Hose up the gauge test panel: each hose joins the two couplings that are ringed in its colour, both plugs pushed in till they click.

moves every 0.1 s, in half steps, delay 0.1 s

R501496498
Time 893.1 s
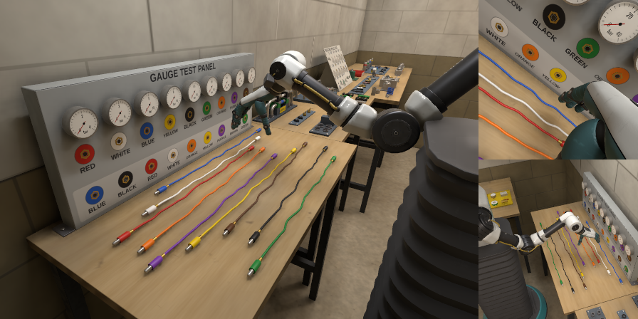C526 R512575459500600500412500548096t515488623i521606624m504606625r487607622l472604602e593555404

Rm500498500
Ri498500500m500481499r500489501l500498501
Ri496500500m500456485r500458494l502476507
Ri495500500m502445462r502437467l506446496
Rm502459456r503449447l507439468
Ri498500500m502482469r502477457l505461455
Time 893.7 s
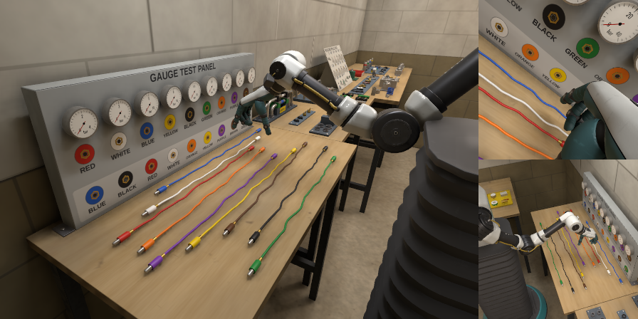C526 R512575459500600500412500548076t515488623i517605624m505553599r488550603l476563606e593555404

Rl501488464
Rm500499494r500500496l500500486
Rt500501500i500499500m500500495r500501495l500501494
R501496496t500512501i500489501
R501492496t500514501i500488501
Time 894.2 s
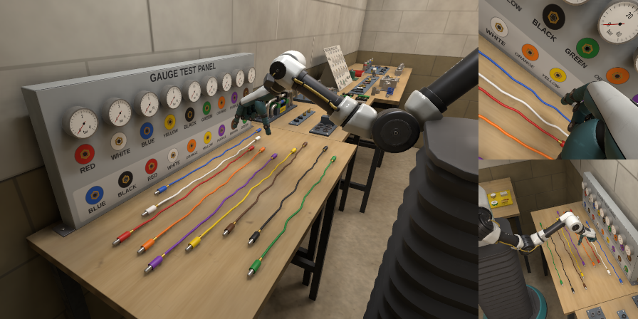C526 R512575459500600500412500548070t515489623i516604624m506543575r490540568l478538561e593555404

Rt500513499i499485495r500500499
Rt500511493i500486488
Rt501513485i501487483
Rt500511485i501490488
Rt501511489i501490494
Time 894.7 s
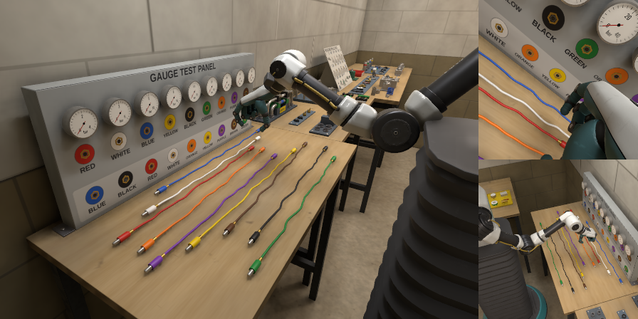C526 R512574459500600500412500548034t516512614i516579610m506544574r490540566l478539560e593555404

Rt501514495i501490499
R501494496i501493500
R501492496t501510497i501493497m500500499r500500498l501501498
Rt501503500i501495500m500500501r500499500l501500500
R500496496t500502500i500497500m500500501
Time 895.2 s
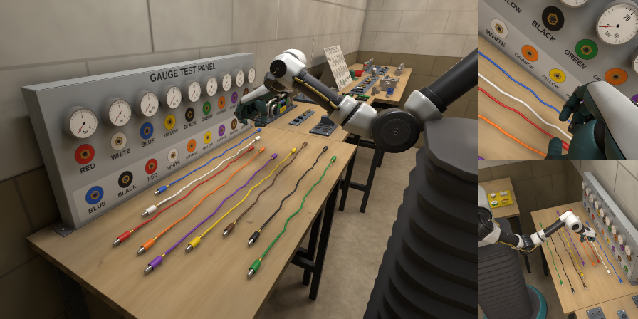C526 R512574459500600500412500548011t517529605i518566606m506543574r490540565l479539559e593554404

Rt500505498i502488496m500500499r500500499l500500499
Rt500499500i500499500m500501500r500501500l500501500
Rt501505498i501493498m500500499r500501499l500500499 B500500501
Rt500498502i499505503m500500501r500500501l500500501 B502501510
B505504526
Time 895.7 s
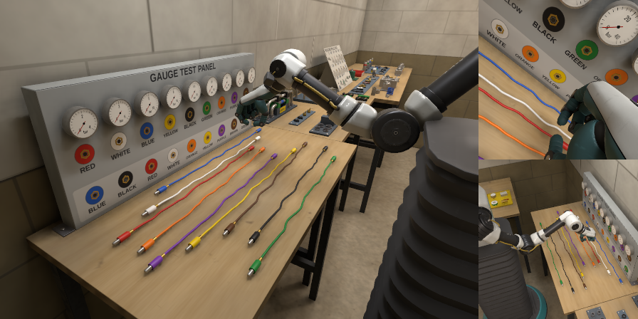C526 R512574458500600500412500548004t518533605i519559606m506544573r490541565l479539559e592554403

B509506543
B511508556
B512509564
B512509564
B511508557
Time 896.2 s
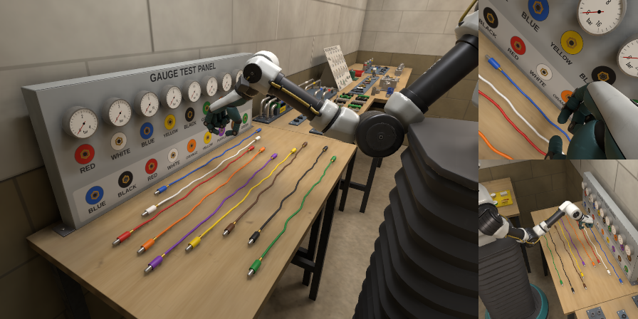C526 R488574434500600500405500531008t517530607i518563608m506543574r490540566l478539560e579554396

B509507544
B506504528
B502501511
hold
hold
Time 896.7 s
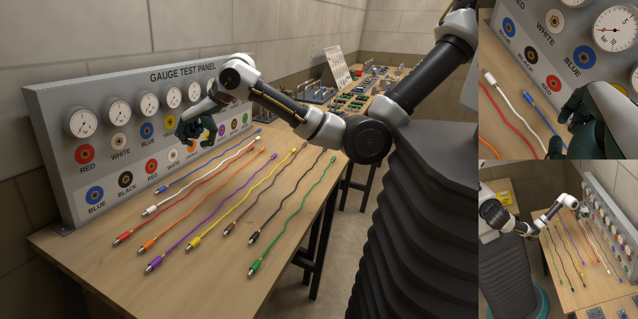C526 R476574417500600500402500519008t517530607i518563608m506543574r490540566l478539560e569555389

hold
hold
hold
hold
hold
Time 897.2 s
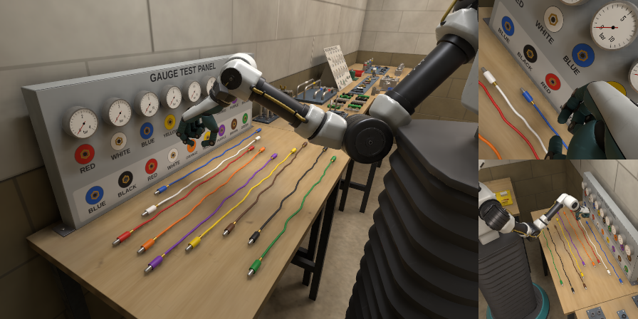C526 R476574418500600500402500520008t517530607i518563608m506543574r490540566l478539560e569554389

hold
hold
hold
R506500502500502500500
R519506518503506499500
R544518541504514495500
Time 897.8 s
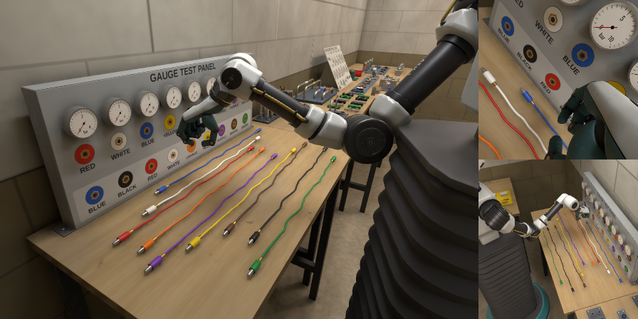C526 R476574418500600500402500520008t517530607i518563608m506543574r490540566l478539560e569555390

R570528567507524492500
R595534585512530492500
R613532595514534491500
R626524595516536491500
R629514588518534492500
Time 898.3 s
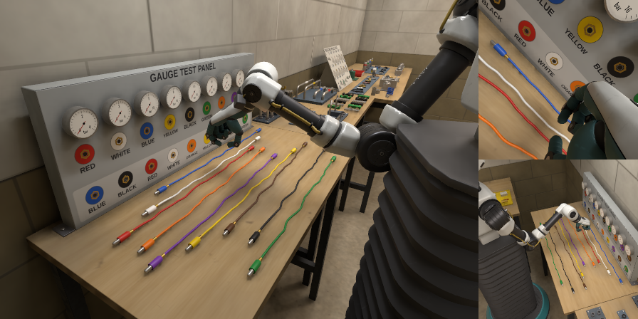C526 R496582437507600507409503541008t517530607i518563608m506543574r490540566l478539560e583564397

R625504576520530493500
R609494561519526495500
R587488546516520498500
R562488529512514498500
R535492514507508499500
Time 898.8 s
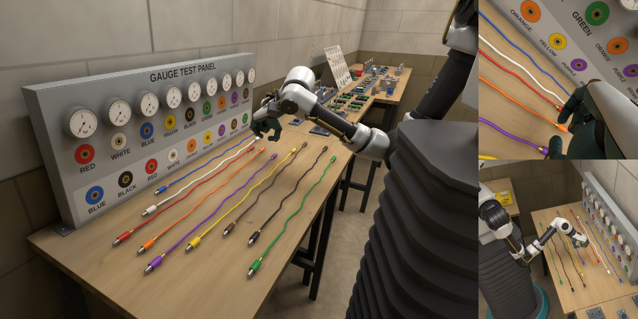C526 R526583456514597519422498563008t517530607i518563608m506543574r490540566l478539560e606570408

hold
R501498498
R499498497501500498500
hold
R500494500
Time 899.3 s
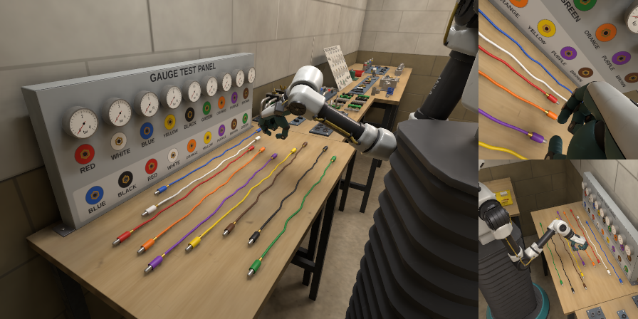C526 R531582458515596522425497566008t517530607i518563608m506543574r490540566l478539560e610571409

R499484502503496497500
R499480508507492492500
R499500519511486487500
R500522528515482484500
R499534523514484486500
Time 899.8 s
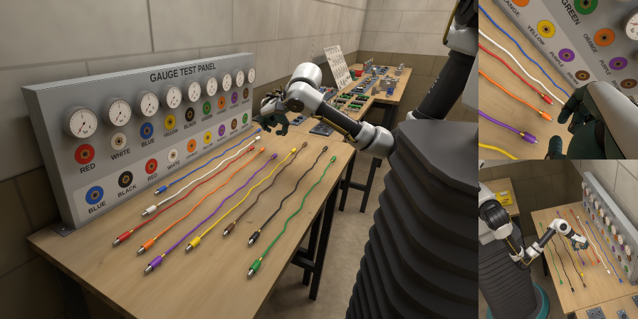C526 R531581461519594527421498561008t517530607i518563608m506543574r490540566l478539560e608570411

R499532513513486490500
R501526503509490493500
R501516498506494496500
R499506497
hold
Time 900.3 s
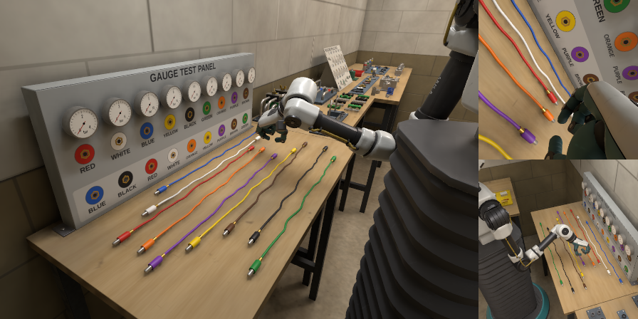C526 R531588465524589539415500552008t517530607i518563608m506543574r490540566l478539560e611571411

hold
hold
R501500498
R501510498500498500500
R499526497
R499540497500498500500
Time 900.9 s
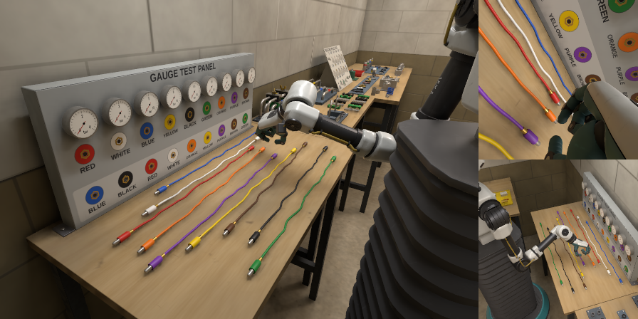C526 R531591465523589539414500551008t517530607i518563608m506543574r490540566l478539560e612571411

R499550497500498500500
R501550498500498500500
R501542498500498500500
R499532497
R499524497
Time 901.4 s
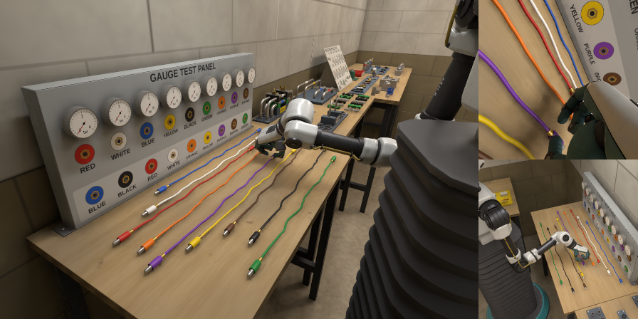C526 R531603465523589539413501550008t517530607i518563608m506543574r490540566l478539560e615571409

R501516498
R501508498
hold
hold
Rt500505500i500495500
R501498498
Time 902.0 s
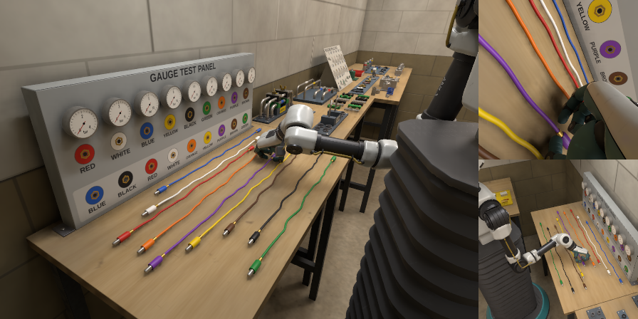C526 R531606465523589539413500550008t517530606i518563607m506543574r490540566l478539560e615571409

hold
R501496498i500495501
Rt500501500
Rt500497500i500495500
Rt500496500i501495500
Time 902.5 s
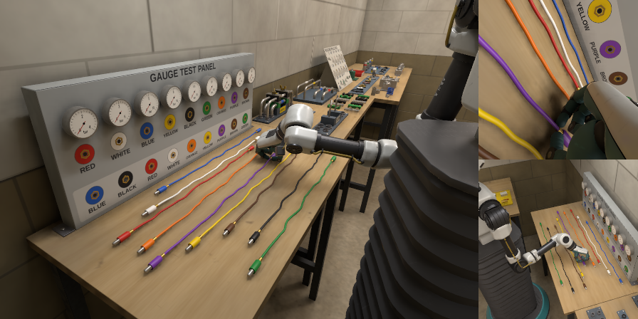C526 R531606465523589539413500550000t517536607i518557608m506543574r490540566l478539560e615571409

Rt501502498i501497498
Rt501509496i501493496m500500497r500500497l501500498
Rt501512495i501492494
R499498497m500500497r500500497l501500497
R499496497500498500500t501510495i502491495m500500497r500500497l501500497
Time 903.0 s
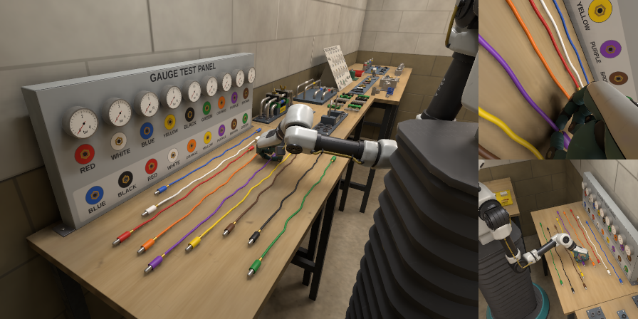C526 R531606465523589539413501550000t518536606i519553607m506543572r490540564l479539558e615571409

R501490498501494498500m500500497r500500497
R500482500501488498500m500500497r500500497l500500498
R497472501500480496500m500500497r500500497l500500498
R495462502500472494500
R491456505501462492500t501510495m500500497r500501497l500501498
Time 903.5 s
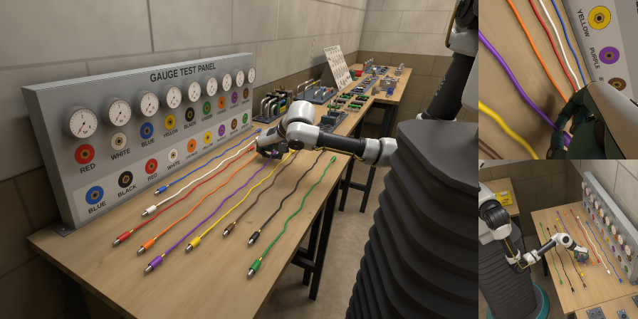C526 R531603465521589541409502542000t518536606i519553607m506544568r490540560l479539554e616571411

R489452506499454491500
R486452509500450489500
R483452510502448490500t501511495i502490494m500501498r500501499l500501499
R480456512502448490500
R478456513502446490500t501512494i502488493r500501499l500501499
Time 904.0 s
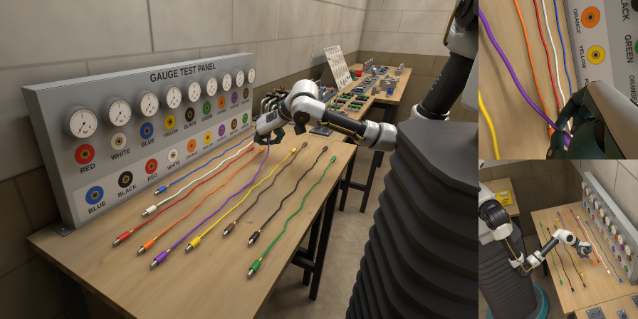C526 R527592468510587548401510502000t518537606i519553608m506544564r490541557l478540552e618568424

R477458515501446487500t502514492i503486491m500501499r499501499l500501499
R474460516500446489500t502516490i503484489
R474464517502446490500t502519488i503482487r499501499
R471466519502446490500t503520487i504481486
R468468522501448492500t503521486i504480485
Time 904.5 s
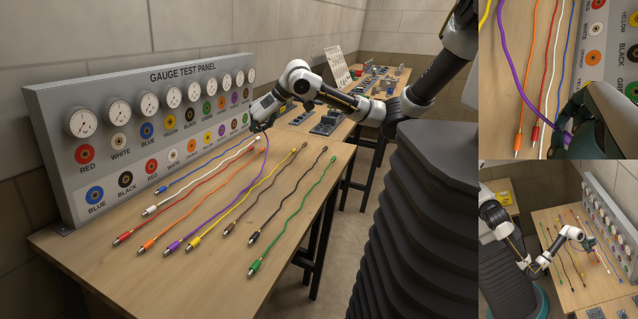C526 R520582473494586551413520456000t518537606i519553608m506545562r490542556l478542551e616558443

R464472525499448491500r500501500
R464482525499454493500
R468490522500462496500
R474498516499472497500t503520487i504481486
R483500506499482497500t502516491i503485490m500500499r500501499l500500499
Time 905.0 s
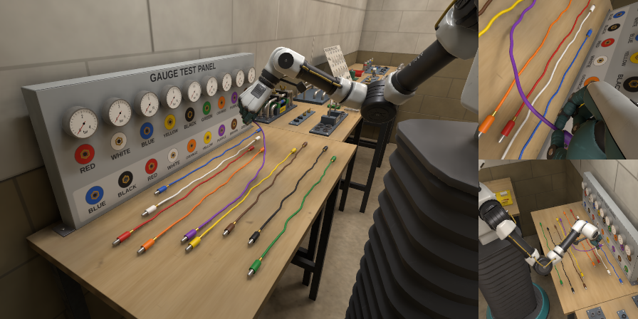C526 R511577479479586546441526424000t518538606i519553608m506545562r490543556l478542551e604550451

R493500501499490497500t501512494i502489493
R500498500500496500500t501510495i502490494
R503496499i502489493
Rm500500501
R501498496
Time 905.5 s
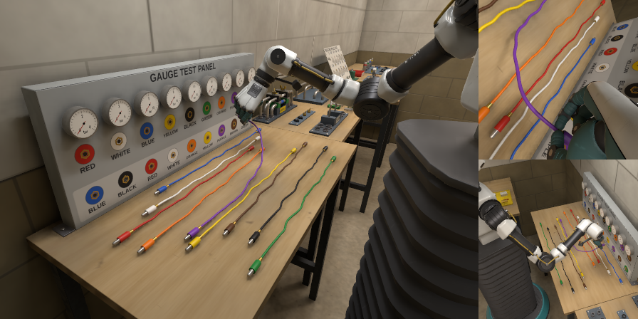C526 R508577481476587543448526418000t517537606i519553609m506545562r490544555l478542550e600549452

R501514496
R499532497
R496552499
R491562501502502501500
R488548504
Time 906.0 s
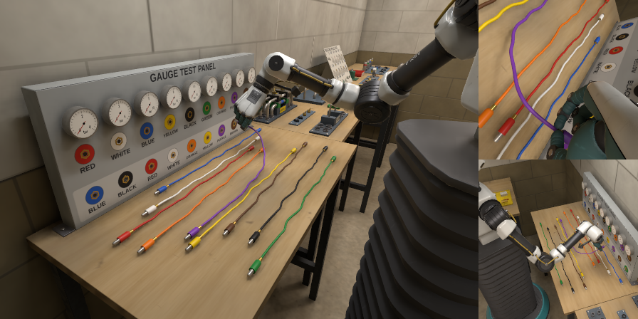C526 R508584481476587543448526418000t518537606i520553609m506545562r490544555l478542550e599551449

R485528505t502512493i502488492r500499501l501500501
R488508504t502514492i502486491
R490500503t501511494i502489493
hold
hold
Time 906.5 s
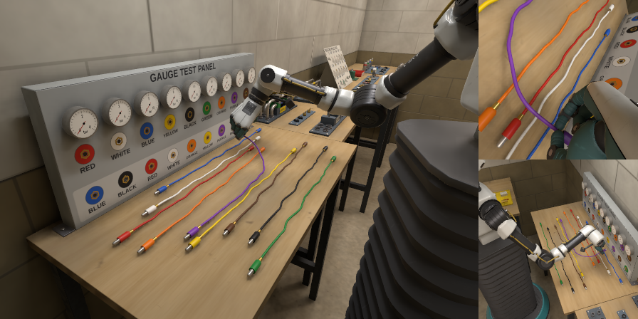C526 R504592482476587544447526419000t517537606i519553609m506545563r490543556l478542551e595552445

hold
R493498506499502497500
R484500513497502497500
R477498515497502497500
R478498513499502497500
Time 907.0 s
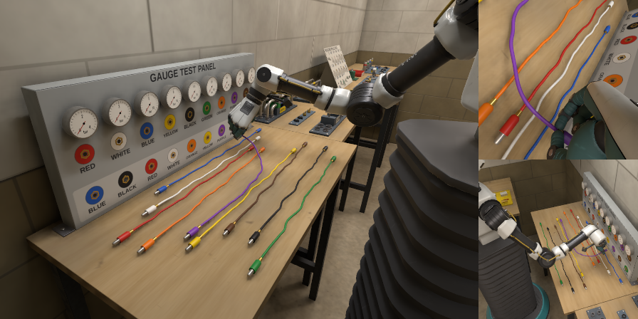C526 R503592484478588543447526419000t517537606i519553609m506545563r490543556l478542551e591551445

R480496512
R484496509
R490494504
R493496501
R495494502
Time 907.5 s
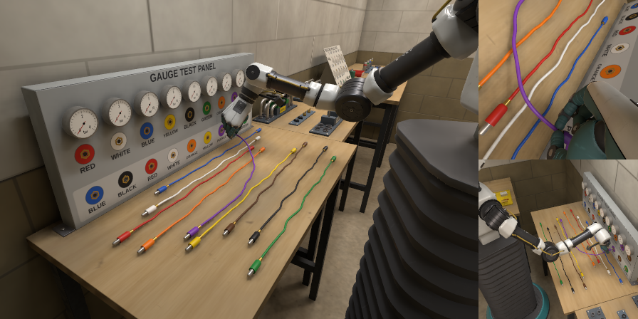C526 R497593487479588542447526419000t517537606i519553609m506545563r490543556l478542551e584547444

R495496502
R497496501
hold
hold
R499492497505496509500
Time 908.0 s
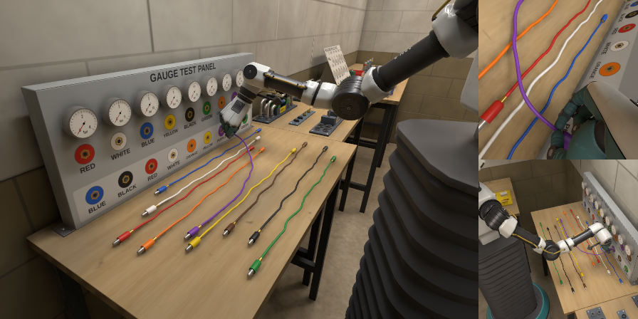C526 R496593488479588542447526420000t517537606i519553609m506545563r490543556l478542551e582546444

R496490499510494517500
R490492503513494520500t502513493i503487492
R485492505512494518500t502516491i503485490
R482492508508496512500t502518489i504483488
R482494508t502520487i504482486
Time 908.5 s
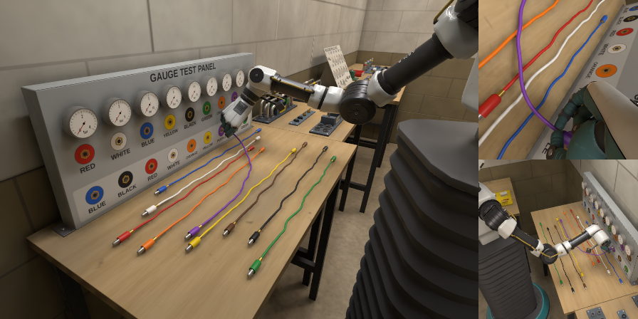C526 R495592489467581548447526419000t518537606i519553608m506545563r490543556l478542551e587549444

R482496508t503522486i505480484
R485496505t503524484i505478482
R490496503
R495496502t503524483
R504496495
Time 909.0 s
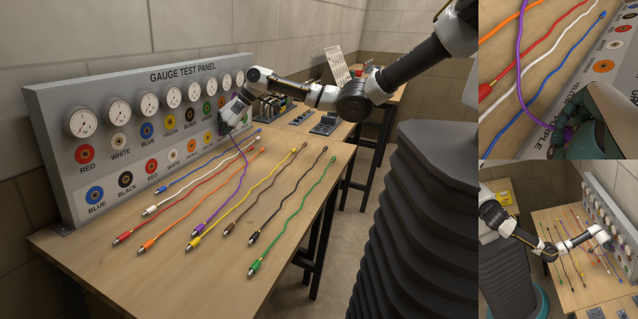C526 R491591490464580549447526419000t518538606i519553608m506545563r490543556l479542550e584548444

R513496490
R514498491
Rt503522485i505479483
Rt503518488i504482487m500500499r500501499l500500499
Rt502514492i503486491m500500498r500501498l500501499
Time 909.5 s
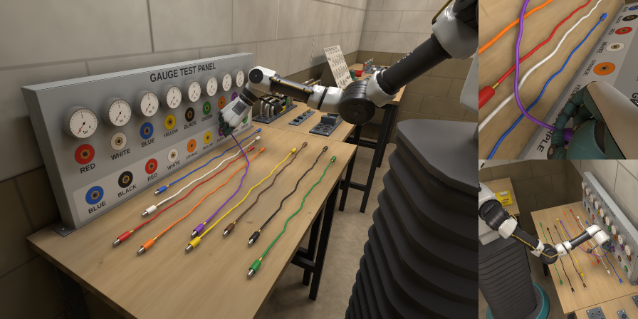C526 R493592489465580549447526419000t518538606i519553608m506545563r490543556l478542551e587549444

Rt502512493i503488492m500500499
Rr500500499
Rt501508495i502493494m500499503r500499502l500499501
Rt500499499i500503498m500500507r500497506l501498504
Rt500494500i499510499m500499507r500497507l501497506
Rt500492501i498510500m500498508r500498508
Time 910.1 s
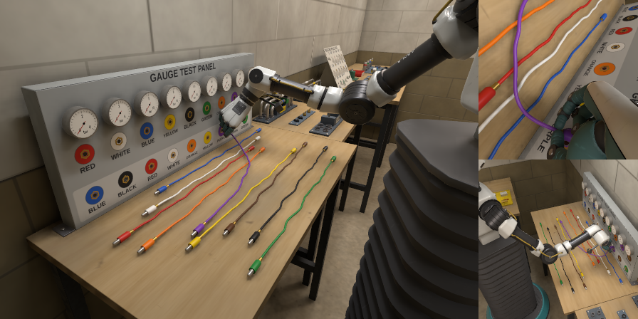C526 R493592489465580549447526419000t517537606i520554608m506545564r490542557l478542551e587549444

Rt500493501i498508501m500499507
Rt500497500i499503500r500500504l500500502
hold
R503496497i500499500l500500502
R512496492
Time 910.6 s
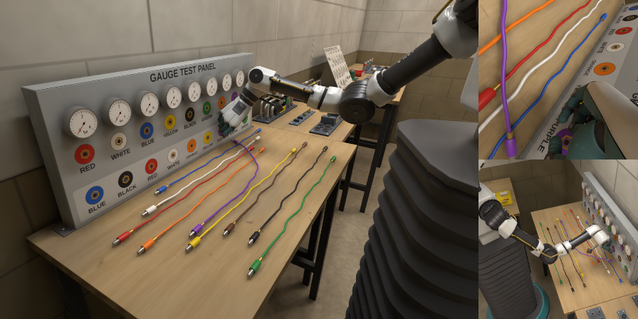C526 R493592489465580549447526419009t517530607i518564608m506543574r490540566l478540557e587549444

R521494485l500500502
R528492479499500497500
R531488476496500494500
R531486476494500493500l501499501
R529488477496500494500
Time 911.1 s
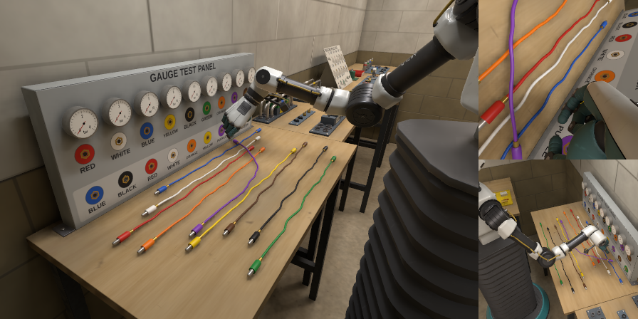C526 R498591486467581548448526419008t517530606i518564608m506544574r490540566l478540559e593552445

R519492484497500497500
hold
hold
hold
hold
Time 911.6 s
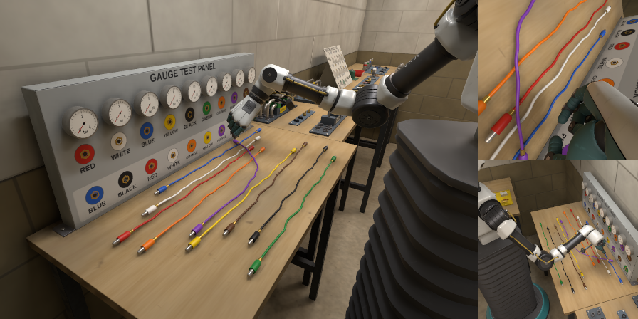C526 R502590483469583546448526418008t517530606i518564608m506544574r490540566l479539560e597552446

R500498506498506506500t500498500i500503500
R498502516495514513500
R496508533493520519500t500498500
R492512542491524522500
R492520548490526524500
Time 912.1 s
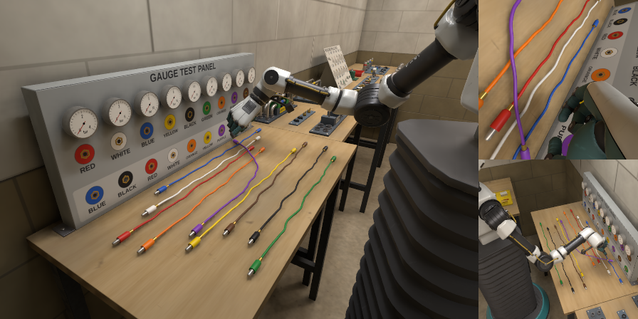C526 R501591486466582546440518422012t517528606i518566608m506544574r490540566l479539560e599552448

R490528546490526524500
R494534536494520519500
R497536525497512512500
R497534512500506506500
R498528506
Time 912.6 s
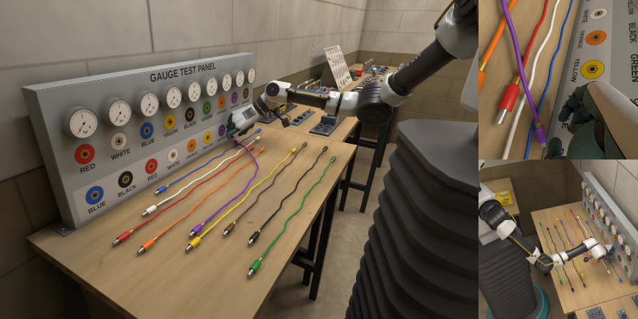C526 R499599498461579547424501435012t517528606i518566608m506544574r490540566l479539560e601551449

R500518500
R501510498
hold
hold
hold
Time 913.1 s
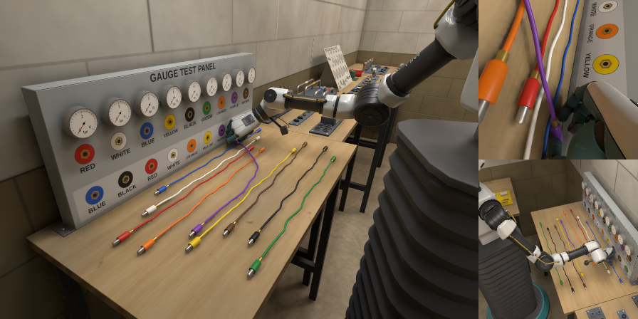C526 R498604499461579547423500436012t517528606i518566608m506544574r490540566l479539560e599552448

Rt500505500i500495500
hold
Ri500495500
Ri501494500
Rt500501500i501494500
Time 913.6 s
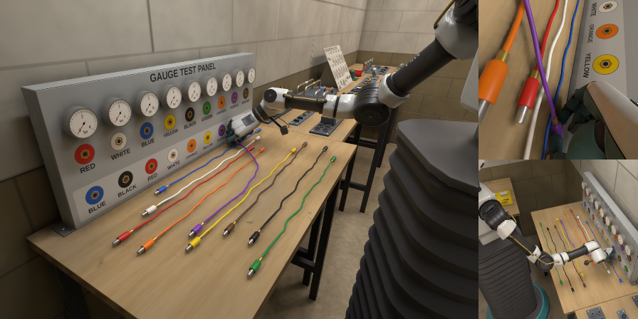C526 R498604499461579547423501436005t517533606i518561608m506544574r490540566l479539560e599552448

Rt500502500i501494500
Rt500500499i500499499
Rt501503497i501497497m500500498r500500498l500501498
Rt501506496i501495496m500500497r500500497l501500497
Rm500500497l501500497
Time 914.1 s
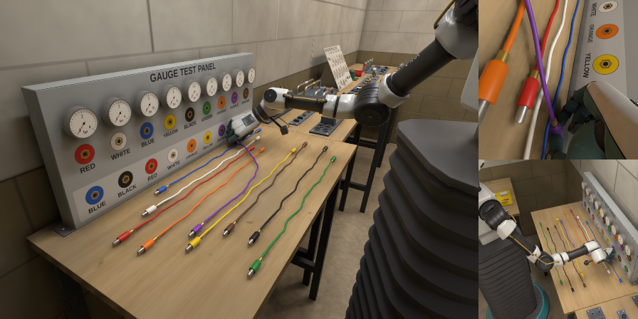C526 R498604499461579547423501436003t518533606i519558608m506544573r490540565l479539559e599552448

R501494496500502500500t501507498i501492497m500500497r500500497l501500497
R503488497500506500500m500500497r500500497
R506480496500512500500t500507497i501492496m500500497r500500497l500500498
R509470495500518500500t501508496i502492496m500500497r500500497l500500498
R520458493500524500500t501508496m500500497l500500498
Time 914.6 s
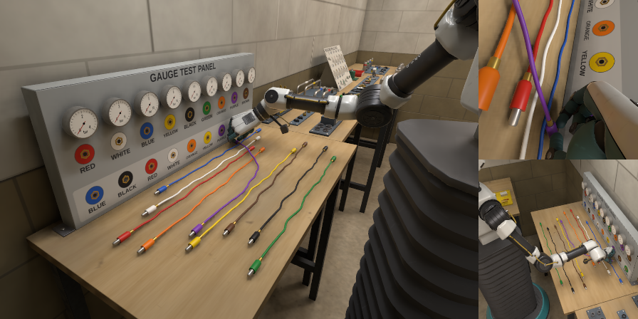C526 R499602499464579550420501441000t518535606i519555607m507544568r490540561l479539555e600552447

R537448493500530500500i501495498m500500497r500501497l500501498
R552448493502534501500t500504499i500496499m500500497l500501498
R550462494502528501500t499501503i499500503m500500509r500500507l500499506
R527482496500514500500t499502502l500499507
Rt500503501i500500501
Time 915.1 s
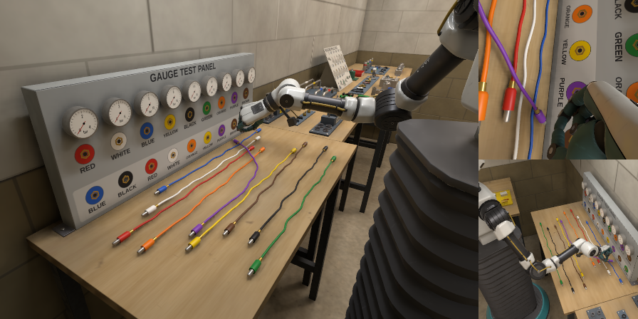C526 R510592498477579557408501462000t518539606i519551608m507543570r491540562l479539556e614555447

Rt500501499i500498499
R497498497498498499500t500502498m499500500
R493500491494492498500t500498499i500501499
R485506483490486494500t500494500i499508500
R475518475482480491500t501492501i499511500
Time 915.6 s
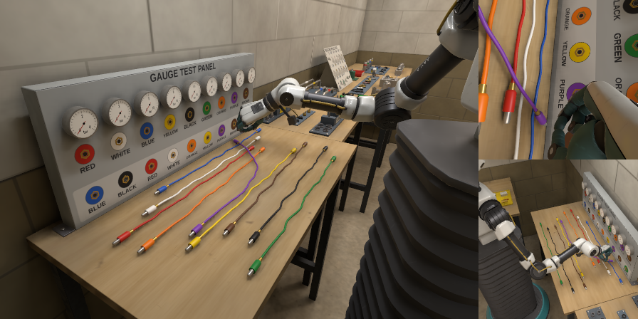C526 R509592497476581554409501459000t517539606i519552608m506544574r490540566l479539559e614554448

R469528470480478490500t500494500
R475536475484480491500
R485538483488486493500t500499500
R493534491493492497500
R498524495
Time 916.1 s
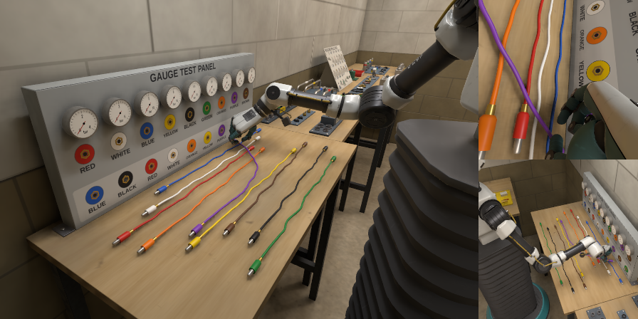C526 R503602491475589538417501445006t517532606i518562608m506544574r490540566l479539559e602553447

R501514496
R501508496
hold
hold
hold
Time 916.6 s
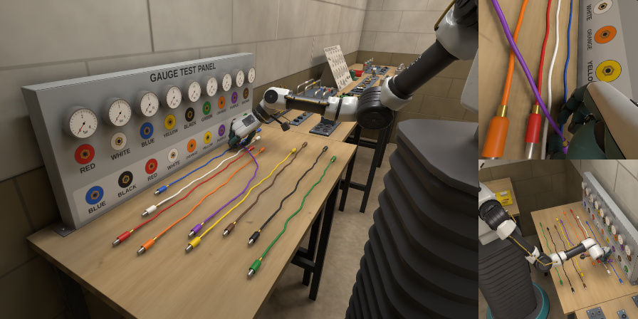C526 R502606491475589538417500444006t518532606i518562608m506543574r490540566l479539559e600554446

hold
hold
Rt500505500i500495500
hold
Ri500495500
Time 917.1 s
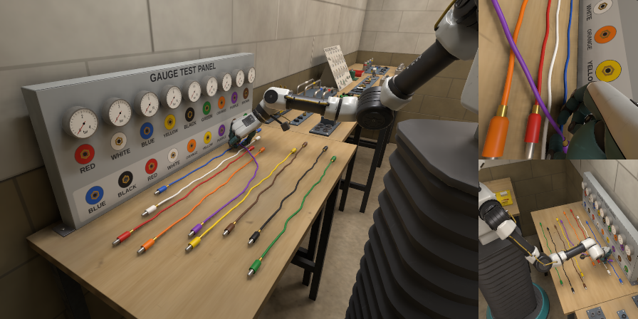C526 R502606491475589538417500444003t518534607i518560608m506543574r490540566l479539559e600554446

Ri501495500
Rt500501500i501495500
Rt500501500i501495500
Rt500497500i500495499
Ri501495499
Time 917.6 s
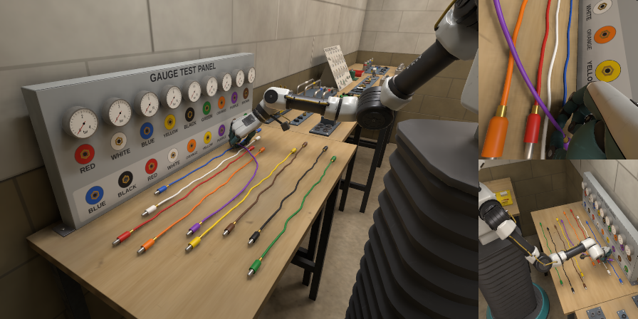C526 R502605491475589538417500444000t518536607i519554609m506543574r490540566l479539559e600554446

Ri501495498
Rt500499500i501495499
Rt500505498i500497498
Rt501509496i501493495m501500497r500500497l500500498
Rt501512494i502491493l501500497
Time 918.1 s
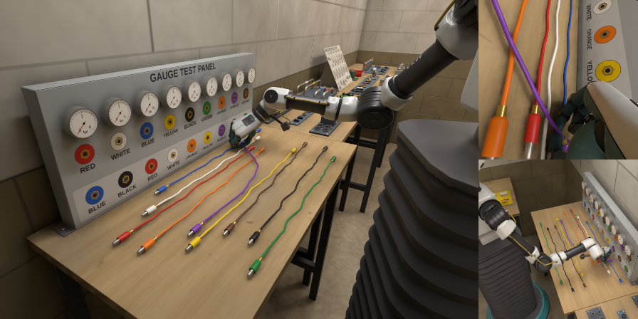C526 R502606491475589538417500444000t518534606i520551608m506543574r490540566l479539559e600554446

Rt500509496i501493495m500500497
Rm500500497r500500497l501501497
Rm500500497
Rt500510495i498492495m500500497r500500497l500500498
Rt501512495i498491495m500500497r500500497l500500498
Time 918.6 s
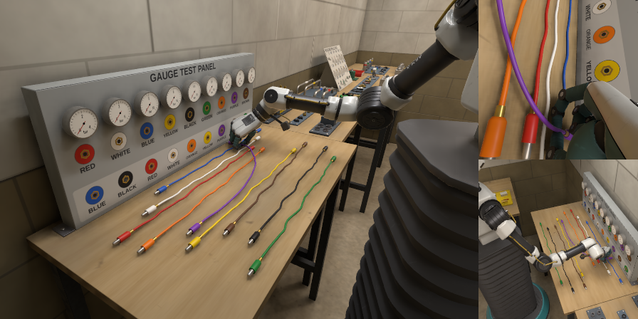C526 R502605491475589538417500444000t518536605i524550607m506543569r491540561l479540555e600553446

Rt501513494i499490494m500500497l500500498
Ri501489493m500500497r499501497l500501498
Rt500509496i501492495m500500497l500501498
Rm500501498
Ri501492495r500501499l500501499
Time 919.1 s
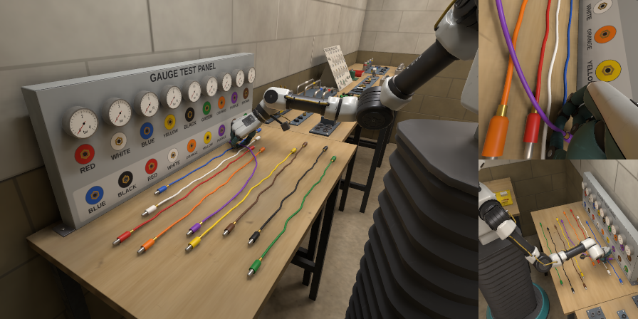C526 R502605491475589538417500444000t518536606i521551607m506544564r490541557l479541552e600554446

R503492497500504500500t500511495i499491494m500501499
R503486497500510500500t501512494i500490493r500502499
R503476497502516501500t501509496i501492495
R509466495502522501500
R520454493500528500500t500508497
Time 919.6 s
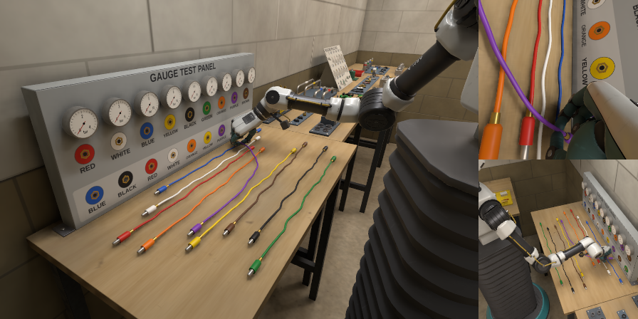C526 R503603491478589540412500452000t518536606i519551607m506545563r490543556l478542551e602554445

R535448494500532500500i502492496
R547452495500532500500
R557460497500532500500t501510495i502491494
R564472497500532500500t501512494i502489493
R568484497500532500500t501513493i503488492
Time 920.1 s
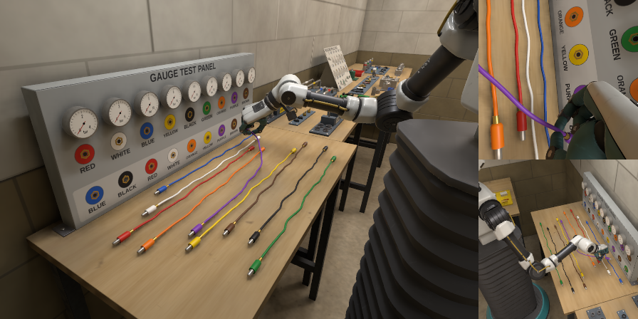C526 R515592490490589544402500478000t518536606i519551608m506545563r490543556l478542551e614556447

R568498497500532500500t501515492i503486491
R565510498501532498500t502517490i503485489
R560524500501532498500i504484489
R552536499500534500500t501515492i503486491
R538546498500534500500t501510495i502490494m500501499r500501499l500501499
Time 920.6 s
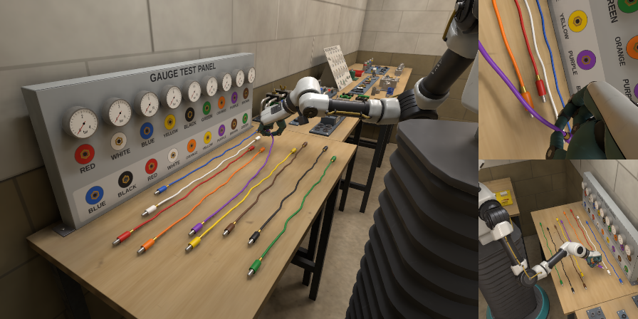C526 R532594490503589545400500507000t518536606i519551608m506545563r490543556l478542551e630554448

R524546499501532498500t500508496i501492495
R511536500501526498500
R503524499502518501500m500500501
R499514497502512501500i498493496
R501506498500508500500l500499501
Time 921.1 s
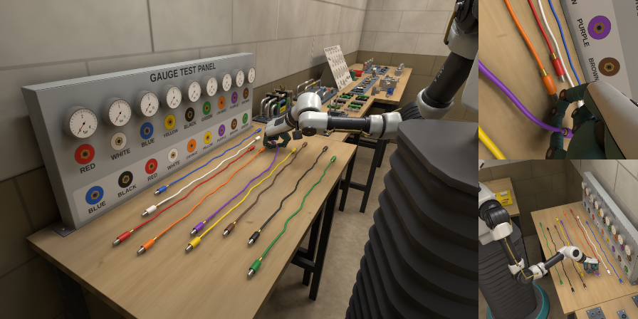C526 R537604490514589543405500530000t518536606i523550607m506546562r490544555l478543550e630561438

Rr500500501
hold
hold
hold
hold
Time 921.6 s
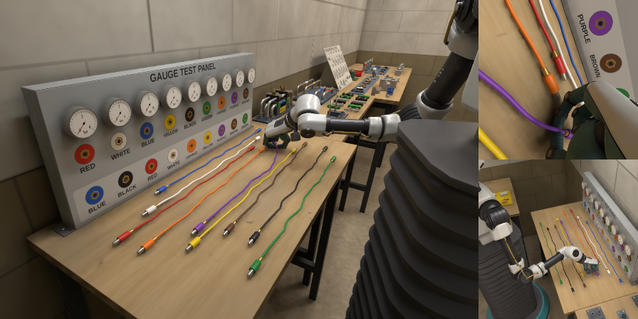C526 R538605490515589543406500533000t518536606i521551608m506546563r490543556l478542551e629561437

R496498499
hold
hold
hold
Rt500508496
Rt500504498i499497497m500499503r500498502l501500501
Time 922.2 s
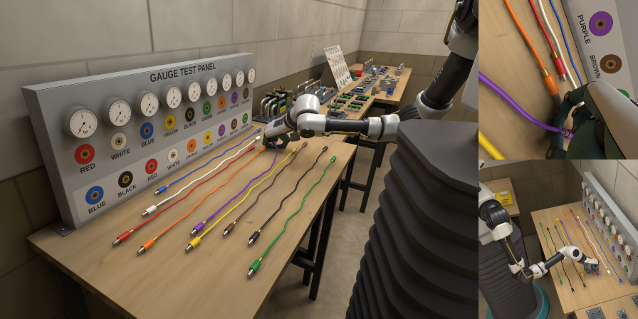C526 R537605490515589543405500533000t518536606i521551608m506546563r490543556l478542551e628562437

Rt500498499i498506499m500499506r500496505l501498506
Rt499495500i497512500m500498509r500498508l501498507
Rt499494501i497512501m500499508r500499507
Rt500496501i498508501l500499504
Ri499502500r500500502l500500502
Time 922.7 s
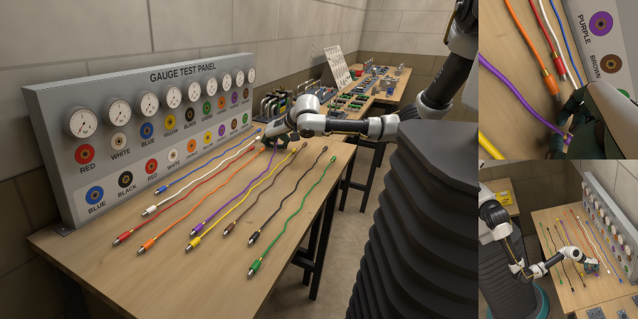C526 R537605490515589543405500533005t517532606i518561608m506543572r490540564l479539558e628562437

Rm500500501
Rr500500501
hold
R501492498
R501480498
R500464500500504500500
R501442507500512500500
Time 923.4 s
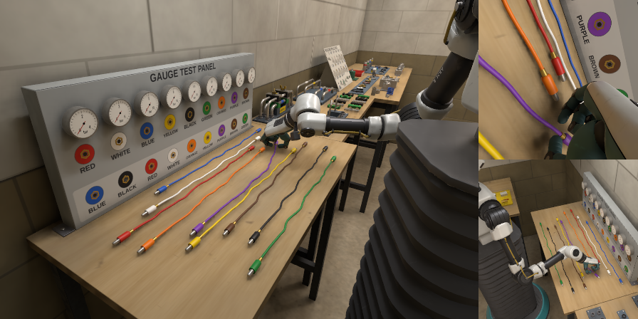C526 R537604490515589543406500533008t518530606i518564608m506543574r490540566l478539560e629561437

R504430510500516500500
R506432511501518498500
R506448511501516498500
R504470506
hold
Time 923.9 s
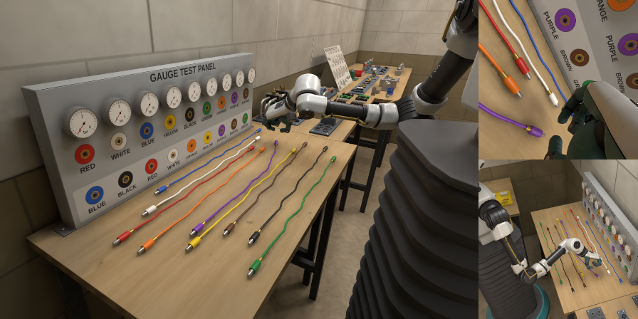C526 R539589493520589541411500545008t518530606i518564608m506543574r490540566l478539560e627557444

hold
hold
hold
R496506499500492500500
R493518497500482500500
R494536498500472500500
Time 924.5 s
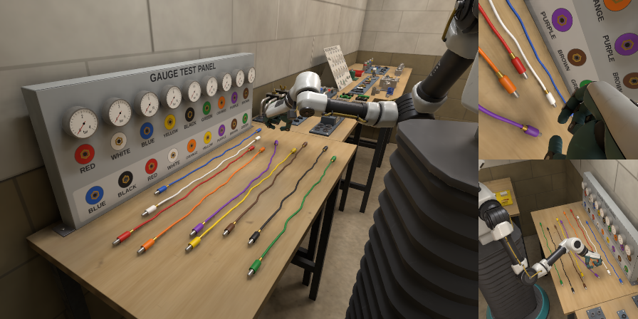C526 R539589493520589541409501542008t518530606i518564608m506543574r490540566l478539560e628557445

R495550496499466502500
R497552497499470502500
R499546497502476501500
R499538497502486501500
R499530497
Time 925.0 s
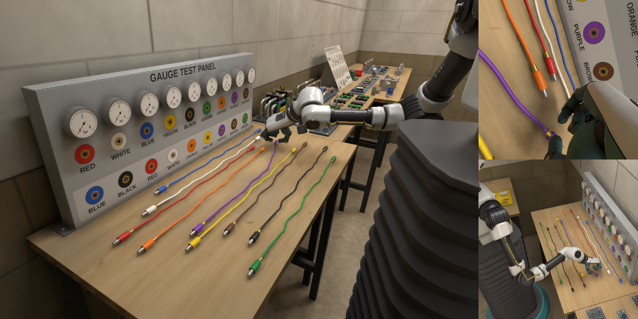C526 R537602493509589545402500518008t518530606i518564608m506543574r490540566l478539560e633556445

R499518497
R499510497
hold
hold
Rt500505500i501495500
R501498498
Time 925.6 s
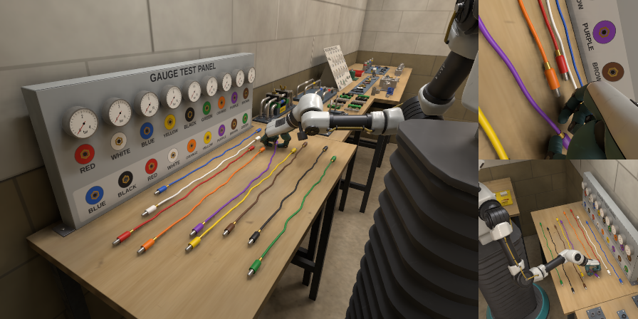C526 R537606493508589545402500518008t518530606i518563608m506543574r490540566l478539560e632558442

hold
Ri500496500
Rt500501500i500496501
Rt500501500i500496501
Rt500502500i501496500
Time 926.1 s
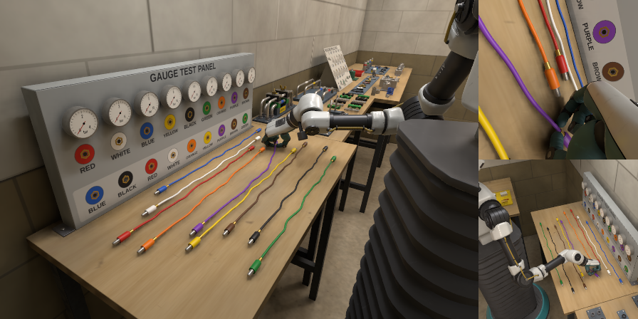C526 R537606493508589545402500518000t518536606i519557607m507543574r490540566l478539560e632558442

Rt500503500i501495500
Rt500499500i500497500
Rt501507496i501492496m500500499r500500499l501500499
Rt502516490i503485490m500500497r500500497l501500497
R500498500t503523485i505480485
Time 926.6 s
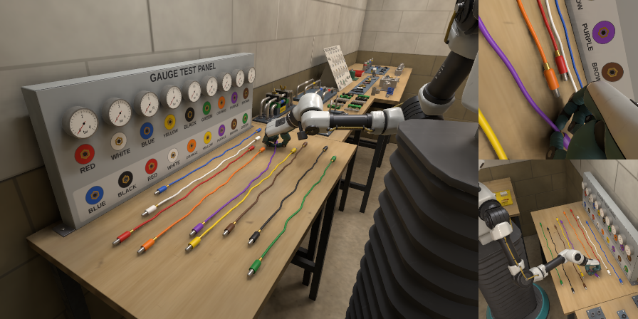C526 R537606493508589545402500518000t518536607i519553608m507543574r490540566l479539560e632558442

R499490497501494498500m500500497r500500497
R495480496501488496500t502520488i504482487m500500497r500500497l500500498
R490468494502480494500t502515491i503485490m500500497l501500498
R487460490503474493500t501511494i502489493m500500497r500500497l501500498
R479456483502466490500t501510495i502490494m500500497r500500497l500501498
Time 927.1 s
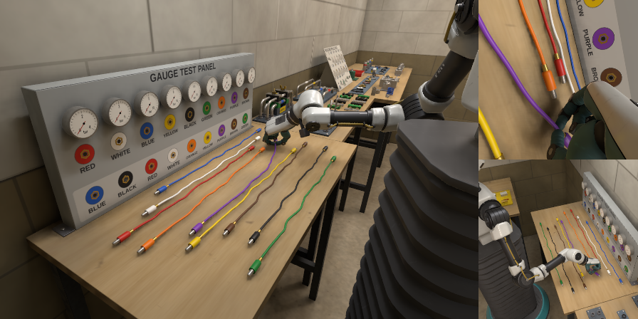C526 R536603493506588546401502510000t518538606i519553608m507544569r490540561l479540556e633556445

R470458477503460488500t500507496i501492495m500500497l500500498
R463464474503456488500t500504498i500495497m500501498r499501498l500501498
R459472473504454489500m500501500r499502500l500501500
R457480474504454489500i501496498m500500502r500501501l500500501
R455486473502454490500
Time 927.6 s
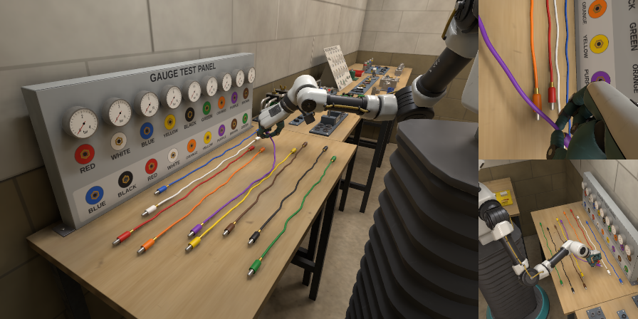C526 R528594488498587550404512474000t518537606i519553608m507544565r490541558l479541553e628553450

R456490476502454490500i501495497m500500503r500500502l500499502
R455492478504454491500
R451496483504454491500t500506497i501494496
R449498486501456492500i501493496
R452498492501460492500t501507497
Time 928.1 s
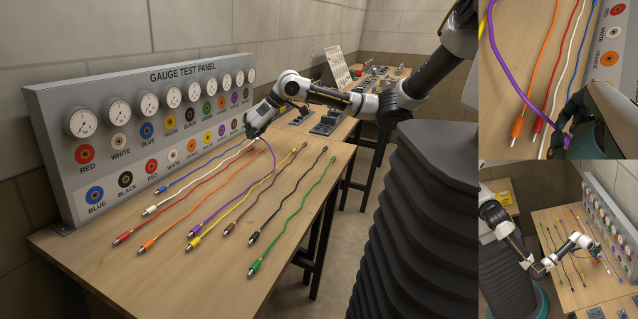C526 R516592482485586549424521438000t518537606i519553608m507544569r490541561l478540555e613555448

R458496496502466494500t501508496i502492495
R468496500501474496500
R477496504501482496500t501509495i502491494m500500499r500500499l501500499
R486496503501490498500t500510495i500490494m500500497r500501498l501501498
R491496501501494498500r500501497
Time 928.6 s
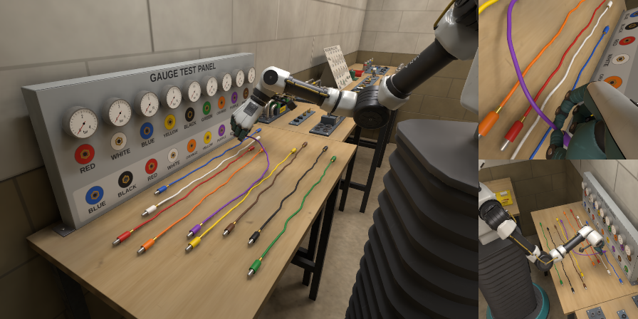C526 R505592482476587544445526420000t518538606i521553608m507544569r490541561l478540555e597553446

Rt501511494i502489493m500500497l500501498
R501496498m500500497r500501498l500500498
Rr500501498l500501498
Rm500501498
R501496498
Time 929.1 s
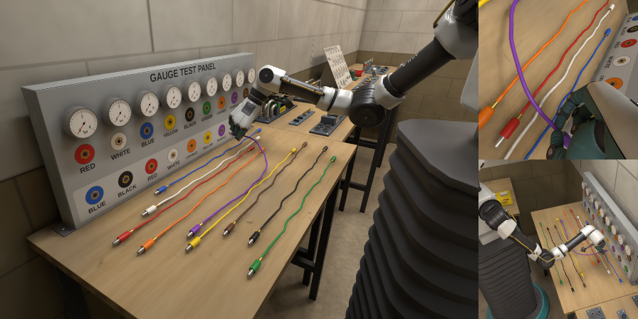C526 R504592482476587544448526419000t518538606i520553608m507544564r490543557l478541552e594552445

hold
R496496500
R489496506500502500500
R481496510498504499500
R478496513
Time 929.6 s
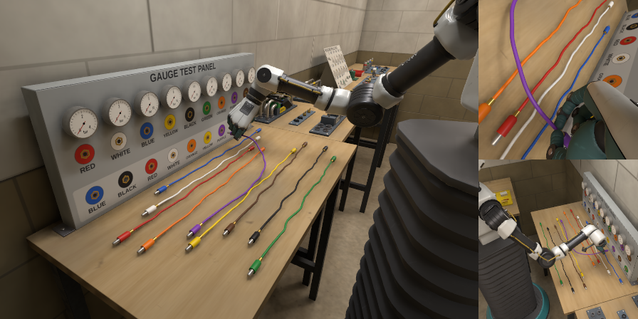C526 R502592484476587544447526419000t518538606i520553608m507545563r490543556l478542551e593551445

R478494513
R484494509
R488496504
R492496503
R494496504
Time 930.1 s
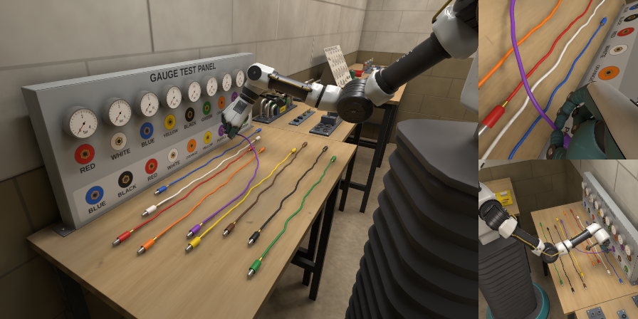C526 R497592486477587543446526420000t518538606i520553608m507545563r490543556l478542551e585548444

R495496502
R495494502t501513493i501487492
R495494502t501515491i502485490
Rt502517489i503484488
Rt502519488i503482487
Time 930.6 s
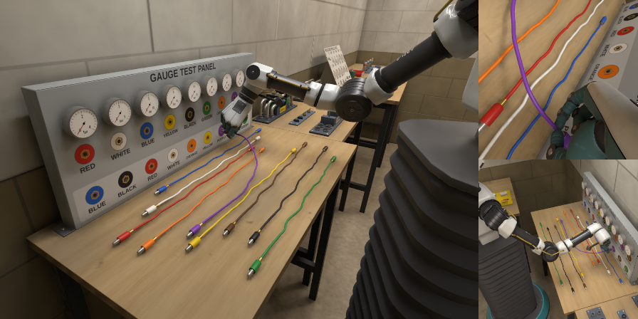C526 R497592487477587543447526420000t518538606i520553608m507545563r490543556l478542551e584547444

Rt503521486i505480485
Rt503522486
hold
R498494499
R506494496
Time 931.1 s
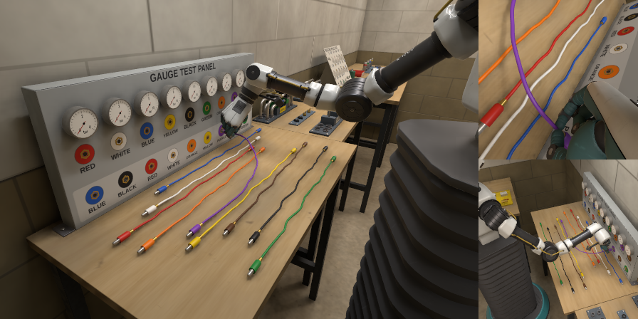C526 R497592487477587543447526419000t518538606i519553608m507545563r490543556l478542551e584547444

R507496492
R507500494t503520487i505481486r499501499l500500499
R502500494t502516490i504484489m500500499
Rt501511494i502488493m500500498r499501498
R498494499t501510494i502489493m500500499r500500499
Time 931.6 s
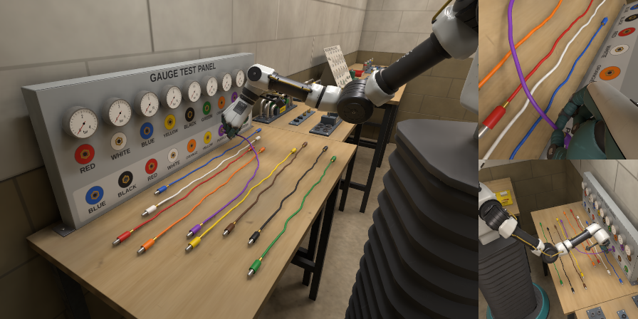C526 R497593486477587543446526420000t518538606i519553608m507545562r490543556l478542551e585549444

R495494502t501509495i502491494
R492496503t500506497i500493496m500500502r500499501l501500501
R494498504t500507497m500499503r500499502l501499502
R494494504t501508496i502492495m500499503r500499502
Rm500499503r500499502l500499502
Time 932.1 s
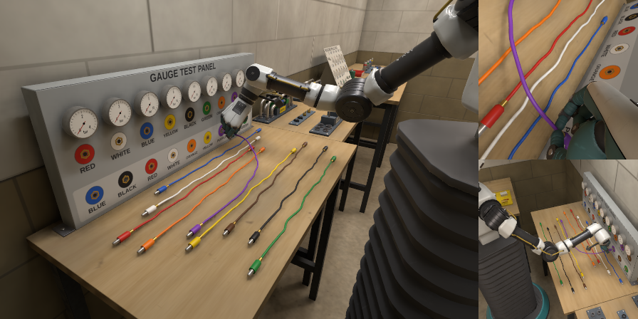C526 R497593487477587543447526419000t518538606i519553608m507545564r490542557l478541552e584548444

Rt501509495i502491494
R495496502t500510495r500500502
Ri500490494m500500501l501500501
Rt501511495i502489494r500500501
Rt501512494i502489493
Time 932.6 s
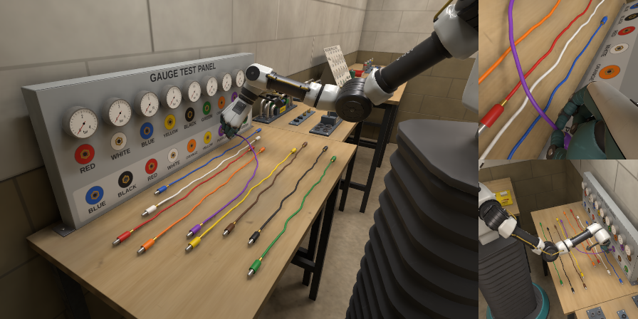C526 R497593487477587543447526420000t518538606i520553608m507544566r490542559l478541553e583547444

R496496500i501488493
R501496496t501513493i502488492
R507494494i502487492
R508492497t502514492
R507490499i503486491m500500499r500500499l500500499
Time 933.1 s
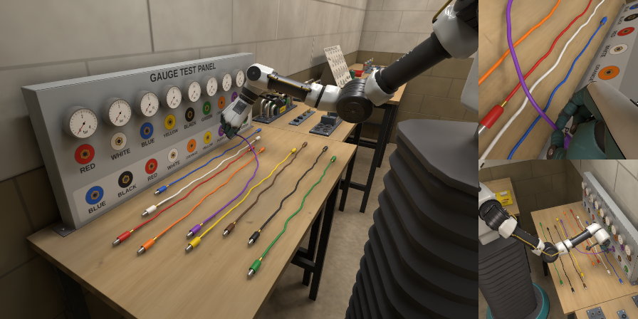C526 R497592486477587543446526420000t518538606i519553608m507544567r490542559l479541554e585548444

Rt501511494i502489493m500501498r500501498l500501498
R501492498m500500497r500501497
R496496500m500501498
R493496501m500500498l500500499
R493496501
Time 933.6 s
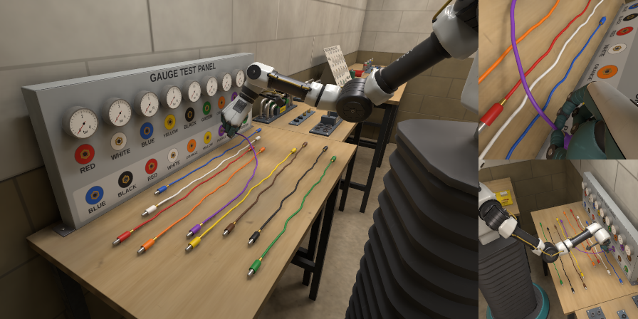C526 R497592487477587543446526420000t518538606i520553608m507545564r490543557l478542552e585548444

R495496502
Rt501512494
Rt501514492i502487491
Rt501516490i502485489
Rt502518489i503483488
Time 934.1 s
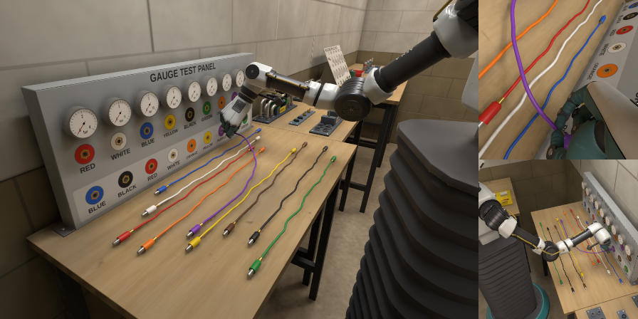C526 R496592487477587543446526420000t518538606i519553608m507544563r490543556l478541551e583547444

Rt502520487i504481486
Rt503521486i505481485
Ri505480485
R497494501t503522486i505480484
R494494504
R491494505
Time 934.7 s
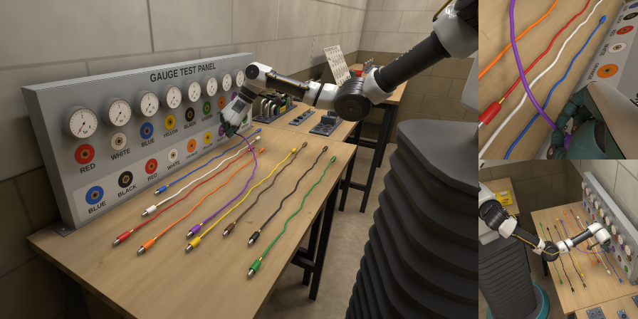C526 R496592487477587543447526420000t518538606i519553608m507544563r490543556l478541551e583547444

R490494504r500501499
hold
hold
hold
R492494503507498509500
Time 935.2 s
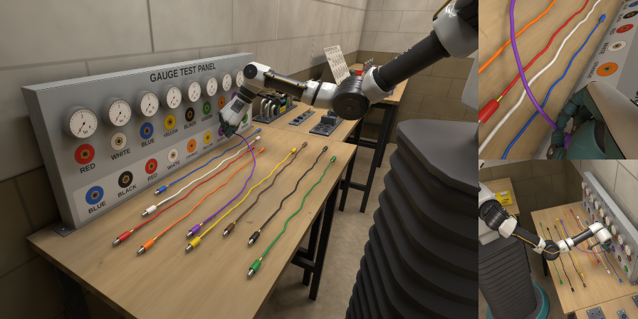C526 R495592488477587543447526419000t518538606i519553608m507544563r490543556l478541551e582546444

R490494503512496518500t503523485i505479483
R489494506515494521500t503523484i505478483
R484492509513494520500
R480492512
R476490512
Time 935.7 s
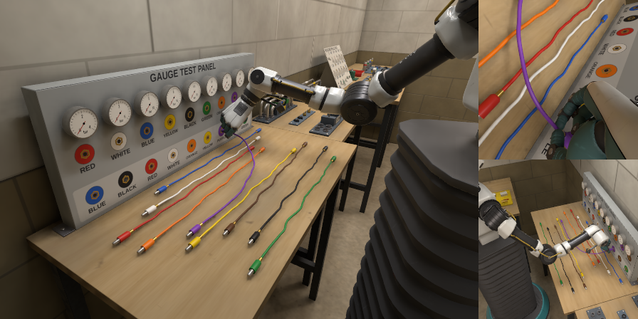C526 R495592488466580549446526420000t518538605i519553608m507544563r490543556l478541551e588550444

R471490512503500503500
R469488513t503523485
hold
hold
R487490506
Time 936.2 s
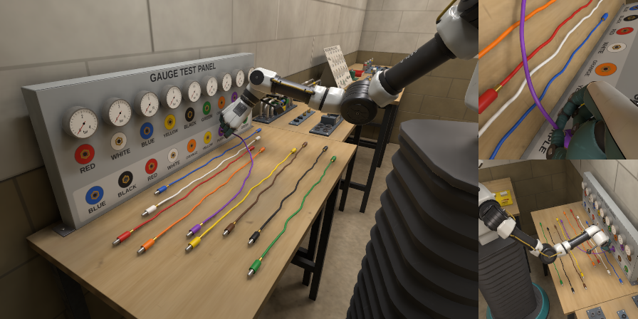C526 R493592489464579550446526420000t518538605i520552607m507544563r490543556l478541551e586549444

R496490499
R496490499
hold
hold
R496494499
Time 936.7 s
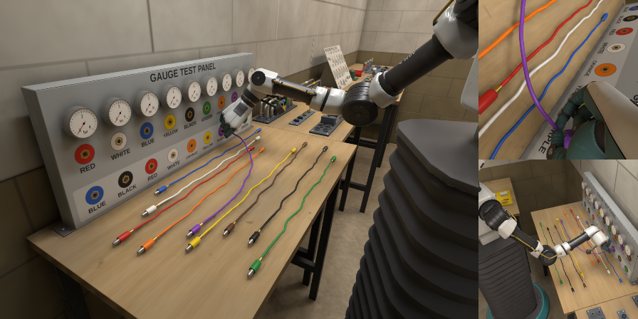C526 R494592489464579550446526420000t518538605i519552608m507544563r490543556l478541551e589550444

R501496498500500500500t502517490i503485489m500500502r500499502l501500501
R501496496t500504497i500499496m499499507r500498505l501499503
Rt500494502i499510500m499500508r500496507l501498507
R501494496497502501500t500491502i499511500m499500509r500498507l500499504
R503490493495506502500t500490503i499511501
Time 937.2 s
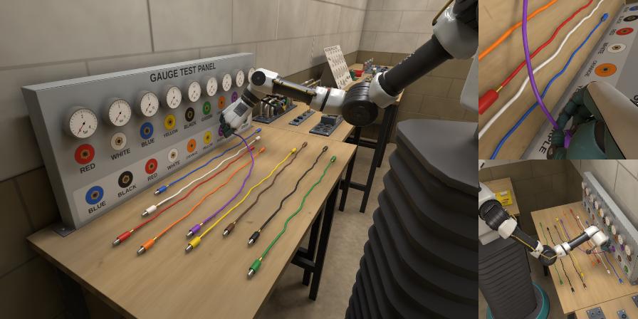C526 R494592489464579550446526420000t518538605i519555607m506544569r490541560l479540554e589550444

R507484488492514503500t500495500i499504500r500501503l500500502
R512480481490520504500t500500499r500500502
R514476475483528504500i500498500
R514476471479534504500l500500501
R509478467474540507500
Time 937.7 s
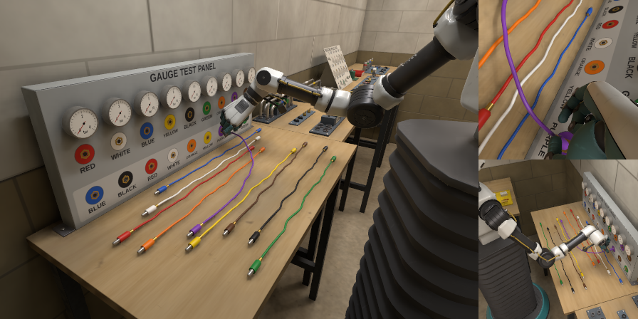C526 R496589485469582547434517427009t518530606i518564607m506544574r490540566l478540558e594552444

R505480465469544507500
R503482465467548506500
R503486467468548505500l501499501
R499488465467548506500
R500488463465546506500
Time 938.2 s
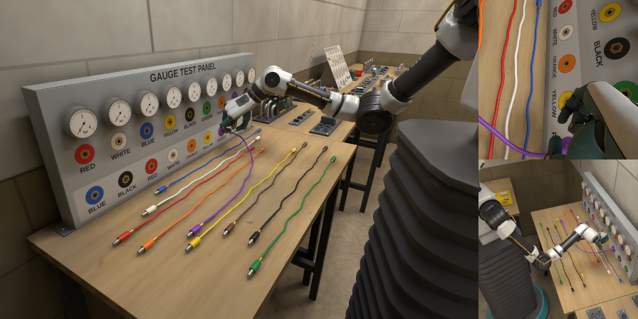C526 R497585477481592534410497457008t518530606i518564608m506544574r490540566l478539559e599556442

R498488462465546506500
R497490464467548508500
R497494464467548508500
R497494464467546506500
R495494464465546506500
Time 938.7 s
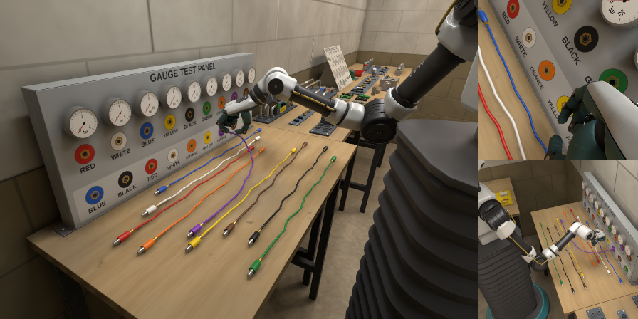C526 R497584467484598511401484501008t518530606i518563608m506544574r490540566l479539560e600560435

R496496462465546507500
R494500461467548508500
R494500461467546506500
R495502459467546506500
R495506459467546506500
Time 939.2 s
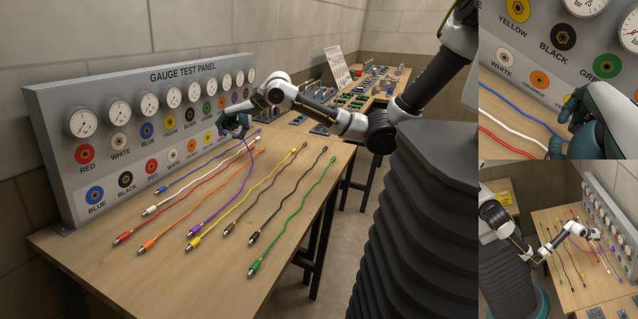C526 R495584457478597488413486547008t518530606i518563608m506544574r490540566l479539560e599565425

R493514463469544507500
R494518467472538506500
R496520477479530504500
R499518487486522503500
R500510494493512501500
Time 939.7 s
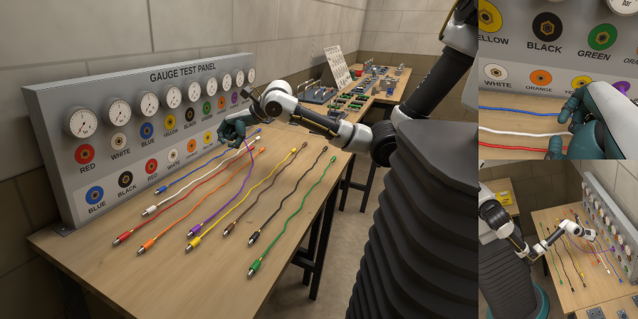C526 R493588448465590474436498577008t518530606i518563608m506544574r490540566l479539560e598568413

hold
R501496498
hold
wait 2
B498501504
B493504516
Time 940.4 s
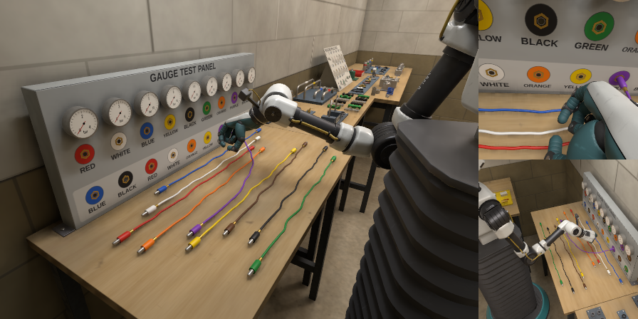C526 R493589447463589473440500580008t518530606i518563608m506544574r490540566l479539560e598568412

B486508533
B479512549
B474515560
B472516566
B472516566
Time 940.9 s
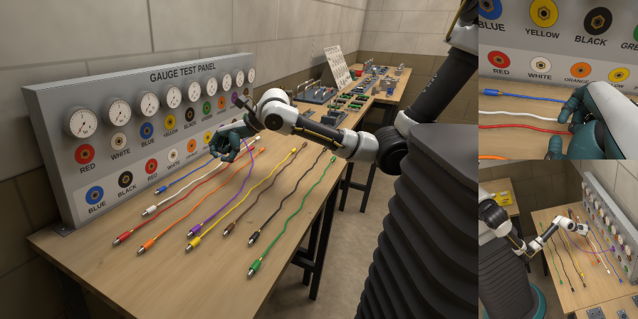C526 R488589424467589468430500571008t518530606i518563608m506544574r490540566l479539560e598568403

B474514560
B479512549
B486508535
B493504518
hold
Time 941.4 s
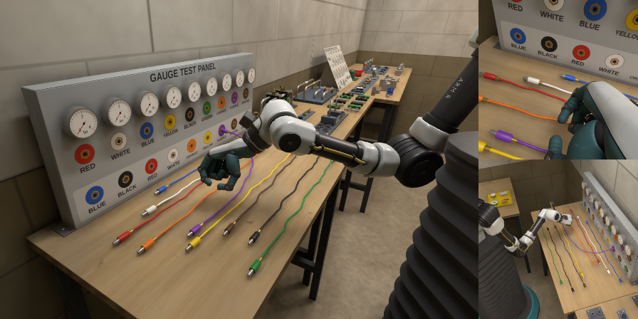C526 R488589388474589462417500556008t518530606i518563608m506544574r490540566l479539560e599568390

hold
hold
hold
hold
hold
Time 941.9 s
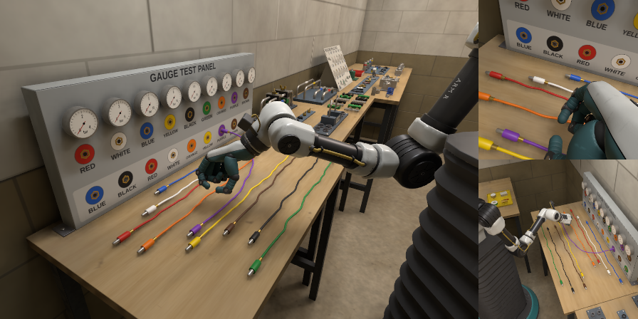C526 R487589387475589462417500555008t518530606i518563608m506544574r490540566l479539560e599568390

hold
hold
R493502486
R486506471
R480510458
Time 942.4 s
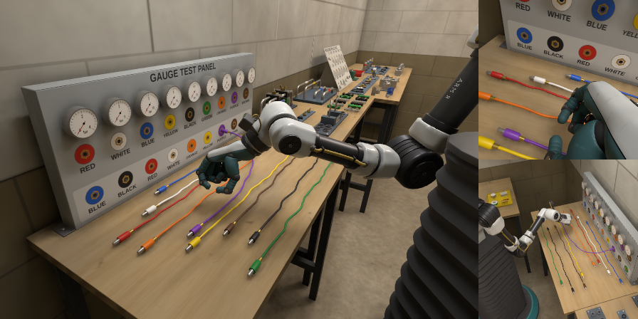C526 R487589386475589462417500555008t518530606i518563608m506544574r490540566l479539560e598568388

R475516454
R475526454
R478534459
R484538470
R490536481
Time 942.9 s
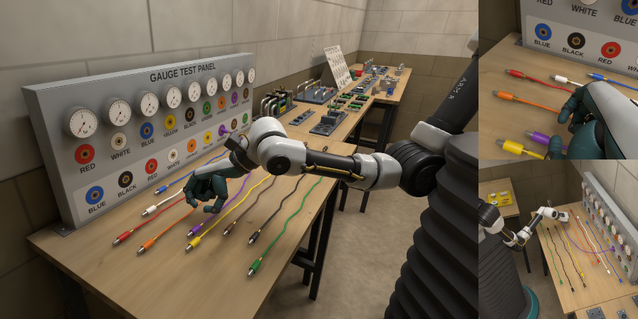C526 R481596375475589462417500555008t518530606i518563608m506544574r490540566l479539560e593566378

R497532490
R500524494
R503516497
R503508499
R500502500
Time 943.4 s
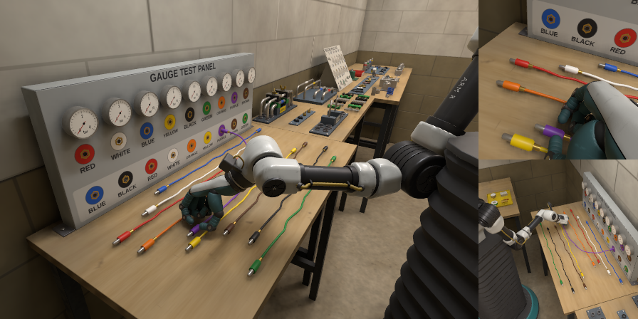C526 R479604373475589462417500555008t518530606i518563608m506544574r490540566l479539560e593566376

R497498501
R491496505
R486496509
R483496510
R485496511
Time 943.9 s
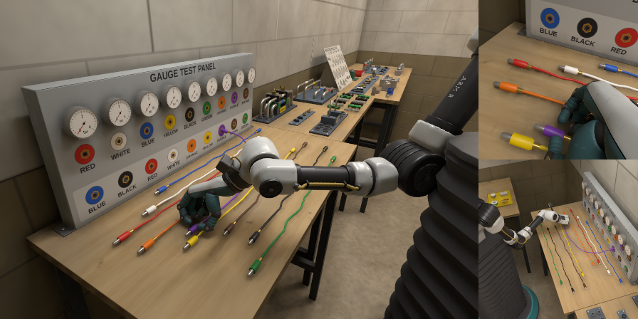C526 R477605374475589462417500555008t518530606i518563608m506544574r490540566l479539560e591565377

R489496506
R495494502
R500488500
R504482501
R509472506
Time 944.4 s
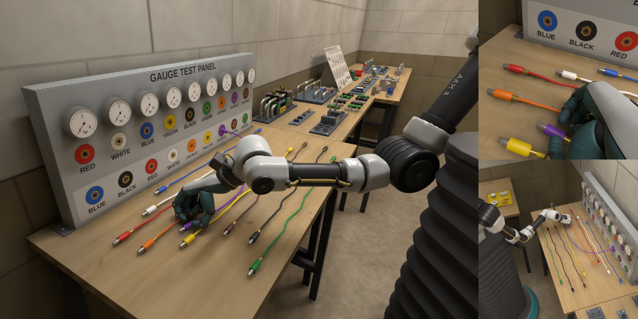C526 R474604376475589462417500555008t518530606i518563608m506544574r490540566l479539560e588564378

R513464510
R521460517500504500500
R530460527500506500500
R534464533500506500500
R536468534500504500500
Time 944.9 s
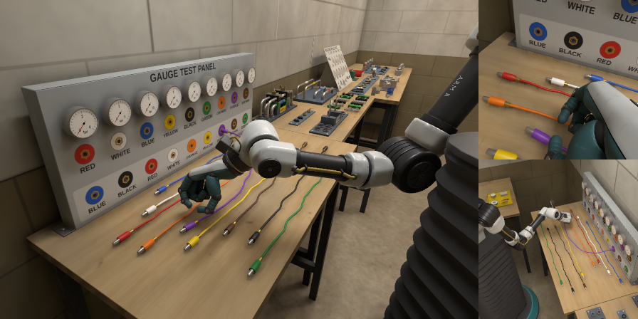C526 R479596380474589462418500557008t518530606i518563608m506544574r490540566l479539560e592565381

R531474530500504500500
R525480523500504500500
R517482516501504498500
R510484506501504498500
R506490502
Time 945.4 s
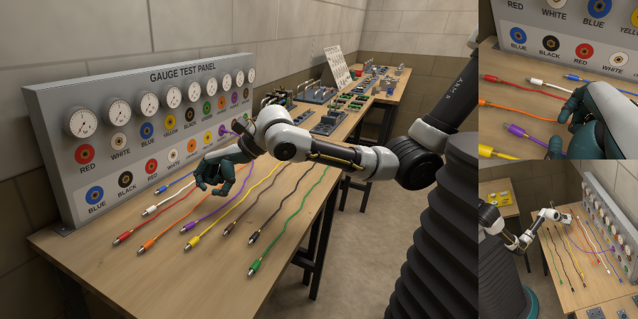C526 R486590387473589464420500560008t518530606i518563608m506544574r490540566l479539560e597567387

hold
hold
R501496498
R500496496
R491504486502502501500
R483514474501506503500
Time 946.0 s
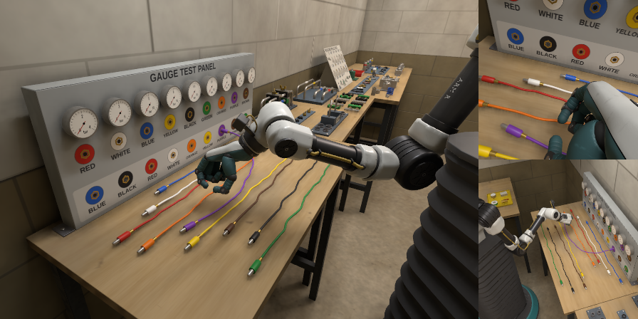C526 R486589388473589464421500561008t518530606i518563608m506544574r490540566l479539560e597567387

R475530464499508502500
R475544464500510500500
R481550473
R490548483502506501500
R497538492
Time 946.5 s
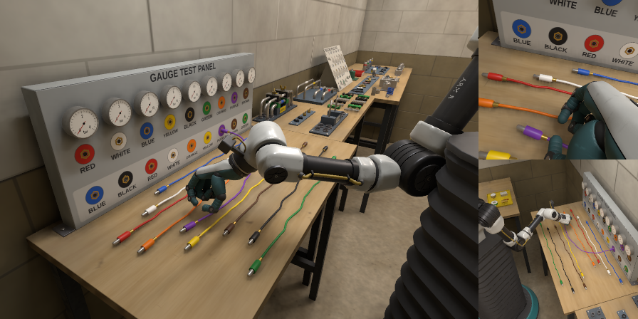C526 R480599380470589466425500566008t518530606i518563608m506544574r490540566l479539560e593566378

R500528496
R501518498
R503510499
hold
R503500499
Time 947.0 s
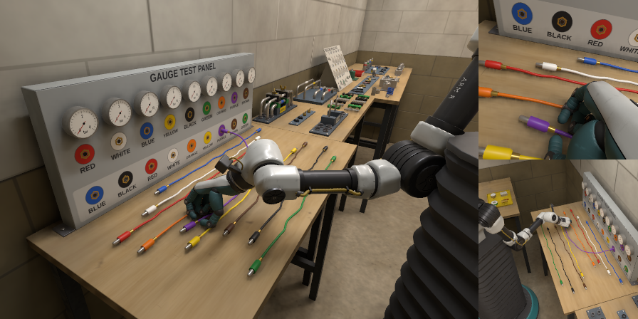C526 R479606380469589467426499567008t518530606i518563608m506544574r490540566l479539560e593566377

hold
Rt499500500
R503500499500500500500
Rt499505500i500495500
R503498499
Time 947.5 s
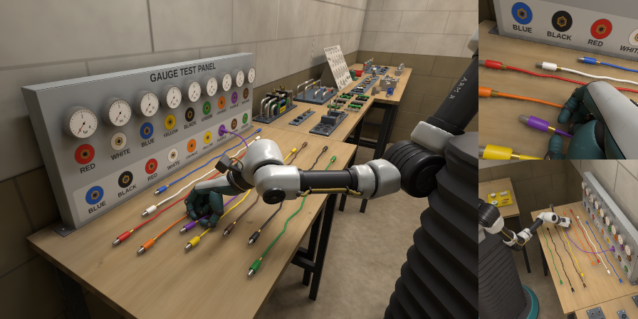C526 R479606380469589467426500567008t518531606i518563608m506544574r490540566l479539560e593566377

R503496499i501495500
R500496500i501495500
Rt500502500i501495500
Rt500502500i500495500
Rt500497500i500495500
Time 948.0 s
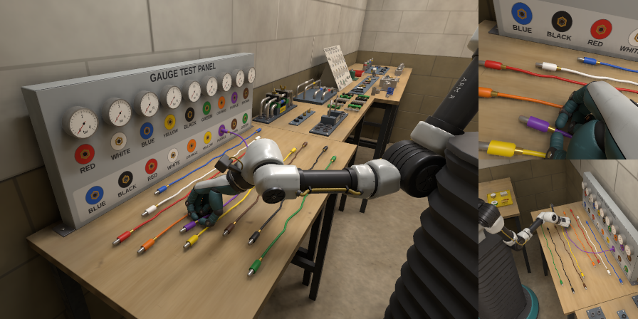C526 R479606380469589467426500567000t518535606i519555608m506544574r490540566l479539560e593566377

Ri501495499
Ri501495499
Ri501495498
Rt501509496i501493495m500500499r500500499l500501499
Rt502518491i503487490m501500497r500500497l500500497
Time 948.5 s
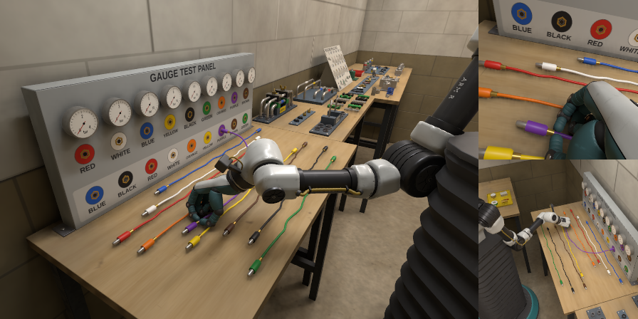C526 R479606380469589467426499567000t518532606i520550608m506544574r490540566l479539560e593566377

R503496499t502521489i503484487
R504488501500502500500t502519490i503484488m500500497r500500497l501500497
R506478507502504501500t502514492i503487491m500500497r500500497l501501497
R511464522501510503500t501512494i502490493m500500497r500500497
R518456537499516502500m500500497r500500497l500500498
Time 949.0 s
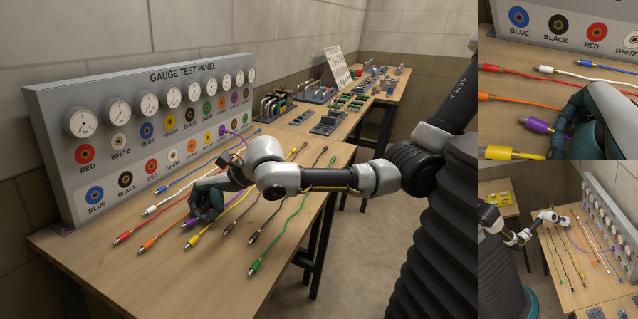C526 R480604381468589468427499569000t518535607i519550608m506544569r490540562l479540555e594566378

R526450558498522499500m500500497r500500497l500500498
R535450574498528499500m500500497l500500498
R540452589500532500500t501513493i502488492m500500497r500501498l500501498
R541456596501534498500t502515492i503487490m500500497
R542458601501534498500t502517490i503485488m500501498r499501498
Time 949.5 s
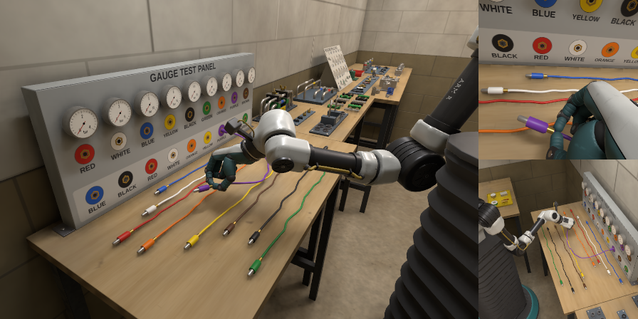C526 R487592400461589475446500584000t518535607i520550608m507544565r491540558l479540552e598568386

R542460601500534500500t503519488i504483486m500501498r499501499l500501499
R542464601500532500500t503520487i505482485
R539464602501532498500t503522486i505481484r500502499l500501499
R541466602501532498500t503521487i505482485
R539468602503532499500t502518490i504484488
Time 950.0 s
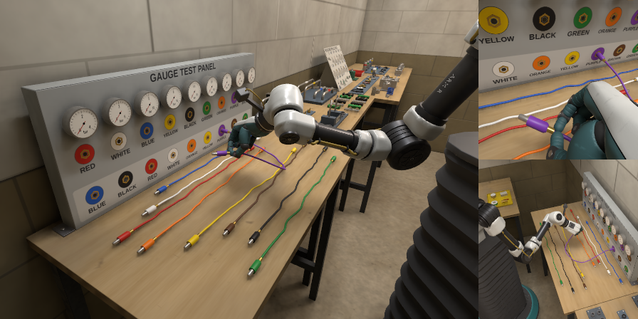C526 R498583428456589487473500596000t517536607i519550608m507545562r490542556l478542551e603566407

R539470602503532499500t502513493i503488491r500501499
R537468603503532499500t501512494i502489492
R537470603503532499500
R536470605503534499500
R534472604501534498500i502489492
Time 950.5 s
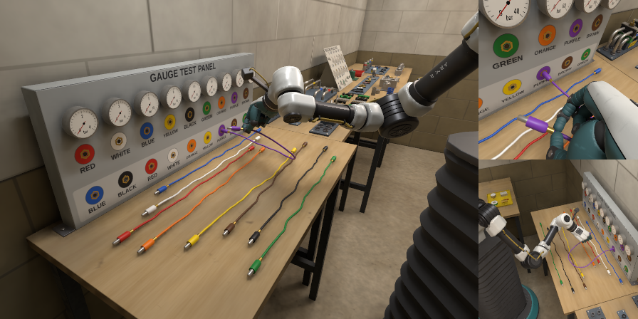C526 R508576456455589502502499600000t518536607i520550608m507545562r490543556l478542551e607555431

R533472606501534498500
R531472605503536499500
R528472604503536499500
R522476597500532500500
R517478587500526500500t502513493i503488491
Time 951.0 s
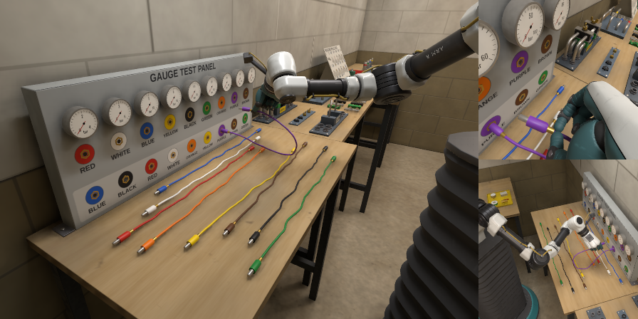C526 R516569485459590516533498594000t517536607i519550608m507545562r490543556l478542551e608537449

R509482568499518502500t501512493i502489492
R500488548500512504500
R497492529501508503500
R496494516500504500500i502489492
hold
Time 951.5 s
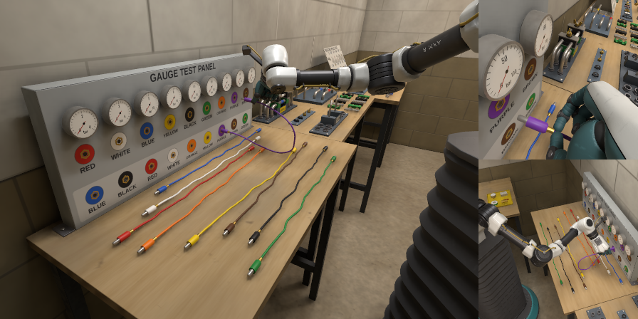C526 R517567500460589521546500589000t518536607i520550608m507545562r490543556l478542551e605531452

hold
hold
hold
hold
R493496506500504500500
R487498512499506497500
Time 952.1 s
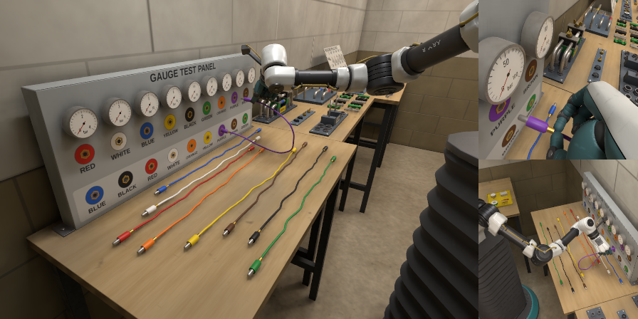C526 R516567500460589521546500589000t517536607i519550608m507545562r490543556l478542551e604532452

R478498513497506497500
R476498512
R479496509
R486496507
R491496505
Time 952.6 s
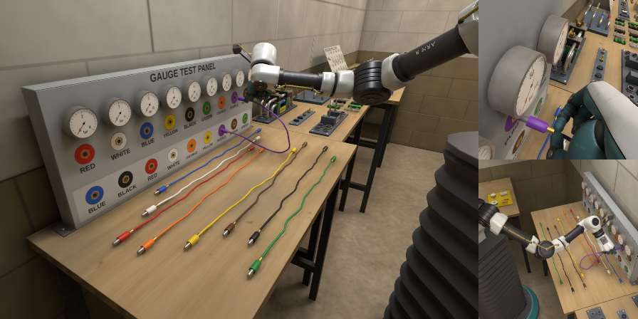C526 R511567504462590521549500587000t517536607i519550608m507545562r490543556l478542551e594536445

R495496502
R496496500
R496496500
hold
Rt502514492i503487490
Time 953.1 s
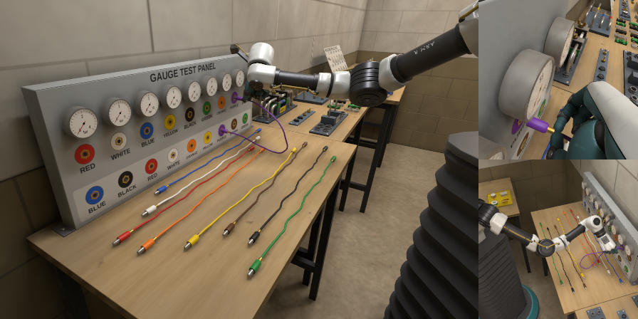C526 R509567505462590521549500587000t517536607i519550608m507545562r490543556l478542551e590536442

Rt502517490i503485488
Rt503519489i504483487
Rt503522485i505480483
R496496500t504525482i506478480
R491496501
R488494502
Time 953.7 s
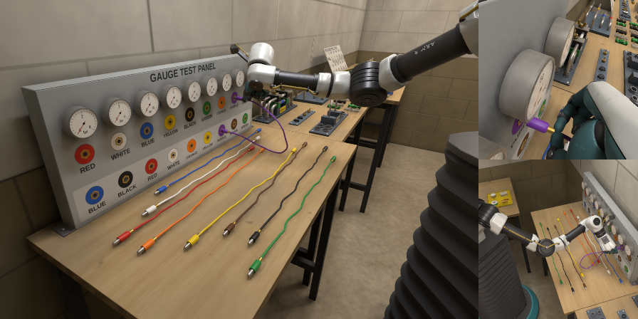C526 R509567505462590521549500587000t517536607i519550608m507545562r490543556l478542551e590536442

R485494505
R484498507
R483494506
R479494509
R476496512
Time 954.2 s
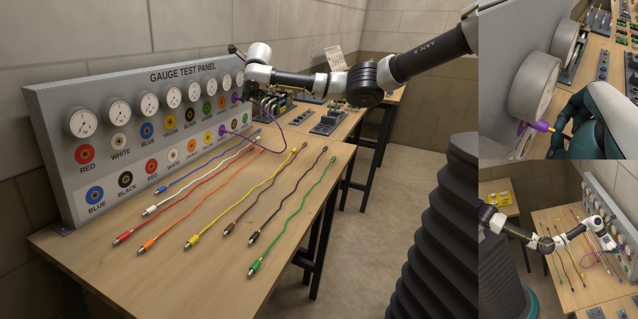C526 R508567506462590521549500587000t517536607i519550608m507545562r490543556l478542551e586536440

R473496513
R474496511
hold
R477494510
R487494506
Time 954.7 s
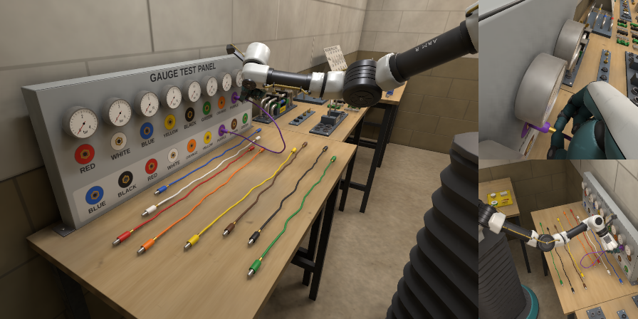C526 R507567507462590521549500587000t517536606i519550608m507545562r490543556l478542551e582536437

R496494499
R499494497
hold
hold
R497494497t504524483
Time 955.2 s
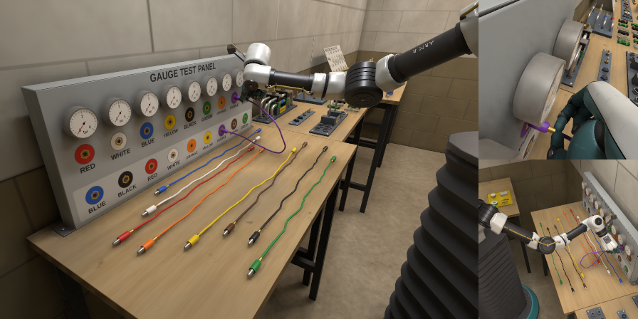C526 R507567507462590521549500587000t517537606i519550608m507545562r490543556l478542551e586536440

R501496498t503518488i504485487m500500502r500499502l500499501
Rt501505497i500501496m500499507r500498506l501499503
R501496496t500495500i498512500m500500507r500499506l501498507
R501492496502500501500t500493501i498513500m500499509r500498508l500499505
R503486497502498501500t500492502i498513501r500499505l500499503
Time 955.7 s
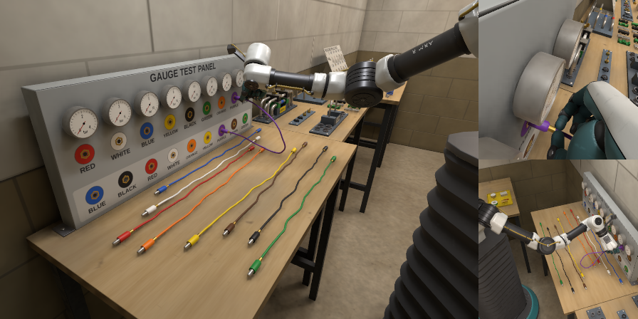C526 R507567506461590521549500587000t517536605i519554606m507544568r490541560l479540554e586536440

R507478492500496500500t500496500i499505500r500499503l500500502
R509468482501494498500t500500499i500501500r500500501
R509462467501490498500i500498500l500500502
R504464452499486497500t500501500
R494466429499478497500
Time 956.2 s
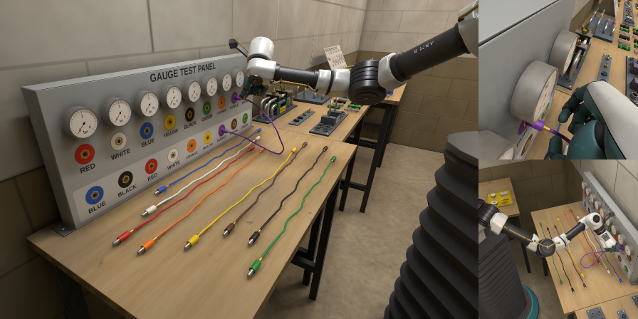C526 R508562503461590520545499589009t517530606i518564608m507543574r490540566l478540558e591535444

R483474407499470497500
R474484393499464497500
R465494383498462499500
R460504379498460499500
R459510380497460501500
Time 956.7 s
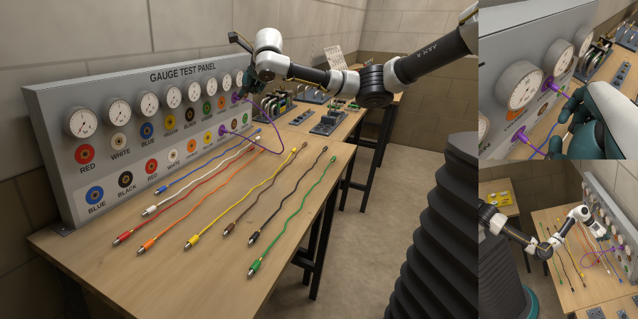C526 R503557479459591509519499598008t517531606i518564608m507543574r490540566l478539559e595539442

R459516382497460501500
R460518385497460503500
R458520384497460503500
R459524387499462502500
R458526384499462502500
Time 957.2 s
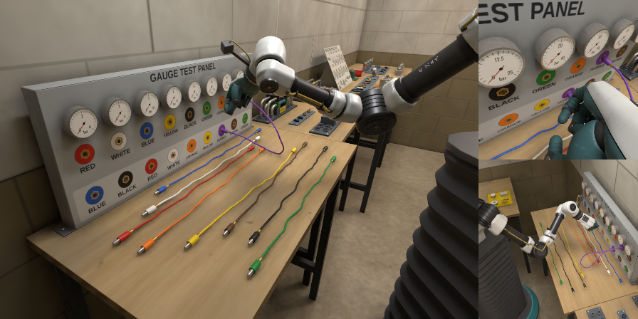C526 R491562448458590492483501599008t517531606i518564608m507543574r490540566l478539559e590552425

R458530384497462501500
R457530386497462501500
R459534387499462502500
R459534387499460504500
R460536389499460502500
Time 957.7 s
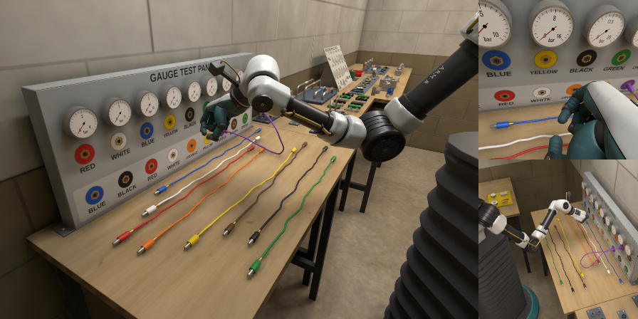C526 R480570417463590477450502587008t517531606i518564608m507543574r490540566l478539559e585560402

R458538389499460502500
R459538391501460503500
R463538399500462504500
R466536411499468504500
R474534429499474502500
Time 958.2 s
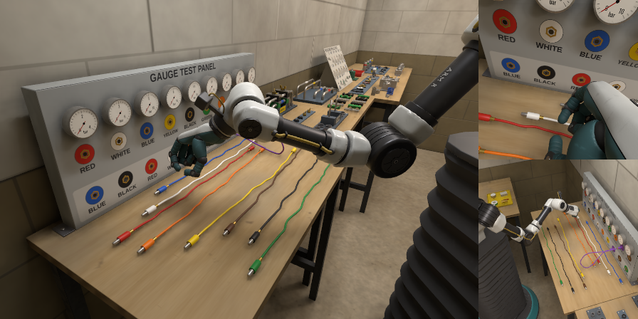C526 R469581388472589465423500563008t517531606i518564608m507543574r490540566l478539559e580559385

R482530448499480502500
R490522466499486502500
R495512481500492500500
R499504491
hold
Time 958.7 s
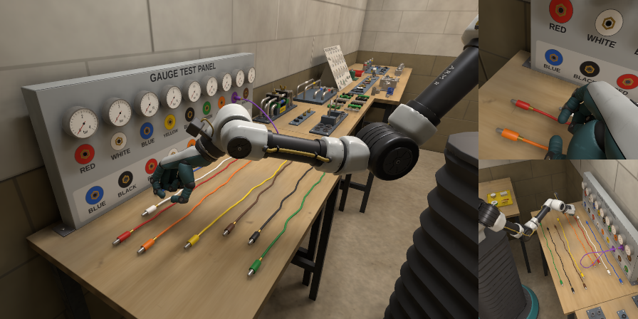C526 R464589375478589461413500549008t517531606i518564608m507543574r490540566l478539559e577557379

hold
hold
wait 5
R496504483
R488514470
R484530459
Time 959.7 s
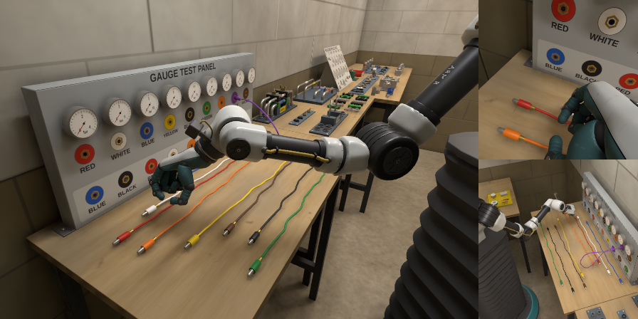C526 R464590374478589460413500549008t517531606i518564608m507543574r490540566l478539559e576557378

R482542458502498501500
R487550467
R492548482
R499540493
R501530496
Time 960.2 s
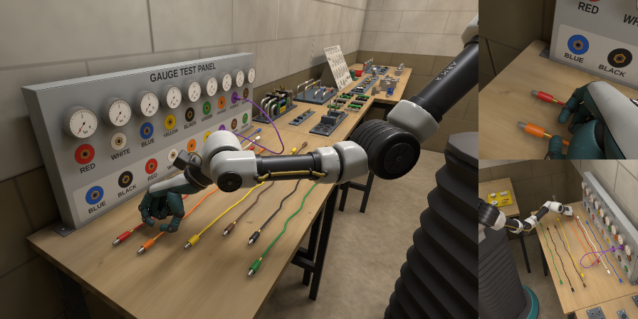C526 R459601366478589461412500548008t517531606i518564608m507543574r490540566l478539559e572553373

R501518496
R501508496
hold
hold
hold
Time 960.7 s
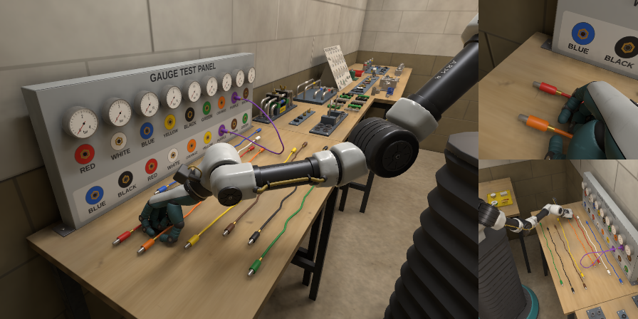C526 R459606365478589461412500548008t518531606i518564608m507543574r490540566l478539559e571552372

hold
Rt500503500i501495500
R503496499
Rt500503500
Rt500503500i500495500
Ri500495500
Rt500498500
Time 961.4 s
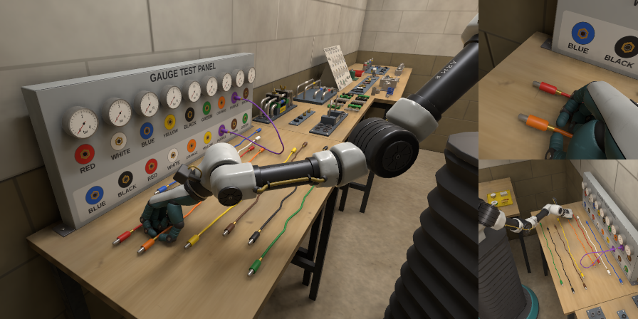C526 R459606365478589461412500548001t518535606i518557608m507543574r490540566l478539559e571552372

Ri501495500
Ri501495500
hold
Ri501495498
Rt500508497i501493495m500500499r500500499l501500499
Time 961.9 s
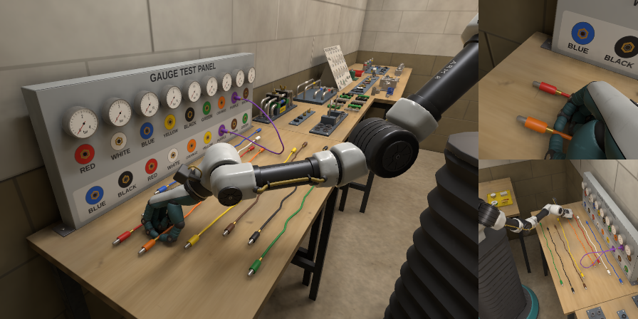C526 R459606366478589461412500548000t518532606i520551608m507543574r490540566l478539559e571552372

R503494499t502517492i503486490m500500497r500500497l501500498
R504490501499502502500t502523487i504482484l501500497
R505484504499504502500t502519489i504483487m500500497r500500497
R508476507500506500500t502520489i504483486m500500497r500500497l500500498
R511466515498510499500m500500497r500500497l500500498
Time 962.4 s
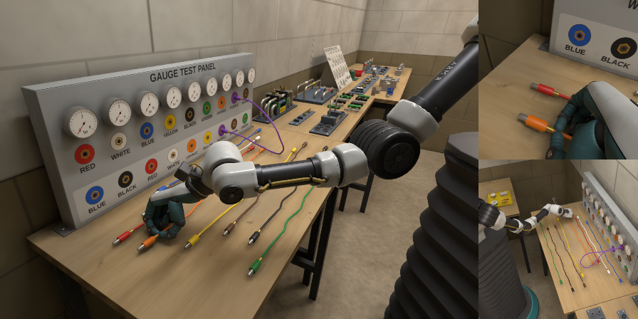C526 R459605366477589461413499550000t518535606i519550607m507544570r490540562l479539556e572553373

R520462532496516499500t501516491i503485489m500500497r500500497l500501498
R526460547496522499500t501511495i502489493m500500497r500500497l500501498
R535458563494528498500m500500497l500501498
R543456575494532498500t501512494i502488492m500500497r500501498l500501498
R549456588493536497500t501514492i503486490l500501498
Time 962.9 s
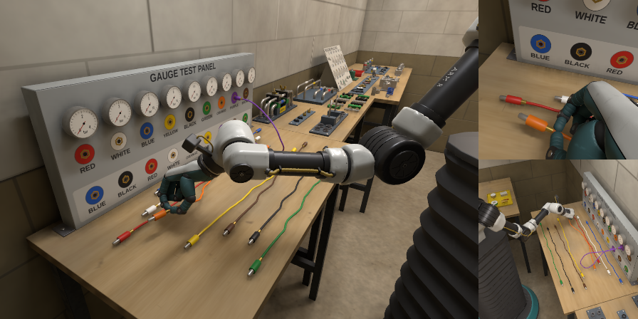C526 R466595378471588462425503566000t518535606i520550608m507544565r491540558l479541553e578558376

R551456598493540497500t501517491i503485488m500501498r499501499
R554456603492542499500t502519489i504483486r499501499
R554460603492542499500t503521487i505481484
R555462606493540497500t503522485i505480482r500501499
R554464608493540497500r500502499
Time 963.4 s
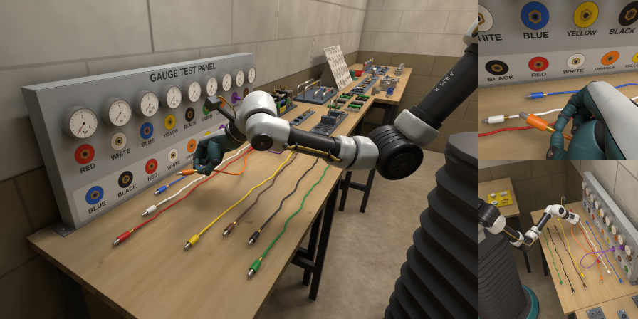C526 R479585405459586469453510588000t518536606i519550608m507545563r490541557l478542551e588563391

R554464608493540497500
R552466607493540497500t503522486i505480483
R550468606494540498500
R550468608494540498500t503520487i505481484
R549468610495540496500t502516491i504484488m500501499r500501499l500501499
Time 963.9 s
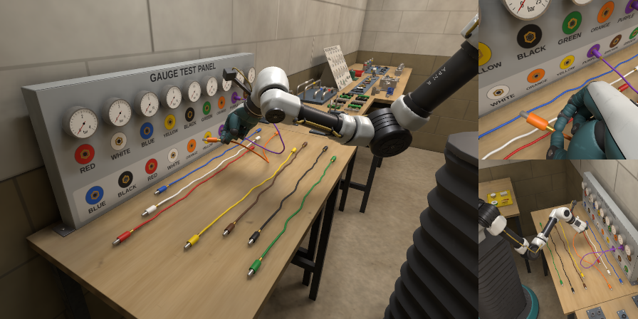C526 R492577434451585480488517598000t518536606i519550608m507545563r490543556l478542551e595560414

R547468609495542496500t501512494i503488492m500501498
R545470608495544496500t501511495i502489493m500500499r500500499
R543472609494544498500
R537474603494540498500t501509495i502491493m500499501r500499501l501499501
R528478591494536498500t501510495i502490493m500500502
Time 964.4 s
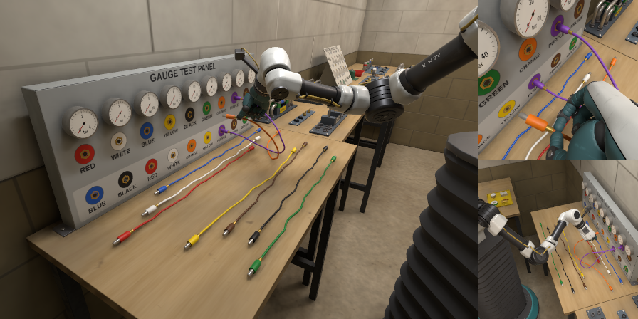C526 R503570464448585494526522594000t518536607i520550608m507545562r490543555l478543550e600546438

R515480575496528499500
R505484558496520500500t501511494i502489492
R499490536497512501500t501510495
R498492521499506502500i502490493
R499496508
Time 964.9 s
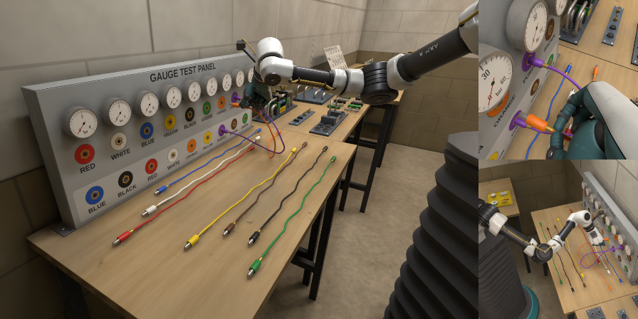C526 R506567481448585501544525586000t518536606i520550608m507545563r490543556l479542551e599536447

Rt501511494i502489492
hold
Rm500500499
hold
hold
R500496496
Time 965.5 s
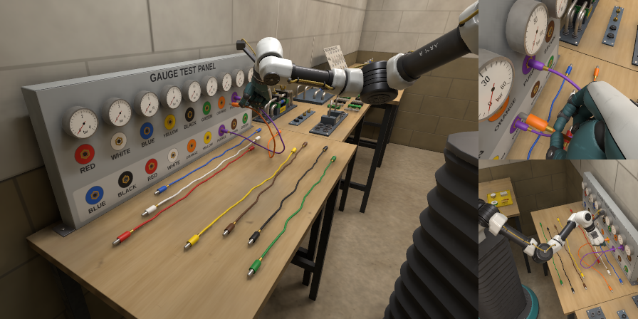C526 R506567482448585502544526586000t518536606i520550608m507545563r490543556l479542551e599536447

hold
hold
hold
R494498504501498503500
R487498512501496503500
R480498513501494503500
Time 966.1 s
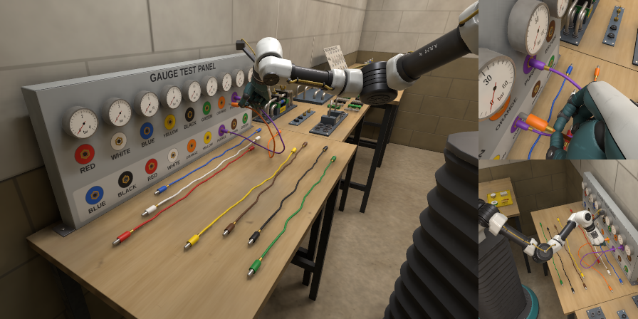C526 R505567482447585501543526586000t518536606i520550608m507545563r490543556l479542551e598536446

R478498513501496503500
R481498510501498503500
R484496507
R490494504
R492496503
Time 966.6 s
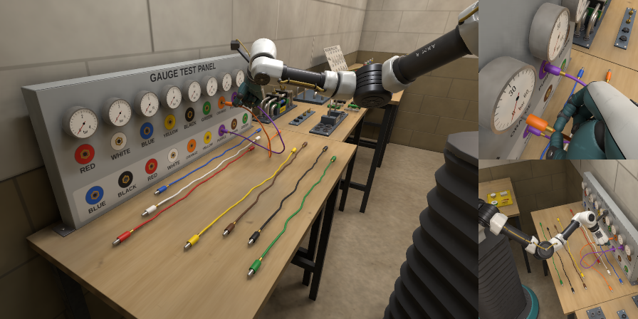C526 R500567485446584500540526588000t518536606i520550608m507545563r490543556l479542551e593538443

R495496502
R497496503
hold
Rt501513493i502488491
Rt501515492i503486489
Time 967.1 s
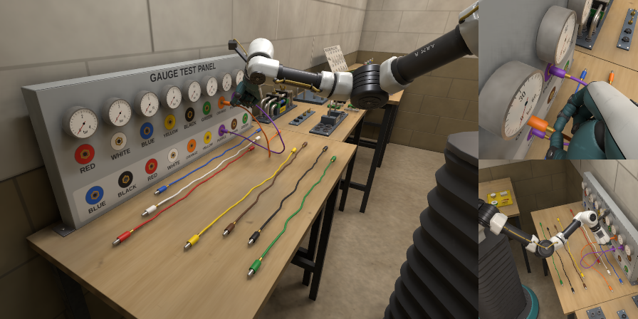C526 R498567486445584500540526588000t518536606i520550608m507545563r490543556l479542551e591538441

Rt502517490i504484487
R499496497t502521487i504481484
R496496499t503523484i505479481
R494496500t504524483i506478480
R490496503
R487496506
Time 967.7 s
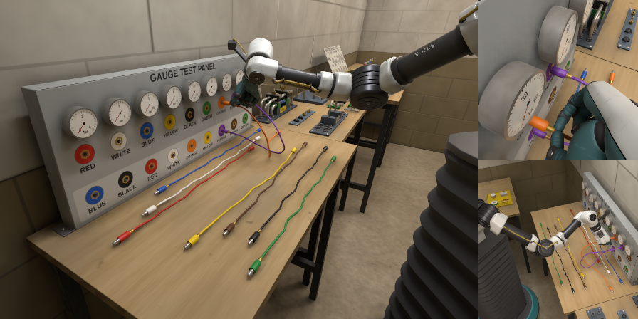C526 R497567487445584500540526588000t518536606i519550608m507545563r490543556l479542551e590538441

R484496507
R482494508
R481496510
R477496510
R476496512
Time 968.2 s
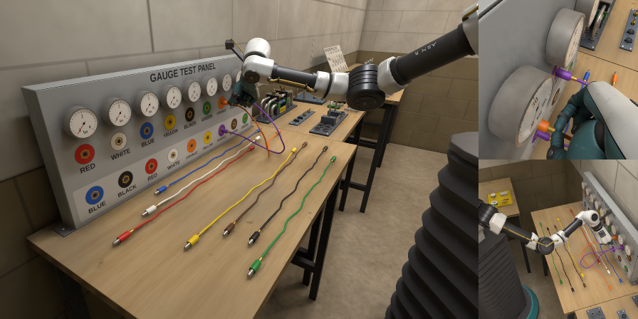C526 R496567488446584500540526588000t518537606i519550608m507545563r490543556l479542551e586538438

R476494512
R475492514t504523484
R478492513
R490492504
R501492498
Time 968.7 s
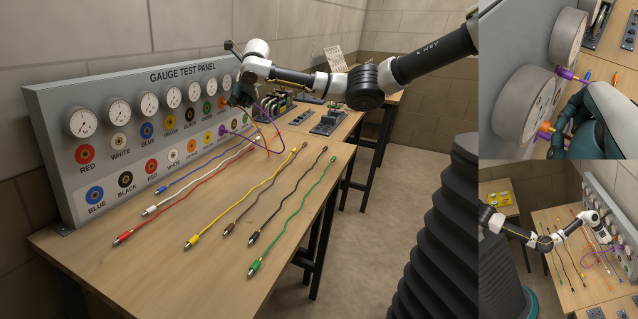C526 R495568488446584500540526588000t518536606i519550607m507545563r490543556l479542551e584538436

R501492498
R499492497i505478481
hold
hold
R499494497i505479482
R501496498t502517490i503486488m500499503r500499502l500499501
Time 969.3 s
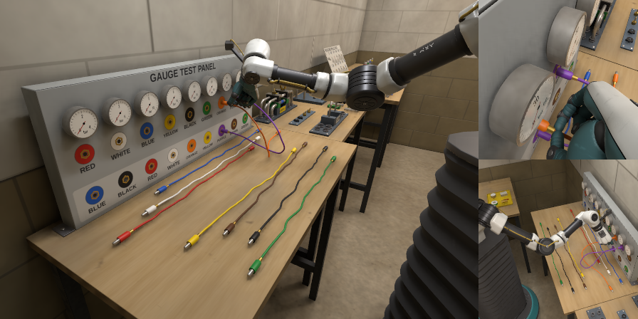C526 R495568488445584500540526588000t518537606i520550607m507545563r490543556l479542551e587538439

Rt501505497i500501497m499498507r500499504l500499503
R503496499t500495502i498512500m499499507r500498508l501498507
R503492499t500493502i498514500
R504484500500498500500t500492502i498513501m500500502l500499504
R507472492503494499500t500495500i499505501m500500502r500500502l500500502
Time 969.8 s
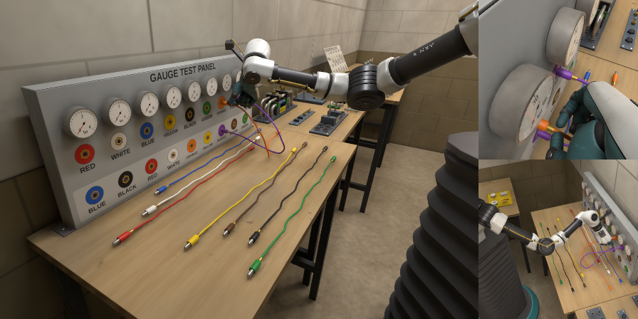C526 R496567488445584501540526588003t518533607i518559607m506544570r490540563l479539557e588538439

R512464485503490499500t500499499i500500501m500500502r500500502
R514458469505484498500t500501499i500498500m500500504
R514458454506478496500m500500502
R511470429506472496500t500501500m500500502
R505482407506466496500
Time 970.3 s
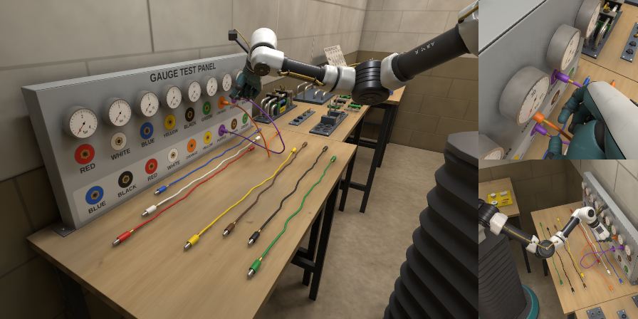C526 R498559482447585497530522593009t518530606i518564608m506543573r490540566l479539559e593535445

R501498390505460498500
R495510384505456498500
R494524381503454499500
R491530382503454499500
R490536384504456500500
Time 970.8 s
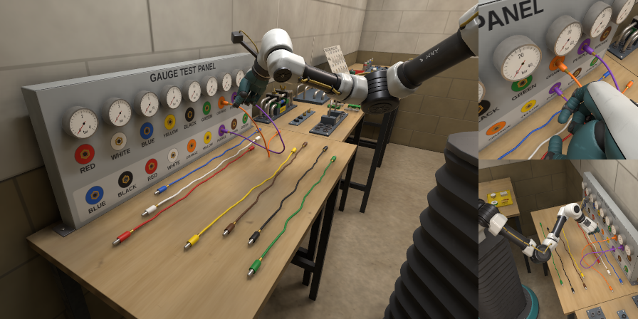C526 R498560454452586483496517599008t518530606i518564608m506543574r490540566l479539559e599543441

R489540386504456501500
R488546385504454501500
R488550390504454501500
R487554392504454501500
R488556396504456501500
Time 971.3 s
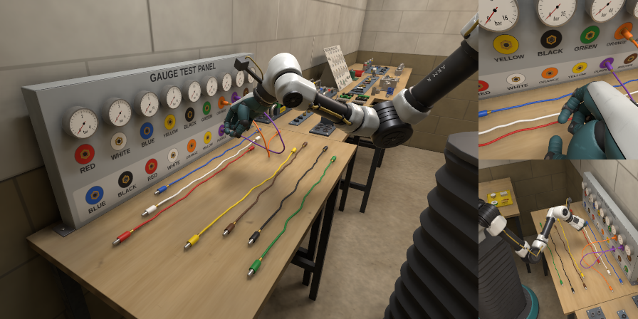C526 R495572424462587469456513589008t518530606i518564608m506543574r490540566l479539559e599559420

R486556404506458502500
R489554418506464502500
R493548441504474501500
R496538462502482501500
R498520482
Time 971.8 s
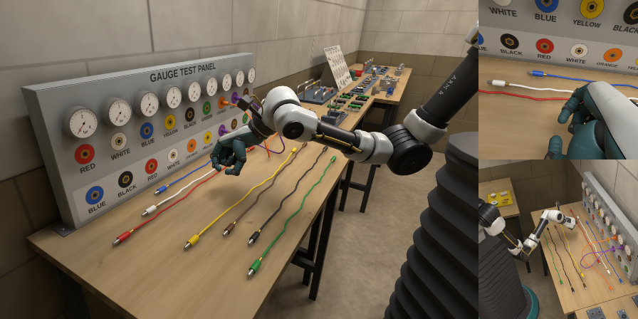C526 R493587401473588462429509570008t518530606i518564608m506543574r490540566l479539559e601567401

R500506494500498500500
hold
hold
hold
hold
B503500500
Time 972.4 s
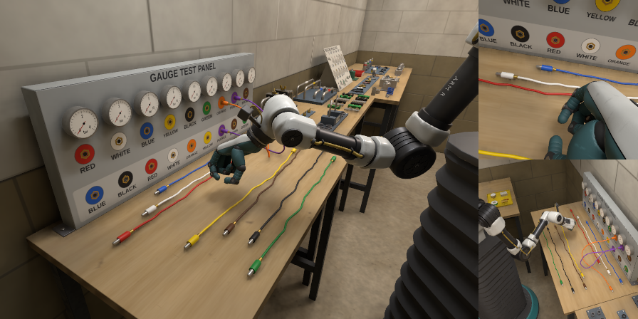C526 R492590399475589461426508567008t518530606i518564608m506543574r490540566l479539559e601567399

B510501500
B520502500
B531503500
B538504501
B542504501
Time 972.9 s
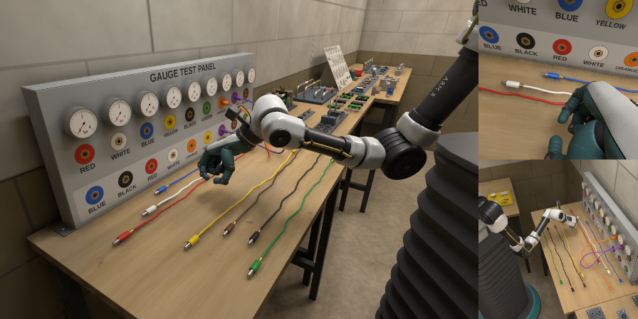C526 R483590397474588461426508567008t518530606i518564608m506543574r490540566l479539559e593567397

B543504501
B541504500
B535503500
B527503500
B517502501
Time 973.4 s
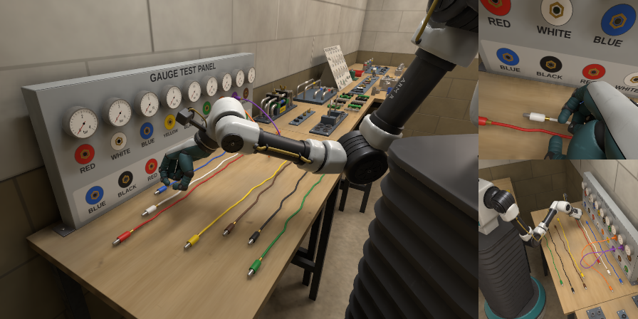C526 R461590391475589461426509567008t518530606i518564608m506543574r490540566l479539559e572567392

hold
hold
R505494498 B500500500
R494490489501496503500
R478486478503490503500
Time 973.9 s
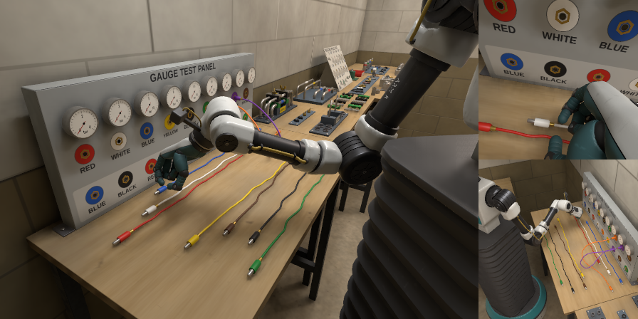C526 R460589390475588461426508566008t518530606i518564608m506543574r490540566l479539559e568567391

R470480467505484504500
R469478460506482507500
R474490462506482507500
R483502472504486506500
R491508484502490505500
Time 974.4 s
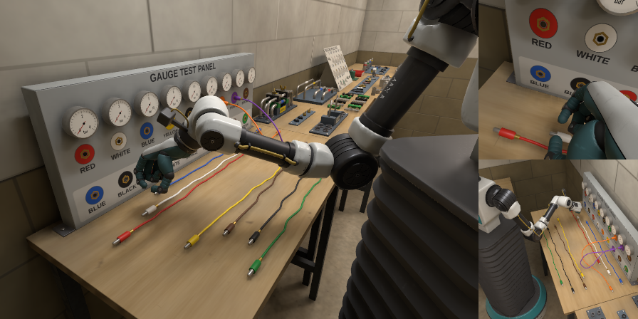C526 R452587382476589461417502555008t518530606i518564608m506543574r490540566l479539559e562566385

R499510493501494503500
R501506498
hold
hold
hold
R496502488502508501500
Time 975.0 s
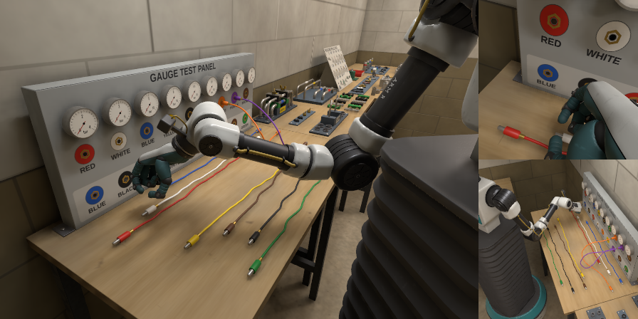C526 R451589381476589461415500552008t518530606i518564608m506543574r490540566l479539559e562566384

R491508479502514501500
R485518468500520500500
R482526465500524500500
R482536465500526500500
R488544471502524501500
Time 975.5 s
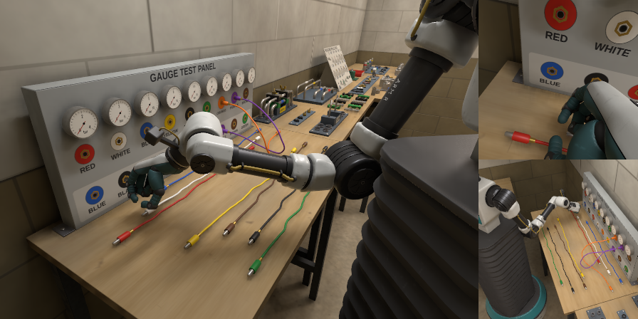C526 R448593375471589465423500563008t518530606i518564608m506543574r490540566l479539559e560566374

R492544482502516501500
R496538490
R500530496500502500500
R501522496
R503514497
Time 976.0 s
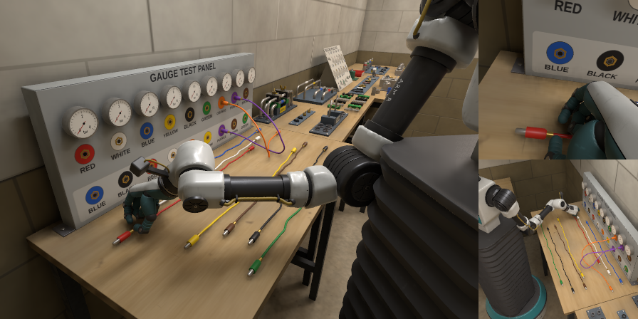C526 R445604371467589469431500572008t518530606i518564608m506543574r490540566l479539559e558565367

R503508497
hold
hold
hold
hold
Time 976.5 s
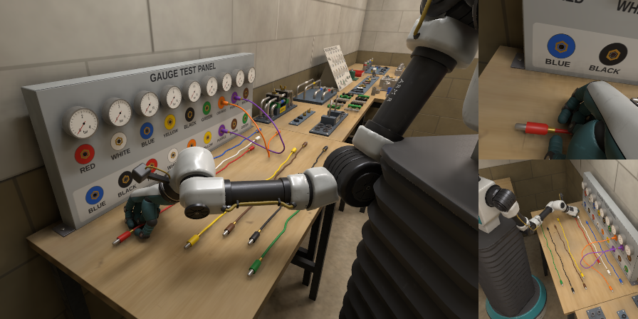C526 R445606371467589469431500572008t518531606i518564608m506543574r490540566l479539559e559565367

hold
hold
hold
Rt500504500i501495500
R501498498
Ri501495500
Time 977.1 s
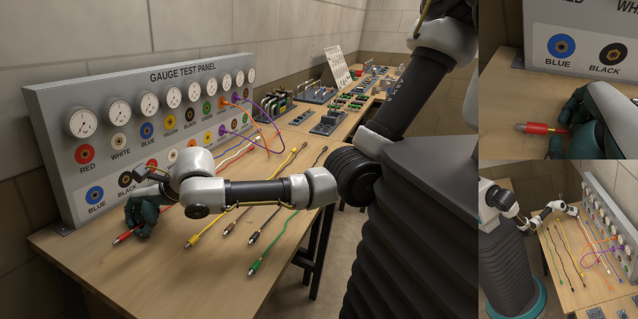C526 R445606371467589469431500572007t518531606i518563608m506543574r490540566l479539559e559565367

R501496498i500495500
Rt499502500i500495500
Ri500495500
Rt500497500i501495500
Ri501495499
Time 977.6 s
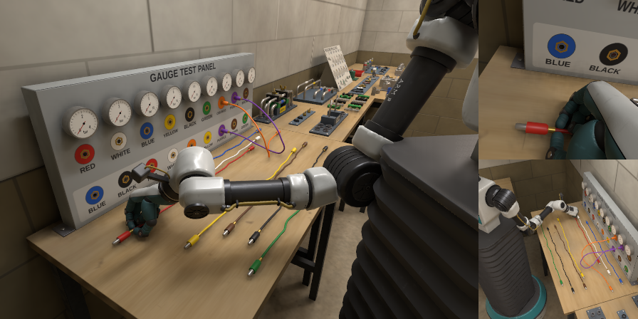C526 R445606371467589469431500572000t517535606i519555608m506543574r490540566l479539559e559565367

Ri501495499
Ri500495499
Rt500505499i500496498r500500499
R503496499499502502500t501514494i502489492m500500497r500500497l500500498
R503488499497506501500t502522488i504483486
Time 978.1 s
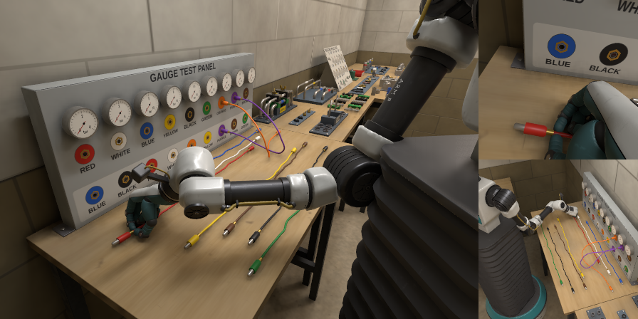C526 R445606371467589469431500572000t518532606i519550608m506543574r490540566l479539559e559565367

R503478497496510499500t502518490i504485488m500500497r500500497l501500497
R503464497492520499500t501513493i502488491m500500497r500500497
R504454495488530497500t501514493m500500497l501501498
R504446495482538497500i503487491m500500497r500500497l500500498
R505442493478544496500t502515492i503486490m500500497l500500498
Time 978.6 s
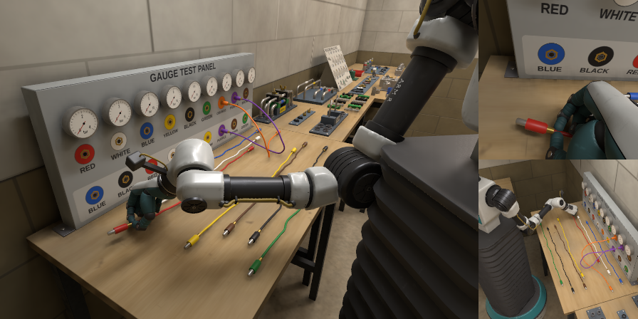C526 R445600371464588469442505581000t518535606i520550608m506543569r490540561l479540556e558565365

R507440494475550497500t502516491i503485489m500500497r500500497l500500498
R507438494475552497500t502518489i504484487m500500497l500501498
R505440493475552497500t502520488i504482485m500500497r500501498l500501498
R503438493475552497500t503522486i505480483m500501498
R501436492475554497500m500501498r499501499l500501499
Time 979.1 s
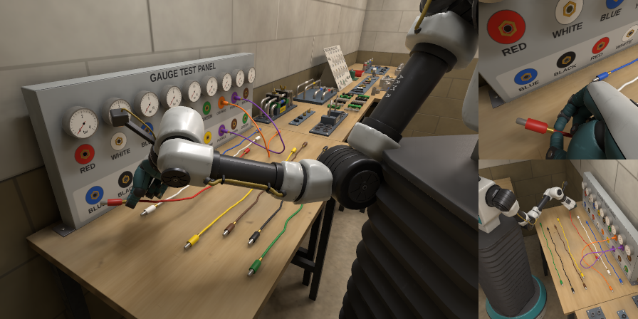C526 R446585369452582469482526595000t518535606i519550608m506544565r491540558l479540552e552561359

R500436494477554497500t503522486m500501499r499501499l500501499
R493440497480550501500
R487446501483544500500r500501499
R480460507486536499500r500501499
R476472512489528500500t503522486
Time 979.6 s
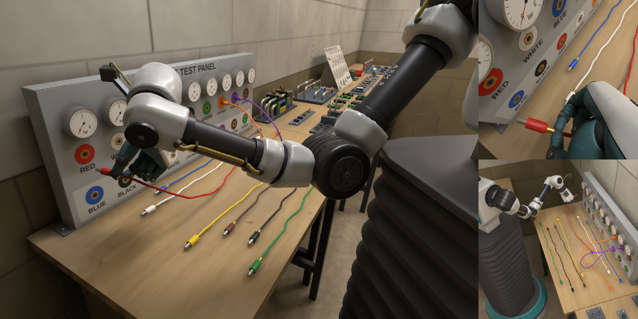C526 R444570369440577478526544586000t518536606i519550608m506545563r490542557l478542551e541552355

R480486512493520501500
R489492506496512500500r500501500
R497494503
hold
hold
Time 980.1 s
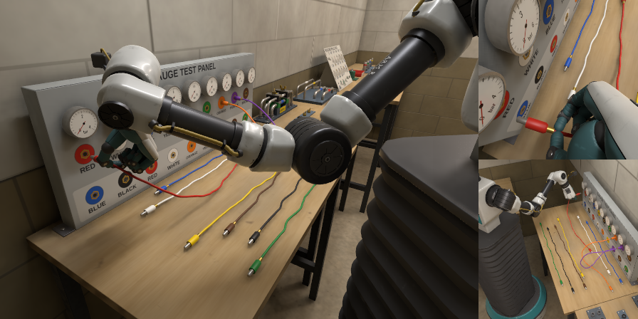C526 R439567372437576483539550577000t518536606i519550608m506545563r490543556l478542551e534547357

hold
hold
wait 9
R496498500497506497500
R489498506494512493500
R480496512495514491500
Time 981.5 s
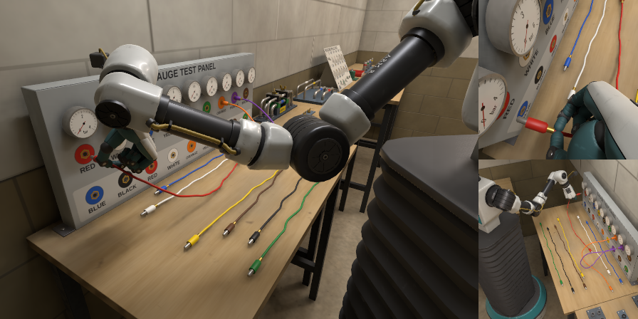C526 R438567372438576484542550576000t518536606i519550608m506545563r490543556l478542551e533546357

R477496515496510494500
R480496512497506497500
R486496509
R491494505
R494494504
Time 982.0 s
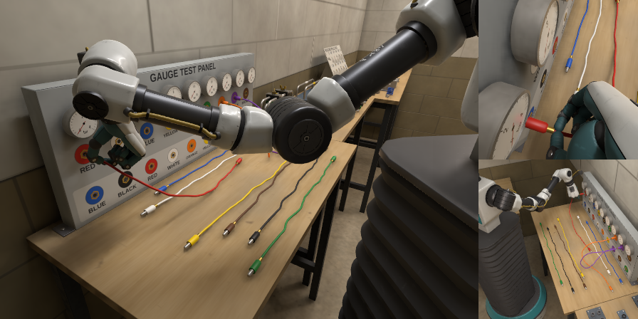C526 R433567376440579486549550571000t518536606i519550608m506545563r490543556l478542551e526539360

R495496502
R495496502
hold
hold
hold
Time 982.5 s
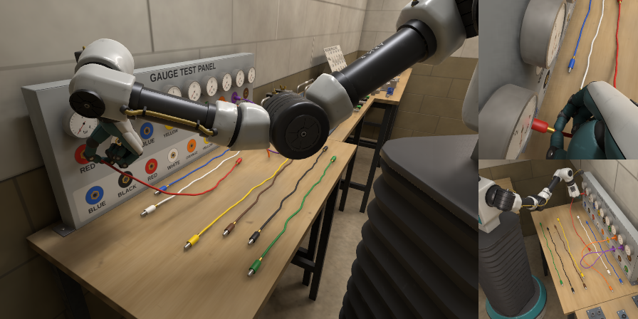C526 R431567376440579486549550571000t518536606i519550608m506545563r490543556l478542551e525538361

R497496503t503523485i505479482
R494496504t503524484i505478481
R491496505
R488494508
R485494511
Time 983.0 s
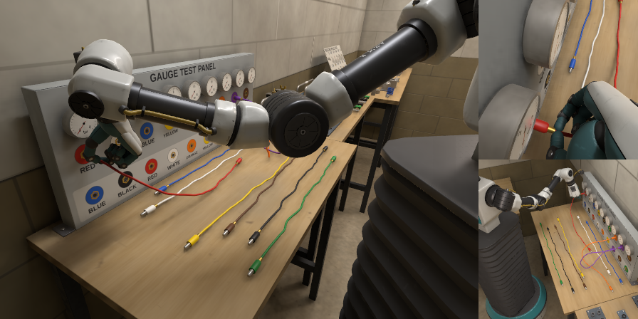C526 R431567377440579486549550571000t518536606i519550608m506545563r490543556l478542551e524537361

R485496511
R482494512
R477494515
R474494517
R472494521
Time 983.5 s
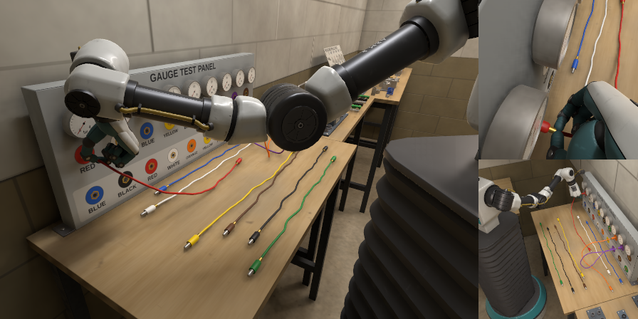C526 R429567377440579486549550572000t517536606i519550608m506545563r490543556l478542551e522534362

hold
R477496519
R491496507
R502494501
R502496501
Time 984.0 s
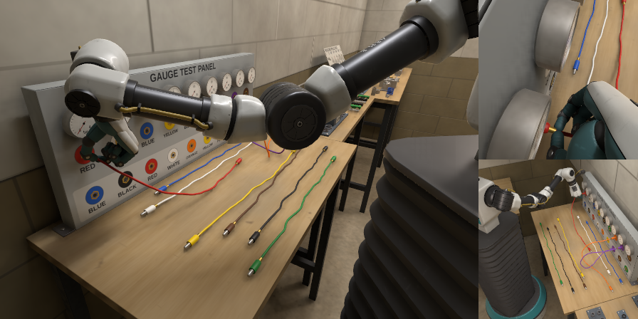C526 R429567378439578486549550572000t517536606i519550608m506545563r490543556l478542551e522534362

hold
hold
hold
hold
R501496498
R503496497t502518489i503485487m500500502r500499502l500499501
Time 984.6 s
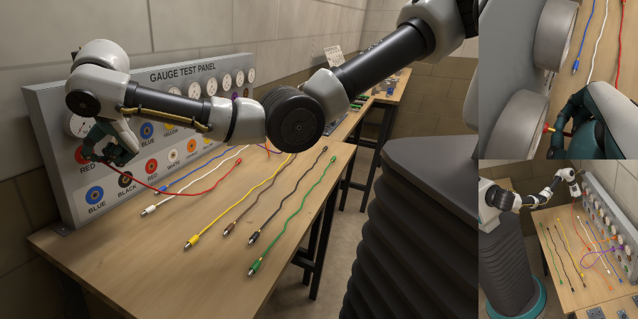C526 R429567378440579486549550571000t517536606i519550608m506545563r490543556l478542551e523535362

R503498497t501505497i500500496m500498507r500496504l500499503
Rt500495501i498512499m500499507r500498508l501497506
R505494498502498501500t500493502i498513500r500499507l501498507
R507492499502494501500t500492502i498513501m500500503
R512486498504490501500t500496500i499505501m500500502r500500502
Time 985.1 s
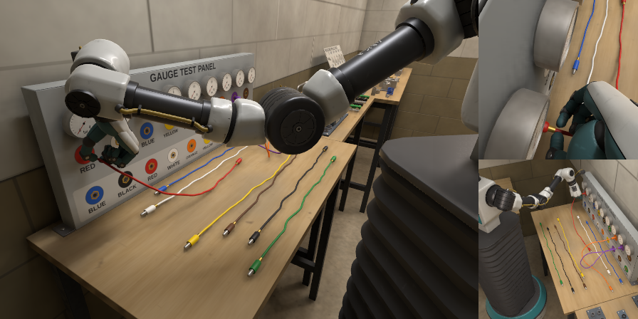C526 R429567378440579486548550572004t517533606i518560607m506543570r490540563l479539557e523536362

R516480498506486502500t500500499i500500501m500500504r500500501
R523474501507480503500i500498500r500500501
R527470507509476504500
R531468514511472504500
R536472523511468504500
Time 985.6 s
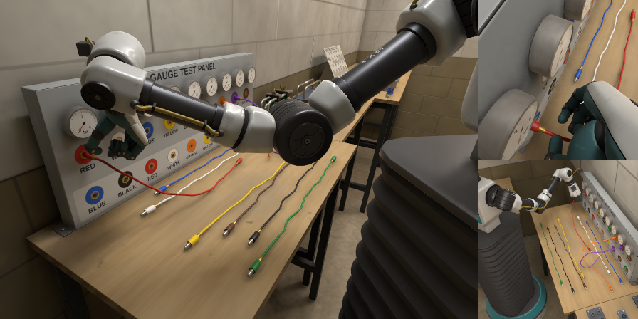C526 R433563379440578481536547581008t517530606i518564608m506543574r490540566l479539559e528542362

R542480530513462505500
R544488535515460506500
R546500540517456507500
R547512544517452505500
R546524546519448506500
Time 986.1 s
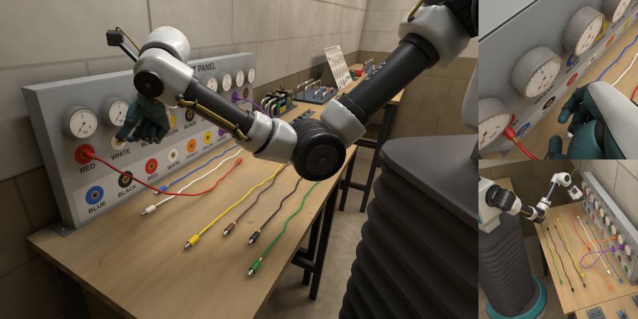C526 R444559387445578471503537593008t517530606i518564608m506543574r490540566l479539559e539554370

R542532547521446506500
R538540545524446505500
R531544540524446505500
R526550532522444504500
R520554525520446504500
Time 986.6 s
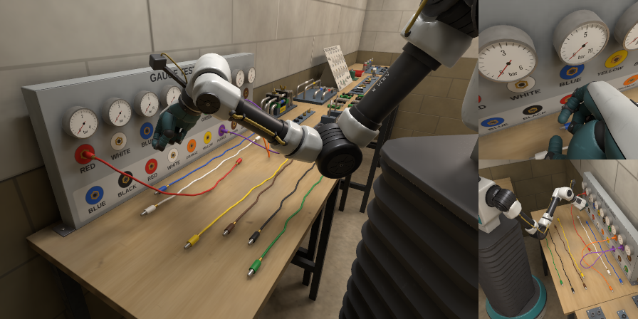C526 R454569399458583463457517588008t517530606i518564608m506543574r490540566l479539559e557563393

R515556517519450506500
R510556513517454505500
R506550507514462503500
R503542503510470502500
R500530500506480502500
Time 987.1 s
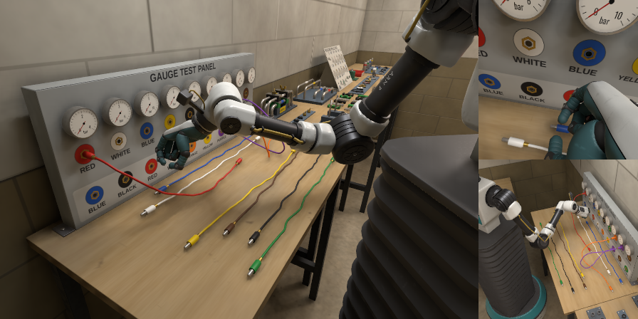C526 R458584403472588462422503563008t517530606i518564608m506543574r490540566l479539559e570562408

R497518501504488501500
R498506499502494501500
hold
hold
R493506484
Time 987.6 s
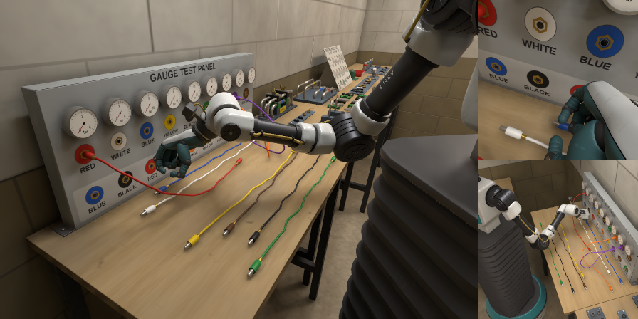C526 R458589404475589461416500554008t517530606i518564608m506543574r490540566l479539559e571562409

R483516472
R476532463
R476544463502502501500
R484550470
R492548482
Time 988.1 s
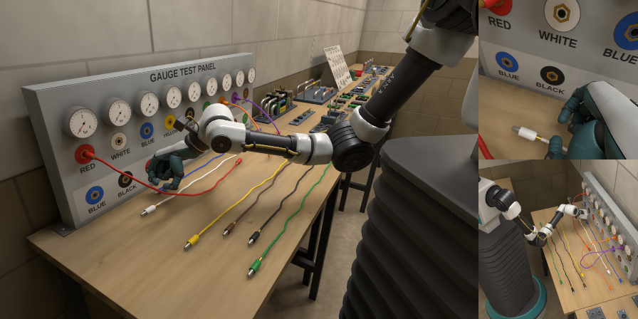C526 R453596397475589462416500554008t517530606i518564608m506543574r490540566l479539559e567565399

R497540492500500500500
R500530496
R501518498
R501510496
hold
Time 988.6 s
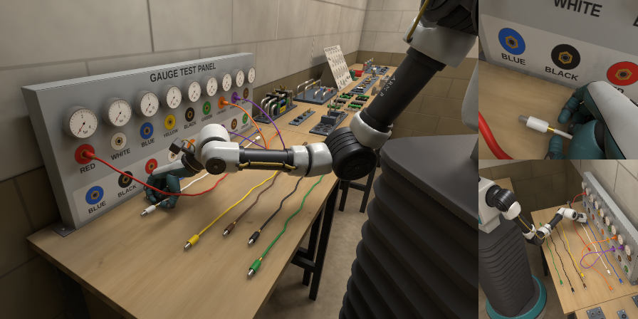C526 R452606395475589462416500554008t517530606i518564608m506543574r490540566l479539559e566566394

hold
R503500499t500502499i500497499
Rt500506498i501494497m500500497r500500497l500501498
Rt501510496i502489495l501500497
Rt502516493i503485492m500500497r500500497l501500497
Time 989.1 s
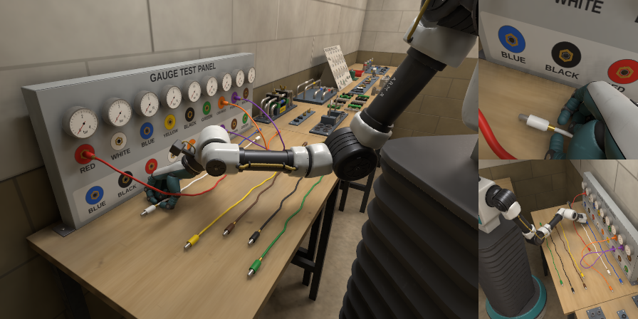C526 R452607395475589462416500554002t518534604i518560606m507543572r490540564l479539558e566566394

R501494498t502517491i503485492m500500497r500500497l501500498
Rt501513493i502488494m500500497r500500497l500500498
Rt501509496i501491497m500500497r500500497l500500498
Rt501505498i501494499m500500497r500500497l500500498
Rt501506497i501493498m500500497l500501498
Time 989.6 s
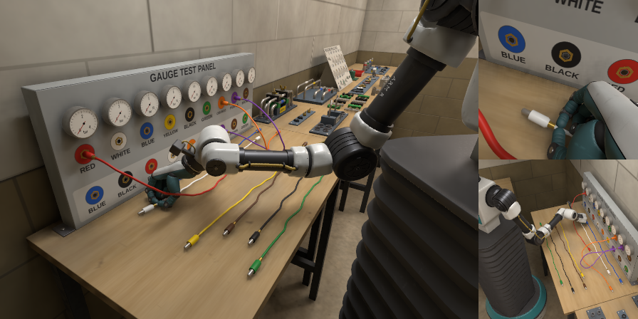C526 R452607395475589462416500555000t518540604i519555605m507543568r490540560l479539554e566566394

Rt501507496m500500497r500501497l500501498
Rt501508496i501492497m500500497l500501498
Rm500501498
Rt501509496r499501499l500501499
Rm500501499
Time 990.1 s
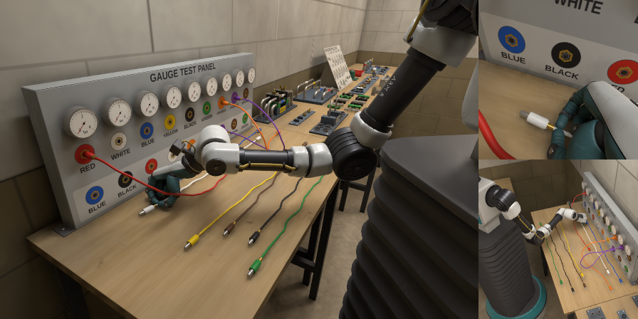C526 R452606395475589462416500555000t518539605i519554607m507544563r490541557l479540551e566566394

R501496498500502500500i502492496r499502499l500501499
R503488497500504500500t501510495
R503478497500508500500
R504458495498518499500
R504438495496528499500
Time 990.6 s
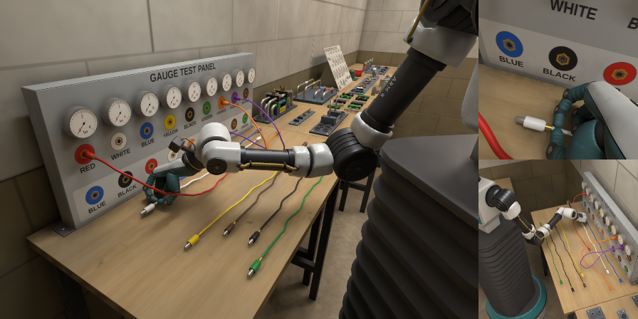C526 R452604395474589463419500558000t519539606i523554607m507545563r490543556l478542550e566566393

R505420493494538498500
R505408493493546497500t500511493i498490494
R507396492492550499500t500513492i499489493
R509386488490552498500t500516490i499487491
R510380485490552498500t502518489i502484490
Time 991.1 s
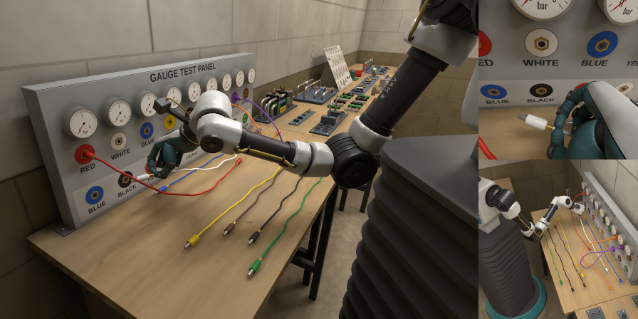C526 R453581394461587470447506584000t518539606i519554607m507545563r490543556l478542550e562566386

R512378481492550499500t503519487i504483488
R516380476492548499500t503521485i504481486
R517386474490550498500
R513410473488552497500
R506444474486552497500
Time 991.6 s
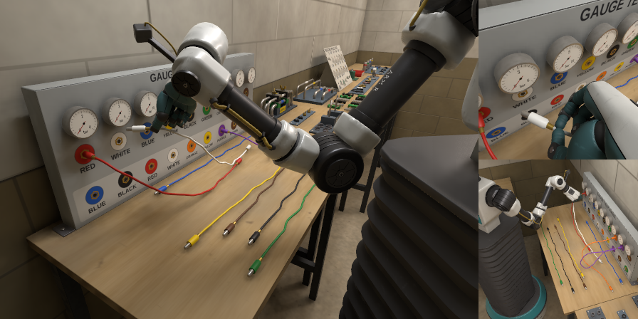C526 R456552389451585482490515598000t518540606i519553607m507545563r490543556l478542550e547559369

R495506485489550496500
R486558499491548496500t503520486i504482487
R483574506493542497500t502516490i503486491m500501499r500501499
R482560508494536500500t502511493i502490494l500501499
R484544509496528500500t502512492i503489493l500501500
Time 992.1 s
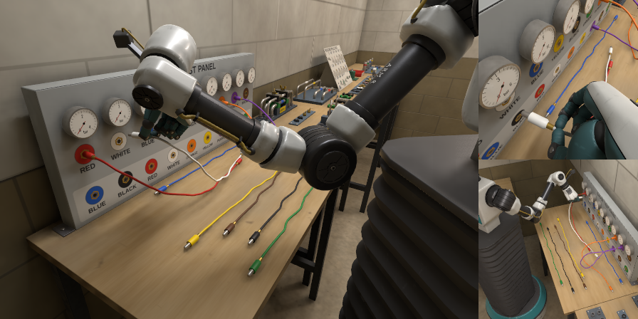C526 R453560389448586496532523592000t517540606i519554607m507545562r490543555l478542550e539553362

R486532507496520500500t501510494i502490495
R491520505497512501500
R495512502500508500500m500500501l501499501
R500504500500504500500t501511493
Ri502490494
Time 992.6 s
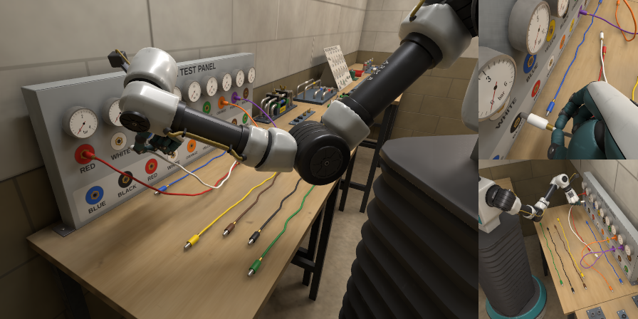C526 R450567391448585502545525586000t517539607i519553608m507546562r490544555l478542551e537552364

hold
hold
hold
hold
R496494500504500506500
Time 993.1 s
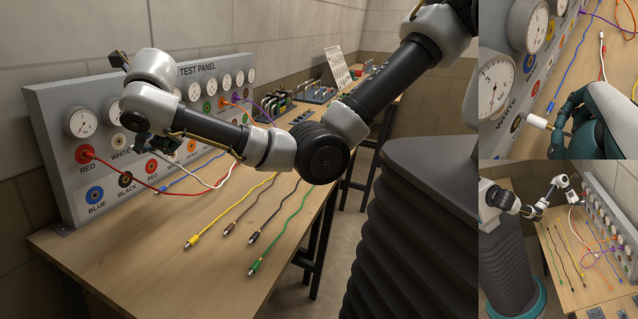C526 R450567391448585502545526586000t518539607i520553608m507546563r490544555l478542551e537551364

R490492503506500511500
R484494507508500512500
R481496510506500511500
R481496510503500508500
R486496509
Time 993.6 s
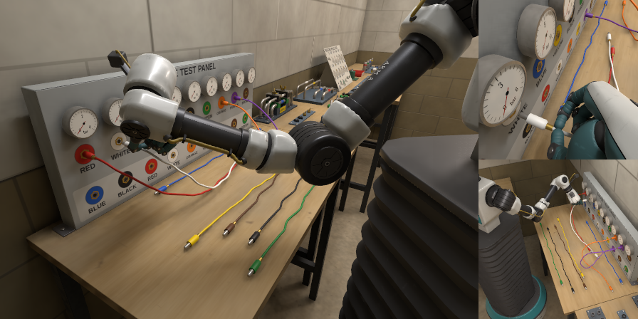C526 R446567393441581506543525587000t518539607i520553608m507546563r490544555l478542551e537552364

R491496507502500501500
R494496504
R495494502
R495494502
hold
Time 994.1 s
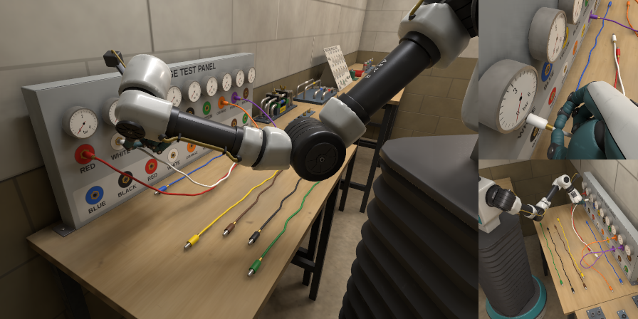C526 R443567395441580506542525587000t518539607i520553608m507546563r490544555l478542551e536550365

Rt501512493i501489494
Rt502514491i502487492
Rt502517489i502485490
Rt503520486i503482487r500499500
R499498502t504523483i505480484
R498498506t504524482i505479483
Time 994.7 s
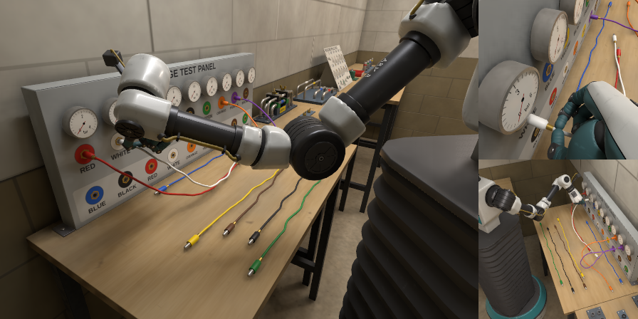C526 R443566395441580506542525587000t518540607i519553608m507546563r490543555l478542551e535550366

R493496508
R488496508i505479484
R486498507
R483496510
R480494512
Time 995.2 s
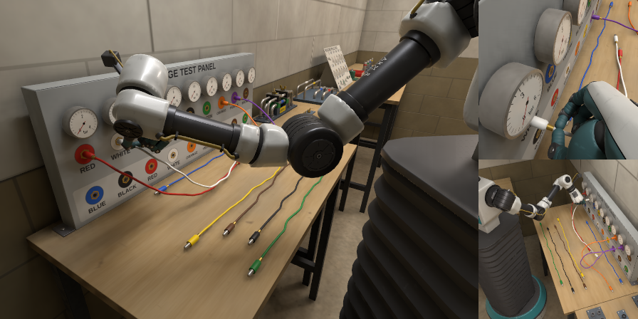C526 R442567396441580506543525587000t517540606i519553607m507546563r490543556l478542551e534549367

R475494514
R475496514
R474496517
R473496519
R474496517
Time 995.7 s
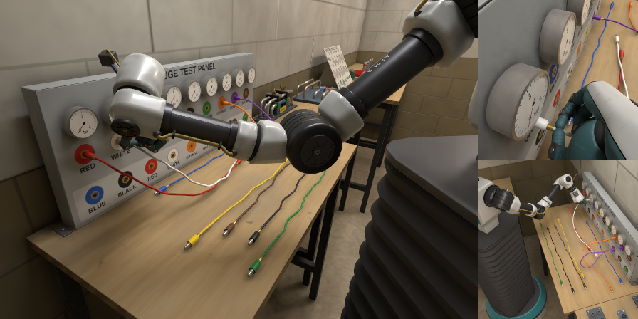C526 R440567396441581506543524587000t517540606i519553607m507546563r490543556l478542551e532547367

R487496510
R499496504
R501496503
hold
hold
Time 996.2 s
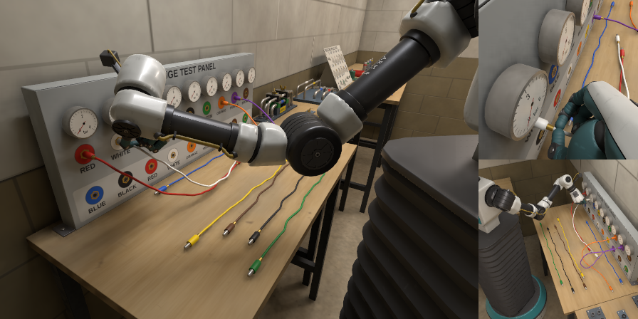C526 R440567396440580506542525587000t517540606i519553607m507546563r490543556l478542551e533549367

hold
R500496500t504520490i504482491m500499501r500500501
R503496497t502500511i499503512m500500503r500499504l501499503
Rt499467519i495539519m500497507r500498508l501498507
Rt497451513i495552513m500499506r500499505l500499505
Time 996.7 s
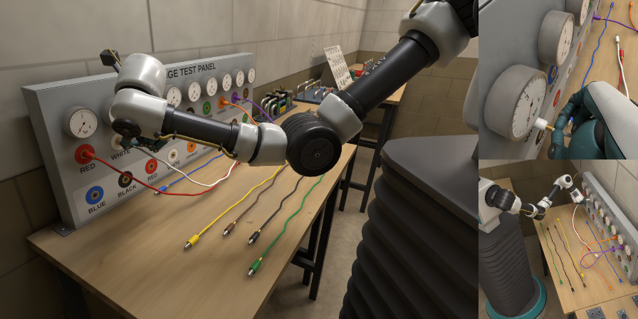C526 R441566396440580507543525587000t517539610i519553611m507545564r490542557l478541552e534549367

R499502497500498500500t498443503i498545502m499500506l500499503
R493508491498494499500t500441494m499500506r500500502l500500502
R491506486499488497500t501442488
R493500480499482497500t502445486m500500502r500500502
R501494477498478499500t502446484r500500502l500500501
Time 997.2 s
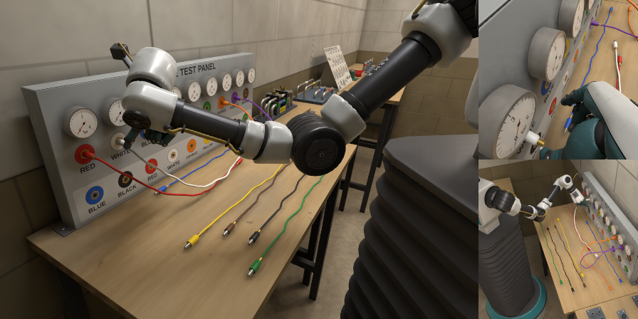C526 R444564400440580506541524588041t516518626i515604624m506543574r490541564l478540558e535550368

R510488476500472500500t501445481
R518484481500466500500t499443478r500499501
R532480500503464499500t497488494r500499501l501499501
R541482521503462499500t497515508
R545486533503458499500t497519510
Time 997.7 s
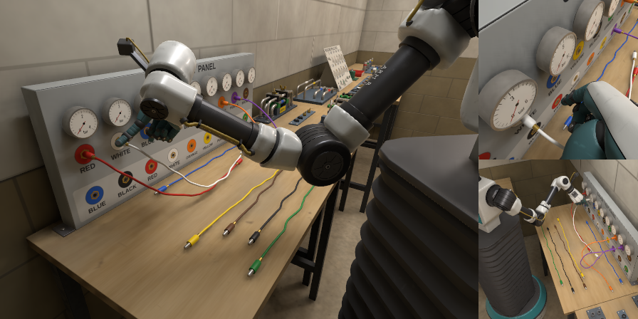C526 R447561396441580491517523596091t518468613i515604624m506544574r490540566l478539559e542556371

R545494537504452500500t499515507
R542500536507450499500
R535506531507450499500
R532512528507450499500
R528522526508452497500
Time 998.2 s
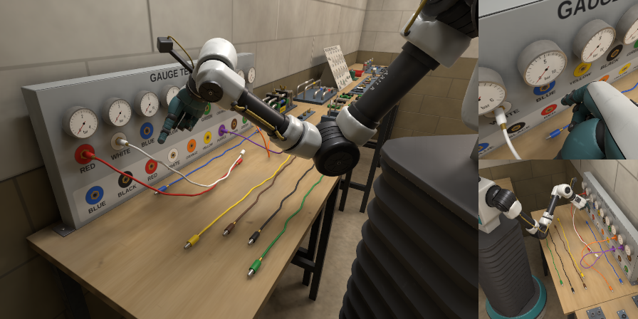C526 R459561405450582472476519595072t515487623i515604624m506544574r490540566l479539560e556562394

R523528524508454497500
R520538521506450496500
R517546517505448498500
R513548511503452499500
R509550506503456499500
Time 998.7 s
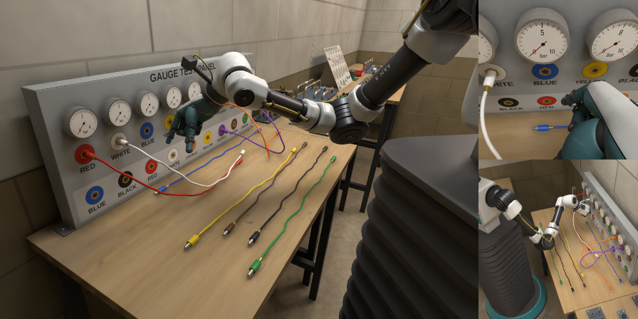C526 R465570411469585458437514576072t515487623i515604624m506544574r490540566l479539560e572554423

R504544500500464500500
R501536498500472500500
R499522497500480500500
R499514497500488500500
R501506498
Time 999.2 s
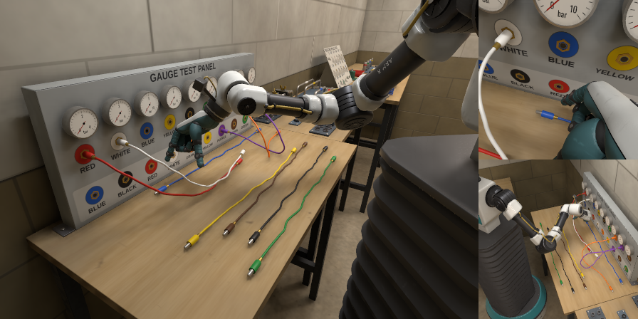C526 R467581411483586452417514553072t515487623i515604624m506544574r490540566l479539560e576549430

hold
hold
hold
R490508494
R479520487500498500500
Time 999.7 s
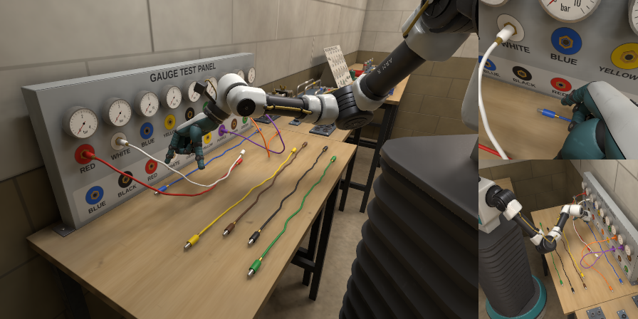C526 R467582412484586451416514552072t515487623i515604624m506544574r490540566l479539560e576549430

R474536485
R475548486
R484552491
R491546494
R497536497
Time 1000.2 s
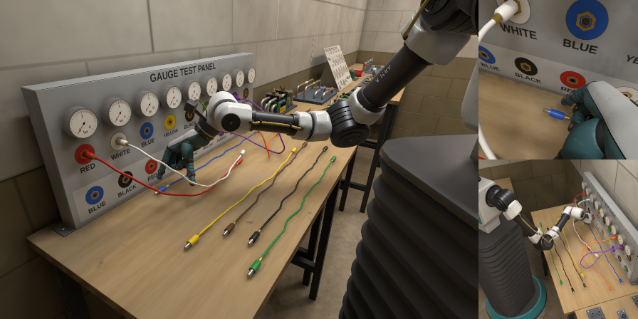C526 R461594409485586451415514551072t515487623i515604624m506544574r490540566l479539560e571557419

R499526497
R501516498
R503508499
R503502497
R506498496
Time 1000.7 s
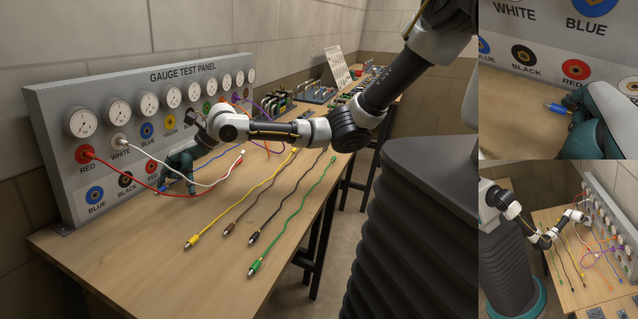C526 R461600409485586451415514551072t515487623i515604624m506544574r490540566l479539560e571559415

R512496492
R517496490
R520498487
R523496485
R523496485
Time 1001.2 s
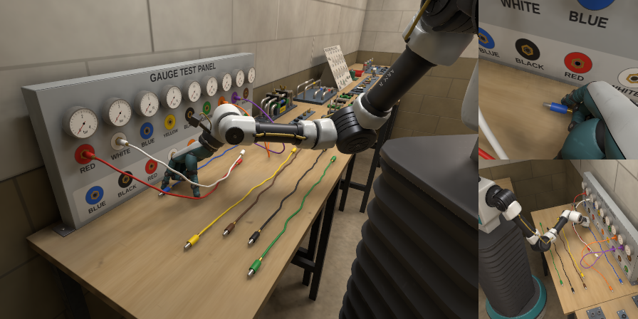C526 R464600407485586451415514551072t515487623i515604624m506544574r490540566l479539560e574559415

R520498487
R516498487
R513498490
hold
hold
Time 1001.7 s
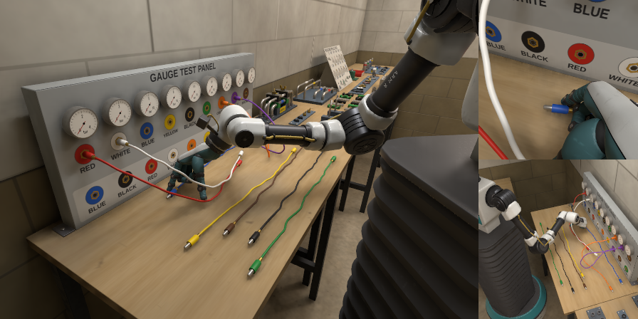C526 R469600404484586451415514551071t515488623i515604624m506544574r490540566l479539560e578560416

hold
hold
Rt500501500
hold
R501496498t500509501i500494501
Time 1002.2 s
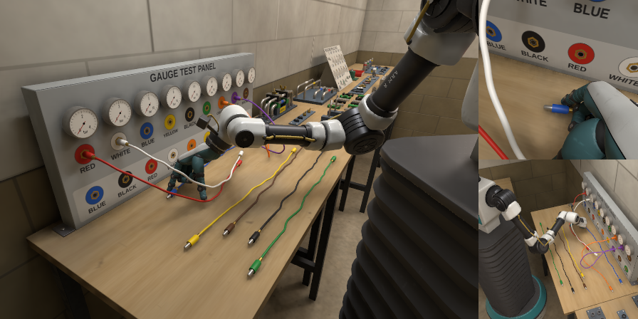C526 R469600404485586451415514551071t515488623i515604624m506544574r490540566l479539560e579560416

R501486503503500503500t500515501i500488501
R501474509504500506500i500488501
R498466521504500506500i500492499
R494466530504502506500i500491490
R493472540504502506500t499500497i500490484
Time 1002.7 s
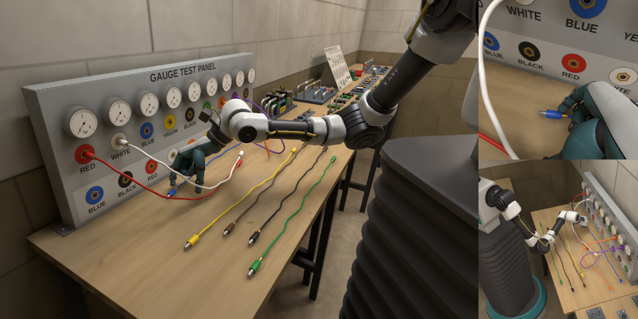C526 R468595408481586453415510552047t516505625i515589625m506544574r490540566l479539560e579558419

R493480545504500506500t500505494i501490484
R494486547504500506500t501511486i502491491
R494488547503500508500t501510484i502490497
R494488541503500508500t500509488i501491499
R496490531t500509494
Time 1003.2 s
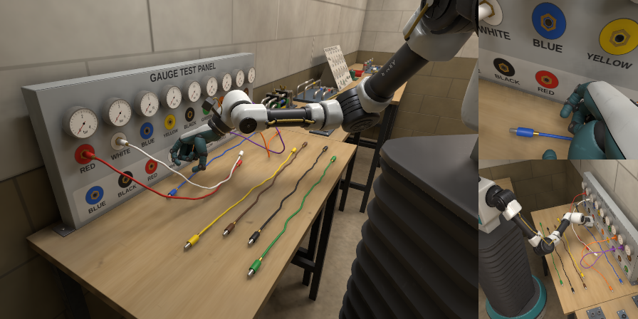C526 R466591420476587456415503552027t517515610i517571608m506544574r490540566l479539560e580551430

R498492521503502503500t501510498i501495500
R497490512t501511499i500495500
R500492504501500503500t501508500i500496500
Rt500499500i500496499
Rt500504497i502489495m500500498r500501498l500501498
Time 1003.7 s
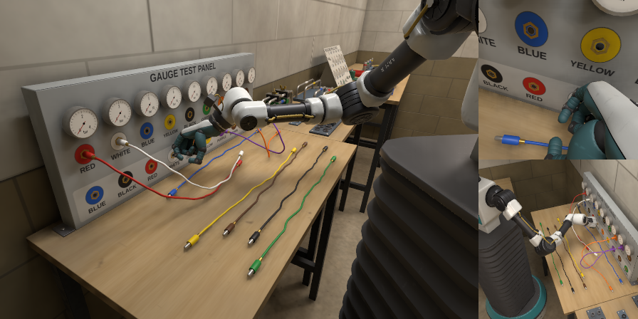C526 R465590425473587457415500553010t517529606i518564608m506544574r490540566l479539560e581547433

Rt500501500i500499500m500500501r500500499l500501500
R500498496m500500501r500500501
R493504484501492498500r500500501l500500501
R486514471501484498500t500500501
R480528460500478500500i500501500
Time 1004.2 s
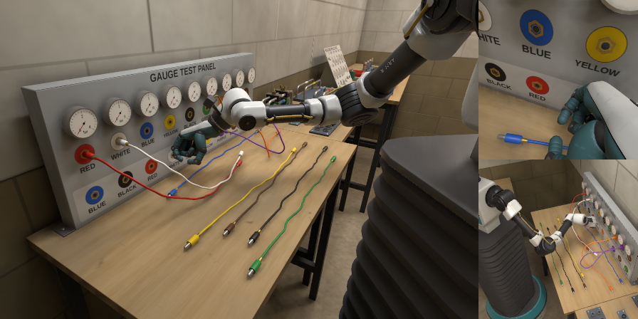C526 R465590423476587457413500549008t517530606i518562608m506544574r490540566l479539560e580548433

R479542455500476500500
R482550463500480500500
R490548477500486500500
R497540490
R500530496
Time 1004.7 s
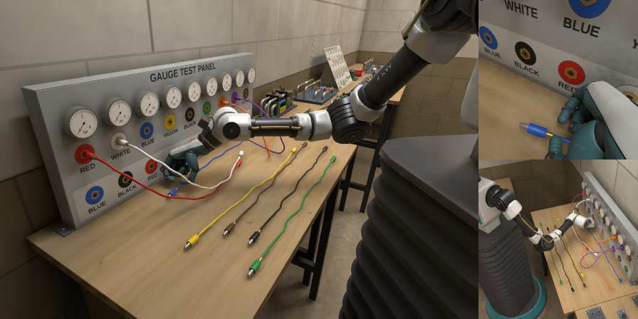C526 R461603414483587453406500534008t517530607i518563608m506544574r490540566l478539560e573555422

R501518498
R501510498
hold
hold
hold
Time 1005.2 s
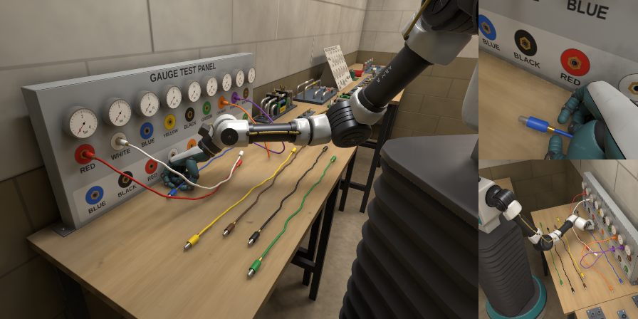C526 R460606414483587453406500534008t518531606i518563608m506544574r490540566l478539560e572557419

Rt500505500i500495500
R501498498
hold
Ri501495500
Ri501495500
Rt500501500i501495500
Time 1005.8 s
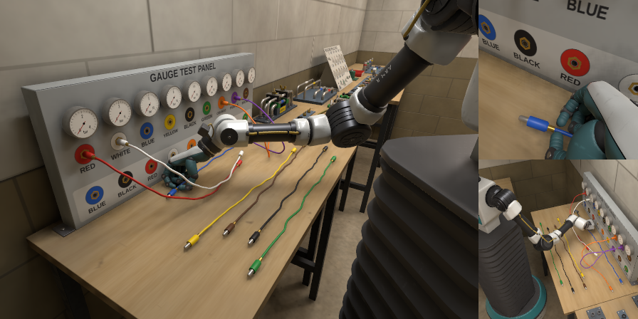C526 R460606414483587453406500534000t518535606i518558608m506544574r490540566l478539560e572557419

Rt499502500i500495500
Rt499503500i500495499
Ri500495499
Rt500505500i501495499
Rt500500499i501497499
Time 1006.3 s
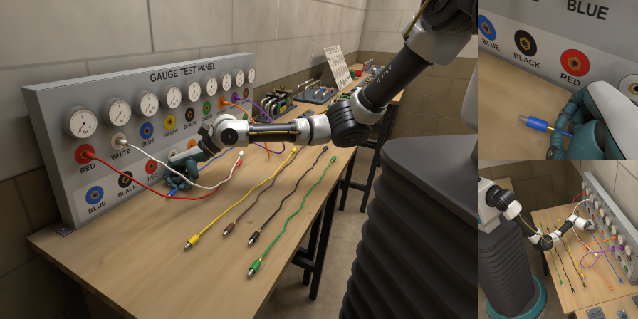C526 R460606414483587453406500534000t518537607i519553609m506543574r490540566l478539560e572557419

R503498497t501509495i502491494m500500499r500500499l501500499
R504494495500502500500t502517489i504484488m500500497r500500497l501500497
R505484493499506497500t502520487i504482486
R508472490497510497500t501516491i503485490m500500497r500500497l501500497
R513462488494514498500t501511494i502489493m500500497r500500497l501500498
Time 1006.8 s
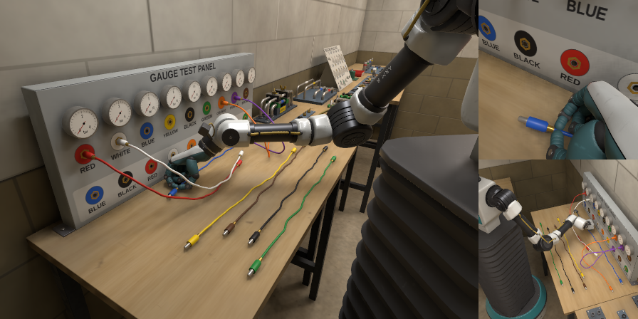C526 R461605414483587453407501536000t518537606i519552608m506544572r490540564l479539557e573557419

R517452483491518496500m500500497l500500498
R520442478488524493500m500500497r500500497l500500498
R520434471486528492500m500500497l500500498
R522430466484532491500t501514492i502487491m500500497r500501497l500501498
R522422455482538491500t501516491i502486490m500500497l500501498
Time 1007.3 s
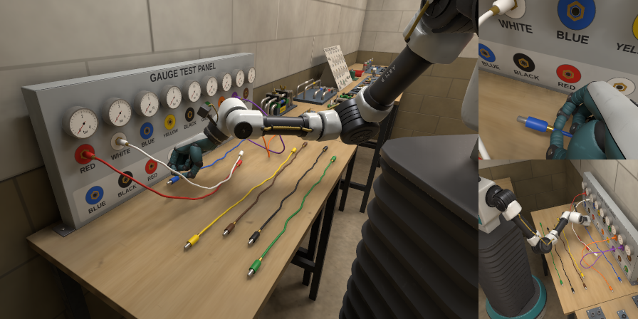C526 R465593409478583449415509552000t518537607i520552608m506544567r490540560l479540554e578556423

R520418445478542491500t502518489i503484488m500500497r500501498l500501498
R518418434475542492500t502520487i504482486m500501498
R514420426475542492500t503521485i505480484r499501499l500501499
R509430424475538492500t503522485m500501499r499501499
R501444427476534495500
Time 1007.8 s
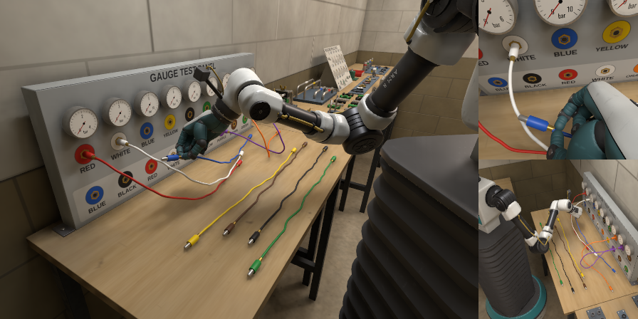C526 R470572395463575444441527576000t518538606i519552608m506544563r490541557l478541552e577561413

R495458431478528496500r500501499
R492468432478526496500
R484480433479526494500t503520487i505482486r500501499
R474492431479528494500t502516490i503485489m500501499r500501499l500501499
R461510435480530492500t501512494i502489493r500501498
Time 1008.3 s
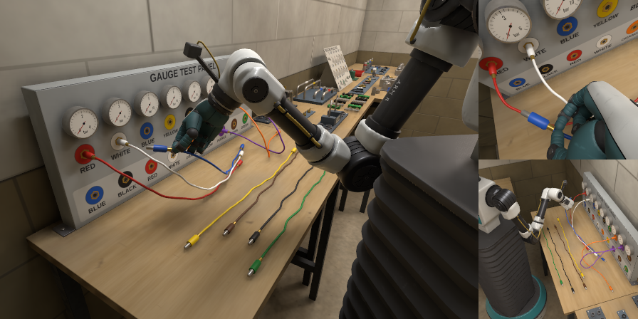C526 R468562377451565442464546581000t518538606i519551608m506545563r490543556l478542551e566568382

R451526444482534491500t501511494i502490494r500501499
R446538461485536490500
R449546477486536492500l500499500
R453550494490536494500t501512493i502489492m500499501r500500501
R456554502490536494500t502515491i503487490
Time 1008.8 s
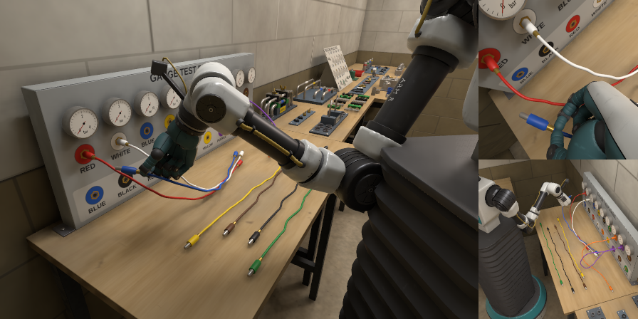C526 R455569365439560449494561579000t518538607i519552608m506546562r490543555l478542550e557564362

R458554507490536494500t502517490i503485489
R461556512491536494500t502519488i504483487
R466552515491532496500t503520486i505482485
R471548514492528499500t503522485i505480484
R478538513494522498500
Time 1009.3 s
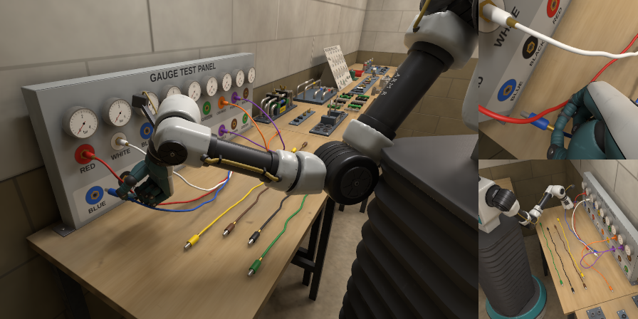C526 R443585368428560465521567571000t518538606i519551608m506545563r490543556l478542550e550560362

R484528509494516498500
R491518505496510499500t503520486i505481485
R497510503497506501500t502516490i503485489m500501499r500500499
R499502502t501512493i502489492l500501500
Rt501511494i502490493
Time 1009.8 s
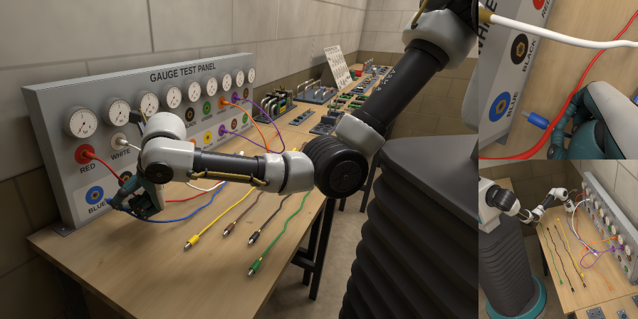C526 R438592371424559472531570564000t518538606i519551608m506545562r490543556l478542550e546558363

Rl501500500
Rm500499501
Ri502489493
hold
Rl500500501
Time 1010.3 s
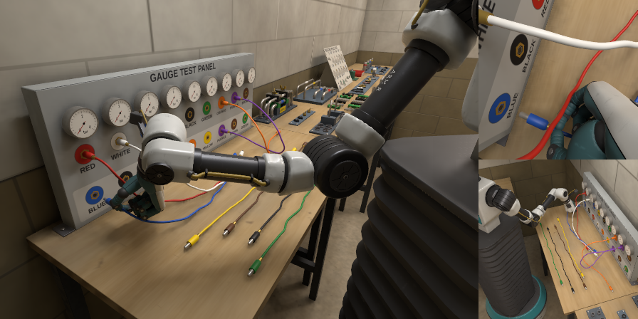C526 R438593372424559472531570564000t518538607i519552608m506545562r490543555l478542550e546558363

hold
Rr500500501
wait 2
R494494504500498500500
R486494507500496500500
R480494512499496502500
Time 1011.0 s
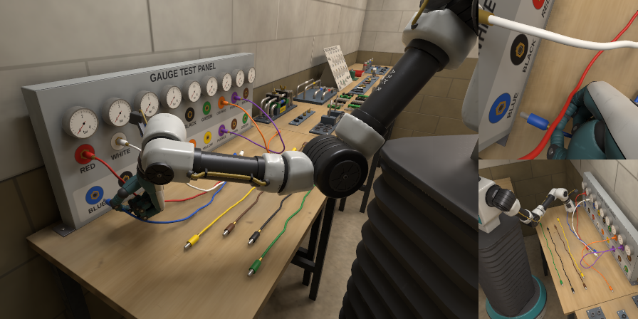C526 R438593372424559472531570564000t518538607i519552608m506545562r490543556l478542551e545558364

R480494513499496502500
R480494512
R486496507
R490496504
R495496502
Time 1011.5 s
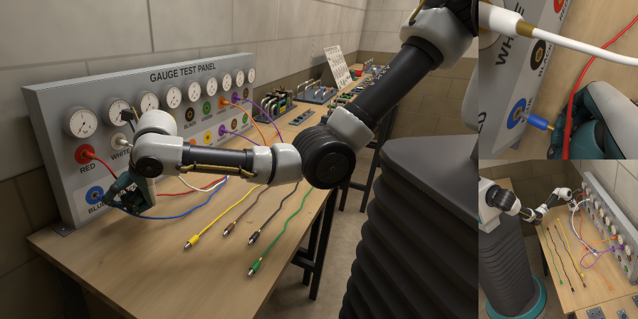C526 R432592375425558469529571565000t518538607i519552608m506545562r490543556l478542551e541555367

R495496502
R497496503
R497494501
Rt502513492i503487491
Rt502515491i503485490
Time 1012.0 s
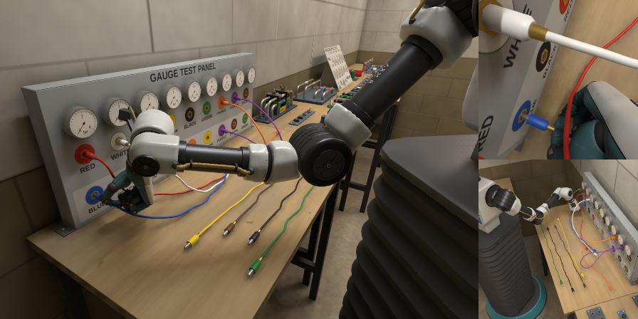C526 R431592376425558469529571565000t518538607i519552608m506545562r490543556l478542551e540554367

Rt502517489i504483488
Rt503521485i505480484
R497494501t503524483i505478482
R495494502
R491494505t504524483
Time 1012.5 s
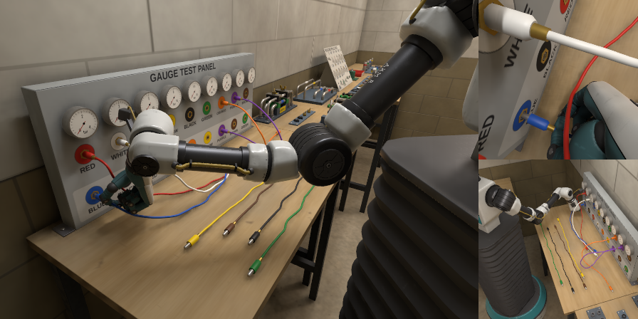C526 R431592376425558469529571565000t518538606i519552608m506545562r490543556l478542551e539554367

R487494510
R485494511
R483496510
R480492513i505478482
R476492516
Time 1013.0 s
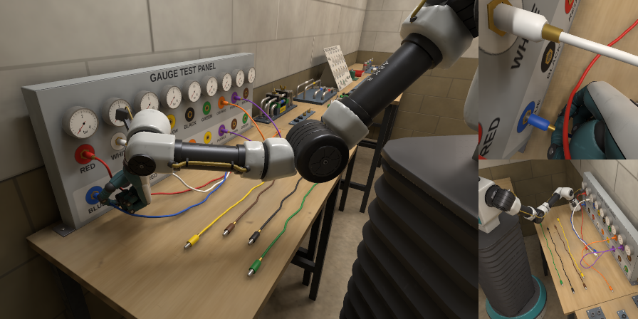C526 R429593376425559469529571564000t517539606i519552608m506545562r490543556l478542551e537552368

R474490517
R474494517
hold
hold
R488492508
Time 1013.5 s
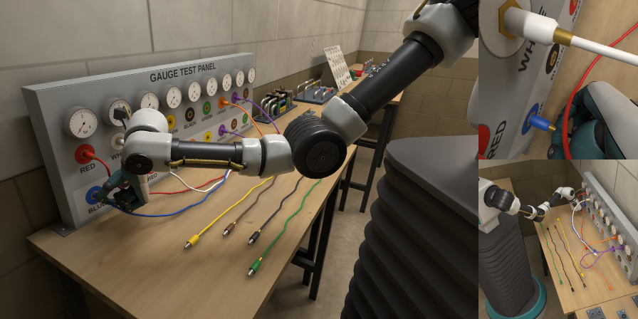C526 R428593377425559469529571565000t517539606i519552607m506545562r490543556l478542551e536551368

R499492502
R502494501
Rt503521486i504480485
Rt503518488i504483487m500500501
Rt502516490i503485489m500500502r500499501l501499501
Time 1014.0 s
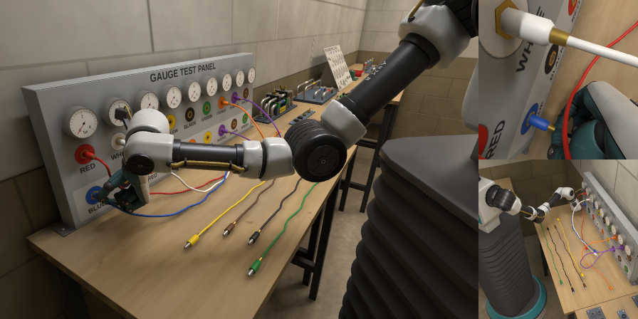C526 R428593377425558469529571565000t518539606i519551608m506545562r490543556l478542551e537552368

Rt502514492i503486491
R500496500t501509494i502492494m500499503r500498502
R503498499t501500499i500503498m500500504r500497504l500499503
R503498497t500493500i499511500m500499508r500499505l500498507
R505496498t500492501i499512500r500499504
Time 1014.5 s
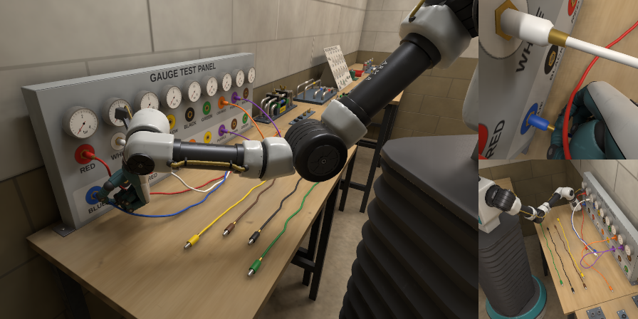C526 R428592377425558469528571565000t518538606i519553608m506544566r490541559l478541553e537552368

R505488498501498496500t500492501i499510501m500500505
R508478497506496496500t499494500i499503500r500500502l501500502
R514458493513492494500t500496500m500500502r500500502
R525442486519486490500t500498500r500500502
R533424481524478488500t501504498i501496498m499500500
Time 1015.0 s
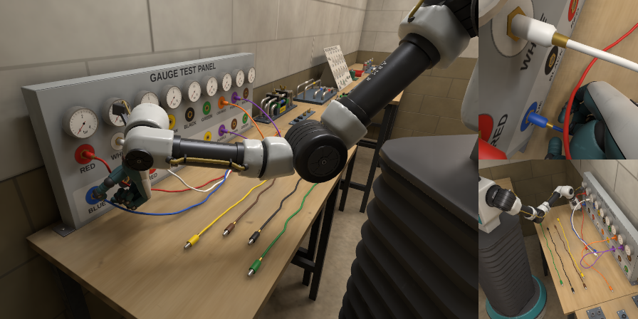C526 R430589377427562470529567569011t517528606i518564608m506544573r490540564l479539559e538552367

R544412477529472486500t501512495i502490495m500500497r500501499l500500498
R554410478532466485500t502518492i503485492r500500497
R562416479532462485500t501514494i502488494m500500497l501500497
R567428488529462486500t499492504i498509505m500500502r500500502l500500502
R571440500527462487500i498511506l500500502
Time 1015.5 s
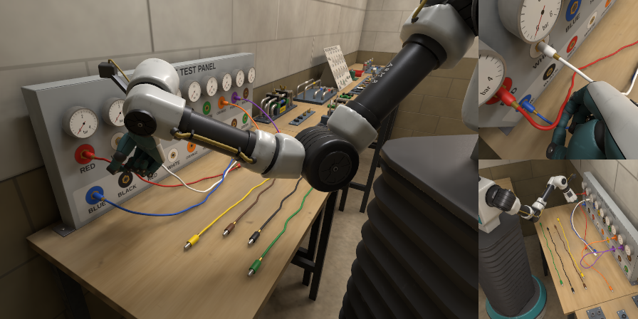C526 R442569372444577471514544589000t519541602i520553602m506543571r491540562l479539557e540553359

R573450516527462487500i498510505
R575456532526462489500m500500502r500500502
R575470549524462488500m500500501
R573484566527462487500
R566504582531460487500
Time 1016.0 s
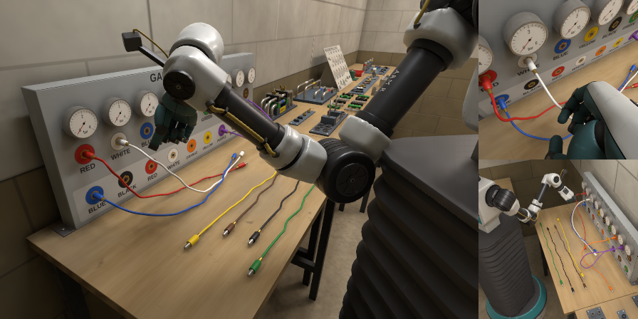C526 R462558378462589474486522596008t517531606i518564608m506543574r491540566l479539559e547558360

R559522590531458487500
R546538589532458485500
R536552588532458485500
R525564577531456487500
R520574568531456487500
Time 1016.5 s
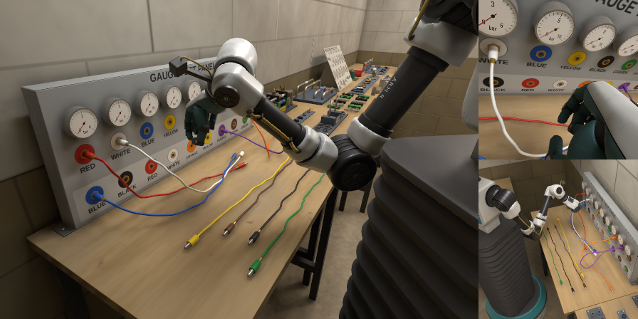C526 R476566402481598490452500588008t517531606i518564608m506543574r491540566l479539559e562566386

R514580551527458487500
R509578536522464489500
R505564519516472493500
R501548507510480497500
R499526502506488500500
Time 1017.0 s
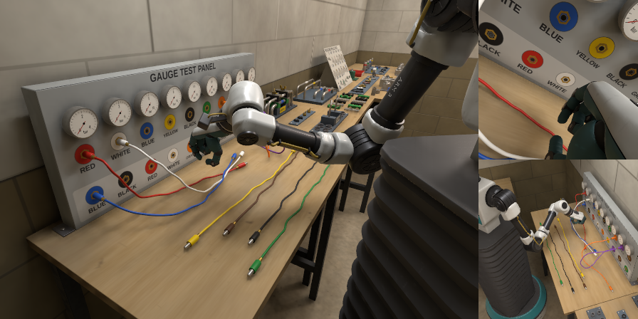C526 R480586416493599507424490564008t517531606i518564608m506543574r491540566l479539559e578566402

R500508500503496499500
hold
hold
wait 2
R499496497
hold
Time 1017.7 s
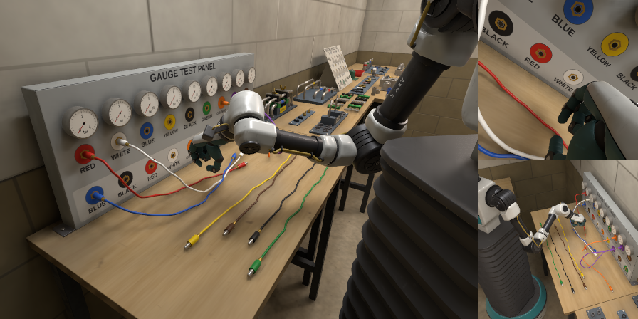C526 R480590416493599509421489560008t517531606i518564608m506543574r491540566l479539559e580567403

hold
hold
R499496497 B500500495
B500500481
B500501463
B500501451
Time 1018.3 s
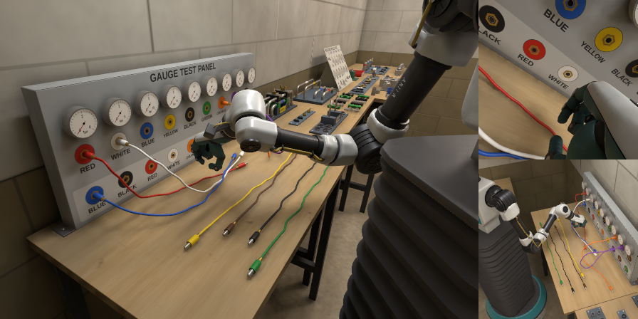C526 R483589421494599510423489563008t517531606i518564608m506543574r491540566l479539559e581567403

B500501449
B500501458
R501498498 B500501475
hold
hold
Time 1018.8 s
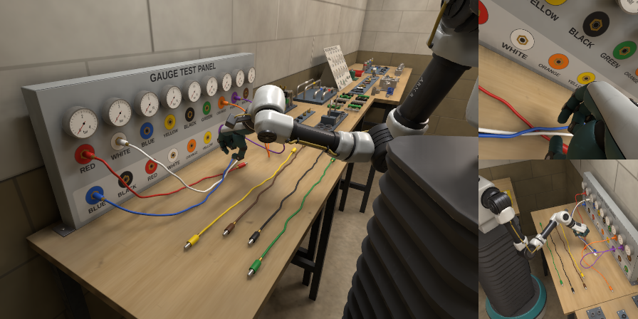C526 R497589436495599510433489573008t517531606i518564608m506543574r491540566l479539559e593567405

hold
hold
hold
hold
R501494509506494496500
R500490522512488492500
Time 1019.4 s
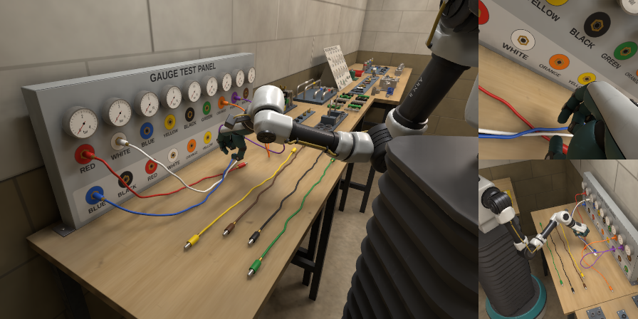C526 R497590435495599510432489573008t517531606i518564608m506543574r491540566l479539559e593567404

R500486532518480488500
R502486538522474483500
R503486540525470480500
R503486542528466479500
R500488543530464478500
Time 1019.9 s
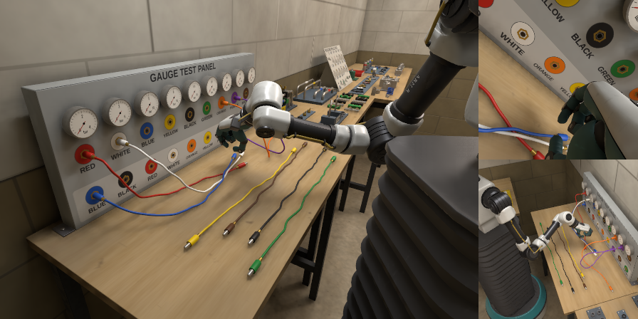C526 R497587445504596526419488557008t517531606i518564608m506543574r491540566l479539559e593563412

R501490541530466478500
R501492541528468479500
R502496539524472482500
R502504533519476484500
R502510527516480487500
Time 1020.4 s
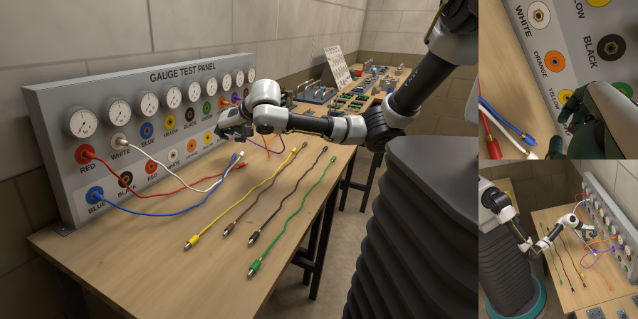C526 R498585457510585552404494527008t517531606i518564608m506543574r491540566l479539559e594559419

R502512516512486492500
R501510507509492495500
hold
hold
hold
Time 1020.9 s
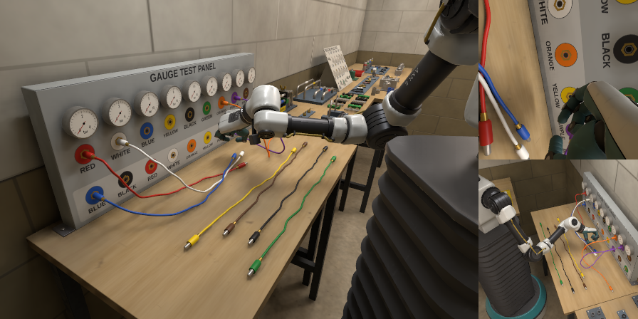C526 R498588462510579561401500516008t517531606i518564608m506543574r491540566l479539559e596559421

R501508507
R502520516500502500500
R503534519500504500500
R503542514500504500500
R503544510
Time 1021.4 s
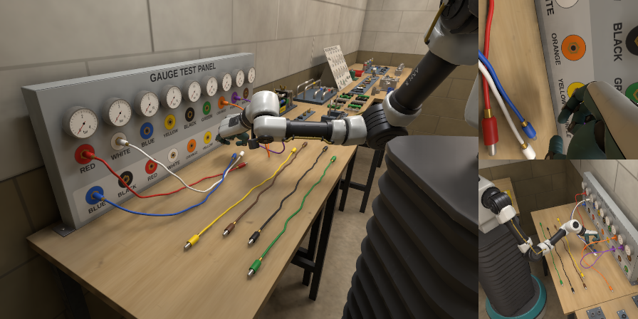C526 R499593465511579560402500518008t517531606i518564608m506543574r491540566l479539559e596559421

R500538504500502500500
R502530501
R501522498
R501516498
R501508498
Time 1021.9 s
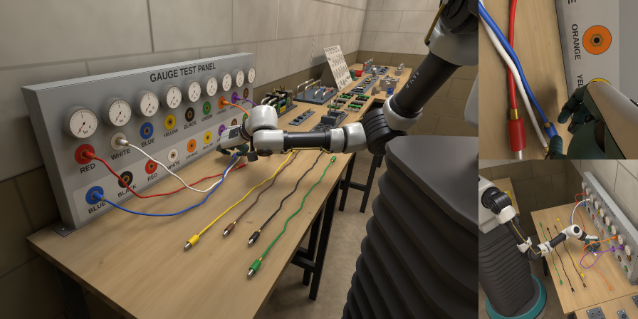C526 R499603467512579560402500519008t517531606i518564608m506543574r491540566l479539559e595561417

R496502499
R491498501
R480496503
R468496505
R462496504
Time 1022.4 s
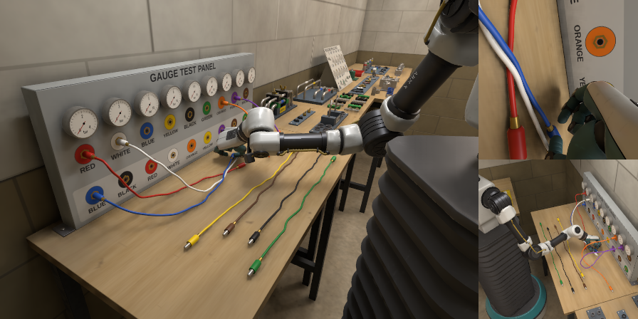C526 R496603467512579560402500519008t517531606i518564608m506543574r491540566l479539559e592561416

R464496503
R473496502
R485496500
R496490499
R501482498
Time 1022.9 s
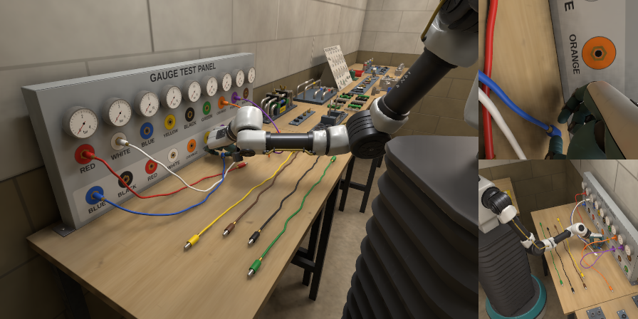C526 R489603468512579560402500519008t517531606i518564608m506543574r491540566l479539559e583561413

R503472497502496501500
R503462493500492500500
R505454487500488500500
R507450481500486500500
R511456478500488500500
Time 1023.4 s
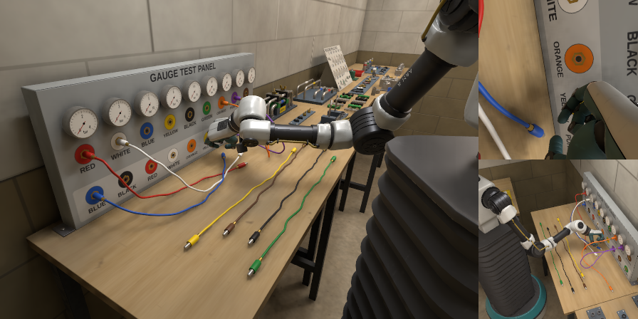C526 R489595467508579561401500512008t517531606i518564608m506543574r491540566l479539559e586560416

R508464480500488500500
R506474485500490500500
R504480491500492500500
hold
hold
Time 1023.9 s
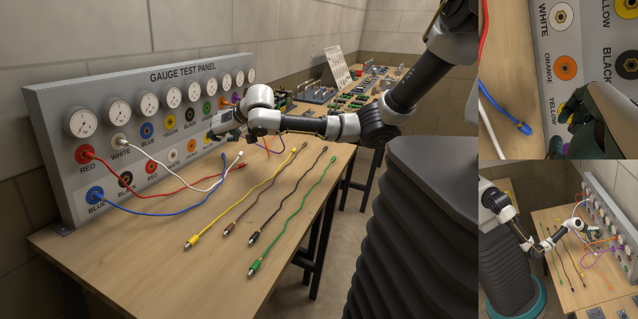C526 R491588463502579562400500503008t517531606i518564608m506543574r491540566l479539559e592558421

hold
R499496497
R499498497
R499510497500494500500
R500524496500486500500
R500540496500482500500
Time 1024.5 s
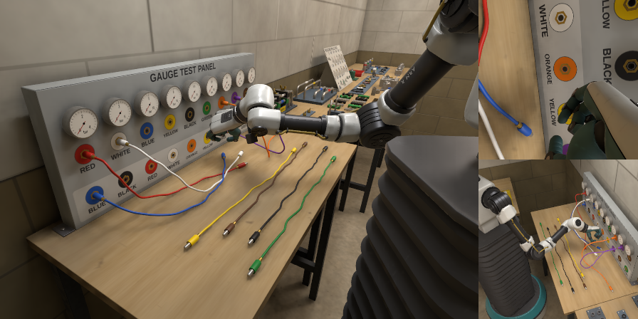C526 R490589463501579562400500502008t517531606i518564608m506543574r491540566l479539559e592558421

R500548496500482500500
R499548497500484500500
R499542497500488500500
R501534498
R501526496
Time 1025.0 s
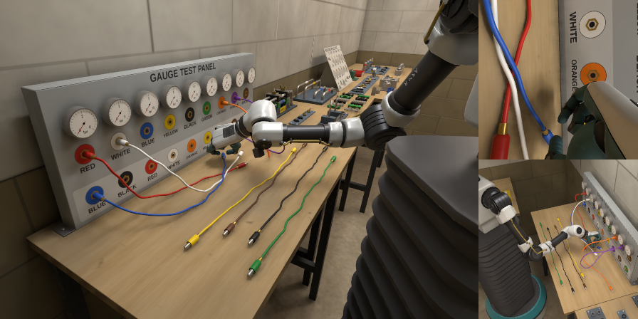C526 R490601463493579561401500488008t517531606i518564608m506543574r491540566l479539559e594559420

R501514498
R501506498
R499502497
hold
hold
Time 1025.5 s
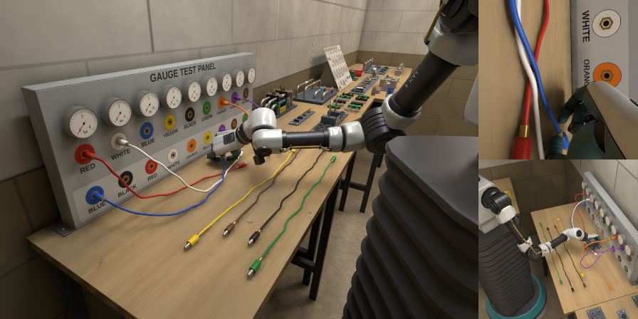C526 R490605463492579561401500487008t517531606i518564608m506543574r491540566l479539559e594560418

R501498498
Rt500505500i500495500
hold
R501496498i501495500
Ri501495500
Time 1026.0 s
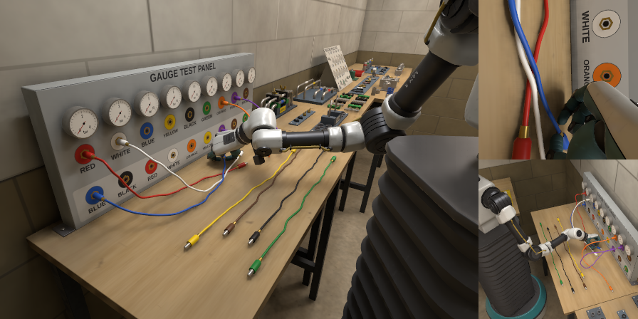C526 R490605463492579561401500487003t517534606i518561608m506543574r491540566l479539559e594560418

Ri500495500
Rt500501500i500495500
Rt500502500i500495499
Rt500503500
Rt501503498i501495497r499500499
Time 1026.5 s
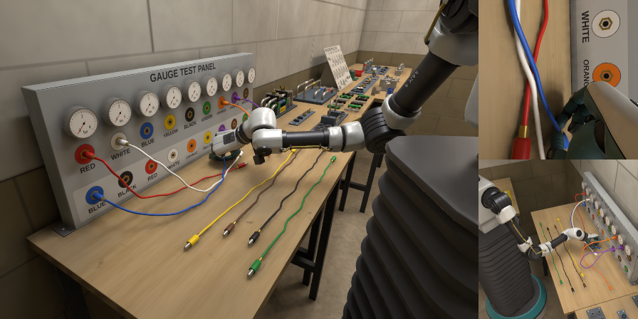C526 R490605463492579561401500487000t517536606i519555608m506543574r491540566l479539559e594560418

Rt501504497i501495497m500500498r499500498l500500499
Rt501505497i501494497m500500497r500500497l500500498
Ri501493496m500500497r500500497l501500497
R501496498t501506497m500500497r500500497
R499488497501498498500t501507497i502492496m500500497r500500497l501501498
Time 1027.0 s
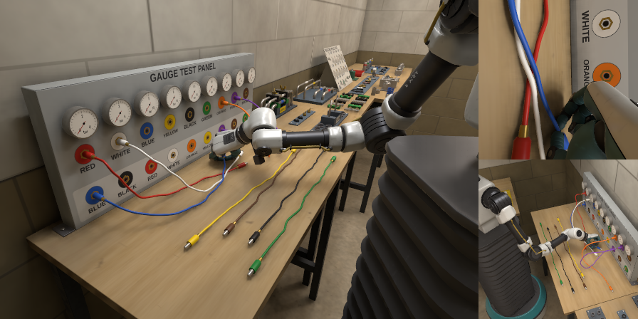C526 R490605463492579561401500487000t517536606i519554608m506543572r490540563l479539557e594560418

R499476493501494496500t501508496m500500497r500500497l500501498
R494460483504490495500
R491448468506484491500t501509495i501491494m500500497r500501497l500500498
R482434448507476488500t501510495i500491494m500500497l500501498
R473428427509468484500i501490494m500500497r500501498l500501498
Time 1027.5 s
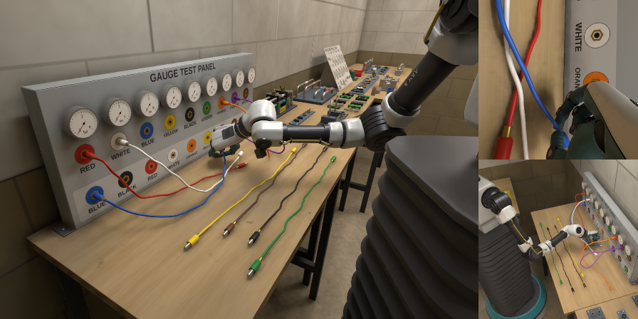C526 R489598460491578562402504480000t518537606i520553608m507543567r490540560l479540554e594559419

R466430411511464483500t501511495m500501498r500501498l500501498
R463432403512460481500t501511494i501489493
R462436401510458480500m500501499r500501499
R458438399510458480500t502513493i502488492r499501499
R456444401510458480500i502487491
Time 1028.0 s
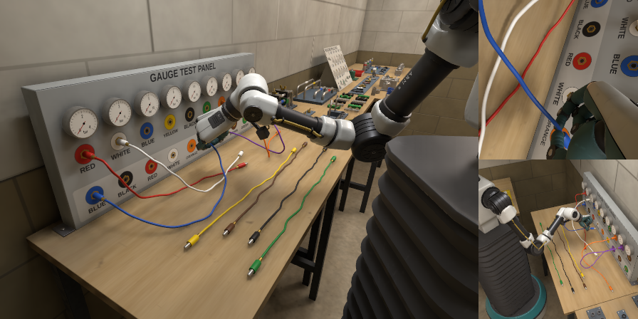C526 R480581437481574565416522450000t518537606i520553608m507544564r490542557l478541552e582563409

R451446401509458482500t501514492
R450452409509462484500t501510495i502490494m500500499
R449458422508466486500r500501499l500501499
R452468447504476489500
R460478471503484493500
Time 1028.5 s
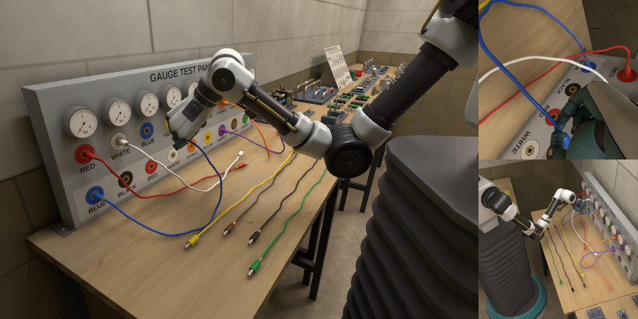C526 R467568414470572562443538428000t518538606i519552608m507545563r490543556l478541551e559561387

R474488490502490494500t501512493i502488492
R484492496t501510495i502490494
R494494500
hold
hold
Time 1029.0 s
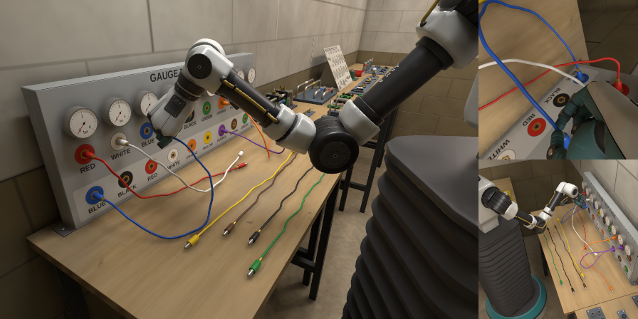C526 R459566410468573561451542424000t518538606i519552608m507545563r490543556l478542551e550556383

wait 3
R505498498
hold
hold
R501496498502500501500
hold
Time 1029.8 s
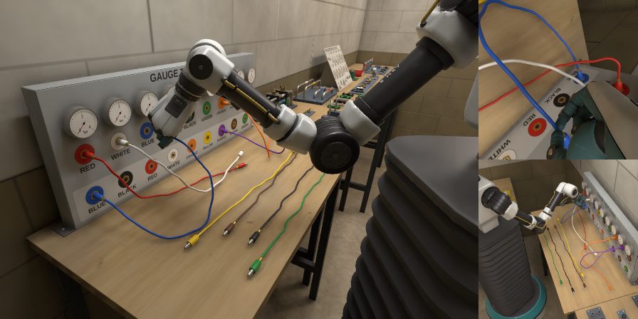C526 R460566410468573561451542424000t518538606i519552608m507545563r490543556l478542551e551556384

R501496498500500500500
R492498503498502495500
R486500509495504491500
R478500513495506491500
R477498515498504495500
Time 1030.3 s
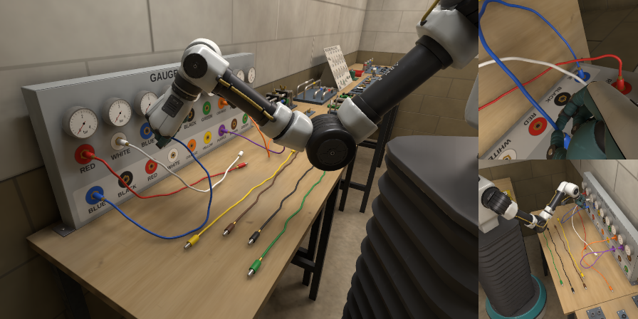C526 R458566411471574560451543424000t518538606i519552608m507545563r490543556l478542551e548554385

R478496511499502497500
R486494507
R491494505
R492496503
R493496501
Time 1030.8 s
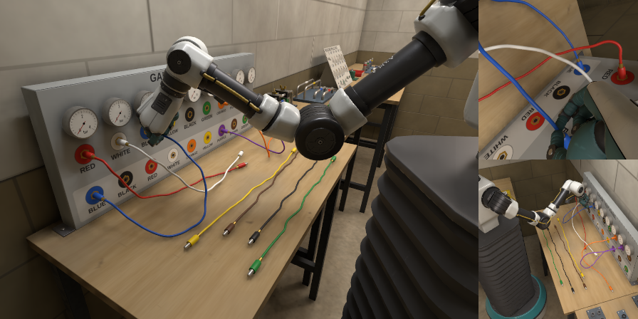C526 R453567415475576560451543424000t518538606i519552608m507545563r490543556l478542551e543550387

R496496500
R497496501t501512494i502489493
Rt501514492i503487491
Rt502516490i504485489
Rt502518489i503483488
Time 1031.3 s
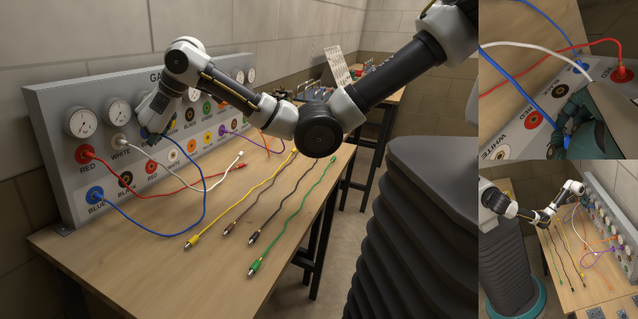C526 R452567415474576560450543424000t518538606i520553608m507545563r490543556l478542551e542549387

Rt503521486i505480485
R496492500504496506500t503522485i505479484
R493490501507494509500t502520486i505481485
R490492504508494512500t502521486i505480485l501500501
R484496509506494511500i505480484
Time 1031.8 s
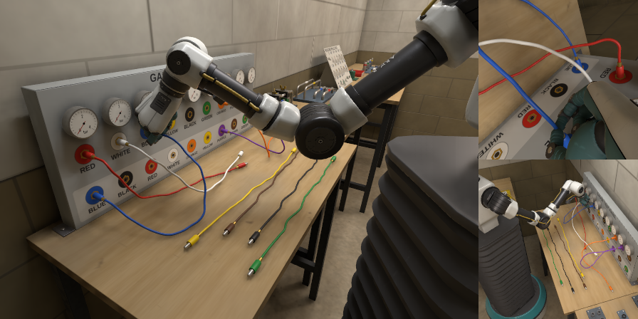C526 R452566415471574561451543424000t520539605i519551607m507544563r490543556l478542551e543550387

R481496510t502522485
R478494513t502522486
R473494515t502522486
R469494518
R469494518
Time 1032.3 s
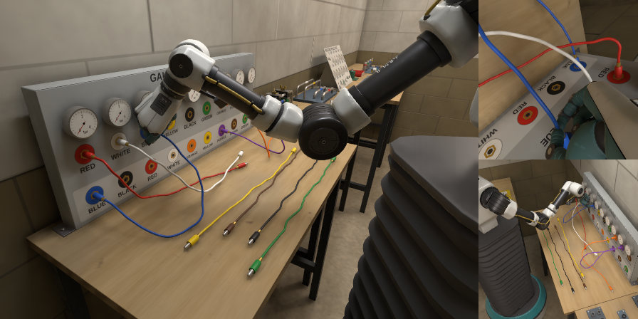C526 R450566416466571562451543424000t519538604i519551606m507545563r490543556l478542551e544550387

R474494517
R486490507
R498490499
R498490499
hold
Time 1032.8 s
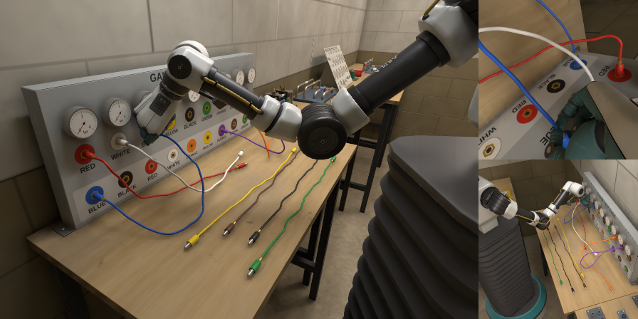C526 R449566416466571562451543424000t521539604i519551607m507545563r490543556l478542551e544550387

Rt501522486
hold
R496492500
R499494497t500515491i503486489m500500502r500499502l500499501
R501496496t498502498i500500497m500499507r500499504l500499503
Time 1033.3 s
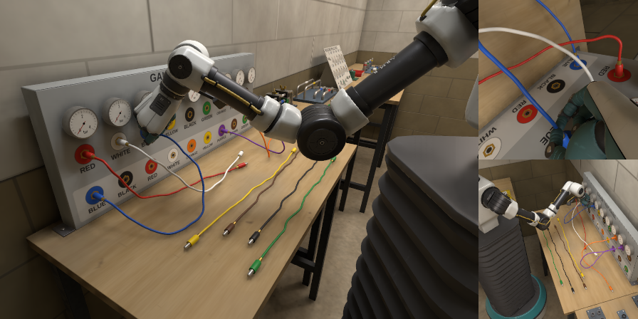C526 R450566416466571562451543424000t520539605i519552607m507545563r490543556l478542551e544551387

R501496496500498500500t497493502i498510500r500497507l501498504
R504496495t497491503i498512500m500500508r500498508l501498506
R505494493502500501500t497490503i498511501
R507492492t499496500i499505500m500499503r500500502l500499504
R514484486503500503500i500501500m500500502r500500501
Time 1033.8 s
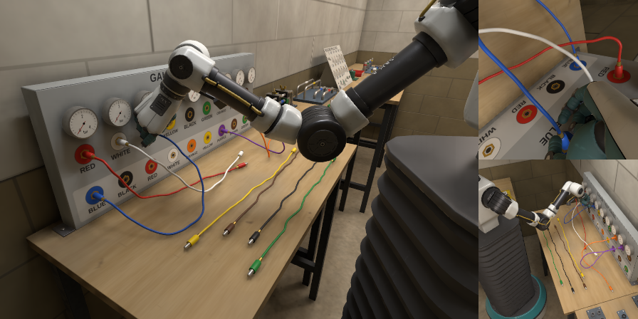C526 R450566416465570562451543424010t517529608i518564608m507544573r490540565l479539558e545551387

R522478483501500507500i500499500
R531466482501504509500t500501499
R540460490498512510500i500499500
R551460512495524513500
R562470538490536513500
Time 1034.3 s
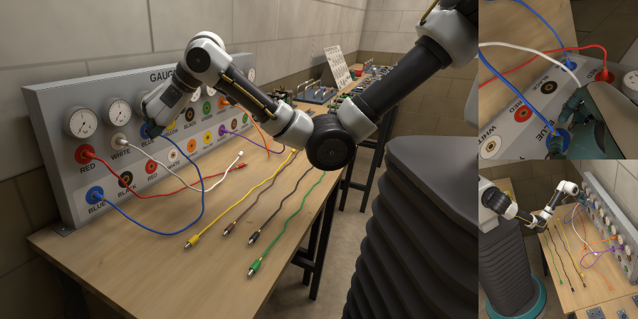C526 R457559413464568564444539427009t517530606i518564608m507544574r490540566l478539560e549555384

R567486559486544514500
R565506569484548513500
R561522574485548511500
R559530573485548511500
R555534567487548512500
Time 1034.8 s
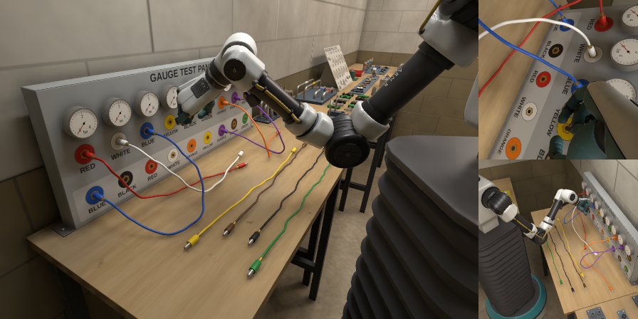C526 R474560430482573566415523452008t517530606i518564608m507544574r490540566l478539560e564561399

R554538565487546512500
R553540562485544511500
R552542559485544511500
R549544556486544509500
R547546555486544509500
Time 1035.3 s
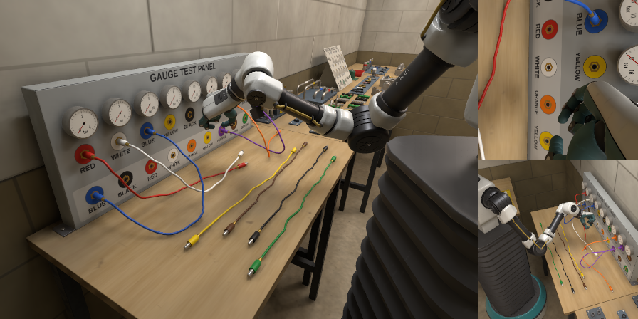C526 R489572447501581559401509489008t517530606i518564608m507544574r490540566l478539560e583559417

R544544552487540510500
R540542546487536510500
R533540537490530509500
R525536529493524508500
R517528517494516504500
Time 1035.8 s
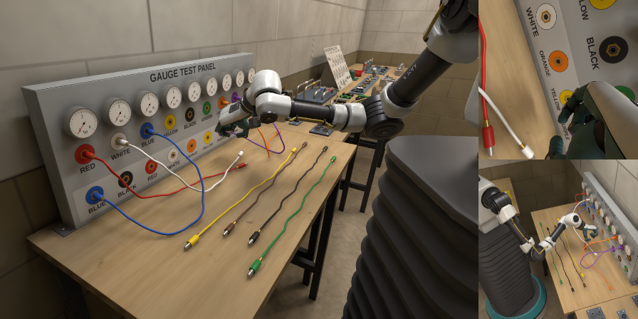C526 R499584459511588547402501520008t517530606i518564608m507544574r490540566l478539560e596554427

R510518508497510503500
R504508501
hold
R501498498500500500500
hold
R501500498
R498512499
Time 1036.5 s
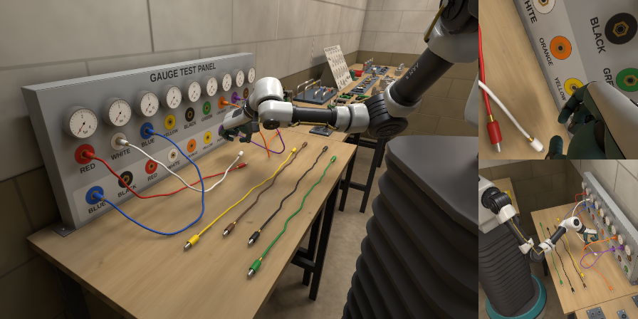C526 R501588461512589544404500527008t517530606i518564608m507544574r490540566l478539560e598553428

R499528502500502500500
R501542507
R504550512498502499500
R505552515
R502542516
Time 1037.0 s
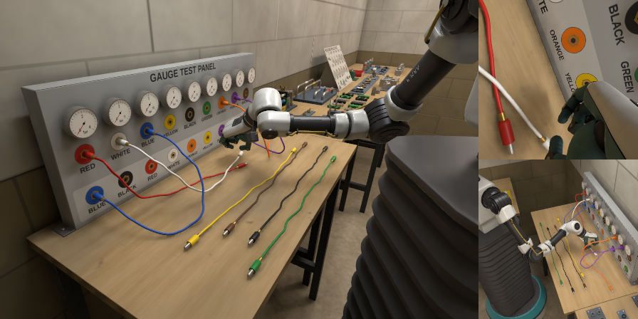C526 R502597463513589543404500528008t517530606i518564608m507544574r490540566l478539560e598556424

R503532514
R503522510
R502514505
R503508503
hold
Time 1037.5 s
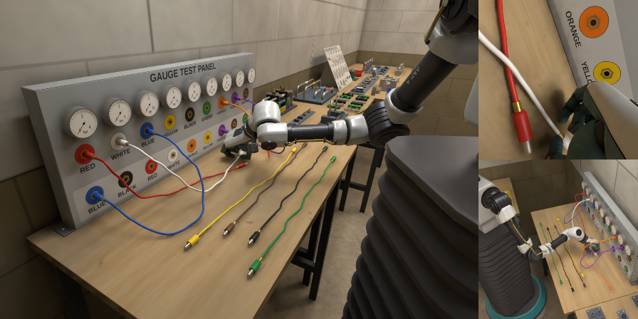C526 R503606467513589543404501528008t517530606i518564608m507544574r490540566l478539560e598557423

hold
Ri500500501
hold
Rt500504501i500496501
hold
R501498498i501495500
Rt501502500i501495500
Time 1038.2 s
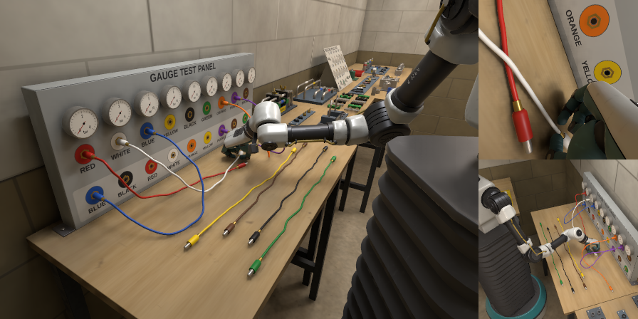C526 R503606467513589543404500528003t517534607i518561608m507544574r490540566l478539560e598557423

Ri501495500
Rt500502500i500496501
Rt500497500i500496501
Ri500496500
Ri501495500
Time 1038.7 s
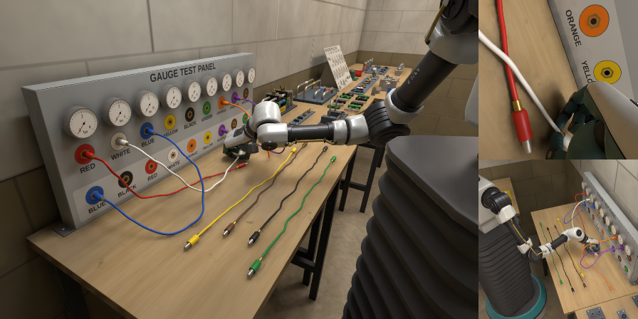C526 R503606467513589543404500528000t517534607i519554608m507544574r490540566l478539560e598557423

Ri501495499
hold
Rt500504498i500497498
R501498498t501514494i502490493m500500497r500500498l501501498
R499492493501496498500t503521488i504484487r500500497
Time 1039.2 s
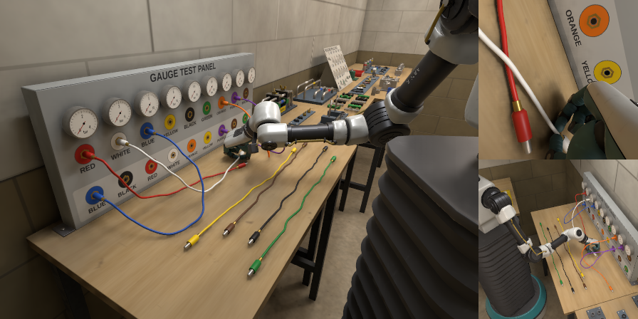C526 R503606467513589543404500528000t518533606i519550607m507544574r490540566l478539560e598557423

R495484485501490498500t503522487i505481485m500500497l501500497
R490474472500482496500t502518490i504484488m500500497r500500497l501500498
R487468463500474494500t502514493i503487491m500500497r500500497l501500498
R480466453503464493500t501510495i502490494m500500497l500500498
R477468445504458491500m500500497r500500497l500500498
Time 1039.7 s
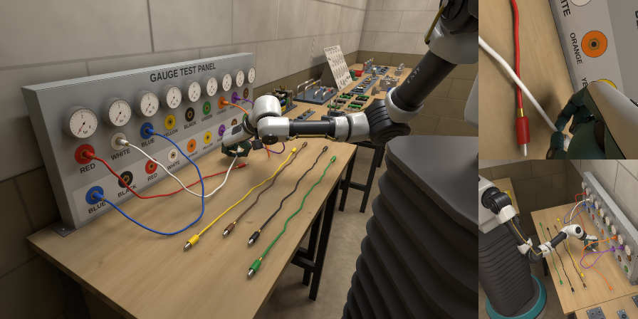C526 R500601461509589545401504513000t518535606i519550607m507544569r490540561l479540556e598557424

R472470440503454488500m500500497l500500498
R469474438503450488500m500500497r500501497l500501498
R468478440503450488500t501512494i502489492m500500497l500501498
R466482439502450490500t501511495i502489493r500501498l500501498
R464484438502448490500m500501498r500501498
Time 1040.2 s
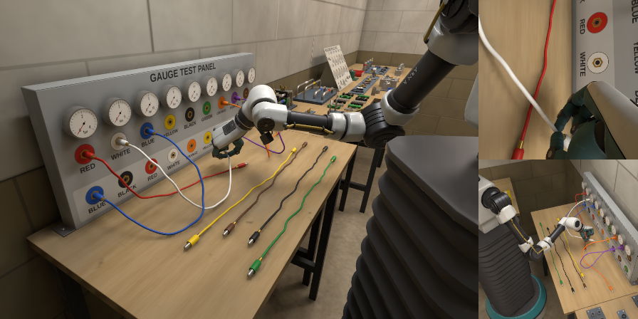C526 R492595446498587550406514470000t518535606i520550608m507544564r490541558l478541552e594558421

R462486440502448490500t501512494i502488492l500501499
R459488441502450490500t502514492i503487490r500501499
R456490444503450493500t502517491i503485489r499502499
R452492453503454493500t502516491
R452494464501460492500
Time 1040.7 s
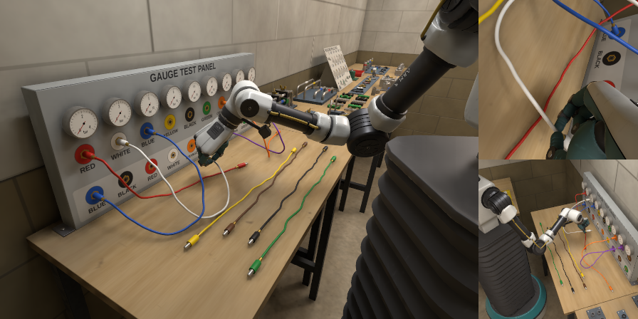C526 R481592431482586547430522432000t518535606i519550608m507545563r490543556l478542551e582561414

R459494479500470494500
R469496492501478496500t502516491
R478496500501486498500t502518489i504483487
R488496502t502515492i503486490m500500499l500500499
R496496500500498500500t501511495i502489493
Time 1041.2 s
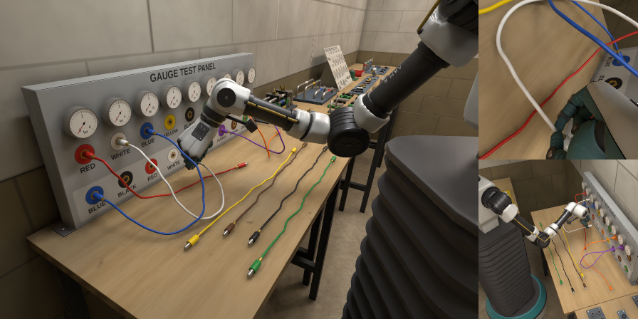C526 R471592428476587543447526419000t518536606i519550608m507545563r490543556l478542551e568559409

hold
Rt501511494
hold
R501496498m500500501l501500501
R493498501499500497500
R484498507498500495500
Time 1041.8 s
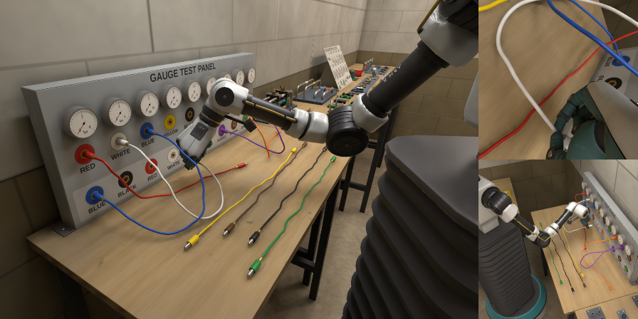C526 R471592428476587543448526419000t518535607i520550608m507545562r490543555l478542550e567558409

R478498511498500495500
R477496510497500497500
R481496510
R486494507
R491496505
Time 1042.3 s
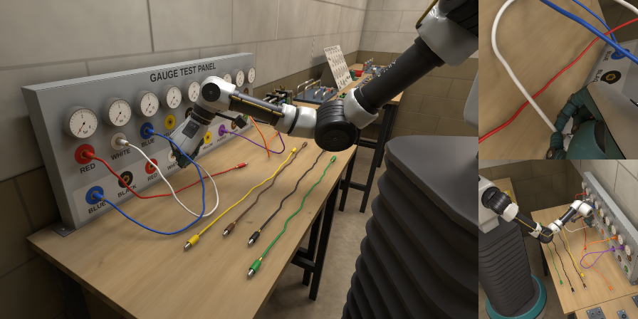C526 R465592431479589541449525418000t518535607i520550608m507545563r489543556l478542551e560554409

R495494502
R496496500
R496496500
R497496501
hold
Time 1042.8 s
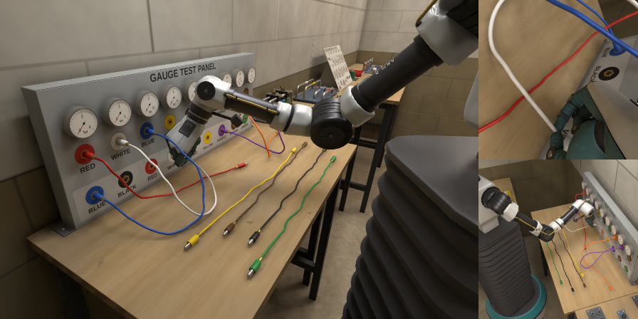C526 R463592432479589541449525418000t518535607i520550608m507545563r489543556l478542551e557553408

hold
Rt502514493i503487491
R501496498502498501500t502517490i503484488
R500496500506498507500t502520487i504482485
R497496503510496513500t503522485i505480483
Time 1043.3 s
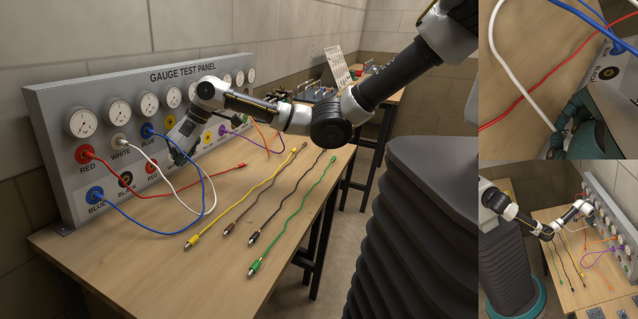C526 R463592432479589541449526418000t518535606i519550608m507545563r489543556l478542551e557553408

R493496506509496514500t503524484i505478481
R489494506509496514500
R486494509506496511500t503523485i505479482
R484496507
R481492510
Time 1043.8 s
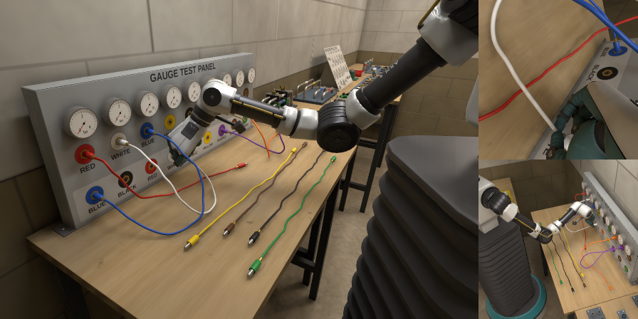C526 R462592433468583546449526418000t518536606i520550608m507545563r489543556l478542551e561555408

R478492511t503524485
R475492514i505478482
R470492516
hold
R480492512
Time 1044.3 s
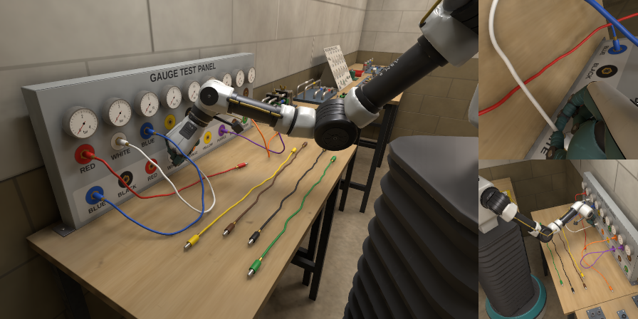C526 R460593434468583546449526418000t518536605i520550607m507545563r489543556l478542551e558554408

R491492507
R500492500
R501492498
Rt503521487i505480484
Rt502519489i504482486r500500501
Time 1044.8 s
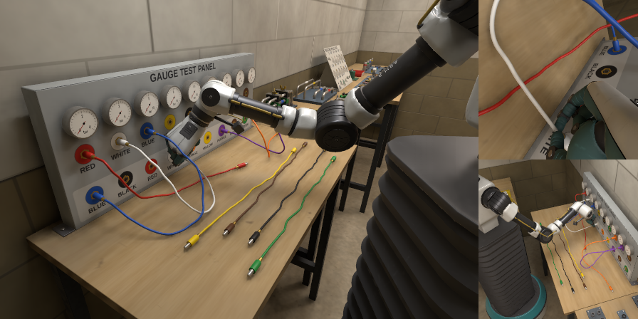C526 R460592434467582546449526418000t518536606i520550608m507545563r489543556l478542551e560555409

Rt502516491i503485489m500500501r500499501l500500501
R500494500t502514492i503486490m500500502r500499501
R501494498t501510495i502492494m499499504r500500502l500499501
R503496497t500501499i499504498m499499507r500500504l501498505
Rt500496500i498512500m500500506r500498508l501498507
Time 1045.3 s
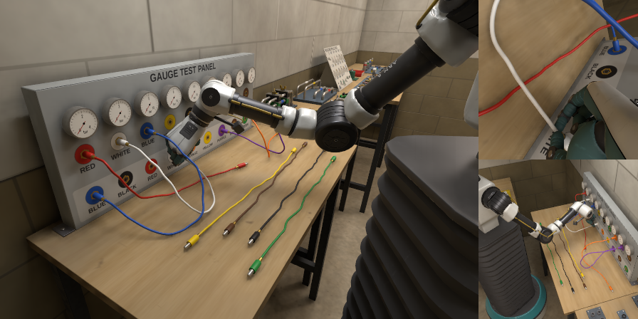C526 R461592434468582546449526418000t517536606i519551608m506544566r490543558l478541552e560555408

R503496497t500494501i498513500m500500503
R504494495500502500500t500494501m500500502l501499504
R506490496499508502500m500500502r500500502
R511482494496514505500t500499500i500500501m500500502r500500501
R518476492495522507500t500501500i500499500m500500502
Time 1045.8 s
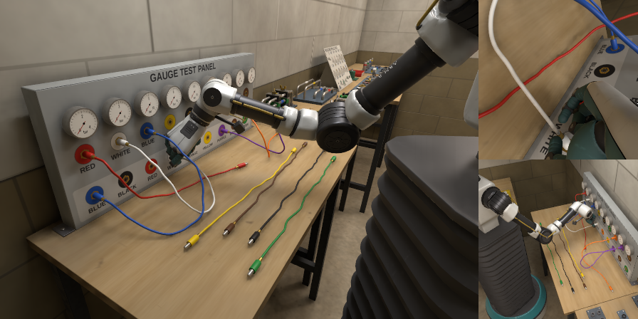C526 R461591433469582547446525420009t517530606i518564608m506544572r490541566l479539560e561555408

R526472495495534507500m500500502
R533472498494542509500
R540474501494550509500
R543478504495556507500
R542482508495558507500
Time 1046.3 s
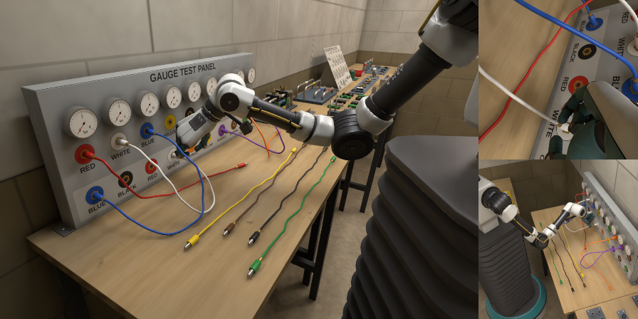C526 R470585434481583552419517443008t517531606i518564608m506544574r490540566l479539560e570560408

R540486512497560507500
R540492514498560506500
R540494514498558506500
R539494516497558507500
R539496516497558507500
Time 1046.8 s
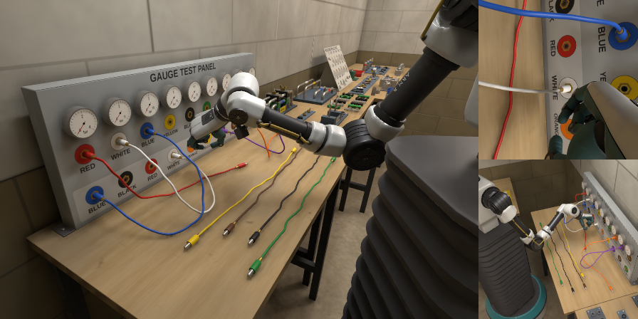C526 R481583437504585553401510492008t517531606i518564608m506544574r490540566l479539560e576564403

R540496518498560506500
R540500518498560506500
R539500520497558507500
R541502521499558508500
R541504523500554506500
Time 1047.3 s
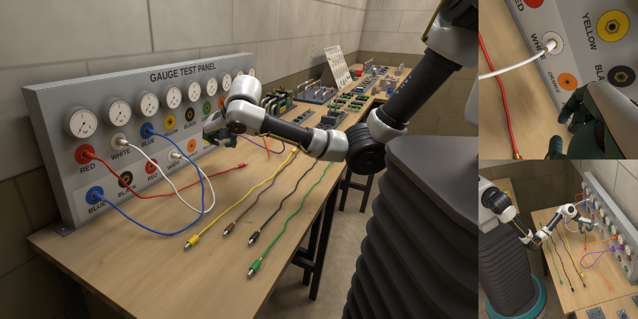C526 R492584442524587542410503544008t517531606i518564608m506544574r490540566l479539560e576565400

R536506519500548506500
R528508516500540504500
R523512511501532503500
R514512508499522502500
R507510503499514502500
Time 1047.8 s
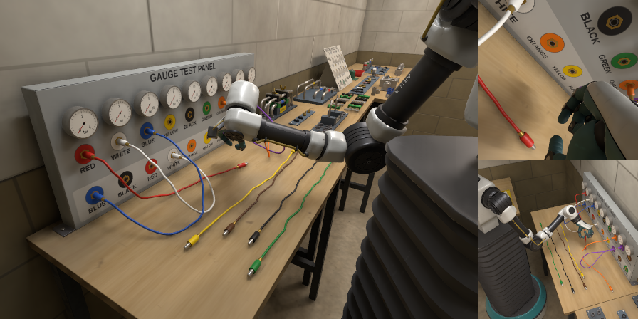C526 R501587447534589531433500574008t517531606i518564608m506544574r490540566l479539560e576565400

R503504499499508502500
hold
hold
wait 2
R501510498
R500526500
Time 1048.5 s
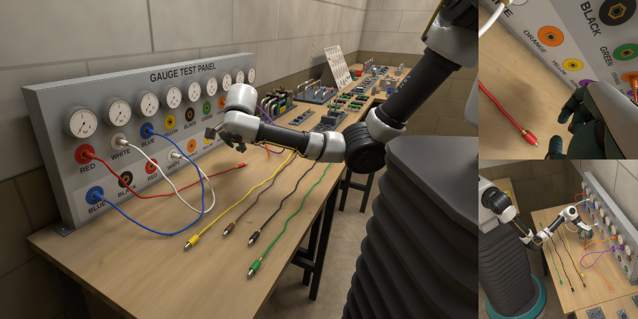C526 R501588447535589529437500577008t517531606i518564608m506544574r490540566l479539560e576565400

R503542499
R503550499
R501550498
R501542498
R501532498
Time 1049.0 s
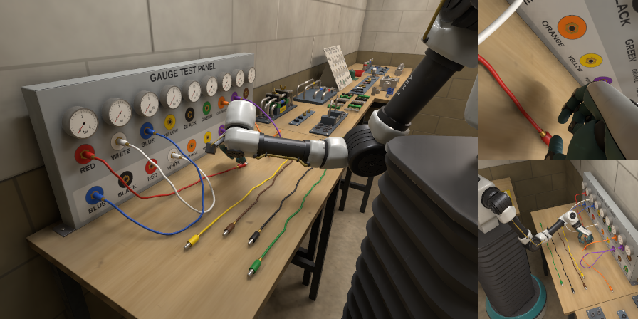C526 R501599447535589528437500577008t517531606i518564608m506544574r490540566l479539560e578566398

R501524498
R501514498
R501506498
R501502498
hold
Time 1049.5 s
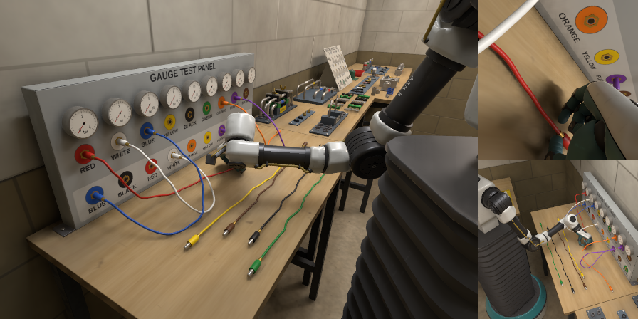C526 R501606447535589529437500577008t517531606i518564608m506544574r490540566l479539560e578567397

R501498498501500498500
hold
Ri500500501
Rt500504500i500496501
hold
Rt500504500i500495500
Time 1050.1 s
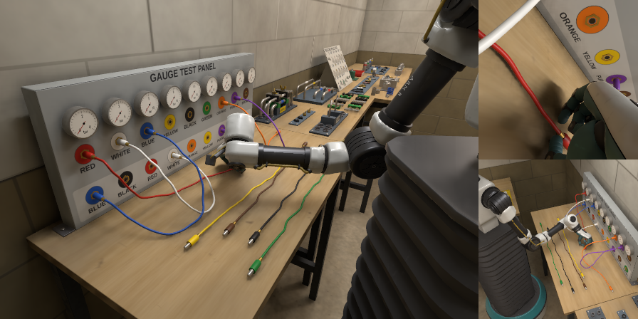C526 R501606447535589529437500577007t517531606i518563608m506544574r490540566l479539560e578566397

R503498497i500495500
Rt500502500i500495500
Ri500495500
R501498498t500497500i500495500
Ri500495500
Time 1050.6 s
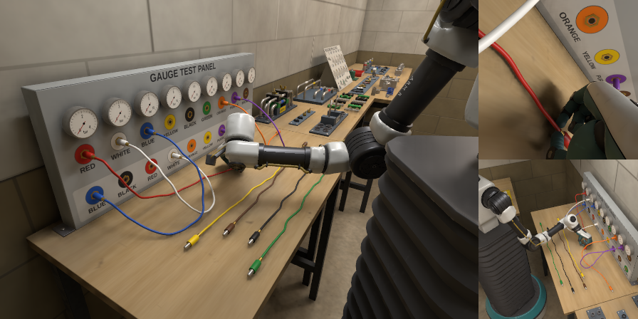C526 R501606447535589529437500577000t517536607i519556608m506544574r490540566l479539560e578567397

Rt501503498i501496498l500501499
Rt502514493i502490493m500500498r500500498l500501498
Rt503522488i504484488m500500497r500500497l501500497
Ri503484488m500500497l501500497
Rm500500497r500500497
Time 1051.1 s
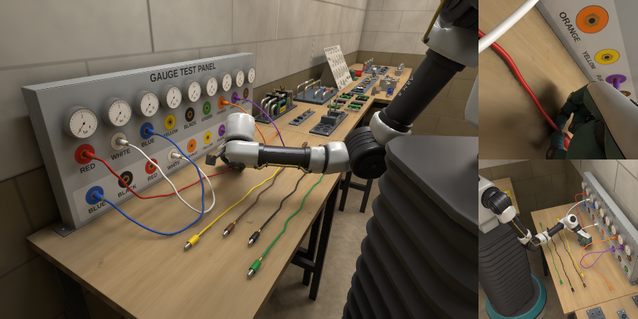C526 R501606447536589529437500577000t518537605i520552607m507544572r490541564l479539558e578566397

R503494497500498500500t502514492i503487492m500500497r500500497l501500497
R509492493500494500500t501509495i501491495m500500497
R517488490500490500500i502491495m500500497r500500497l500500498
R524484484499488502500t501510495m500500497l500500498
R530478478499484502500m500500497r500501497l500501498
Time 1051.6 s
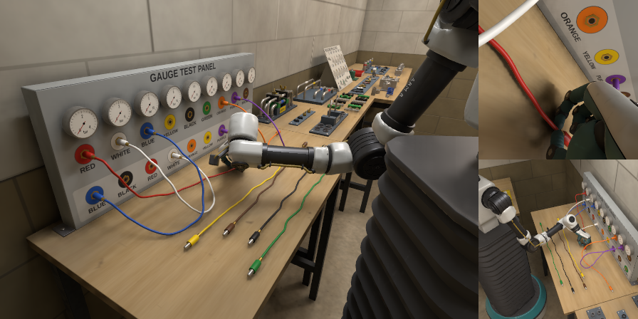C526 R503605446534589530434500575000t518537606i521553608m507544567r490540560l479539554e581567397

R537474472499478502500m500500497
R539472466499472502500i502490494r500501498l500501499
R542470461499468504500m500501498r500501498l500501499
R539466455498466506500
R533464449498464506500t502512493i502489493r500501499l500501499
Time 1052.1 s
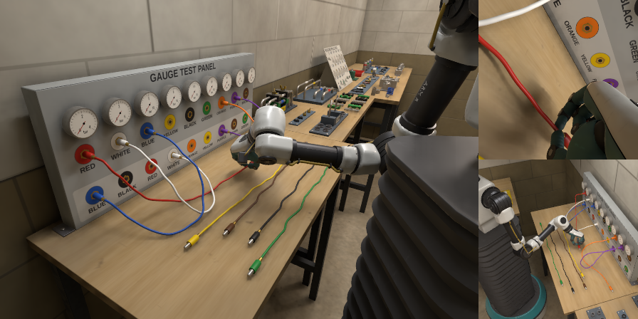C526 R512599439525590536419499559000t518537606i520553608m507544563r490541557l478541552e598569398

R523456438495458507500t502514492i502487492r499502499
R508450430494452509500t502515491i503487491
R479444427493446512500i503486491m500500501r500501500
R450446431492444514500t502516490i503486490r500500501l500500501
R425452440493444517500t502517490i503485490
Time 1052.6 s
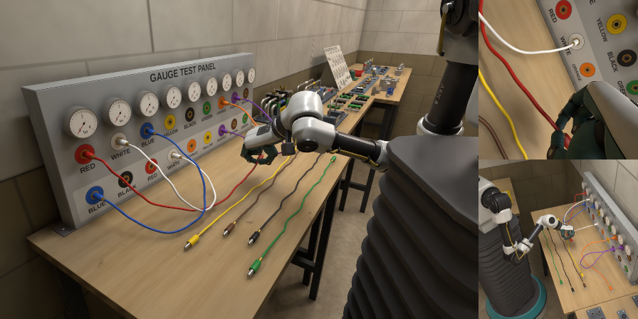C526 R515588423502592538403493522000t518537606i519552608m507545563r490543556l478542551e612568396

R410460449493444519500i503485489m500500501r500499501l501500501
R403468462493444519500i503484489
R402476470493444519500t502518489
R407486478493446519500i503483488
R413494485493450519500
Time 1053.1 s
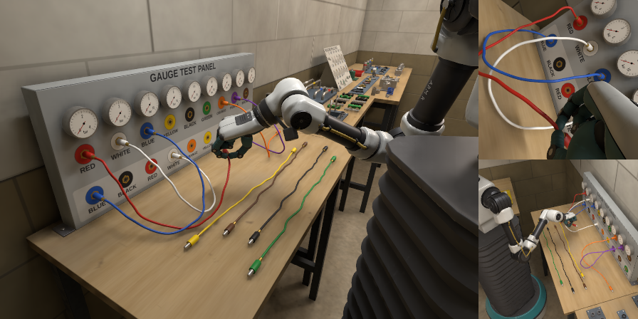C526 R492578411471592527406478473000t518538606i519553608m507545564r490542557l479542552e602567404

R422502490493456517500i503484488
R429508493493460517500i503483488
R438514499491464516500t503519488
R445520502492468514500t502517489i503484488
R450526506493472512500t502518489i503483488
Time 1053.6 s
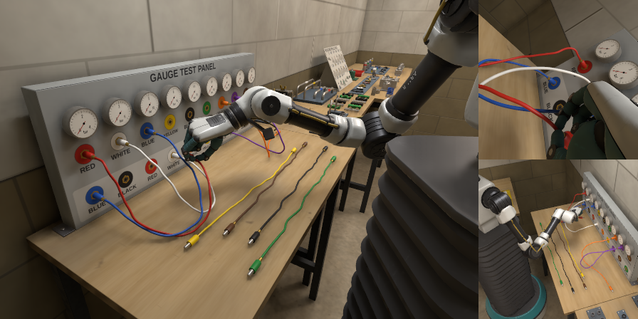C526 R472580407451587506428463441000t518538606i519553608m507545564r490542557l479542552e589562415

R457530505495474513500
R468532505495478513500t502515491i503485490
R477530504496482511500t501513493i502488492m500499501r500500501l500499501
R483526504497486507500t501510495i501491495
R488518502498490506500t501508496i501493496
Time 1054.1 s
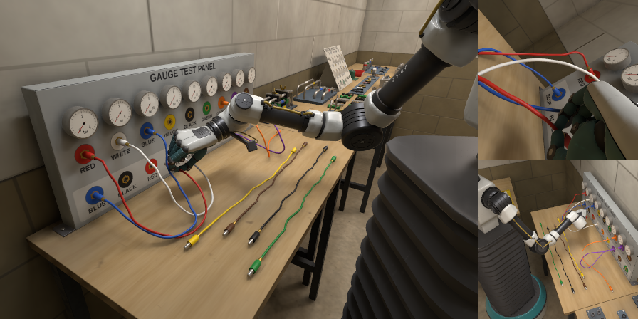C526 R461588408442581490447453429000t517538606i519553608m507545564r490542557l479541552e579558417

R494512498499494504500t500507496
R499506497499496502500t500506497i498495497m500500501r500500501
R501500498i501494496l501500501
Rt501507496i501493496
Rt501508496
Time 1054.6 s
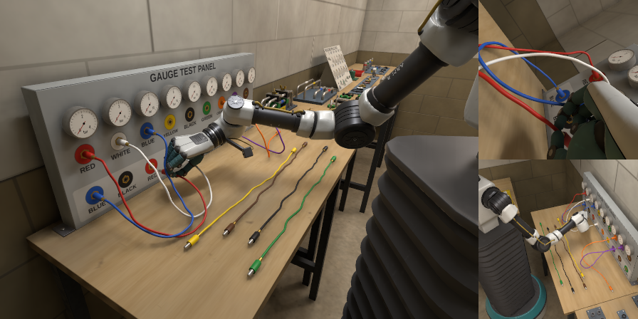C526 R459591408440579485453451427000t517537607i520553608m507544566r490542559l478541553e575556417

Ri501492495r500500499
R498496499498500499500t502509495i502491495m500500499l500500499
R490496503496496499500
R482496508497494497500t502511494i502490494m500501499r500500499l500501499
R476496512497496497500
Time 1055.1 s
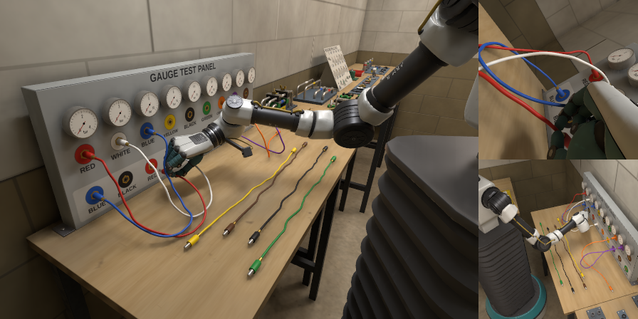C526 R459592409441579483453450427000t517537607i519553609m507544565r490542558l479541553e573556418

R476494512497498497500t502512494i502489493m500501498r500501498l500501499
R480494512
R486496509
R490496504t502513493i502488492l500500499
R492494503t502512494i502489493
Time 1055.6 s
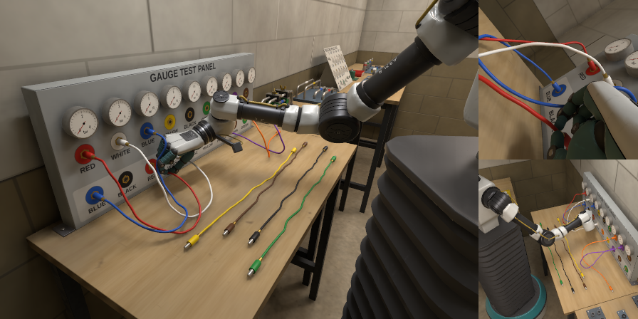C526 R453592412443580481454450427000t517537607i519552609m507545563r490543556l478542552e564552417

R494496504
R491496505500500500500t502514492i502487491
Rt502516490i503485489
Rt502514493i502488492
Rt501510495i501491494m500499502r500500501l501500501
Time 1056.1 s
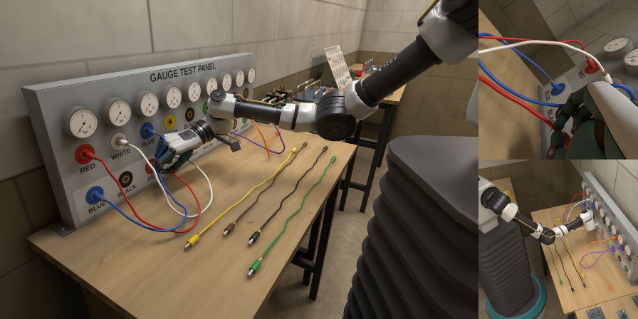C526 R452592413444580480454449427000t517537606i520552608m507545563r490543556l478542551e562551416

Rt501507497i501494496m500499503r500499502l501499502
Rt500505498i500495498m500499504r500499504l501499504
Rm500499504r500499504l501499504
Rm500500504r500499503l500499503
R497496501
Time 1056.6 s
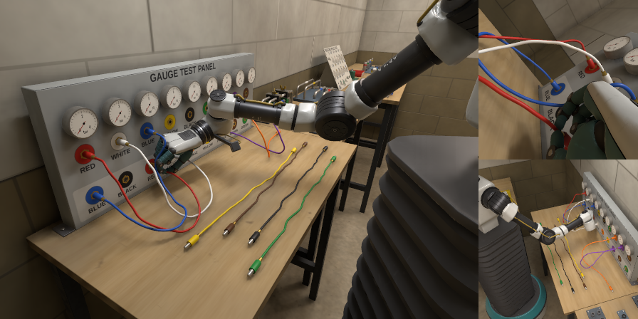C526 R452592413444580480454449427000t518537607i520552608m507544567r490542560l479541554e562551417

R503496497
R508496497
R509494499
Rt501507497i501494496r500500501
R504494500t501508496m500500499r499500500
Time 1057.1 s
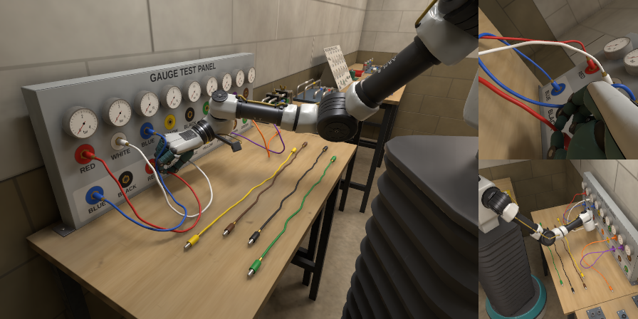C526 R453591413443580480454450427000t517536607i519552609m507544570r490541561l478540556e564552417

R500494500t501509496i501493495m500500498r499500499l501501499
R495496502i501492495m500500497r500501498l500501498
R492496503t502510495i502492494m500500497r500501497
R493496501
R495494502t502511494i502490494m500500498r500501498l501500498
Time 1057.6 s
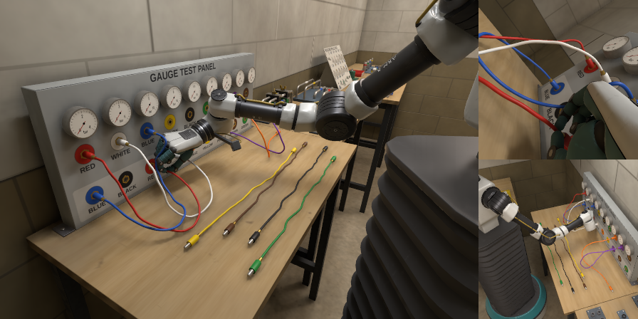C526 R452591414444580480454449427000t517537607i519552609m507544567r490542560l478541554e563551417

R497496501i501490493
Rt501512494i501489493r500500499
hold
Rt501513493i501488492m500500501r500500501l500500501
Rt501514493r500500501
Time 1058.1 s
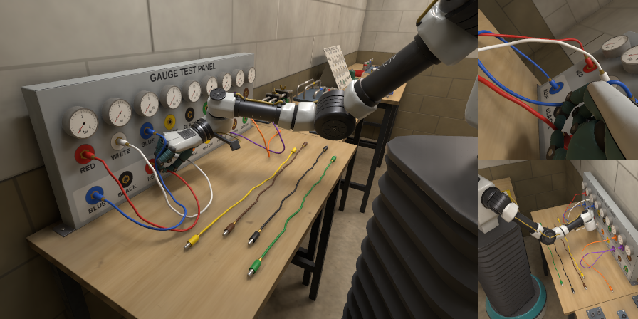C526 R452591414443580480454449427000t518537607i520552608m507544565r490542558l479541552e562551417

R498496499503502503500
R494498500508508512500t502510495i502491494m500500501r500499501l500500501
R488498502510512517500t501507497i501493496m500500502
R485496505512512518500t501505497i501495497m500500503r500499502l501499502
R481494510509510514500
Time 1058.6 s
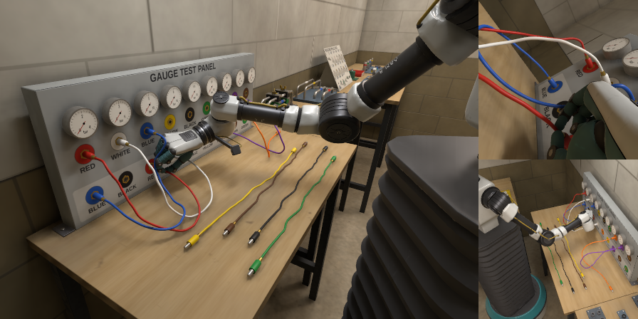C526 R451591414438577486454449427000t517537607i519553608m507544567r490541559l478541554e565553416

R480496512
R478496513t500507498i501494497m499500501r500500501l500500501
R473496515
R475496514t499508498i502492496
R479496515
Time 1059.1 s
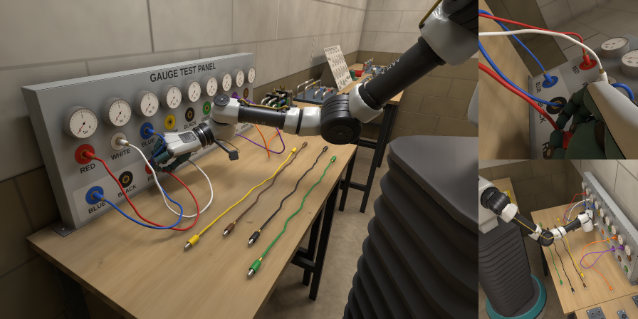C526 R448591415433573491454449427000t519536605i519553608m506544569r490541561l479540556e564553415

R487496512t499510497i501491496
R499496504
R502496501t499511496i501490495m500500499r500500499l500500499
R500496500
Rt500512494i502488493
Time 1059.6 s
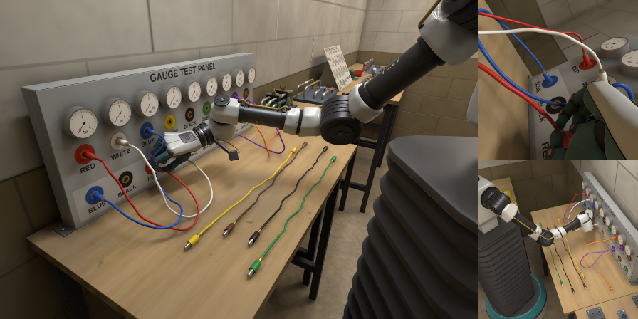C526 R449591415432573491454449427000t519537606i519554609m506544569r490541562l479540556e565553416

R497496501
Rt501513493i503487492m500500499
hold
Rt500514493i501486491r500501499l501501499
hold
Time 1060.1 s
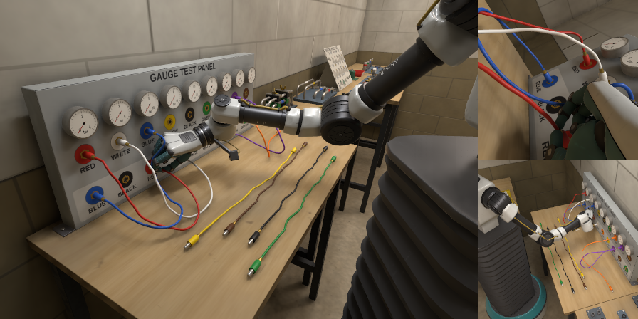C526 R449591415433573491454449427000t519537606i519554609m506544568r490541561l478540555e566554416

R494496504t501515492i503485490m500500499
R489496506
R484496509t501516491i503484489r499500499
R480494513502502501500
R476494516t501517490i503483489m500500499l500500499
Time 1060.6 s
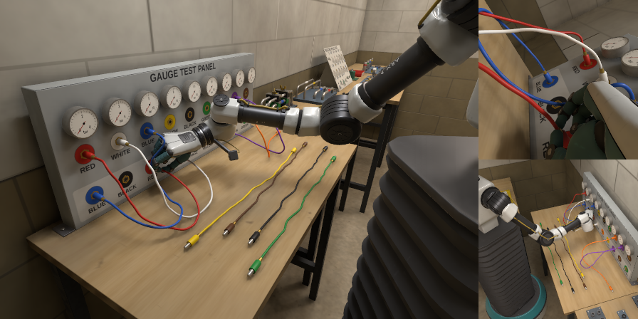C526 R448591415433573491454449427000t519537606i519554608m506544567r490542560l479541554e564553415

R470496520
R470496522t501518490i504482489r500500499
hold
R487494512t501520489i503482488m500500499l500500499
R500494504
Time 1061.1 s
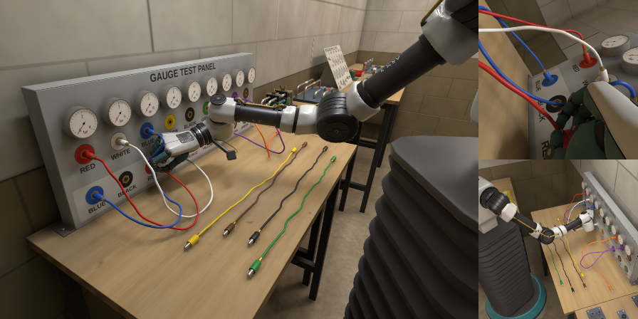C526 R447591415433574490455449427000t519537605i519553607m506544566r490542559l478541553e561552415

R504494500i504481486r500501499
R505494498t502521487i504480485m500501499
hold
Rt502522486i504479484r500500499l500501499
Ri505478484
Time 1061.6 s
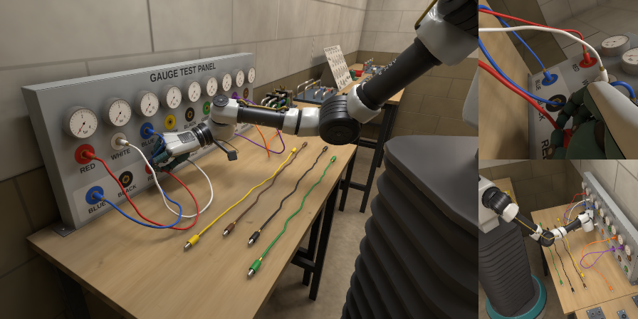C526 R448591416433573492454450427000t518538606i519554608m506545564r490542558l478541552e565553416

R501494498t502519488i504481486m500500501r500500501l501500500
R501496498t501508494i502493493m500498504r500500503l500500502
Rt499496500i499506498m500497506r500499504l500499504
R501498496t499492501i499510499m500500506r500498507l501498507
R502496494t499491503i497510500m500501506
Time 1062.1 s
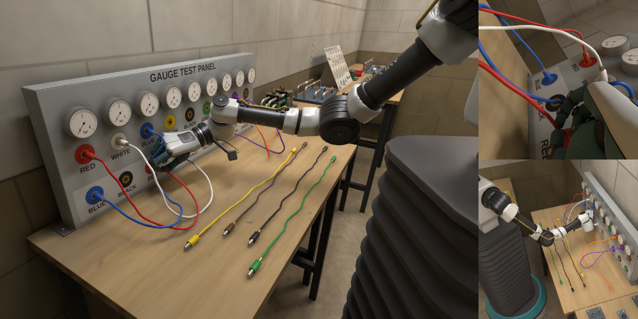C526 R448591416432573492454450427000t519537605i521556608m506543568r490542560l478541554e565553416

R503492497499500502500t499494501i497508501r500499504l501499503
R503484497501502503500t500499499l500500501
R506476496502504505500t500501499m500500501
R509468493503504508500i499500500
R514460493505506509500
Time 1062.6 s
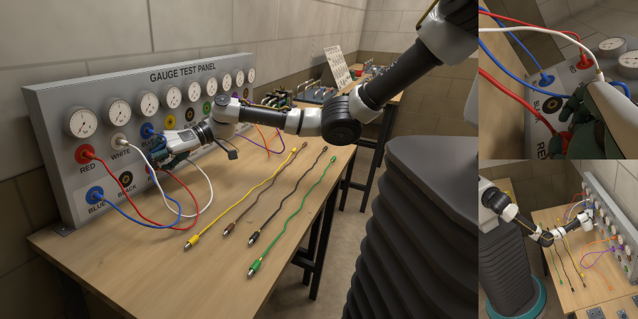C526 R448589415431572493454449427010t517530606i517566608m506544574r490540566l479539559e567554416

R518450488504506510500i499499500
R524444484504506510500i499498500
R529434481503504510500
R535424482501504507500i499498499
R539412490500504500500r500501502
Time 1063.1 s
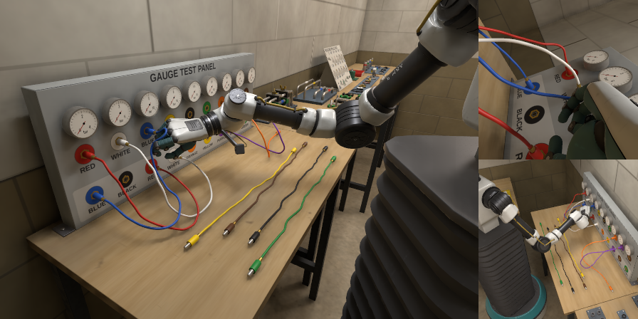C526 R452579413426567499454448428009t517530607i517565608m506544574r490539565l479539559e577557418

R539402500499502493500i499498499r500501502
R549426513497502481500
R559470524496504473500i499499500r500501501
R562514527495506468500
R554548521495506470500i499500500
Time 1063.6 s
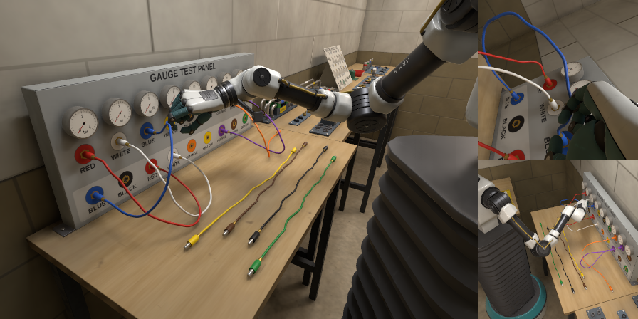C526 R465562415434575500446452431008t517531607i518563607m506544574r490540566l479539559e587549431

R540560512496504477500i500501500
R527552502498502482500i500501500
R515530500i500499500
R507512499i500499500
hold
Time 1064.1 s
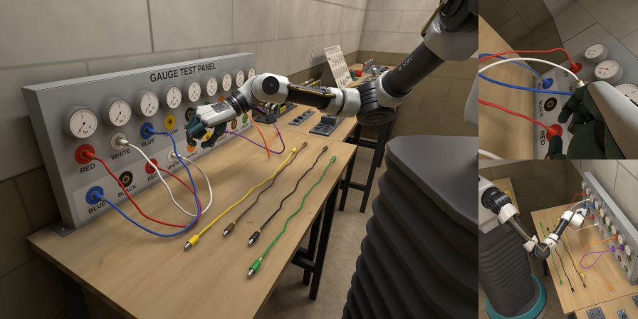C526 R475575419449586499436462434008t517531607i518564608m506544574r490540566l479539559e593547434

hold
hold
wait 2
R497496497
hold
hold
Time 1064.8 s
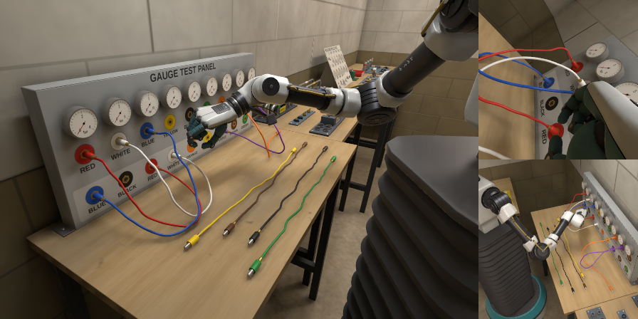C526 R475575419449586500436462434008t517530607i518563608m506544574r490540566l479539559e593547434

hold
R501496496 B500499498
B497494487
B493487470
B490480455
B489477449
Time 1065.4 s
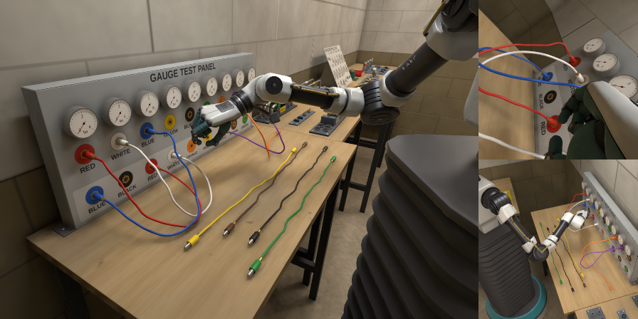C526 R479575425450586502433462436008t517530607i518563608m506544574r490540566l479539559e599547437

R505496504500500500500 B490480455
R498496495 B493486469
B497494487
hold
hold
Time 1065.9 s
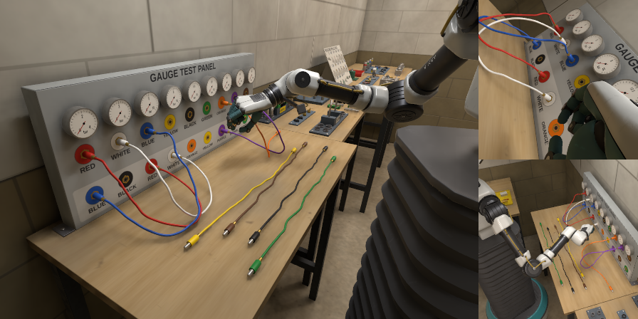C526 R500575451450586508425461446008t517530607i518563608m506544574r490540566l479539559e618548444

hold
hold
hold
R504498501
hold
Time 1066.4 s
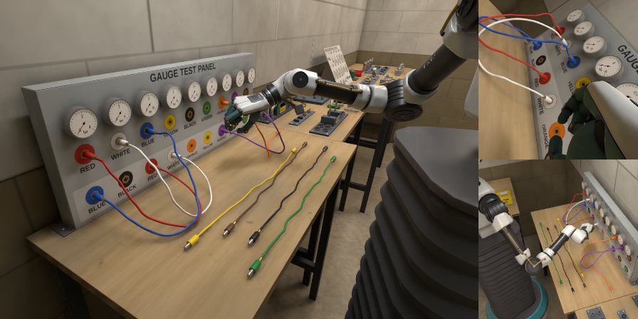C526 R498575449450586508425462446008t517530607i518563608m506544574r490540566l479539559e617547444

hold
hold
R503488497502502494500
R509478499502506490500
R517466507505514483500
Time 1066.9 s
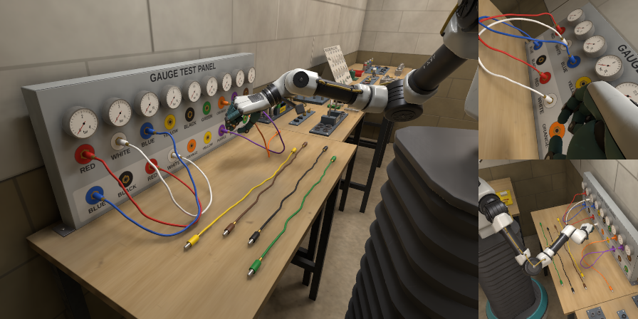C526 R499575449452587509424463446008t517530607i518563608m506544574r490540566l479539559e617547445

R525460519509520473500
R533458537511528466500
R540464557514536460500
R545472572514540460500
R547478581515544463500
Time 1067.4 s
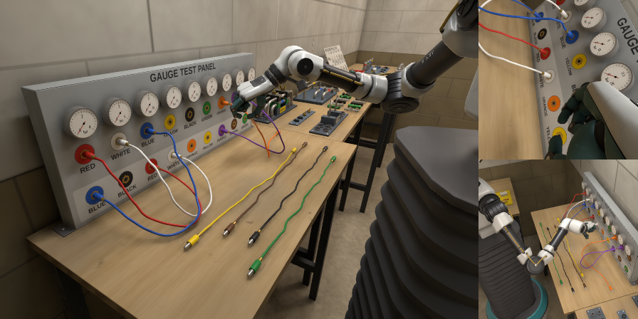C526 R507566458478595523408488462008t517530607i518563608m506544574r490540566l479539559e616542449

R552484592515546467500
R556488598516546472500
R559494601516546476500
R559502601514544480500
R558512603514540486500
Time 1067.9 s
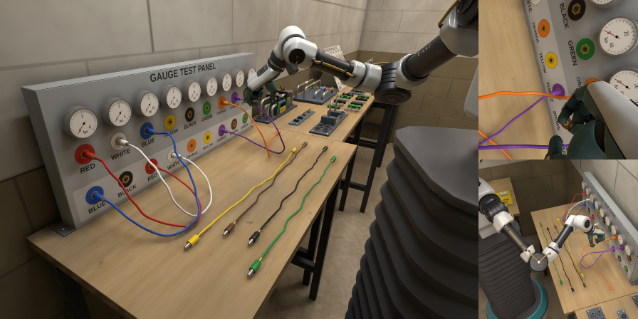C526 R522563483517592536402517502008t517530607i518563608m506544574r490540566l479539559e613537454

R557524605514538493500
R554540601514534501500
R550552595513530510500
R541560581511522515500
R531564564510516519500
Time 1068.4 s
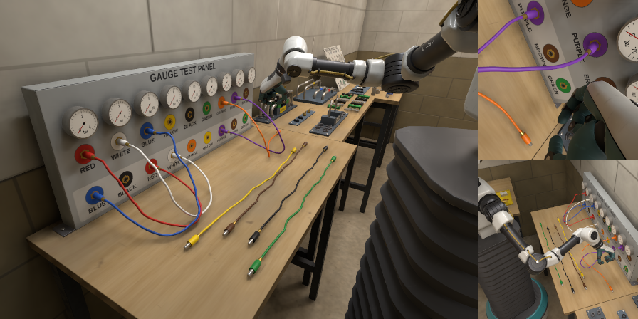C526 R538571510533587537409519537008t517530607i518563608m506544574r490540566l479539559e619530457

R517562543509510521500
R506554528508506518500
R499540513506502513500
R498526506503502510500
R498512499502500505500
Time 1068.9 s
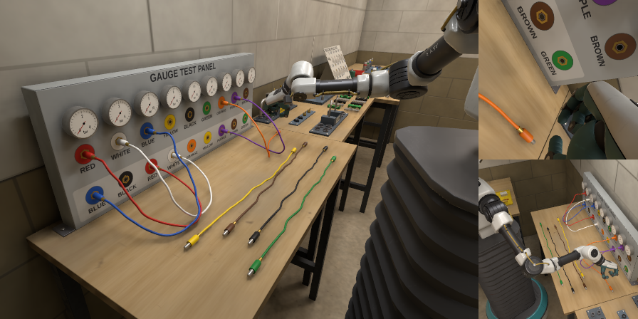C526 R542586522523589540411502546008t517530607i518563608m506544574r490540566l479539559e623535454

hold
hold
hold
R501510498
R500526500
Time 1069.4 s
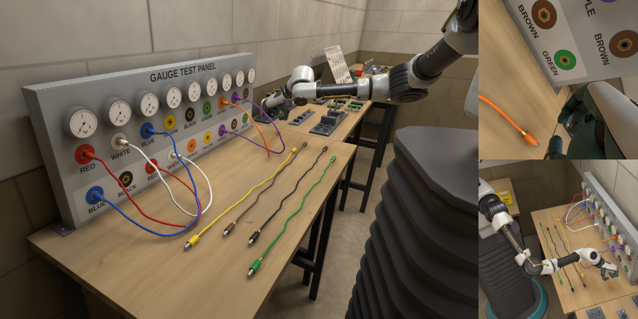C526 R541588522521589540411500546008t517530607i518563608m506544574r490540566l479539559e623536453

R500542500500498500500
R501548498
R501548496500498500500
R500542496
R501532498
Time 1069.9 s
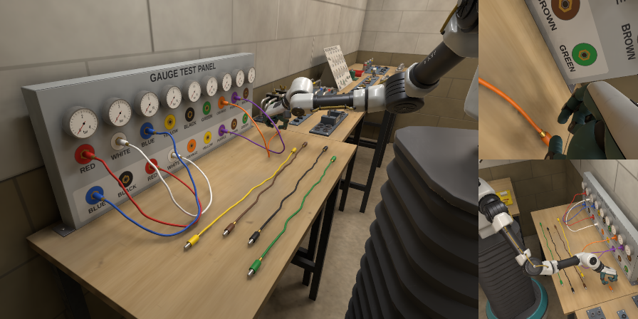C526 R541599523521589540411500545008t517530607i518563608m506544574r490540566l479539559e619544448

R501524498
R501514498
R499506497
R501500498
hold
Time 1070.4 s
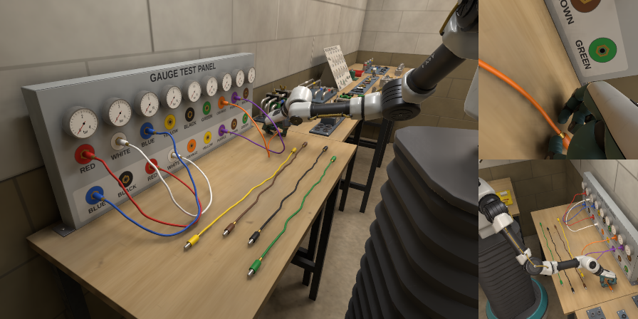C526 R541606523520589541411500545008t517530607i518563608m506544574r490540566l479539559e616547445

hold
R501498498t500505500i500495500
R501496498
hold
Ri500495500
Rt500501500
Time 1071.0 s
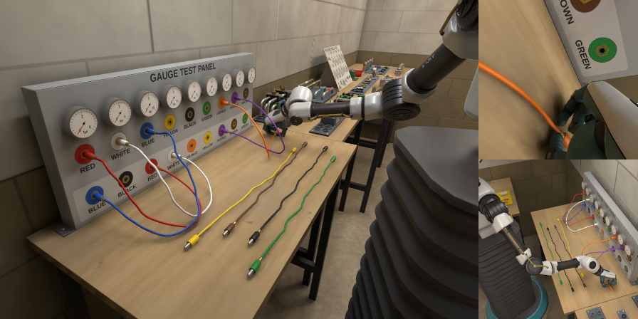C526 R541606523520589540411500545002t517535607i518559608m506544574r490540566l479539559e616547445

Rt500497500i500495500
Rt500496500i500495500
hold
Ri501495500
Ri501496499
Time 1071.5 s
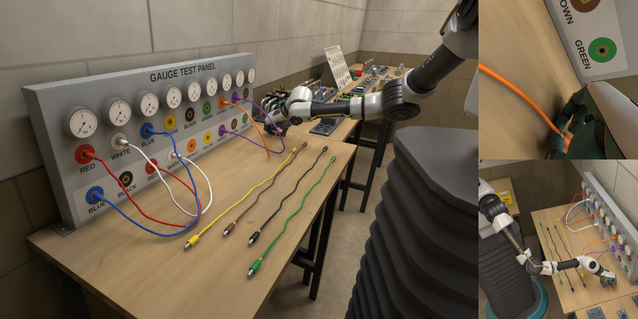C526 R541606523520589540411500545001t517532606i519553608m506544574r490540566l479539559e616547445

Ri501496499
Rt501505498i501497498r500500499
R504492495501500498500t502514494i502489493m500500497r500500497l500500498
R508488490500498494500t503521488i504483486l501500497
R514480486502498490500t502521488i503482486m500500497r500500497
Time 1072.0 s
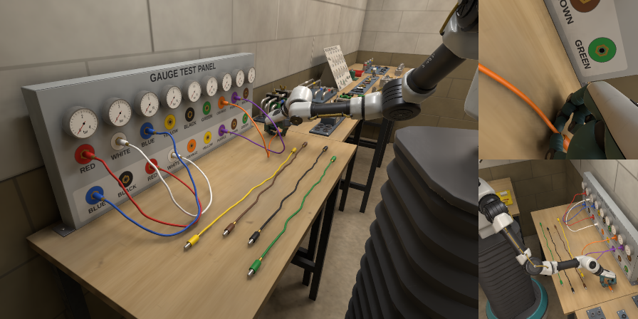C526 R542605523521589540411501545000t518534606i520550607m506544574r490540565l478539559e616547445

R523472481504498484500t501517491i503485489m500500497r500500497l501501497
R530462473504496478500t501512494i502489492m500500497r500500497
R536454465505496472500t501509496i502491494m500500497r500500497l500500498
R537448455506494468500t500505498i501494497m500500497r500500497l500500498
R534444447508492464500i501494496r500501498l500501499
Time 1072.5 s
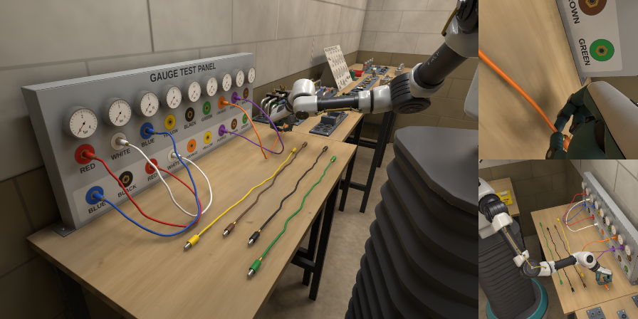C526 R549598517534583544411514543000t518535606i520550608m506544568r490540561l479540555e624542448

R527440438508490464500t500507497i501493496r500501500
R518436428508488464500i501493495m500500501l500500501
R504434415504484467500i501492495m500500502
R488434405501480470500t500505498i499495497r499500501l500499502
R469440399497476480500m500500502r500500502
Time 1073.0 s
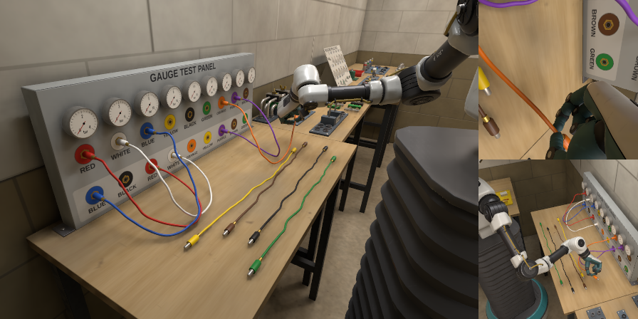C526 R555582501551567554414538535000t518535607i520550608m506544567r490541560l478540554e629538451

R452448399494470489500m500500502
R437456404489464496500r500500502l501500501
R427464408486462499500
R418476414484460502500m500500501
R412484418483458504500
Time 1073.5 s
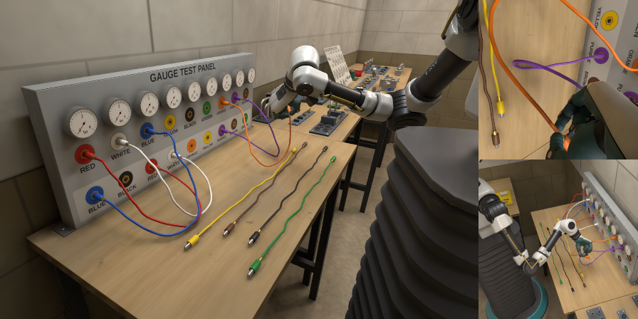C526 R542570476540566563412547507000t518535607i519550608m506544570r490541562l479540556e615555436

R407492426485458505500
R404498432485458505500r500500499
R404508438485456505500
R403516442485456505500
R402526448483456504500
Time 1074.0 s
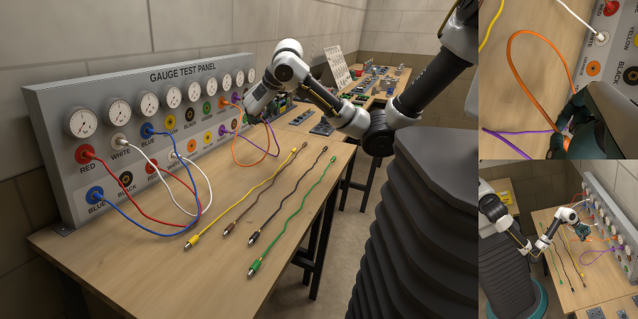C526 R517569457513576564416542467000t518535607i519550608m507543570r490541562l479540556e592563418

R404534455483456506500
R410542466484458507500r500500501
R420548474487460506500
R438550484490466504500
R455546493491474505500
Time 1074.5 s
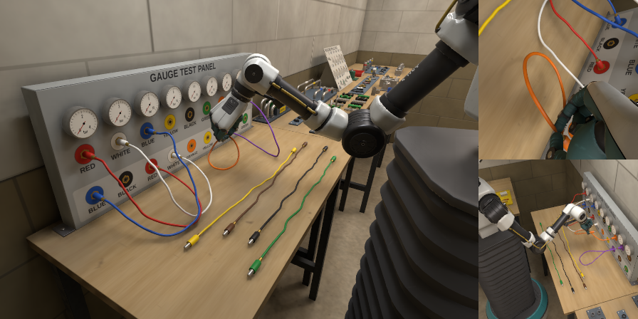C526 R491580446487584552434532432000t518535607i519550608m507543570r490541563l479540556e578560412

R470540499492480503500
R482532502495486502500
R490522503497490501500
R496514500497494501500
R498504499r500500499
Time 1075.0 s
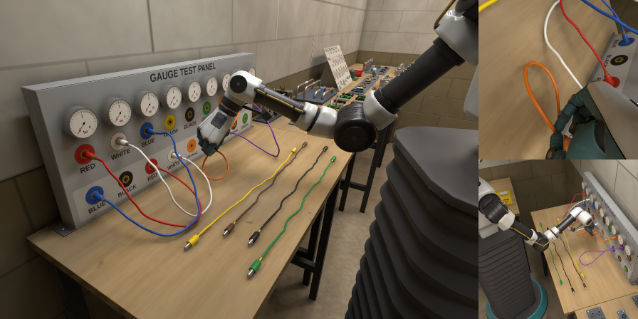C526 R482591446477587544447527420000t518535607i519550608m507543570r490541563l479540556e574557413

hold
Rm500500499
Rl500500499
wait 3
R503496499
hold
hold
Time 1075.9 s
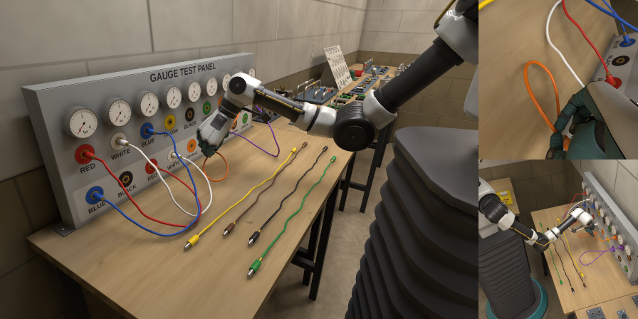C526 R482592446476587543447526419000t518535607i519550608m507543569r490541562l479540556e574557414

hold
R494498500501498498500
R484500502499496497500
R475498507499496497500
R475498509
R479496509
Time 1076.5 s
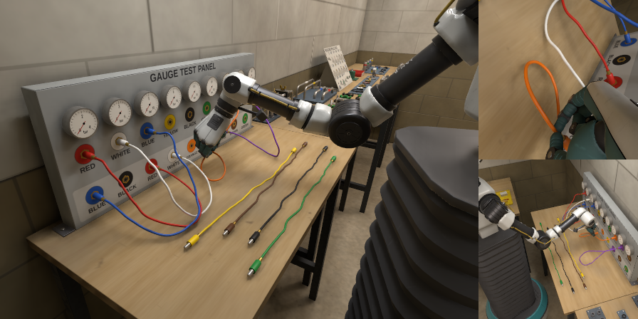C526 R479592447477588542449526418000t518535607i519550608m507543569r490541562l479540556e570554414

R486496507500500500500
R491494505
R494494504
R495496502
R495496502
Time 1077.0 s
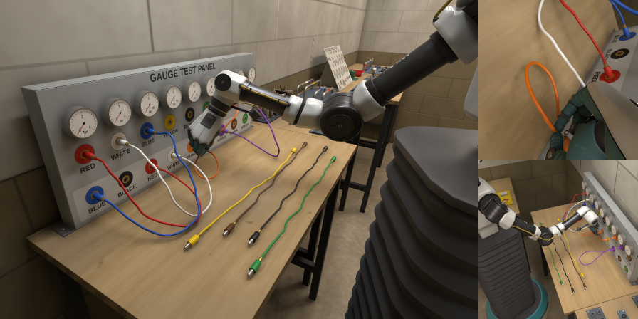C526 R475592450477588542450526418000t518535607i519550608m507543569r490541562l479540556e565550415

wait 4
Rm500500501l500500501
hold
Rr500500501
hold
hold
R498494499502498505500
R495494502506496511500
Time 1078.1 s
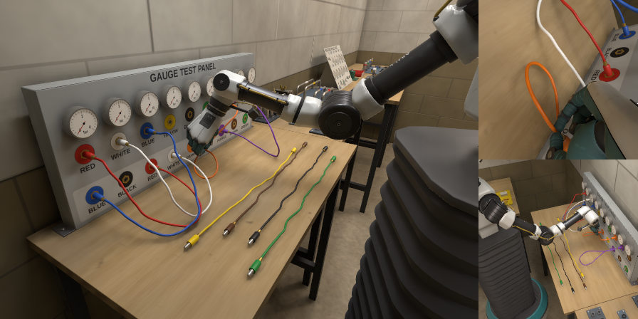C526 R474592450477588542450526418000t518535607i519550608m507543570r490541563l478540557e564550415

R491494505507496514500m500500501
R486494507508496512500
R483494510
R481496510
R478492513501500503500i501494496
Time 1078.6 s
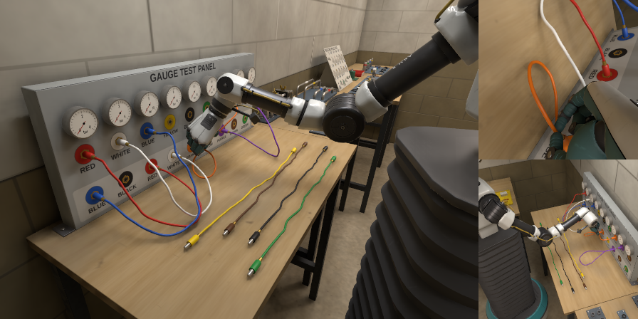C526 R473592451469584545450526417000t518535606i519550608m507543571r490541563l478540557e566551415

R475492514t499506498i501493496
R472490517
R473494515t498508497i502491494m500500499r500500499
R474490516
R479490515
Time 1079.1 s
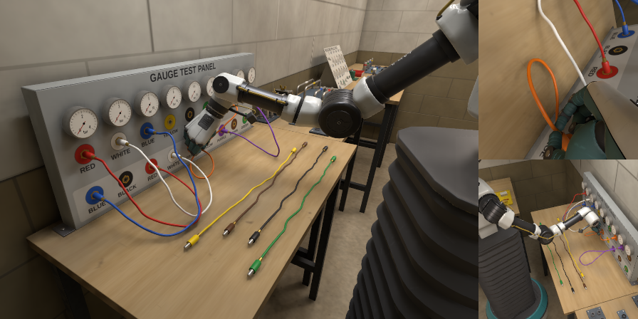C526 R470593452469584545451526417000t520535606i519551607m507543571r490541563l478540557e563549415

R491488505t499510497i502489495m500500499l501500499
R505488498
R508490497t499511496i503488493m500501499r500500499
hold
Rt499512494i503487491m500500499l500500499
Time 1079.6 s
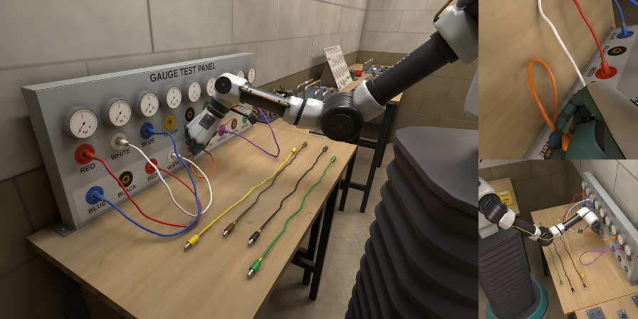C526 R471592452468583545450526417000t519535607i519552609m507543569r490541562l479540556e566551415

hold
R501494498t500513493i503486490r499501499
Rt500509495i502492493m499500501r499500500l500500501
Rt499501499i500503497m499499503r500500502l500500502
Rt499496501i499511498m500500505r500498504l500500503
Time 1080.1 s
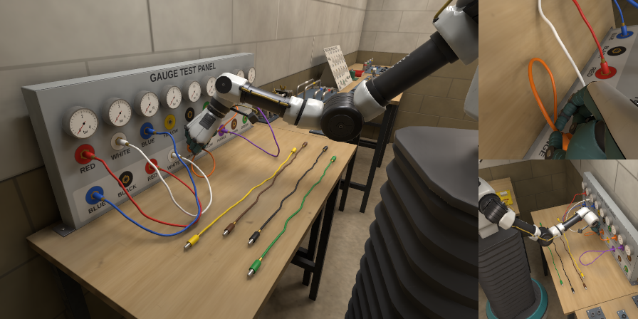C526 R471592452468583545450526417000t519535606i519552609m507544568r490541561l479540555e566551415

Rt498494502i498511499m500500505
Rt498494501i498509501m500500502r500500502l500500502
Rt499498500i499503501m500500501r500501502
Rt500500499
R504498495i500499500
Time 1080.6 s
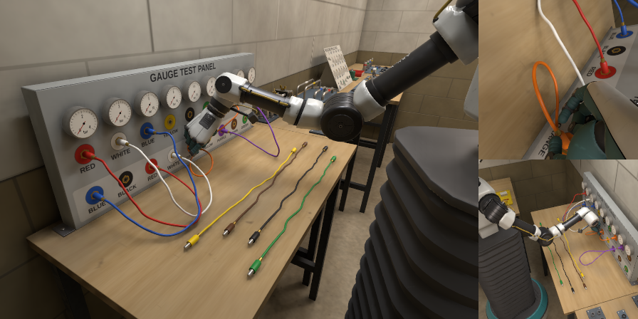C526 R471592452468583546450526417008t517530607i518564608m506543574r490540565l478540559e566551415

R512496492l501499501
R523496485
R528492483500502500500
R530488480
R530484480500502500500
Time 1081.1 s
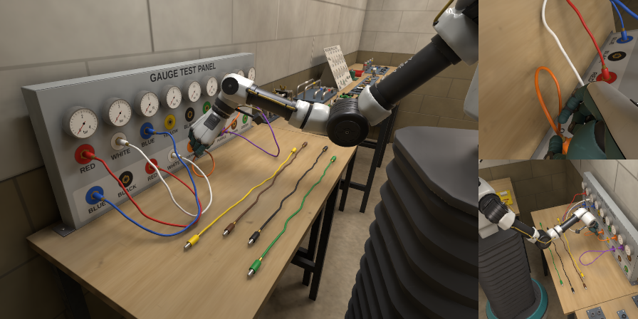C526 R475591449468583546449526418008t517531606i518564608m506543574r490540566l479539560e570554414

R529486481500502500500
R518490488
R507494494
hold
hold
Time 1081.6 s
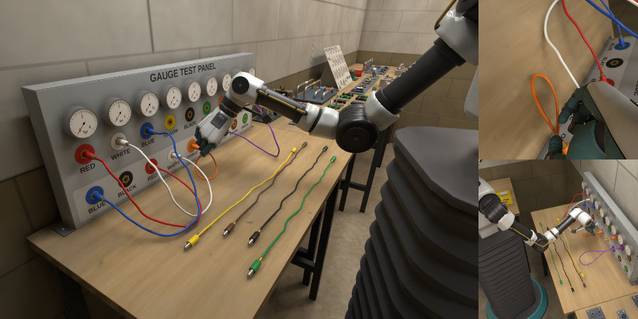C526 R480589446469583546449526418008t517531606i518564608m506543574r490540566l479539560e575558413

hold
R480502513
R459508527
R465510523
R486508509
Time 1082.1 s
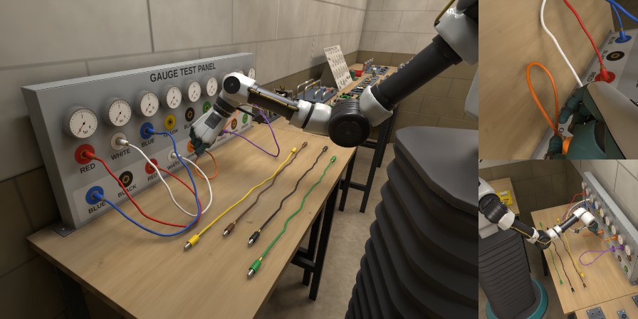C526 R474591450469583546448526418008t517531606i518564608m506543574r490540566l479539560e570554414

R497504501
R502500501
hold
hold
hold
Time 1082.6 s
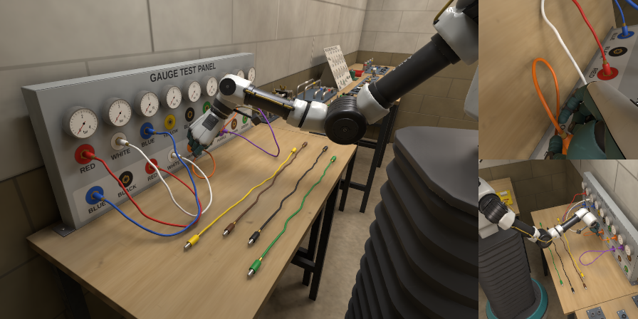C526 R473593451469583546449526418008t517531606i518564608m506543574r490540566l479539560e568553415

Rt500505500i501495500
hold
Ri500495500
Ri500495500
Rt500501500i500495500
Rt500497500i501495500
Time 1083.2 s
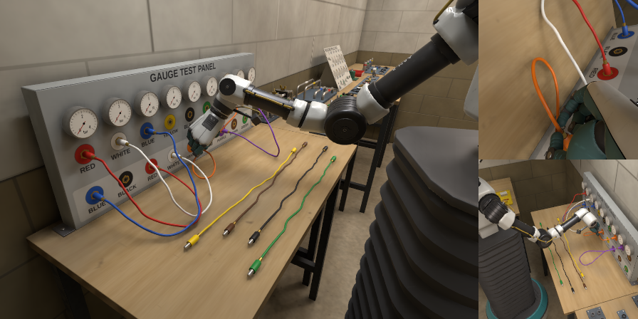C526 R473593451469583546449526418000t517535606i518558608m506543574r490540566l479539560e568553415

Rt500496500i501495499
Ri501495499
Ri500495499
Ri500495499
Rt501509496i502493495m500500499r500500499l500500499
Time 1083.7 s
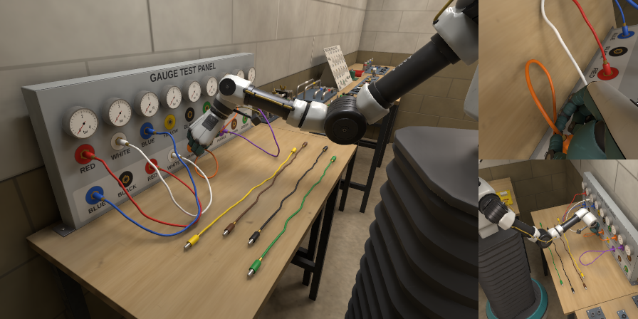C526 R473593451469583546449526418000t517532606i519551608m506543574r490540566l479539560e568553415

Rt502519490i504485488m500500497r500500497l500500497
Rt503526484i505480482l501500497
Rm500500497r500500497
Rt503523486i505480483m500500497r500500497l501501497
Rt502518490i504483487m500500497
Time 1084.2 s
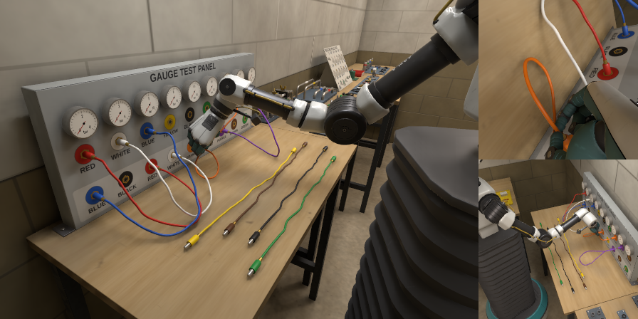C526 R473593451469583546449526418000t518535606i519550607m507543571r490540563l479539557e568553415

Rt501514493i503487491m500500497r500500497l500500498
Rt501512494i503488492m500500497r500500497l500500498
Rm500500497l500500498
Rm500500497r500501497l500501498
R499494497
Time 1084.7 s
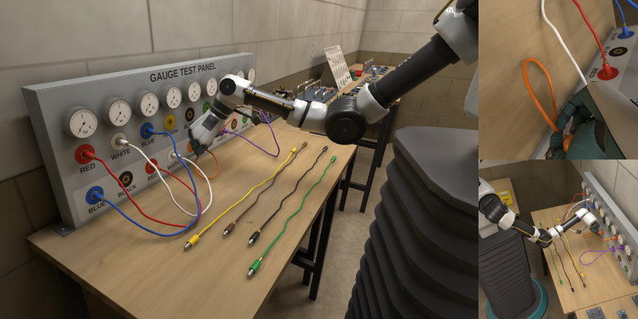C526 R473593451469583546449526418000t518535606i519551608m507543566r490540559l479540553e568553415

R496492499501500503500m500501498l500501499
R492490499502500505500r499501499l500501499
R488492504504498506500t501515492i503486490m500501499
R484494509t502517490i504484488r500502499
R480494513t502519489i504482487
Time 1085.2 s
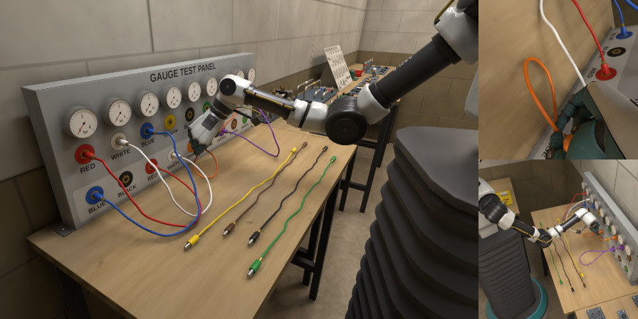C526 R473592451467582547448526418000t518535606i519550608m507544563r490541557l478541551e568553414

R475492514t502521488i504481485
R472490517t502523487i505479484
R471490519t503524486i505479483
hold
R484490507i505479484
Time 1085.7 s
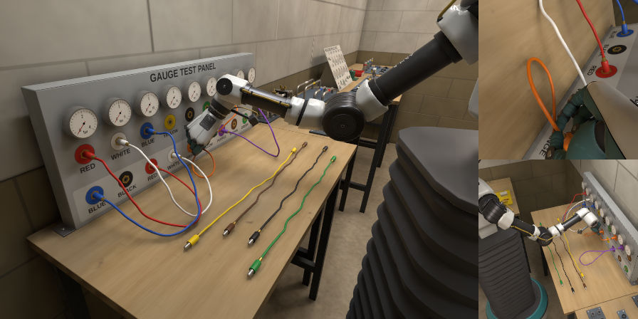C526 R471593452467582547449526418000t519536604i520550606m507545563r490543556l478541551e565550415

R497490501
R501490498
R501492498i505479483
hold
hold
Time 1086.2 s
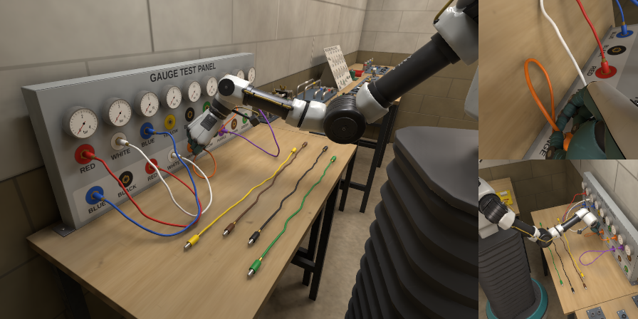C526 R471592452466581547449526418000t518536605i519550607m507545563r490543556l478541551e567552415

R499494497
R501496496t502517490i504486488m500500502r500499502l500500501
Rt500505498i500501497m500499504r500499503l500499503
Rt500496502i499512500m499499509r500498508l501498507
R501492496497502501500t499494502i498513501m500499506r500499505l500499504
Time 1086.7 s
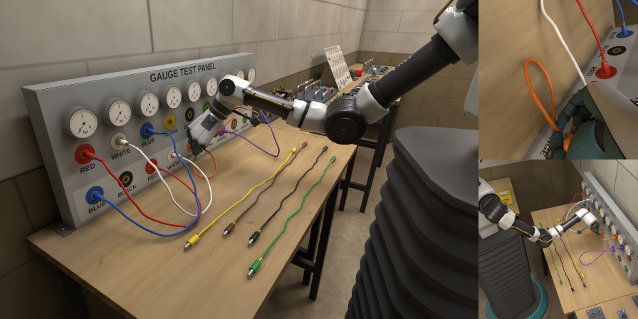C526 R472592452466581547449526418000t518536605i519551607m507544565r490542558l478541552e568553414

R504486495497506503500t499493502i498512501m500500503
R509482493494512504500i499504501m500500502r500500502l500500502
R515476489491518505500t500499499m500500504
R522468487484526507500
R529464488480534507500t500501500i500499500r500500502l500500501
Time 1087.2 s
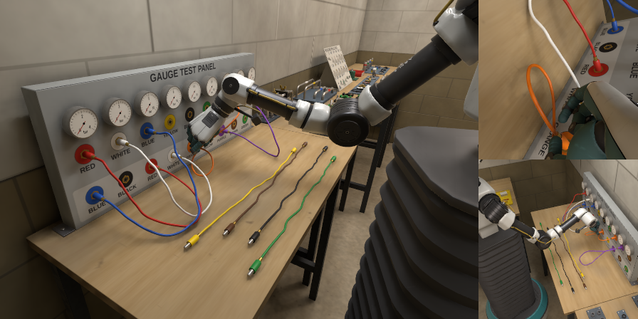C526 R473589451467583546441521422009t517530607i517565608m506543572r490541564l478540558e571554415

R533466487475542507500
R537470489471546508500
R540474492471548508500l501499501
R543478494471548508500
R545482494471548508500
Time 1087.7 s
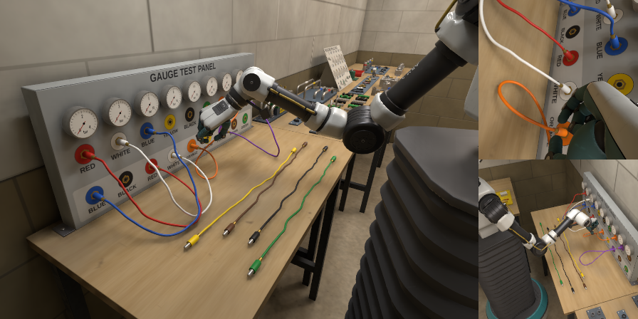C526 R482582448477590537416500446008t517531607i518564608m507543574r490541566l478539559e582560416

R545484494471546508500
R545488494471546508500
R546492497471546508500
R546494497469548507500
R546494497469546507500
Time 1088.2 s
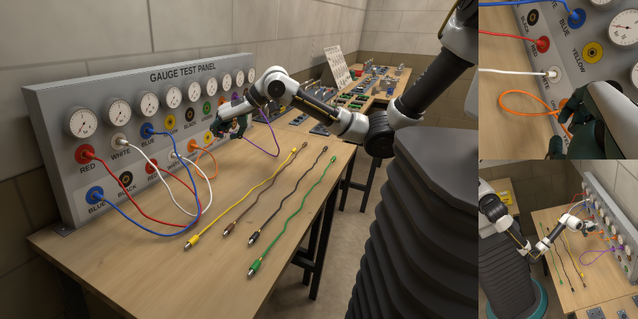C526 R494580446482596520402484488008t517531607i518564608m507543574r490541566l479539560e597564419

R547498495471546508500
R548500498471546508500
R546502497471546508500
R546502499471544508500
R546506497471544508500
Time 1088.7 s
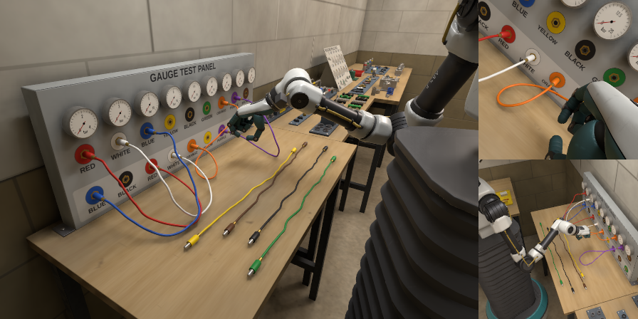C526 R507580446480598501408480534008t517531607i518564608m507543574r490541566l479539560e613564421

R546510499471546508500
R546514499469546507500
R546518499469544507500
R541522499471542508500
R537526500474538507500
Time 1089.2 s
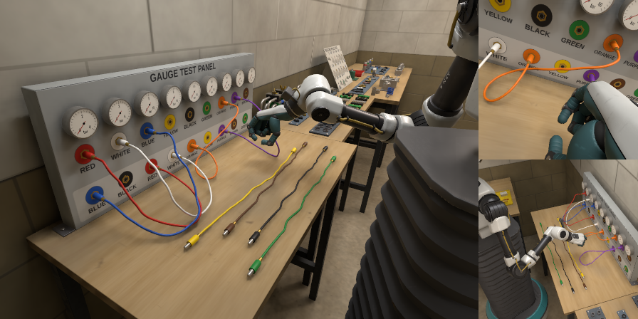C526 R519583445469594485431489572008t517531607i518564608m507543574r490541566l479539560e628562423

R524526499481530505500
R513522499485520505500
R504514500490510503500
hold
hold
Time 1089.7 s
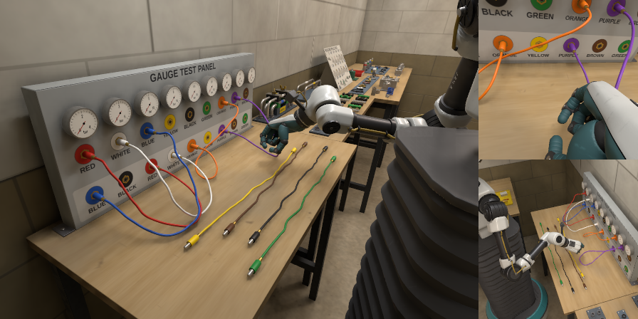C526 R525589445460589477450500587008t517531607i518564608m507543574r490541566l479539560e635561421

hold
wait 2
R495498496
hold
R496498499
hold
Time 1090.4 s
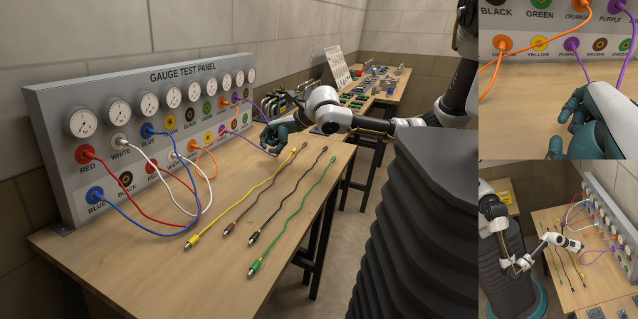C526 R524589445460589477450500587008t517531607i518564608m507543574r490541566l479539560e634561421

hold
B499500501
B496501508
B490503520
B482504535
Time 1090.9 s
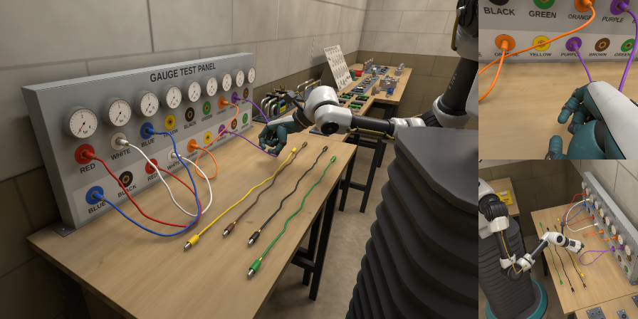C526 R523590444461589476449500586008t517531607i518564608m507543574r490541566l479539560e634561421

B475506548
B469507559
B465507566
B462507572
B462508573
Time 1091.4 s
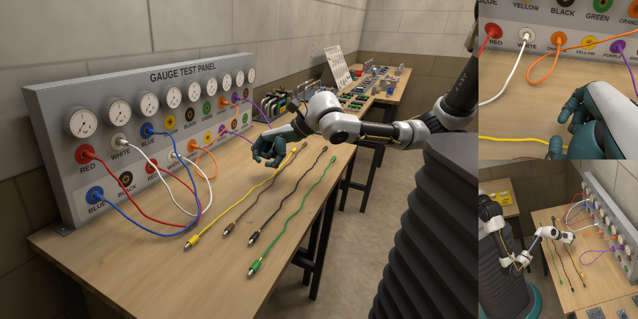C526 R519589418466589469432500574008t517531607i518564608m507543574r490541566l479539560e632561420

B463508572
B465507568
B469506560
B475505549
B481504536
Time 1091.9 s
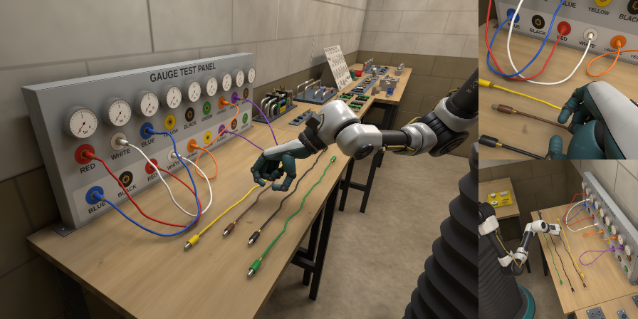C526 R521589388475589462416500555008t517531607i518564608m507543574r490541566l479539560e629561417

B489503521
hold
hold
hold
hold
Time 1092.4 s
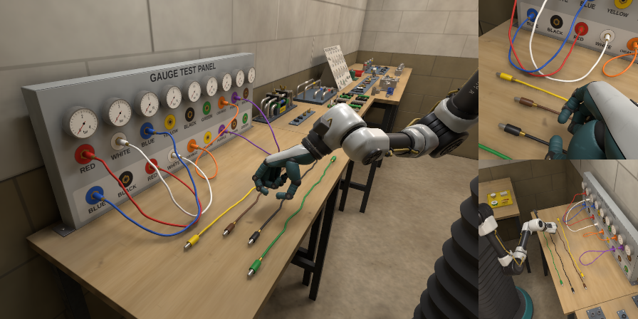C526 R521589382477589460414500550008t517531607i518564608m507543574r490541566l479539560e629561416

hold
hold
hold
hold
hold
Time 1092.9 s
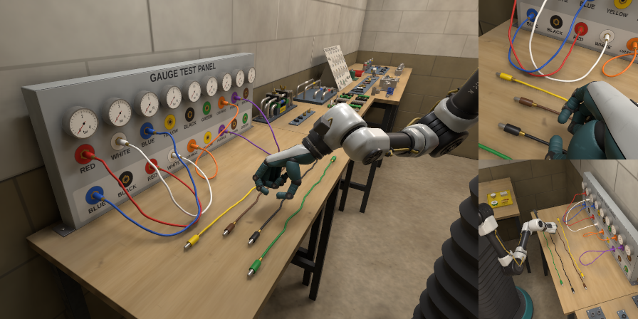C526 R522589382477589460414500550008t517531607i518564608m507543574r490541566l479539560e629561416

R489506485
R480516470
R473530459
R472542457
R479550466
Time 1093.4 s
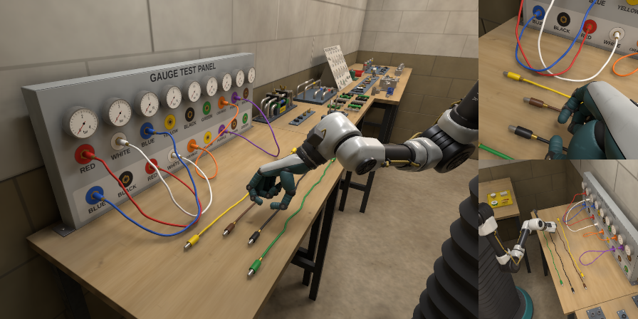C526 R517594376477589460414500550008t517531607i518564608m507543574r490541566l479539560e627566405

R488552480
R495542491502500501500
R497532497
R499520497
R501512498
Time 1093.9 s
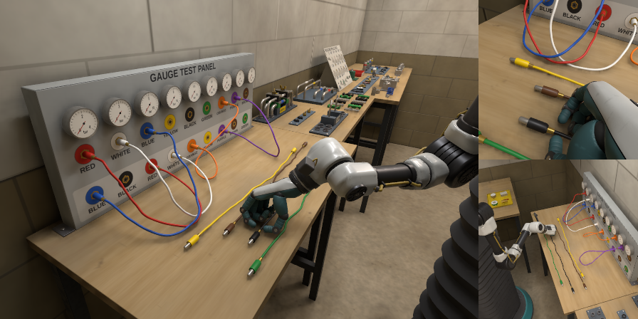C526 R514606373477589461414500550008t517531607i518564608m507543574r490541566l479539560e626570394

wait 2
R501502498t500499500
hold
Rt500504500i501495500
R501500498
R501498498i501495500
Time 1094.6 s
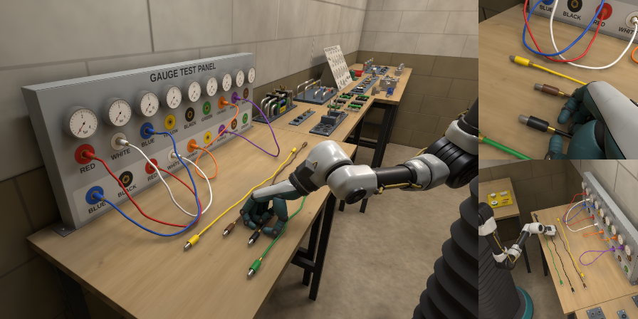C526 R514606372477589461414499550005t518532606i518561608m507543574r490541566l479539560e626570394

Ri500495500
Rt500502500i500495500
Ri501495500
Rt500502500i501495500
Rt500503500i501495499
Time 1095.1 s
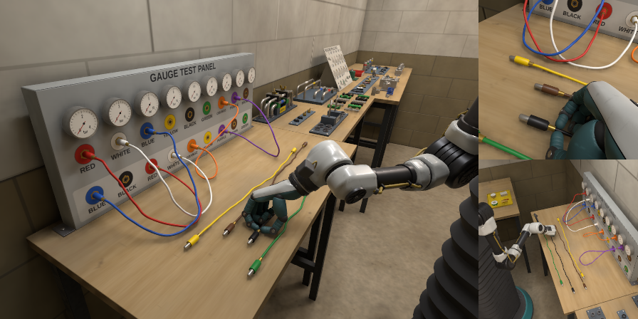C526 R514606373477589461414500550000t518536606i519554608m507543575r490541566l479539560e626570394

Ri500495499
Rt499504500i500495498
Rt500501499i500498499
Rt501509495i502491494m500500498r500500498l500501498
R501498498m500500497r500500497l500500498
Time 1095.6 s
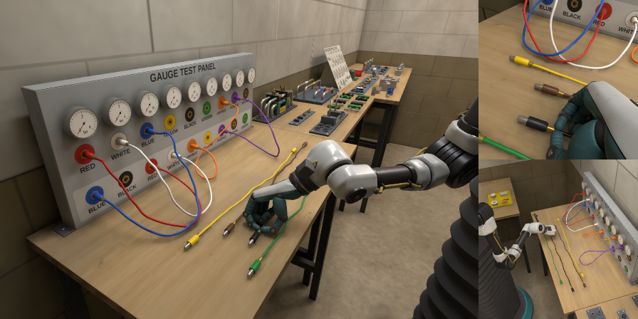C526 R514606373477589461414500550000t518536607i519552609m507543574r490541566l479539560e626570394

R500486500498504499500m500500497l500500497
R496472505494510500500m500500497r499500497l500500498
R493456519488518497500t501510495i502491494m500500497r499500497l501500497
R489446534484526496500i502490494m500500497r500500497
R484442552481536494500t501511494i502490493m500500497r500500497l501501498
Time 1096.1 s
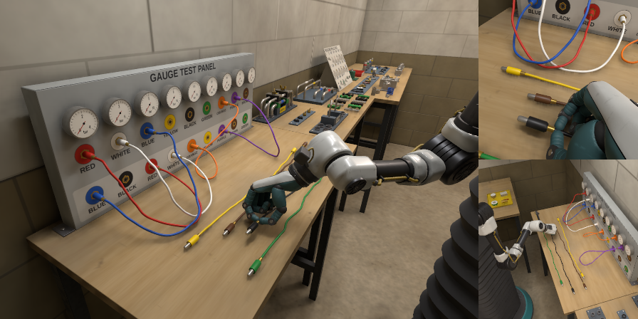C526 R513600375474587458419504558000t518537606i519552608m507543570r490540561l479539556e625569397

R479444565479542494500m500500497r500501497l500501498
R475444574474546494500i502489493m500500497l500501498
R473448580474550494500m500500497r500501498l500501498
R469450584475552492500r500501498
R465452587475552492500m500501498l500501499
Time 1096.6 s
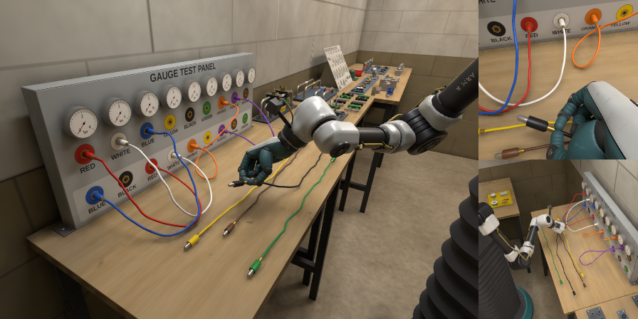C526 R507586394460579453449524583000t518537606i519552608m507543565r490541558l479541552e616560417

R465454587475552492500l500501499
R464456589473554491500t501512494r500501499
R462458590473554493500t502514492i503487491m500501499
R462460590474552494500t501512494i502489493
R463464588473550493500t501514492i503487491
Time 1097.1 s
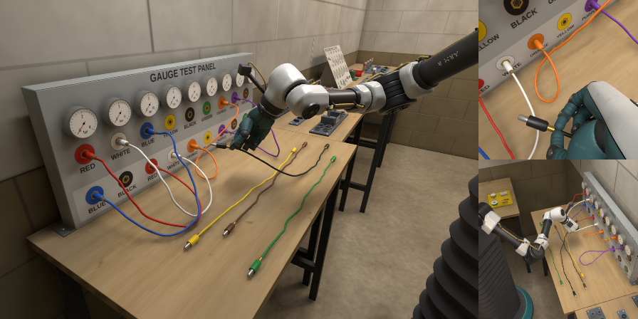C526 R496575419444571458493547588000t518537606i519552608m507545563r490543556l478542551e604540436

R462464586472550495500t502516490i504485489
R463470576473544498500t502517489i504483488
R465474566477538499500t502518489
R472482549482528502500t502518488i504482487m500500501
R479488532487518501500t502519488
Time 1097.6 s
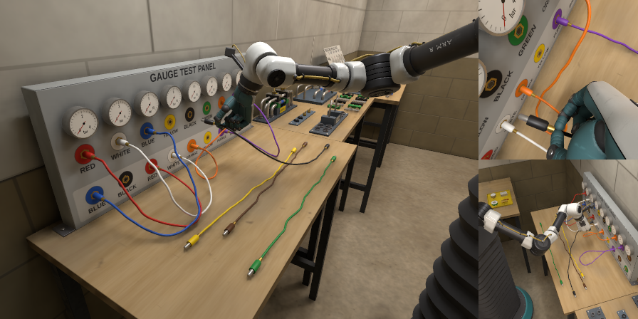C526 R486568440430564466527566570000t518537606i519552608m507545563r490543556l478542551e594530439

R486492518493510501500t502518489i504483488
R490494509496506500500t502514492i503486491m500500499r499501499l500500499
Rt501511494i502489493
R500496500
R503496499502500501500
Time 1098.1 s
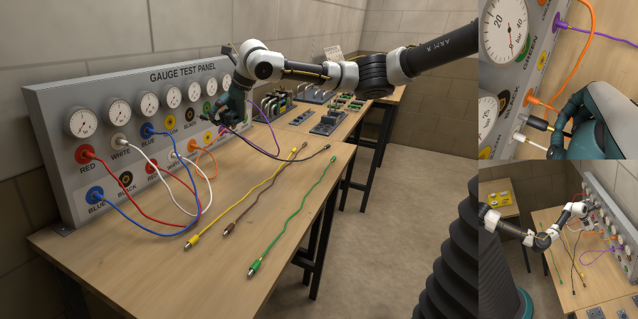C526 R482567444428561468531571563000t518537606i519552608m507545563r490543556l478542550e590530436

hold
R501496498
R493496506497502497500
R487496510495504491500
R480494512495504491500
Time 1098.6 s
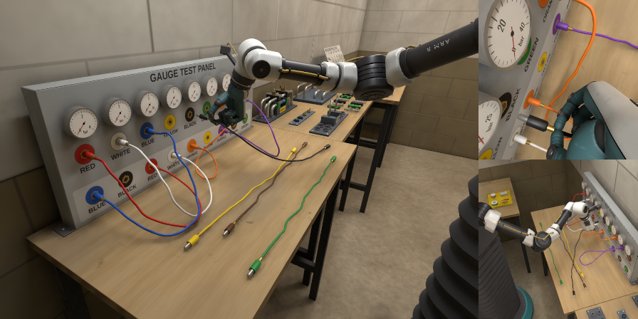C526 R481567445428562468533571562000t518537606i520552608m507545562r490543555l478542550e589531435

R478496511498502495500
R481496510499500497500
R487496506
R492494503
R497496503
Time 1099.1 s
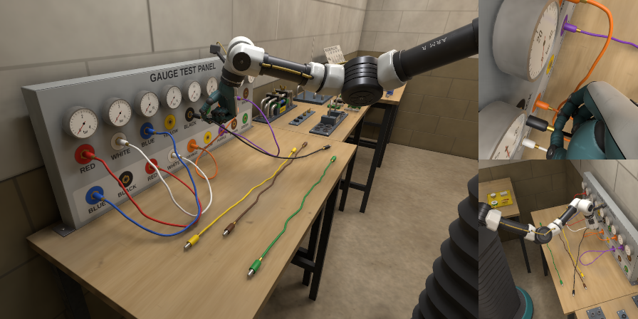C526 R476567448431564467536571561000t518537606i520552608m507545562r490543555l478542550e579531426

R497494503
R497496503
Rt501512493i502488492l500500501
Rt501514492i502486491
Rt502516490i503485489
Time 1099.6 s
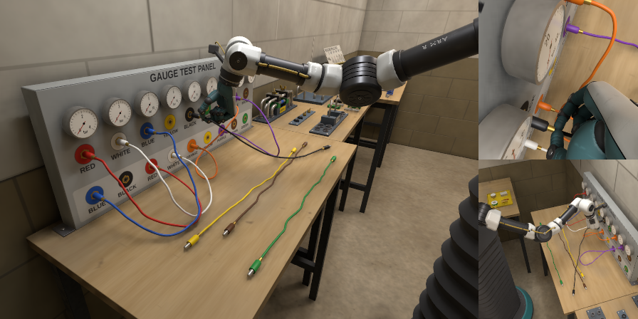C526 R475567448431564467536571561000t518537606i519552608m507545562r490543555l478542551e577531424

Rt502518488i504483487
Rt503522485i505480483
R497496501t503524483i505478482l501500500
R495496502
R491494505
R486494507
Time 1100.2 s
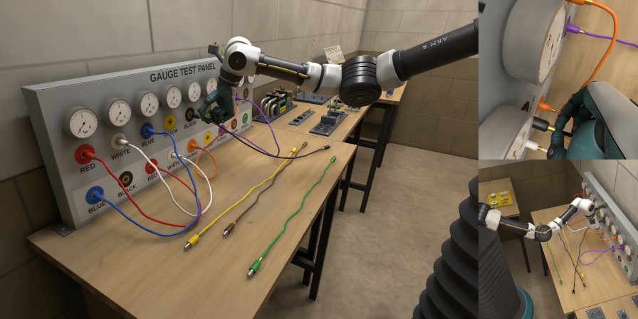C526 R475567449431564467536571561000t518538606i519552608m507545562r489543556l478542551e576531424

R484494509
R484496509
R480494512
R478494513
R475494514
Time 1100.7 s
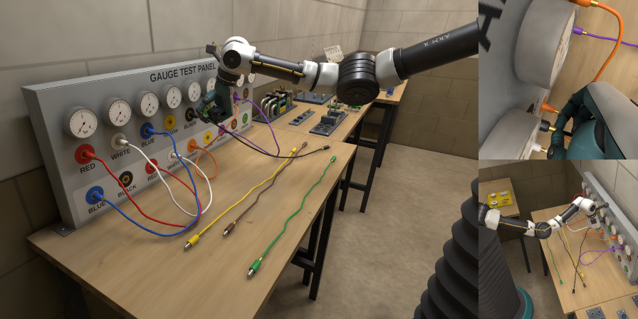C526 R473567450431564467537571561000t518538606i519552608m507545562r489543556l478542551e572530420

R478496513
R478494513
R480494512
R491494505
R503494499
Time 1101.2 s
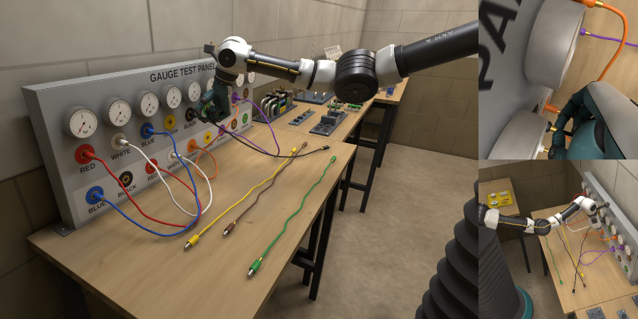C526 R472567450431564467537571561000t516538606i519552608m507545562r489543556l478542551e569528418

R504494500500500500500
hold
hold
R501496498t504523484
R501496496t503516489i503485488m500499503r500499502l500499501
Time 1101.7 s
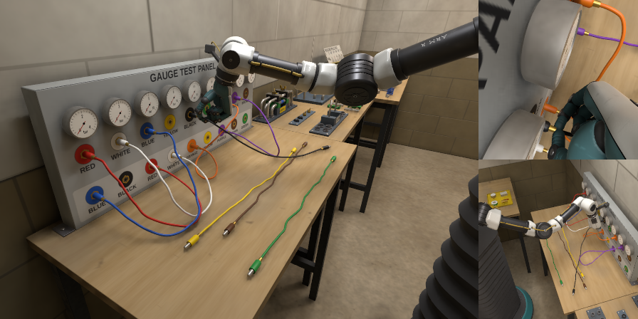C526 R472567450431564467537571561000t517538606i519552608m507545562r489543556l478542551e573530421

Rt502503498i501499496m500498507r500498505l501499503
R503496499t501494501i499510500m499500508r501496507l501497506
R504494500502498501500t501491502i498512500m499500509r500498507l501498507
R510492502504496500500t501491502i498511500
R517488500509490499500t500495500i499504500m500500502r500501503
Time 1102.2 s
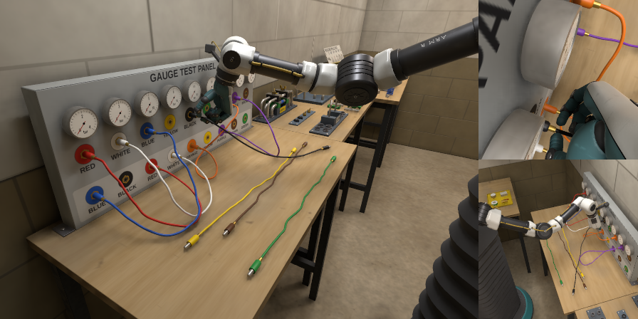C526 R473567450431564467536570562006t518532607i518562608m506544573r490540564l479539558e573530422

R525482501512486496500t500499499m500500501r500500502l500500501
R536476506520478493500t500501499
R546472508526472489500t500501500
R555474507529466486500i500499500
R559480502530464484500
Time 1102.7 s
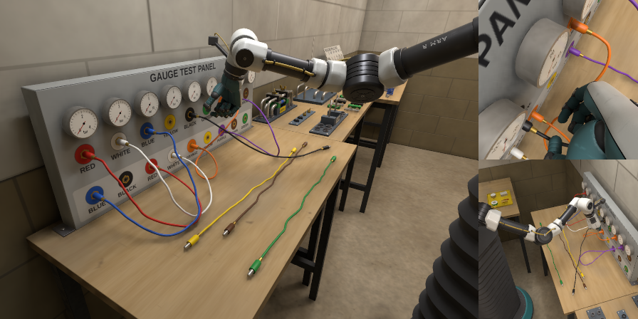C526 R481563452441574467527556578009t518530606i518564608m506544574r490540566l478539559e580530429

R555486496525468486500
R548492493520476488500
R535498494512484492500
R521500496507490494500
R510498497503496497500
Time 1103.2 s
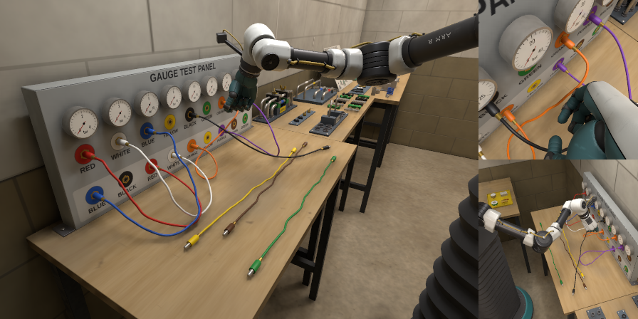C526 R494562451457585471513538592009t518530606i518564608m506544574r490540566l478539559e592523441

hold
R503496499
hold
hold
hold
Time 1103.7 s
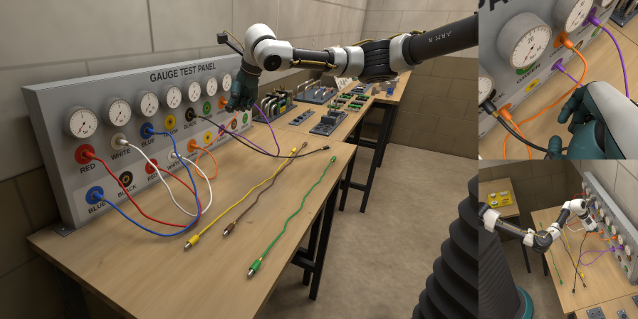C526 R494562451458586471512537592009t518530606i518564608m506544574r490540566l478539559e593522443

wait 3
R503496497
hold
R503496499
hold
B500501496
B500506483
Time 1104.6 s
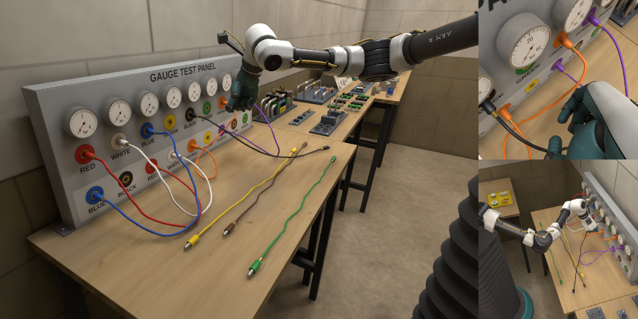C526 R494562451458586471512537592009t518530606i518564608m506544574r490540566l478539559e594521443

B500512466
B500518451
B500522440
B501525433
B501524433
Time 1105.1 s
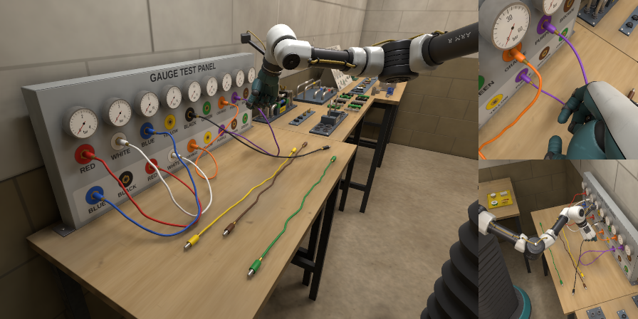C526 R514562464454586477525537589009t518530606i518564608m506544574r490540566l478539559e611521442

B501522439
B500518451
B500512465
B500505482
hold
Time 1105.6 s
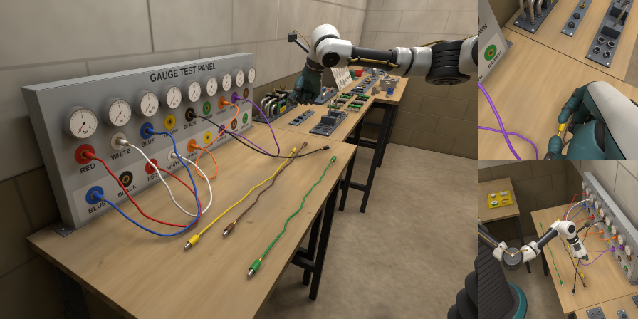C526 R546561477450586487542537583009t518530606i518564608m506544574r490540566l478539559e637521437

hold
hold
hold
hold
hold
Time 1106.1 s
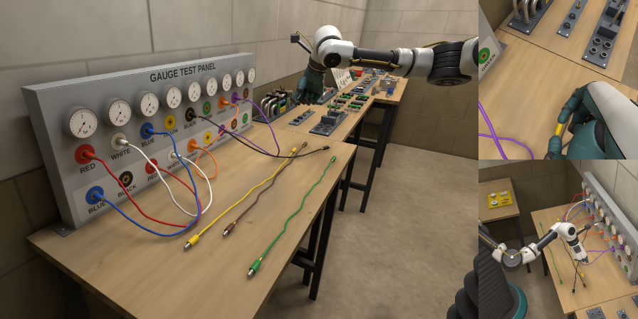C526 R548562479450586487543537582009t518530606i518564608m506544574r490540566l478539559e638521437

hold
hold
hold
hold
R509502499503494493500
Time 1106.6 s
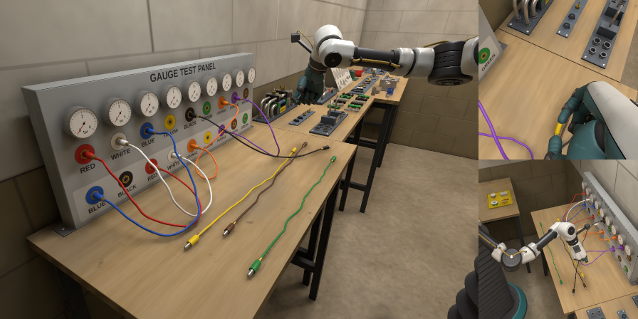C526 R548562479450586487543537582009t518530606i518564608m506544574r490540566l478539559e638521437

R517508500505488487500
R526514504506482479500
R532518506509476473500
R535524505511468468500
R536524506513464467500
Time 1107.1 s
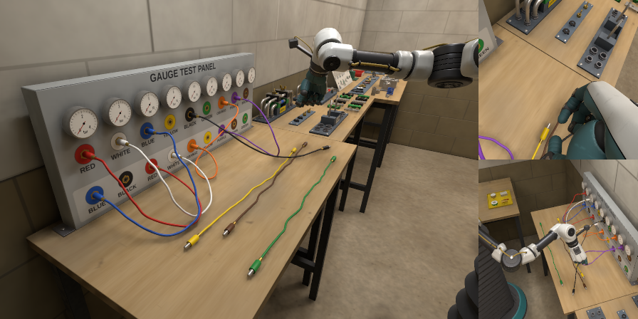C526 R553565480465592486537528589009t518530606i518564608m506544574r490540566l478539559e638523436

R535524505515462467500
R535522505514462469500
R533522504513462468500
R535522505513460468500
R533524504513460468500
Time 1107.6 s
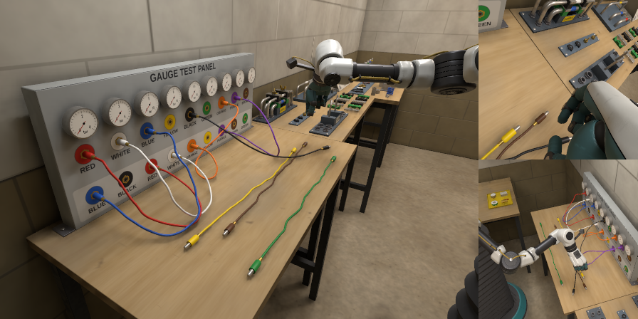C526 R563573482498600491510509599009t518530606i518564608m506544574r490540566l478539559e640527434

R532522506514460471500
R533526504514460471500
R531526504514460471500
R529528503511462472500
R525528503510466476500
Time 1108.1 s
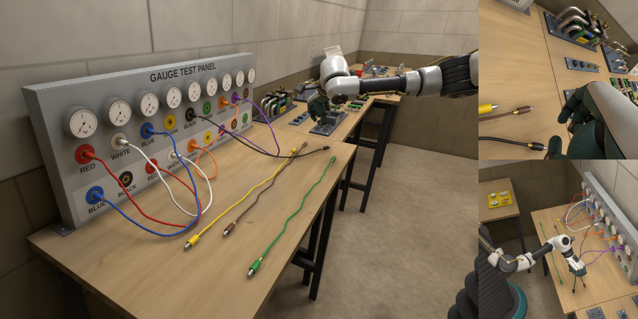C526 R573580485526596507474500597009t518530606i518564608m506544574r490540566l478539559e645529433

R521528502508472480500
R517526500507478483500
R511518500504486489500
R504512500502490494500
hold
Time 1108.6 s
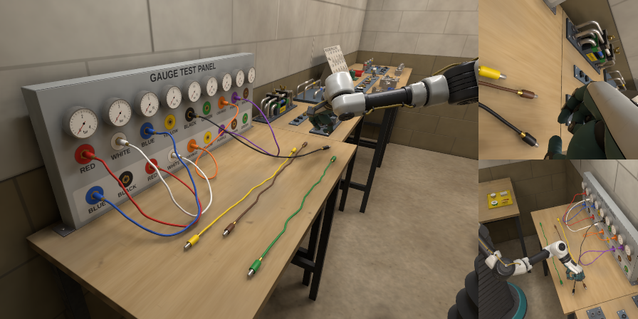C526 R578587486539590521452500588009t518530606i518564608m506544574r490540566l478539559e649533431

R501498498503498499500
hold
hold
R501510496
R503526497499496502500
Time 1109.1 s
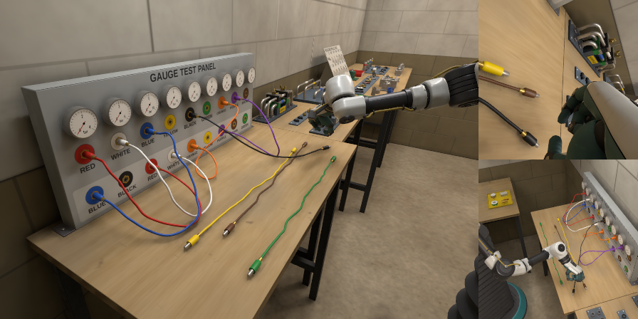C526 R578588486540589523450500586009t518530606i518564608m506544574r490540566l478539559e649533431

R503544497
R504550500500496500500
R501550496500496500500
R501542498500496500500
R501532498
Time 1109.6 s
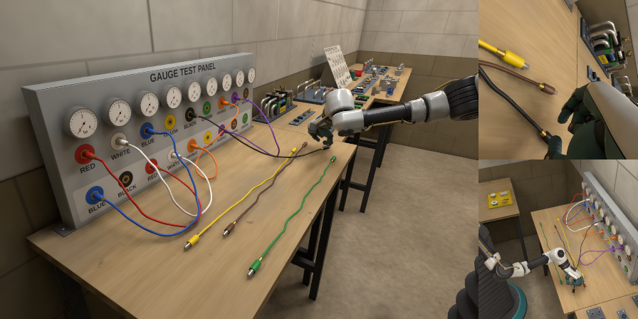C526 R579599486538589524447500585009t518530606i518564608m506544574r490540566l478539559e648541425

R501524498
R499514497
R500508496
hold
R501500498
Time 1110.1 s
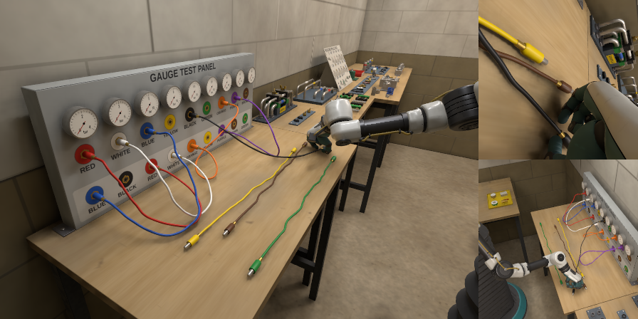C526 R579606486538589524446500584008t518530606i518564608m506544574r490540566l478539559e647546421

hold
hold
R501498498t500505500i501496500
R501496498
Ri500496500
Ri500496501
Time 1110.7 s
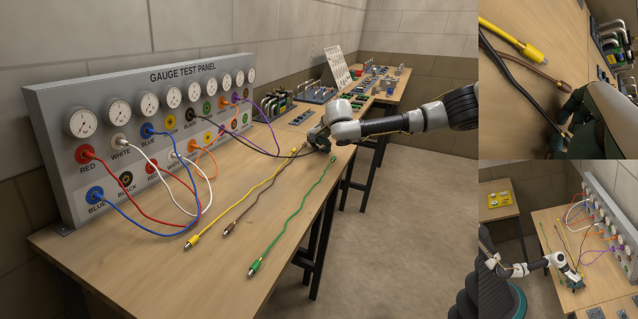C526 R579606486538589524446500584003t518534606i519560607m506544574r490540566l478539559e647546421

Rt500501500i500496501
Rt500497500i501496500
Rt500496500i501495500
Ri501495500
Ri500495500
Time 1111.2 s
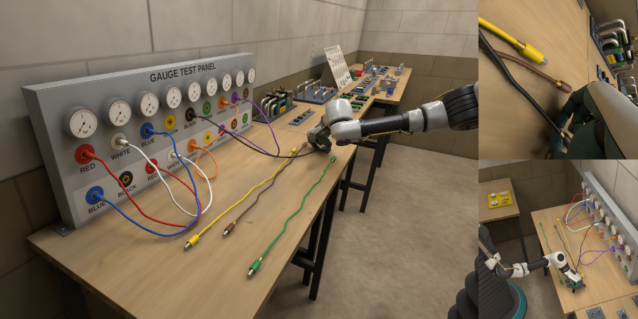C526 R579606486538589524446500584002t518532606i519555608m506544574r490540566l478539559e647546421

Rt501509496i501494496m500500499r500500499l501500499
Rt502518492i503488491m500500497r500500497l501501498
Rt502521489i503486489l501500497
R500488496501498498500t501515493i502488492m500500497r500500497l501500497
R497478492499496497500t501510496i502492496m500500497r500500497l501500498
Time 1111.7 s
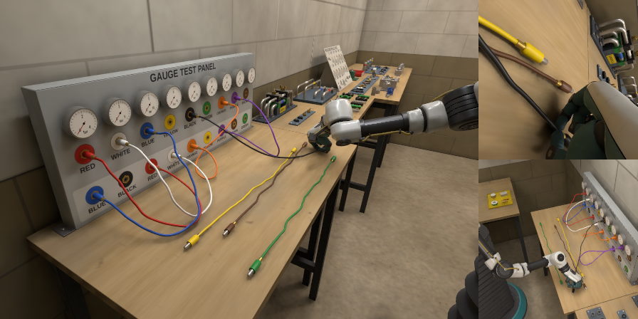C526 R579606486538589524446500584000t518537605i519552607m506544572r490540563l479539557e647546421

R494466487498492495500t501507497i501494497m500500497r500500497l500500498
R494458478497488490500t500504498i501496498m500500497r500500497l500500498
R491450464497482486500m500500497r500501498l500501499
R486444449494476483500
R482442431492470477500t501506497i501495497r500502500l500501500
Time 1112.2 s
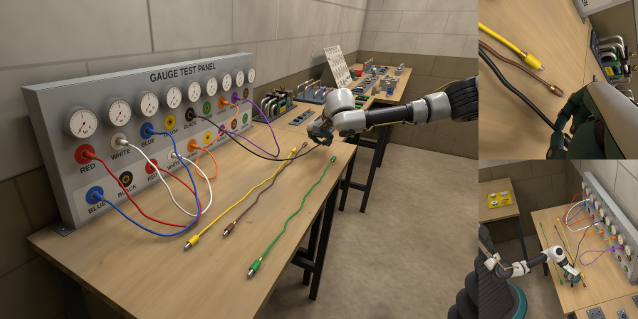C526 R577596481542587527437507578000t518536606i519552608m506544567r490540560l479540554e649541425

R479444416491466475500i501494497
R476446404490462472500t501507497i501493496m500500501
R474450397489458474500t500504498i500496498r500500501l500500501
R474454393487456473500m500500502
R474458393486458475500m500500503r500499502l500499502
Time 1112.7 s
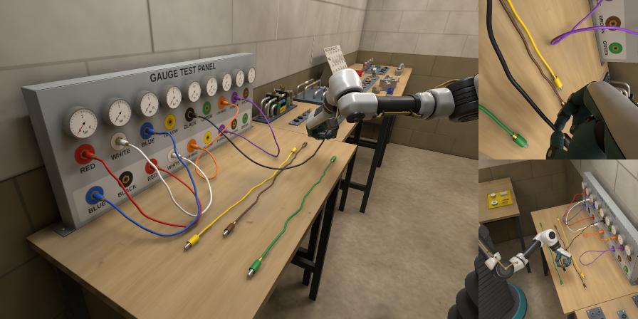C526 R572582458550579536419529551000t518536606i519552608m506544567r490542560l478540554e648541425

R476464402489464478500t500505498
R479470416491470484500t500506498i501495497
R484480438493478486500i501494497
R488486459495488491500t501507497
R494492476t501508496i502493495m500500499r500501499l501501499
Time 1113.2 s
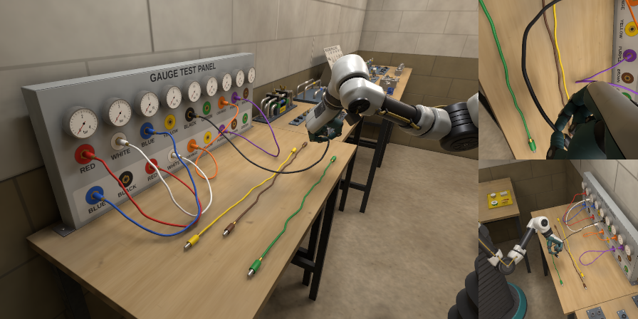C526 R567575437551574544414545524000t517536607i519552608m506544570r490541562l478539556e637555411

Rt501509496i502492495m500500497r500501498l501501498
Rt500506498i500494497
Ri497495497
Rt500506497
Rt501507496i501493495
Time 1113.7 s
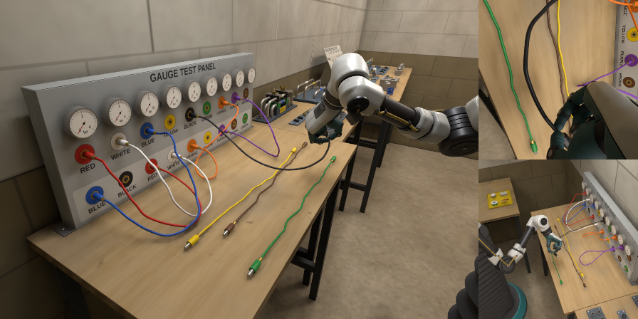C526 R567575436552574544414546524000t517536607i519552609m506544567r490542560l479540554e635556408

Rt501508496i502492495r499500499
Rt501509495m500501499l500500499 B501500501
Ri500491494r500501498 B506499503
Rt501510495m500501498l500501499 B515498507
R496500499501498498500i499490494l500501499 B524498511
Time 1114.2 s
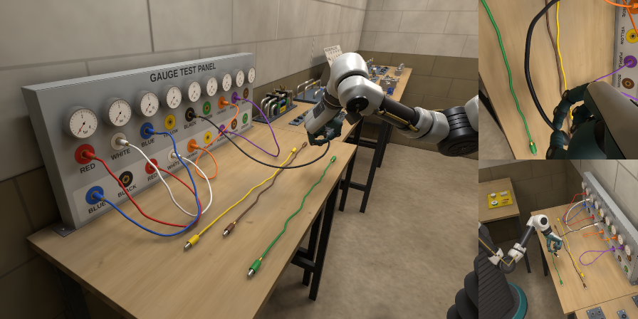C526 R565574435551574544414546523000t518537607i522552609m506545566r490542559l479541553e633556408

R489502500t501511494i500489493r500500499l500501499 B532497515
Rm500500499r499500498l500500499 B538496518
Rm500500498l500500499 B543496520
Rr500501499l500500499 B546496522
Rr500501499 B548495523
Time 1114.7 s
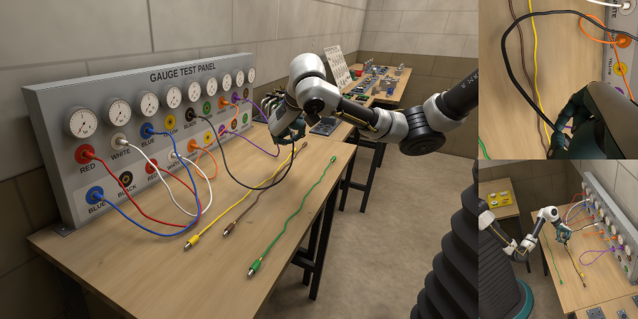C526 R537575432548573548413546517000t517537607i519552609m506545563r490542557l478541552e610557408

B548495523
B547496522
B544496520
B538496518
B532497516
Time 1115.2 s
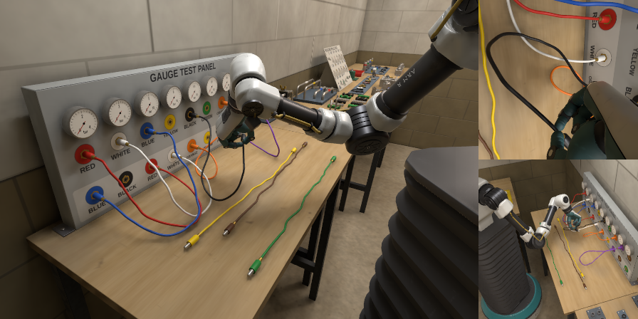C526 R503575425545573552412547510000t517537607i519552609m506545563r490543556l478542551e578557407

R507494499 B524498512
B516498508
hold
hold
hold
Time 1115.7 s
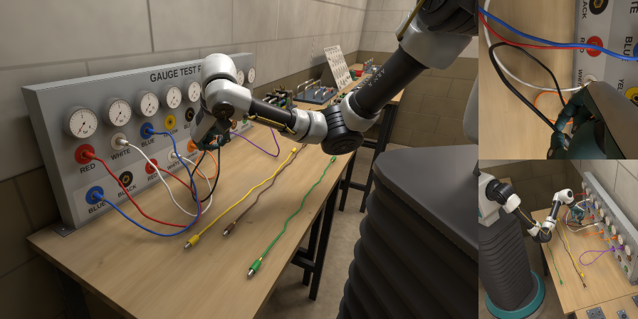C526 R490575421543573553412547507000t517537607i519552609m506545563r490543556l478542551e563556406

hold
hold
hold
hold
hold
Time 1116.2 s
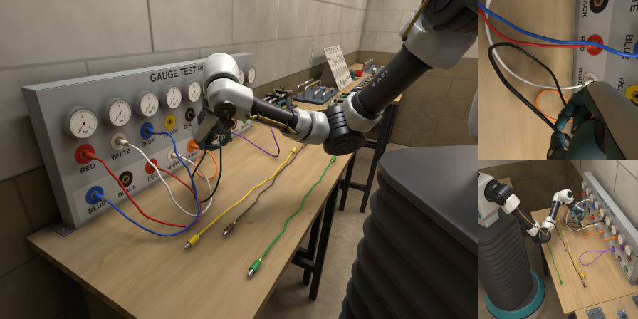C526 R491575421543573553412546507000t517537607i519552609m506545563r490543556l478542551e563556406

hold
R499488487497494503500
R493480474493488508500
R483472457487480512500
R470466445481474514500
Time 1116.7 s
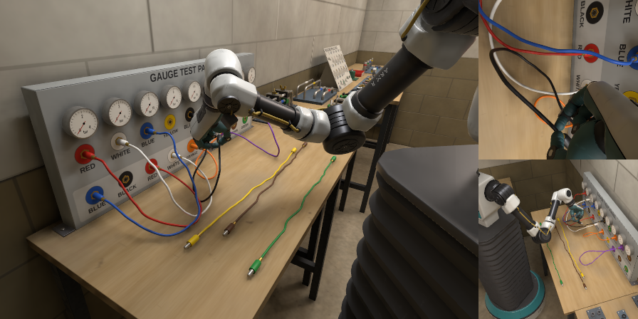C526 R489573418537577553410543500000t517537607i519552609m506545563r490543556l478542551e563556407

R453470438478468517500
R443480443475464520500t502513493i503488492
R438494450471464523500t502515491i503486490
R441504459471464525500t503517490i504484489
R450512469471466525500t503519488i504482487
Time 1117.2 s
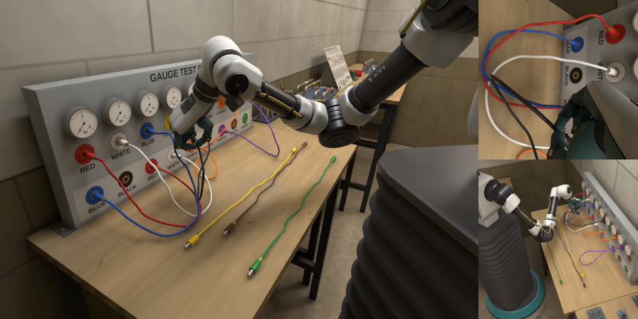C526 R475569404508591541409524465000t517537607i519552609m506545563r490543556l478542551e561553410

R455516478473468526500t503521486i504481485
R460520482473472526500t503522485i505480483
R464524483473472526500t503521486i504480484
R465528484473472526500i505480483
R467532487471472529500t504522485
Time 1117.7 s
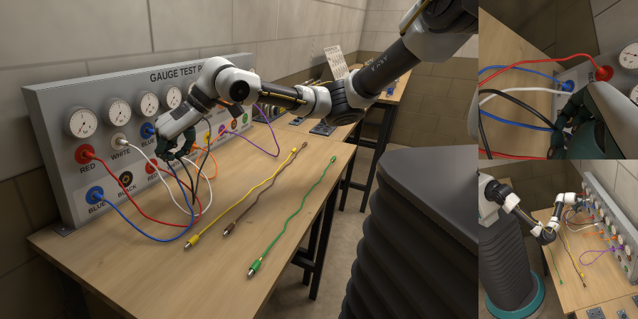C526 R463575397479596516421493439000t517537607i519552609m506545563r490543556l478542551e567544422

R470532488473476530500i505479483
R473532491476480529500
R476528490479484526500
R480526490481488525500t503519488i504482486l500501499
R483524489484492524500t502515491i503486490m500501499r500501498
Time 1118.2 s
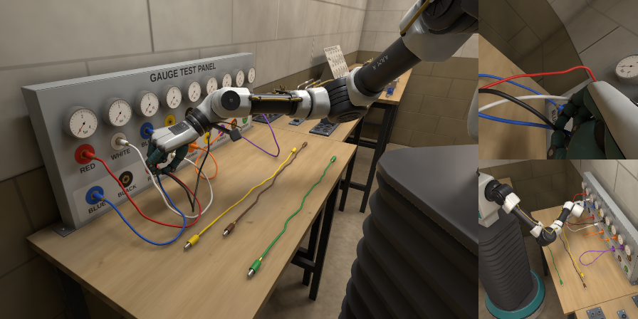C526 R454583394454588489440460431000t517537607i519552609m506545563r490543556l478542551e569543424

R485522488485494522500t501511494i502489493r500501499
R487520489486496520500
R489520489488496519500t502514492i503487491
R492522488490496515500t502516490i503485489m500499501r500500501l501499501
R491518490491498516500t502518489i503483487
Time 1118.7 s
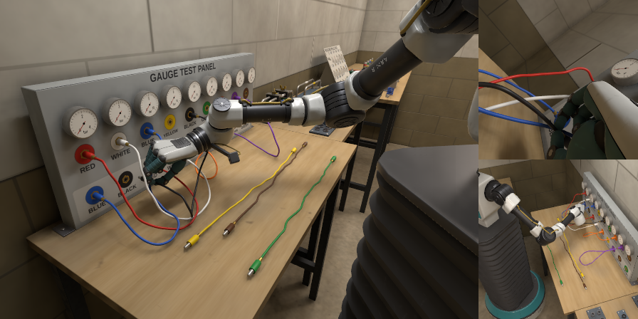C526 R450588392439576477452442434000t517537607i519552609m506546562r490544555l477543550e567545421

R493514491492498514500t503520487i504482486
R494508493494498510500t504522486i505480484
R496504494495500507500t504522485i505479483
R498502495496500505500
hold
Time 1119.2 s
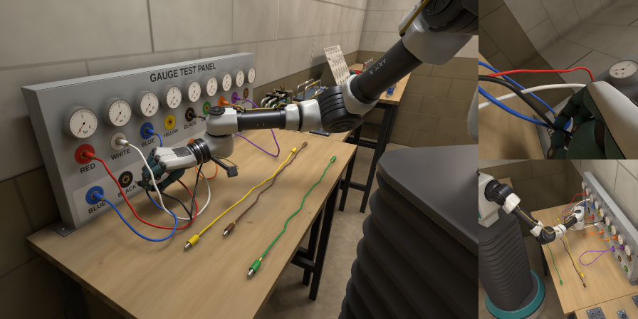C526 R448591391432568472458434438000t517537606i519552609m506545563r490544556l478542551e564547418

hold
hold
R488500502499496497500
R478500506499492497500
R473498509497492497500
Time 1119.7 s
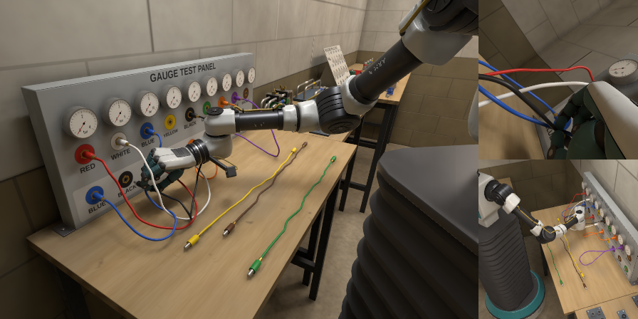C526 R447591391433568470460433437000t517537606i519552609m506545563r490544556l478542551e563548417

R474498511497494497500
R478498511499496497500
R482498508
R487498506
R488498504
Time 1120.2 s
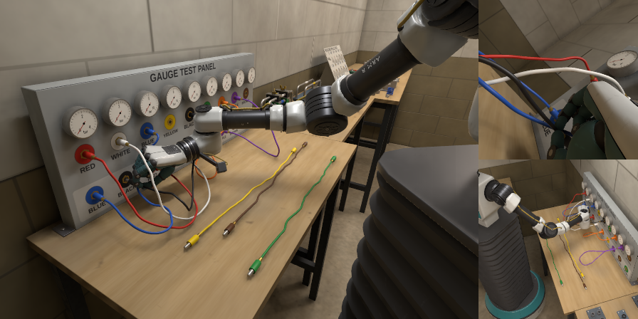C526 R442591394435568468461433437000t517537606i519552609m506545563r490544556l478542551e555547414

R490500504
R490500503
hold
R493500501
hold
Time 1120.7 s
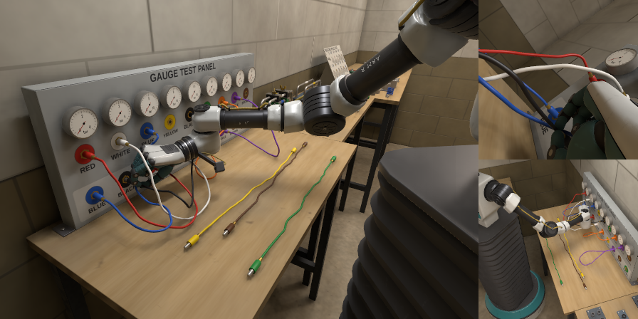C526 R441591395434568468461433437000t517537606i519552608m506545563r490544556l478542551e553547413

hold
R490500503
R488500504
R488500504
R485500505
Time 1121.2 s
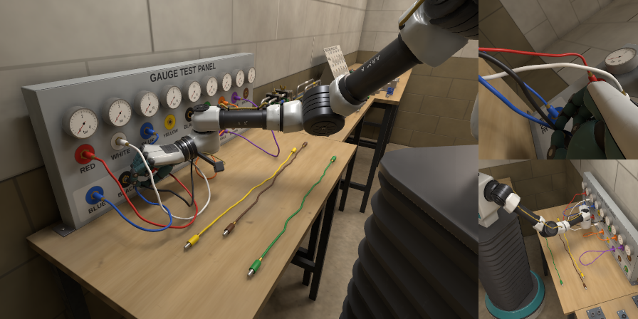C526 R440591395434568468462433437000t517537606i519552608m506545563r490544556l478542551e552547413

hold
hold
Rt503522486i505480484
Rt503519488i504482486r500499500
Rt502516491i503485489m500500501r500499501l501500501
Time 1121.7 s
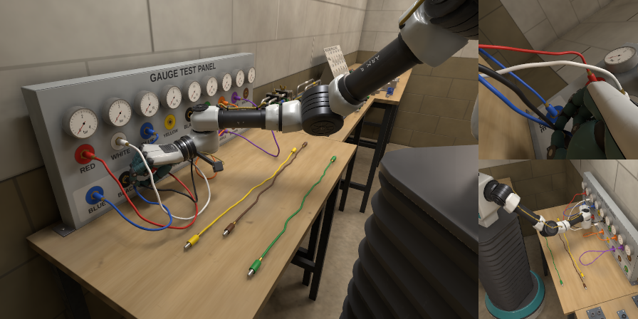C526 R440591395434568468461433437000t517537606i519552608m506545563r490544556l478542551e551547412

Rt502514492i503487491m500500502
Ri503486491r500499502l501499502
R491500501501500498500t502515491i503486490m500500502
R488500502504508506500t502516491i503485490
R488500504506512511500i503485489
R484500507508514512500t502517490i503484489
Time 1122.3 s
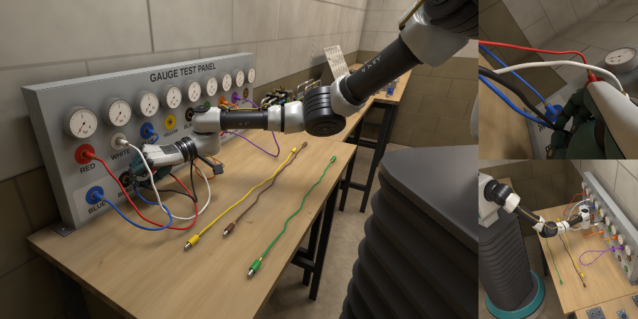C526 R439591395430566473461433437000t517537606i519552608m506545565r490542558l478541552e553547413

R481496510507512509500t502518490i503484488
R478496513t502518490i503483488
R474496516t502519489
R472496517i503483487
R475496514t503520489i504482487
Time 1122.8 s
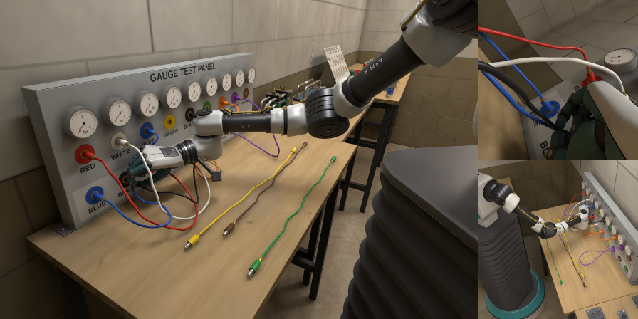C526 R437591396425563479461433437000t518537605i520552607m506545565r490542558l479541553e554548412

R476496516502502501500
R480496513t503521488i504481487m500500499r500501499
R491496507
R499496504t503522487i504481486l500501499
R499496504i504480484m500500499
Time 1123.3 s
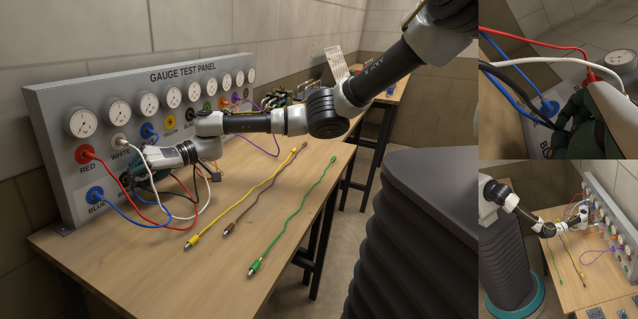C526 R437591396425562480461433437000t518537606i519552608m506545565r490543558l479541553e554549412

R497496503t504523486i505479484r500500499
Rt504523485i505479483
Rt504524485m500500499
R497496501t504523486i505480484
R499498497t502514492i503489491m500499503r500499502l501499502
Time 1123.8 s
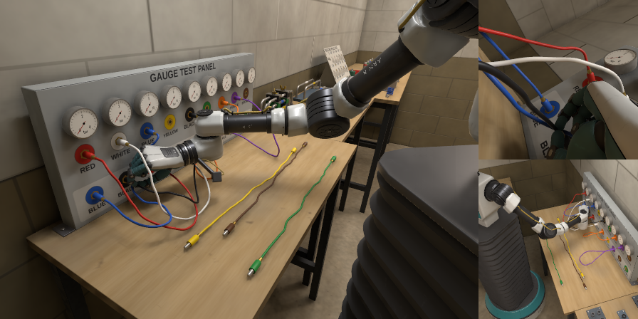C526 R438591396425563480461433437000t517537606i519552608m507545563r490543557l478542552e555549413

R500498496t501501498i500504498m500499505r500498506l500499503
Rt500494502i499511500m500499506r500499504l500498504
Rt500492502i498512500m500500504r500499506l500499504
R501496496501500498500t500491503i498511501r500499505
R503496497502500494500t500497500i499507501m500500502r500499503l500500503
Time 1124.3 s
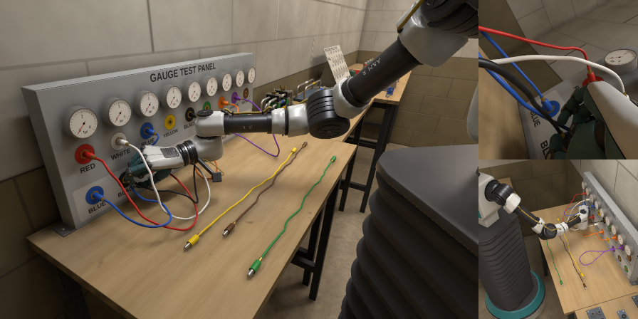C526 R438591396425563480461433437007t517531607i518563607m507544570r490541563l478540556e556549413

R507492499504502491500t500500499i500501500m500500505r500500502
R511488500504502489500i500498500
R513486499505504487500i500497500
R516482498504504484500l501499501
R518480498504506484500
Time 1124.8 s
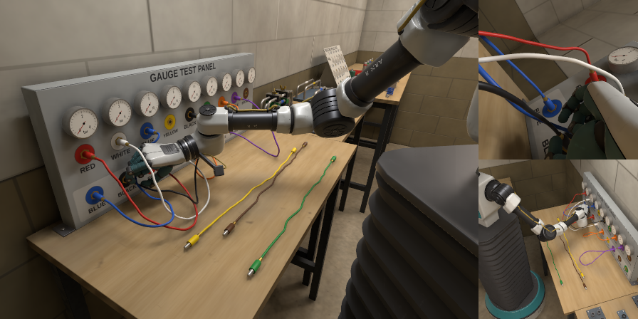C526 R440590396431570484453439436009t517530606i518564608m507543575r490540566l478540559e559549415

R519478501504506484500i500499500
R521478502504508484500
R521476502501510486500
R523476503501512486500
R522476504500514485500
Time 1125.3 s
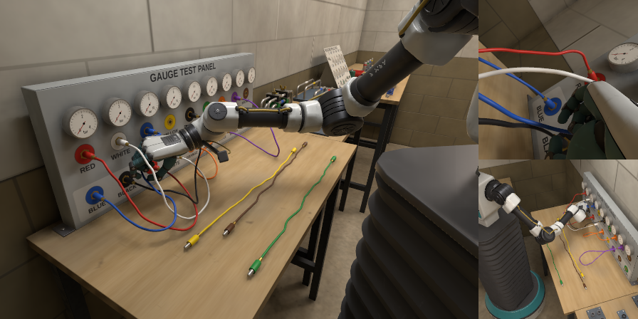C526 R444586396441580490441449437008t517530606i518564608m507543575r490540567l479539560e565549417

R522476504499516487500
R523476503497518486500
R523476503498522484500
R523474501498524484500
R524472499498526484500
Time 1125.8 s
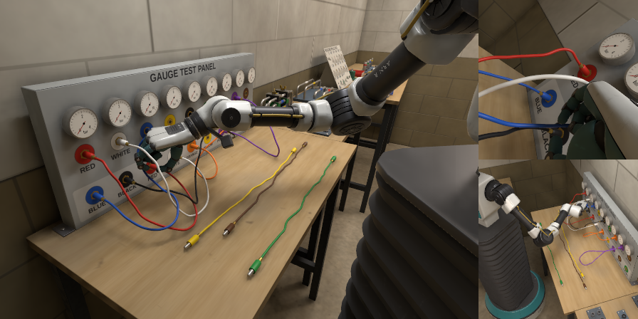C526 R450582398453588498425459449008t517530606i518563608m507543575r490540567l479539560e570549418

R527472498496530483500
R530470495494538483500
R536468491494544483500
R543466483492548482500
R549468474488552482500
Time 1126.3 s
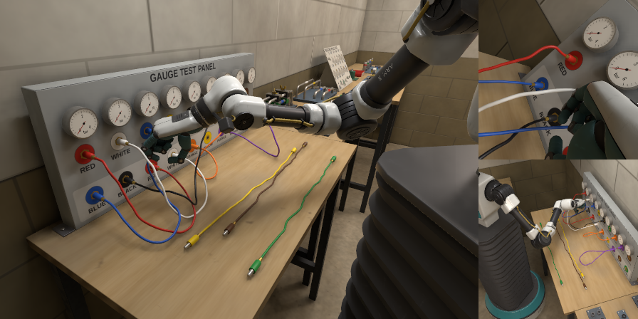C526 R459575397469595507407471477008t517530606i518563608m507544575r490540567l479539560e573551417

R553472465483554483500
R555480455478552485500
R556492445473548487500
R559506439465544490500
R558522441457538494500
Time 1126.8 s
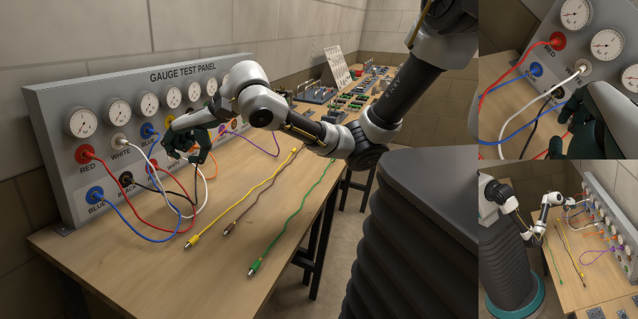C526 R474570387483599499405484526008t517530606i518563608m507544575r490540567l479539560e574563399

R552536450453530499500
R539544466455520504500
R526542483461512506500
R514532493470506505500
R506520496481504503500
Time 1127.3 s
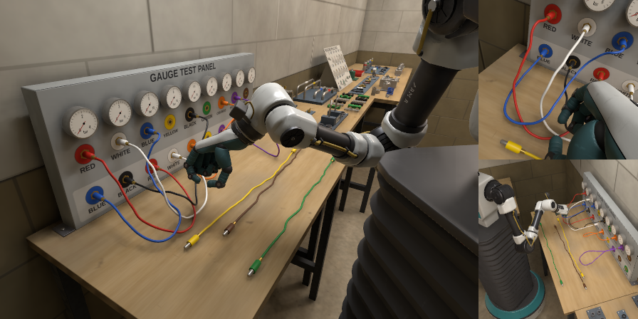C526 R484580377479592466413498549008t517530606i518563608m507544575r490540567l479539560e589565396

R501508496
hold
hold
hold
hold
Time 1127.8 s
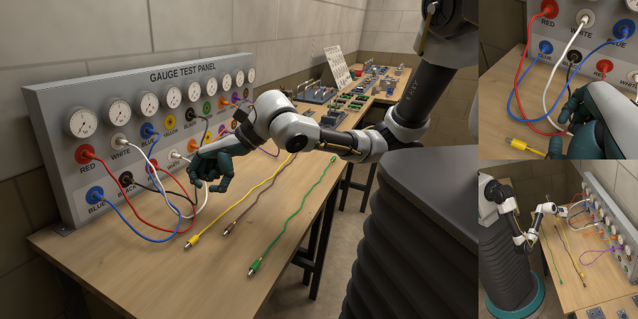C526 R485582376477589461413500550008t517530606i518563608m507544575r490540567l479539560e593562400

hold
R497500497
hold
hold
hold
B498501500
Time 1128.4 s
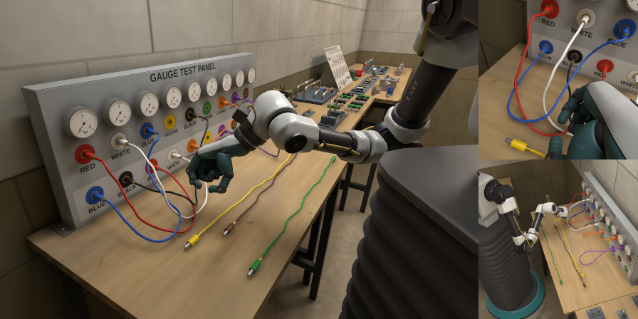C526 R484582376477589461413500550008t517530606i518563608m507544575r490540567l479539560e593562400

B489506498
B479513497
R509492495 B474516496
B478513497
hold
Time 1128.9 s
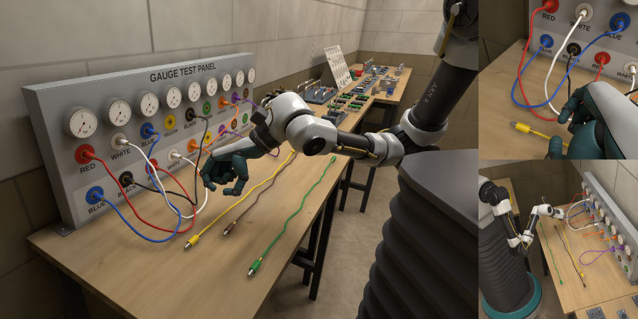C526 R494582373477589461414500551008t517530606i518563608m507544575r490540567l479539560e601563396

hold
hold
hold
hold
hold
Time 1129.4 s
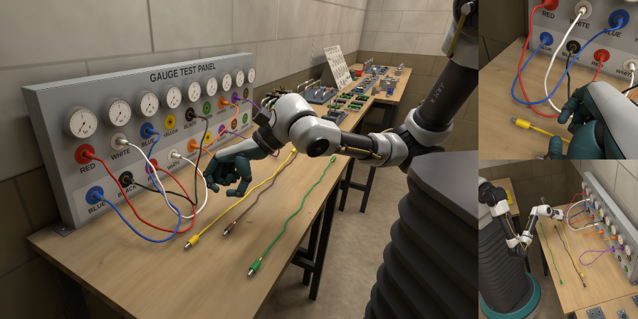C526 R494583374477589461414500551008t517530606i518563608m507544575r490540567l479539560e603562396

hold
hold
hold
hold
R496500499
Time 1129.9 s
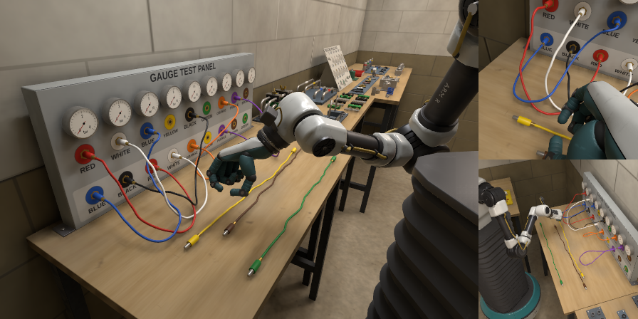C526 R496582373477589461414500551008t517530606i518563608m507544575r490540567l479539560e604562396

R488500504
R477500510
R468508515
R465518518
R471522514
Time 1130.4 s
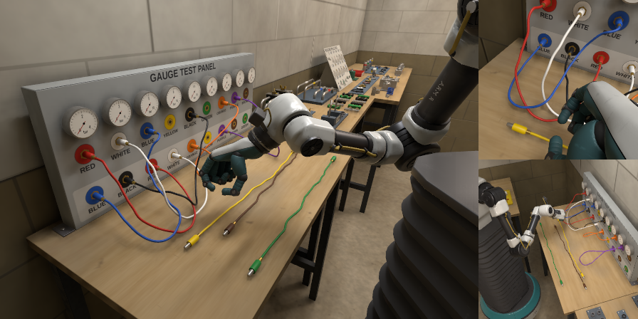C526 R491584376477589461414500551008t517530606i518563608m507544575r490540567l479539560e600562398

R482524508500500500500
R490520503
R496514499
hold
R501500498
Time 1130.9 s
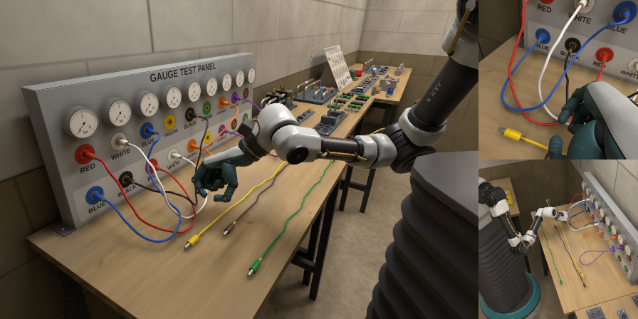C526 R487589378477589461414500551008t517530606i518563608m507544575r490540567l479539560e598562397

hold
hold
R491506484
R484516470
R480532460
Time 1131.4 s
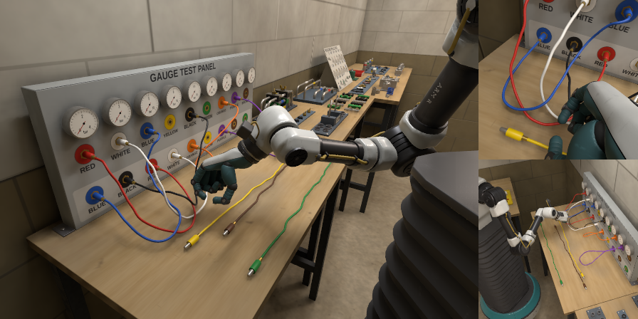C526 R486591376477589461414500551008t517530606i518563608m507544575r490540567l479539560e597564395

R480544458
R485550468
R490548481
R497540492
R500532496
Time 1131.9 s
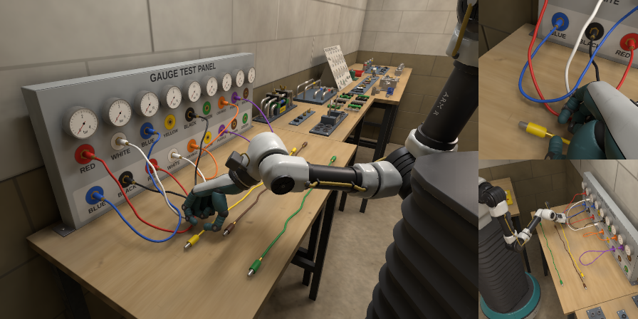C526 R482603369477589461414500551008t517530606i518563608m507544575r490540567l479539560e594570378

R501520498
R501510498
R501504498
hold
hold
R501500498498500499500t500505500i500495500
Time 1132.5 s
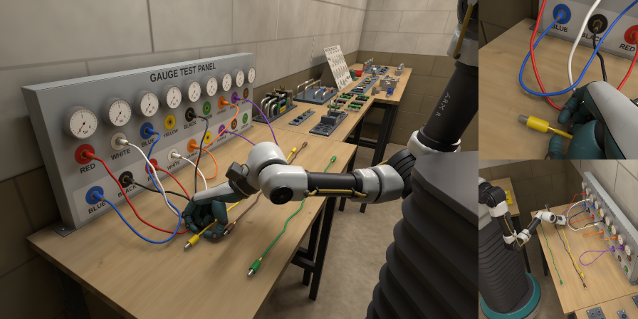C526 R482606369477589461414499551008t517530606i518563608m507544575r490540567l479539560e595570376

R501498498
hold
Ri501495500
Rt500501500i501495500
Rt500497500i501494500
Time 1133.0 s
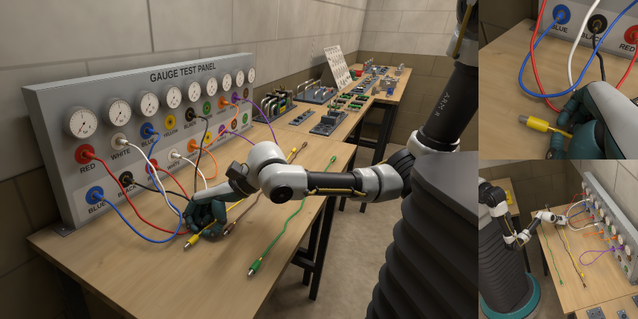C526 R482606369477589461414500551001t517535606i518559608m507544575r490540567l479539560e595570376

Ri500494499
Ri500494499
Ri501494499
Rt500499500i501495499
Ri501495498
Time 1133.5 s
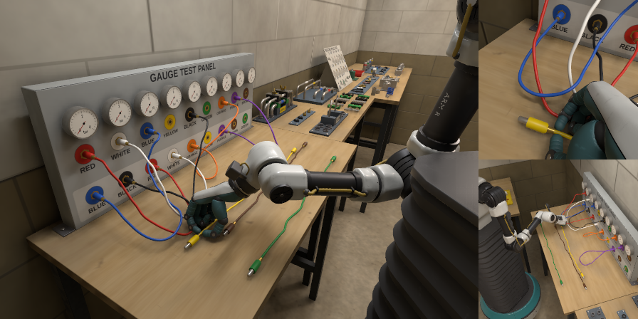C526 R482606369477589461414500551001t517532606i519552608m507544575r490540567l479539560e595570376

R501498496t500503499i500497498m500500499r500500499
R504490495500504500500t502512495i502491493m500500497r500500497l500501498
R506478496500510500500t503520490i504484488l500500497
R512458498496518499500t503522486i505481484m500500497r500500497
R516440504494526498500t503522486m500500497r500500497l501500498
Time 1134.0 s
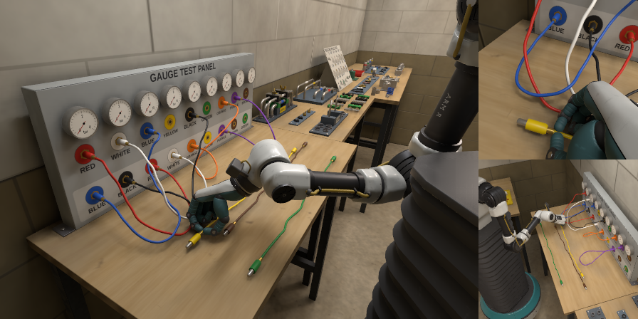C526 R483603369475589462416500555000t517535606i519550608m507544572r490540564l479539557e596570375

R519426518493536497500t503520487i504482485m500500497l501501498
R519418533491544496500t503517491i504485489m500500497r500500497l501501498
R516414552490552498500t503519489i504483487m500500497l500500498
R511416565490556498500t503521487i504481484m500500497r500500497l500500498
R507424574491558496500t503523486i505480483m500500497l500500498
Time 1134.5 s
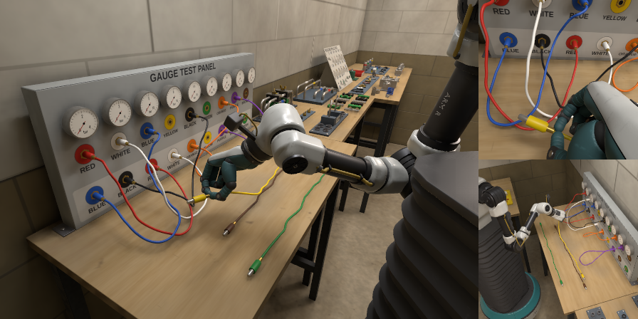C526 R487584378463586466443508582000t517536606i519550608m507544567r491540560l479540554e595570377

R502432581493558497500m500500497r499501497l500501498
R494440586493558497500t504522485
R488448590493558497500m500501498l500501499
R483458590494556498500r500501499l500501499
R477466590494556498500
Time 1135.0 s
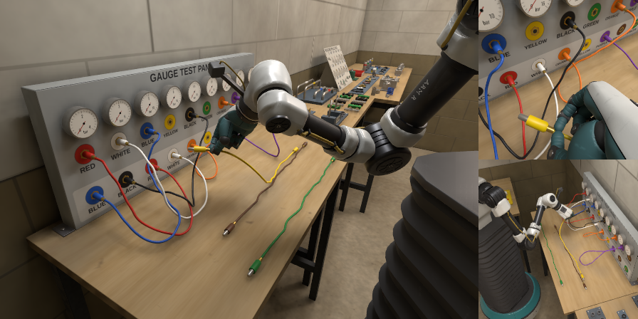C526 R486569401451585482492516598000t517537606i519550608m507544563r490541557l479541552e583563394

R470476587493556497500t504521487i505481484r500501499
R463484582490552498500t503517489i504483487m500500499r500501499
R463494565492542499500t502515491i503485489
R466502549494532500500t503517489i504483487r500501499
R471506529496522500500t503520488i504482485
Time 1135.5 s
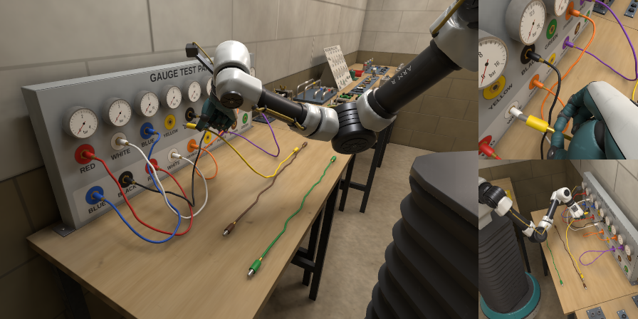C526 R477565422448585498535523591000t517536606i519550608m507545562r490542556l478542551e567554402

R477506521496514500500t502516491i503485489l500501499
R485504511497508501500t502511494i503489492m500501499
R491502505500506500500m500501500
R497498501
hold
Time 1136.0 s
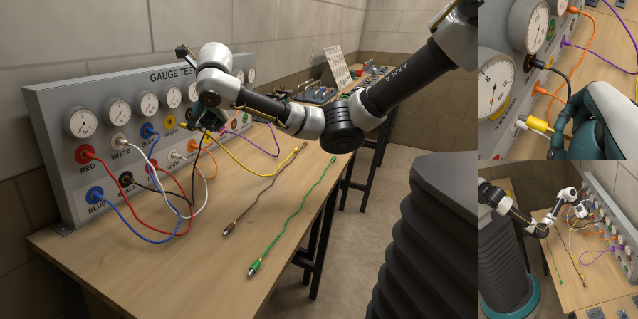C526 R472567427448585501544526586000t517536607i519550608m507546562r490543555l478543550e560552399

Rl500499501
hold
Rm500499501
hold
hold
R503496497
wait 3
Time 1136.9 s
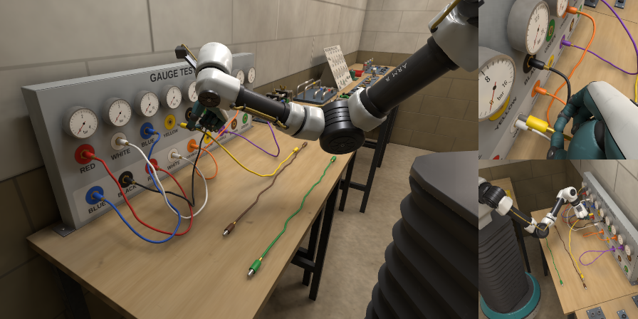C526 R472567427448585502544526586000t517536607i519550608m507545563r490543555l478542551e560552399

R494496504498502499500
R487496510498504499500
R480494513
R478496513500502500500
R480496512
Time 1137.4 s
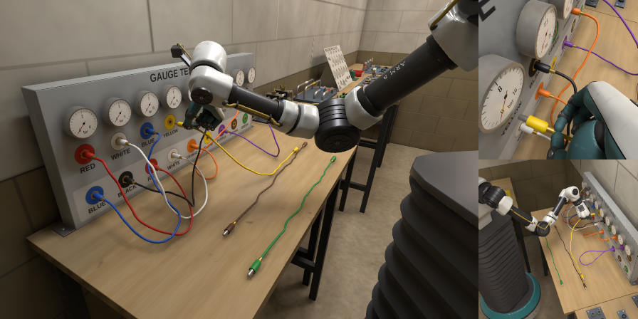C526 R469567430448586502546526585000t517536607i519550608m507545563r490543555l478542551e557551398

R486496507
R490494504
R492496503
R495496502
R497496501
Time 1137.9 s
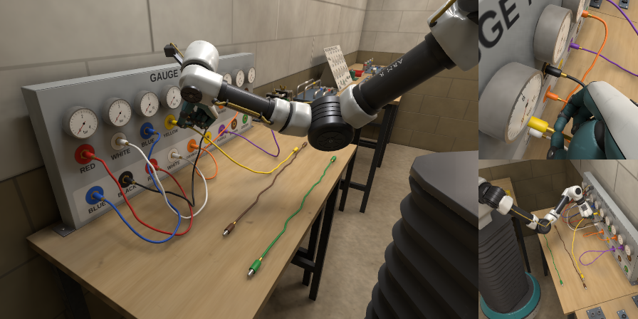C526 R465567432448586502546526585000t517536607i519550608m507545563r490543555l478542551e553549397

R497496501
Rt502514492i503487490
Rt503516491i504485489
Rt503518489i504483486
Rt503522486i505480483
R497496501t504524483i506478480
R495496502
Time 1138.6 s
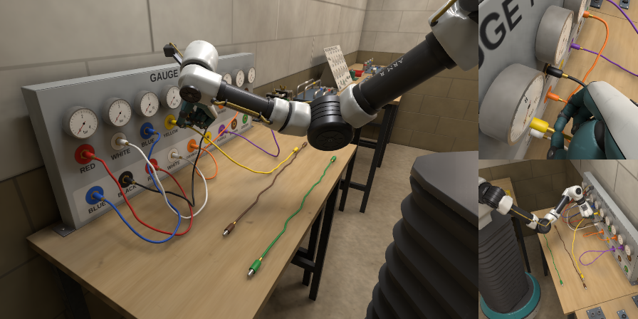C526 R465567432448586502546526585000t517536607i519550608m507545563r490543555l478542551e552549397

R490496504t504524483
R485496505
R484496507
R484496509
R481496510
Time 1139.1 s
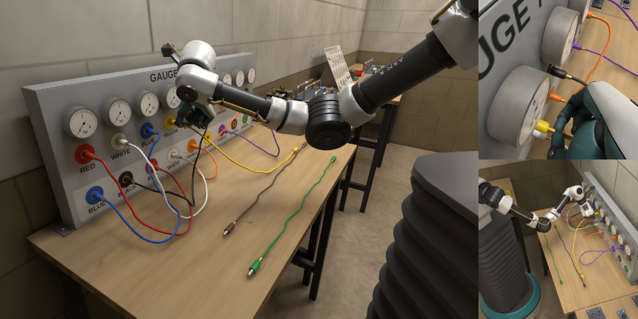C526 R463567433449586502546526585000t517537606i519550608m507545563r490543555l478542551e550548396

R476496512
R473498515
R473498513
hold
R478492513
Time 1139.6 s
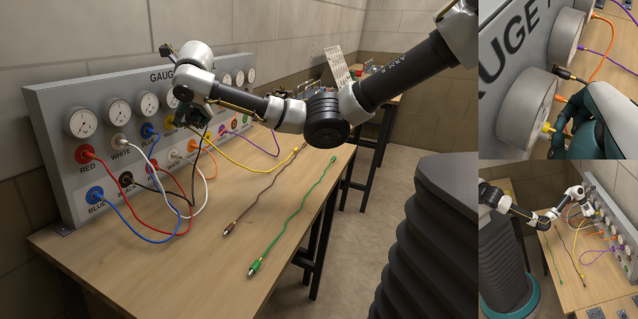C526 R462567434449586502546526585000t517537606i519550608m507545563r490543555l478542551e548547395

R489492506
R500492500
R501494498
hold
hold
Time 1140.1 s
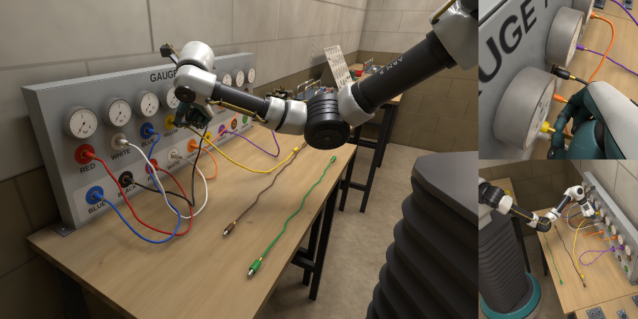C526 R462567433448585502546526585000t517537606i519550608m507545563r490543555l478542551e550548396

R501494498
R503496499t503517489i504486487m500500502r500499502l501500501
R503496499t501504498i500501496m499500504r500499504l501499503
Rt501495500i499512500m499498508r500498508l501497506
R504490500500498500500t500493501i498513500m499499509r500499505l501498507
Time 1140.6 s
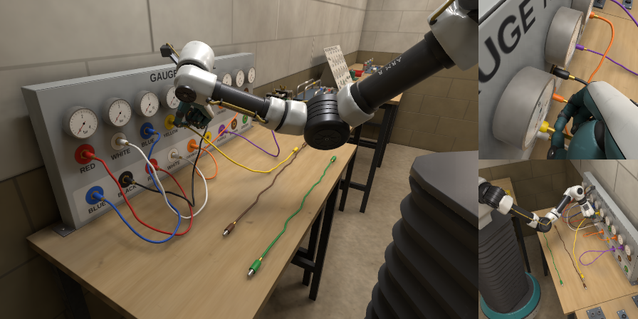C526 R462567433448585502546526585000t517537606i519551608m507545565r490542557l478541552e550548396

R507484499500496500500t501492501i499513501
R515476495503494499500t500496501i499505501m500500502r500500502l500500502
R521468491505490498500t500499500i500500501m500500502l500500501
R529466481508486497500t500501500i500498500m500500501r500500502
R537472472509484495500r500500502
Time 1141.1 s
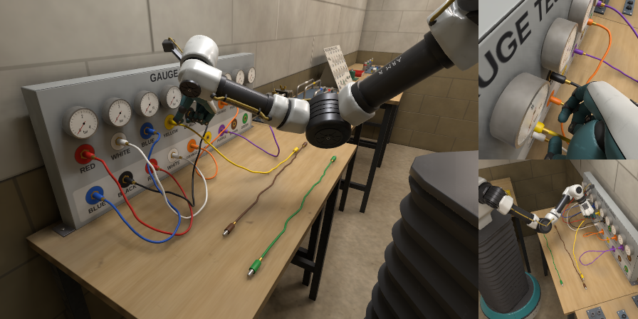C526 R465563433449586501543524587009t517529607i518565608m506543573r490541564l478539559e552548398

R544484459510480496500
R550496449511474494500r500499501
R557514439510468491500
R560528429510464487500
R563542422509464482500
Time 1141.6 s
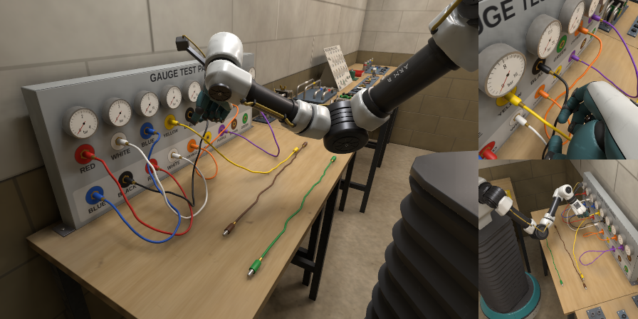C526 R477561422453588499524514596008t518531607i518564608m506543574r490540566l479539559e564554401

R562548421507464481500
R556548425506468481500
R546544434505474483500
R533536451503482486500
R523528464501488492500
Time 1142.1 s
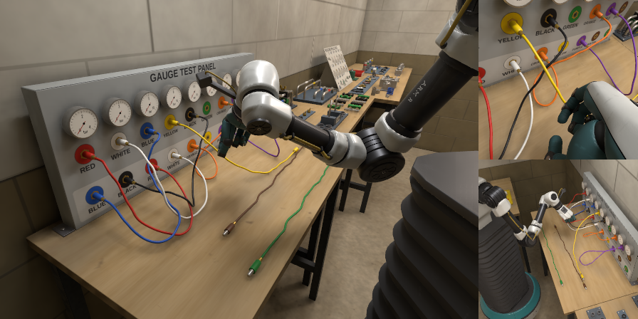C526 R492574403469595493496506600008t518531607i518564608m506543574r490540566l479539559e579565387

R512514481
R505504493501498498500
hold
hold
hold
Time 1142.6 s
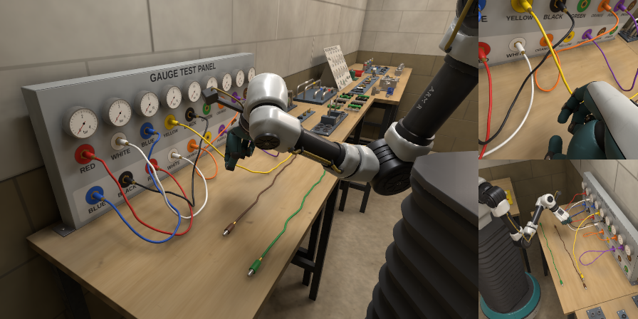C526 R496578398474596493491505599008t518531607i518564608m506543574r490540566l479539559e582568382

hold
hold
R499498497
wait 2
R500496496
hold
B499498498
B498494493
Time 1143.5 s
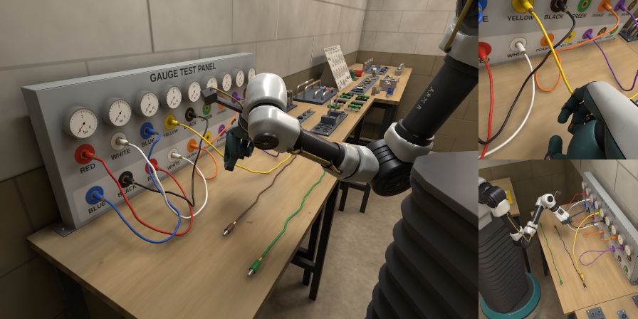C526 R495578398474596493491505599008t518531607i518564608m506543574r490540566l479539559e582568381

B496487487
B493479480
B491472473
B489467467
B488463464
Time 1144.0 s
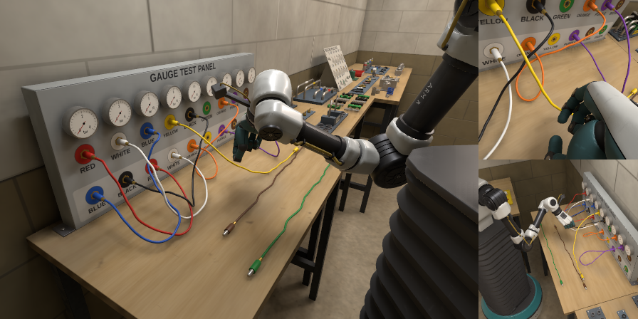C526 R502578412473596495497505600008t518531607i518564608m506543574r490540566l479539559e587568392

B487460461
B486459459
R501496496 B485459458
B486460460
B487463462
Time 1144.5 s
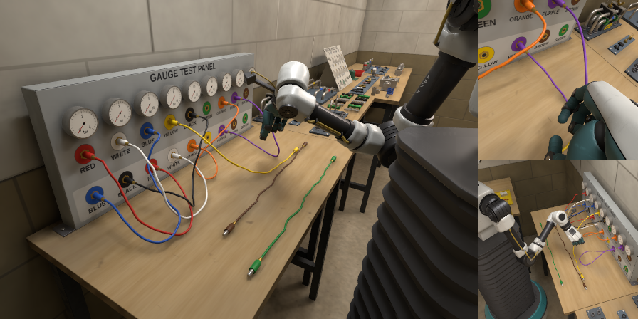C526 R522578449473596498511505599008t518531607i518564608m506543574r490540566l479539559e604568415

B489466466
B490470471
B492477477
B494483483
B497490490
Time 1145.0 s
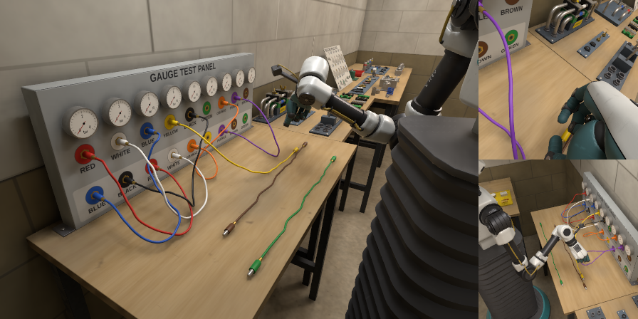C526 R543578476473596501523505597008t518531607i518564608m506543574r490540566l479539559e619568431

hold
hold
hold
hold
hold
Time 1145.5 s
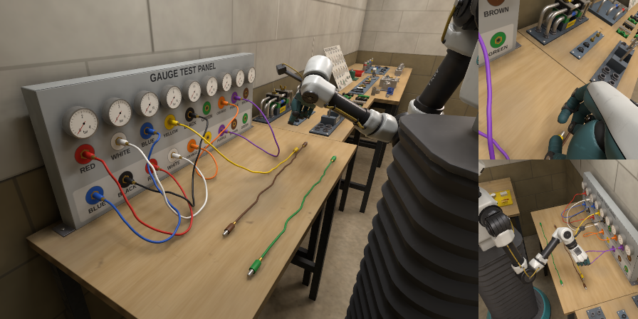C526 R546578478473596502525505597008t518531607i518564608m506543574r490540566l479539559e621568434

hold
hold
hold
hold
R501498496502492494500
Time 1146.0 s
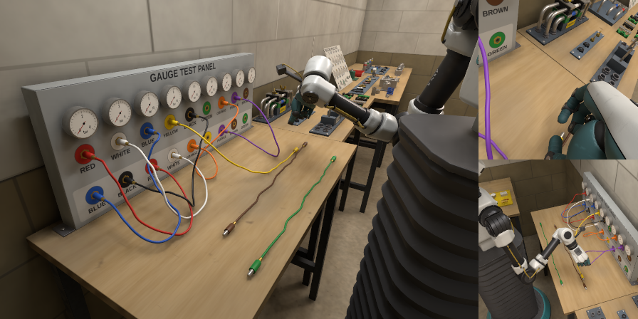C526 R546578479473596502525505597008t518531607i518564608m506543574r490540566l479539559e622568434

R503500497506484491500
R505504498508474486500
R506506496509468482500
R507508494511462478500
R507508492511458477500
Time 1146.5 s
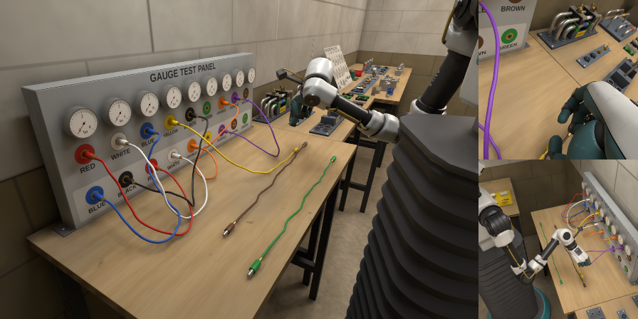C526 R548579479482598503508499600008t518531607i518564608m506543574r490540566l479539559e624568434

R507508494512456475500
R506508496512456475500
R503508497512456475500
R501508496514454475500
R502510494514454475500
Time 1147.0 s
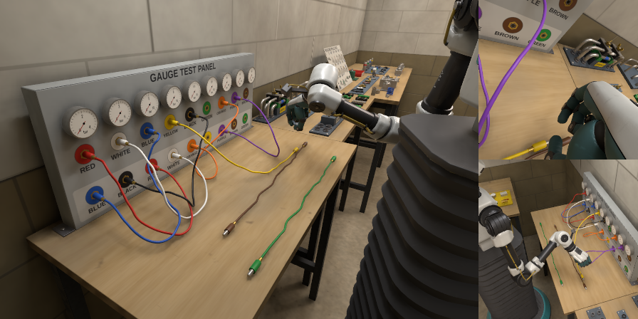C526 R550582478502599510468491594008t518531607i518564608m506543574r490540566l479539559e628568432

R502510494512456475500
R501512496512456475500
R501512496512456475500
R500512496511460477500
R500510496510464480500
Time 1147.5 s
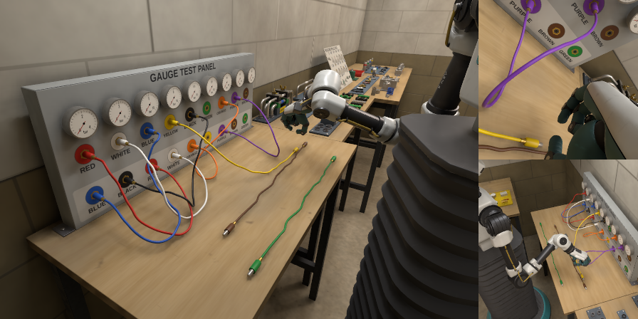C526 R551586478517595526431493572008t518531607i518564608m506543574r490540566l479539559e633569431

R499510497509470484500
R499506497508476486500
R499504497506484491500
R499502497504488495500
hold
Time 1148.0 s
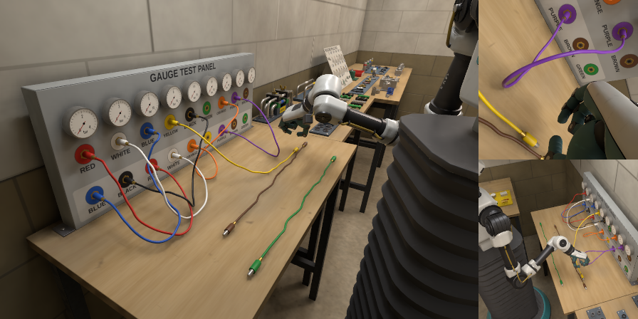C526 R551588478523590538415499552008t518531607i518564608m506543574r490540566l479539559e635569430

hold
hold
R507506505
R512518513
R515534517
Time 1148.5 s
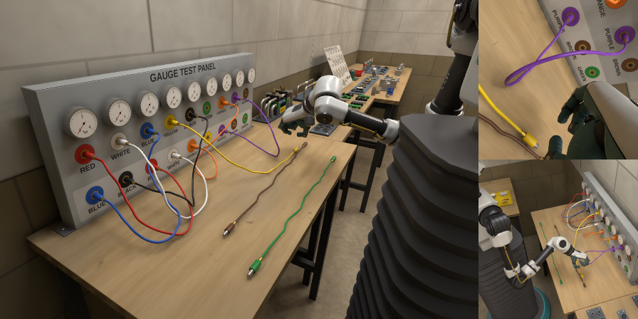C526 R552589479522589540413499550008t518531607i518564608m506543574r490540566l479539559e636568431

R512544513
R508546507
R503540503500500500500
R502532501
R500524500
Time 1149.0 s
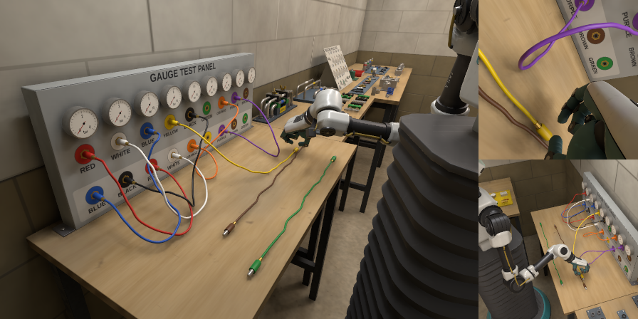C526 R555600482522589539413500550008t518531607i518564608m506543574r490540566l479539559e641567433

R498516499
R498508499
R496502500
R490498503
R480496507
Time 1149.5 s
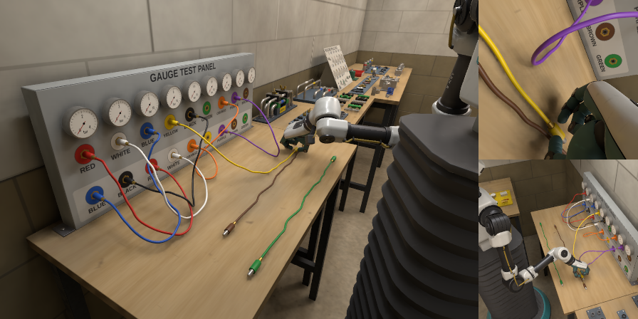C526 R555604483523589539413500550008t518531607i518564608m506543574r490540566l479539559e641567432

R471498514
R465498518
R467498517
R476496512
R487496506
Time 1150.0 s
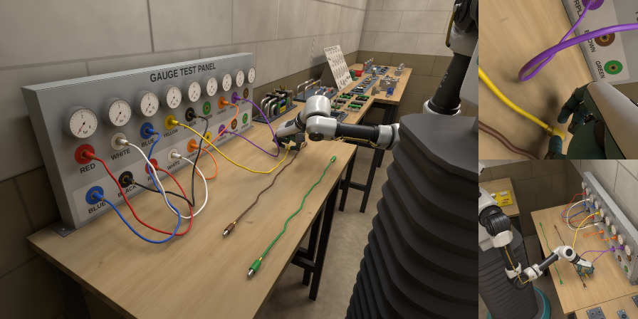C526 R548604487523589539413500550008t518530607i518564608m506543574r490540566l479539559e634568433

R496490500
R499482497
R500470496500496500500
R499462491500492500500
R500454485501490498500
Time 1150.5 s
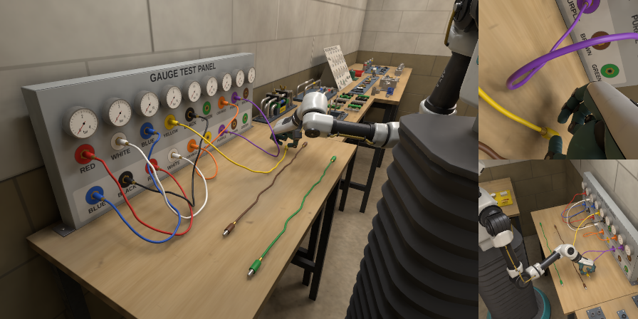C526 R546601487522589539413500549008t518530607i518564608m506543574r490540566l479539559e632567435

R500450478500486500500
R501456477500486500500
R502464479500488500500
R500474483500492500500
R500480489500494500500
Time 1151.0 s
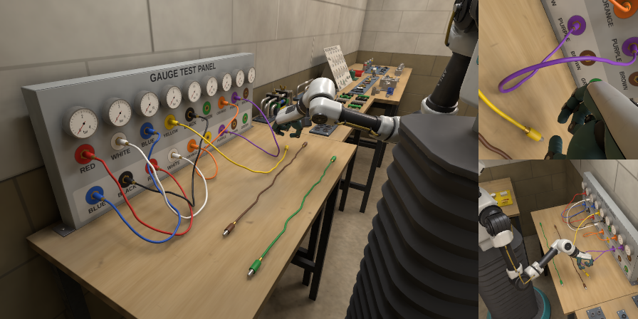C526 R546590483518589542408500539008t518530607i518564608m506543574r490540566l479539559e635567437

R500488494498496499500
R499494497
hold
hold
R496512499502496501500
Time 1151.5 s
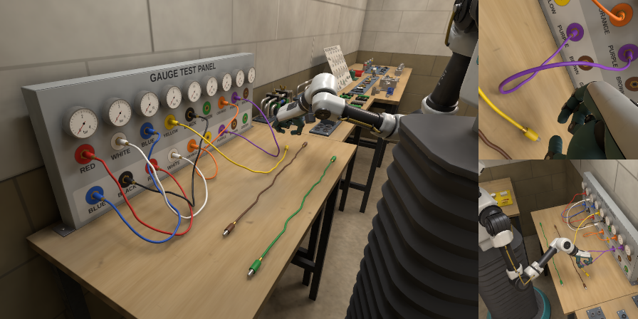C526 R546588482516589542407500536008t518530607i518564608m506543574r490540566l479539559e635566438

R496528499503490499500
R498544499501488498500
R498550499500488500500
R498550499500490500500
R499542497500492500500
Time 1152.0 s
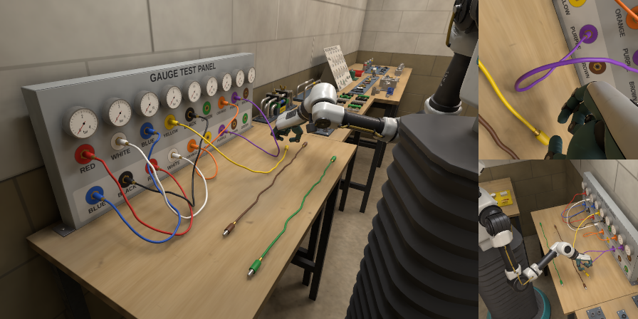C526 R545597482514589544404500529008t518530607i518564608m506543574r490540566l479539559e638566436

R499534497
R499526497
R499516497
R499508497
R498502499
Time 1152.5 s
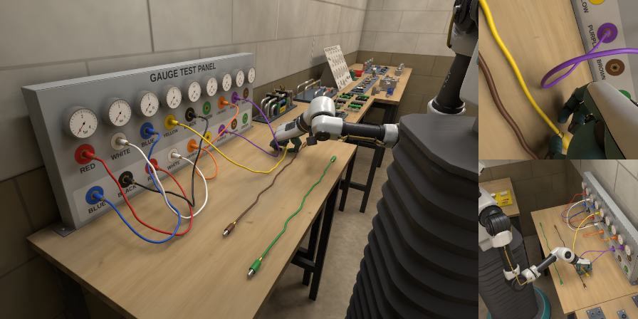C526 R545606482512589544403501526008t518530607i518564608m506543574r490540566l479539559e639567434

hold
R501500498
hold
Rt500505500i500495501
hold
R501498498
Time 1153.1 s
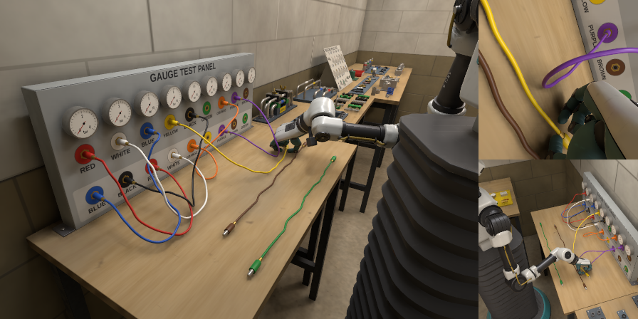C526 R545606482512589544403500526005t517533607i518562608m506543574r490540566l479539559e639567434

R501498498i501495500
Rt500501500i501495500
Rt500501500i501495500
Rt500502500i500495500
Rt500503500i500495500
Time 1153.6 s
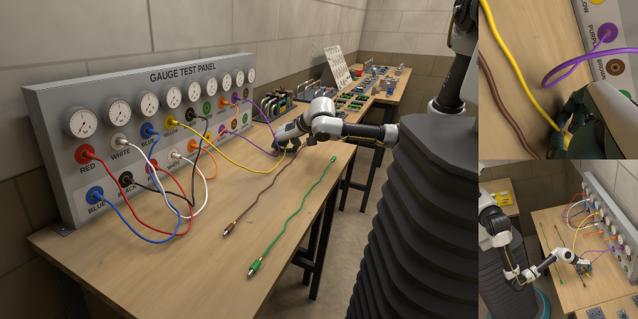C526 R545606482512589544403500526000t517536607i519555608m506543574r490540566l479539559e639567434

Rt500502498i500496498
Rt502512493i503488493m500500498r500501498l500500498
Rt503520487i505481486m500500497r500500497l501500497
Rt502517490i504484489m500500497
Rt501513493i503487492m500500497r500500497l501501497
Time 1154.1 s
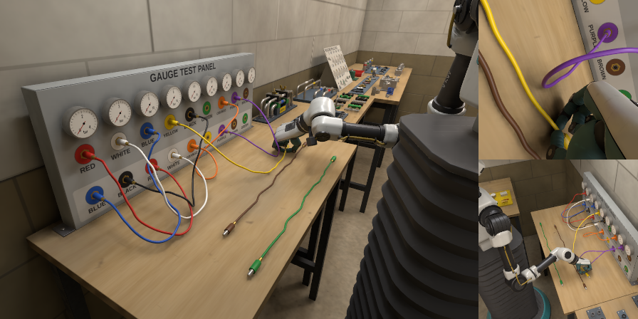C526 R545606482512589544403500526000t518538606i519553608m506543572r490540563l479539557e639567434

R501490496503498499500t501509495i502491495m500500497r500500497
R506482496503496497500t500506497i501493497m500500497l500500498
R510468491502492494500t500504498i501496498m500500497r500501497l500500498
R512454485503488493500i501495497m500501498r499501499l500501499
R511434477506482490500t500506497i501494497
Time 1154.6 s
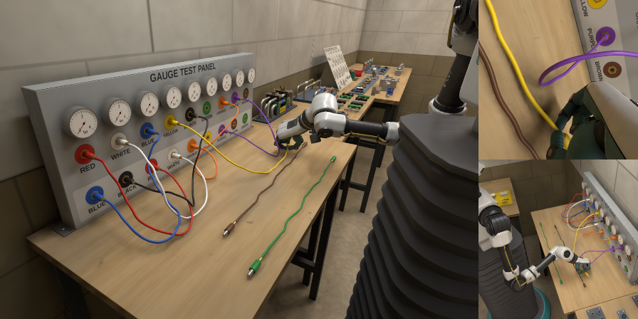C526 R547601481513588546402503522000t518537606i519553608m506543567r491541559l479540554e640566435

R509422467508476486500
R494408457506470485500t500507496i501493496r500501500
R477400450506464485500t501508496i502492495
R457404446503460486500
R440414446500458489500t500505498i501495497m500500501r500500501l500499501
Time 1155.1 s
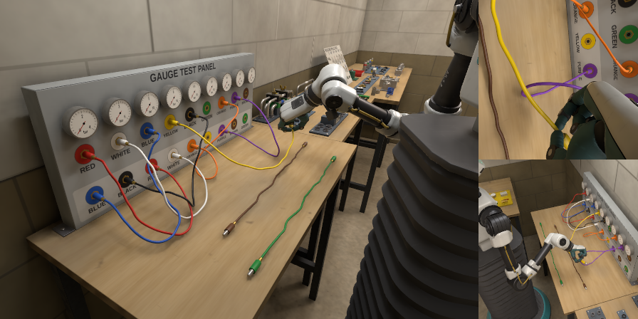C526 R546579472509584554401514496000t518537606i521553608m506544566r490542559l479541554e636567435

R424430448499458493500m500500502l500499502
R411448454498456495500m500500503r500499502
R403474463498456495500t500505497
R397494472499456493500t500506497i500494496r500500501
R406514482499460493500i501493496
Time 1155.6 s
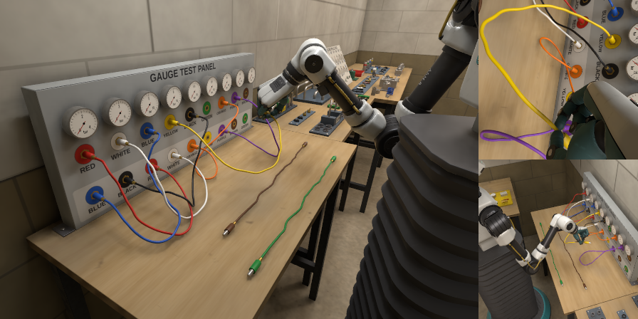C526 R523566460493584554411520458000t518537607i519553608m506544569r490541561l478540556e607568427

R418528491499462493500t500507496
R431540500499466493500t501508496i502492495
R441546507498468495500m500500499r500500499
R450552512498470495500t500509495i500491494
R455554515500472496500t500508496i499492495
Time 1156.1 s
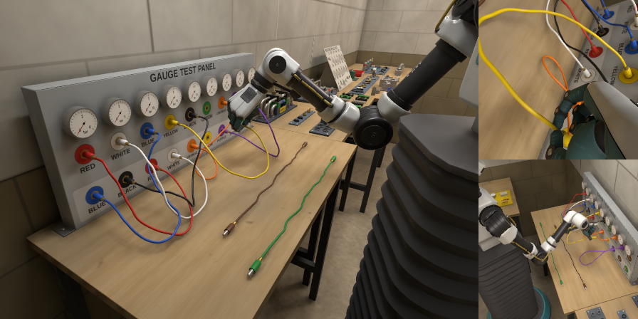C526 R502576460483586549431525432000t519537607i522552609m506544569r490541561l478540556e591562428

R464552514499478497500t499505498i497495497
R473546513499482497500i496496497m500500501r500500501
R483538510501486498500l501500501
R486530507500488500500i500494496
R492520503500492500500t500506497
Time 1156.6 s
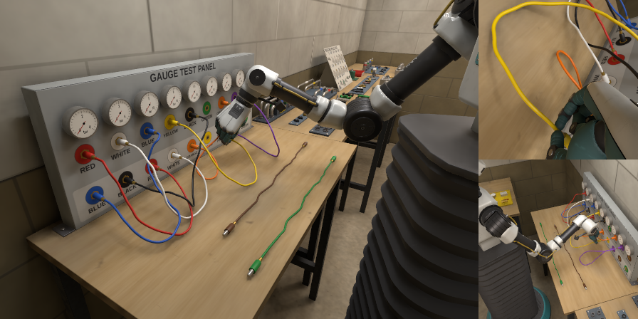C526 R494590464477587544445526421000t517537607i519553609m506544569r490541562l479540556e586558432

R495510502500496500500t501507497i502493496r500500499l500500499
R498504499t501507496i502492495m500500499r500500498l500500498
Rt501508496m500500498
Ri500491494m500500497r500501498l500501498
Rt500509495m500500497r500501498
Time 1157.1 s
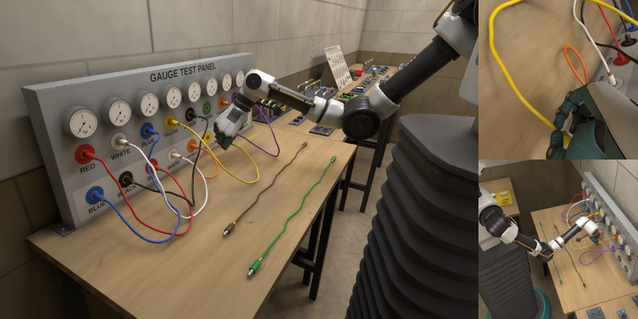C526 R493592464476587544447526419000t518537607i521553609m506544568r490541560l479540555e585557432

Rt500508496i498492495l500501498
Rt499507497i495495497
R503496499t499506497
Ri501494496m500500501l501500501
Rt501507497i502493496
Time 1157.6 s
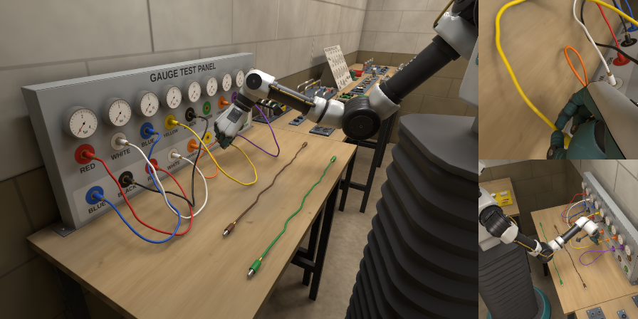C526 R493592464476587544447526419000t517537607i519553609m506544565r490542558l478541553e585557432

Rt501508496i502492495
hold
Rm500500499
Rt499505498i498495497m500501500
Rm500500501r500500501l500499501
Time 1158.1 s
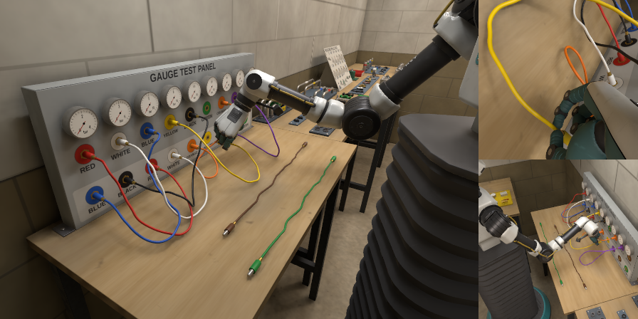C526 R493592464476587544447526419000t518537607i522553609m506544566r490542559l479541553e585557432

Rm500500502r500499502
Rt501505497i501494496
Rt501506497
R501494498502500501500t501507496i502493495r499501500
R500494500504504506500i502492495m500500499r499501499
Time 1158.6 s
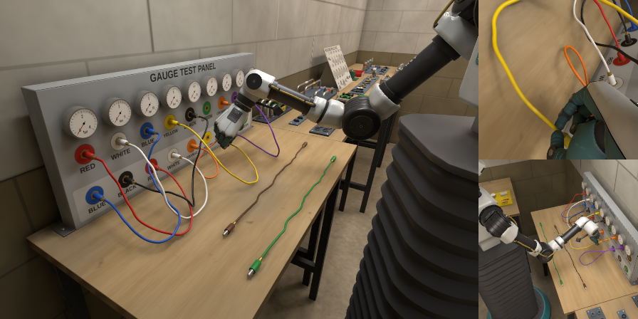C526 R493592464476587544447526419000t517537607i519553609m506544568r490541560l479540554e585557432

R495492502505508509500t501508496l500501499
R491494505506510511500i500491494m500500498r500500498
R486494507506510511500t500507497i499493496
R484498509505508509500t500505498i498495497m500500501r501500500
R481496510504506506500r500500501l501499501
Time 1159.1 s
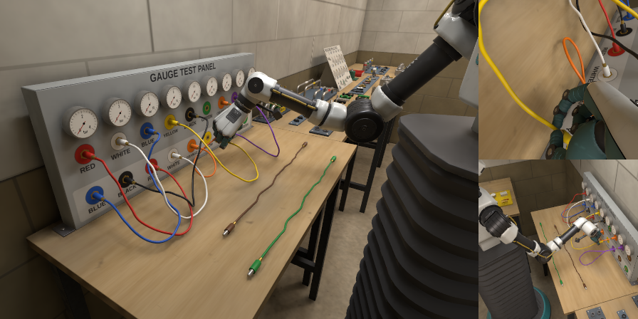C526 R490592466473583549440525424000t518537607i521553609m506544566r490542559l478541553e586558431

R484496509m500500502r500500502
R487494506t501506497i501494496
R490496503i501493496
R495496502t501507496i501492495m500500499r500500499
R495496502t501508496l500501499
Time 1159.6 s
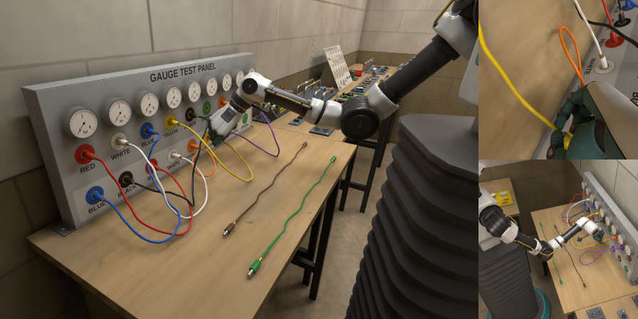C526 R486592469472581551438525426000t518537607i520553609m506544568r490541560l479540555e583556431

Ri501491495m500500498r500501498
R498496499t501509495i502491494l500501499
Rt501510495i502490494
hold
R497494501t501511494i502489493
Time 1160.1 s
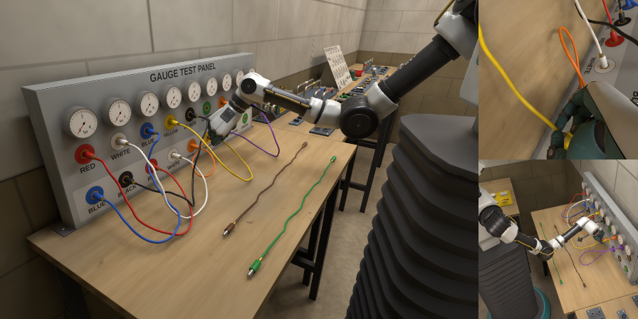C526 R486592469472582551438525426000t518537607i519553609m506544566r490542558l478541553e582556431

hold
R495494502t501512493i502488492m500500501r500499501
R492496503t501513493
R491494505i501487492
R491494505t501514492i501487491
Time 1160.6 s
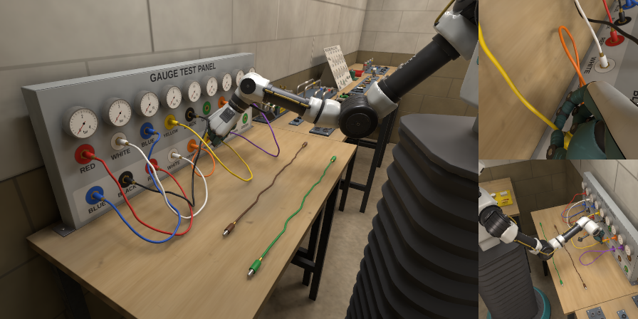C526 R486592469473582551438525426000t518538606i520553608m506544567r490541559l478541553e582555431

Ri502486491
Ri502486490m500500499
R490492504t502515491i503485490r500501499
Rt502516491
R494492504t502517491i503484490
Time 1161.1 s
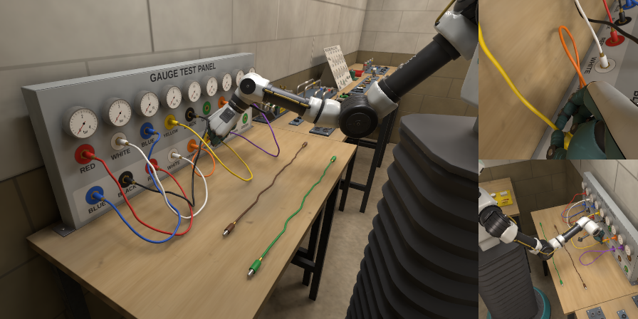C526 R485592469473582551438525426000t518537606i519552608m506544566r490542559l478541553e582555431

R504492500t502517490i504484489m500500499
R510494496
R507500492t503518489i504483487r499500499l500500499
R503504493t502516491i503485490m500501498r499500498l500500498
R500502494t501511494i502489493r500501498l500501498
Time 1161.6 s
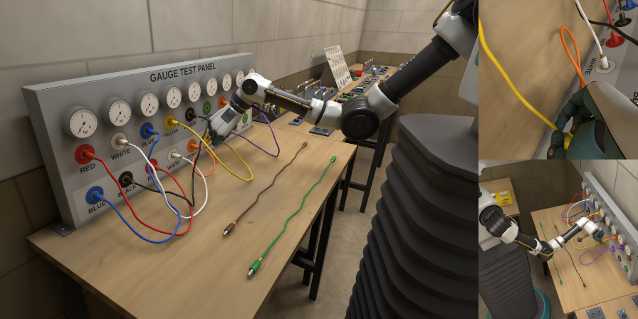C526 R486592469472581551438525426000t518538606i519552608m507544565r490542558l478541553e583556431

R499498497m500501498r500501498
R496496500
R494496504
R494496504
R495494502
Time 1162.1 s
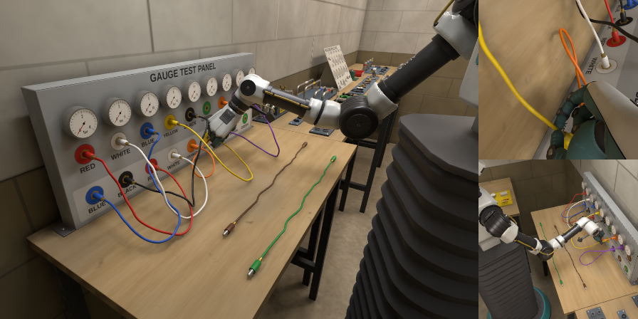C526 R485593469473582551438525426000t518537606i520553608m507545563r490543556l478542551e582556431

Rt502514493i502487491
Rt502516491i502485489
Rt502518489i503483487
Rt503520488i504481486
R497494501t503522486i505479484
R505494498
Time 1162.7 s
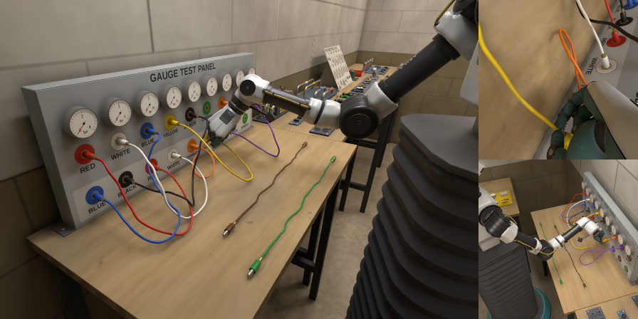C526 R485593469472582551438525426000t518538606i519553608m507545563r490543556l478542551e582555431

R511494494
R509498493i505480484
R504500495t503517489i504483487m500500499l500500499
R499498497t502513493i503487491r500501499
R498496499t501511494i502489493
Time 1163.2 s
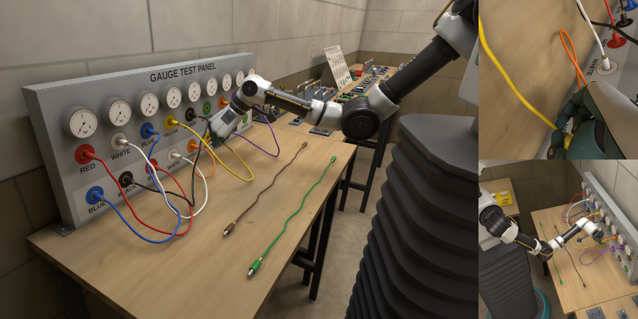C526 R486593468472581551438525426000t517538606i519553608m507545562r490543556l478542551e583557430

R496496500
R495496502
R495496502m500500501
R495496502r500499500l501500501
Rt502514492i502487490
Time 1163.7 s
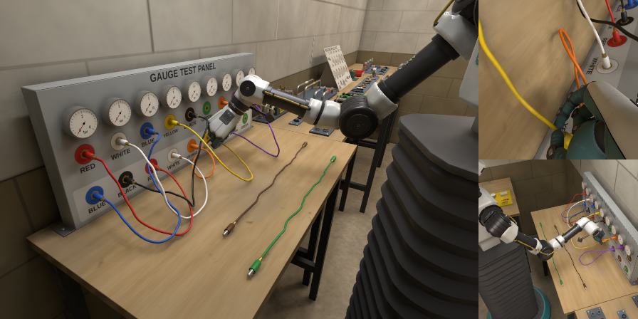C526 R485593469473582551438525426000t518538606i520553609m507545562r490544555l478542550e582556431

Rt502516491i502485489
Rt502518489i503483487
Rt503520488i504481486
R497494501t503522485i505479483
R506492496
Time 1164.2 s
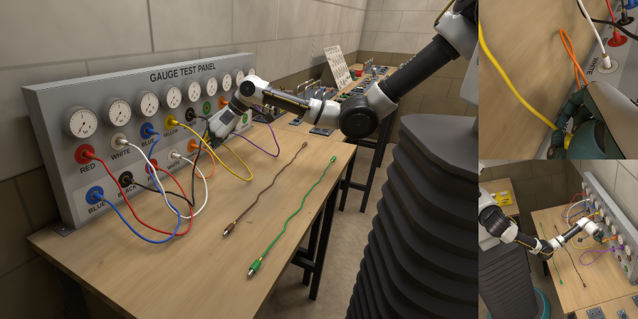C526 R485594469473582551438525426000t518538606i519553608m507545563r490543555l478542551e582555431

R511492494
R509492495t503521486i505480484
R505490498t503517490i504483488m500500499r500501500
R503490499t502513493i503487492r499501499l500500499
R500494500t501511494i502489493
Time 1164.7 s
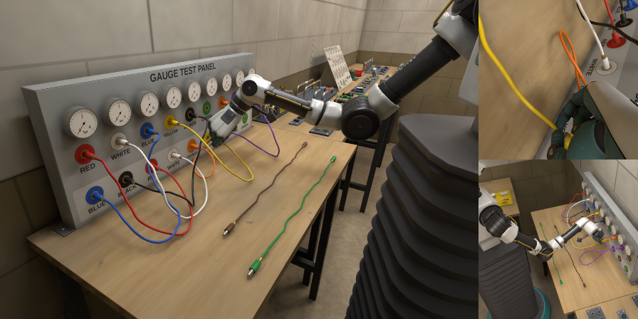C526 R486592468472581551438525426000t518538606i519553608m507545562r490543555l478542551e583557431

R496496500
R492496503
R493496501t501511494m500500501r500500501l500500501
R495494502
R495494502t502514493i502487491
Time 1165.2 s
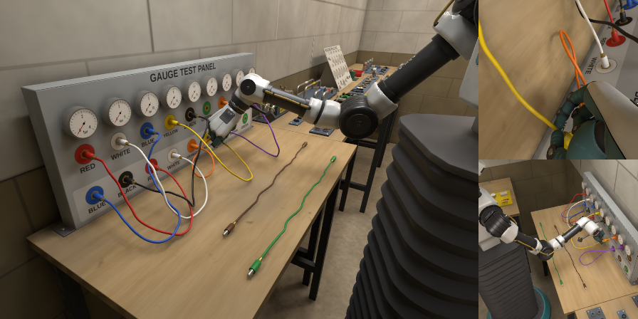C526 R486592469473582551438525426000t518538606i520553609m507545562r489544555l478542550e582556431

Rt502516491i502485489
Rt502518489i503483487
Rt503520487i504481485
R497494501t503522485i505479483
R503494497i505479484
R509496493
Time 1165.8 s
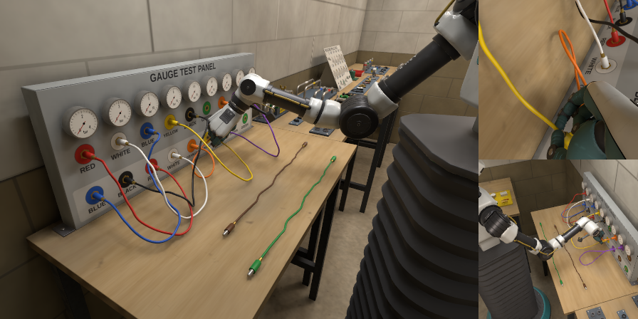C526 R486592469472582551438525426000t518538606i519553608m507545563r490544556l477542551e582556431

R507502492t503521486i505480484
R505506493t503517490i504483488m500500499r500500499
R501502496t502513493i503487491l500500499
R498500499t501511494i502489493
R495498502l501500500
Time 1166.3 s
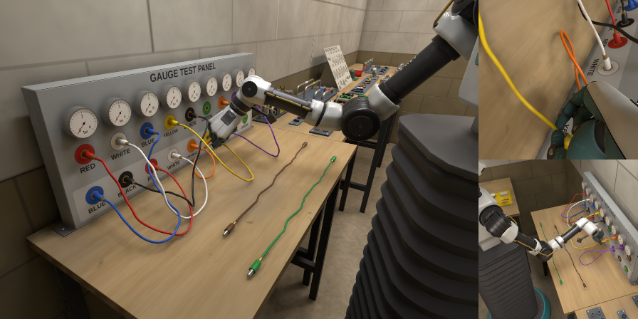C526 R486594468472581551438525426000t517538606i519553608m507545562r490543555l477542551e583557430

R493496501
R493494501t501511494m500500501
R496496500r500500501
hold
Rt502514493i502487491
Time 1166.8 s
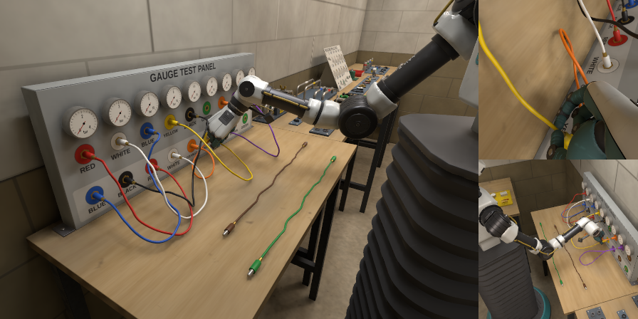C526 R485594469472582551438525426000t518538606i520553609m507545562r490543555l478542550e582555431

Rt502516491i502485489
R500496500t502518489i503483487
Rt503520487i504481485
R497494501t503522485i505479483
R495494502
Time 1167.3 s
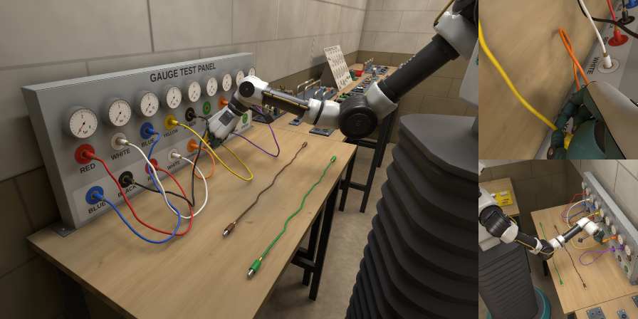C526 R485594469472582551438525426000t518538606i519553608m507545563r490543556l478542551e582555431

R494494504
R492494503
R492492503
R492492503
hold
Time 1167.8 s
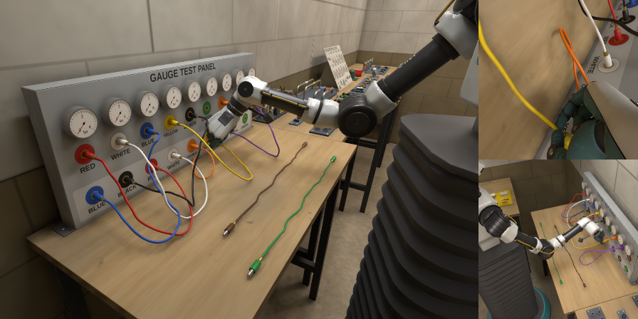C526 R484594469473582551438525426000t518538606i519553608m507545563r490543556l478542551e581555431

hold
R493484508504498506500t503523485
R490478509508498512500t503523484i505478482
R487480512510498513500
R486488509509498510500
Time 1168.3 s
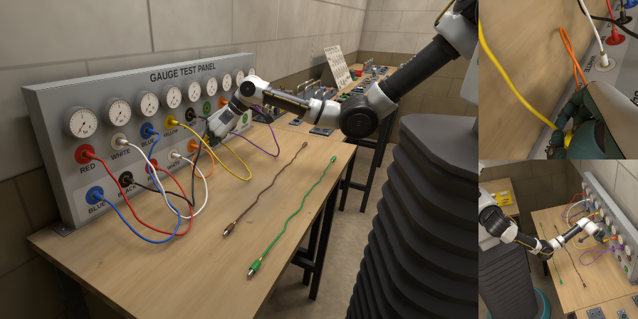C526 R484593470468579553438525426000t518538606i519553608m507545563r490543556l478542551e582555431

R480488512508498507500
R478488513
R475486514
R475490514501500503500
hold
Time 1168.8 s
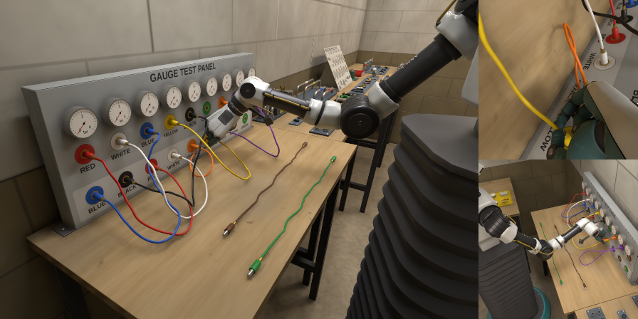C526 R482592471466576555438526426000t518538605i520552607m507545563r490543556l478542551e582555431

R481490510
R490490504
R498490499
R499490497
Rt503523485
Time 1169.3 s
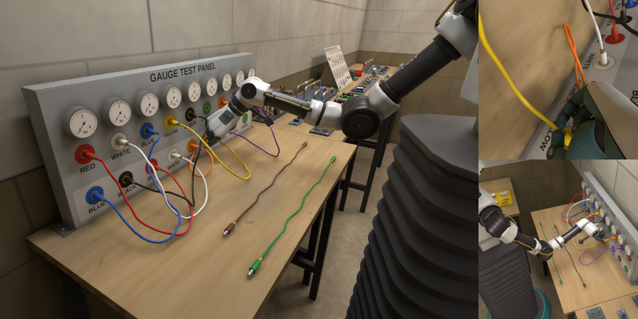C526 R482592471465576555438525426000t518538605i519552608m507545563r490543556l478542551e583556431

hold
hold
R501494498t503521487i504481485m500500501l500499501
R503494497500498500500t501511494i501492493m500499505r500500503l501498502
R503496497t500498500i499506499m500498510r500496506l501499505
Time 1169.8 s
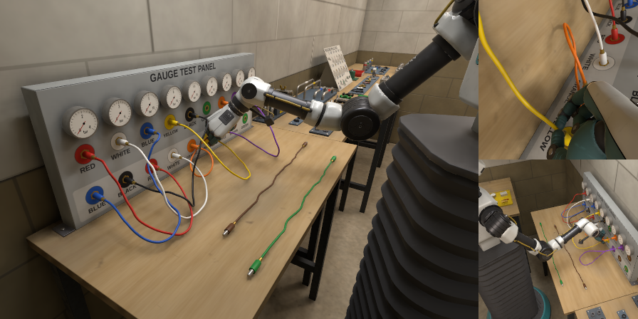C526 R483592471465576555438525426000t518538605i520552608m507545563r490543556l478542551e583556430

R503496497t499492502i497511500m500500508r500496507l501498505
R504492495502502501500t499491502i495512500m500500506r500498507
R506486496501504503500t500492501i497507500m500500503l500500502
R509474495499506504500t500498500i499502500r500500502l500500502
R514464493499508504500i500499500r500500501
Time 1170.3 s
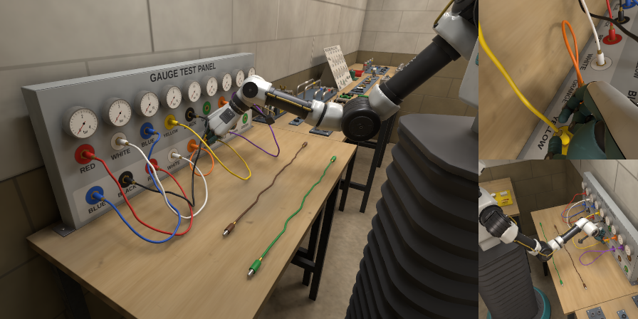C526 R483590471465575556437525426010t518529607i518564607m507544574r490540565l478540557e584557430

R521448491500514506500l501499502
R527438487499520508500
R536426486499526508500
R543420489496530509500l500500501
R557420497496538509500r500501500
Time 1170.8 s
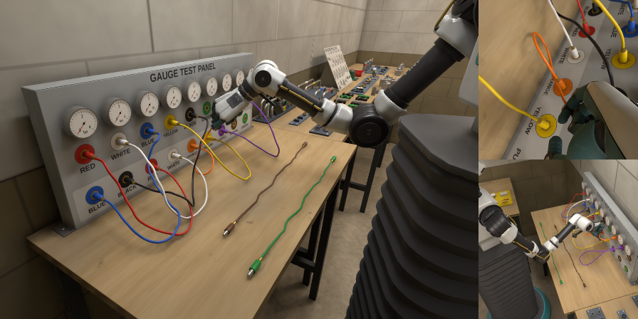C526 R490575468470574560424519438009t518530607i518564607m507544574r490540566l479539559e588560428

R571426507494542509500m499500500
R588440518495546507500
R601458527493550506500
R609482535493552506500
R609500539493552506500
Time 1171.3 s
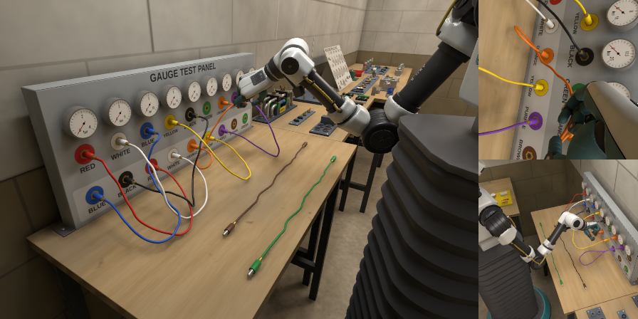C526 R512561473489576564404510473009t517530607i518564607m506544574r490541566l479539560e598565428

R607516540494550504500
R605526540494550504500
R599538537494548504500
R593546537491548505500
R585550534491546505500
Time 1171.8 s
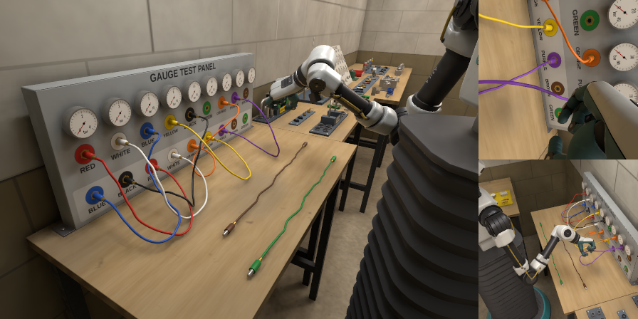C526 R541568483514580558401505516009t517530607i518563607m506544574r490541566l479539560e622566439

R578552531491542505500
R565552526491534507500
R555550520490528509500
R540544514491520507500
R527536509493512508500
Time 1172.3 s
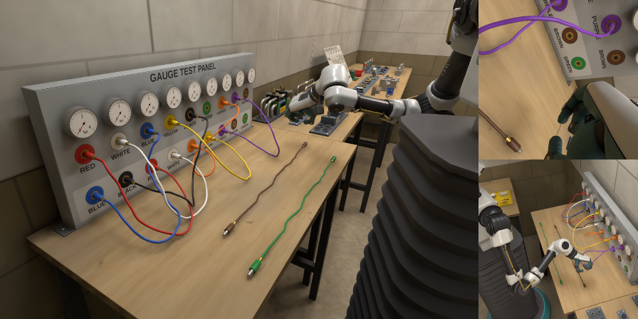C526 R560582490525586545411501546009t517530607i518563607m506544574r490541566l479539560e645557452

R514524503493506506500
R508516501494504504500
R503508499497502503500
hold
hold
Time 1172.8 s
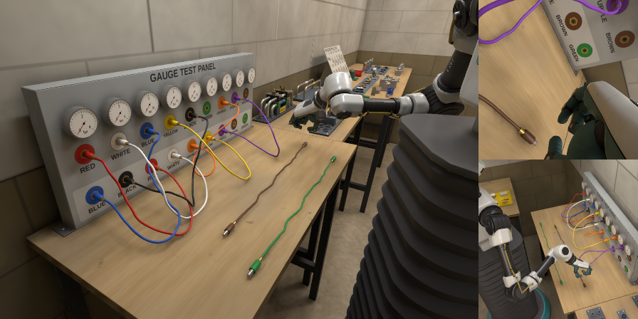C526 R563588491523589539414500551009t517530607i518563607m506544574r490541566l479539560e653551456

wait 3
R494500498
hold
R496498499
hold
hold
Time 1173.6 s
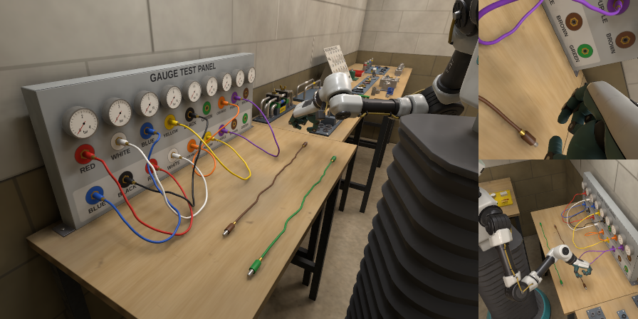C526 R562588491523589540414500550009t517530607i518563607m506544574r490541566l479539560e652552456

R499512497
R499528497500498500500
R500544496500496500500
R501552496500496500500
R501550498500496500500
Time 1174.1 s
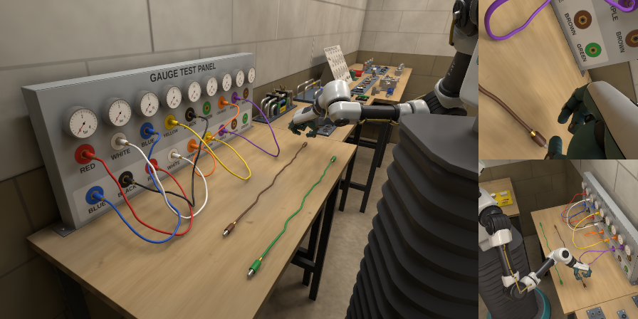C526 R563595491522589540413500549009t517530607i518563607m506544574r490541566l479539560e652555452

R499544497
R499534497
R499526497
R498516499
R496508499
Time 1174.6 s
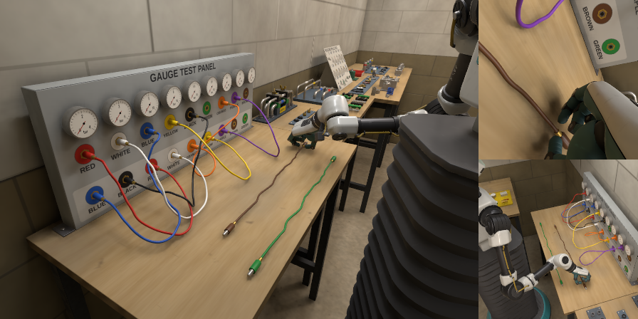C526 R563605491522589540412500548009t517530607i518563607m506544574r490541566l479539560e652559445

hold
R499500497t500501500
hold
Rt501501500i500500501
Rt501505500i501496501
hold
R500498500i500495500
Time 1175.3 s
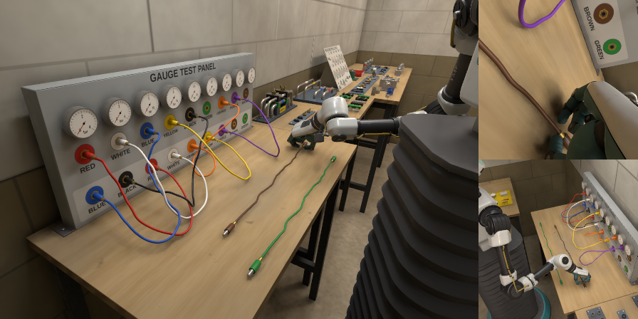C526 R562606491521589540412499548005t518533607i518562608m506544574r490541566l479539560e652559444

Ri500495500
Ri500495500
Rt500501500i501495500
Rt500497500i501495500
Ri501495500
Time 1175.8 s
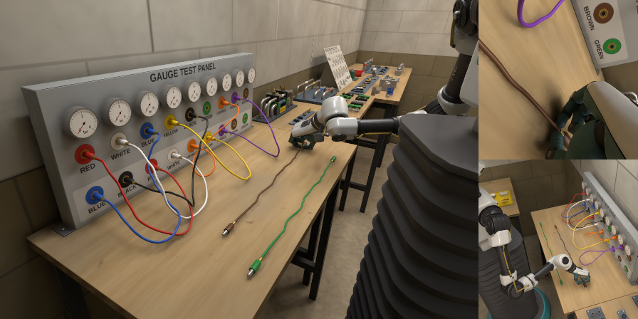C526 R563606491521589540412500548000t518536607i519556608m506543574r490541566l479539560e652559444

Ri500495500
R499500497i500496499
Ri501496499
Rt500505498i501496498l500500499
R499498497t501514493i502489493m501500497r500500497l500500498
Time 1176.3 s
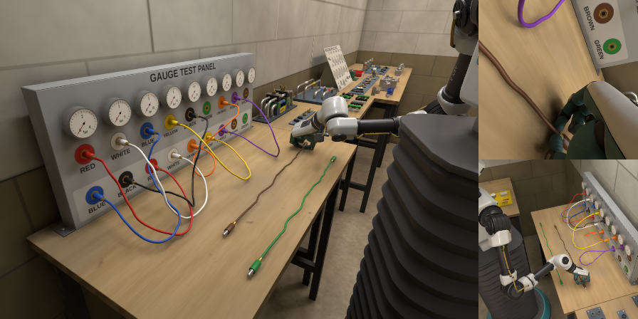C526 R563606491521589540412500548000t518532607i520551607m506543574r490541566l479539560e652559444

R501494496t502521488i503483487l501500497
R504486495499500497500t503521488i504482486m500500497r500500497
R509472495500500496500t502516491i503485489m500500497r500500497l501501497
R509458495499498493500t501512494i502489493m500500497r500500497
R502446501496494488500t501508496i502492495m500500497r500500497l500500498
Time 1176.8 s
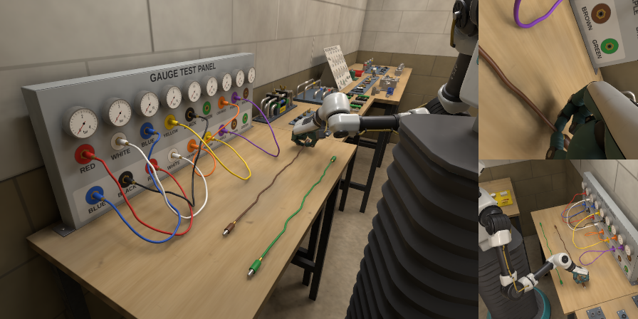C526 R564602491523589539412502548000t518535606i519550608m506544570r490541562l479539556e653558446

R491438512494492483500t500505498i501495497m500500497r500500497l500500498
R474446526491488484500m500501498r500501498l500501499
R463462535487482489500r500501500
R461478534486480492500t500506497i501494496m500500501
R465486529486480499500t500507497
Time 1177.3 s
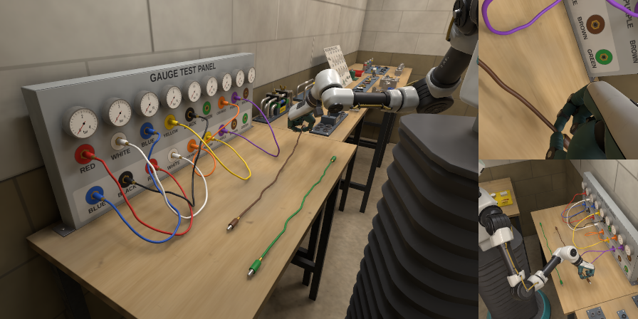C526 R560590496529589536408516536000t518535606i520550608m506544566r490541559l479540554e648548462

R472492521488484502500i501493496
R482494512492488503500t501508496i502493495
R490496504t501509496i502492495m500500499r500500499
Ri502491494m500500498l500500499
Rt501510495m500501498r500501498
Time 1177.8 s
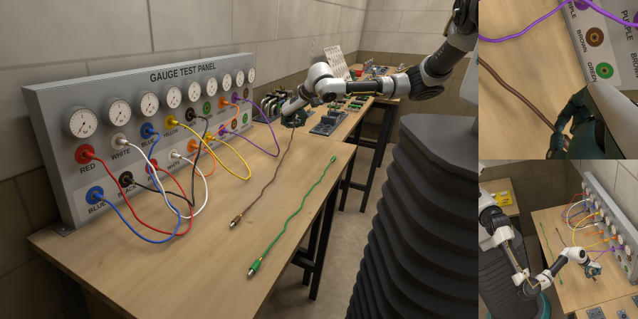C526 R554589501525591532405518525000t518535606i519550608m507544567r490541559l479541554e645539471

R499498497500500500500i502490494m500501498l500501498
Rt501511494i502490493m500501498r499501498
B501494502
Rr500501498 B502483504
Rt501509496i502492495r500501499 B503471507
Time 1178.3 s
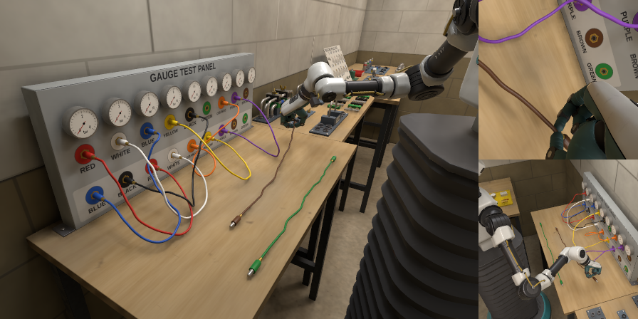C526 R554589501525591532405517525000t518535606i520550608m507545564r490542557l478542552e645539472

Rt500506498i501494497m500499501r500500501 B504463509
Rt500505498i501495497m500499502r500499502l501499502 B505459510
Rt500506497i501494496m500499503r500499503 B504460509
B504465508
Rt501508496i502493495 B503475506
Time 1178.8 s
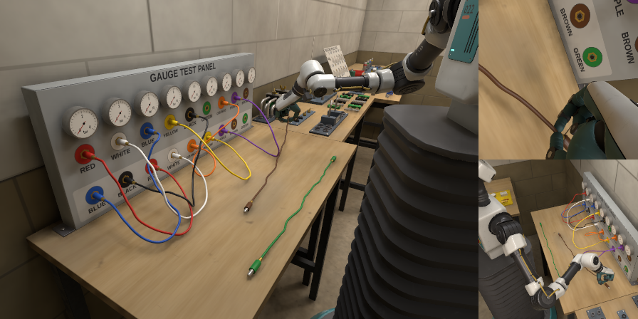C526 R551590521524592532404518522000t518535607i519550608m507544566r490542559l479541553e643539492

B501488504
Rt501509496i502492495m500500499r500500499
hold
Rt501510495i502491494m500501498r500500498l500501499
hold
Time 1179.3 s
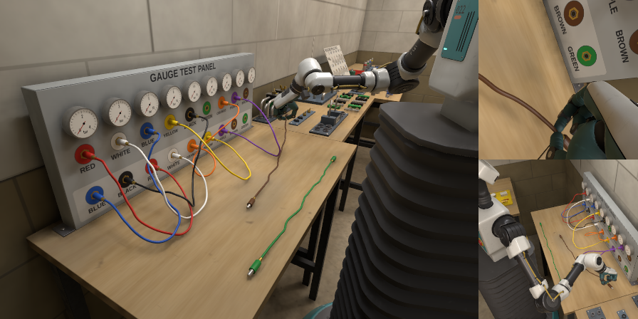C526 R550589523524591533404517521000t518535607i519550608m507544566r490542559l479541554e642540498

Rt501511494i502489493r500501498l500501498
Rt501512494m500500499
Rm500500498
Rt501509495i502491494m500500499
Rt501506497i501494496m500500501r500500501l500500501
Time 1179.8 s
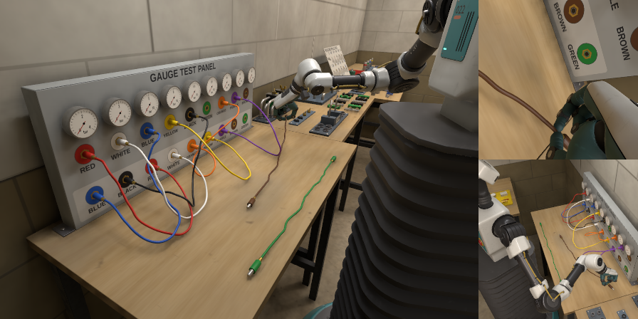C526 R550590524524591533404518521000t518535607i520550608m507545563r490543557l478542551e642539499

Rt500505498m500499503r500499502l501499502
Rt500506497m500499503r500499503
Ri499495496m500500503l501499502
Rr500499502
Ri499494496
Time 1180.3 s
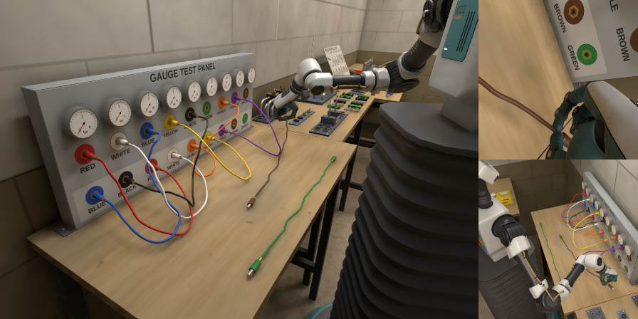C526 R550589524524591533404517521000t518535607i520551608m507544567r490542560l479541554e642539499

Rt501507497
Ri502492495r499501499
R496492494499496497500t501508496m500500499l500500499
R489484485496492494500
R479474477491484490500t501509495i502491494m500500498r500500498
R468466468484474485500
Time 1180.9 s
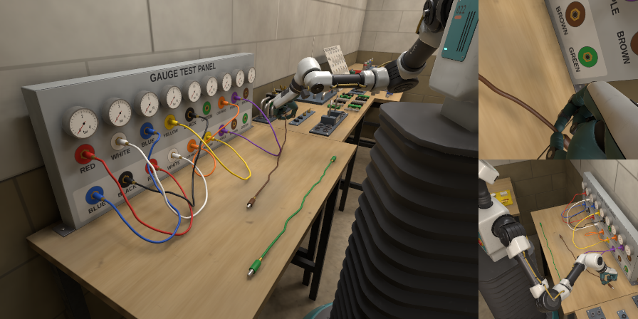C526 R549588523524591532404520518000t517535607i519551608m507544567r490542560l479540554e641539499

R459460462479464487500t501511495i502490493m500500498r500501498l500501499
R454458460474458494500t501511494i502489492l500501499
R455458461473454502500t501512494l500501499
R457460461475454509500i502488492
R460468460477456519500t501513493i502487491
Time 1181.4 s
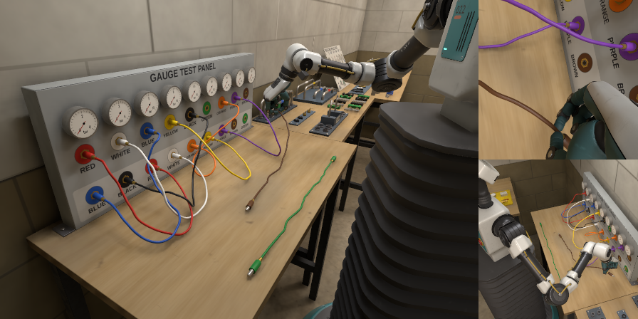C526 R539579513522595523405526481000t518535607i520551608m507544564r490543557l478541552e629538501

R460476460477458525500
R462488461479460530500t502514492i503486490m500500501
R462502466481462536500t502515492r500500501l501499501
R466514471483468538500t502515491i503486489
R470522479484474539500t502516491i504485489
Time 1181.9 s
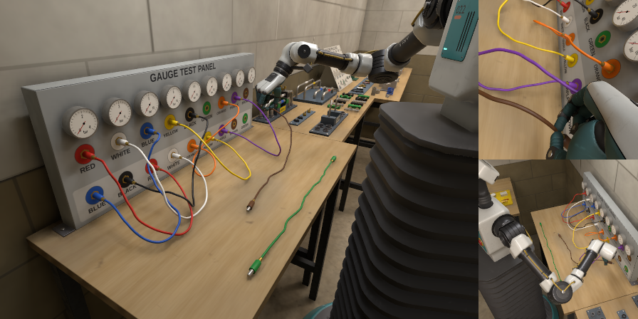C526 R528575503493599508417499444000t518535607i519551608m507544565r490543558l478541552e628533505

R476528484487478538500
R479532487490482535500t502515492i503486490
R480532492493486534500t501512494i502488492
R480532496494488532500t501508496i502491494r500499500
R484530498495490528500t500505497i501494496m500500501
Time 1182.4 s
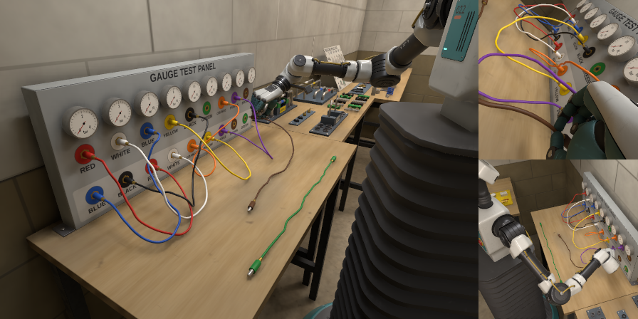C526 R520583499461592493435467431000t518536607i519551608m507544565r490542558l479541553e629537503

R486530499497490525500m500500502r500499501l500500501
R487526499498492521500t500505498m500500503r500500502l500500502
R490520498498494516500r500500502
R494514498499496513500
R496508499499496508500
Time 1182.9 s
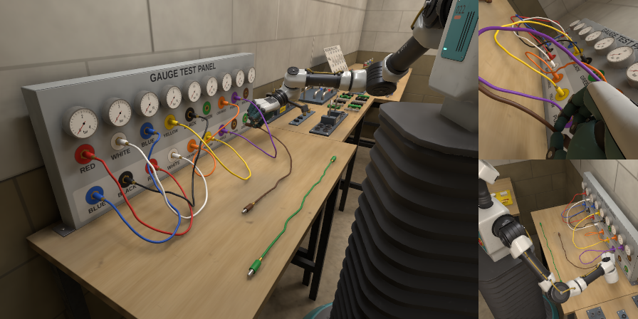C526 R515590499443581486449452428000t517535607i519551608m507544568r490542560l478541555e625543498

R499504497500498504500
R499500497
hold
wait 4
R503496499
hold
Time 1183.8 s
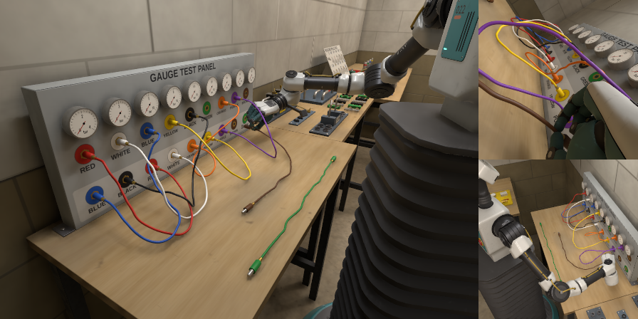C526 R514592499440579485453450427000t517535607i519551608m507544568r490542561l478541555e624544497

hold
R501496496
hold
R499496497
R491496501499498497500
R481496505498496495500
R473494509496496494500
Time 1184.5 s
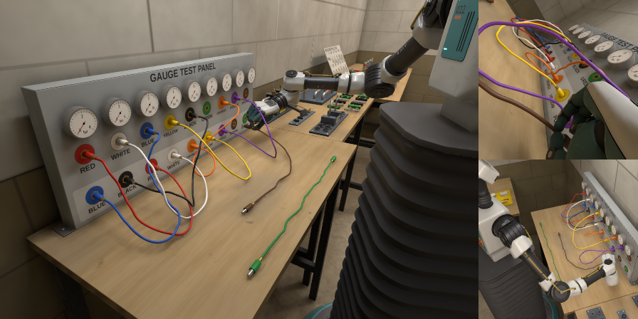C526 R514591500441579485453450427000t517535607i519551608m507544568r490542561l478541555e623544497

R473496509497496497500
R479496509
R484496507
R490496504
R492496503
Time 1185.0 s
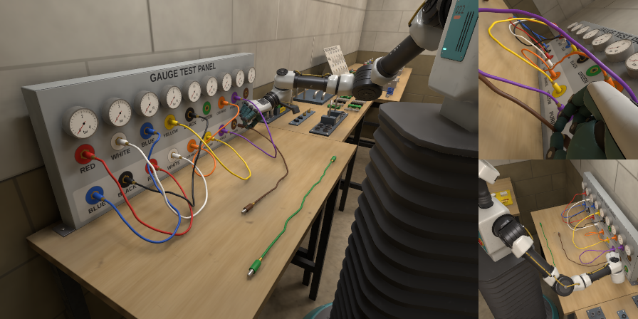C526 R508591502443580481453450427000t517535607i519551608m507544568r490542561l478541555e613545494

R495496502
R495494502
hold
R498496499
Rm499500501r500499501l501499501
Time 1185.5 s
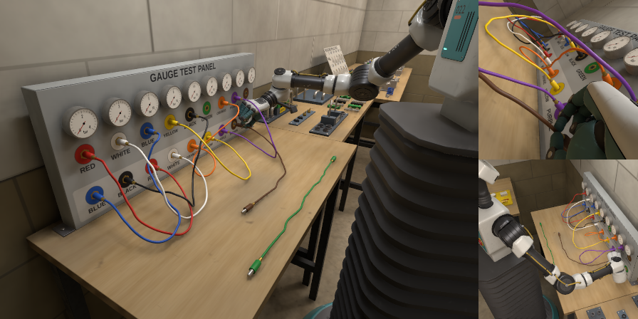C526 R506591503443580482453450427000t518535607i519551608m507544568r490542561l478541555e610545494

hold
R498498499502502501500
R497498501506506507500m500500501
R497496503509510514500r500500501
R493496506510512517500m500500501l500500501
R488496508510512517500m500500501
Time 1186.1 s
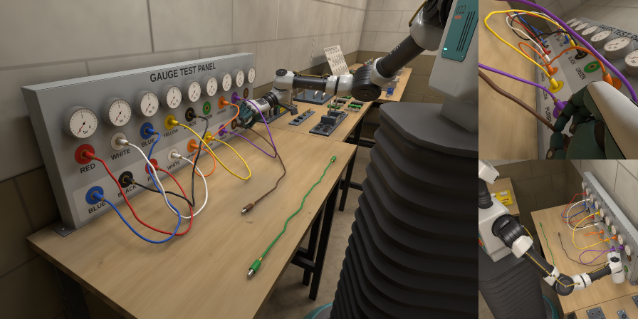C526 R506591504439578486453450427000t518535607i519551608m506544569r490541562l479540556e613546494

R481496510
R479496509
R477494510m500500501
R475494514
R473494515t499506499
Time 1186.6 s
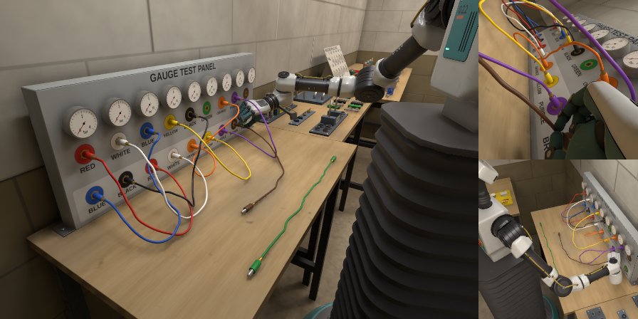C526 R504591505433574492453450428000t519535605i519551608m506544570r490541563l479540557e613546493

R473496515t499507498i501492496m500500499
Rt500508497i502491495r500500499l500500499
R485494511504502501500
R496494505t500510496i502490495
R508494497
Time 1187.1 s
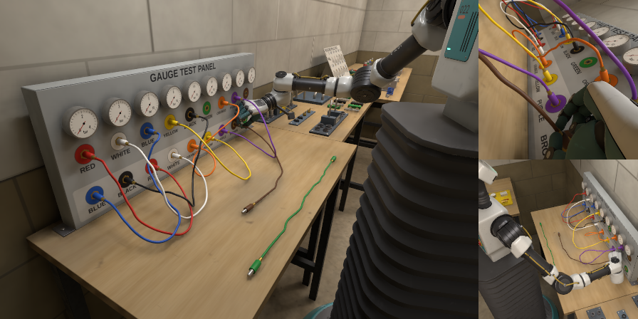C526 R502591506433573493453450427000t519534606i519551607m506544570r490541562l478540556e610546492

R509496495t500511495i502489494m500500499
R507496494
Rt501512494i503488492m500500498r500501499l501501499
Rt501513494m500500497r500501498l501501498
Rt501514493i503487491m500500497r500500497
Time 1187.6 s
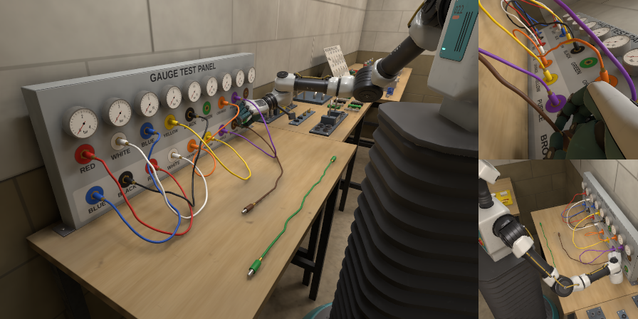C526 R503591506432573494453450427000t518535607i519551608m506544569r490541561l478540556e614546494

Rr500500498l500500498
Rt501510495i502493494m500500501r500500501l501500500
R501496496t501502499i500504498m500500502r500500502l500499504
Rt501496501i499511499m500500508r500499507
Rt500495500i498511500l500499502
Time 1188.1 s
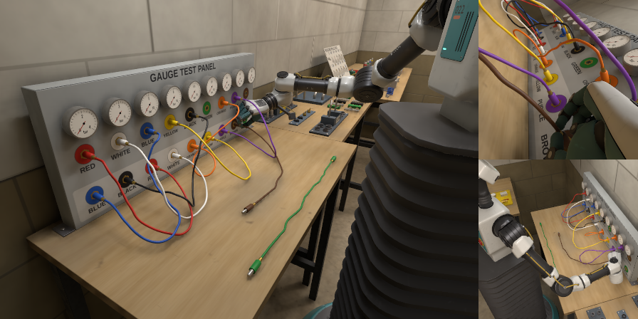C526 R503591506432573494453450427000t517535607i519554608m507544568r490541561l479540556e614546493

R503494497501500498500t500495500i499509501r500499503l500500502
R502496501501502496500t500498499i500503500r500500501l500500502
R506494502502506494500
R511492500505508493500
R517488500506510490500
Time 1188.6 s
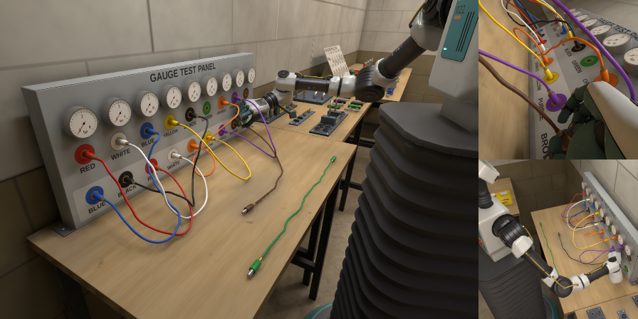C526 R504591506435576496450453428009t518530606i518564608m507544574r490540566l479539559e615546494

R520484499508514486500
R523484501509516484500
R525484501510518485500
R525484501510520485500
R524486499509520484500
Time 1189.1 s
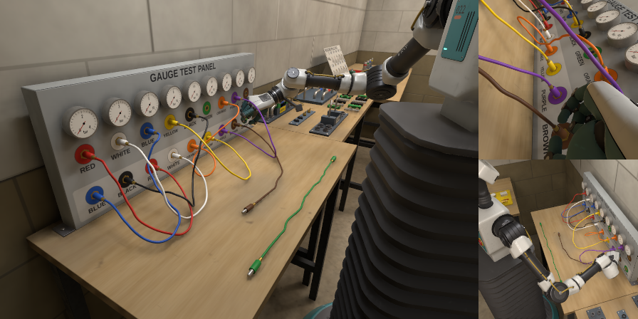C526 R510588508445583511435466433009t518530606i518564608m507544574r490540566l479539559e625545496

R525488501509520484500
R525488501509522484500
R526490500508524486500
R527490498510526487500
R531490497510528485500
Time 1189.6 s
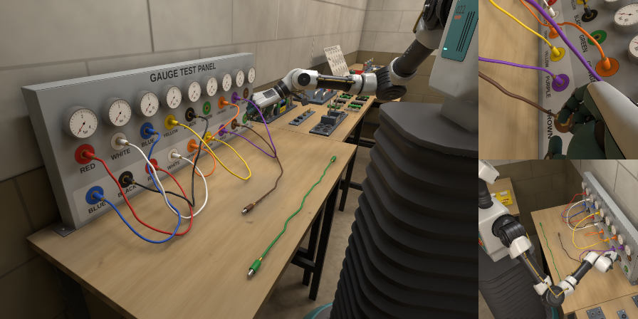C526 R517586509461588526419480445009t518530606i518564608m507544574r490540566l479539559e632545496

R534490496510530485500
R537492493512534485500
R542492493511538487500
R549492490513542488500
R556492488513546488500
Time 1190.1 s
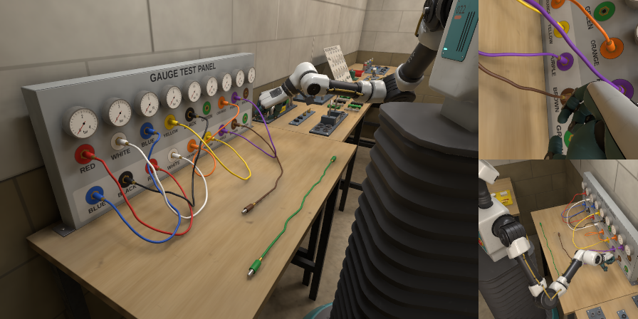C526 R528584509483589543404495471009t518530606i518564608m507544574r490540566l479539559e637550490

R565492483513550490500
R575492480512552492500
R583492475511554494500
R589494471509556493500
R593496466507556494500
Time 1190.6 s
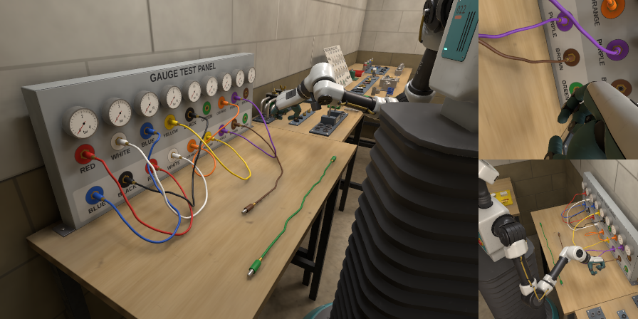C526 R549582504512584553402503517009t518530606i518564608m507544574r490540566l479539559e642561472

R597500463505554498500
R600504460502554501500
R601508456499552504500
R594512458493544508500
R582516462492534510500
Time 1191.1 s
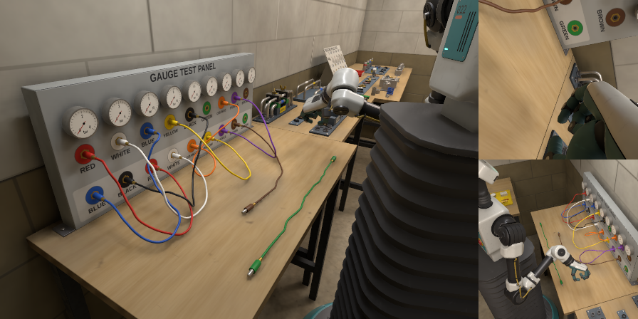C526 R576583494533584542421501561009t518530606i518564608m507544574r490540566l479539559e651567448

R557520471492522510500
R533520481493512508500
R514512491494504504500
R501504496
hold
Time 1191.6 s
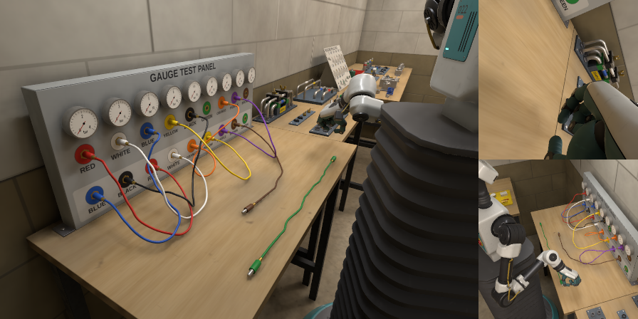C526 R587588489532589531430500572009t518530606i518564608m507544574r490540566l479539559e664563441

hold
hold
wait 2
R496498499
hold
hold
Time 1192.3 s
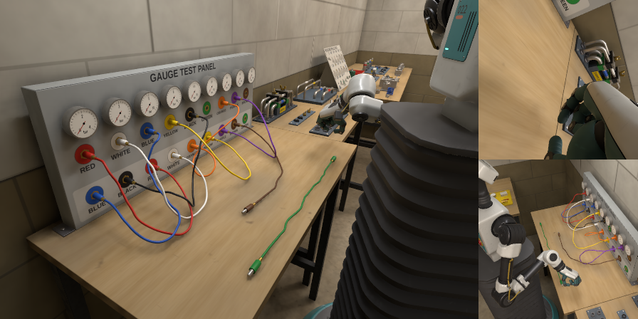C526 R587588489532589531430500572009t518530606i518564608m507544574r490540566l479539559e664563441

R497498497
hold
B498501505
B491505517
B481510535
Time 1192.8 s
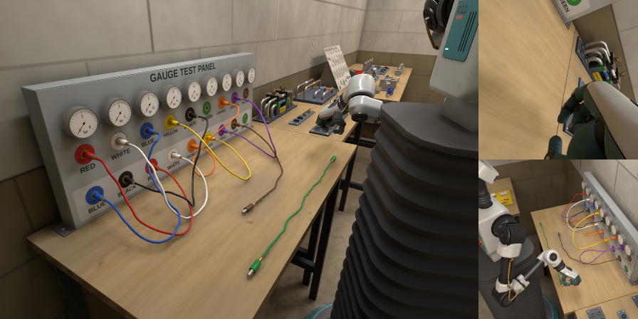C526 R586588488532589532430500571009t518530606i518564608m507544574r490540566l479539559e664563441

B472514551
B467517560
B466518563
B468516560
B473513550
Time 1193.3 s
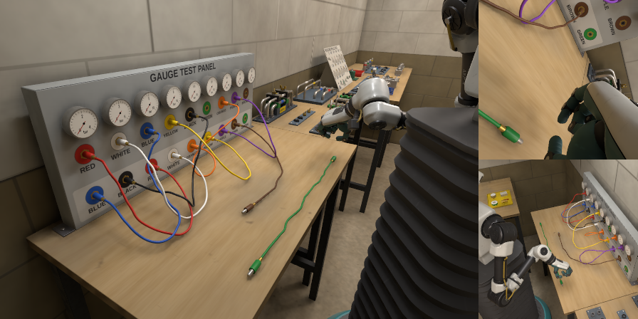C526 R582588468525589538417500555009t518530606i518564608m507544574r490540566l479539559e667563438

B482509533
B492504515
hold
hold
hold
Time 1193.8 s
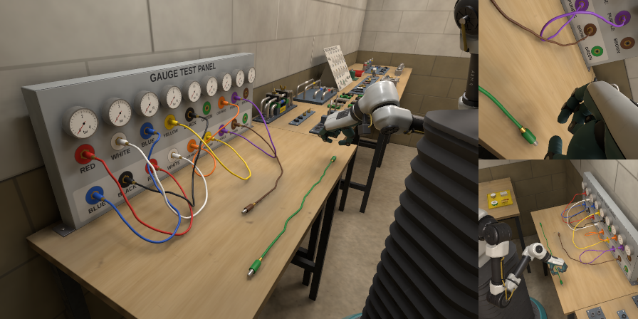C526 R581588462522589539412500548009t518530606i518564608m507544574r490540566l479539559e668563439

hold
hold
hold
hold
hold
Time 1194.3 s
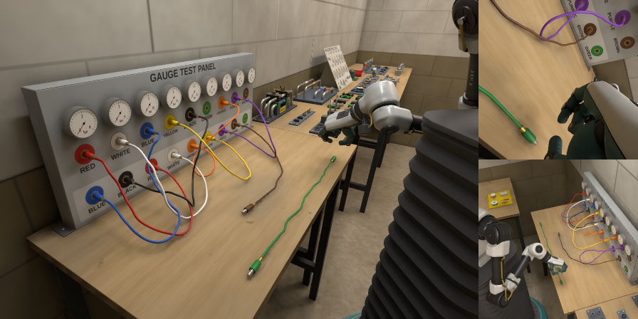C526 R582588461522589539413500548009t518530606i518564608m507544574r490540566l479539559e669563438

R494512498500502500500
R494528498
R495542496500504500500
R495550496501504498500
R495550496
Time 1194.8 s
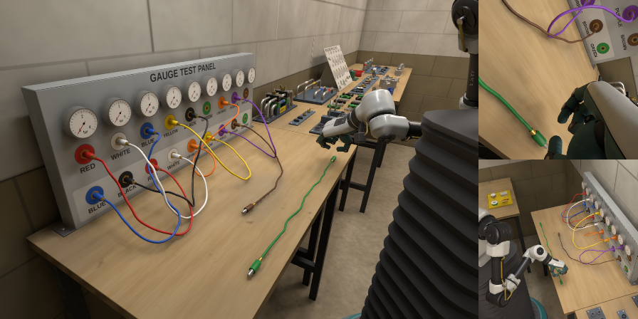C526 R581595461523589539414500550009t518530606i518564608m507544574r490540566l479539559e669563437

R497544497502502501500
R499536497
R499526497
R498516499
R499508497
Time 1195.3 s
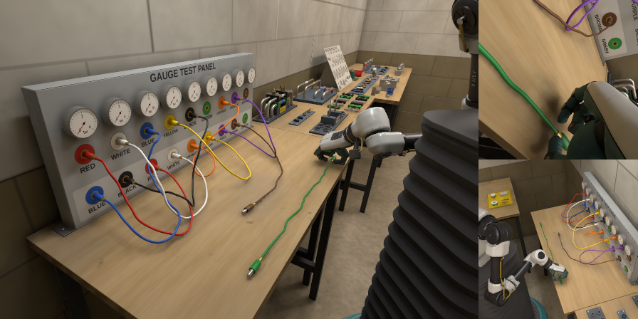C526 R580605461523589539414500551009t518530606i518564608m507544574r490540566l479539559e670563434

R499502497
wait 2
Rt500505500i500496500
R499498497
hold
Ri500496501
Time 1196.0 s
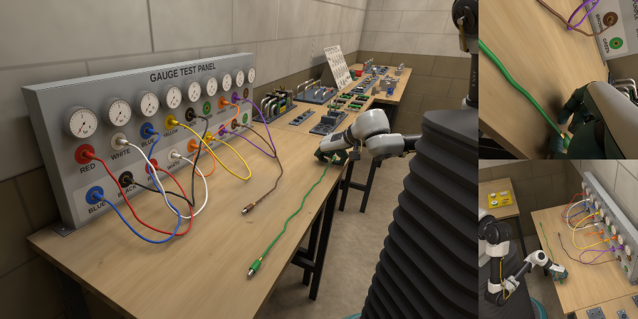C526 R580606461523589539414500551004t517533606i518561607m507544574r490540566l479539559e670563434

Rt500501500i500496501
Rt500497500i500496500
Rt500496500i501495500
Ri501495500
hold
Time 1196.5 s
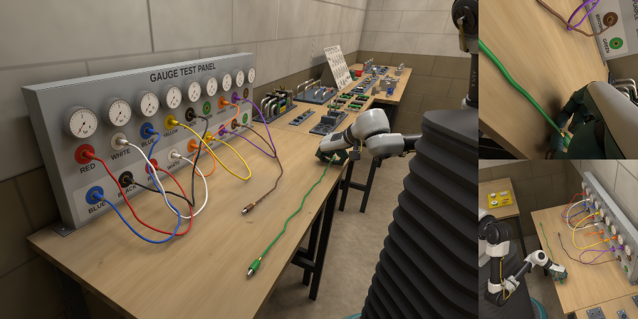C526 R580606461523589539414500551002t518533606i519556607m507544574r490540566l479539559e670563434

Ri500496500
Ri500496499
R499498497i500496499
R498490499501498496500t500503499
R495478502503496493500t501511496i502492495m500500497r500500498l500500498
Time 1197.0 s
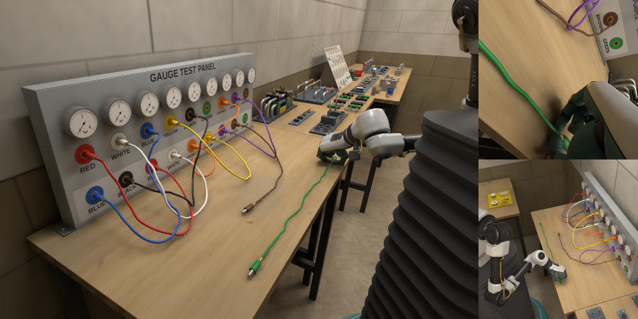C526 R580606461523589539414500551001t518531606i519550607m507544574r490540566l479539559e670563434

R488460508505492487500t501512495i502491494r500500497l501500497
R481444514508486480500t501511495m500500497
R472432528512480470500t501511495i502490493m500500497r500500497l501501498
R463426539517476464500m500500497r500500497l500500498
R454426551518474460500m500500497l500500498
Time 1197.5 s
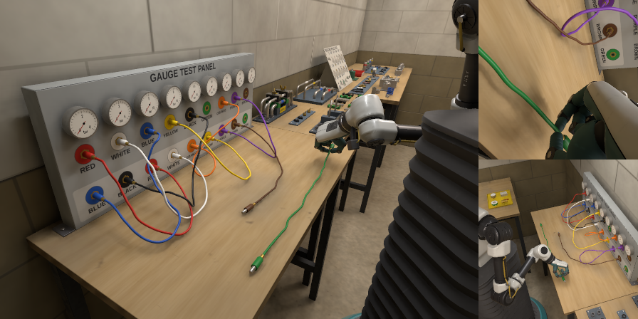C526 R578595465532582547410510543000t518535606i519550608m507544570r491540563l479540556e661565440

R447430558516472459500i502489493m500500497r500500497l500500498
R439434566514470458500m500500497l500501498
R435442571514470458500t501512494i502488492m500500497r500501497l500501498
R433450577511470461500t501514492i503486490m500500497l500501498
R432458578507468462500t502517490i504485488m500501498r499501498
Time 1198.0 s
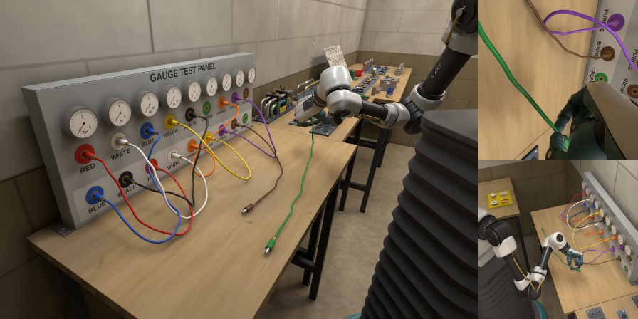C526 R564577483544560567411539523000t518535606i519550608m507544565r491540559l479541553e636561462

R433468583499466465500t502519489i504483486m500501498l500501499
R434480584491464468500t502521487i504481484r499501499l500501499
R438494581485462473500t503522486i505480483
R441510571478460478500r500502499
R447524558474456485500
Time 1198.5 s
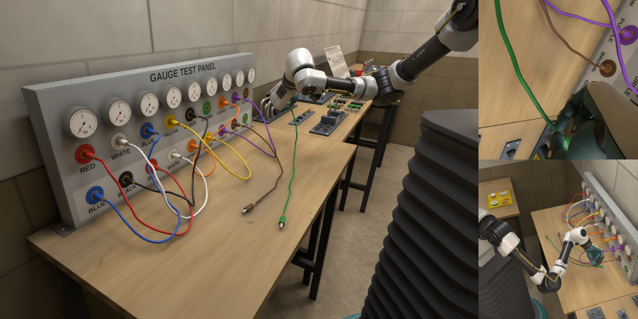C526 R546570506537549579425566495000t518535606i519550608m507545563r490542557l478542551e621544482

R454534546471454493500
R459544533468454498500t503522486
R462548526468454505500
R468548515473458509500
R473546509477464510500
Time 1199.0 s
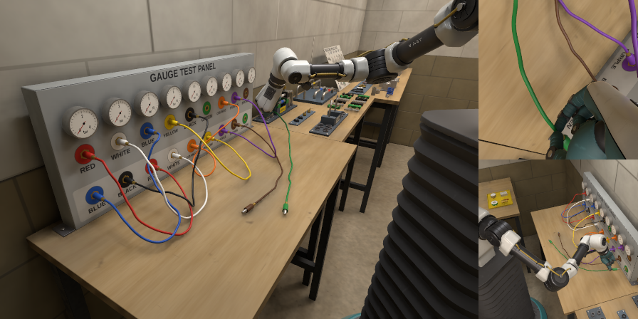C526 R533581518510567574441564450000t518536606i519550608m507545563r490543556l478542551e619530492

R480540503482472508500
R483530500486480507500
R489522496491486505500t503521487i505481484
R493512495495490502500t502516491i504484488m500500499r500501499l500500499
R499504497t501512494i503488492m500501499
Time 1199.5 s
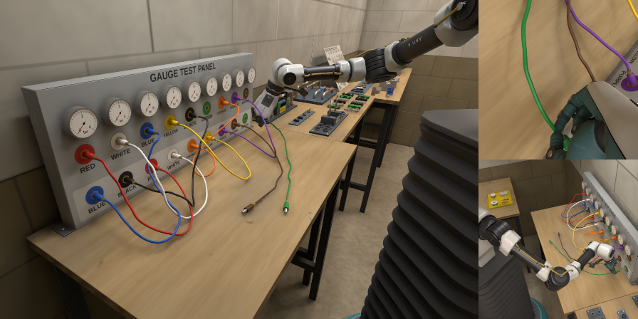C526 R526591519489577563452551429000t518535606i519550608m507545563r490543556l478542551e618531491

Rt501511494
R501496498499500502500
Rt501511494m500500501l500500501
hold
Rm500499501
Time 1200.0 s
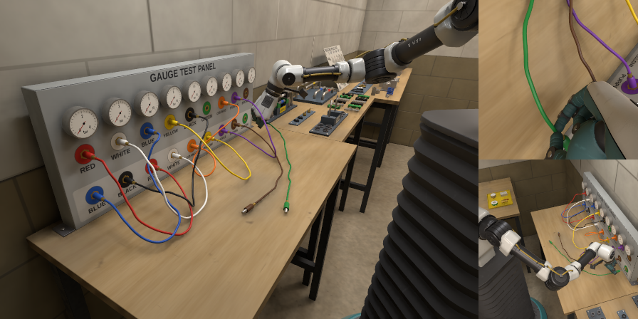C526 R526592519487578562453550427000t518535606i519550608m507546562r490544555l478542550e618531491

Rl501500500
R503496499r500499500
R505496498
hold
hold
hold
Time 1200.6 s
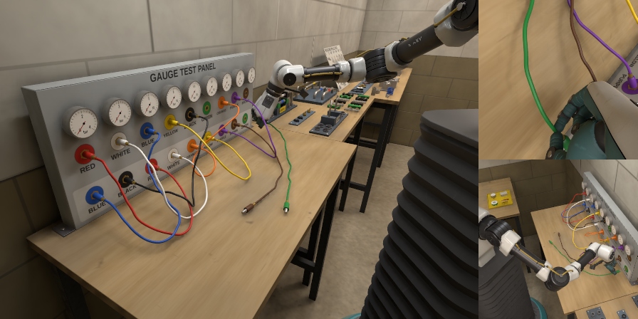C526 R526592519487578562453550427000t518535606i519550608m507545563r490543555l478542550e619530491

R492496503500500496500
R483496506497500492500
R475498507497500492500
R475498509498498495500
R479496509
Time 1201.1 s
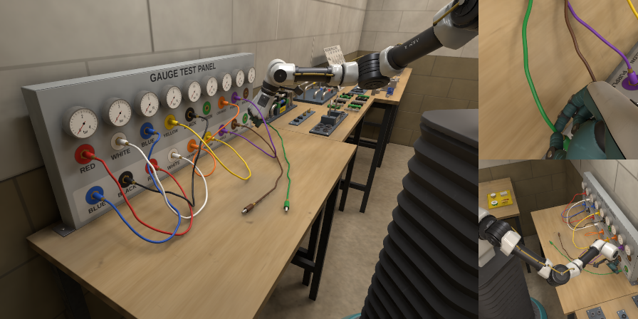C526 R523592521490579560455550426000t518535606i519550608m507545563r490543555l478542550e612534487

R484494507
R492496503
R495496502
R496496500
R496496500
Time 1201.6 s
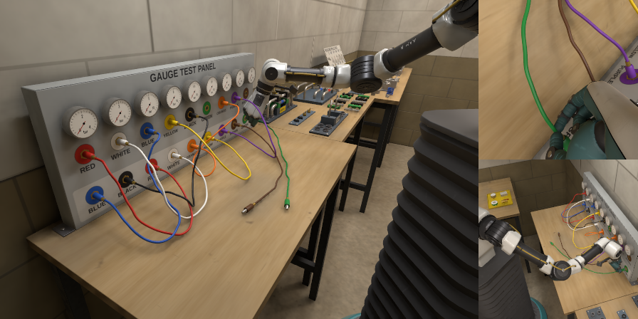C526 R519592523490580560456550426000t518535606i519550608m507545563r490543555l478542550e605536483

hold
R500496500
Rt501514493i503487491
Rt502516491i504485489
Rt502520488i504482485
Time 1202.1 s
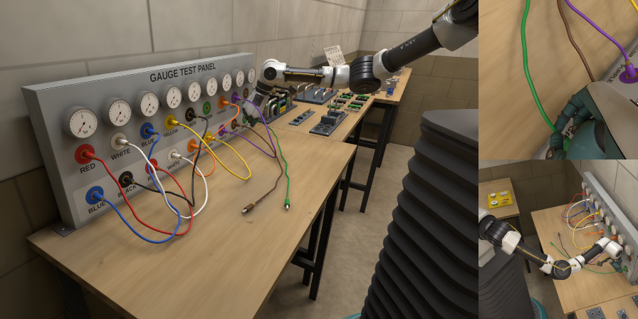C526 R518592523490580560456550426000t518535606i519550608m507545563r490543555l478542550e604537482

R497494501504496506500t503522486i505480483
R497494503508492512500t503524483i506478480
R494494504509490514500t503524484
R489494506507490514500
R484494509504494510500
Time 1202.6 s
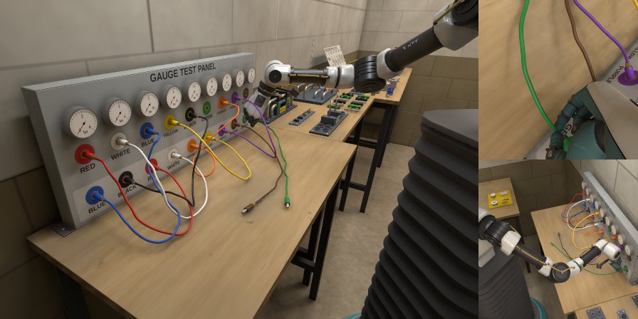C526 R518592524482576563456551426000t518536606i519550608m507545563r490543555l478542550e608536484

R484496509
R480492507
R477492510t503522486i505480483
R471492512t502519489i504482486r500500501l500500501
R474494511t502516492i504484489m500500501l500499501
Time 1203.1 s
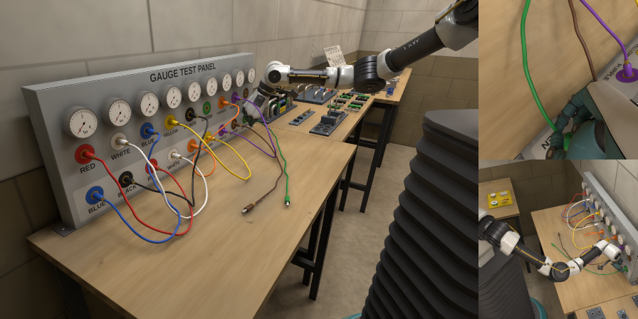C526 R516593525479575563456550426000t518536605i520550607m507545563r490543555l478542550e606537483

Rt501515493i503485490m500500502r500499502l501499502
hold
R490490504
R501490498t501517492i503484489m500499501r500500501
R501492496
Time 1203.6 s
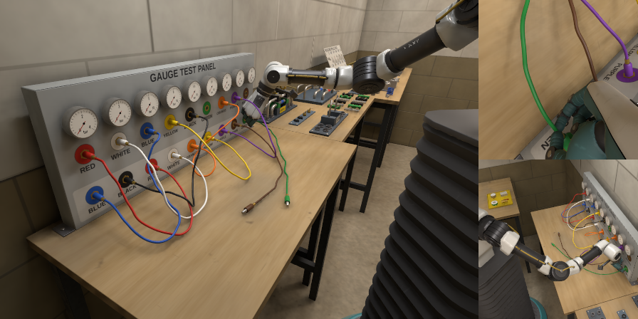C526 R516593525478574563456550426000t518535605i520550607m507545565r490542558l479541552e605537482

Ri504483488
Rt501514493i503486490
Rt501511495i503488493m500500501l500500501
Rt500510496i502490494r500500501
R499494497t500506497i501495496m500500502r500500502l500500502
R501496498t500500499i500506499m499500505r500499505l501499504
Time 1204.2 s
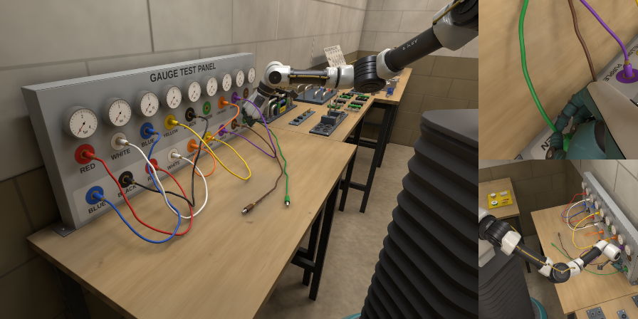C526 R516592525478574563456550426000t518535606i519550608m507544566r490542559l478541553e608536484

R503496499t500496502i499512500m499500504r500500504l500499503
Rt499494502i498513500r499501503l500500503
R505492498501502498500m500500502r500500502l500500502
R507482499500502496500t500498499i499503500m500500502
R515464495499502493500t500500499m500500502r500499501
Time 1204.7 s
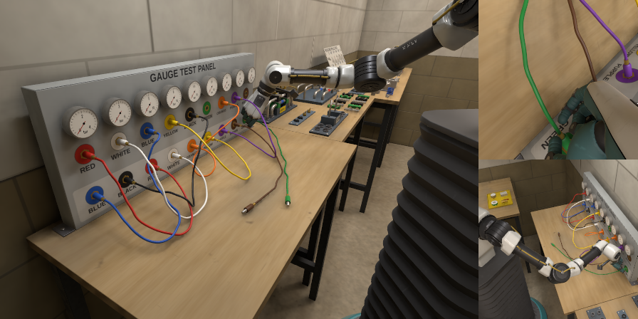C526 R516592525479574564455551426009t517530608i518564607m506544571r490542564l478540558e608536484

R523450492499504491500m500500502r500499501l500499501
R534430485497508486500t500501500m500500502
R538412474495512481500m500500502r500499501
R532398459494520478500
R522394444491528479500
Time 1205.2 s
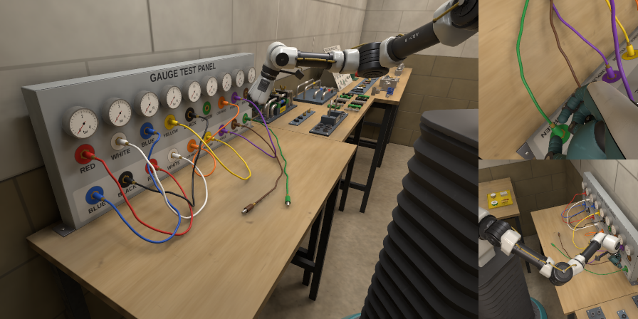C526 R524576521493578563457554428008t517530607i518564608m506543574r490540565l478539559e612526492

R507398428488536487500
R494408418487540495500
R484418405484544502500
R482428398484544509500
R483444392484542513500
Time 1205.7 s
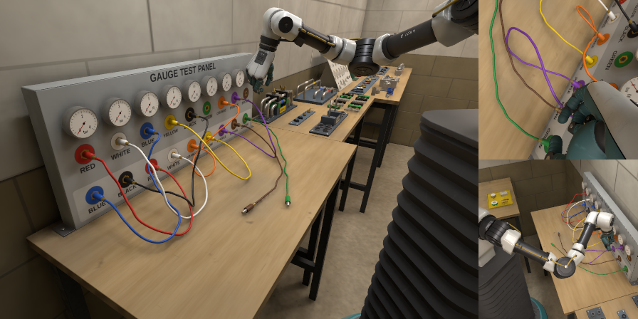C526 R524552500517585551437549439008t517531607i518564608m506543574r490540566l478539559e605524490

R482460387485542516500
R482480383483544517500
R485498382482544519500
R488520385479544520500
R489542392478544522500
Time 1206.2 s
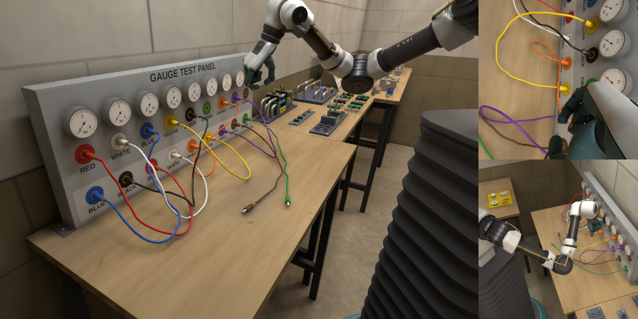C526 R520547470518594530412529463008t517531607i518564608m506543574r490540566l478539559e597536478

R494568407478546523500
R498586424478546522500
R501592449481544520500
R502590468486538518500
R504574484490530513500
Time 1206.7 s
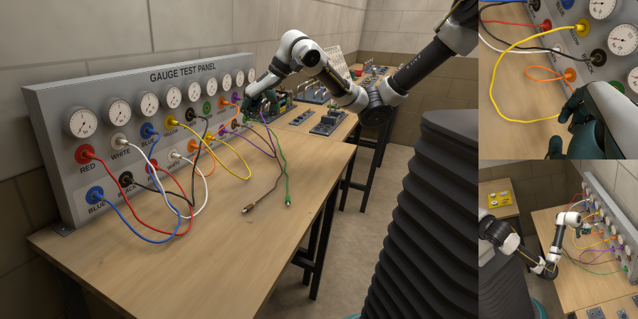C526 R518568450507600506400507499008t517531607i518564608m506543574r490540566l478539559e605556459

R504554491494520510500
R501526496497510507500
hold
R501498498
hold
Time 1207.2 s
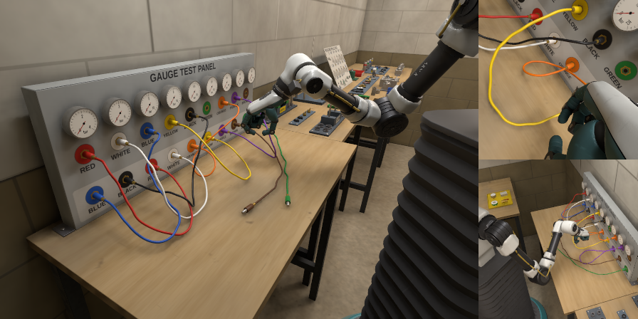C526 R518578448501600501401500511008t517531607i518564608m506543574r490540566l478539559e614563454

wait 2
B499503500
B496513500
B491526501
B487537501
B485542501
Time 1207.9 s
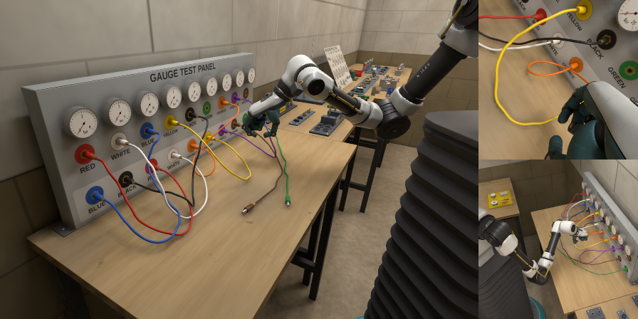C526 R519578444501600501401501511008t517531607i518564608m506543574r490540566l478539559e616563448

B486542501
B488537501
B491526501
B496512501
hold
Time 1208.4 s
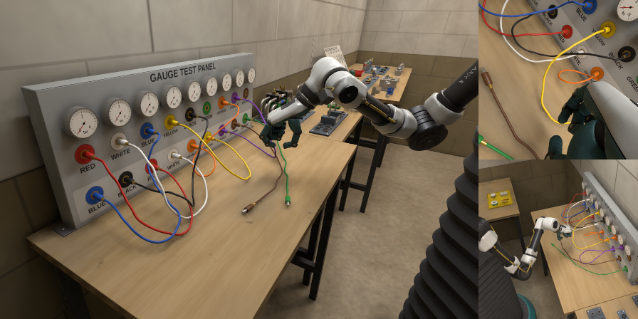C526 R530577422500600502401500511008t517531607i518564608m506543574r490540566l478539559e626562430

hold
hold
hold
hold
hold
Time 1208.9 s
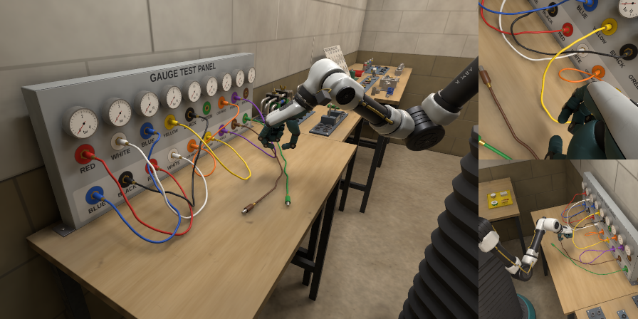C526 R529578424501600501401501511008t517531607i518564608m506543574r490540566l478539559e626563429

hold
hold
R495502491495508502500
R489504478487516506500
R483508467481524510500
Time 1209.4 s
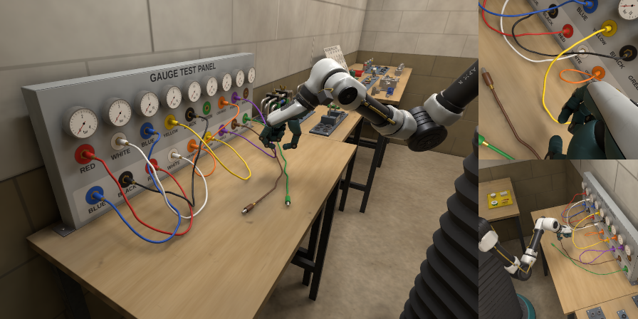C526 R529578423500600500401500513008t517531607i518564608m506543574r490540566l478539559e626563428

R481512462476530512500
R481516462471536512500
R482520463469540513500
R484522465471540512500
R487524469474536511500
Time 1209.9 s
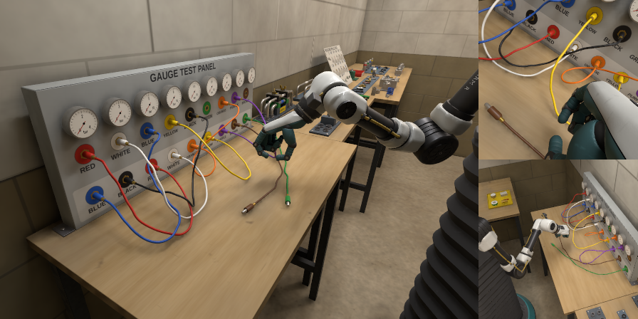C526 R524582413487597479409497541008t517531607i518564608m506543574r490540566l478539559e627567417

R488524476477528510500
R492524482482522508500
R496520490489516506500
R499514493492512503500
R501506496
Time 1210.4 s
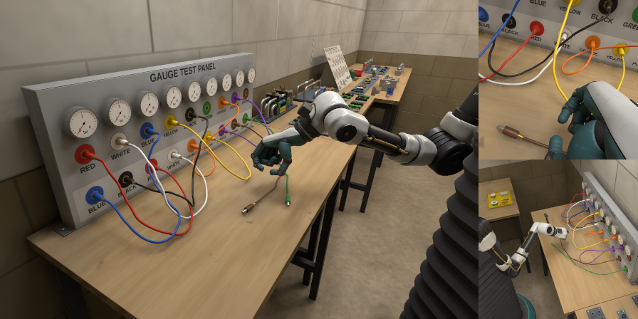C526 R520588407473590466422500562008t517531607i518564608m506543574r490540566l478539559e630570408

hold
hold
hold
R491504486
R481514473
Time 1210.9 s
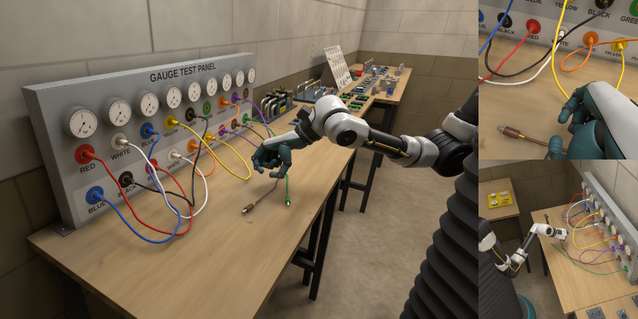C526 R520590407471589465423500564008t517531607i518564608m506543574r490540566l478539559e631570407

R474530464501498503500
R472542463
R479548472
R488546482
R495540491
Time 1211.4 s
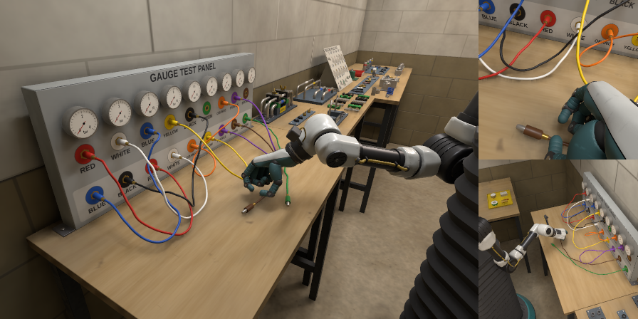C526 R514600399471589465423500563008t517531607i518564608m506543574r490540566l478539559e627570398

R499530497
R501520498
R501512496
hold
hold
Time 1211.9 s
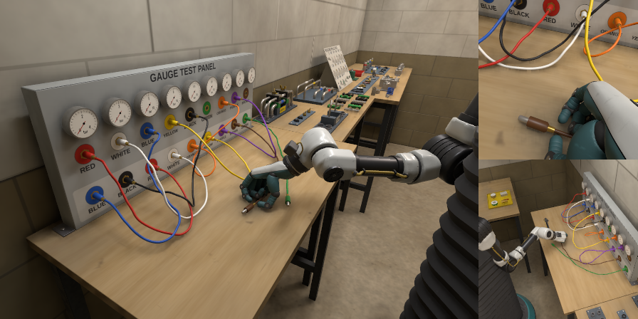C526 R513606398470589465423499564008t517531606i518564608m506543574r490540566l478539559e627570397

R501498498t500504500i500495500
R501496498
Ri501495500
Rt500502500i501495500
Ri501495500
Rt500502500i500495500
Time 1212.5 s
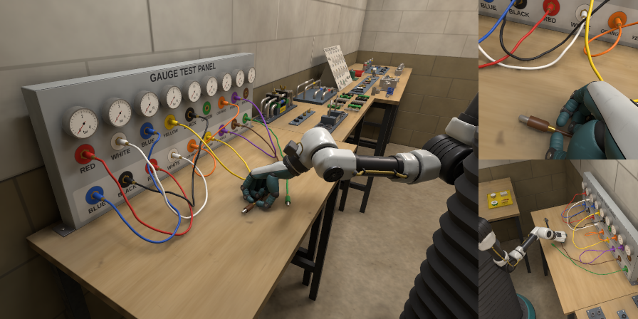C526 R513606398471589465423500564001t517535606i519558608m506543574r490540566l478539559e627570397

Rt500497500i500495500
Ri500495500
Ri501495499
Ri501495498
Rt500505498i501496497
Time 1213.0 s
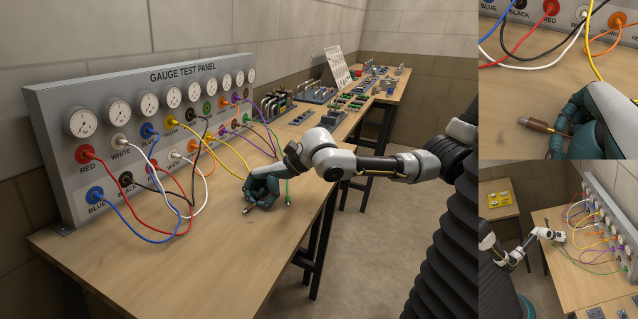C526 R513606398471589465423499564000t518533607i519551608m506543574r490540566l478539559e627570397

R503494499t501514493i502489492m500500497r500500498l501500498
R502484501500502500500t503521489i504484487r500500497
R500472504497508501500t502518490i503485488m500500497l501501497
R503456514497514501500t501513493i502488492m500500497r500500497
R509442527496520500500t501511495i502490494m500500497r500500497l501501498
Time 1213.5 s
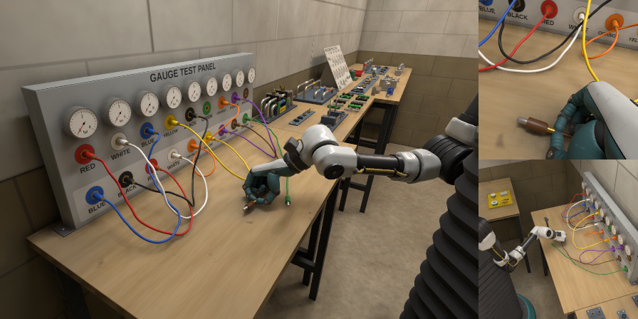C526 R513604399470589465424500565000t518535606i519550607m506543571r490540563l479539557e627570397

R515432549494526500500m500500497l500500498
R518428568492532499500i502490493m500500497r500500497l500500498
R521432582491538496500t501512494i502488492m500500497l500500498
R524436591491540496500t502515492i503487490m500500497r500501497l500501498
R525442598492540499500t502517490i503485488m500500497l500501498
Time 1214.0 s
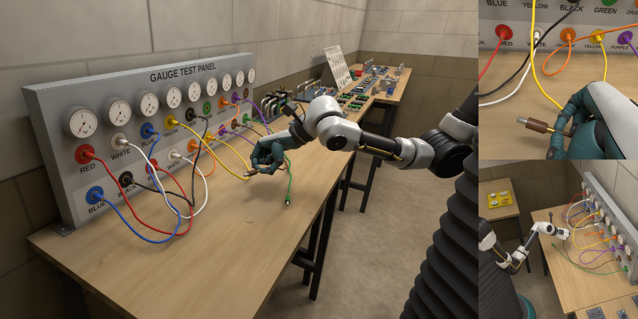C526 R516588413462587468443505582000t518535606i519550608m506544566r490540559l479540554e626569406

R525448598494538500500t502516491i503485489l500501498
R524452602494538498500i503486489m500501498r500501499
R524456602494538498500l500501499
R523460604494538498500m500501499r499501499
R521462603494538498500t501511494i502489492r499501499
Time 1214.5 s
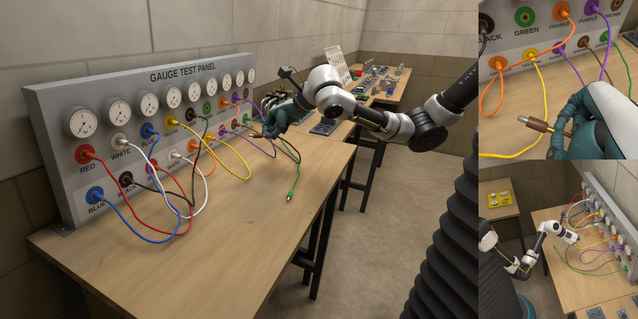C526 R522575441453585478476512596000t518536606i519550608m506544563r490542557l478541551e626562431

R521464603494540498500i502489493
R521466605495540496500r500501499
R520470607495540496500
R517476608493542497500
R516480612492542499500
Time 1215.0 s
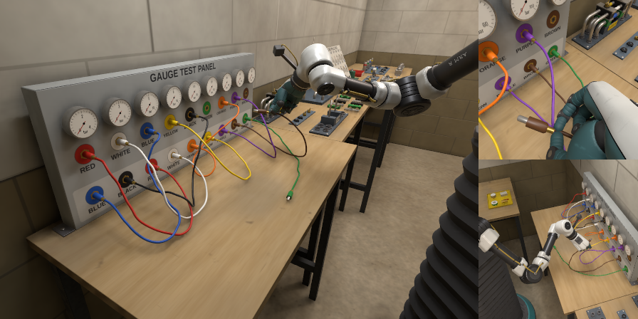C526 R527567469449586490511517598000t518536606i520550608m506545562r490543556l478542551e627544455

R511486608492540499500
R504496592494532500500t501512494i502488492
R500504571495524502500t502515492i503486490
R495508545497514503500t501512494i502488492
R493508523497508501500t502514493i503487491
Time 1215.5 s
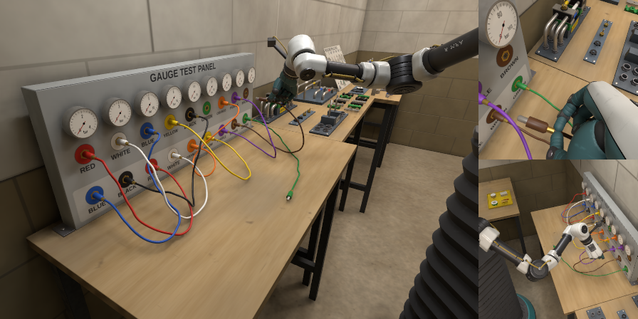C526 R529565496448585501541524588000t518536607i520550608m506545562r490543556l478542551e624533464

R497506507
R500500500500502500500t501512494i502489492
hold
hold
hold
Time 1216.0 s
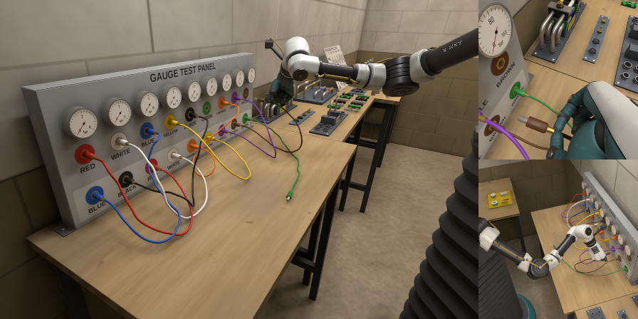C526 R528567499448585501544526586000t517536607i520550608m506545562r490543556l478542551e621534462

R501496498 B500494500
B499484499
B498473499
B498468499
B498467499
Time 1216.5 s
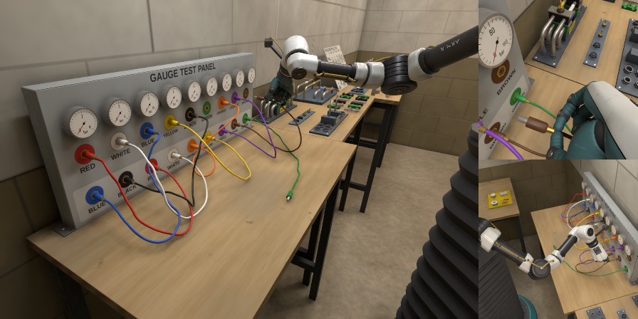C526 R528566504448585502544526586000t518536607i520550608m506545562r490543556l478542551e621534468

B499472498
B499481499
hold
hold
hold
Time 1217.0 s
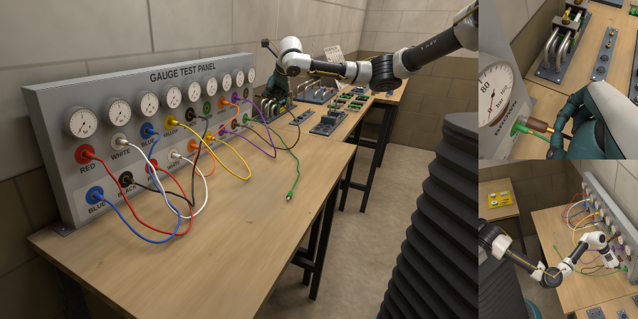C526 R527568519448585501545526585000t518536607i520550608m506545562r490543556l478542551e620534480

hold
hold
hold
hold
hold
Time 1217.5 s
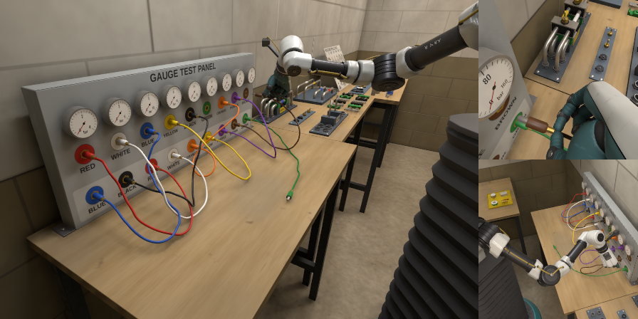C526 R527567518448585501545526586000t518536607i520550608m506545562r490543556l478542551e620534480

hold
hold
hold
R503498499
R509498495
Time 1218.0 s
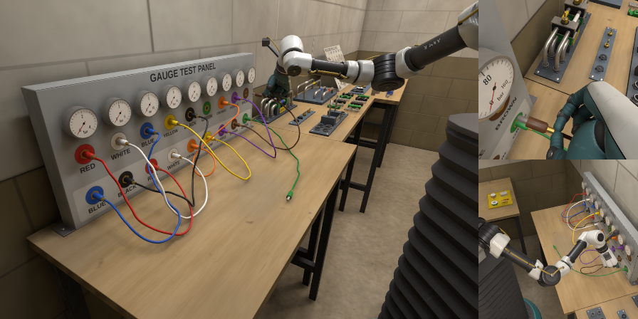C526 R527567518448585502545526586000t518536607i520550608m506545562r490543556l478542551e620534480

R514496491
R518494488
R513494488501500498500
R501496498
R487498506500500500500
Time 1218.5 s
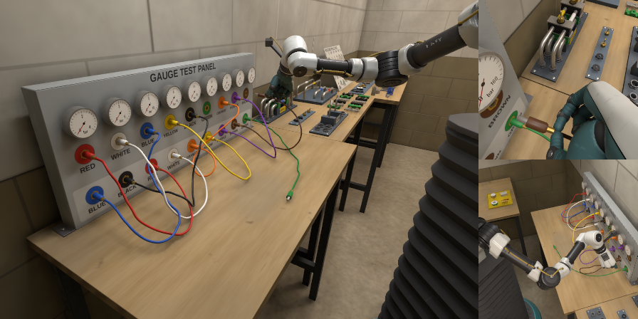C526 R530567516448585502545526586000t518536607i520550608m506545562r490543556l478542551e624532483

R484498507
R490498504
hold
R501496498
hold
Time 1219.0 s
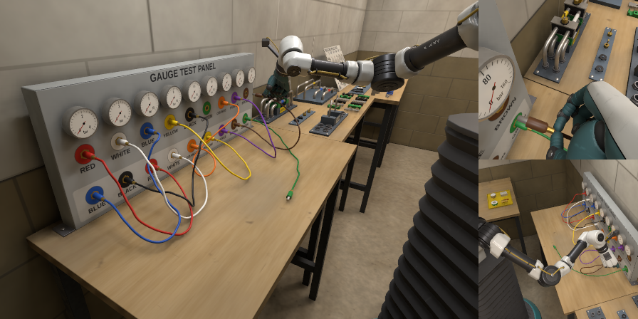C526 R527567518448585502545526586000t518536607i520550608m506545562r490543556l478542551e620534480

hold
R493494506498504499500
R485496511497508497500
R478496513498508495500
R476498512499506497500
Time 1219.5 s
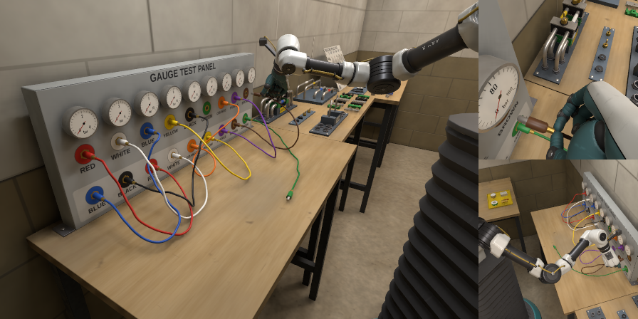C526 R525567520449586502548526584000t518536607i520550608m506545562r490543556l478542551e616535477

R479496509
R486496507500502500500
R491496505
R495496502
R495496502
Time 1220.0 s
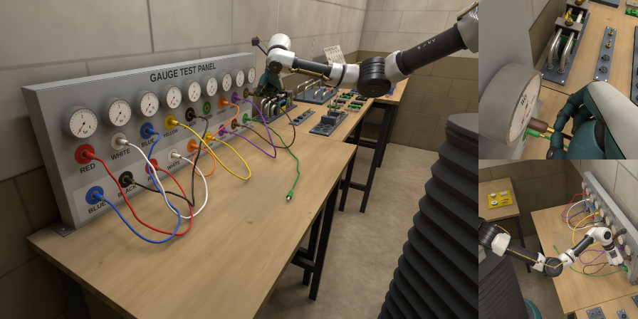C526 R521567522450587503550526582000t518536607i520550608m506545562r490543556l478542551e606536471

hold
R497494501
Rt502514492i503487490
Rt502516491i503485489
Rt502518489i503484487
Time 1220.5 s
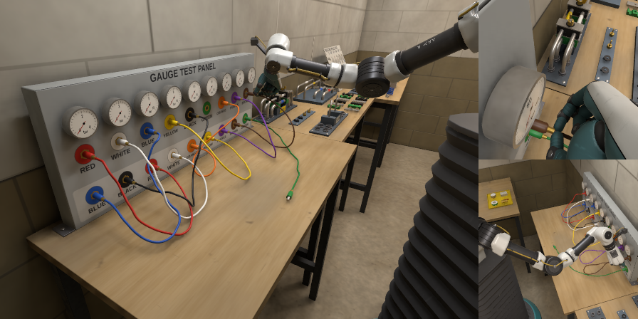C526 R520567523450587503550526582000t517536607i519550608m506545562r490543556l478542551e605536470

Rt503522486i505481484
R498496499t504524483i506478481
R494496500
R490496503t504524483
R487496506
R486496507t504525483
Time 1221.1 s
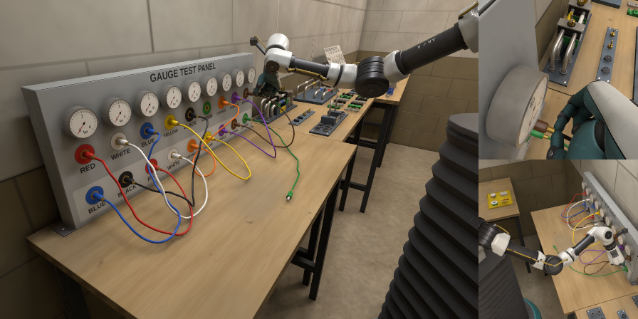C526 R519567523450587503550526582000t517536606i519549608m506545562r490543556l478542551e603536469

R484494509
R481494510
R478496511i506478481
R478496511
R476492512
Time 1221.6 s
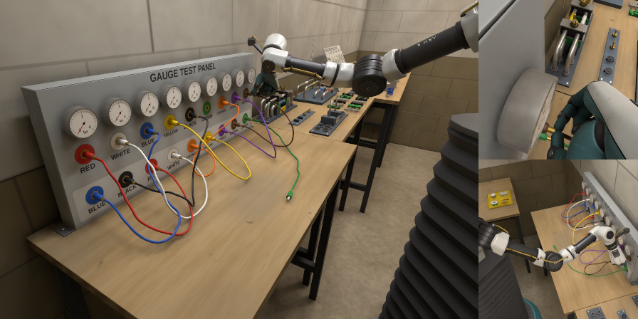C526 R517567524451587502551526582000t517537606i519550608m506545562r490543556l478542551e599535466

R475492514
R478494513
R488492508
R497492501
R498492499500500500500
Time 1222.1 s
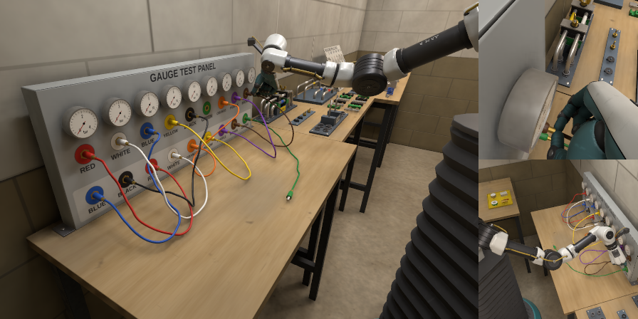C526 R517567524450587503550526582000t517537606i519550608m506545562r490543556l478542551e599535466

hold
R496492499
hold
Ri506478480
hold
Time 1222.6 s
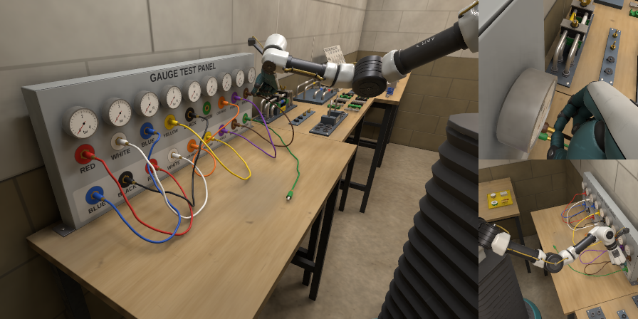C526 R518567524450587503550526582000t517537607i519550608m506545562r490543556l478542551e601535468

R499494497t503518488i504485487m500500502r500499502l500499501
R501496496t501505496i500501496m500499507r500498506l501498505
R503496497t500495501i498512500m500498508r500498509l501497506
R503494497t500493500i498513500m500499508l501498506
R505490498500498500500t500492501i498513501m500500505r500500504l500499504
R505484498502496501500i499505500m500500502r500500502l500500502
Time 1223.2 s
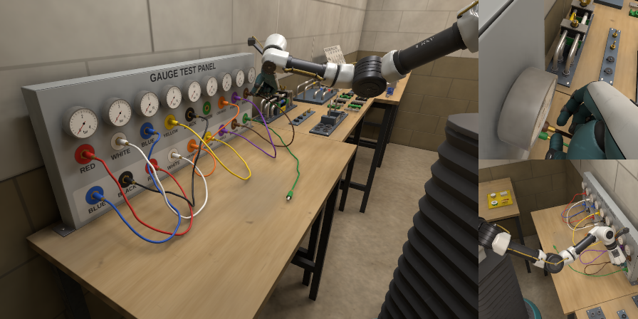C526 R517567524450587503550526583005t517532606i518562608m507543572r490540564l479539558e602536468

R510476496503494499500t500499500i500501500m500500502l500500502
R513470490503490497500t500501500i500498500
R516464481505486498500
R518464471506484496500
R520468456507480494500
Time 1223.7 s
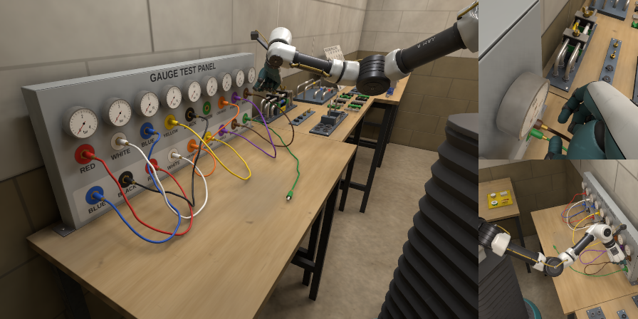C526 R520561521451587502543522587008t517530606i518564608m507543574r490540566l478539560e606535472

R520474445509478493500
R520482433509472493500
R521490425509470493500
R521500416509466493500
R521510405510462491500
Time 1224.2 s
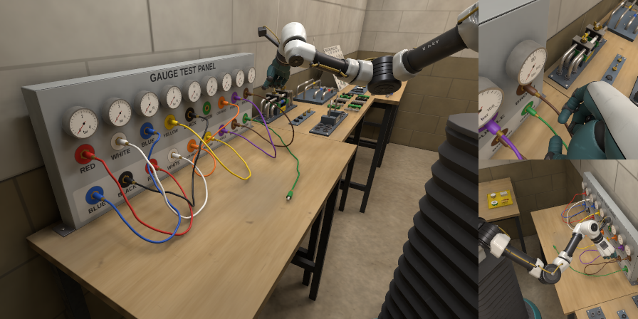C526 R525557505457590499523512597008t517530606i518564608m507543574r490540566l478539560e617536477

R521518394509456493500
R519526387509452495500
R520530385506452496500
R520534385505452498500
R521538388503450499500
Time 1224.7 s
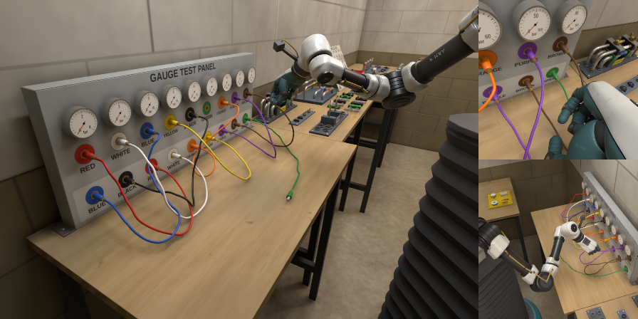C526 R531563477464593490483504598008t517530606i518564608m507543574r490540566l478539560e626546472

R523542389502446501500
R522542390499444502500
R523542393499444504500
R523542399496444505500
R523542404496444505500
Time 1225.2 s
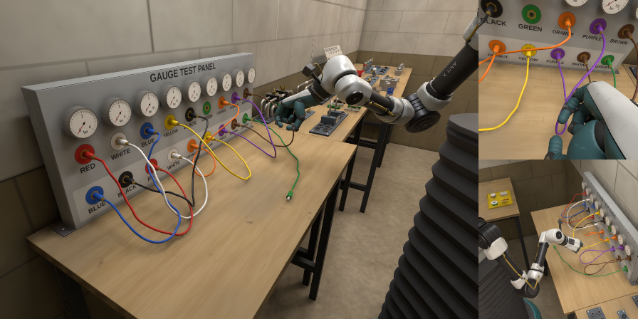C526 R537575448471592475438502578008t517530606i518564608m507543574r490540566l478539560e639560458

R521540414495448507500
R518538423495452507500
R514534439493462506500
R510532452494470504500
R509528467497478503500
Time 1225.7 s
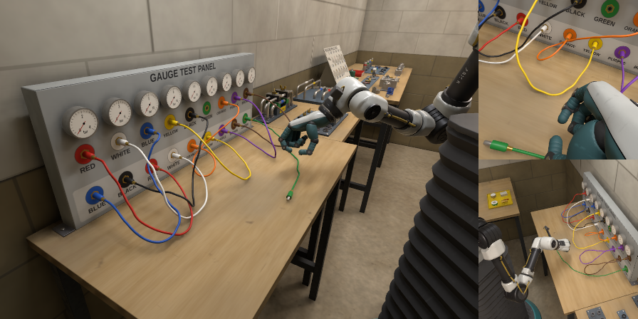C526 R543585428480590461411500546008t517530606i518564608m507543574r490540566l478539560e650565448

R504520480499486504500
R502510490
R500502496500498500500
hold
hold
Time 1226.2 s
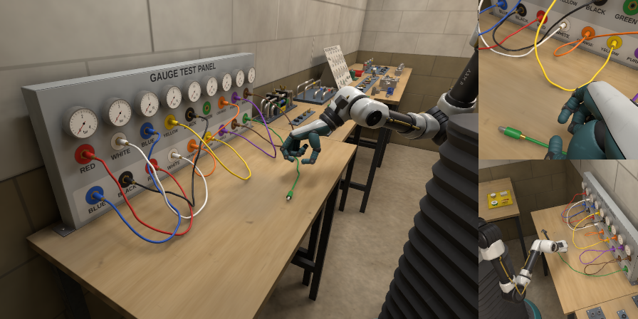C526 R544589424482589458408499538008t517530606i518564608m507543574r490540566l478539560e653565446

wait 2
R499498497
R497500497
hold
R499498497
hold
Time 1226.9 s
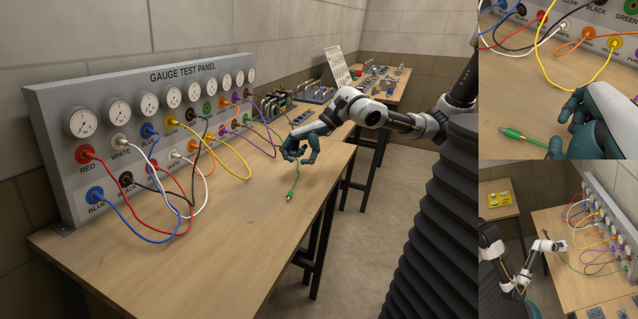C526 R543589424482589458408499538008t517530606i518564608m507543574r490540566l478539560e653566446

R500498496
R494506483
R488516470500498500500
R484532459
R483544457501498498500
R487550467
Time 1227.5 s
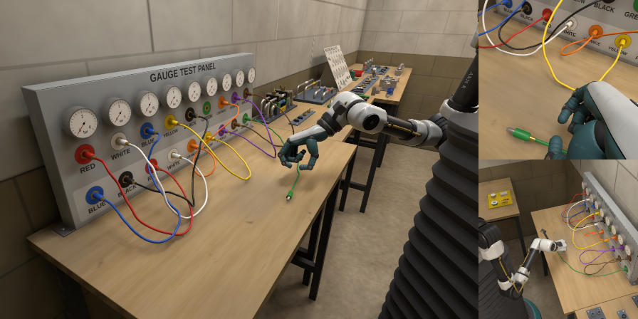C526 R541593419483589458407500537008t517530606i518564608m507543574r490540566l478539560e651569436

R493548480500498500500
R497540490
R500532496
R501520498
R499510497
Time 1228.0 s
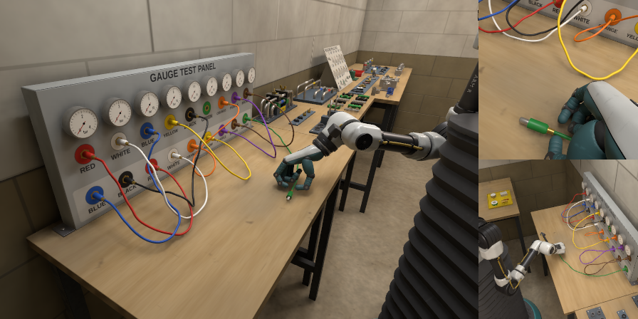C526 R539605414484589458407500536008t517530606i518564608m507543574r490540566l478539560e650571427

R499504497
hold
hold
R501498498t500504500i501495500
hold
Ri501495500
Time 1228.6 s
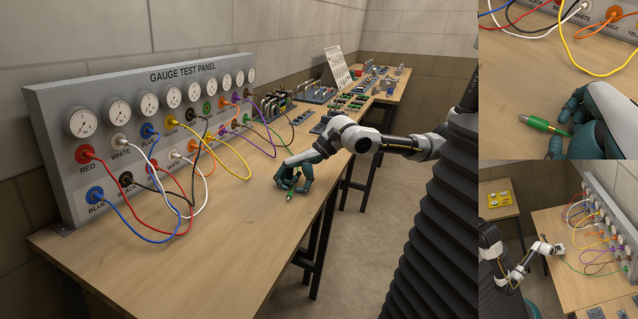C526 R539606414483589458407500536007t518531606i518563608m507543574r490540566l478539560e650571427

R499496497t500502500i500495500
Rt500502500i500495500
Rt500498500i500495500
Rt500496500i501495500
Rt501507497i502493496m500500499r500500499l501500499
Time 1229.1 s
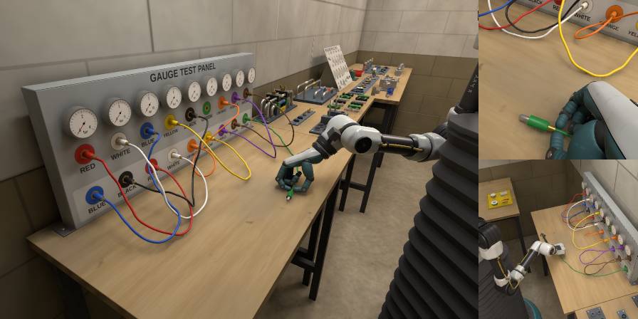C526 R539606414484589458407500536000t518535606i519555608m507543574r490540566l478539560e650571427

Rt500504500i501496499m500501500r500500501
Ri500496499
Rt500505497i500492496m500500499r500500499
R500496500t502515491i503484489m500500497r500500497l500500498
R500488500498506499500t503522486i505480483l500500497
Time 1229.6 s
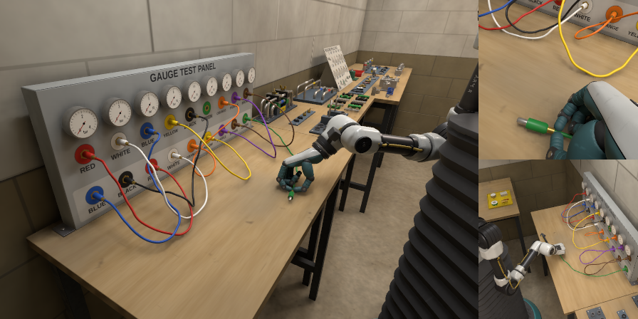C526 R539606414483589458407500536000t517535606i519551608m507544574r490540566l479539559e650571426

R497474501496512499500t503522486i505480483m500500497r500500497
R493458508493520497500t503522486m500500497r500500497l501501497
R484446517489528496500t502518489i504483487m500500497r500500497
R476440529487538495500t502514492i503487490m500500497r500500497l501501498
R468438537485546494500t501511495i502489493m500500497r500500497l500500498
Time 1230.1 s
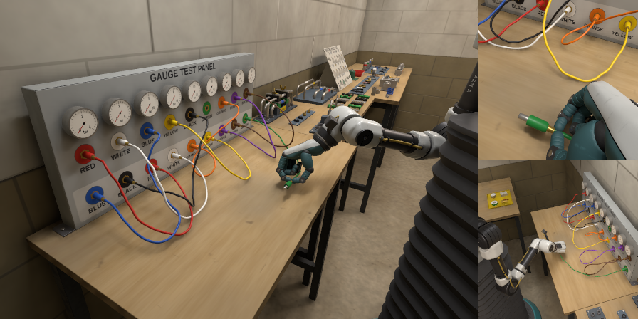C526 R538599416479587455413504549000t517536606i519550608m507544569r490540561l479540555e649571427

R461438543483550493500m500500497l500500498
R457438548481552493500m500500497r500501497l500500498
R456440551483554495500i502489492m500500497l500501498
R453444552483554495500t501513493i502488491m500501498
R451448554483556493500t501512494i502489492r499501499
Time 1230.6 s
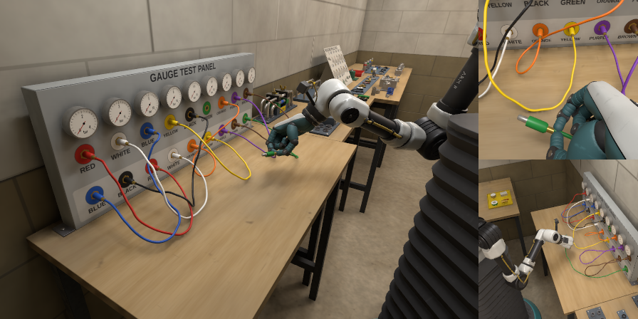C526 R527583428463581455443518580000t517536607i520550608m507544564r490541557l479540552e634570432

R450450555483554493500l500501500
R448452555483554495500t502513493i503488491r500502499
R447456557483554495500t501512493
R445460556483554493500t501511494r500501499
R446464554483554493500i503489492
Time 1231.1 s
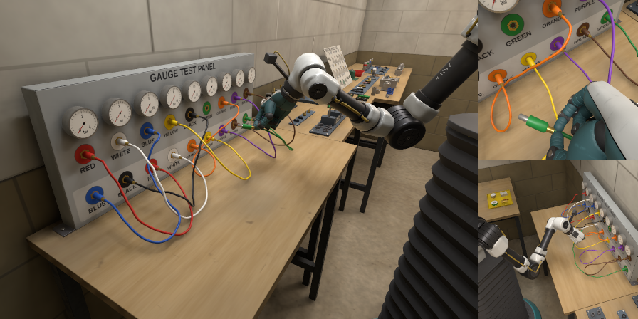C526 R513571444447577464488535593000t517536607i519550608m507545563r490543556l478542551e613563435

R448472550484550496500t502513493i503488491
R453480548486544497500t502512494
R460490540489536496500i503489492
R468496532493528497500
R474502522494520498500
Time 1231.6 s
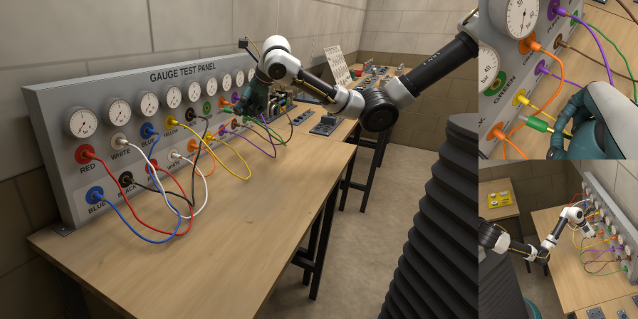C526 R499565458438576478528547584000t517536607i519550608m507545563r490543556l478542551e594551435

R481504514496514499500
R489504506498508499500
R494502504498506499500
hold
hold
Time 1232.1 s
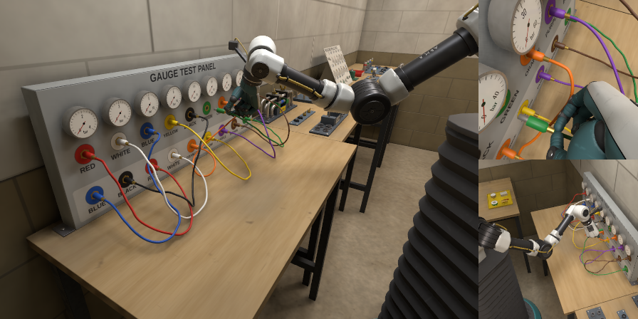C526 R494567462437576483539550577000t517536607i519550608m507545563r490543556l478542551e588546434

hold
hold
hold
R505494498
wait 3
R495496507498500499500
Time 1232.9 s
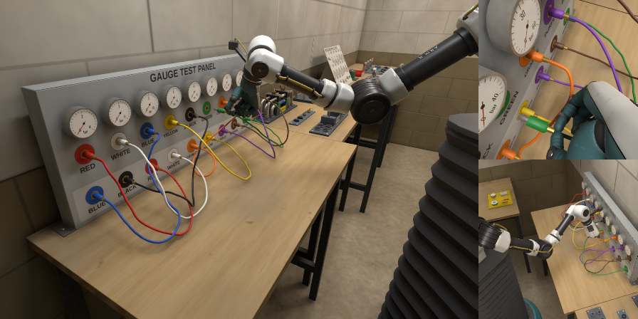C526 R494567463437576483539550577000t517536607i519550608m507545563r490543556l478542551e588546434

R487498512497502497500
R481496516498502495500
R480496513
R482494512
R486494507500500500500
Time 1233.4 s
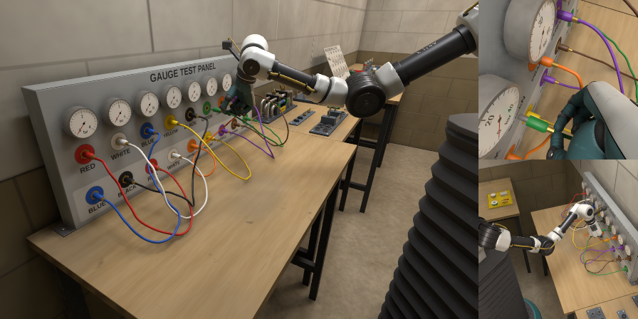C526 R490567466439578482541550576000t517536607i519550608m507545563r490543556l478542551e584541434

R491494505
R494494504
R497496503
R497496503
hold
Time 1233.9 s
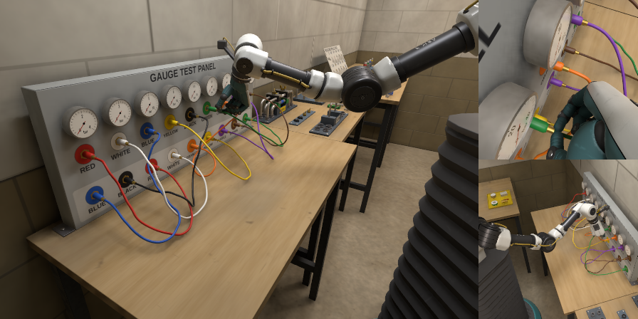C526 R487567468440578482542550576000t517536607i519550608m507545563r490543556l478542551e581538434

Rt502513493i503488491
Rt502515491i503486489
Rt502517490i504484487
Rt503521487i505481484
R498494499t503523484i505479481
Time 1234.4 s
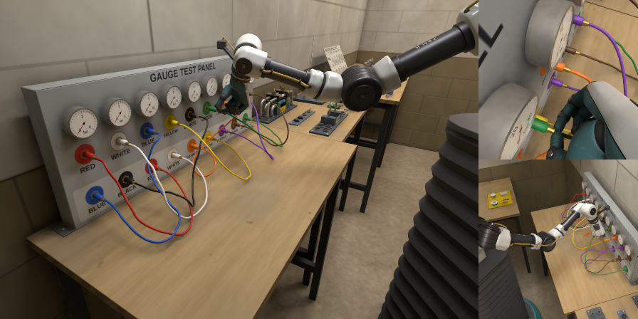C526 R487567468440578482542550576000t517536607i519550608m507545563r490543556l478542551e581537434

R495494502t504524483i506478480
R491494505
R489496506
R488496508t504524483
R486494509
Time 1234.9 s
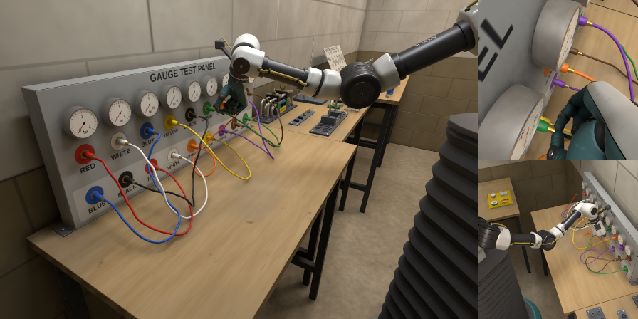C526 R485567468440578482542550576000t517537606i519550608m507545563r490543556l478542551e579535434

R483494510
R480494512
R480494512
R477494515
hold
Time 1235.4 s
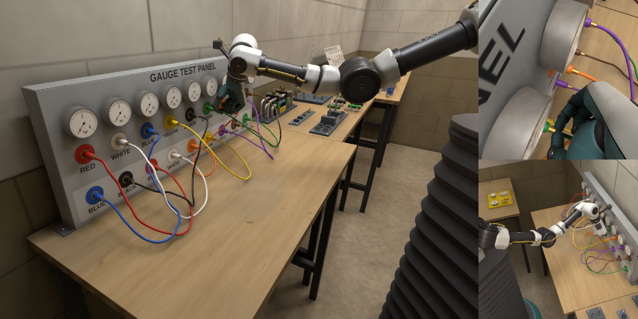C526 R484567469440578482542550576000t517537606i519550608m507545563r490543556l478542551e577532433

R480494513
R490494509
R499494502
R502494501
hold
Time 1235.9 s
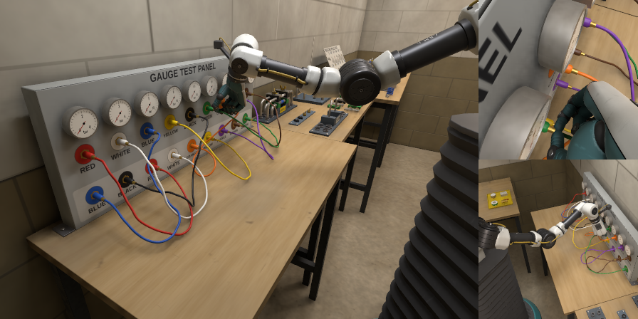C526 R484567469439577482541550576000t517537606i519550608m507545563r490543556l478542551e578533434

hold
hold
R500496500t503521487i505481484m500500501r500500501
R503496499t501508496i501498494m500498503r500499504l501498502
R505496498t499489500i498518499m499500506r500498508l500499504
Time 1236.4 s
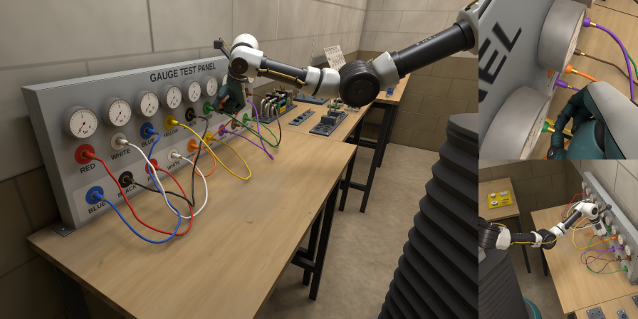C526 R484567469439577482541550576000t517537606i519550608m507545563r490543556l478542551e578534434

R505496498500500500500t498484500i497525500m499499506r500499506l500498505
R507494499t498481501i497525501m500500505
R507490499502498501500t500487501i499512500m500500506r500500502l500500502
R512482496506496500500t501495500i500503500r500500502l500500502
R517472494506494500500t500499500i500499500
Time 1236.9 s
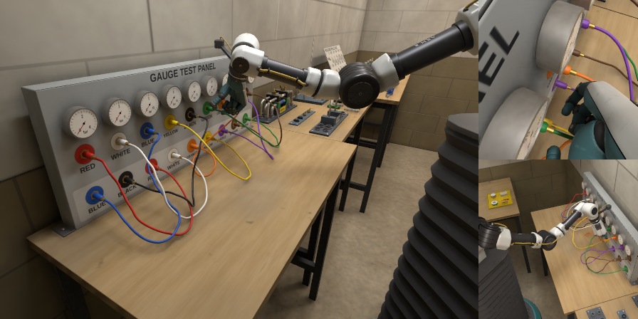C526 R485566469439578482541549577028t516518607i516577607m506543573r490541564l478539557e579535434

R525454493506494500500r500500502l501500502
R531438487r500499501
R537426465500502500500r500499501
R538426442496504499500l500500501
R533436427494504500500
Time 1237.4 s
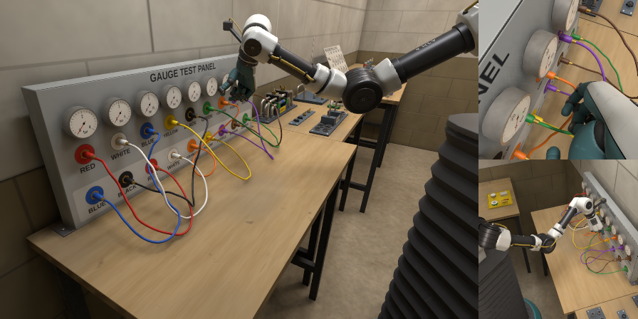C526 R492553464440578484539547579027t516518607i516576607m506544574r490540566l479539559e582539435

R526448424494504500500
R520462439496504500500
R515472457
R510482480498500499500
hold
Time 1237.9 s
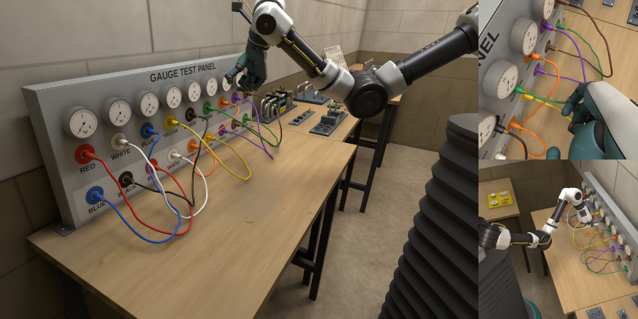C526 R497542449439577483541550576027t516518607i516576607m506544574r490540566l479539560e581540426

hold
hold
hold
hold
hold
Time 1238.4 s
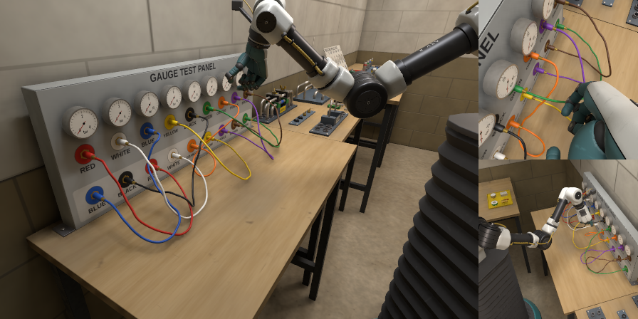C526 R498542450439578482541550576027t516518607i516576607m506544574r490540566l479539560e580539426

R503496497
hold
hold
hold
hold
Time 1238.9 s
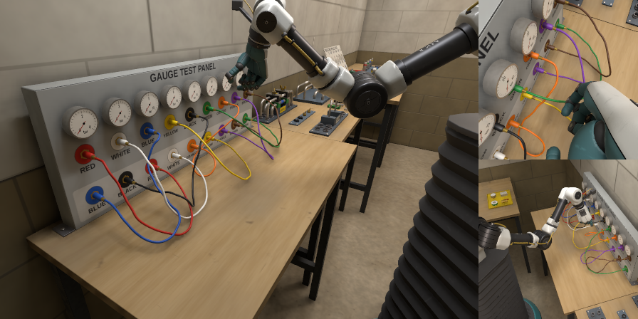C526 R498542449439578482541550576027t516518607i516576607m506544574r490540566l479539560e580539426

done
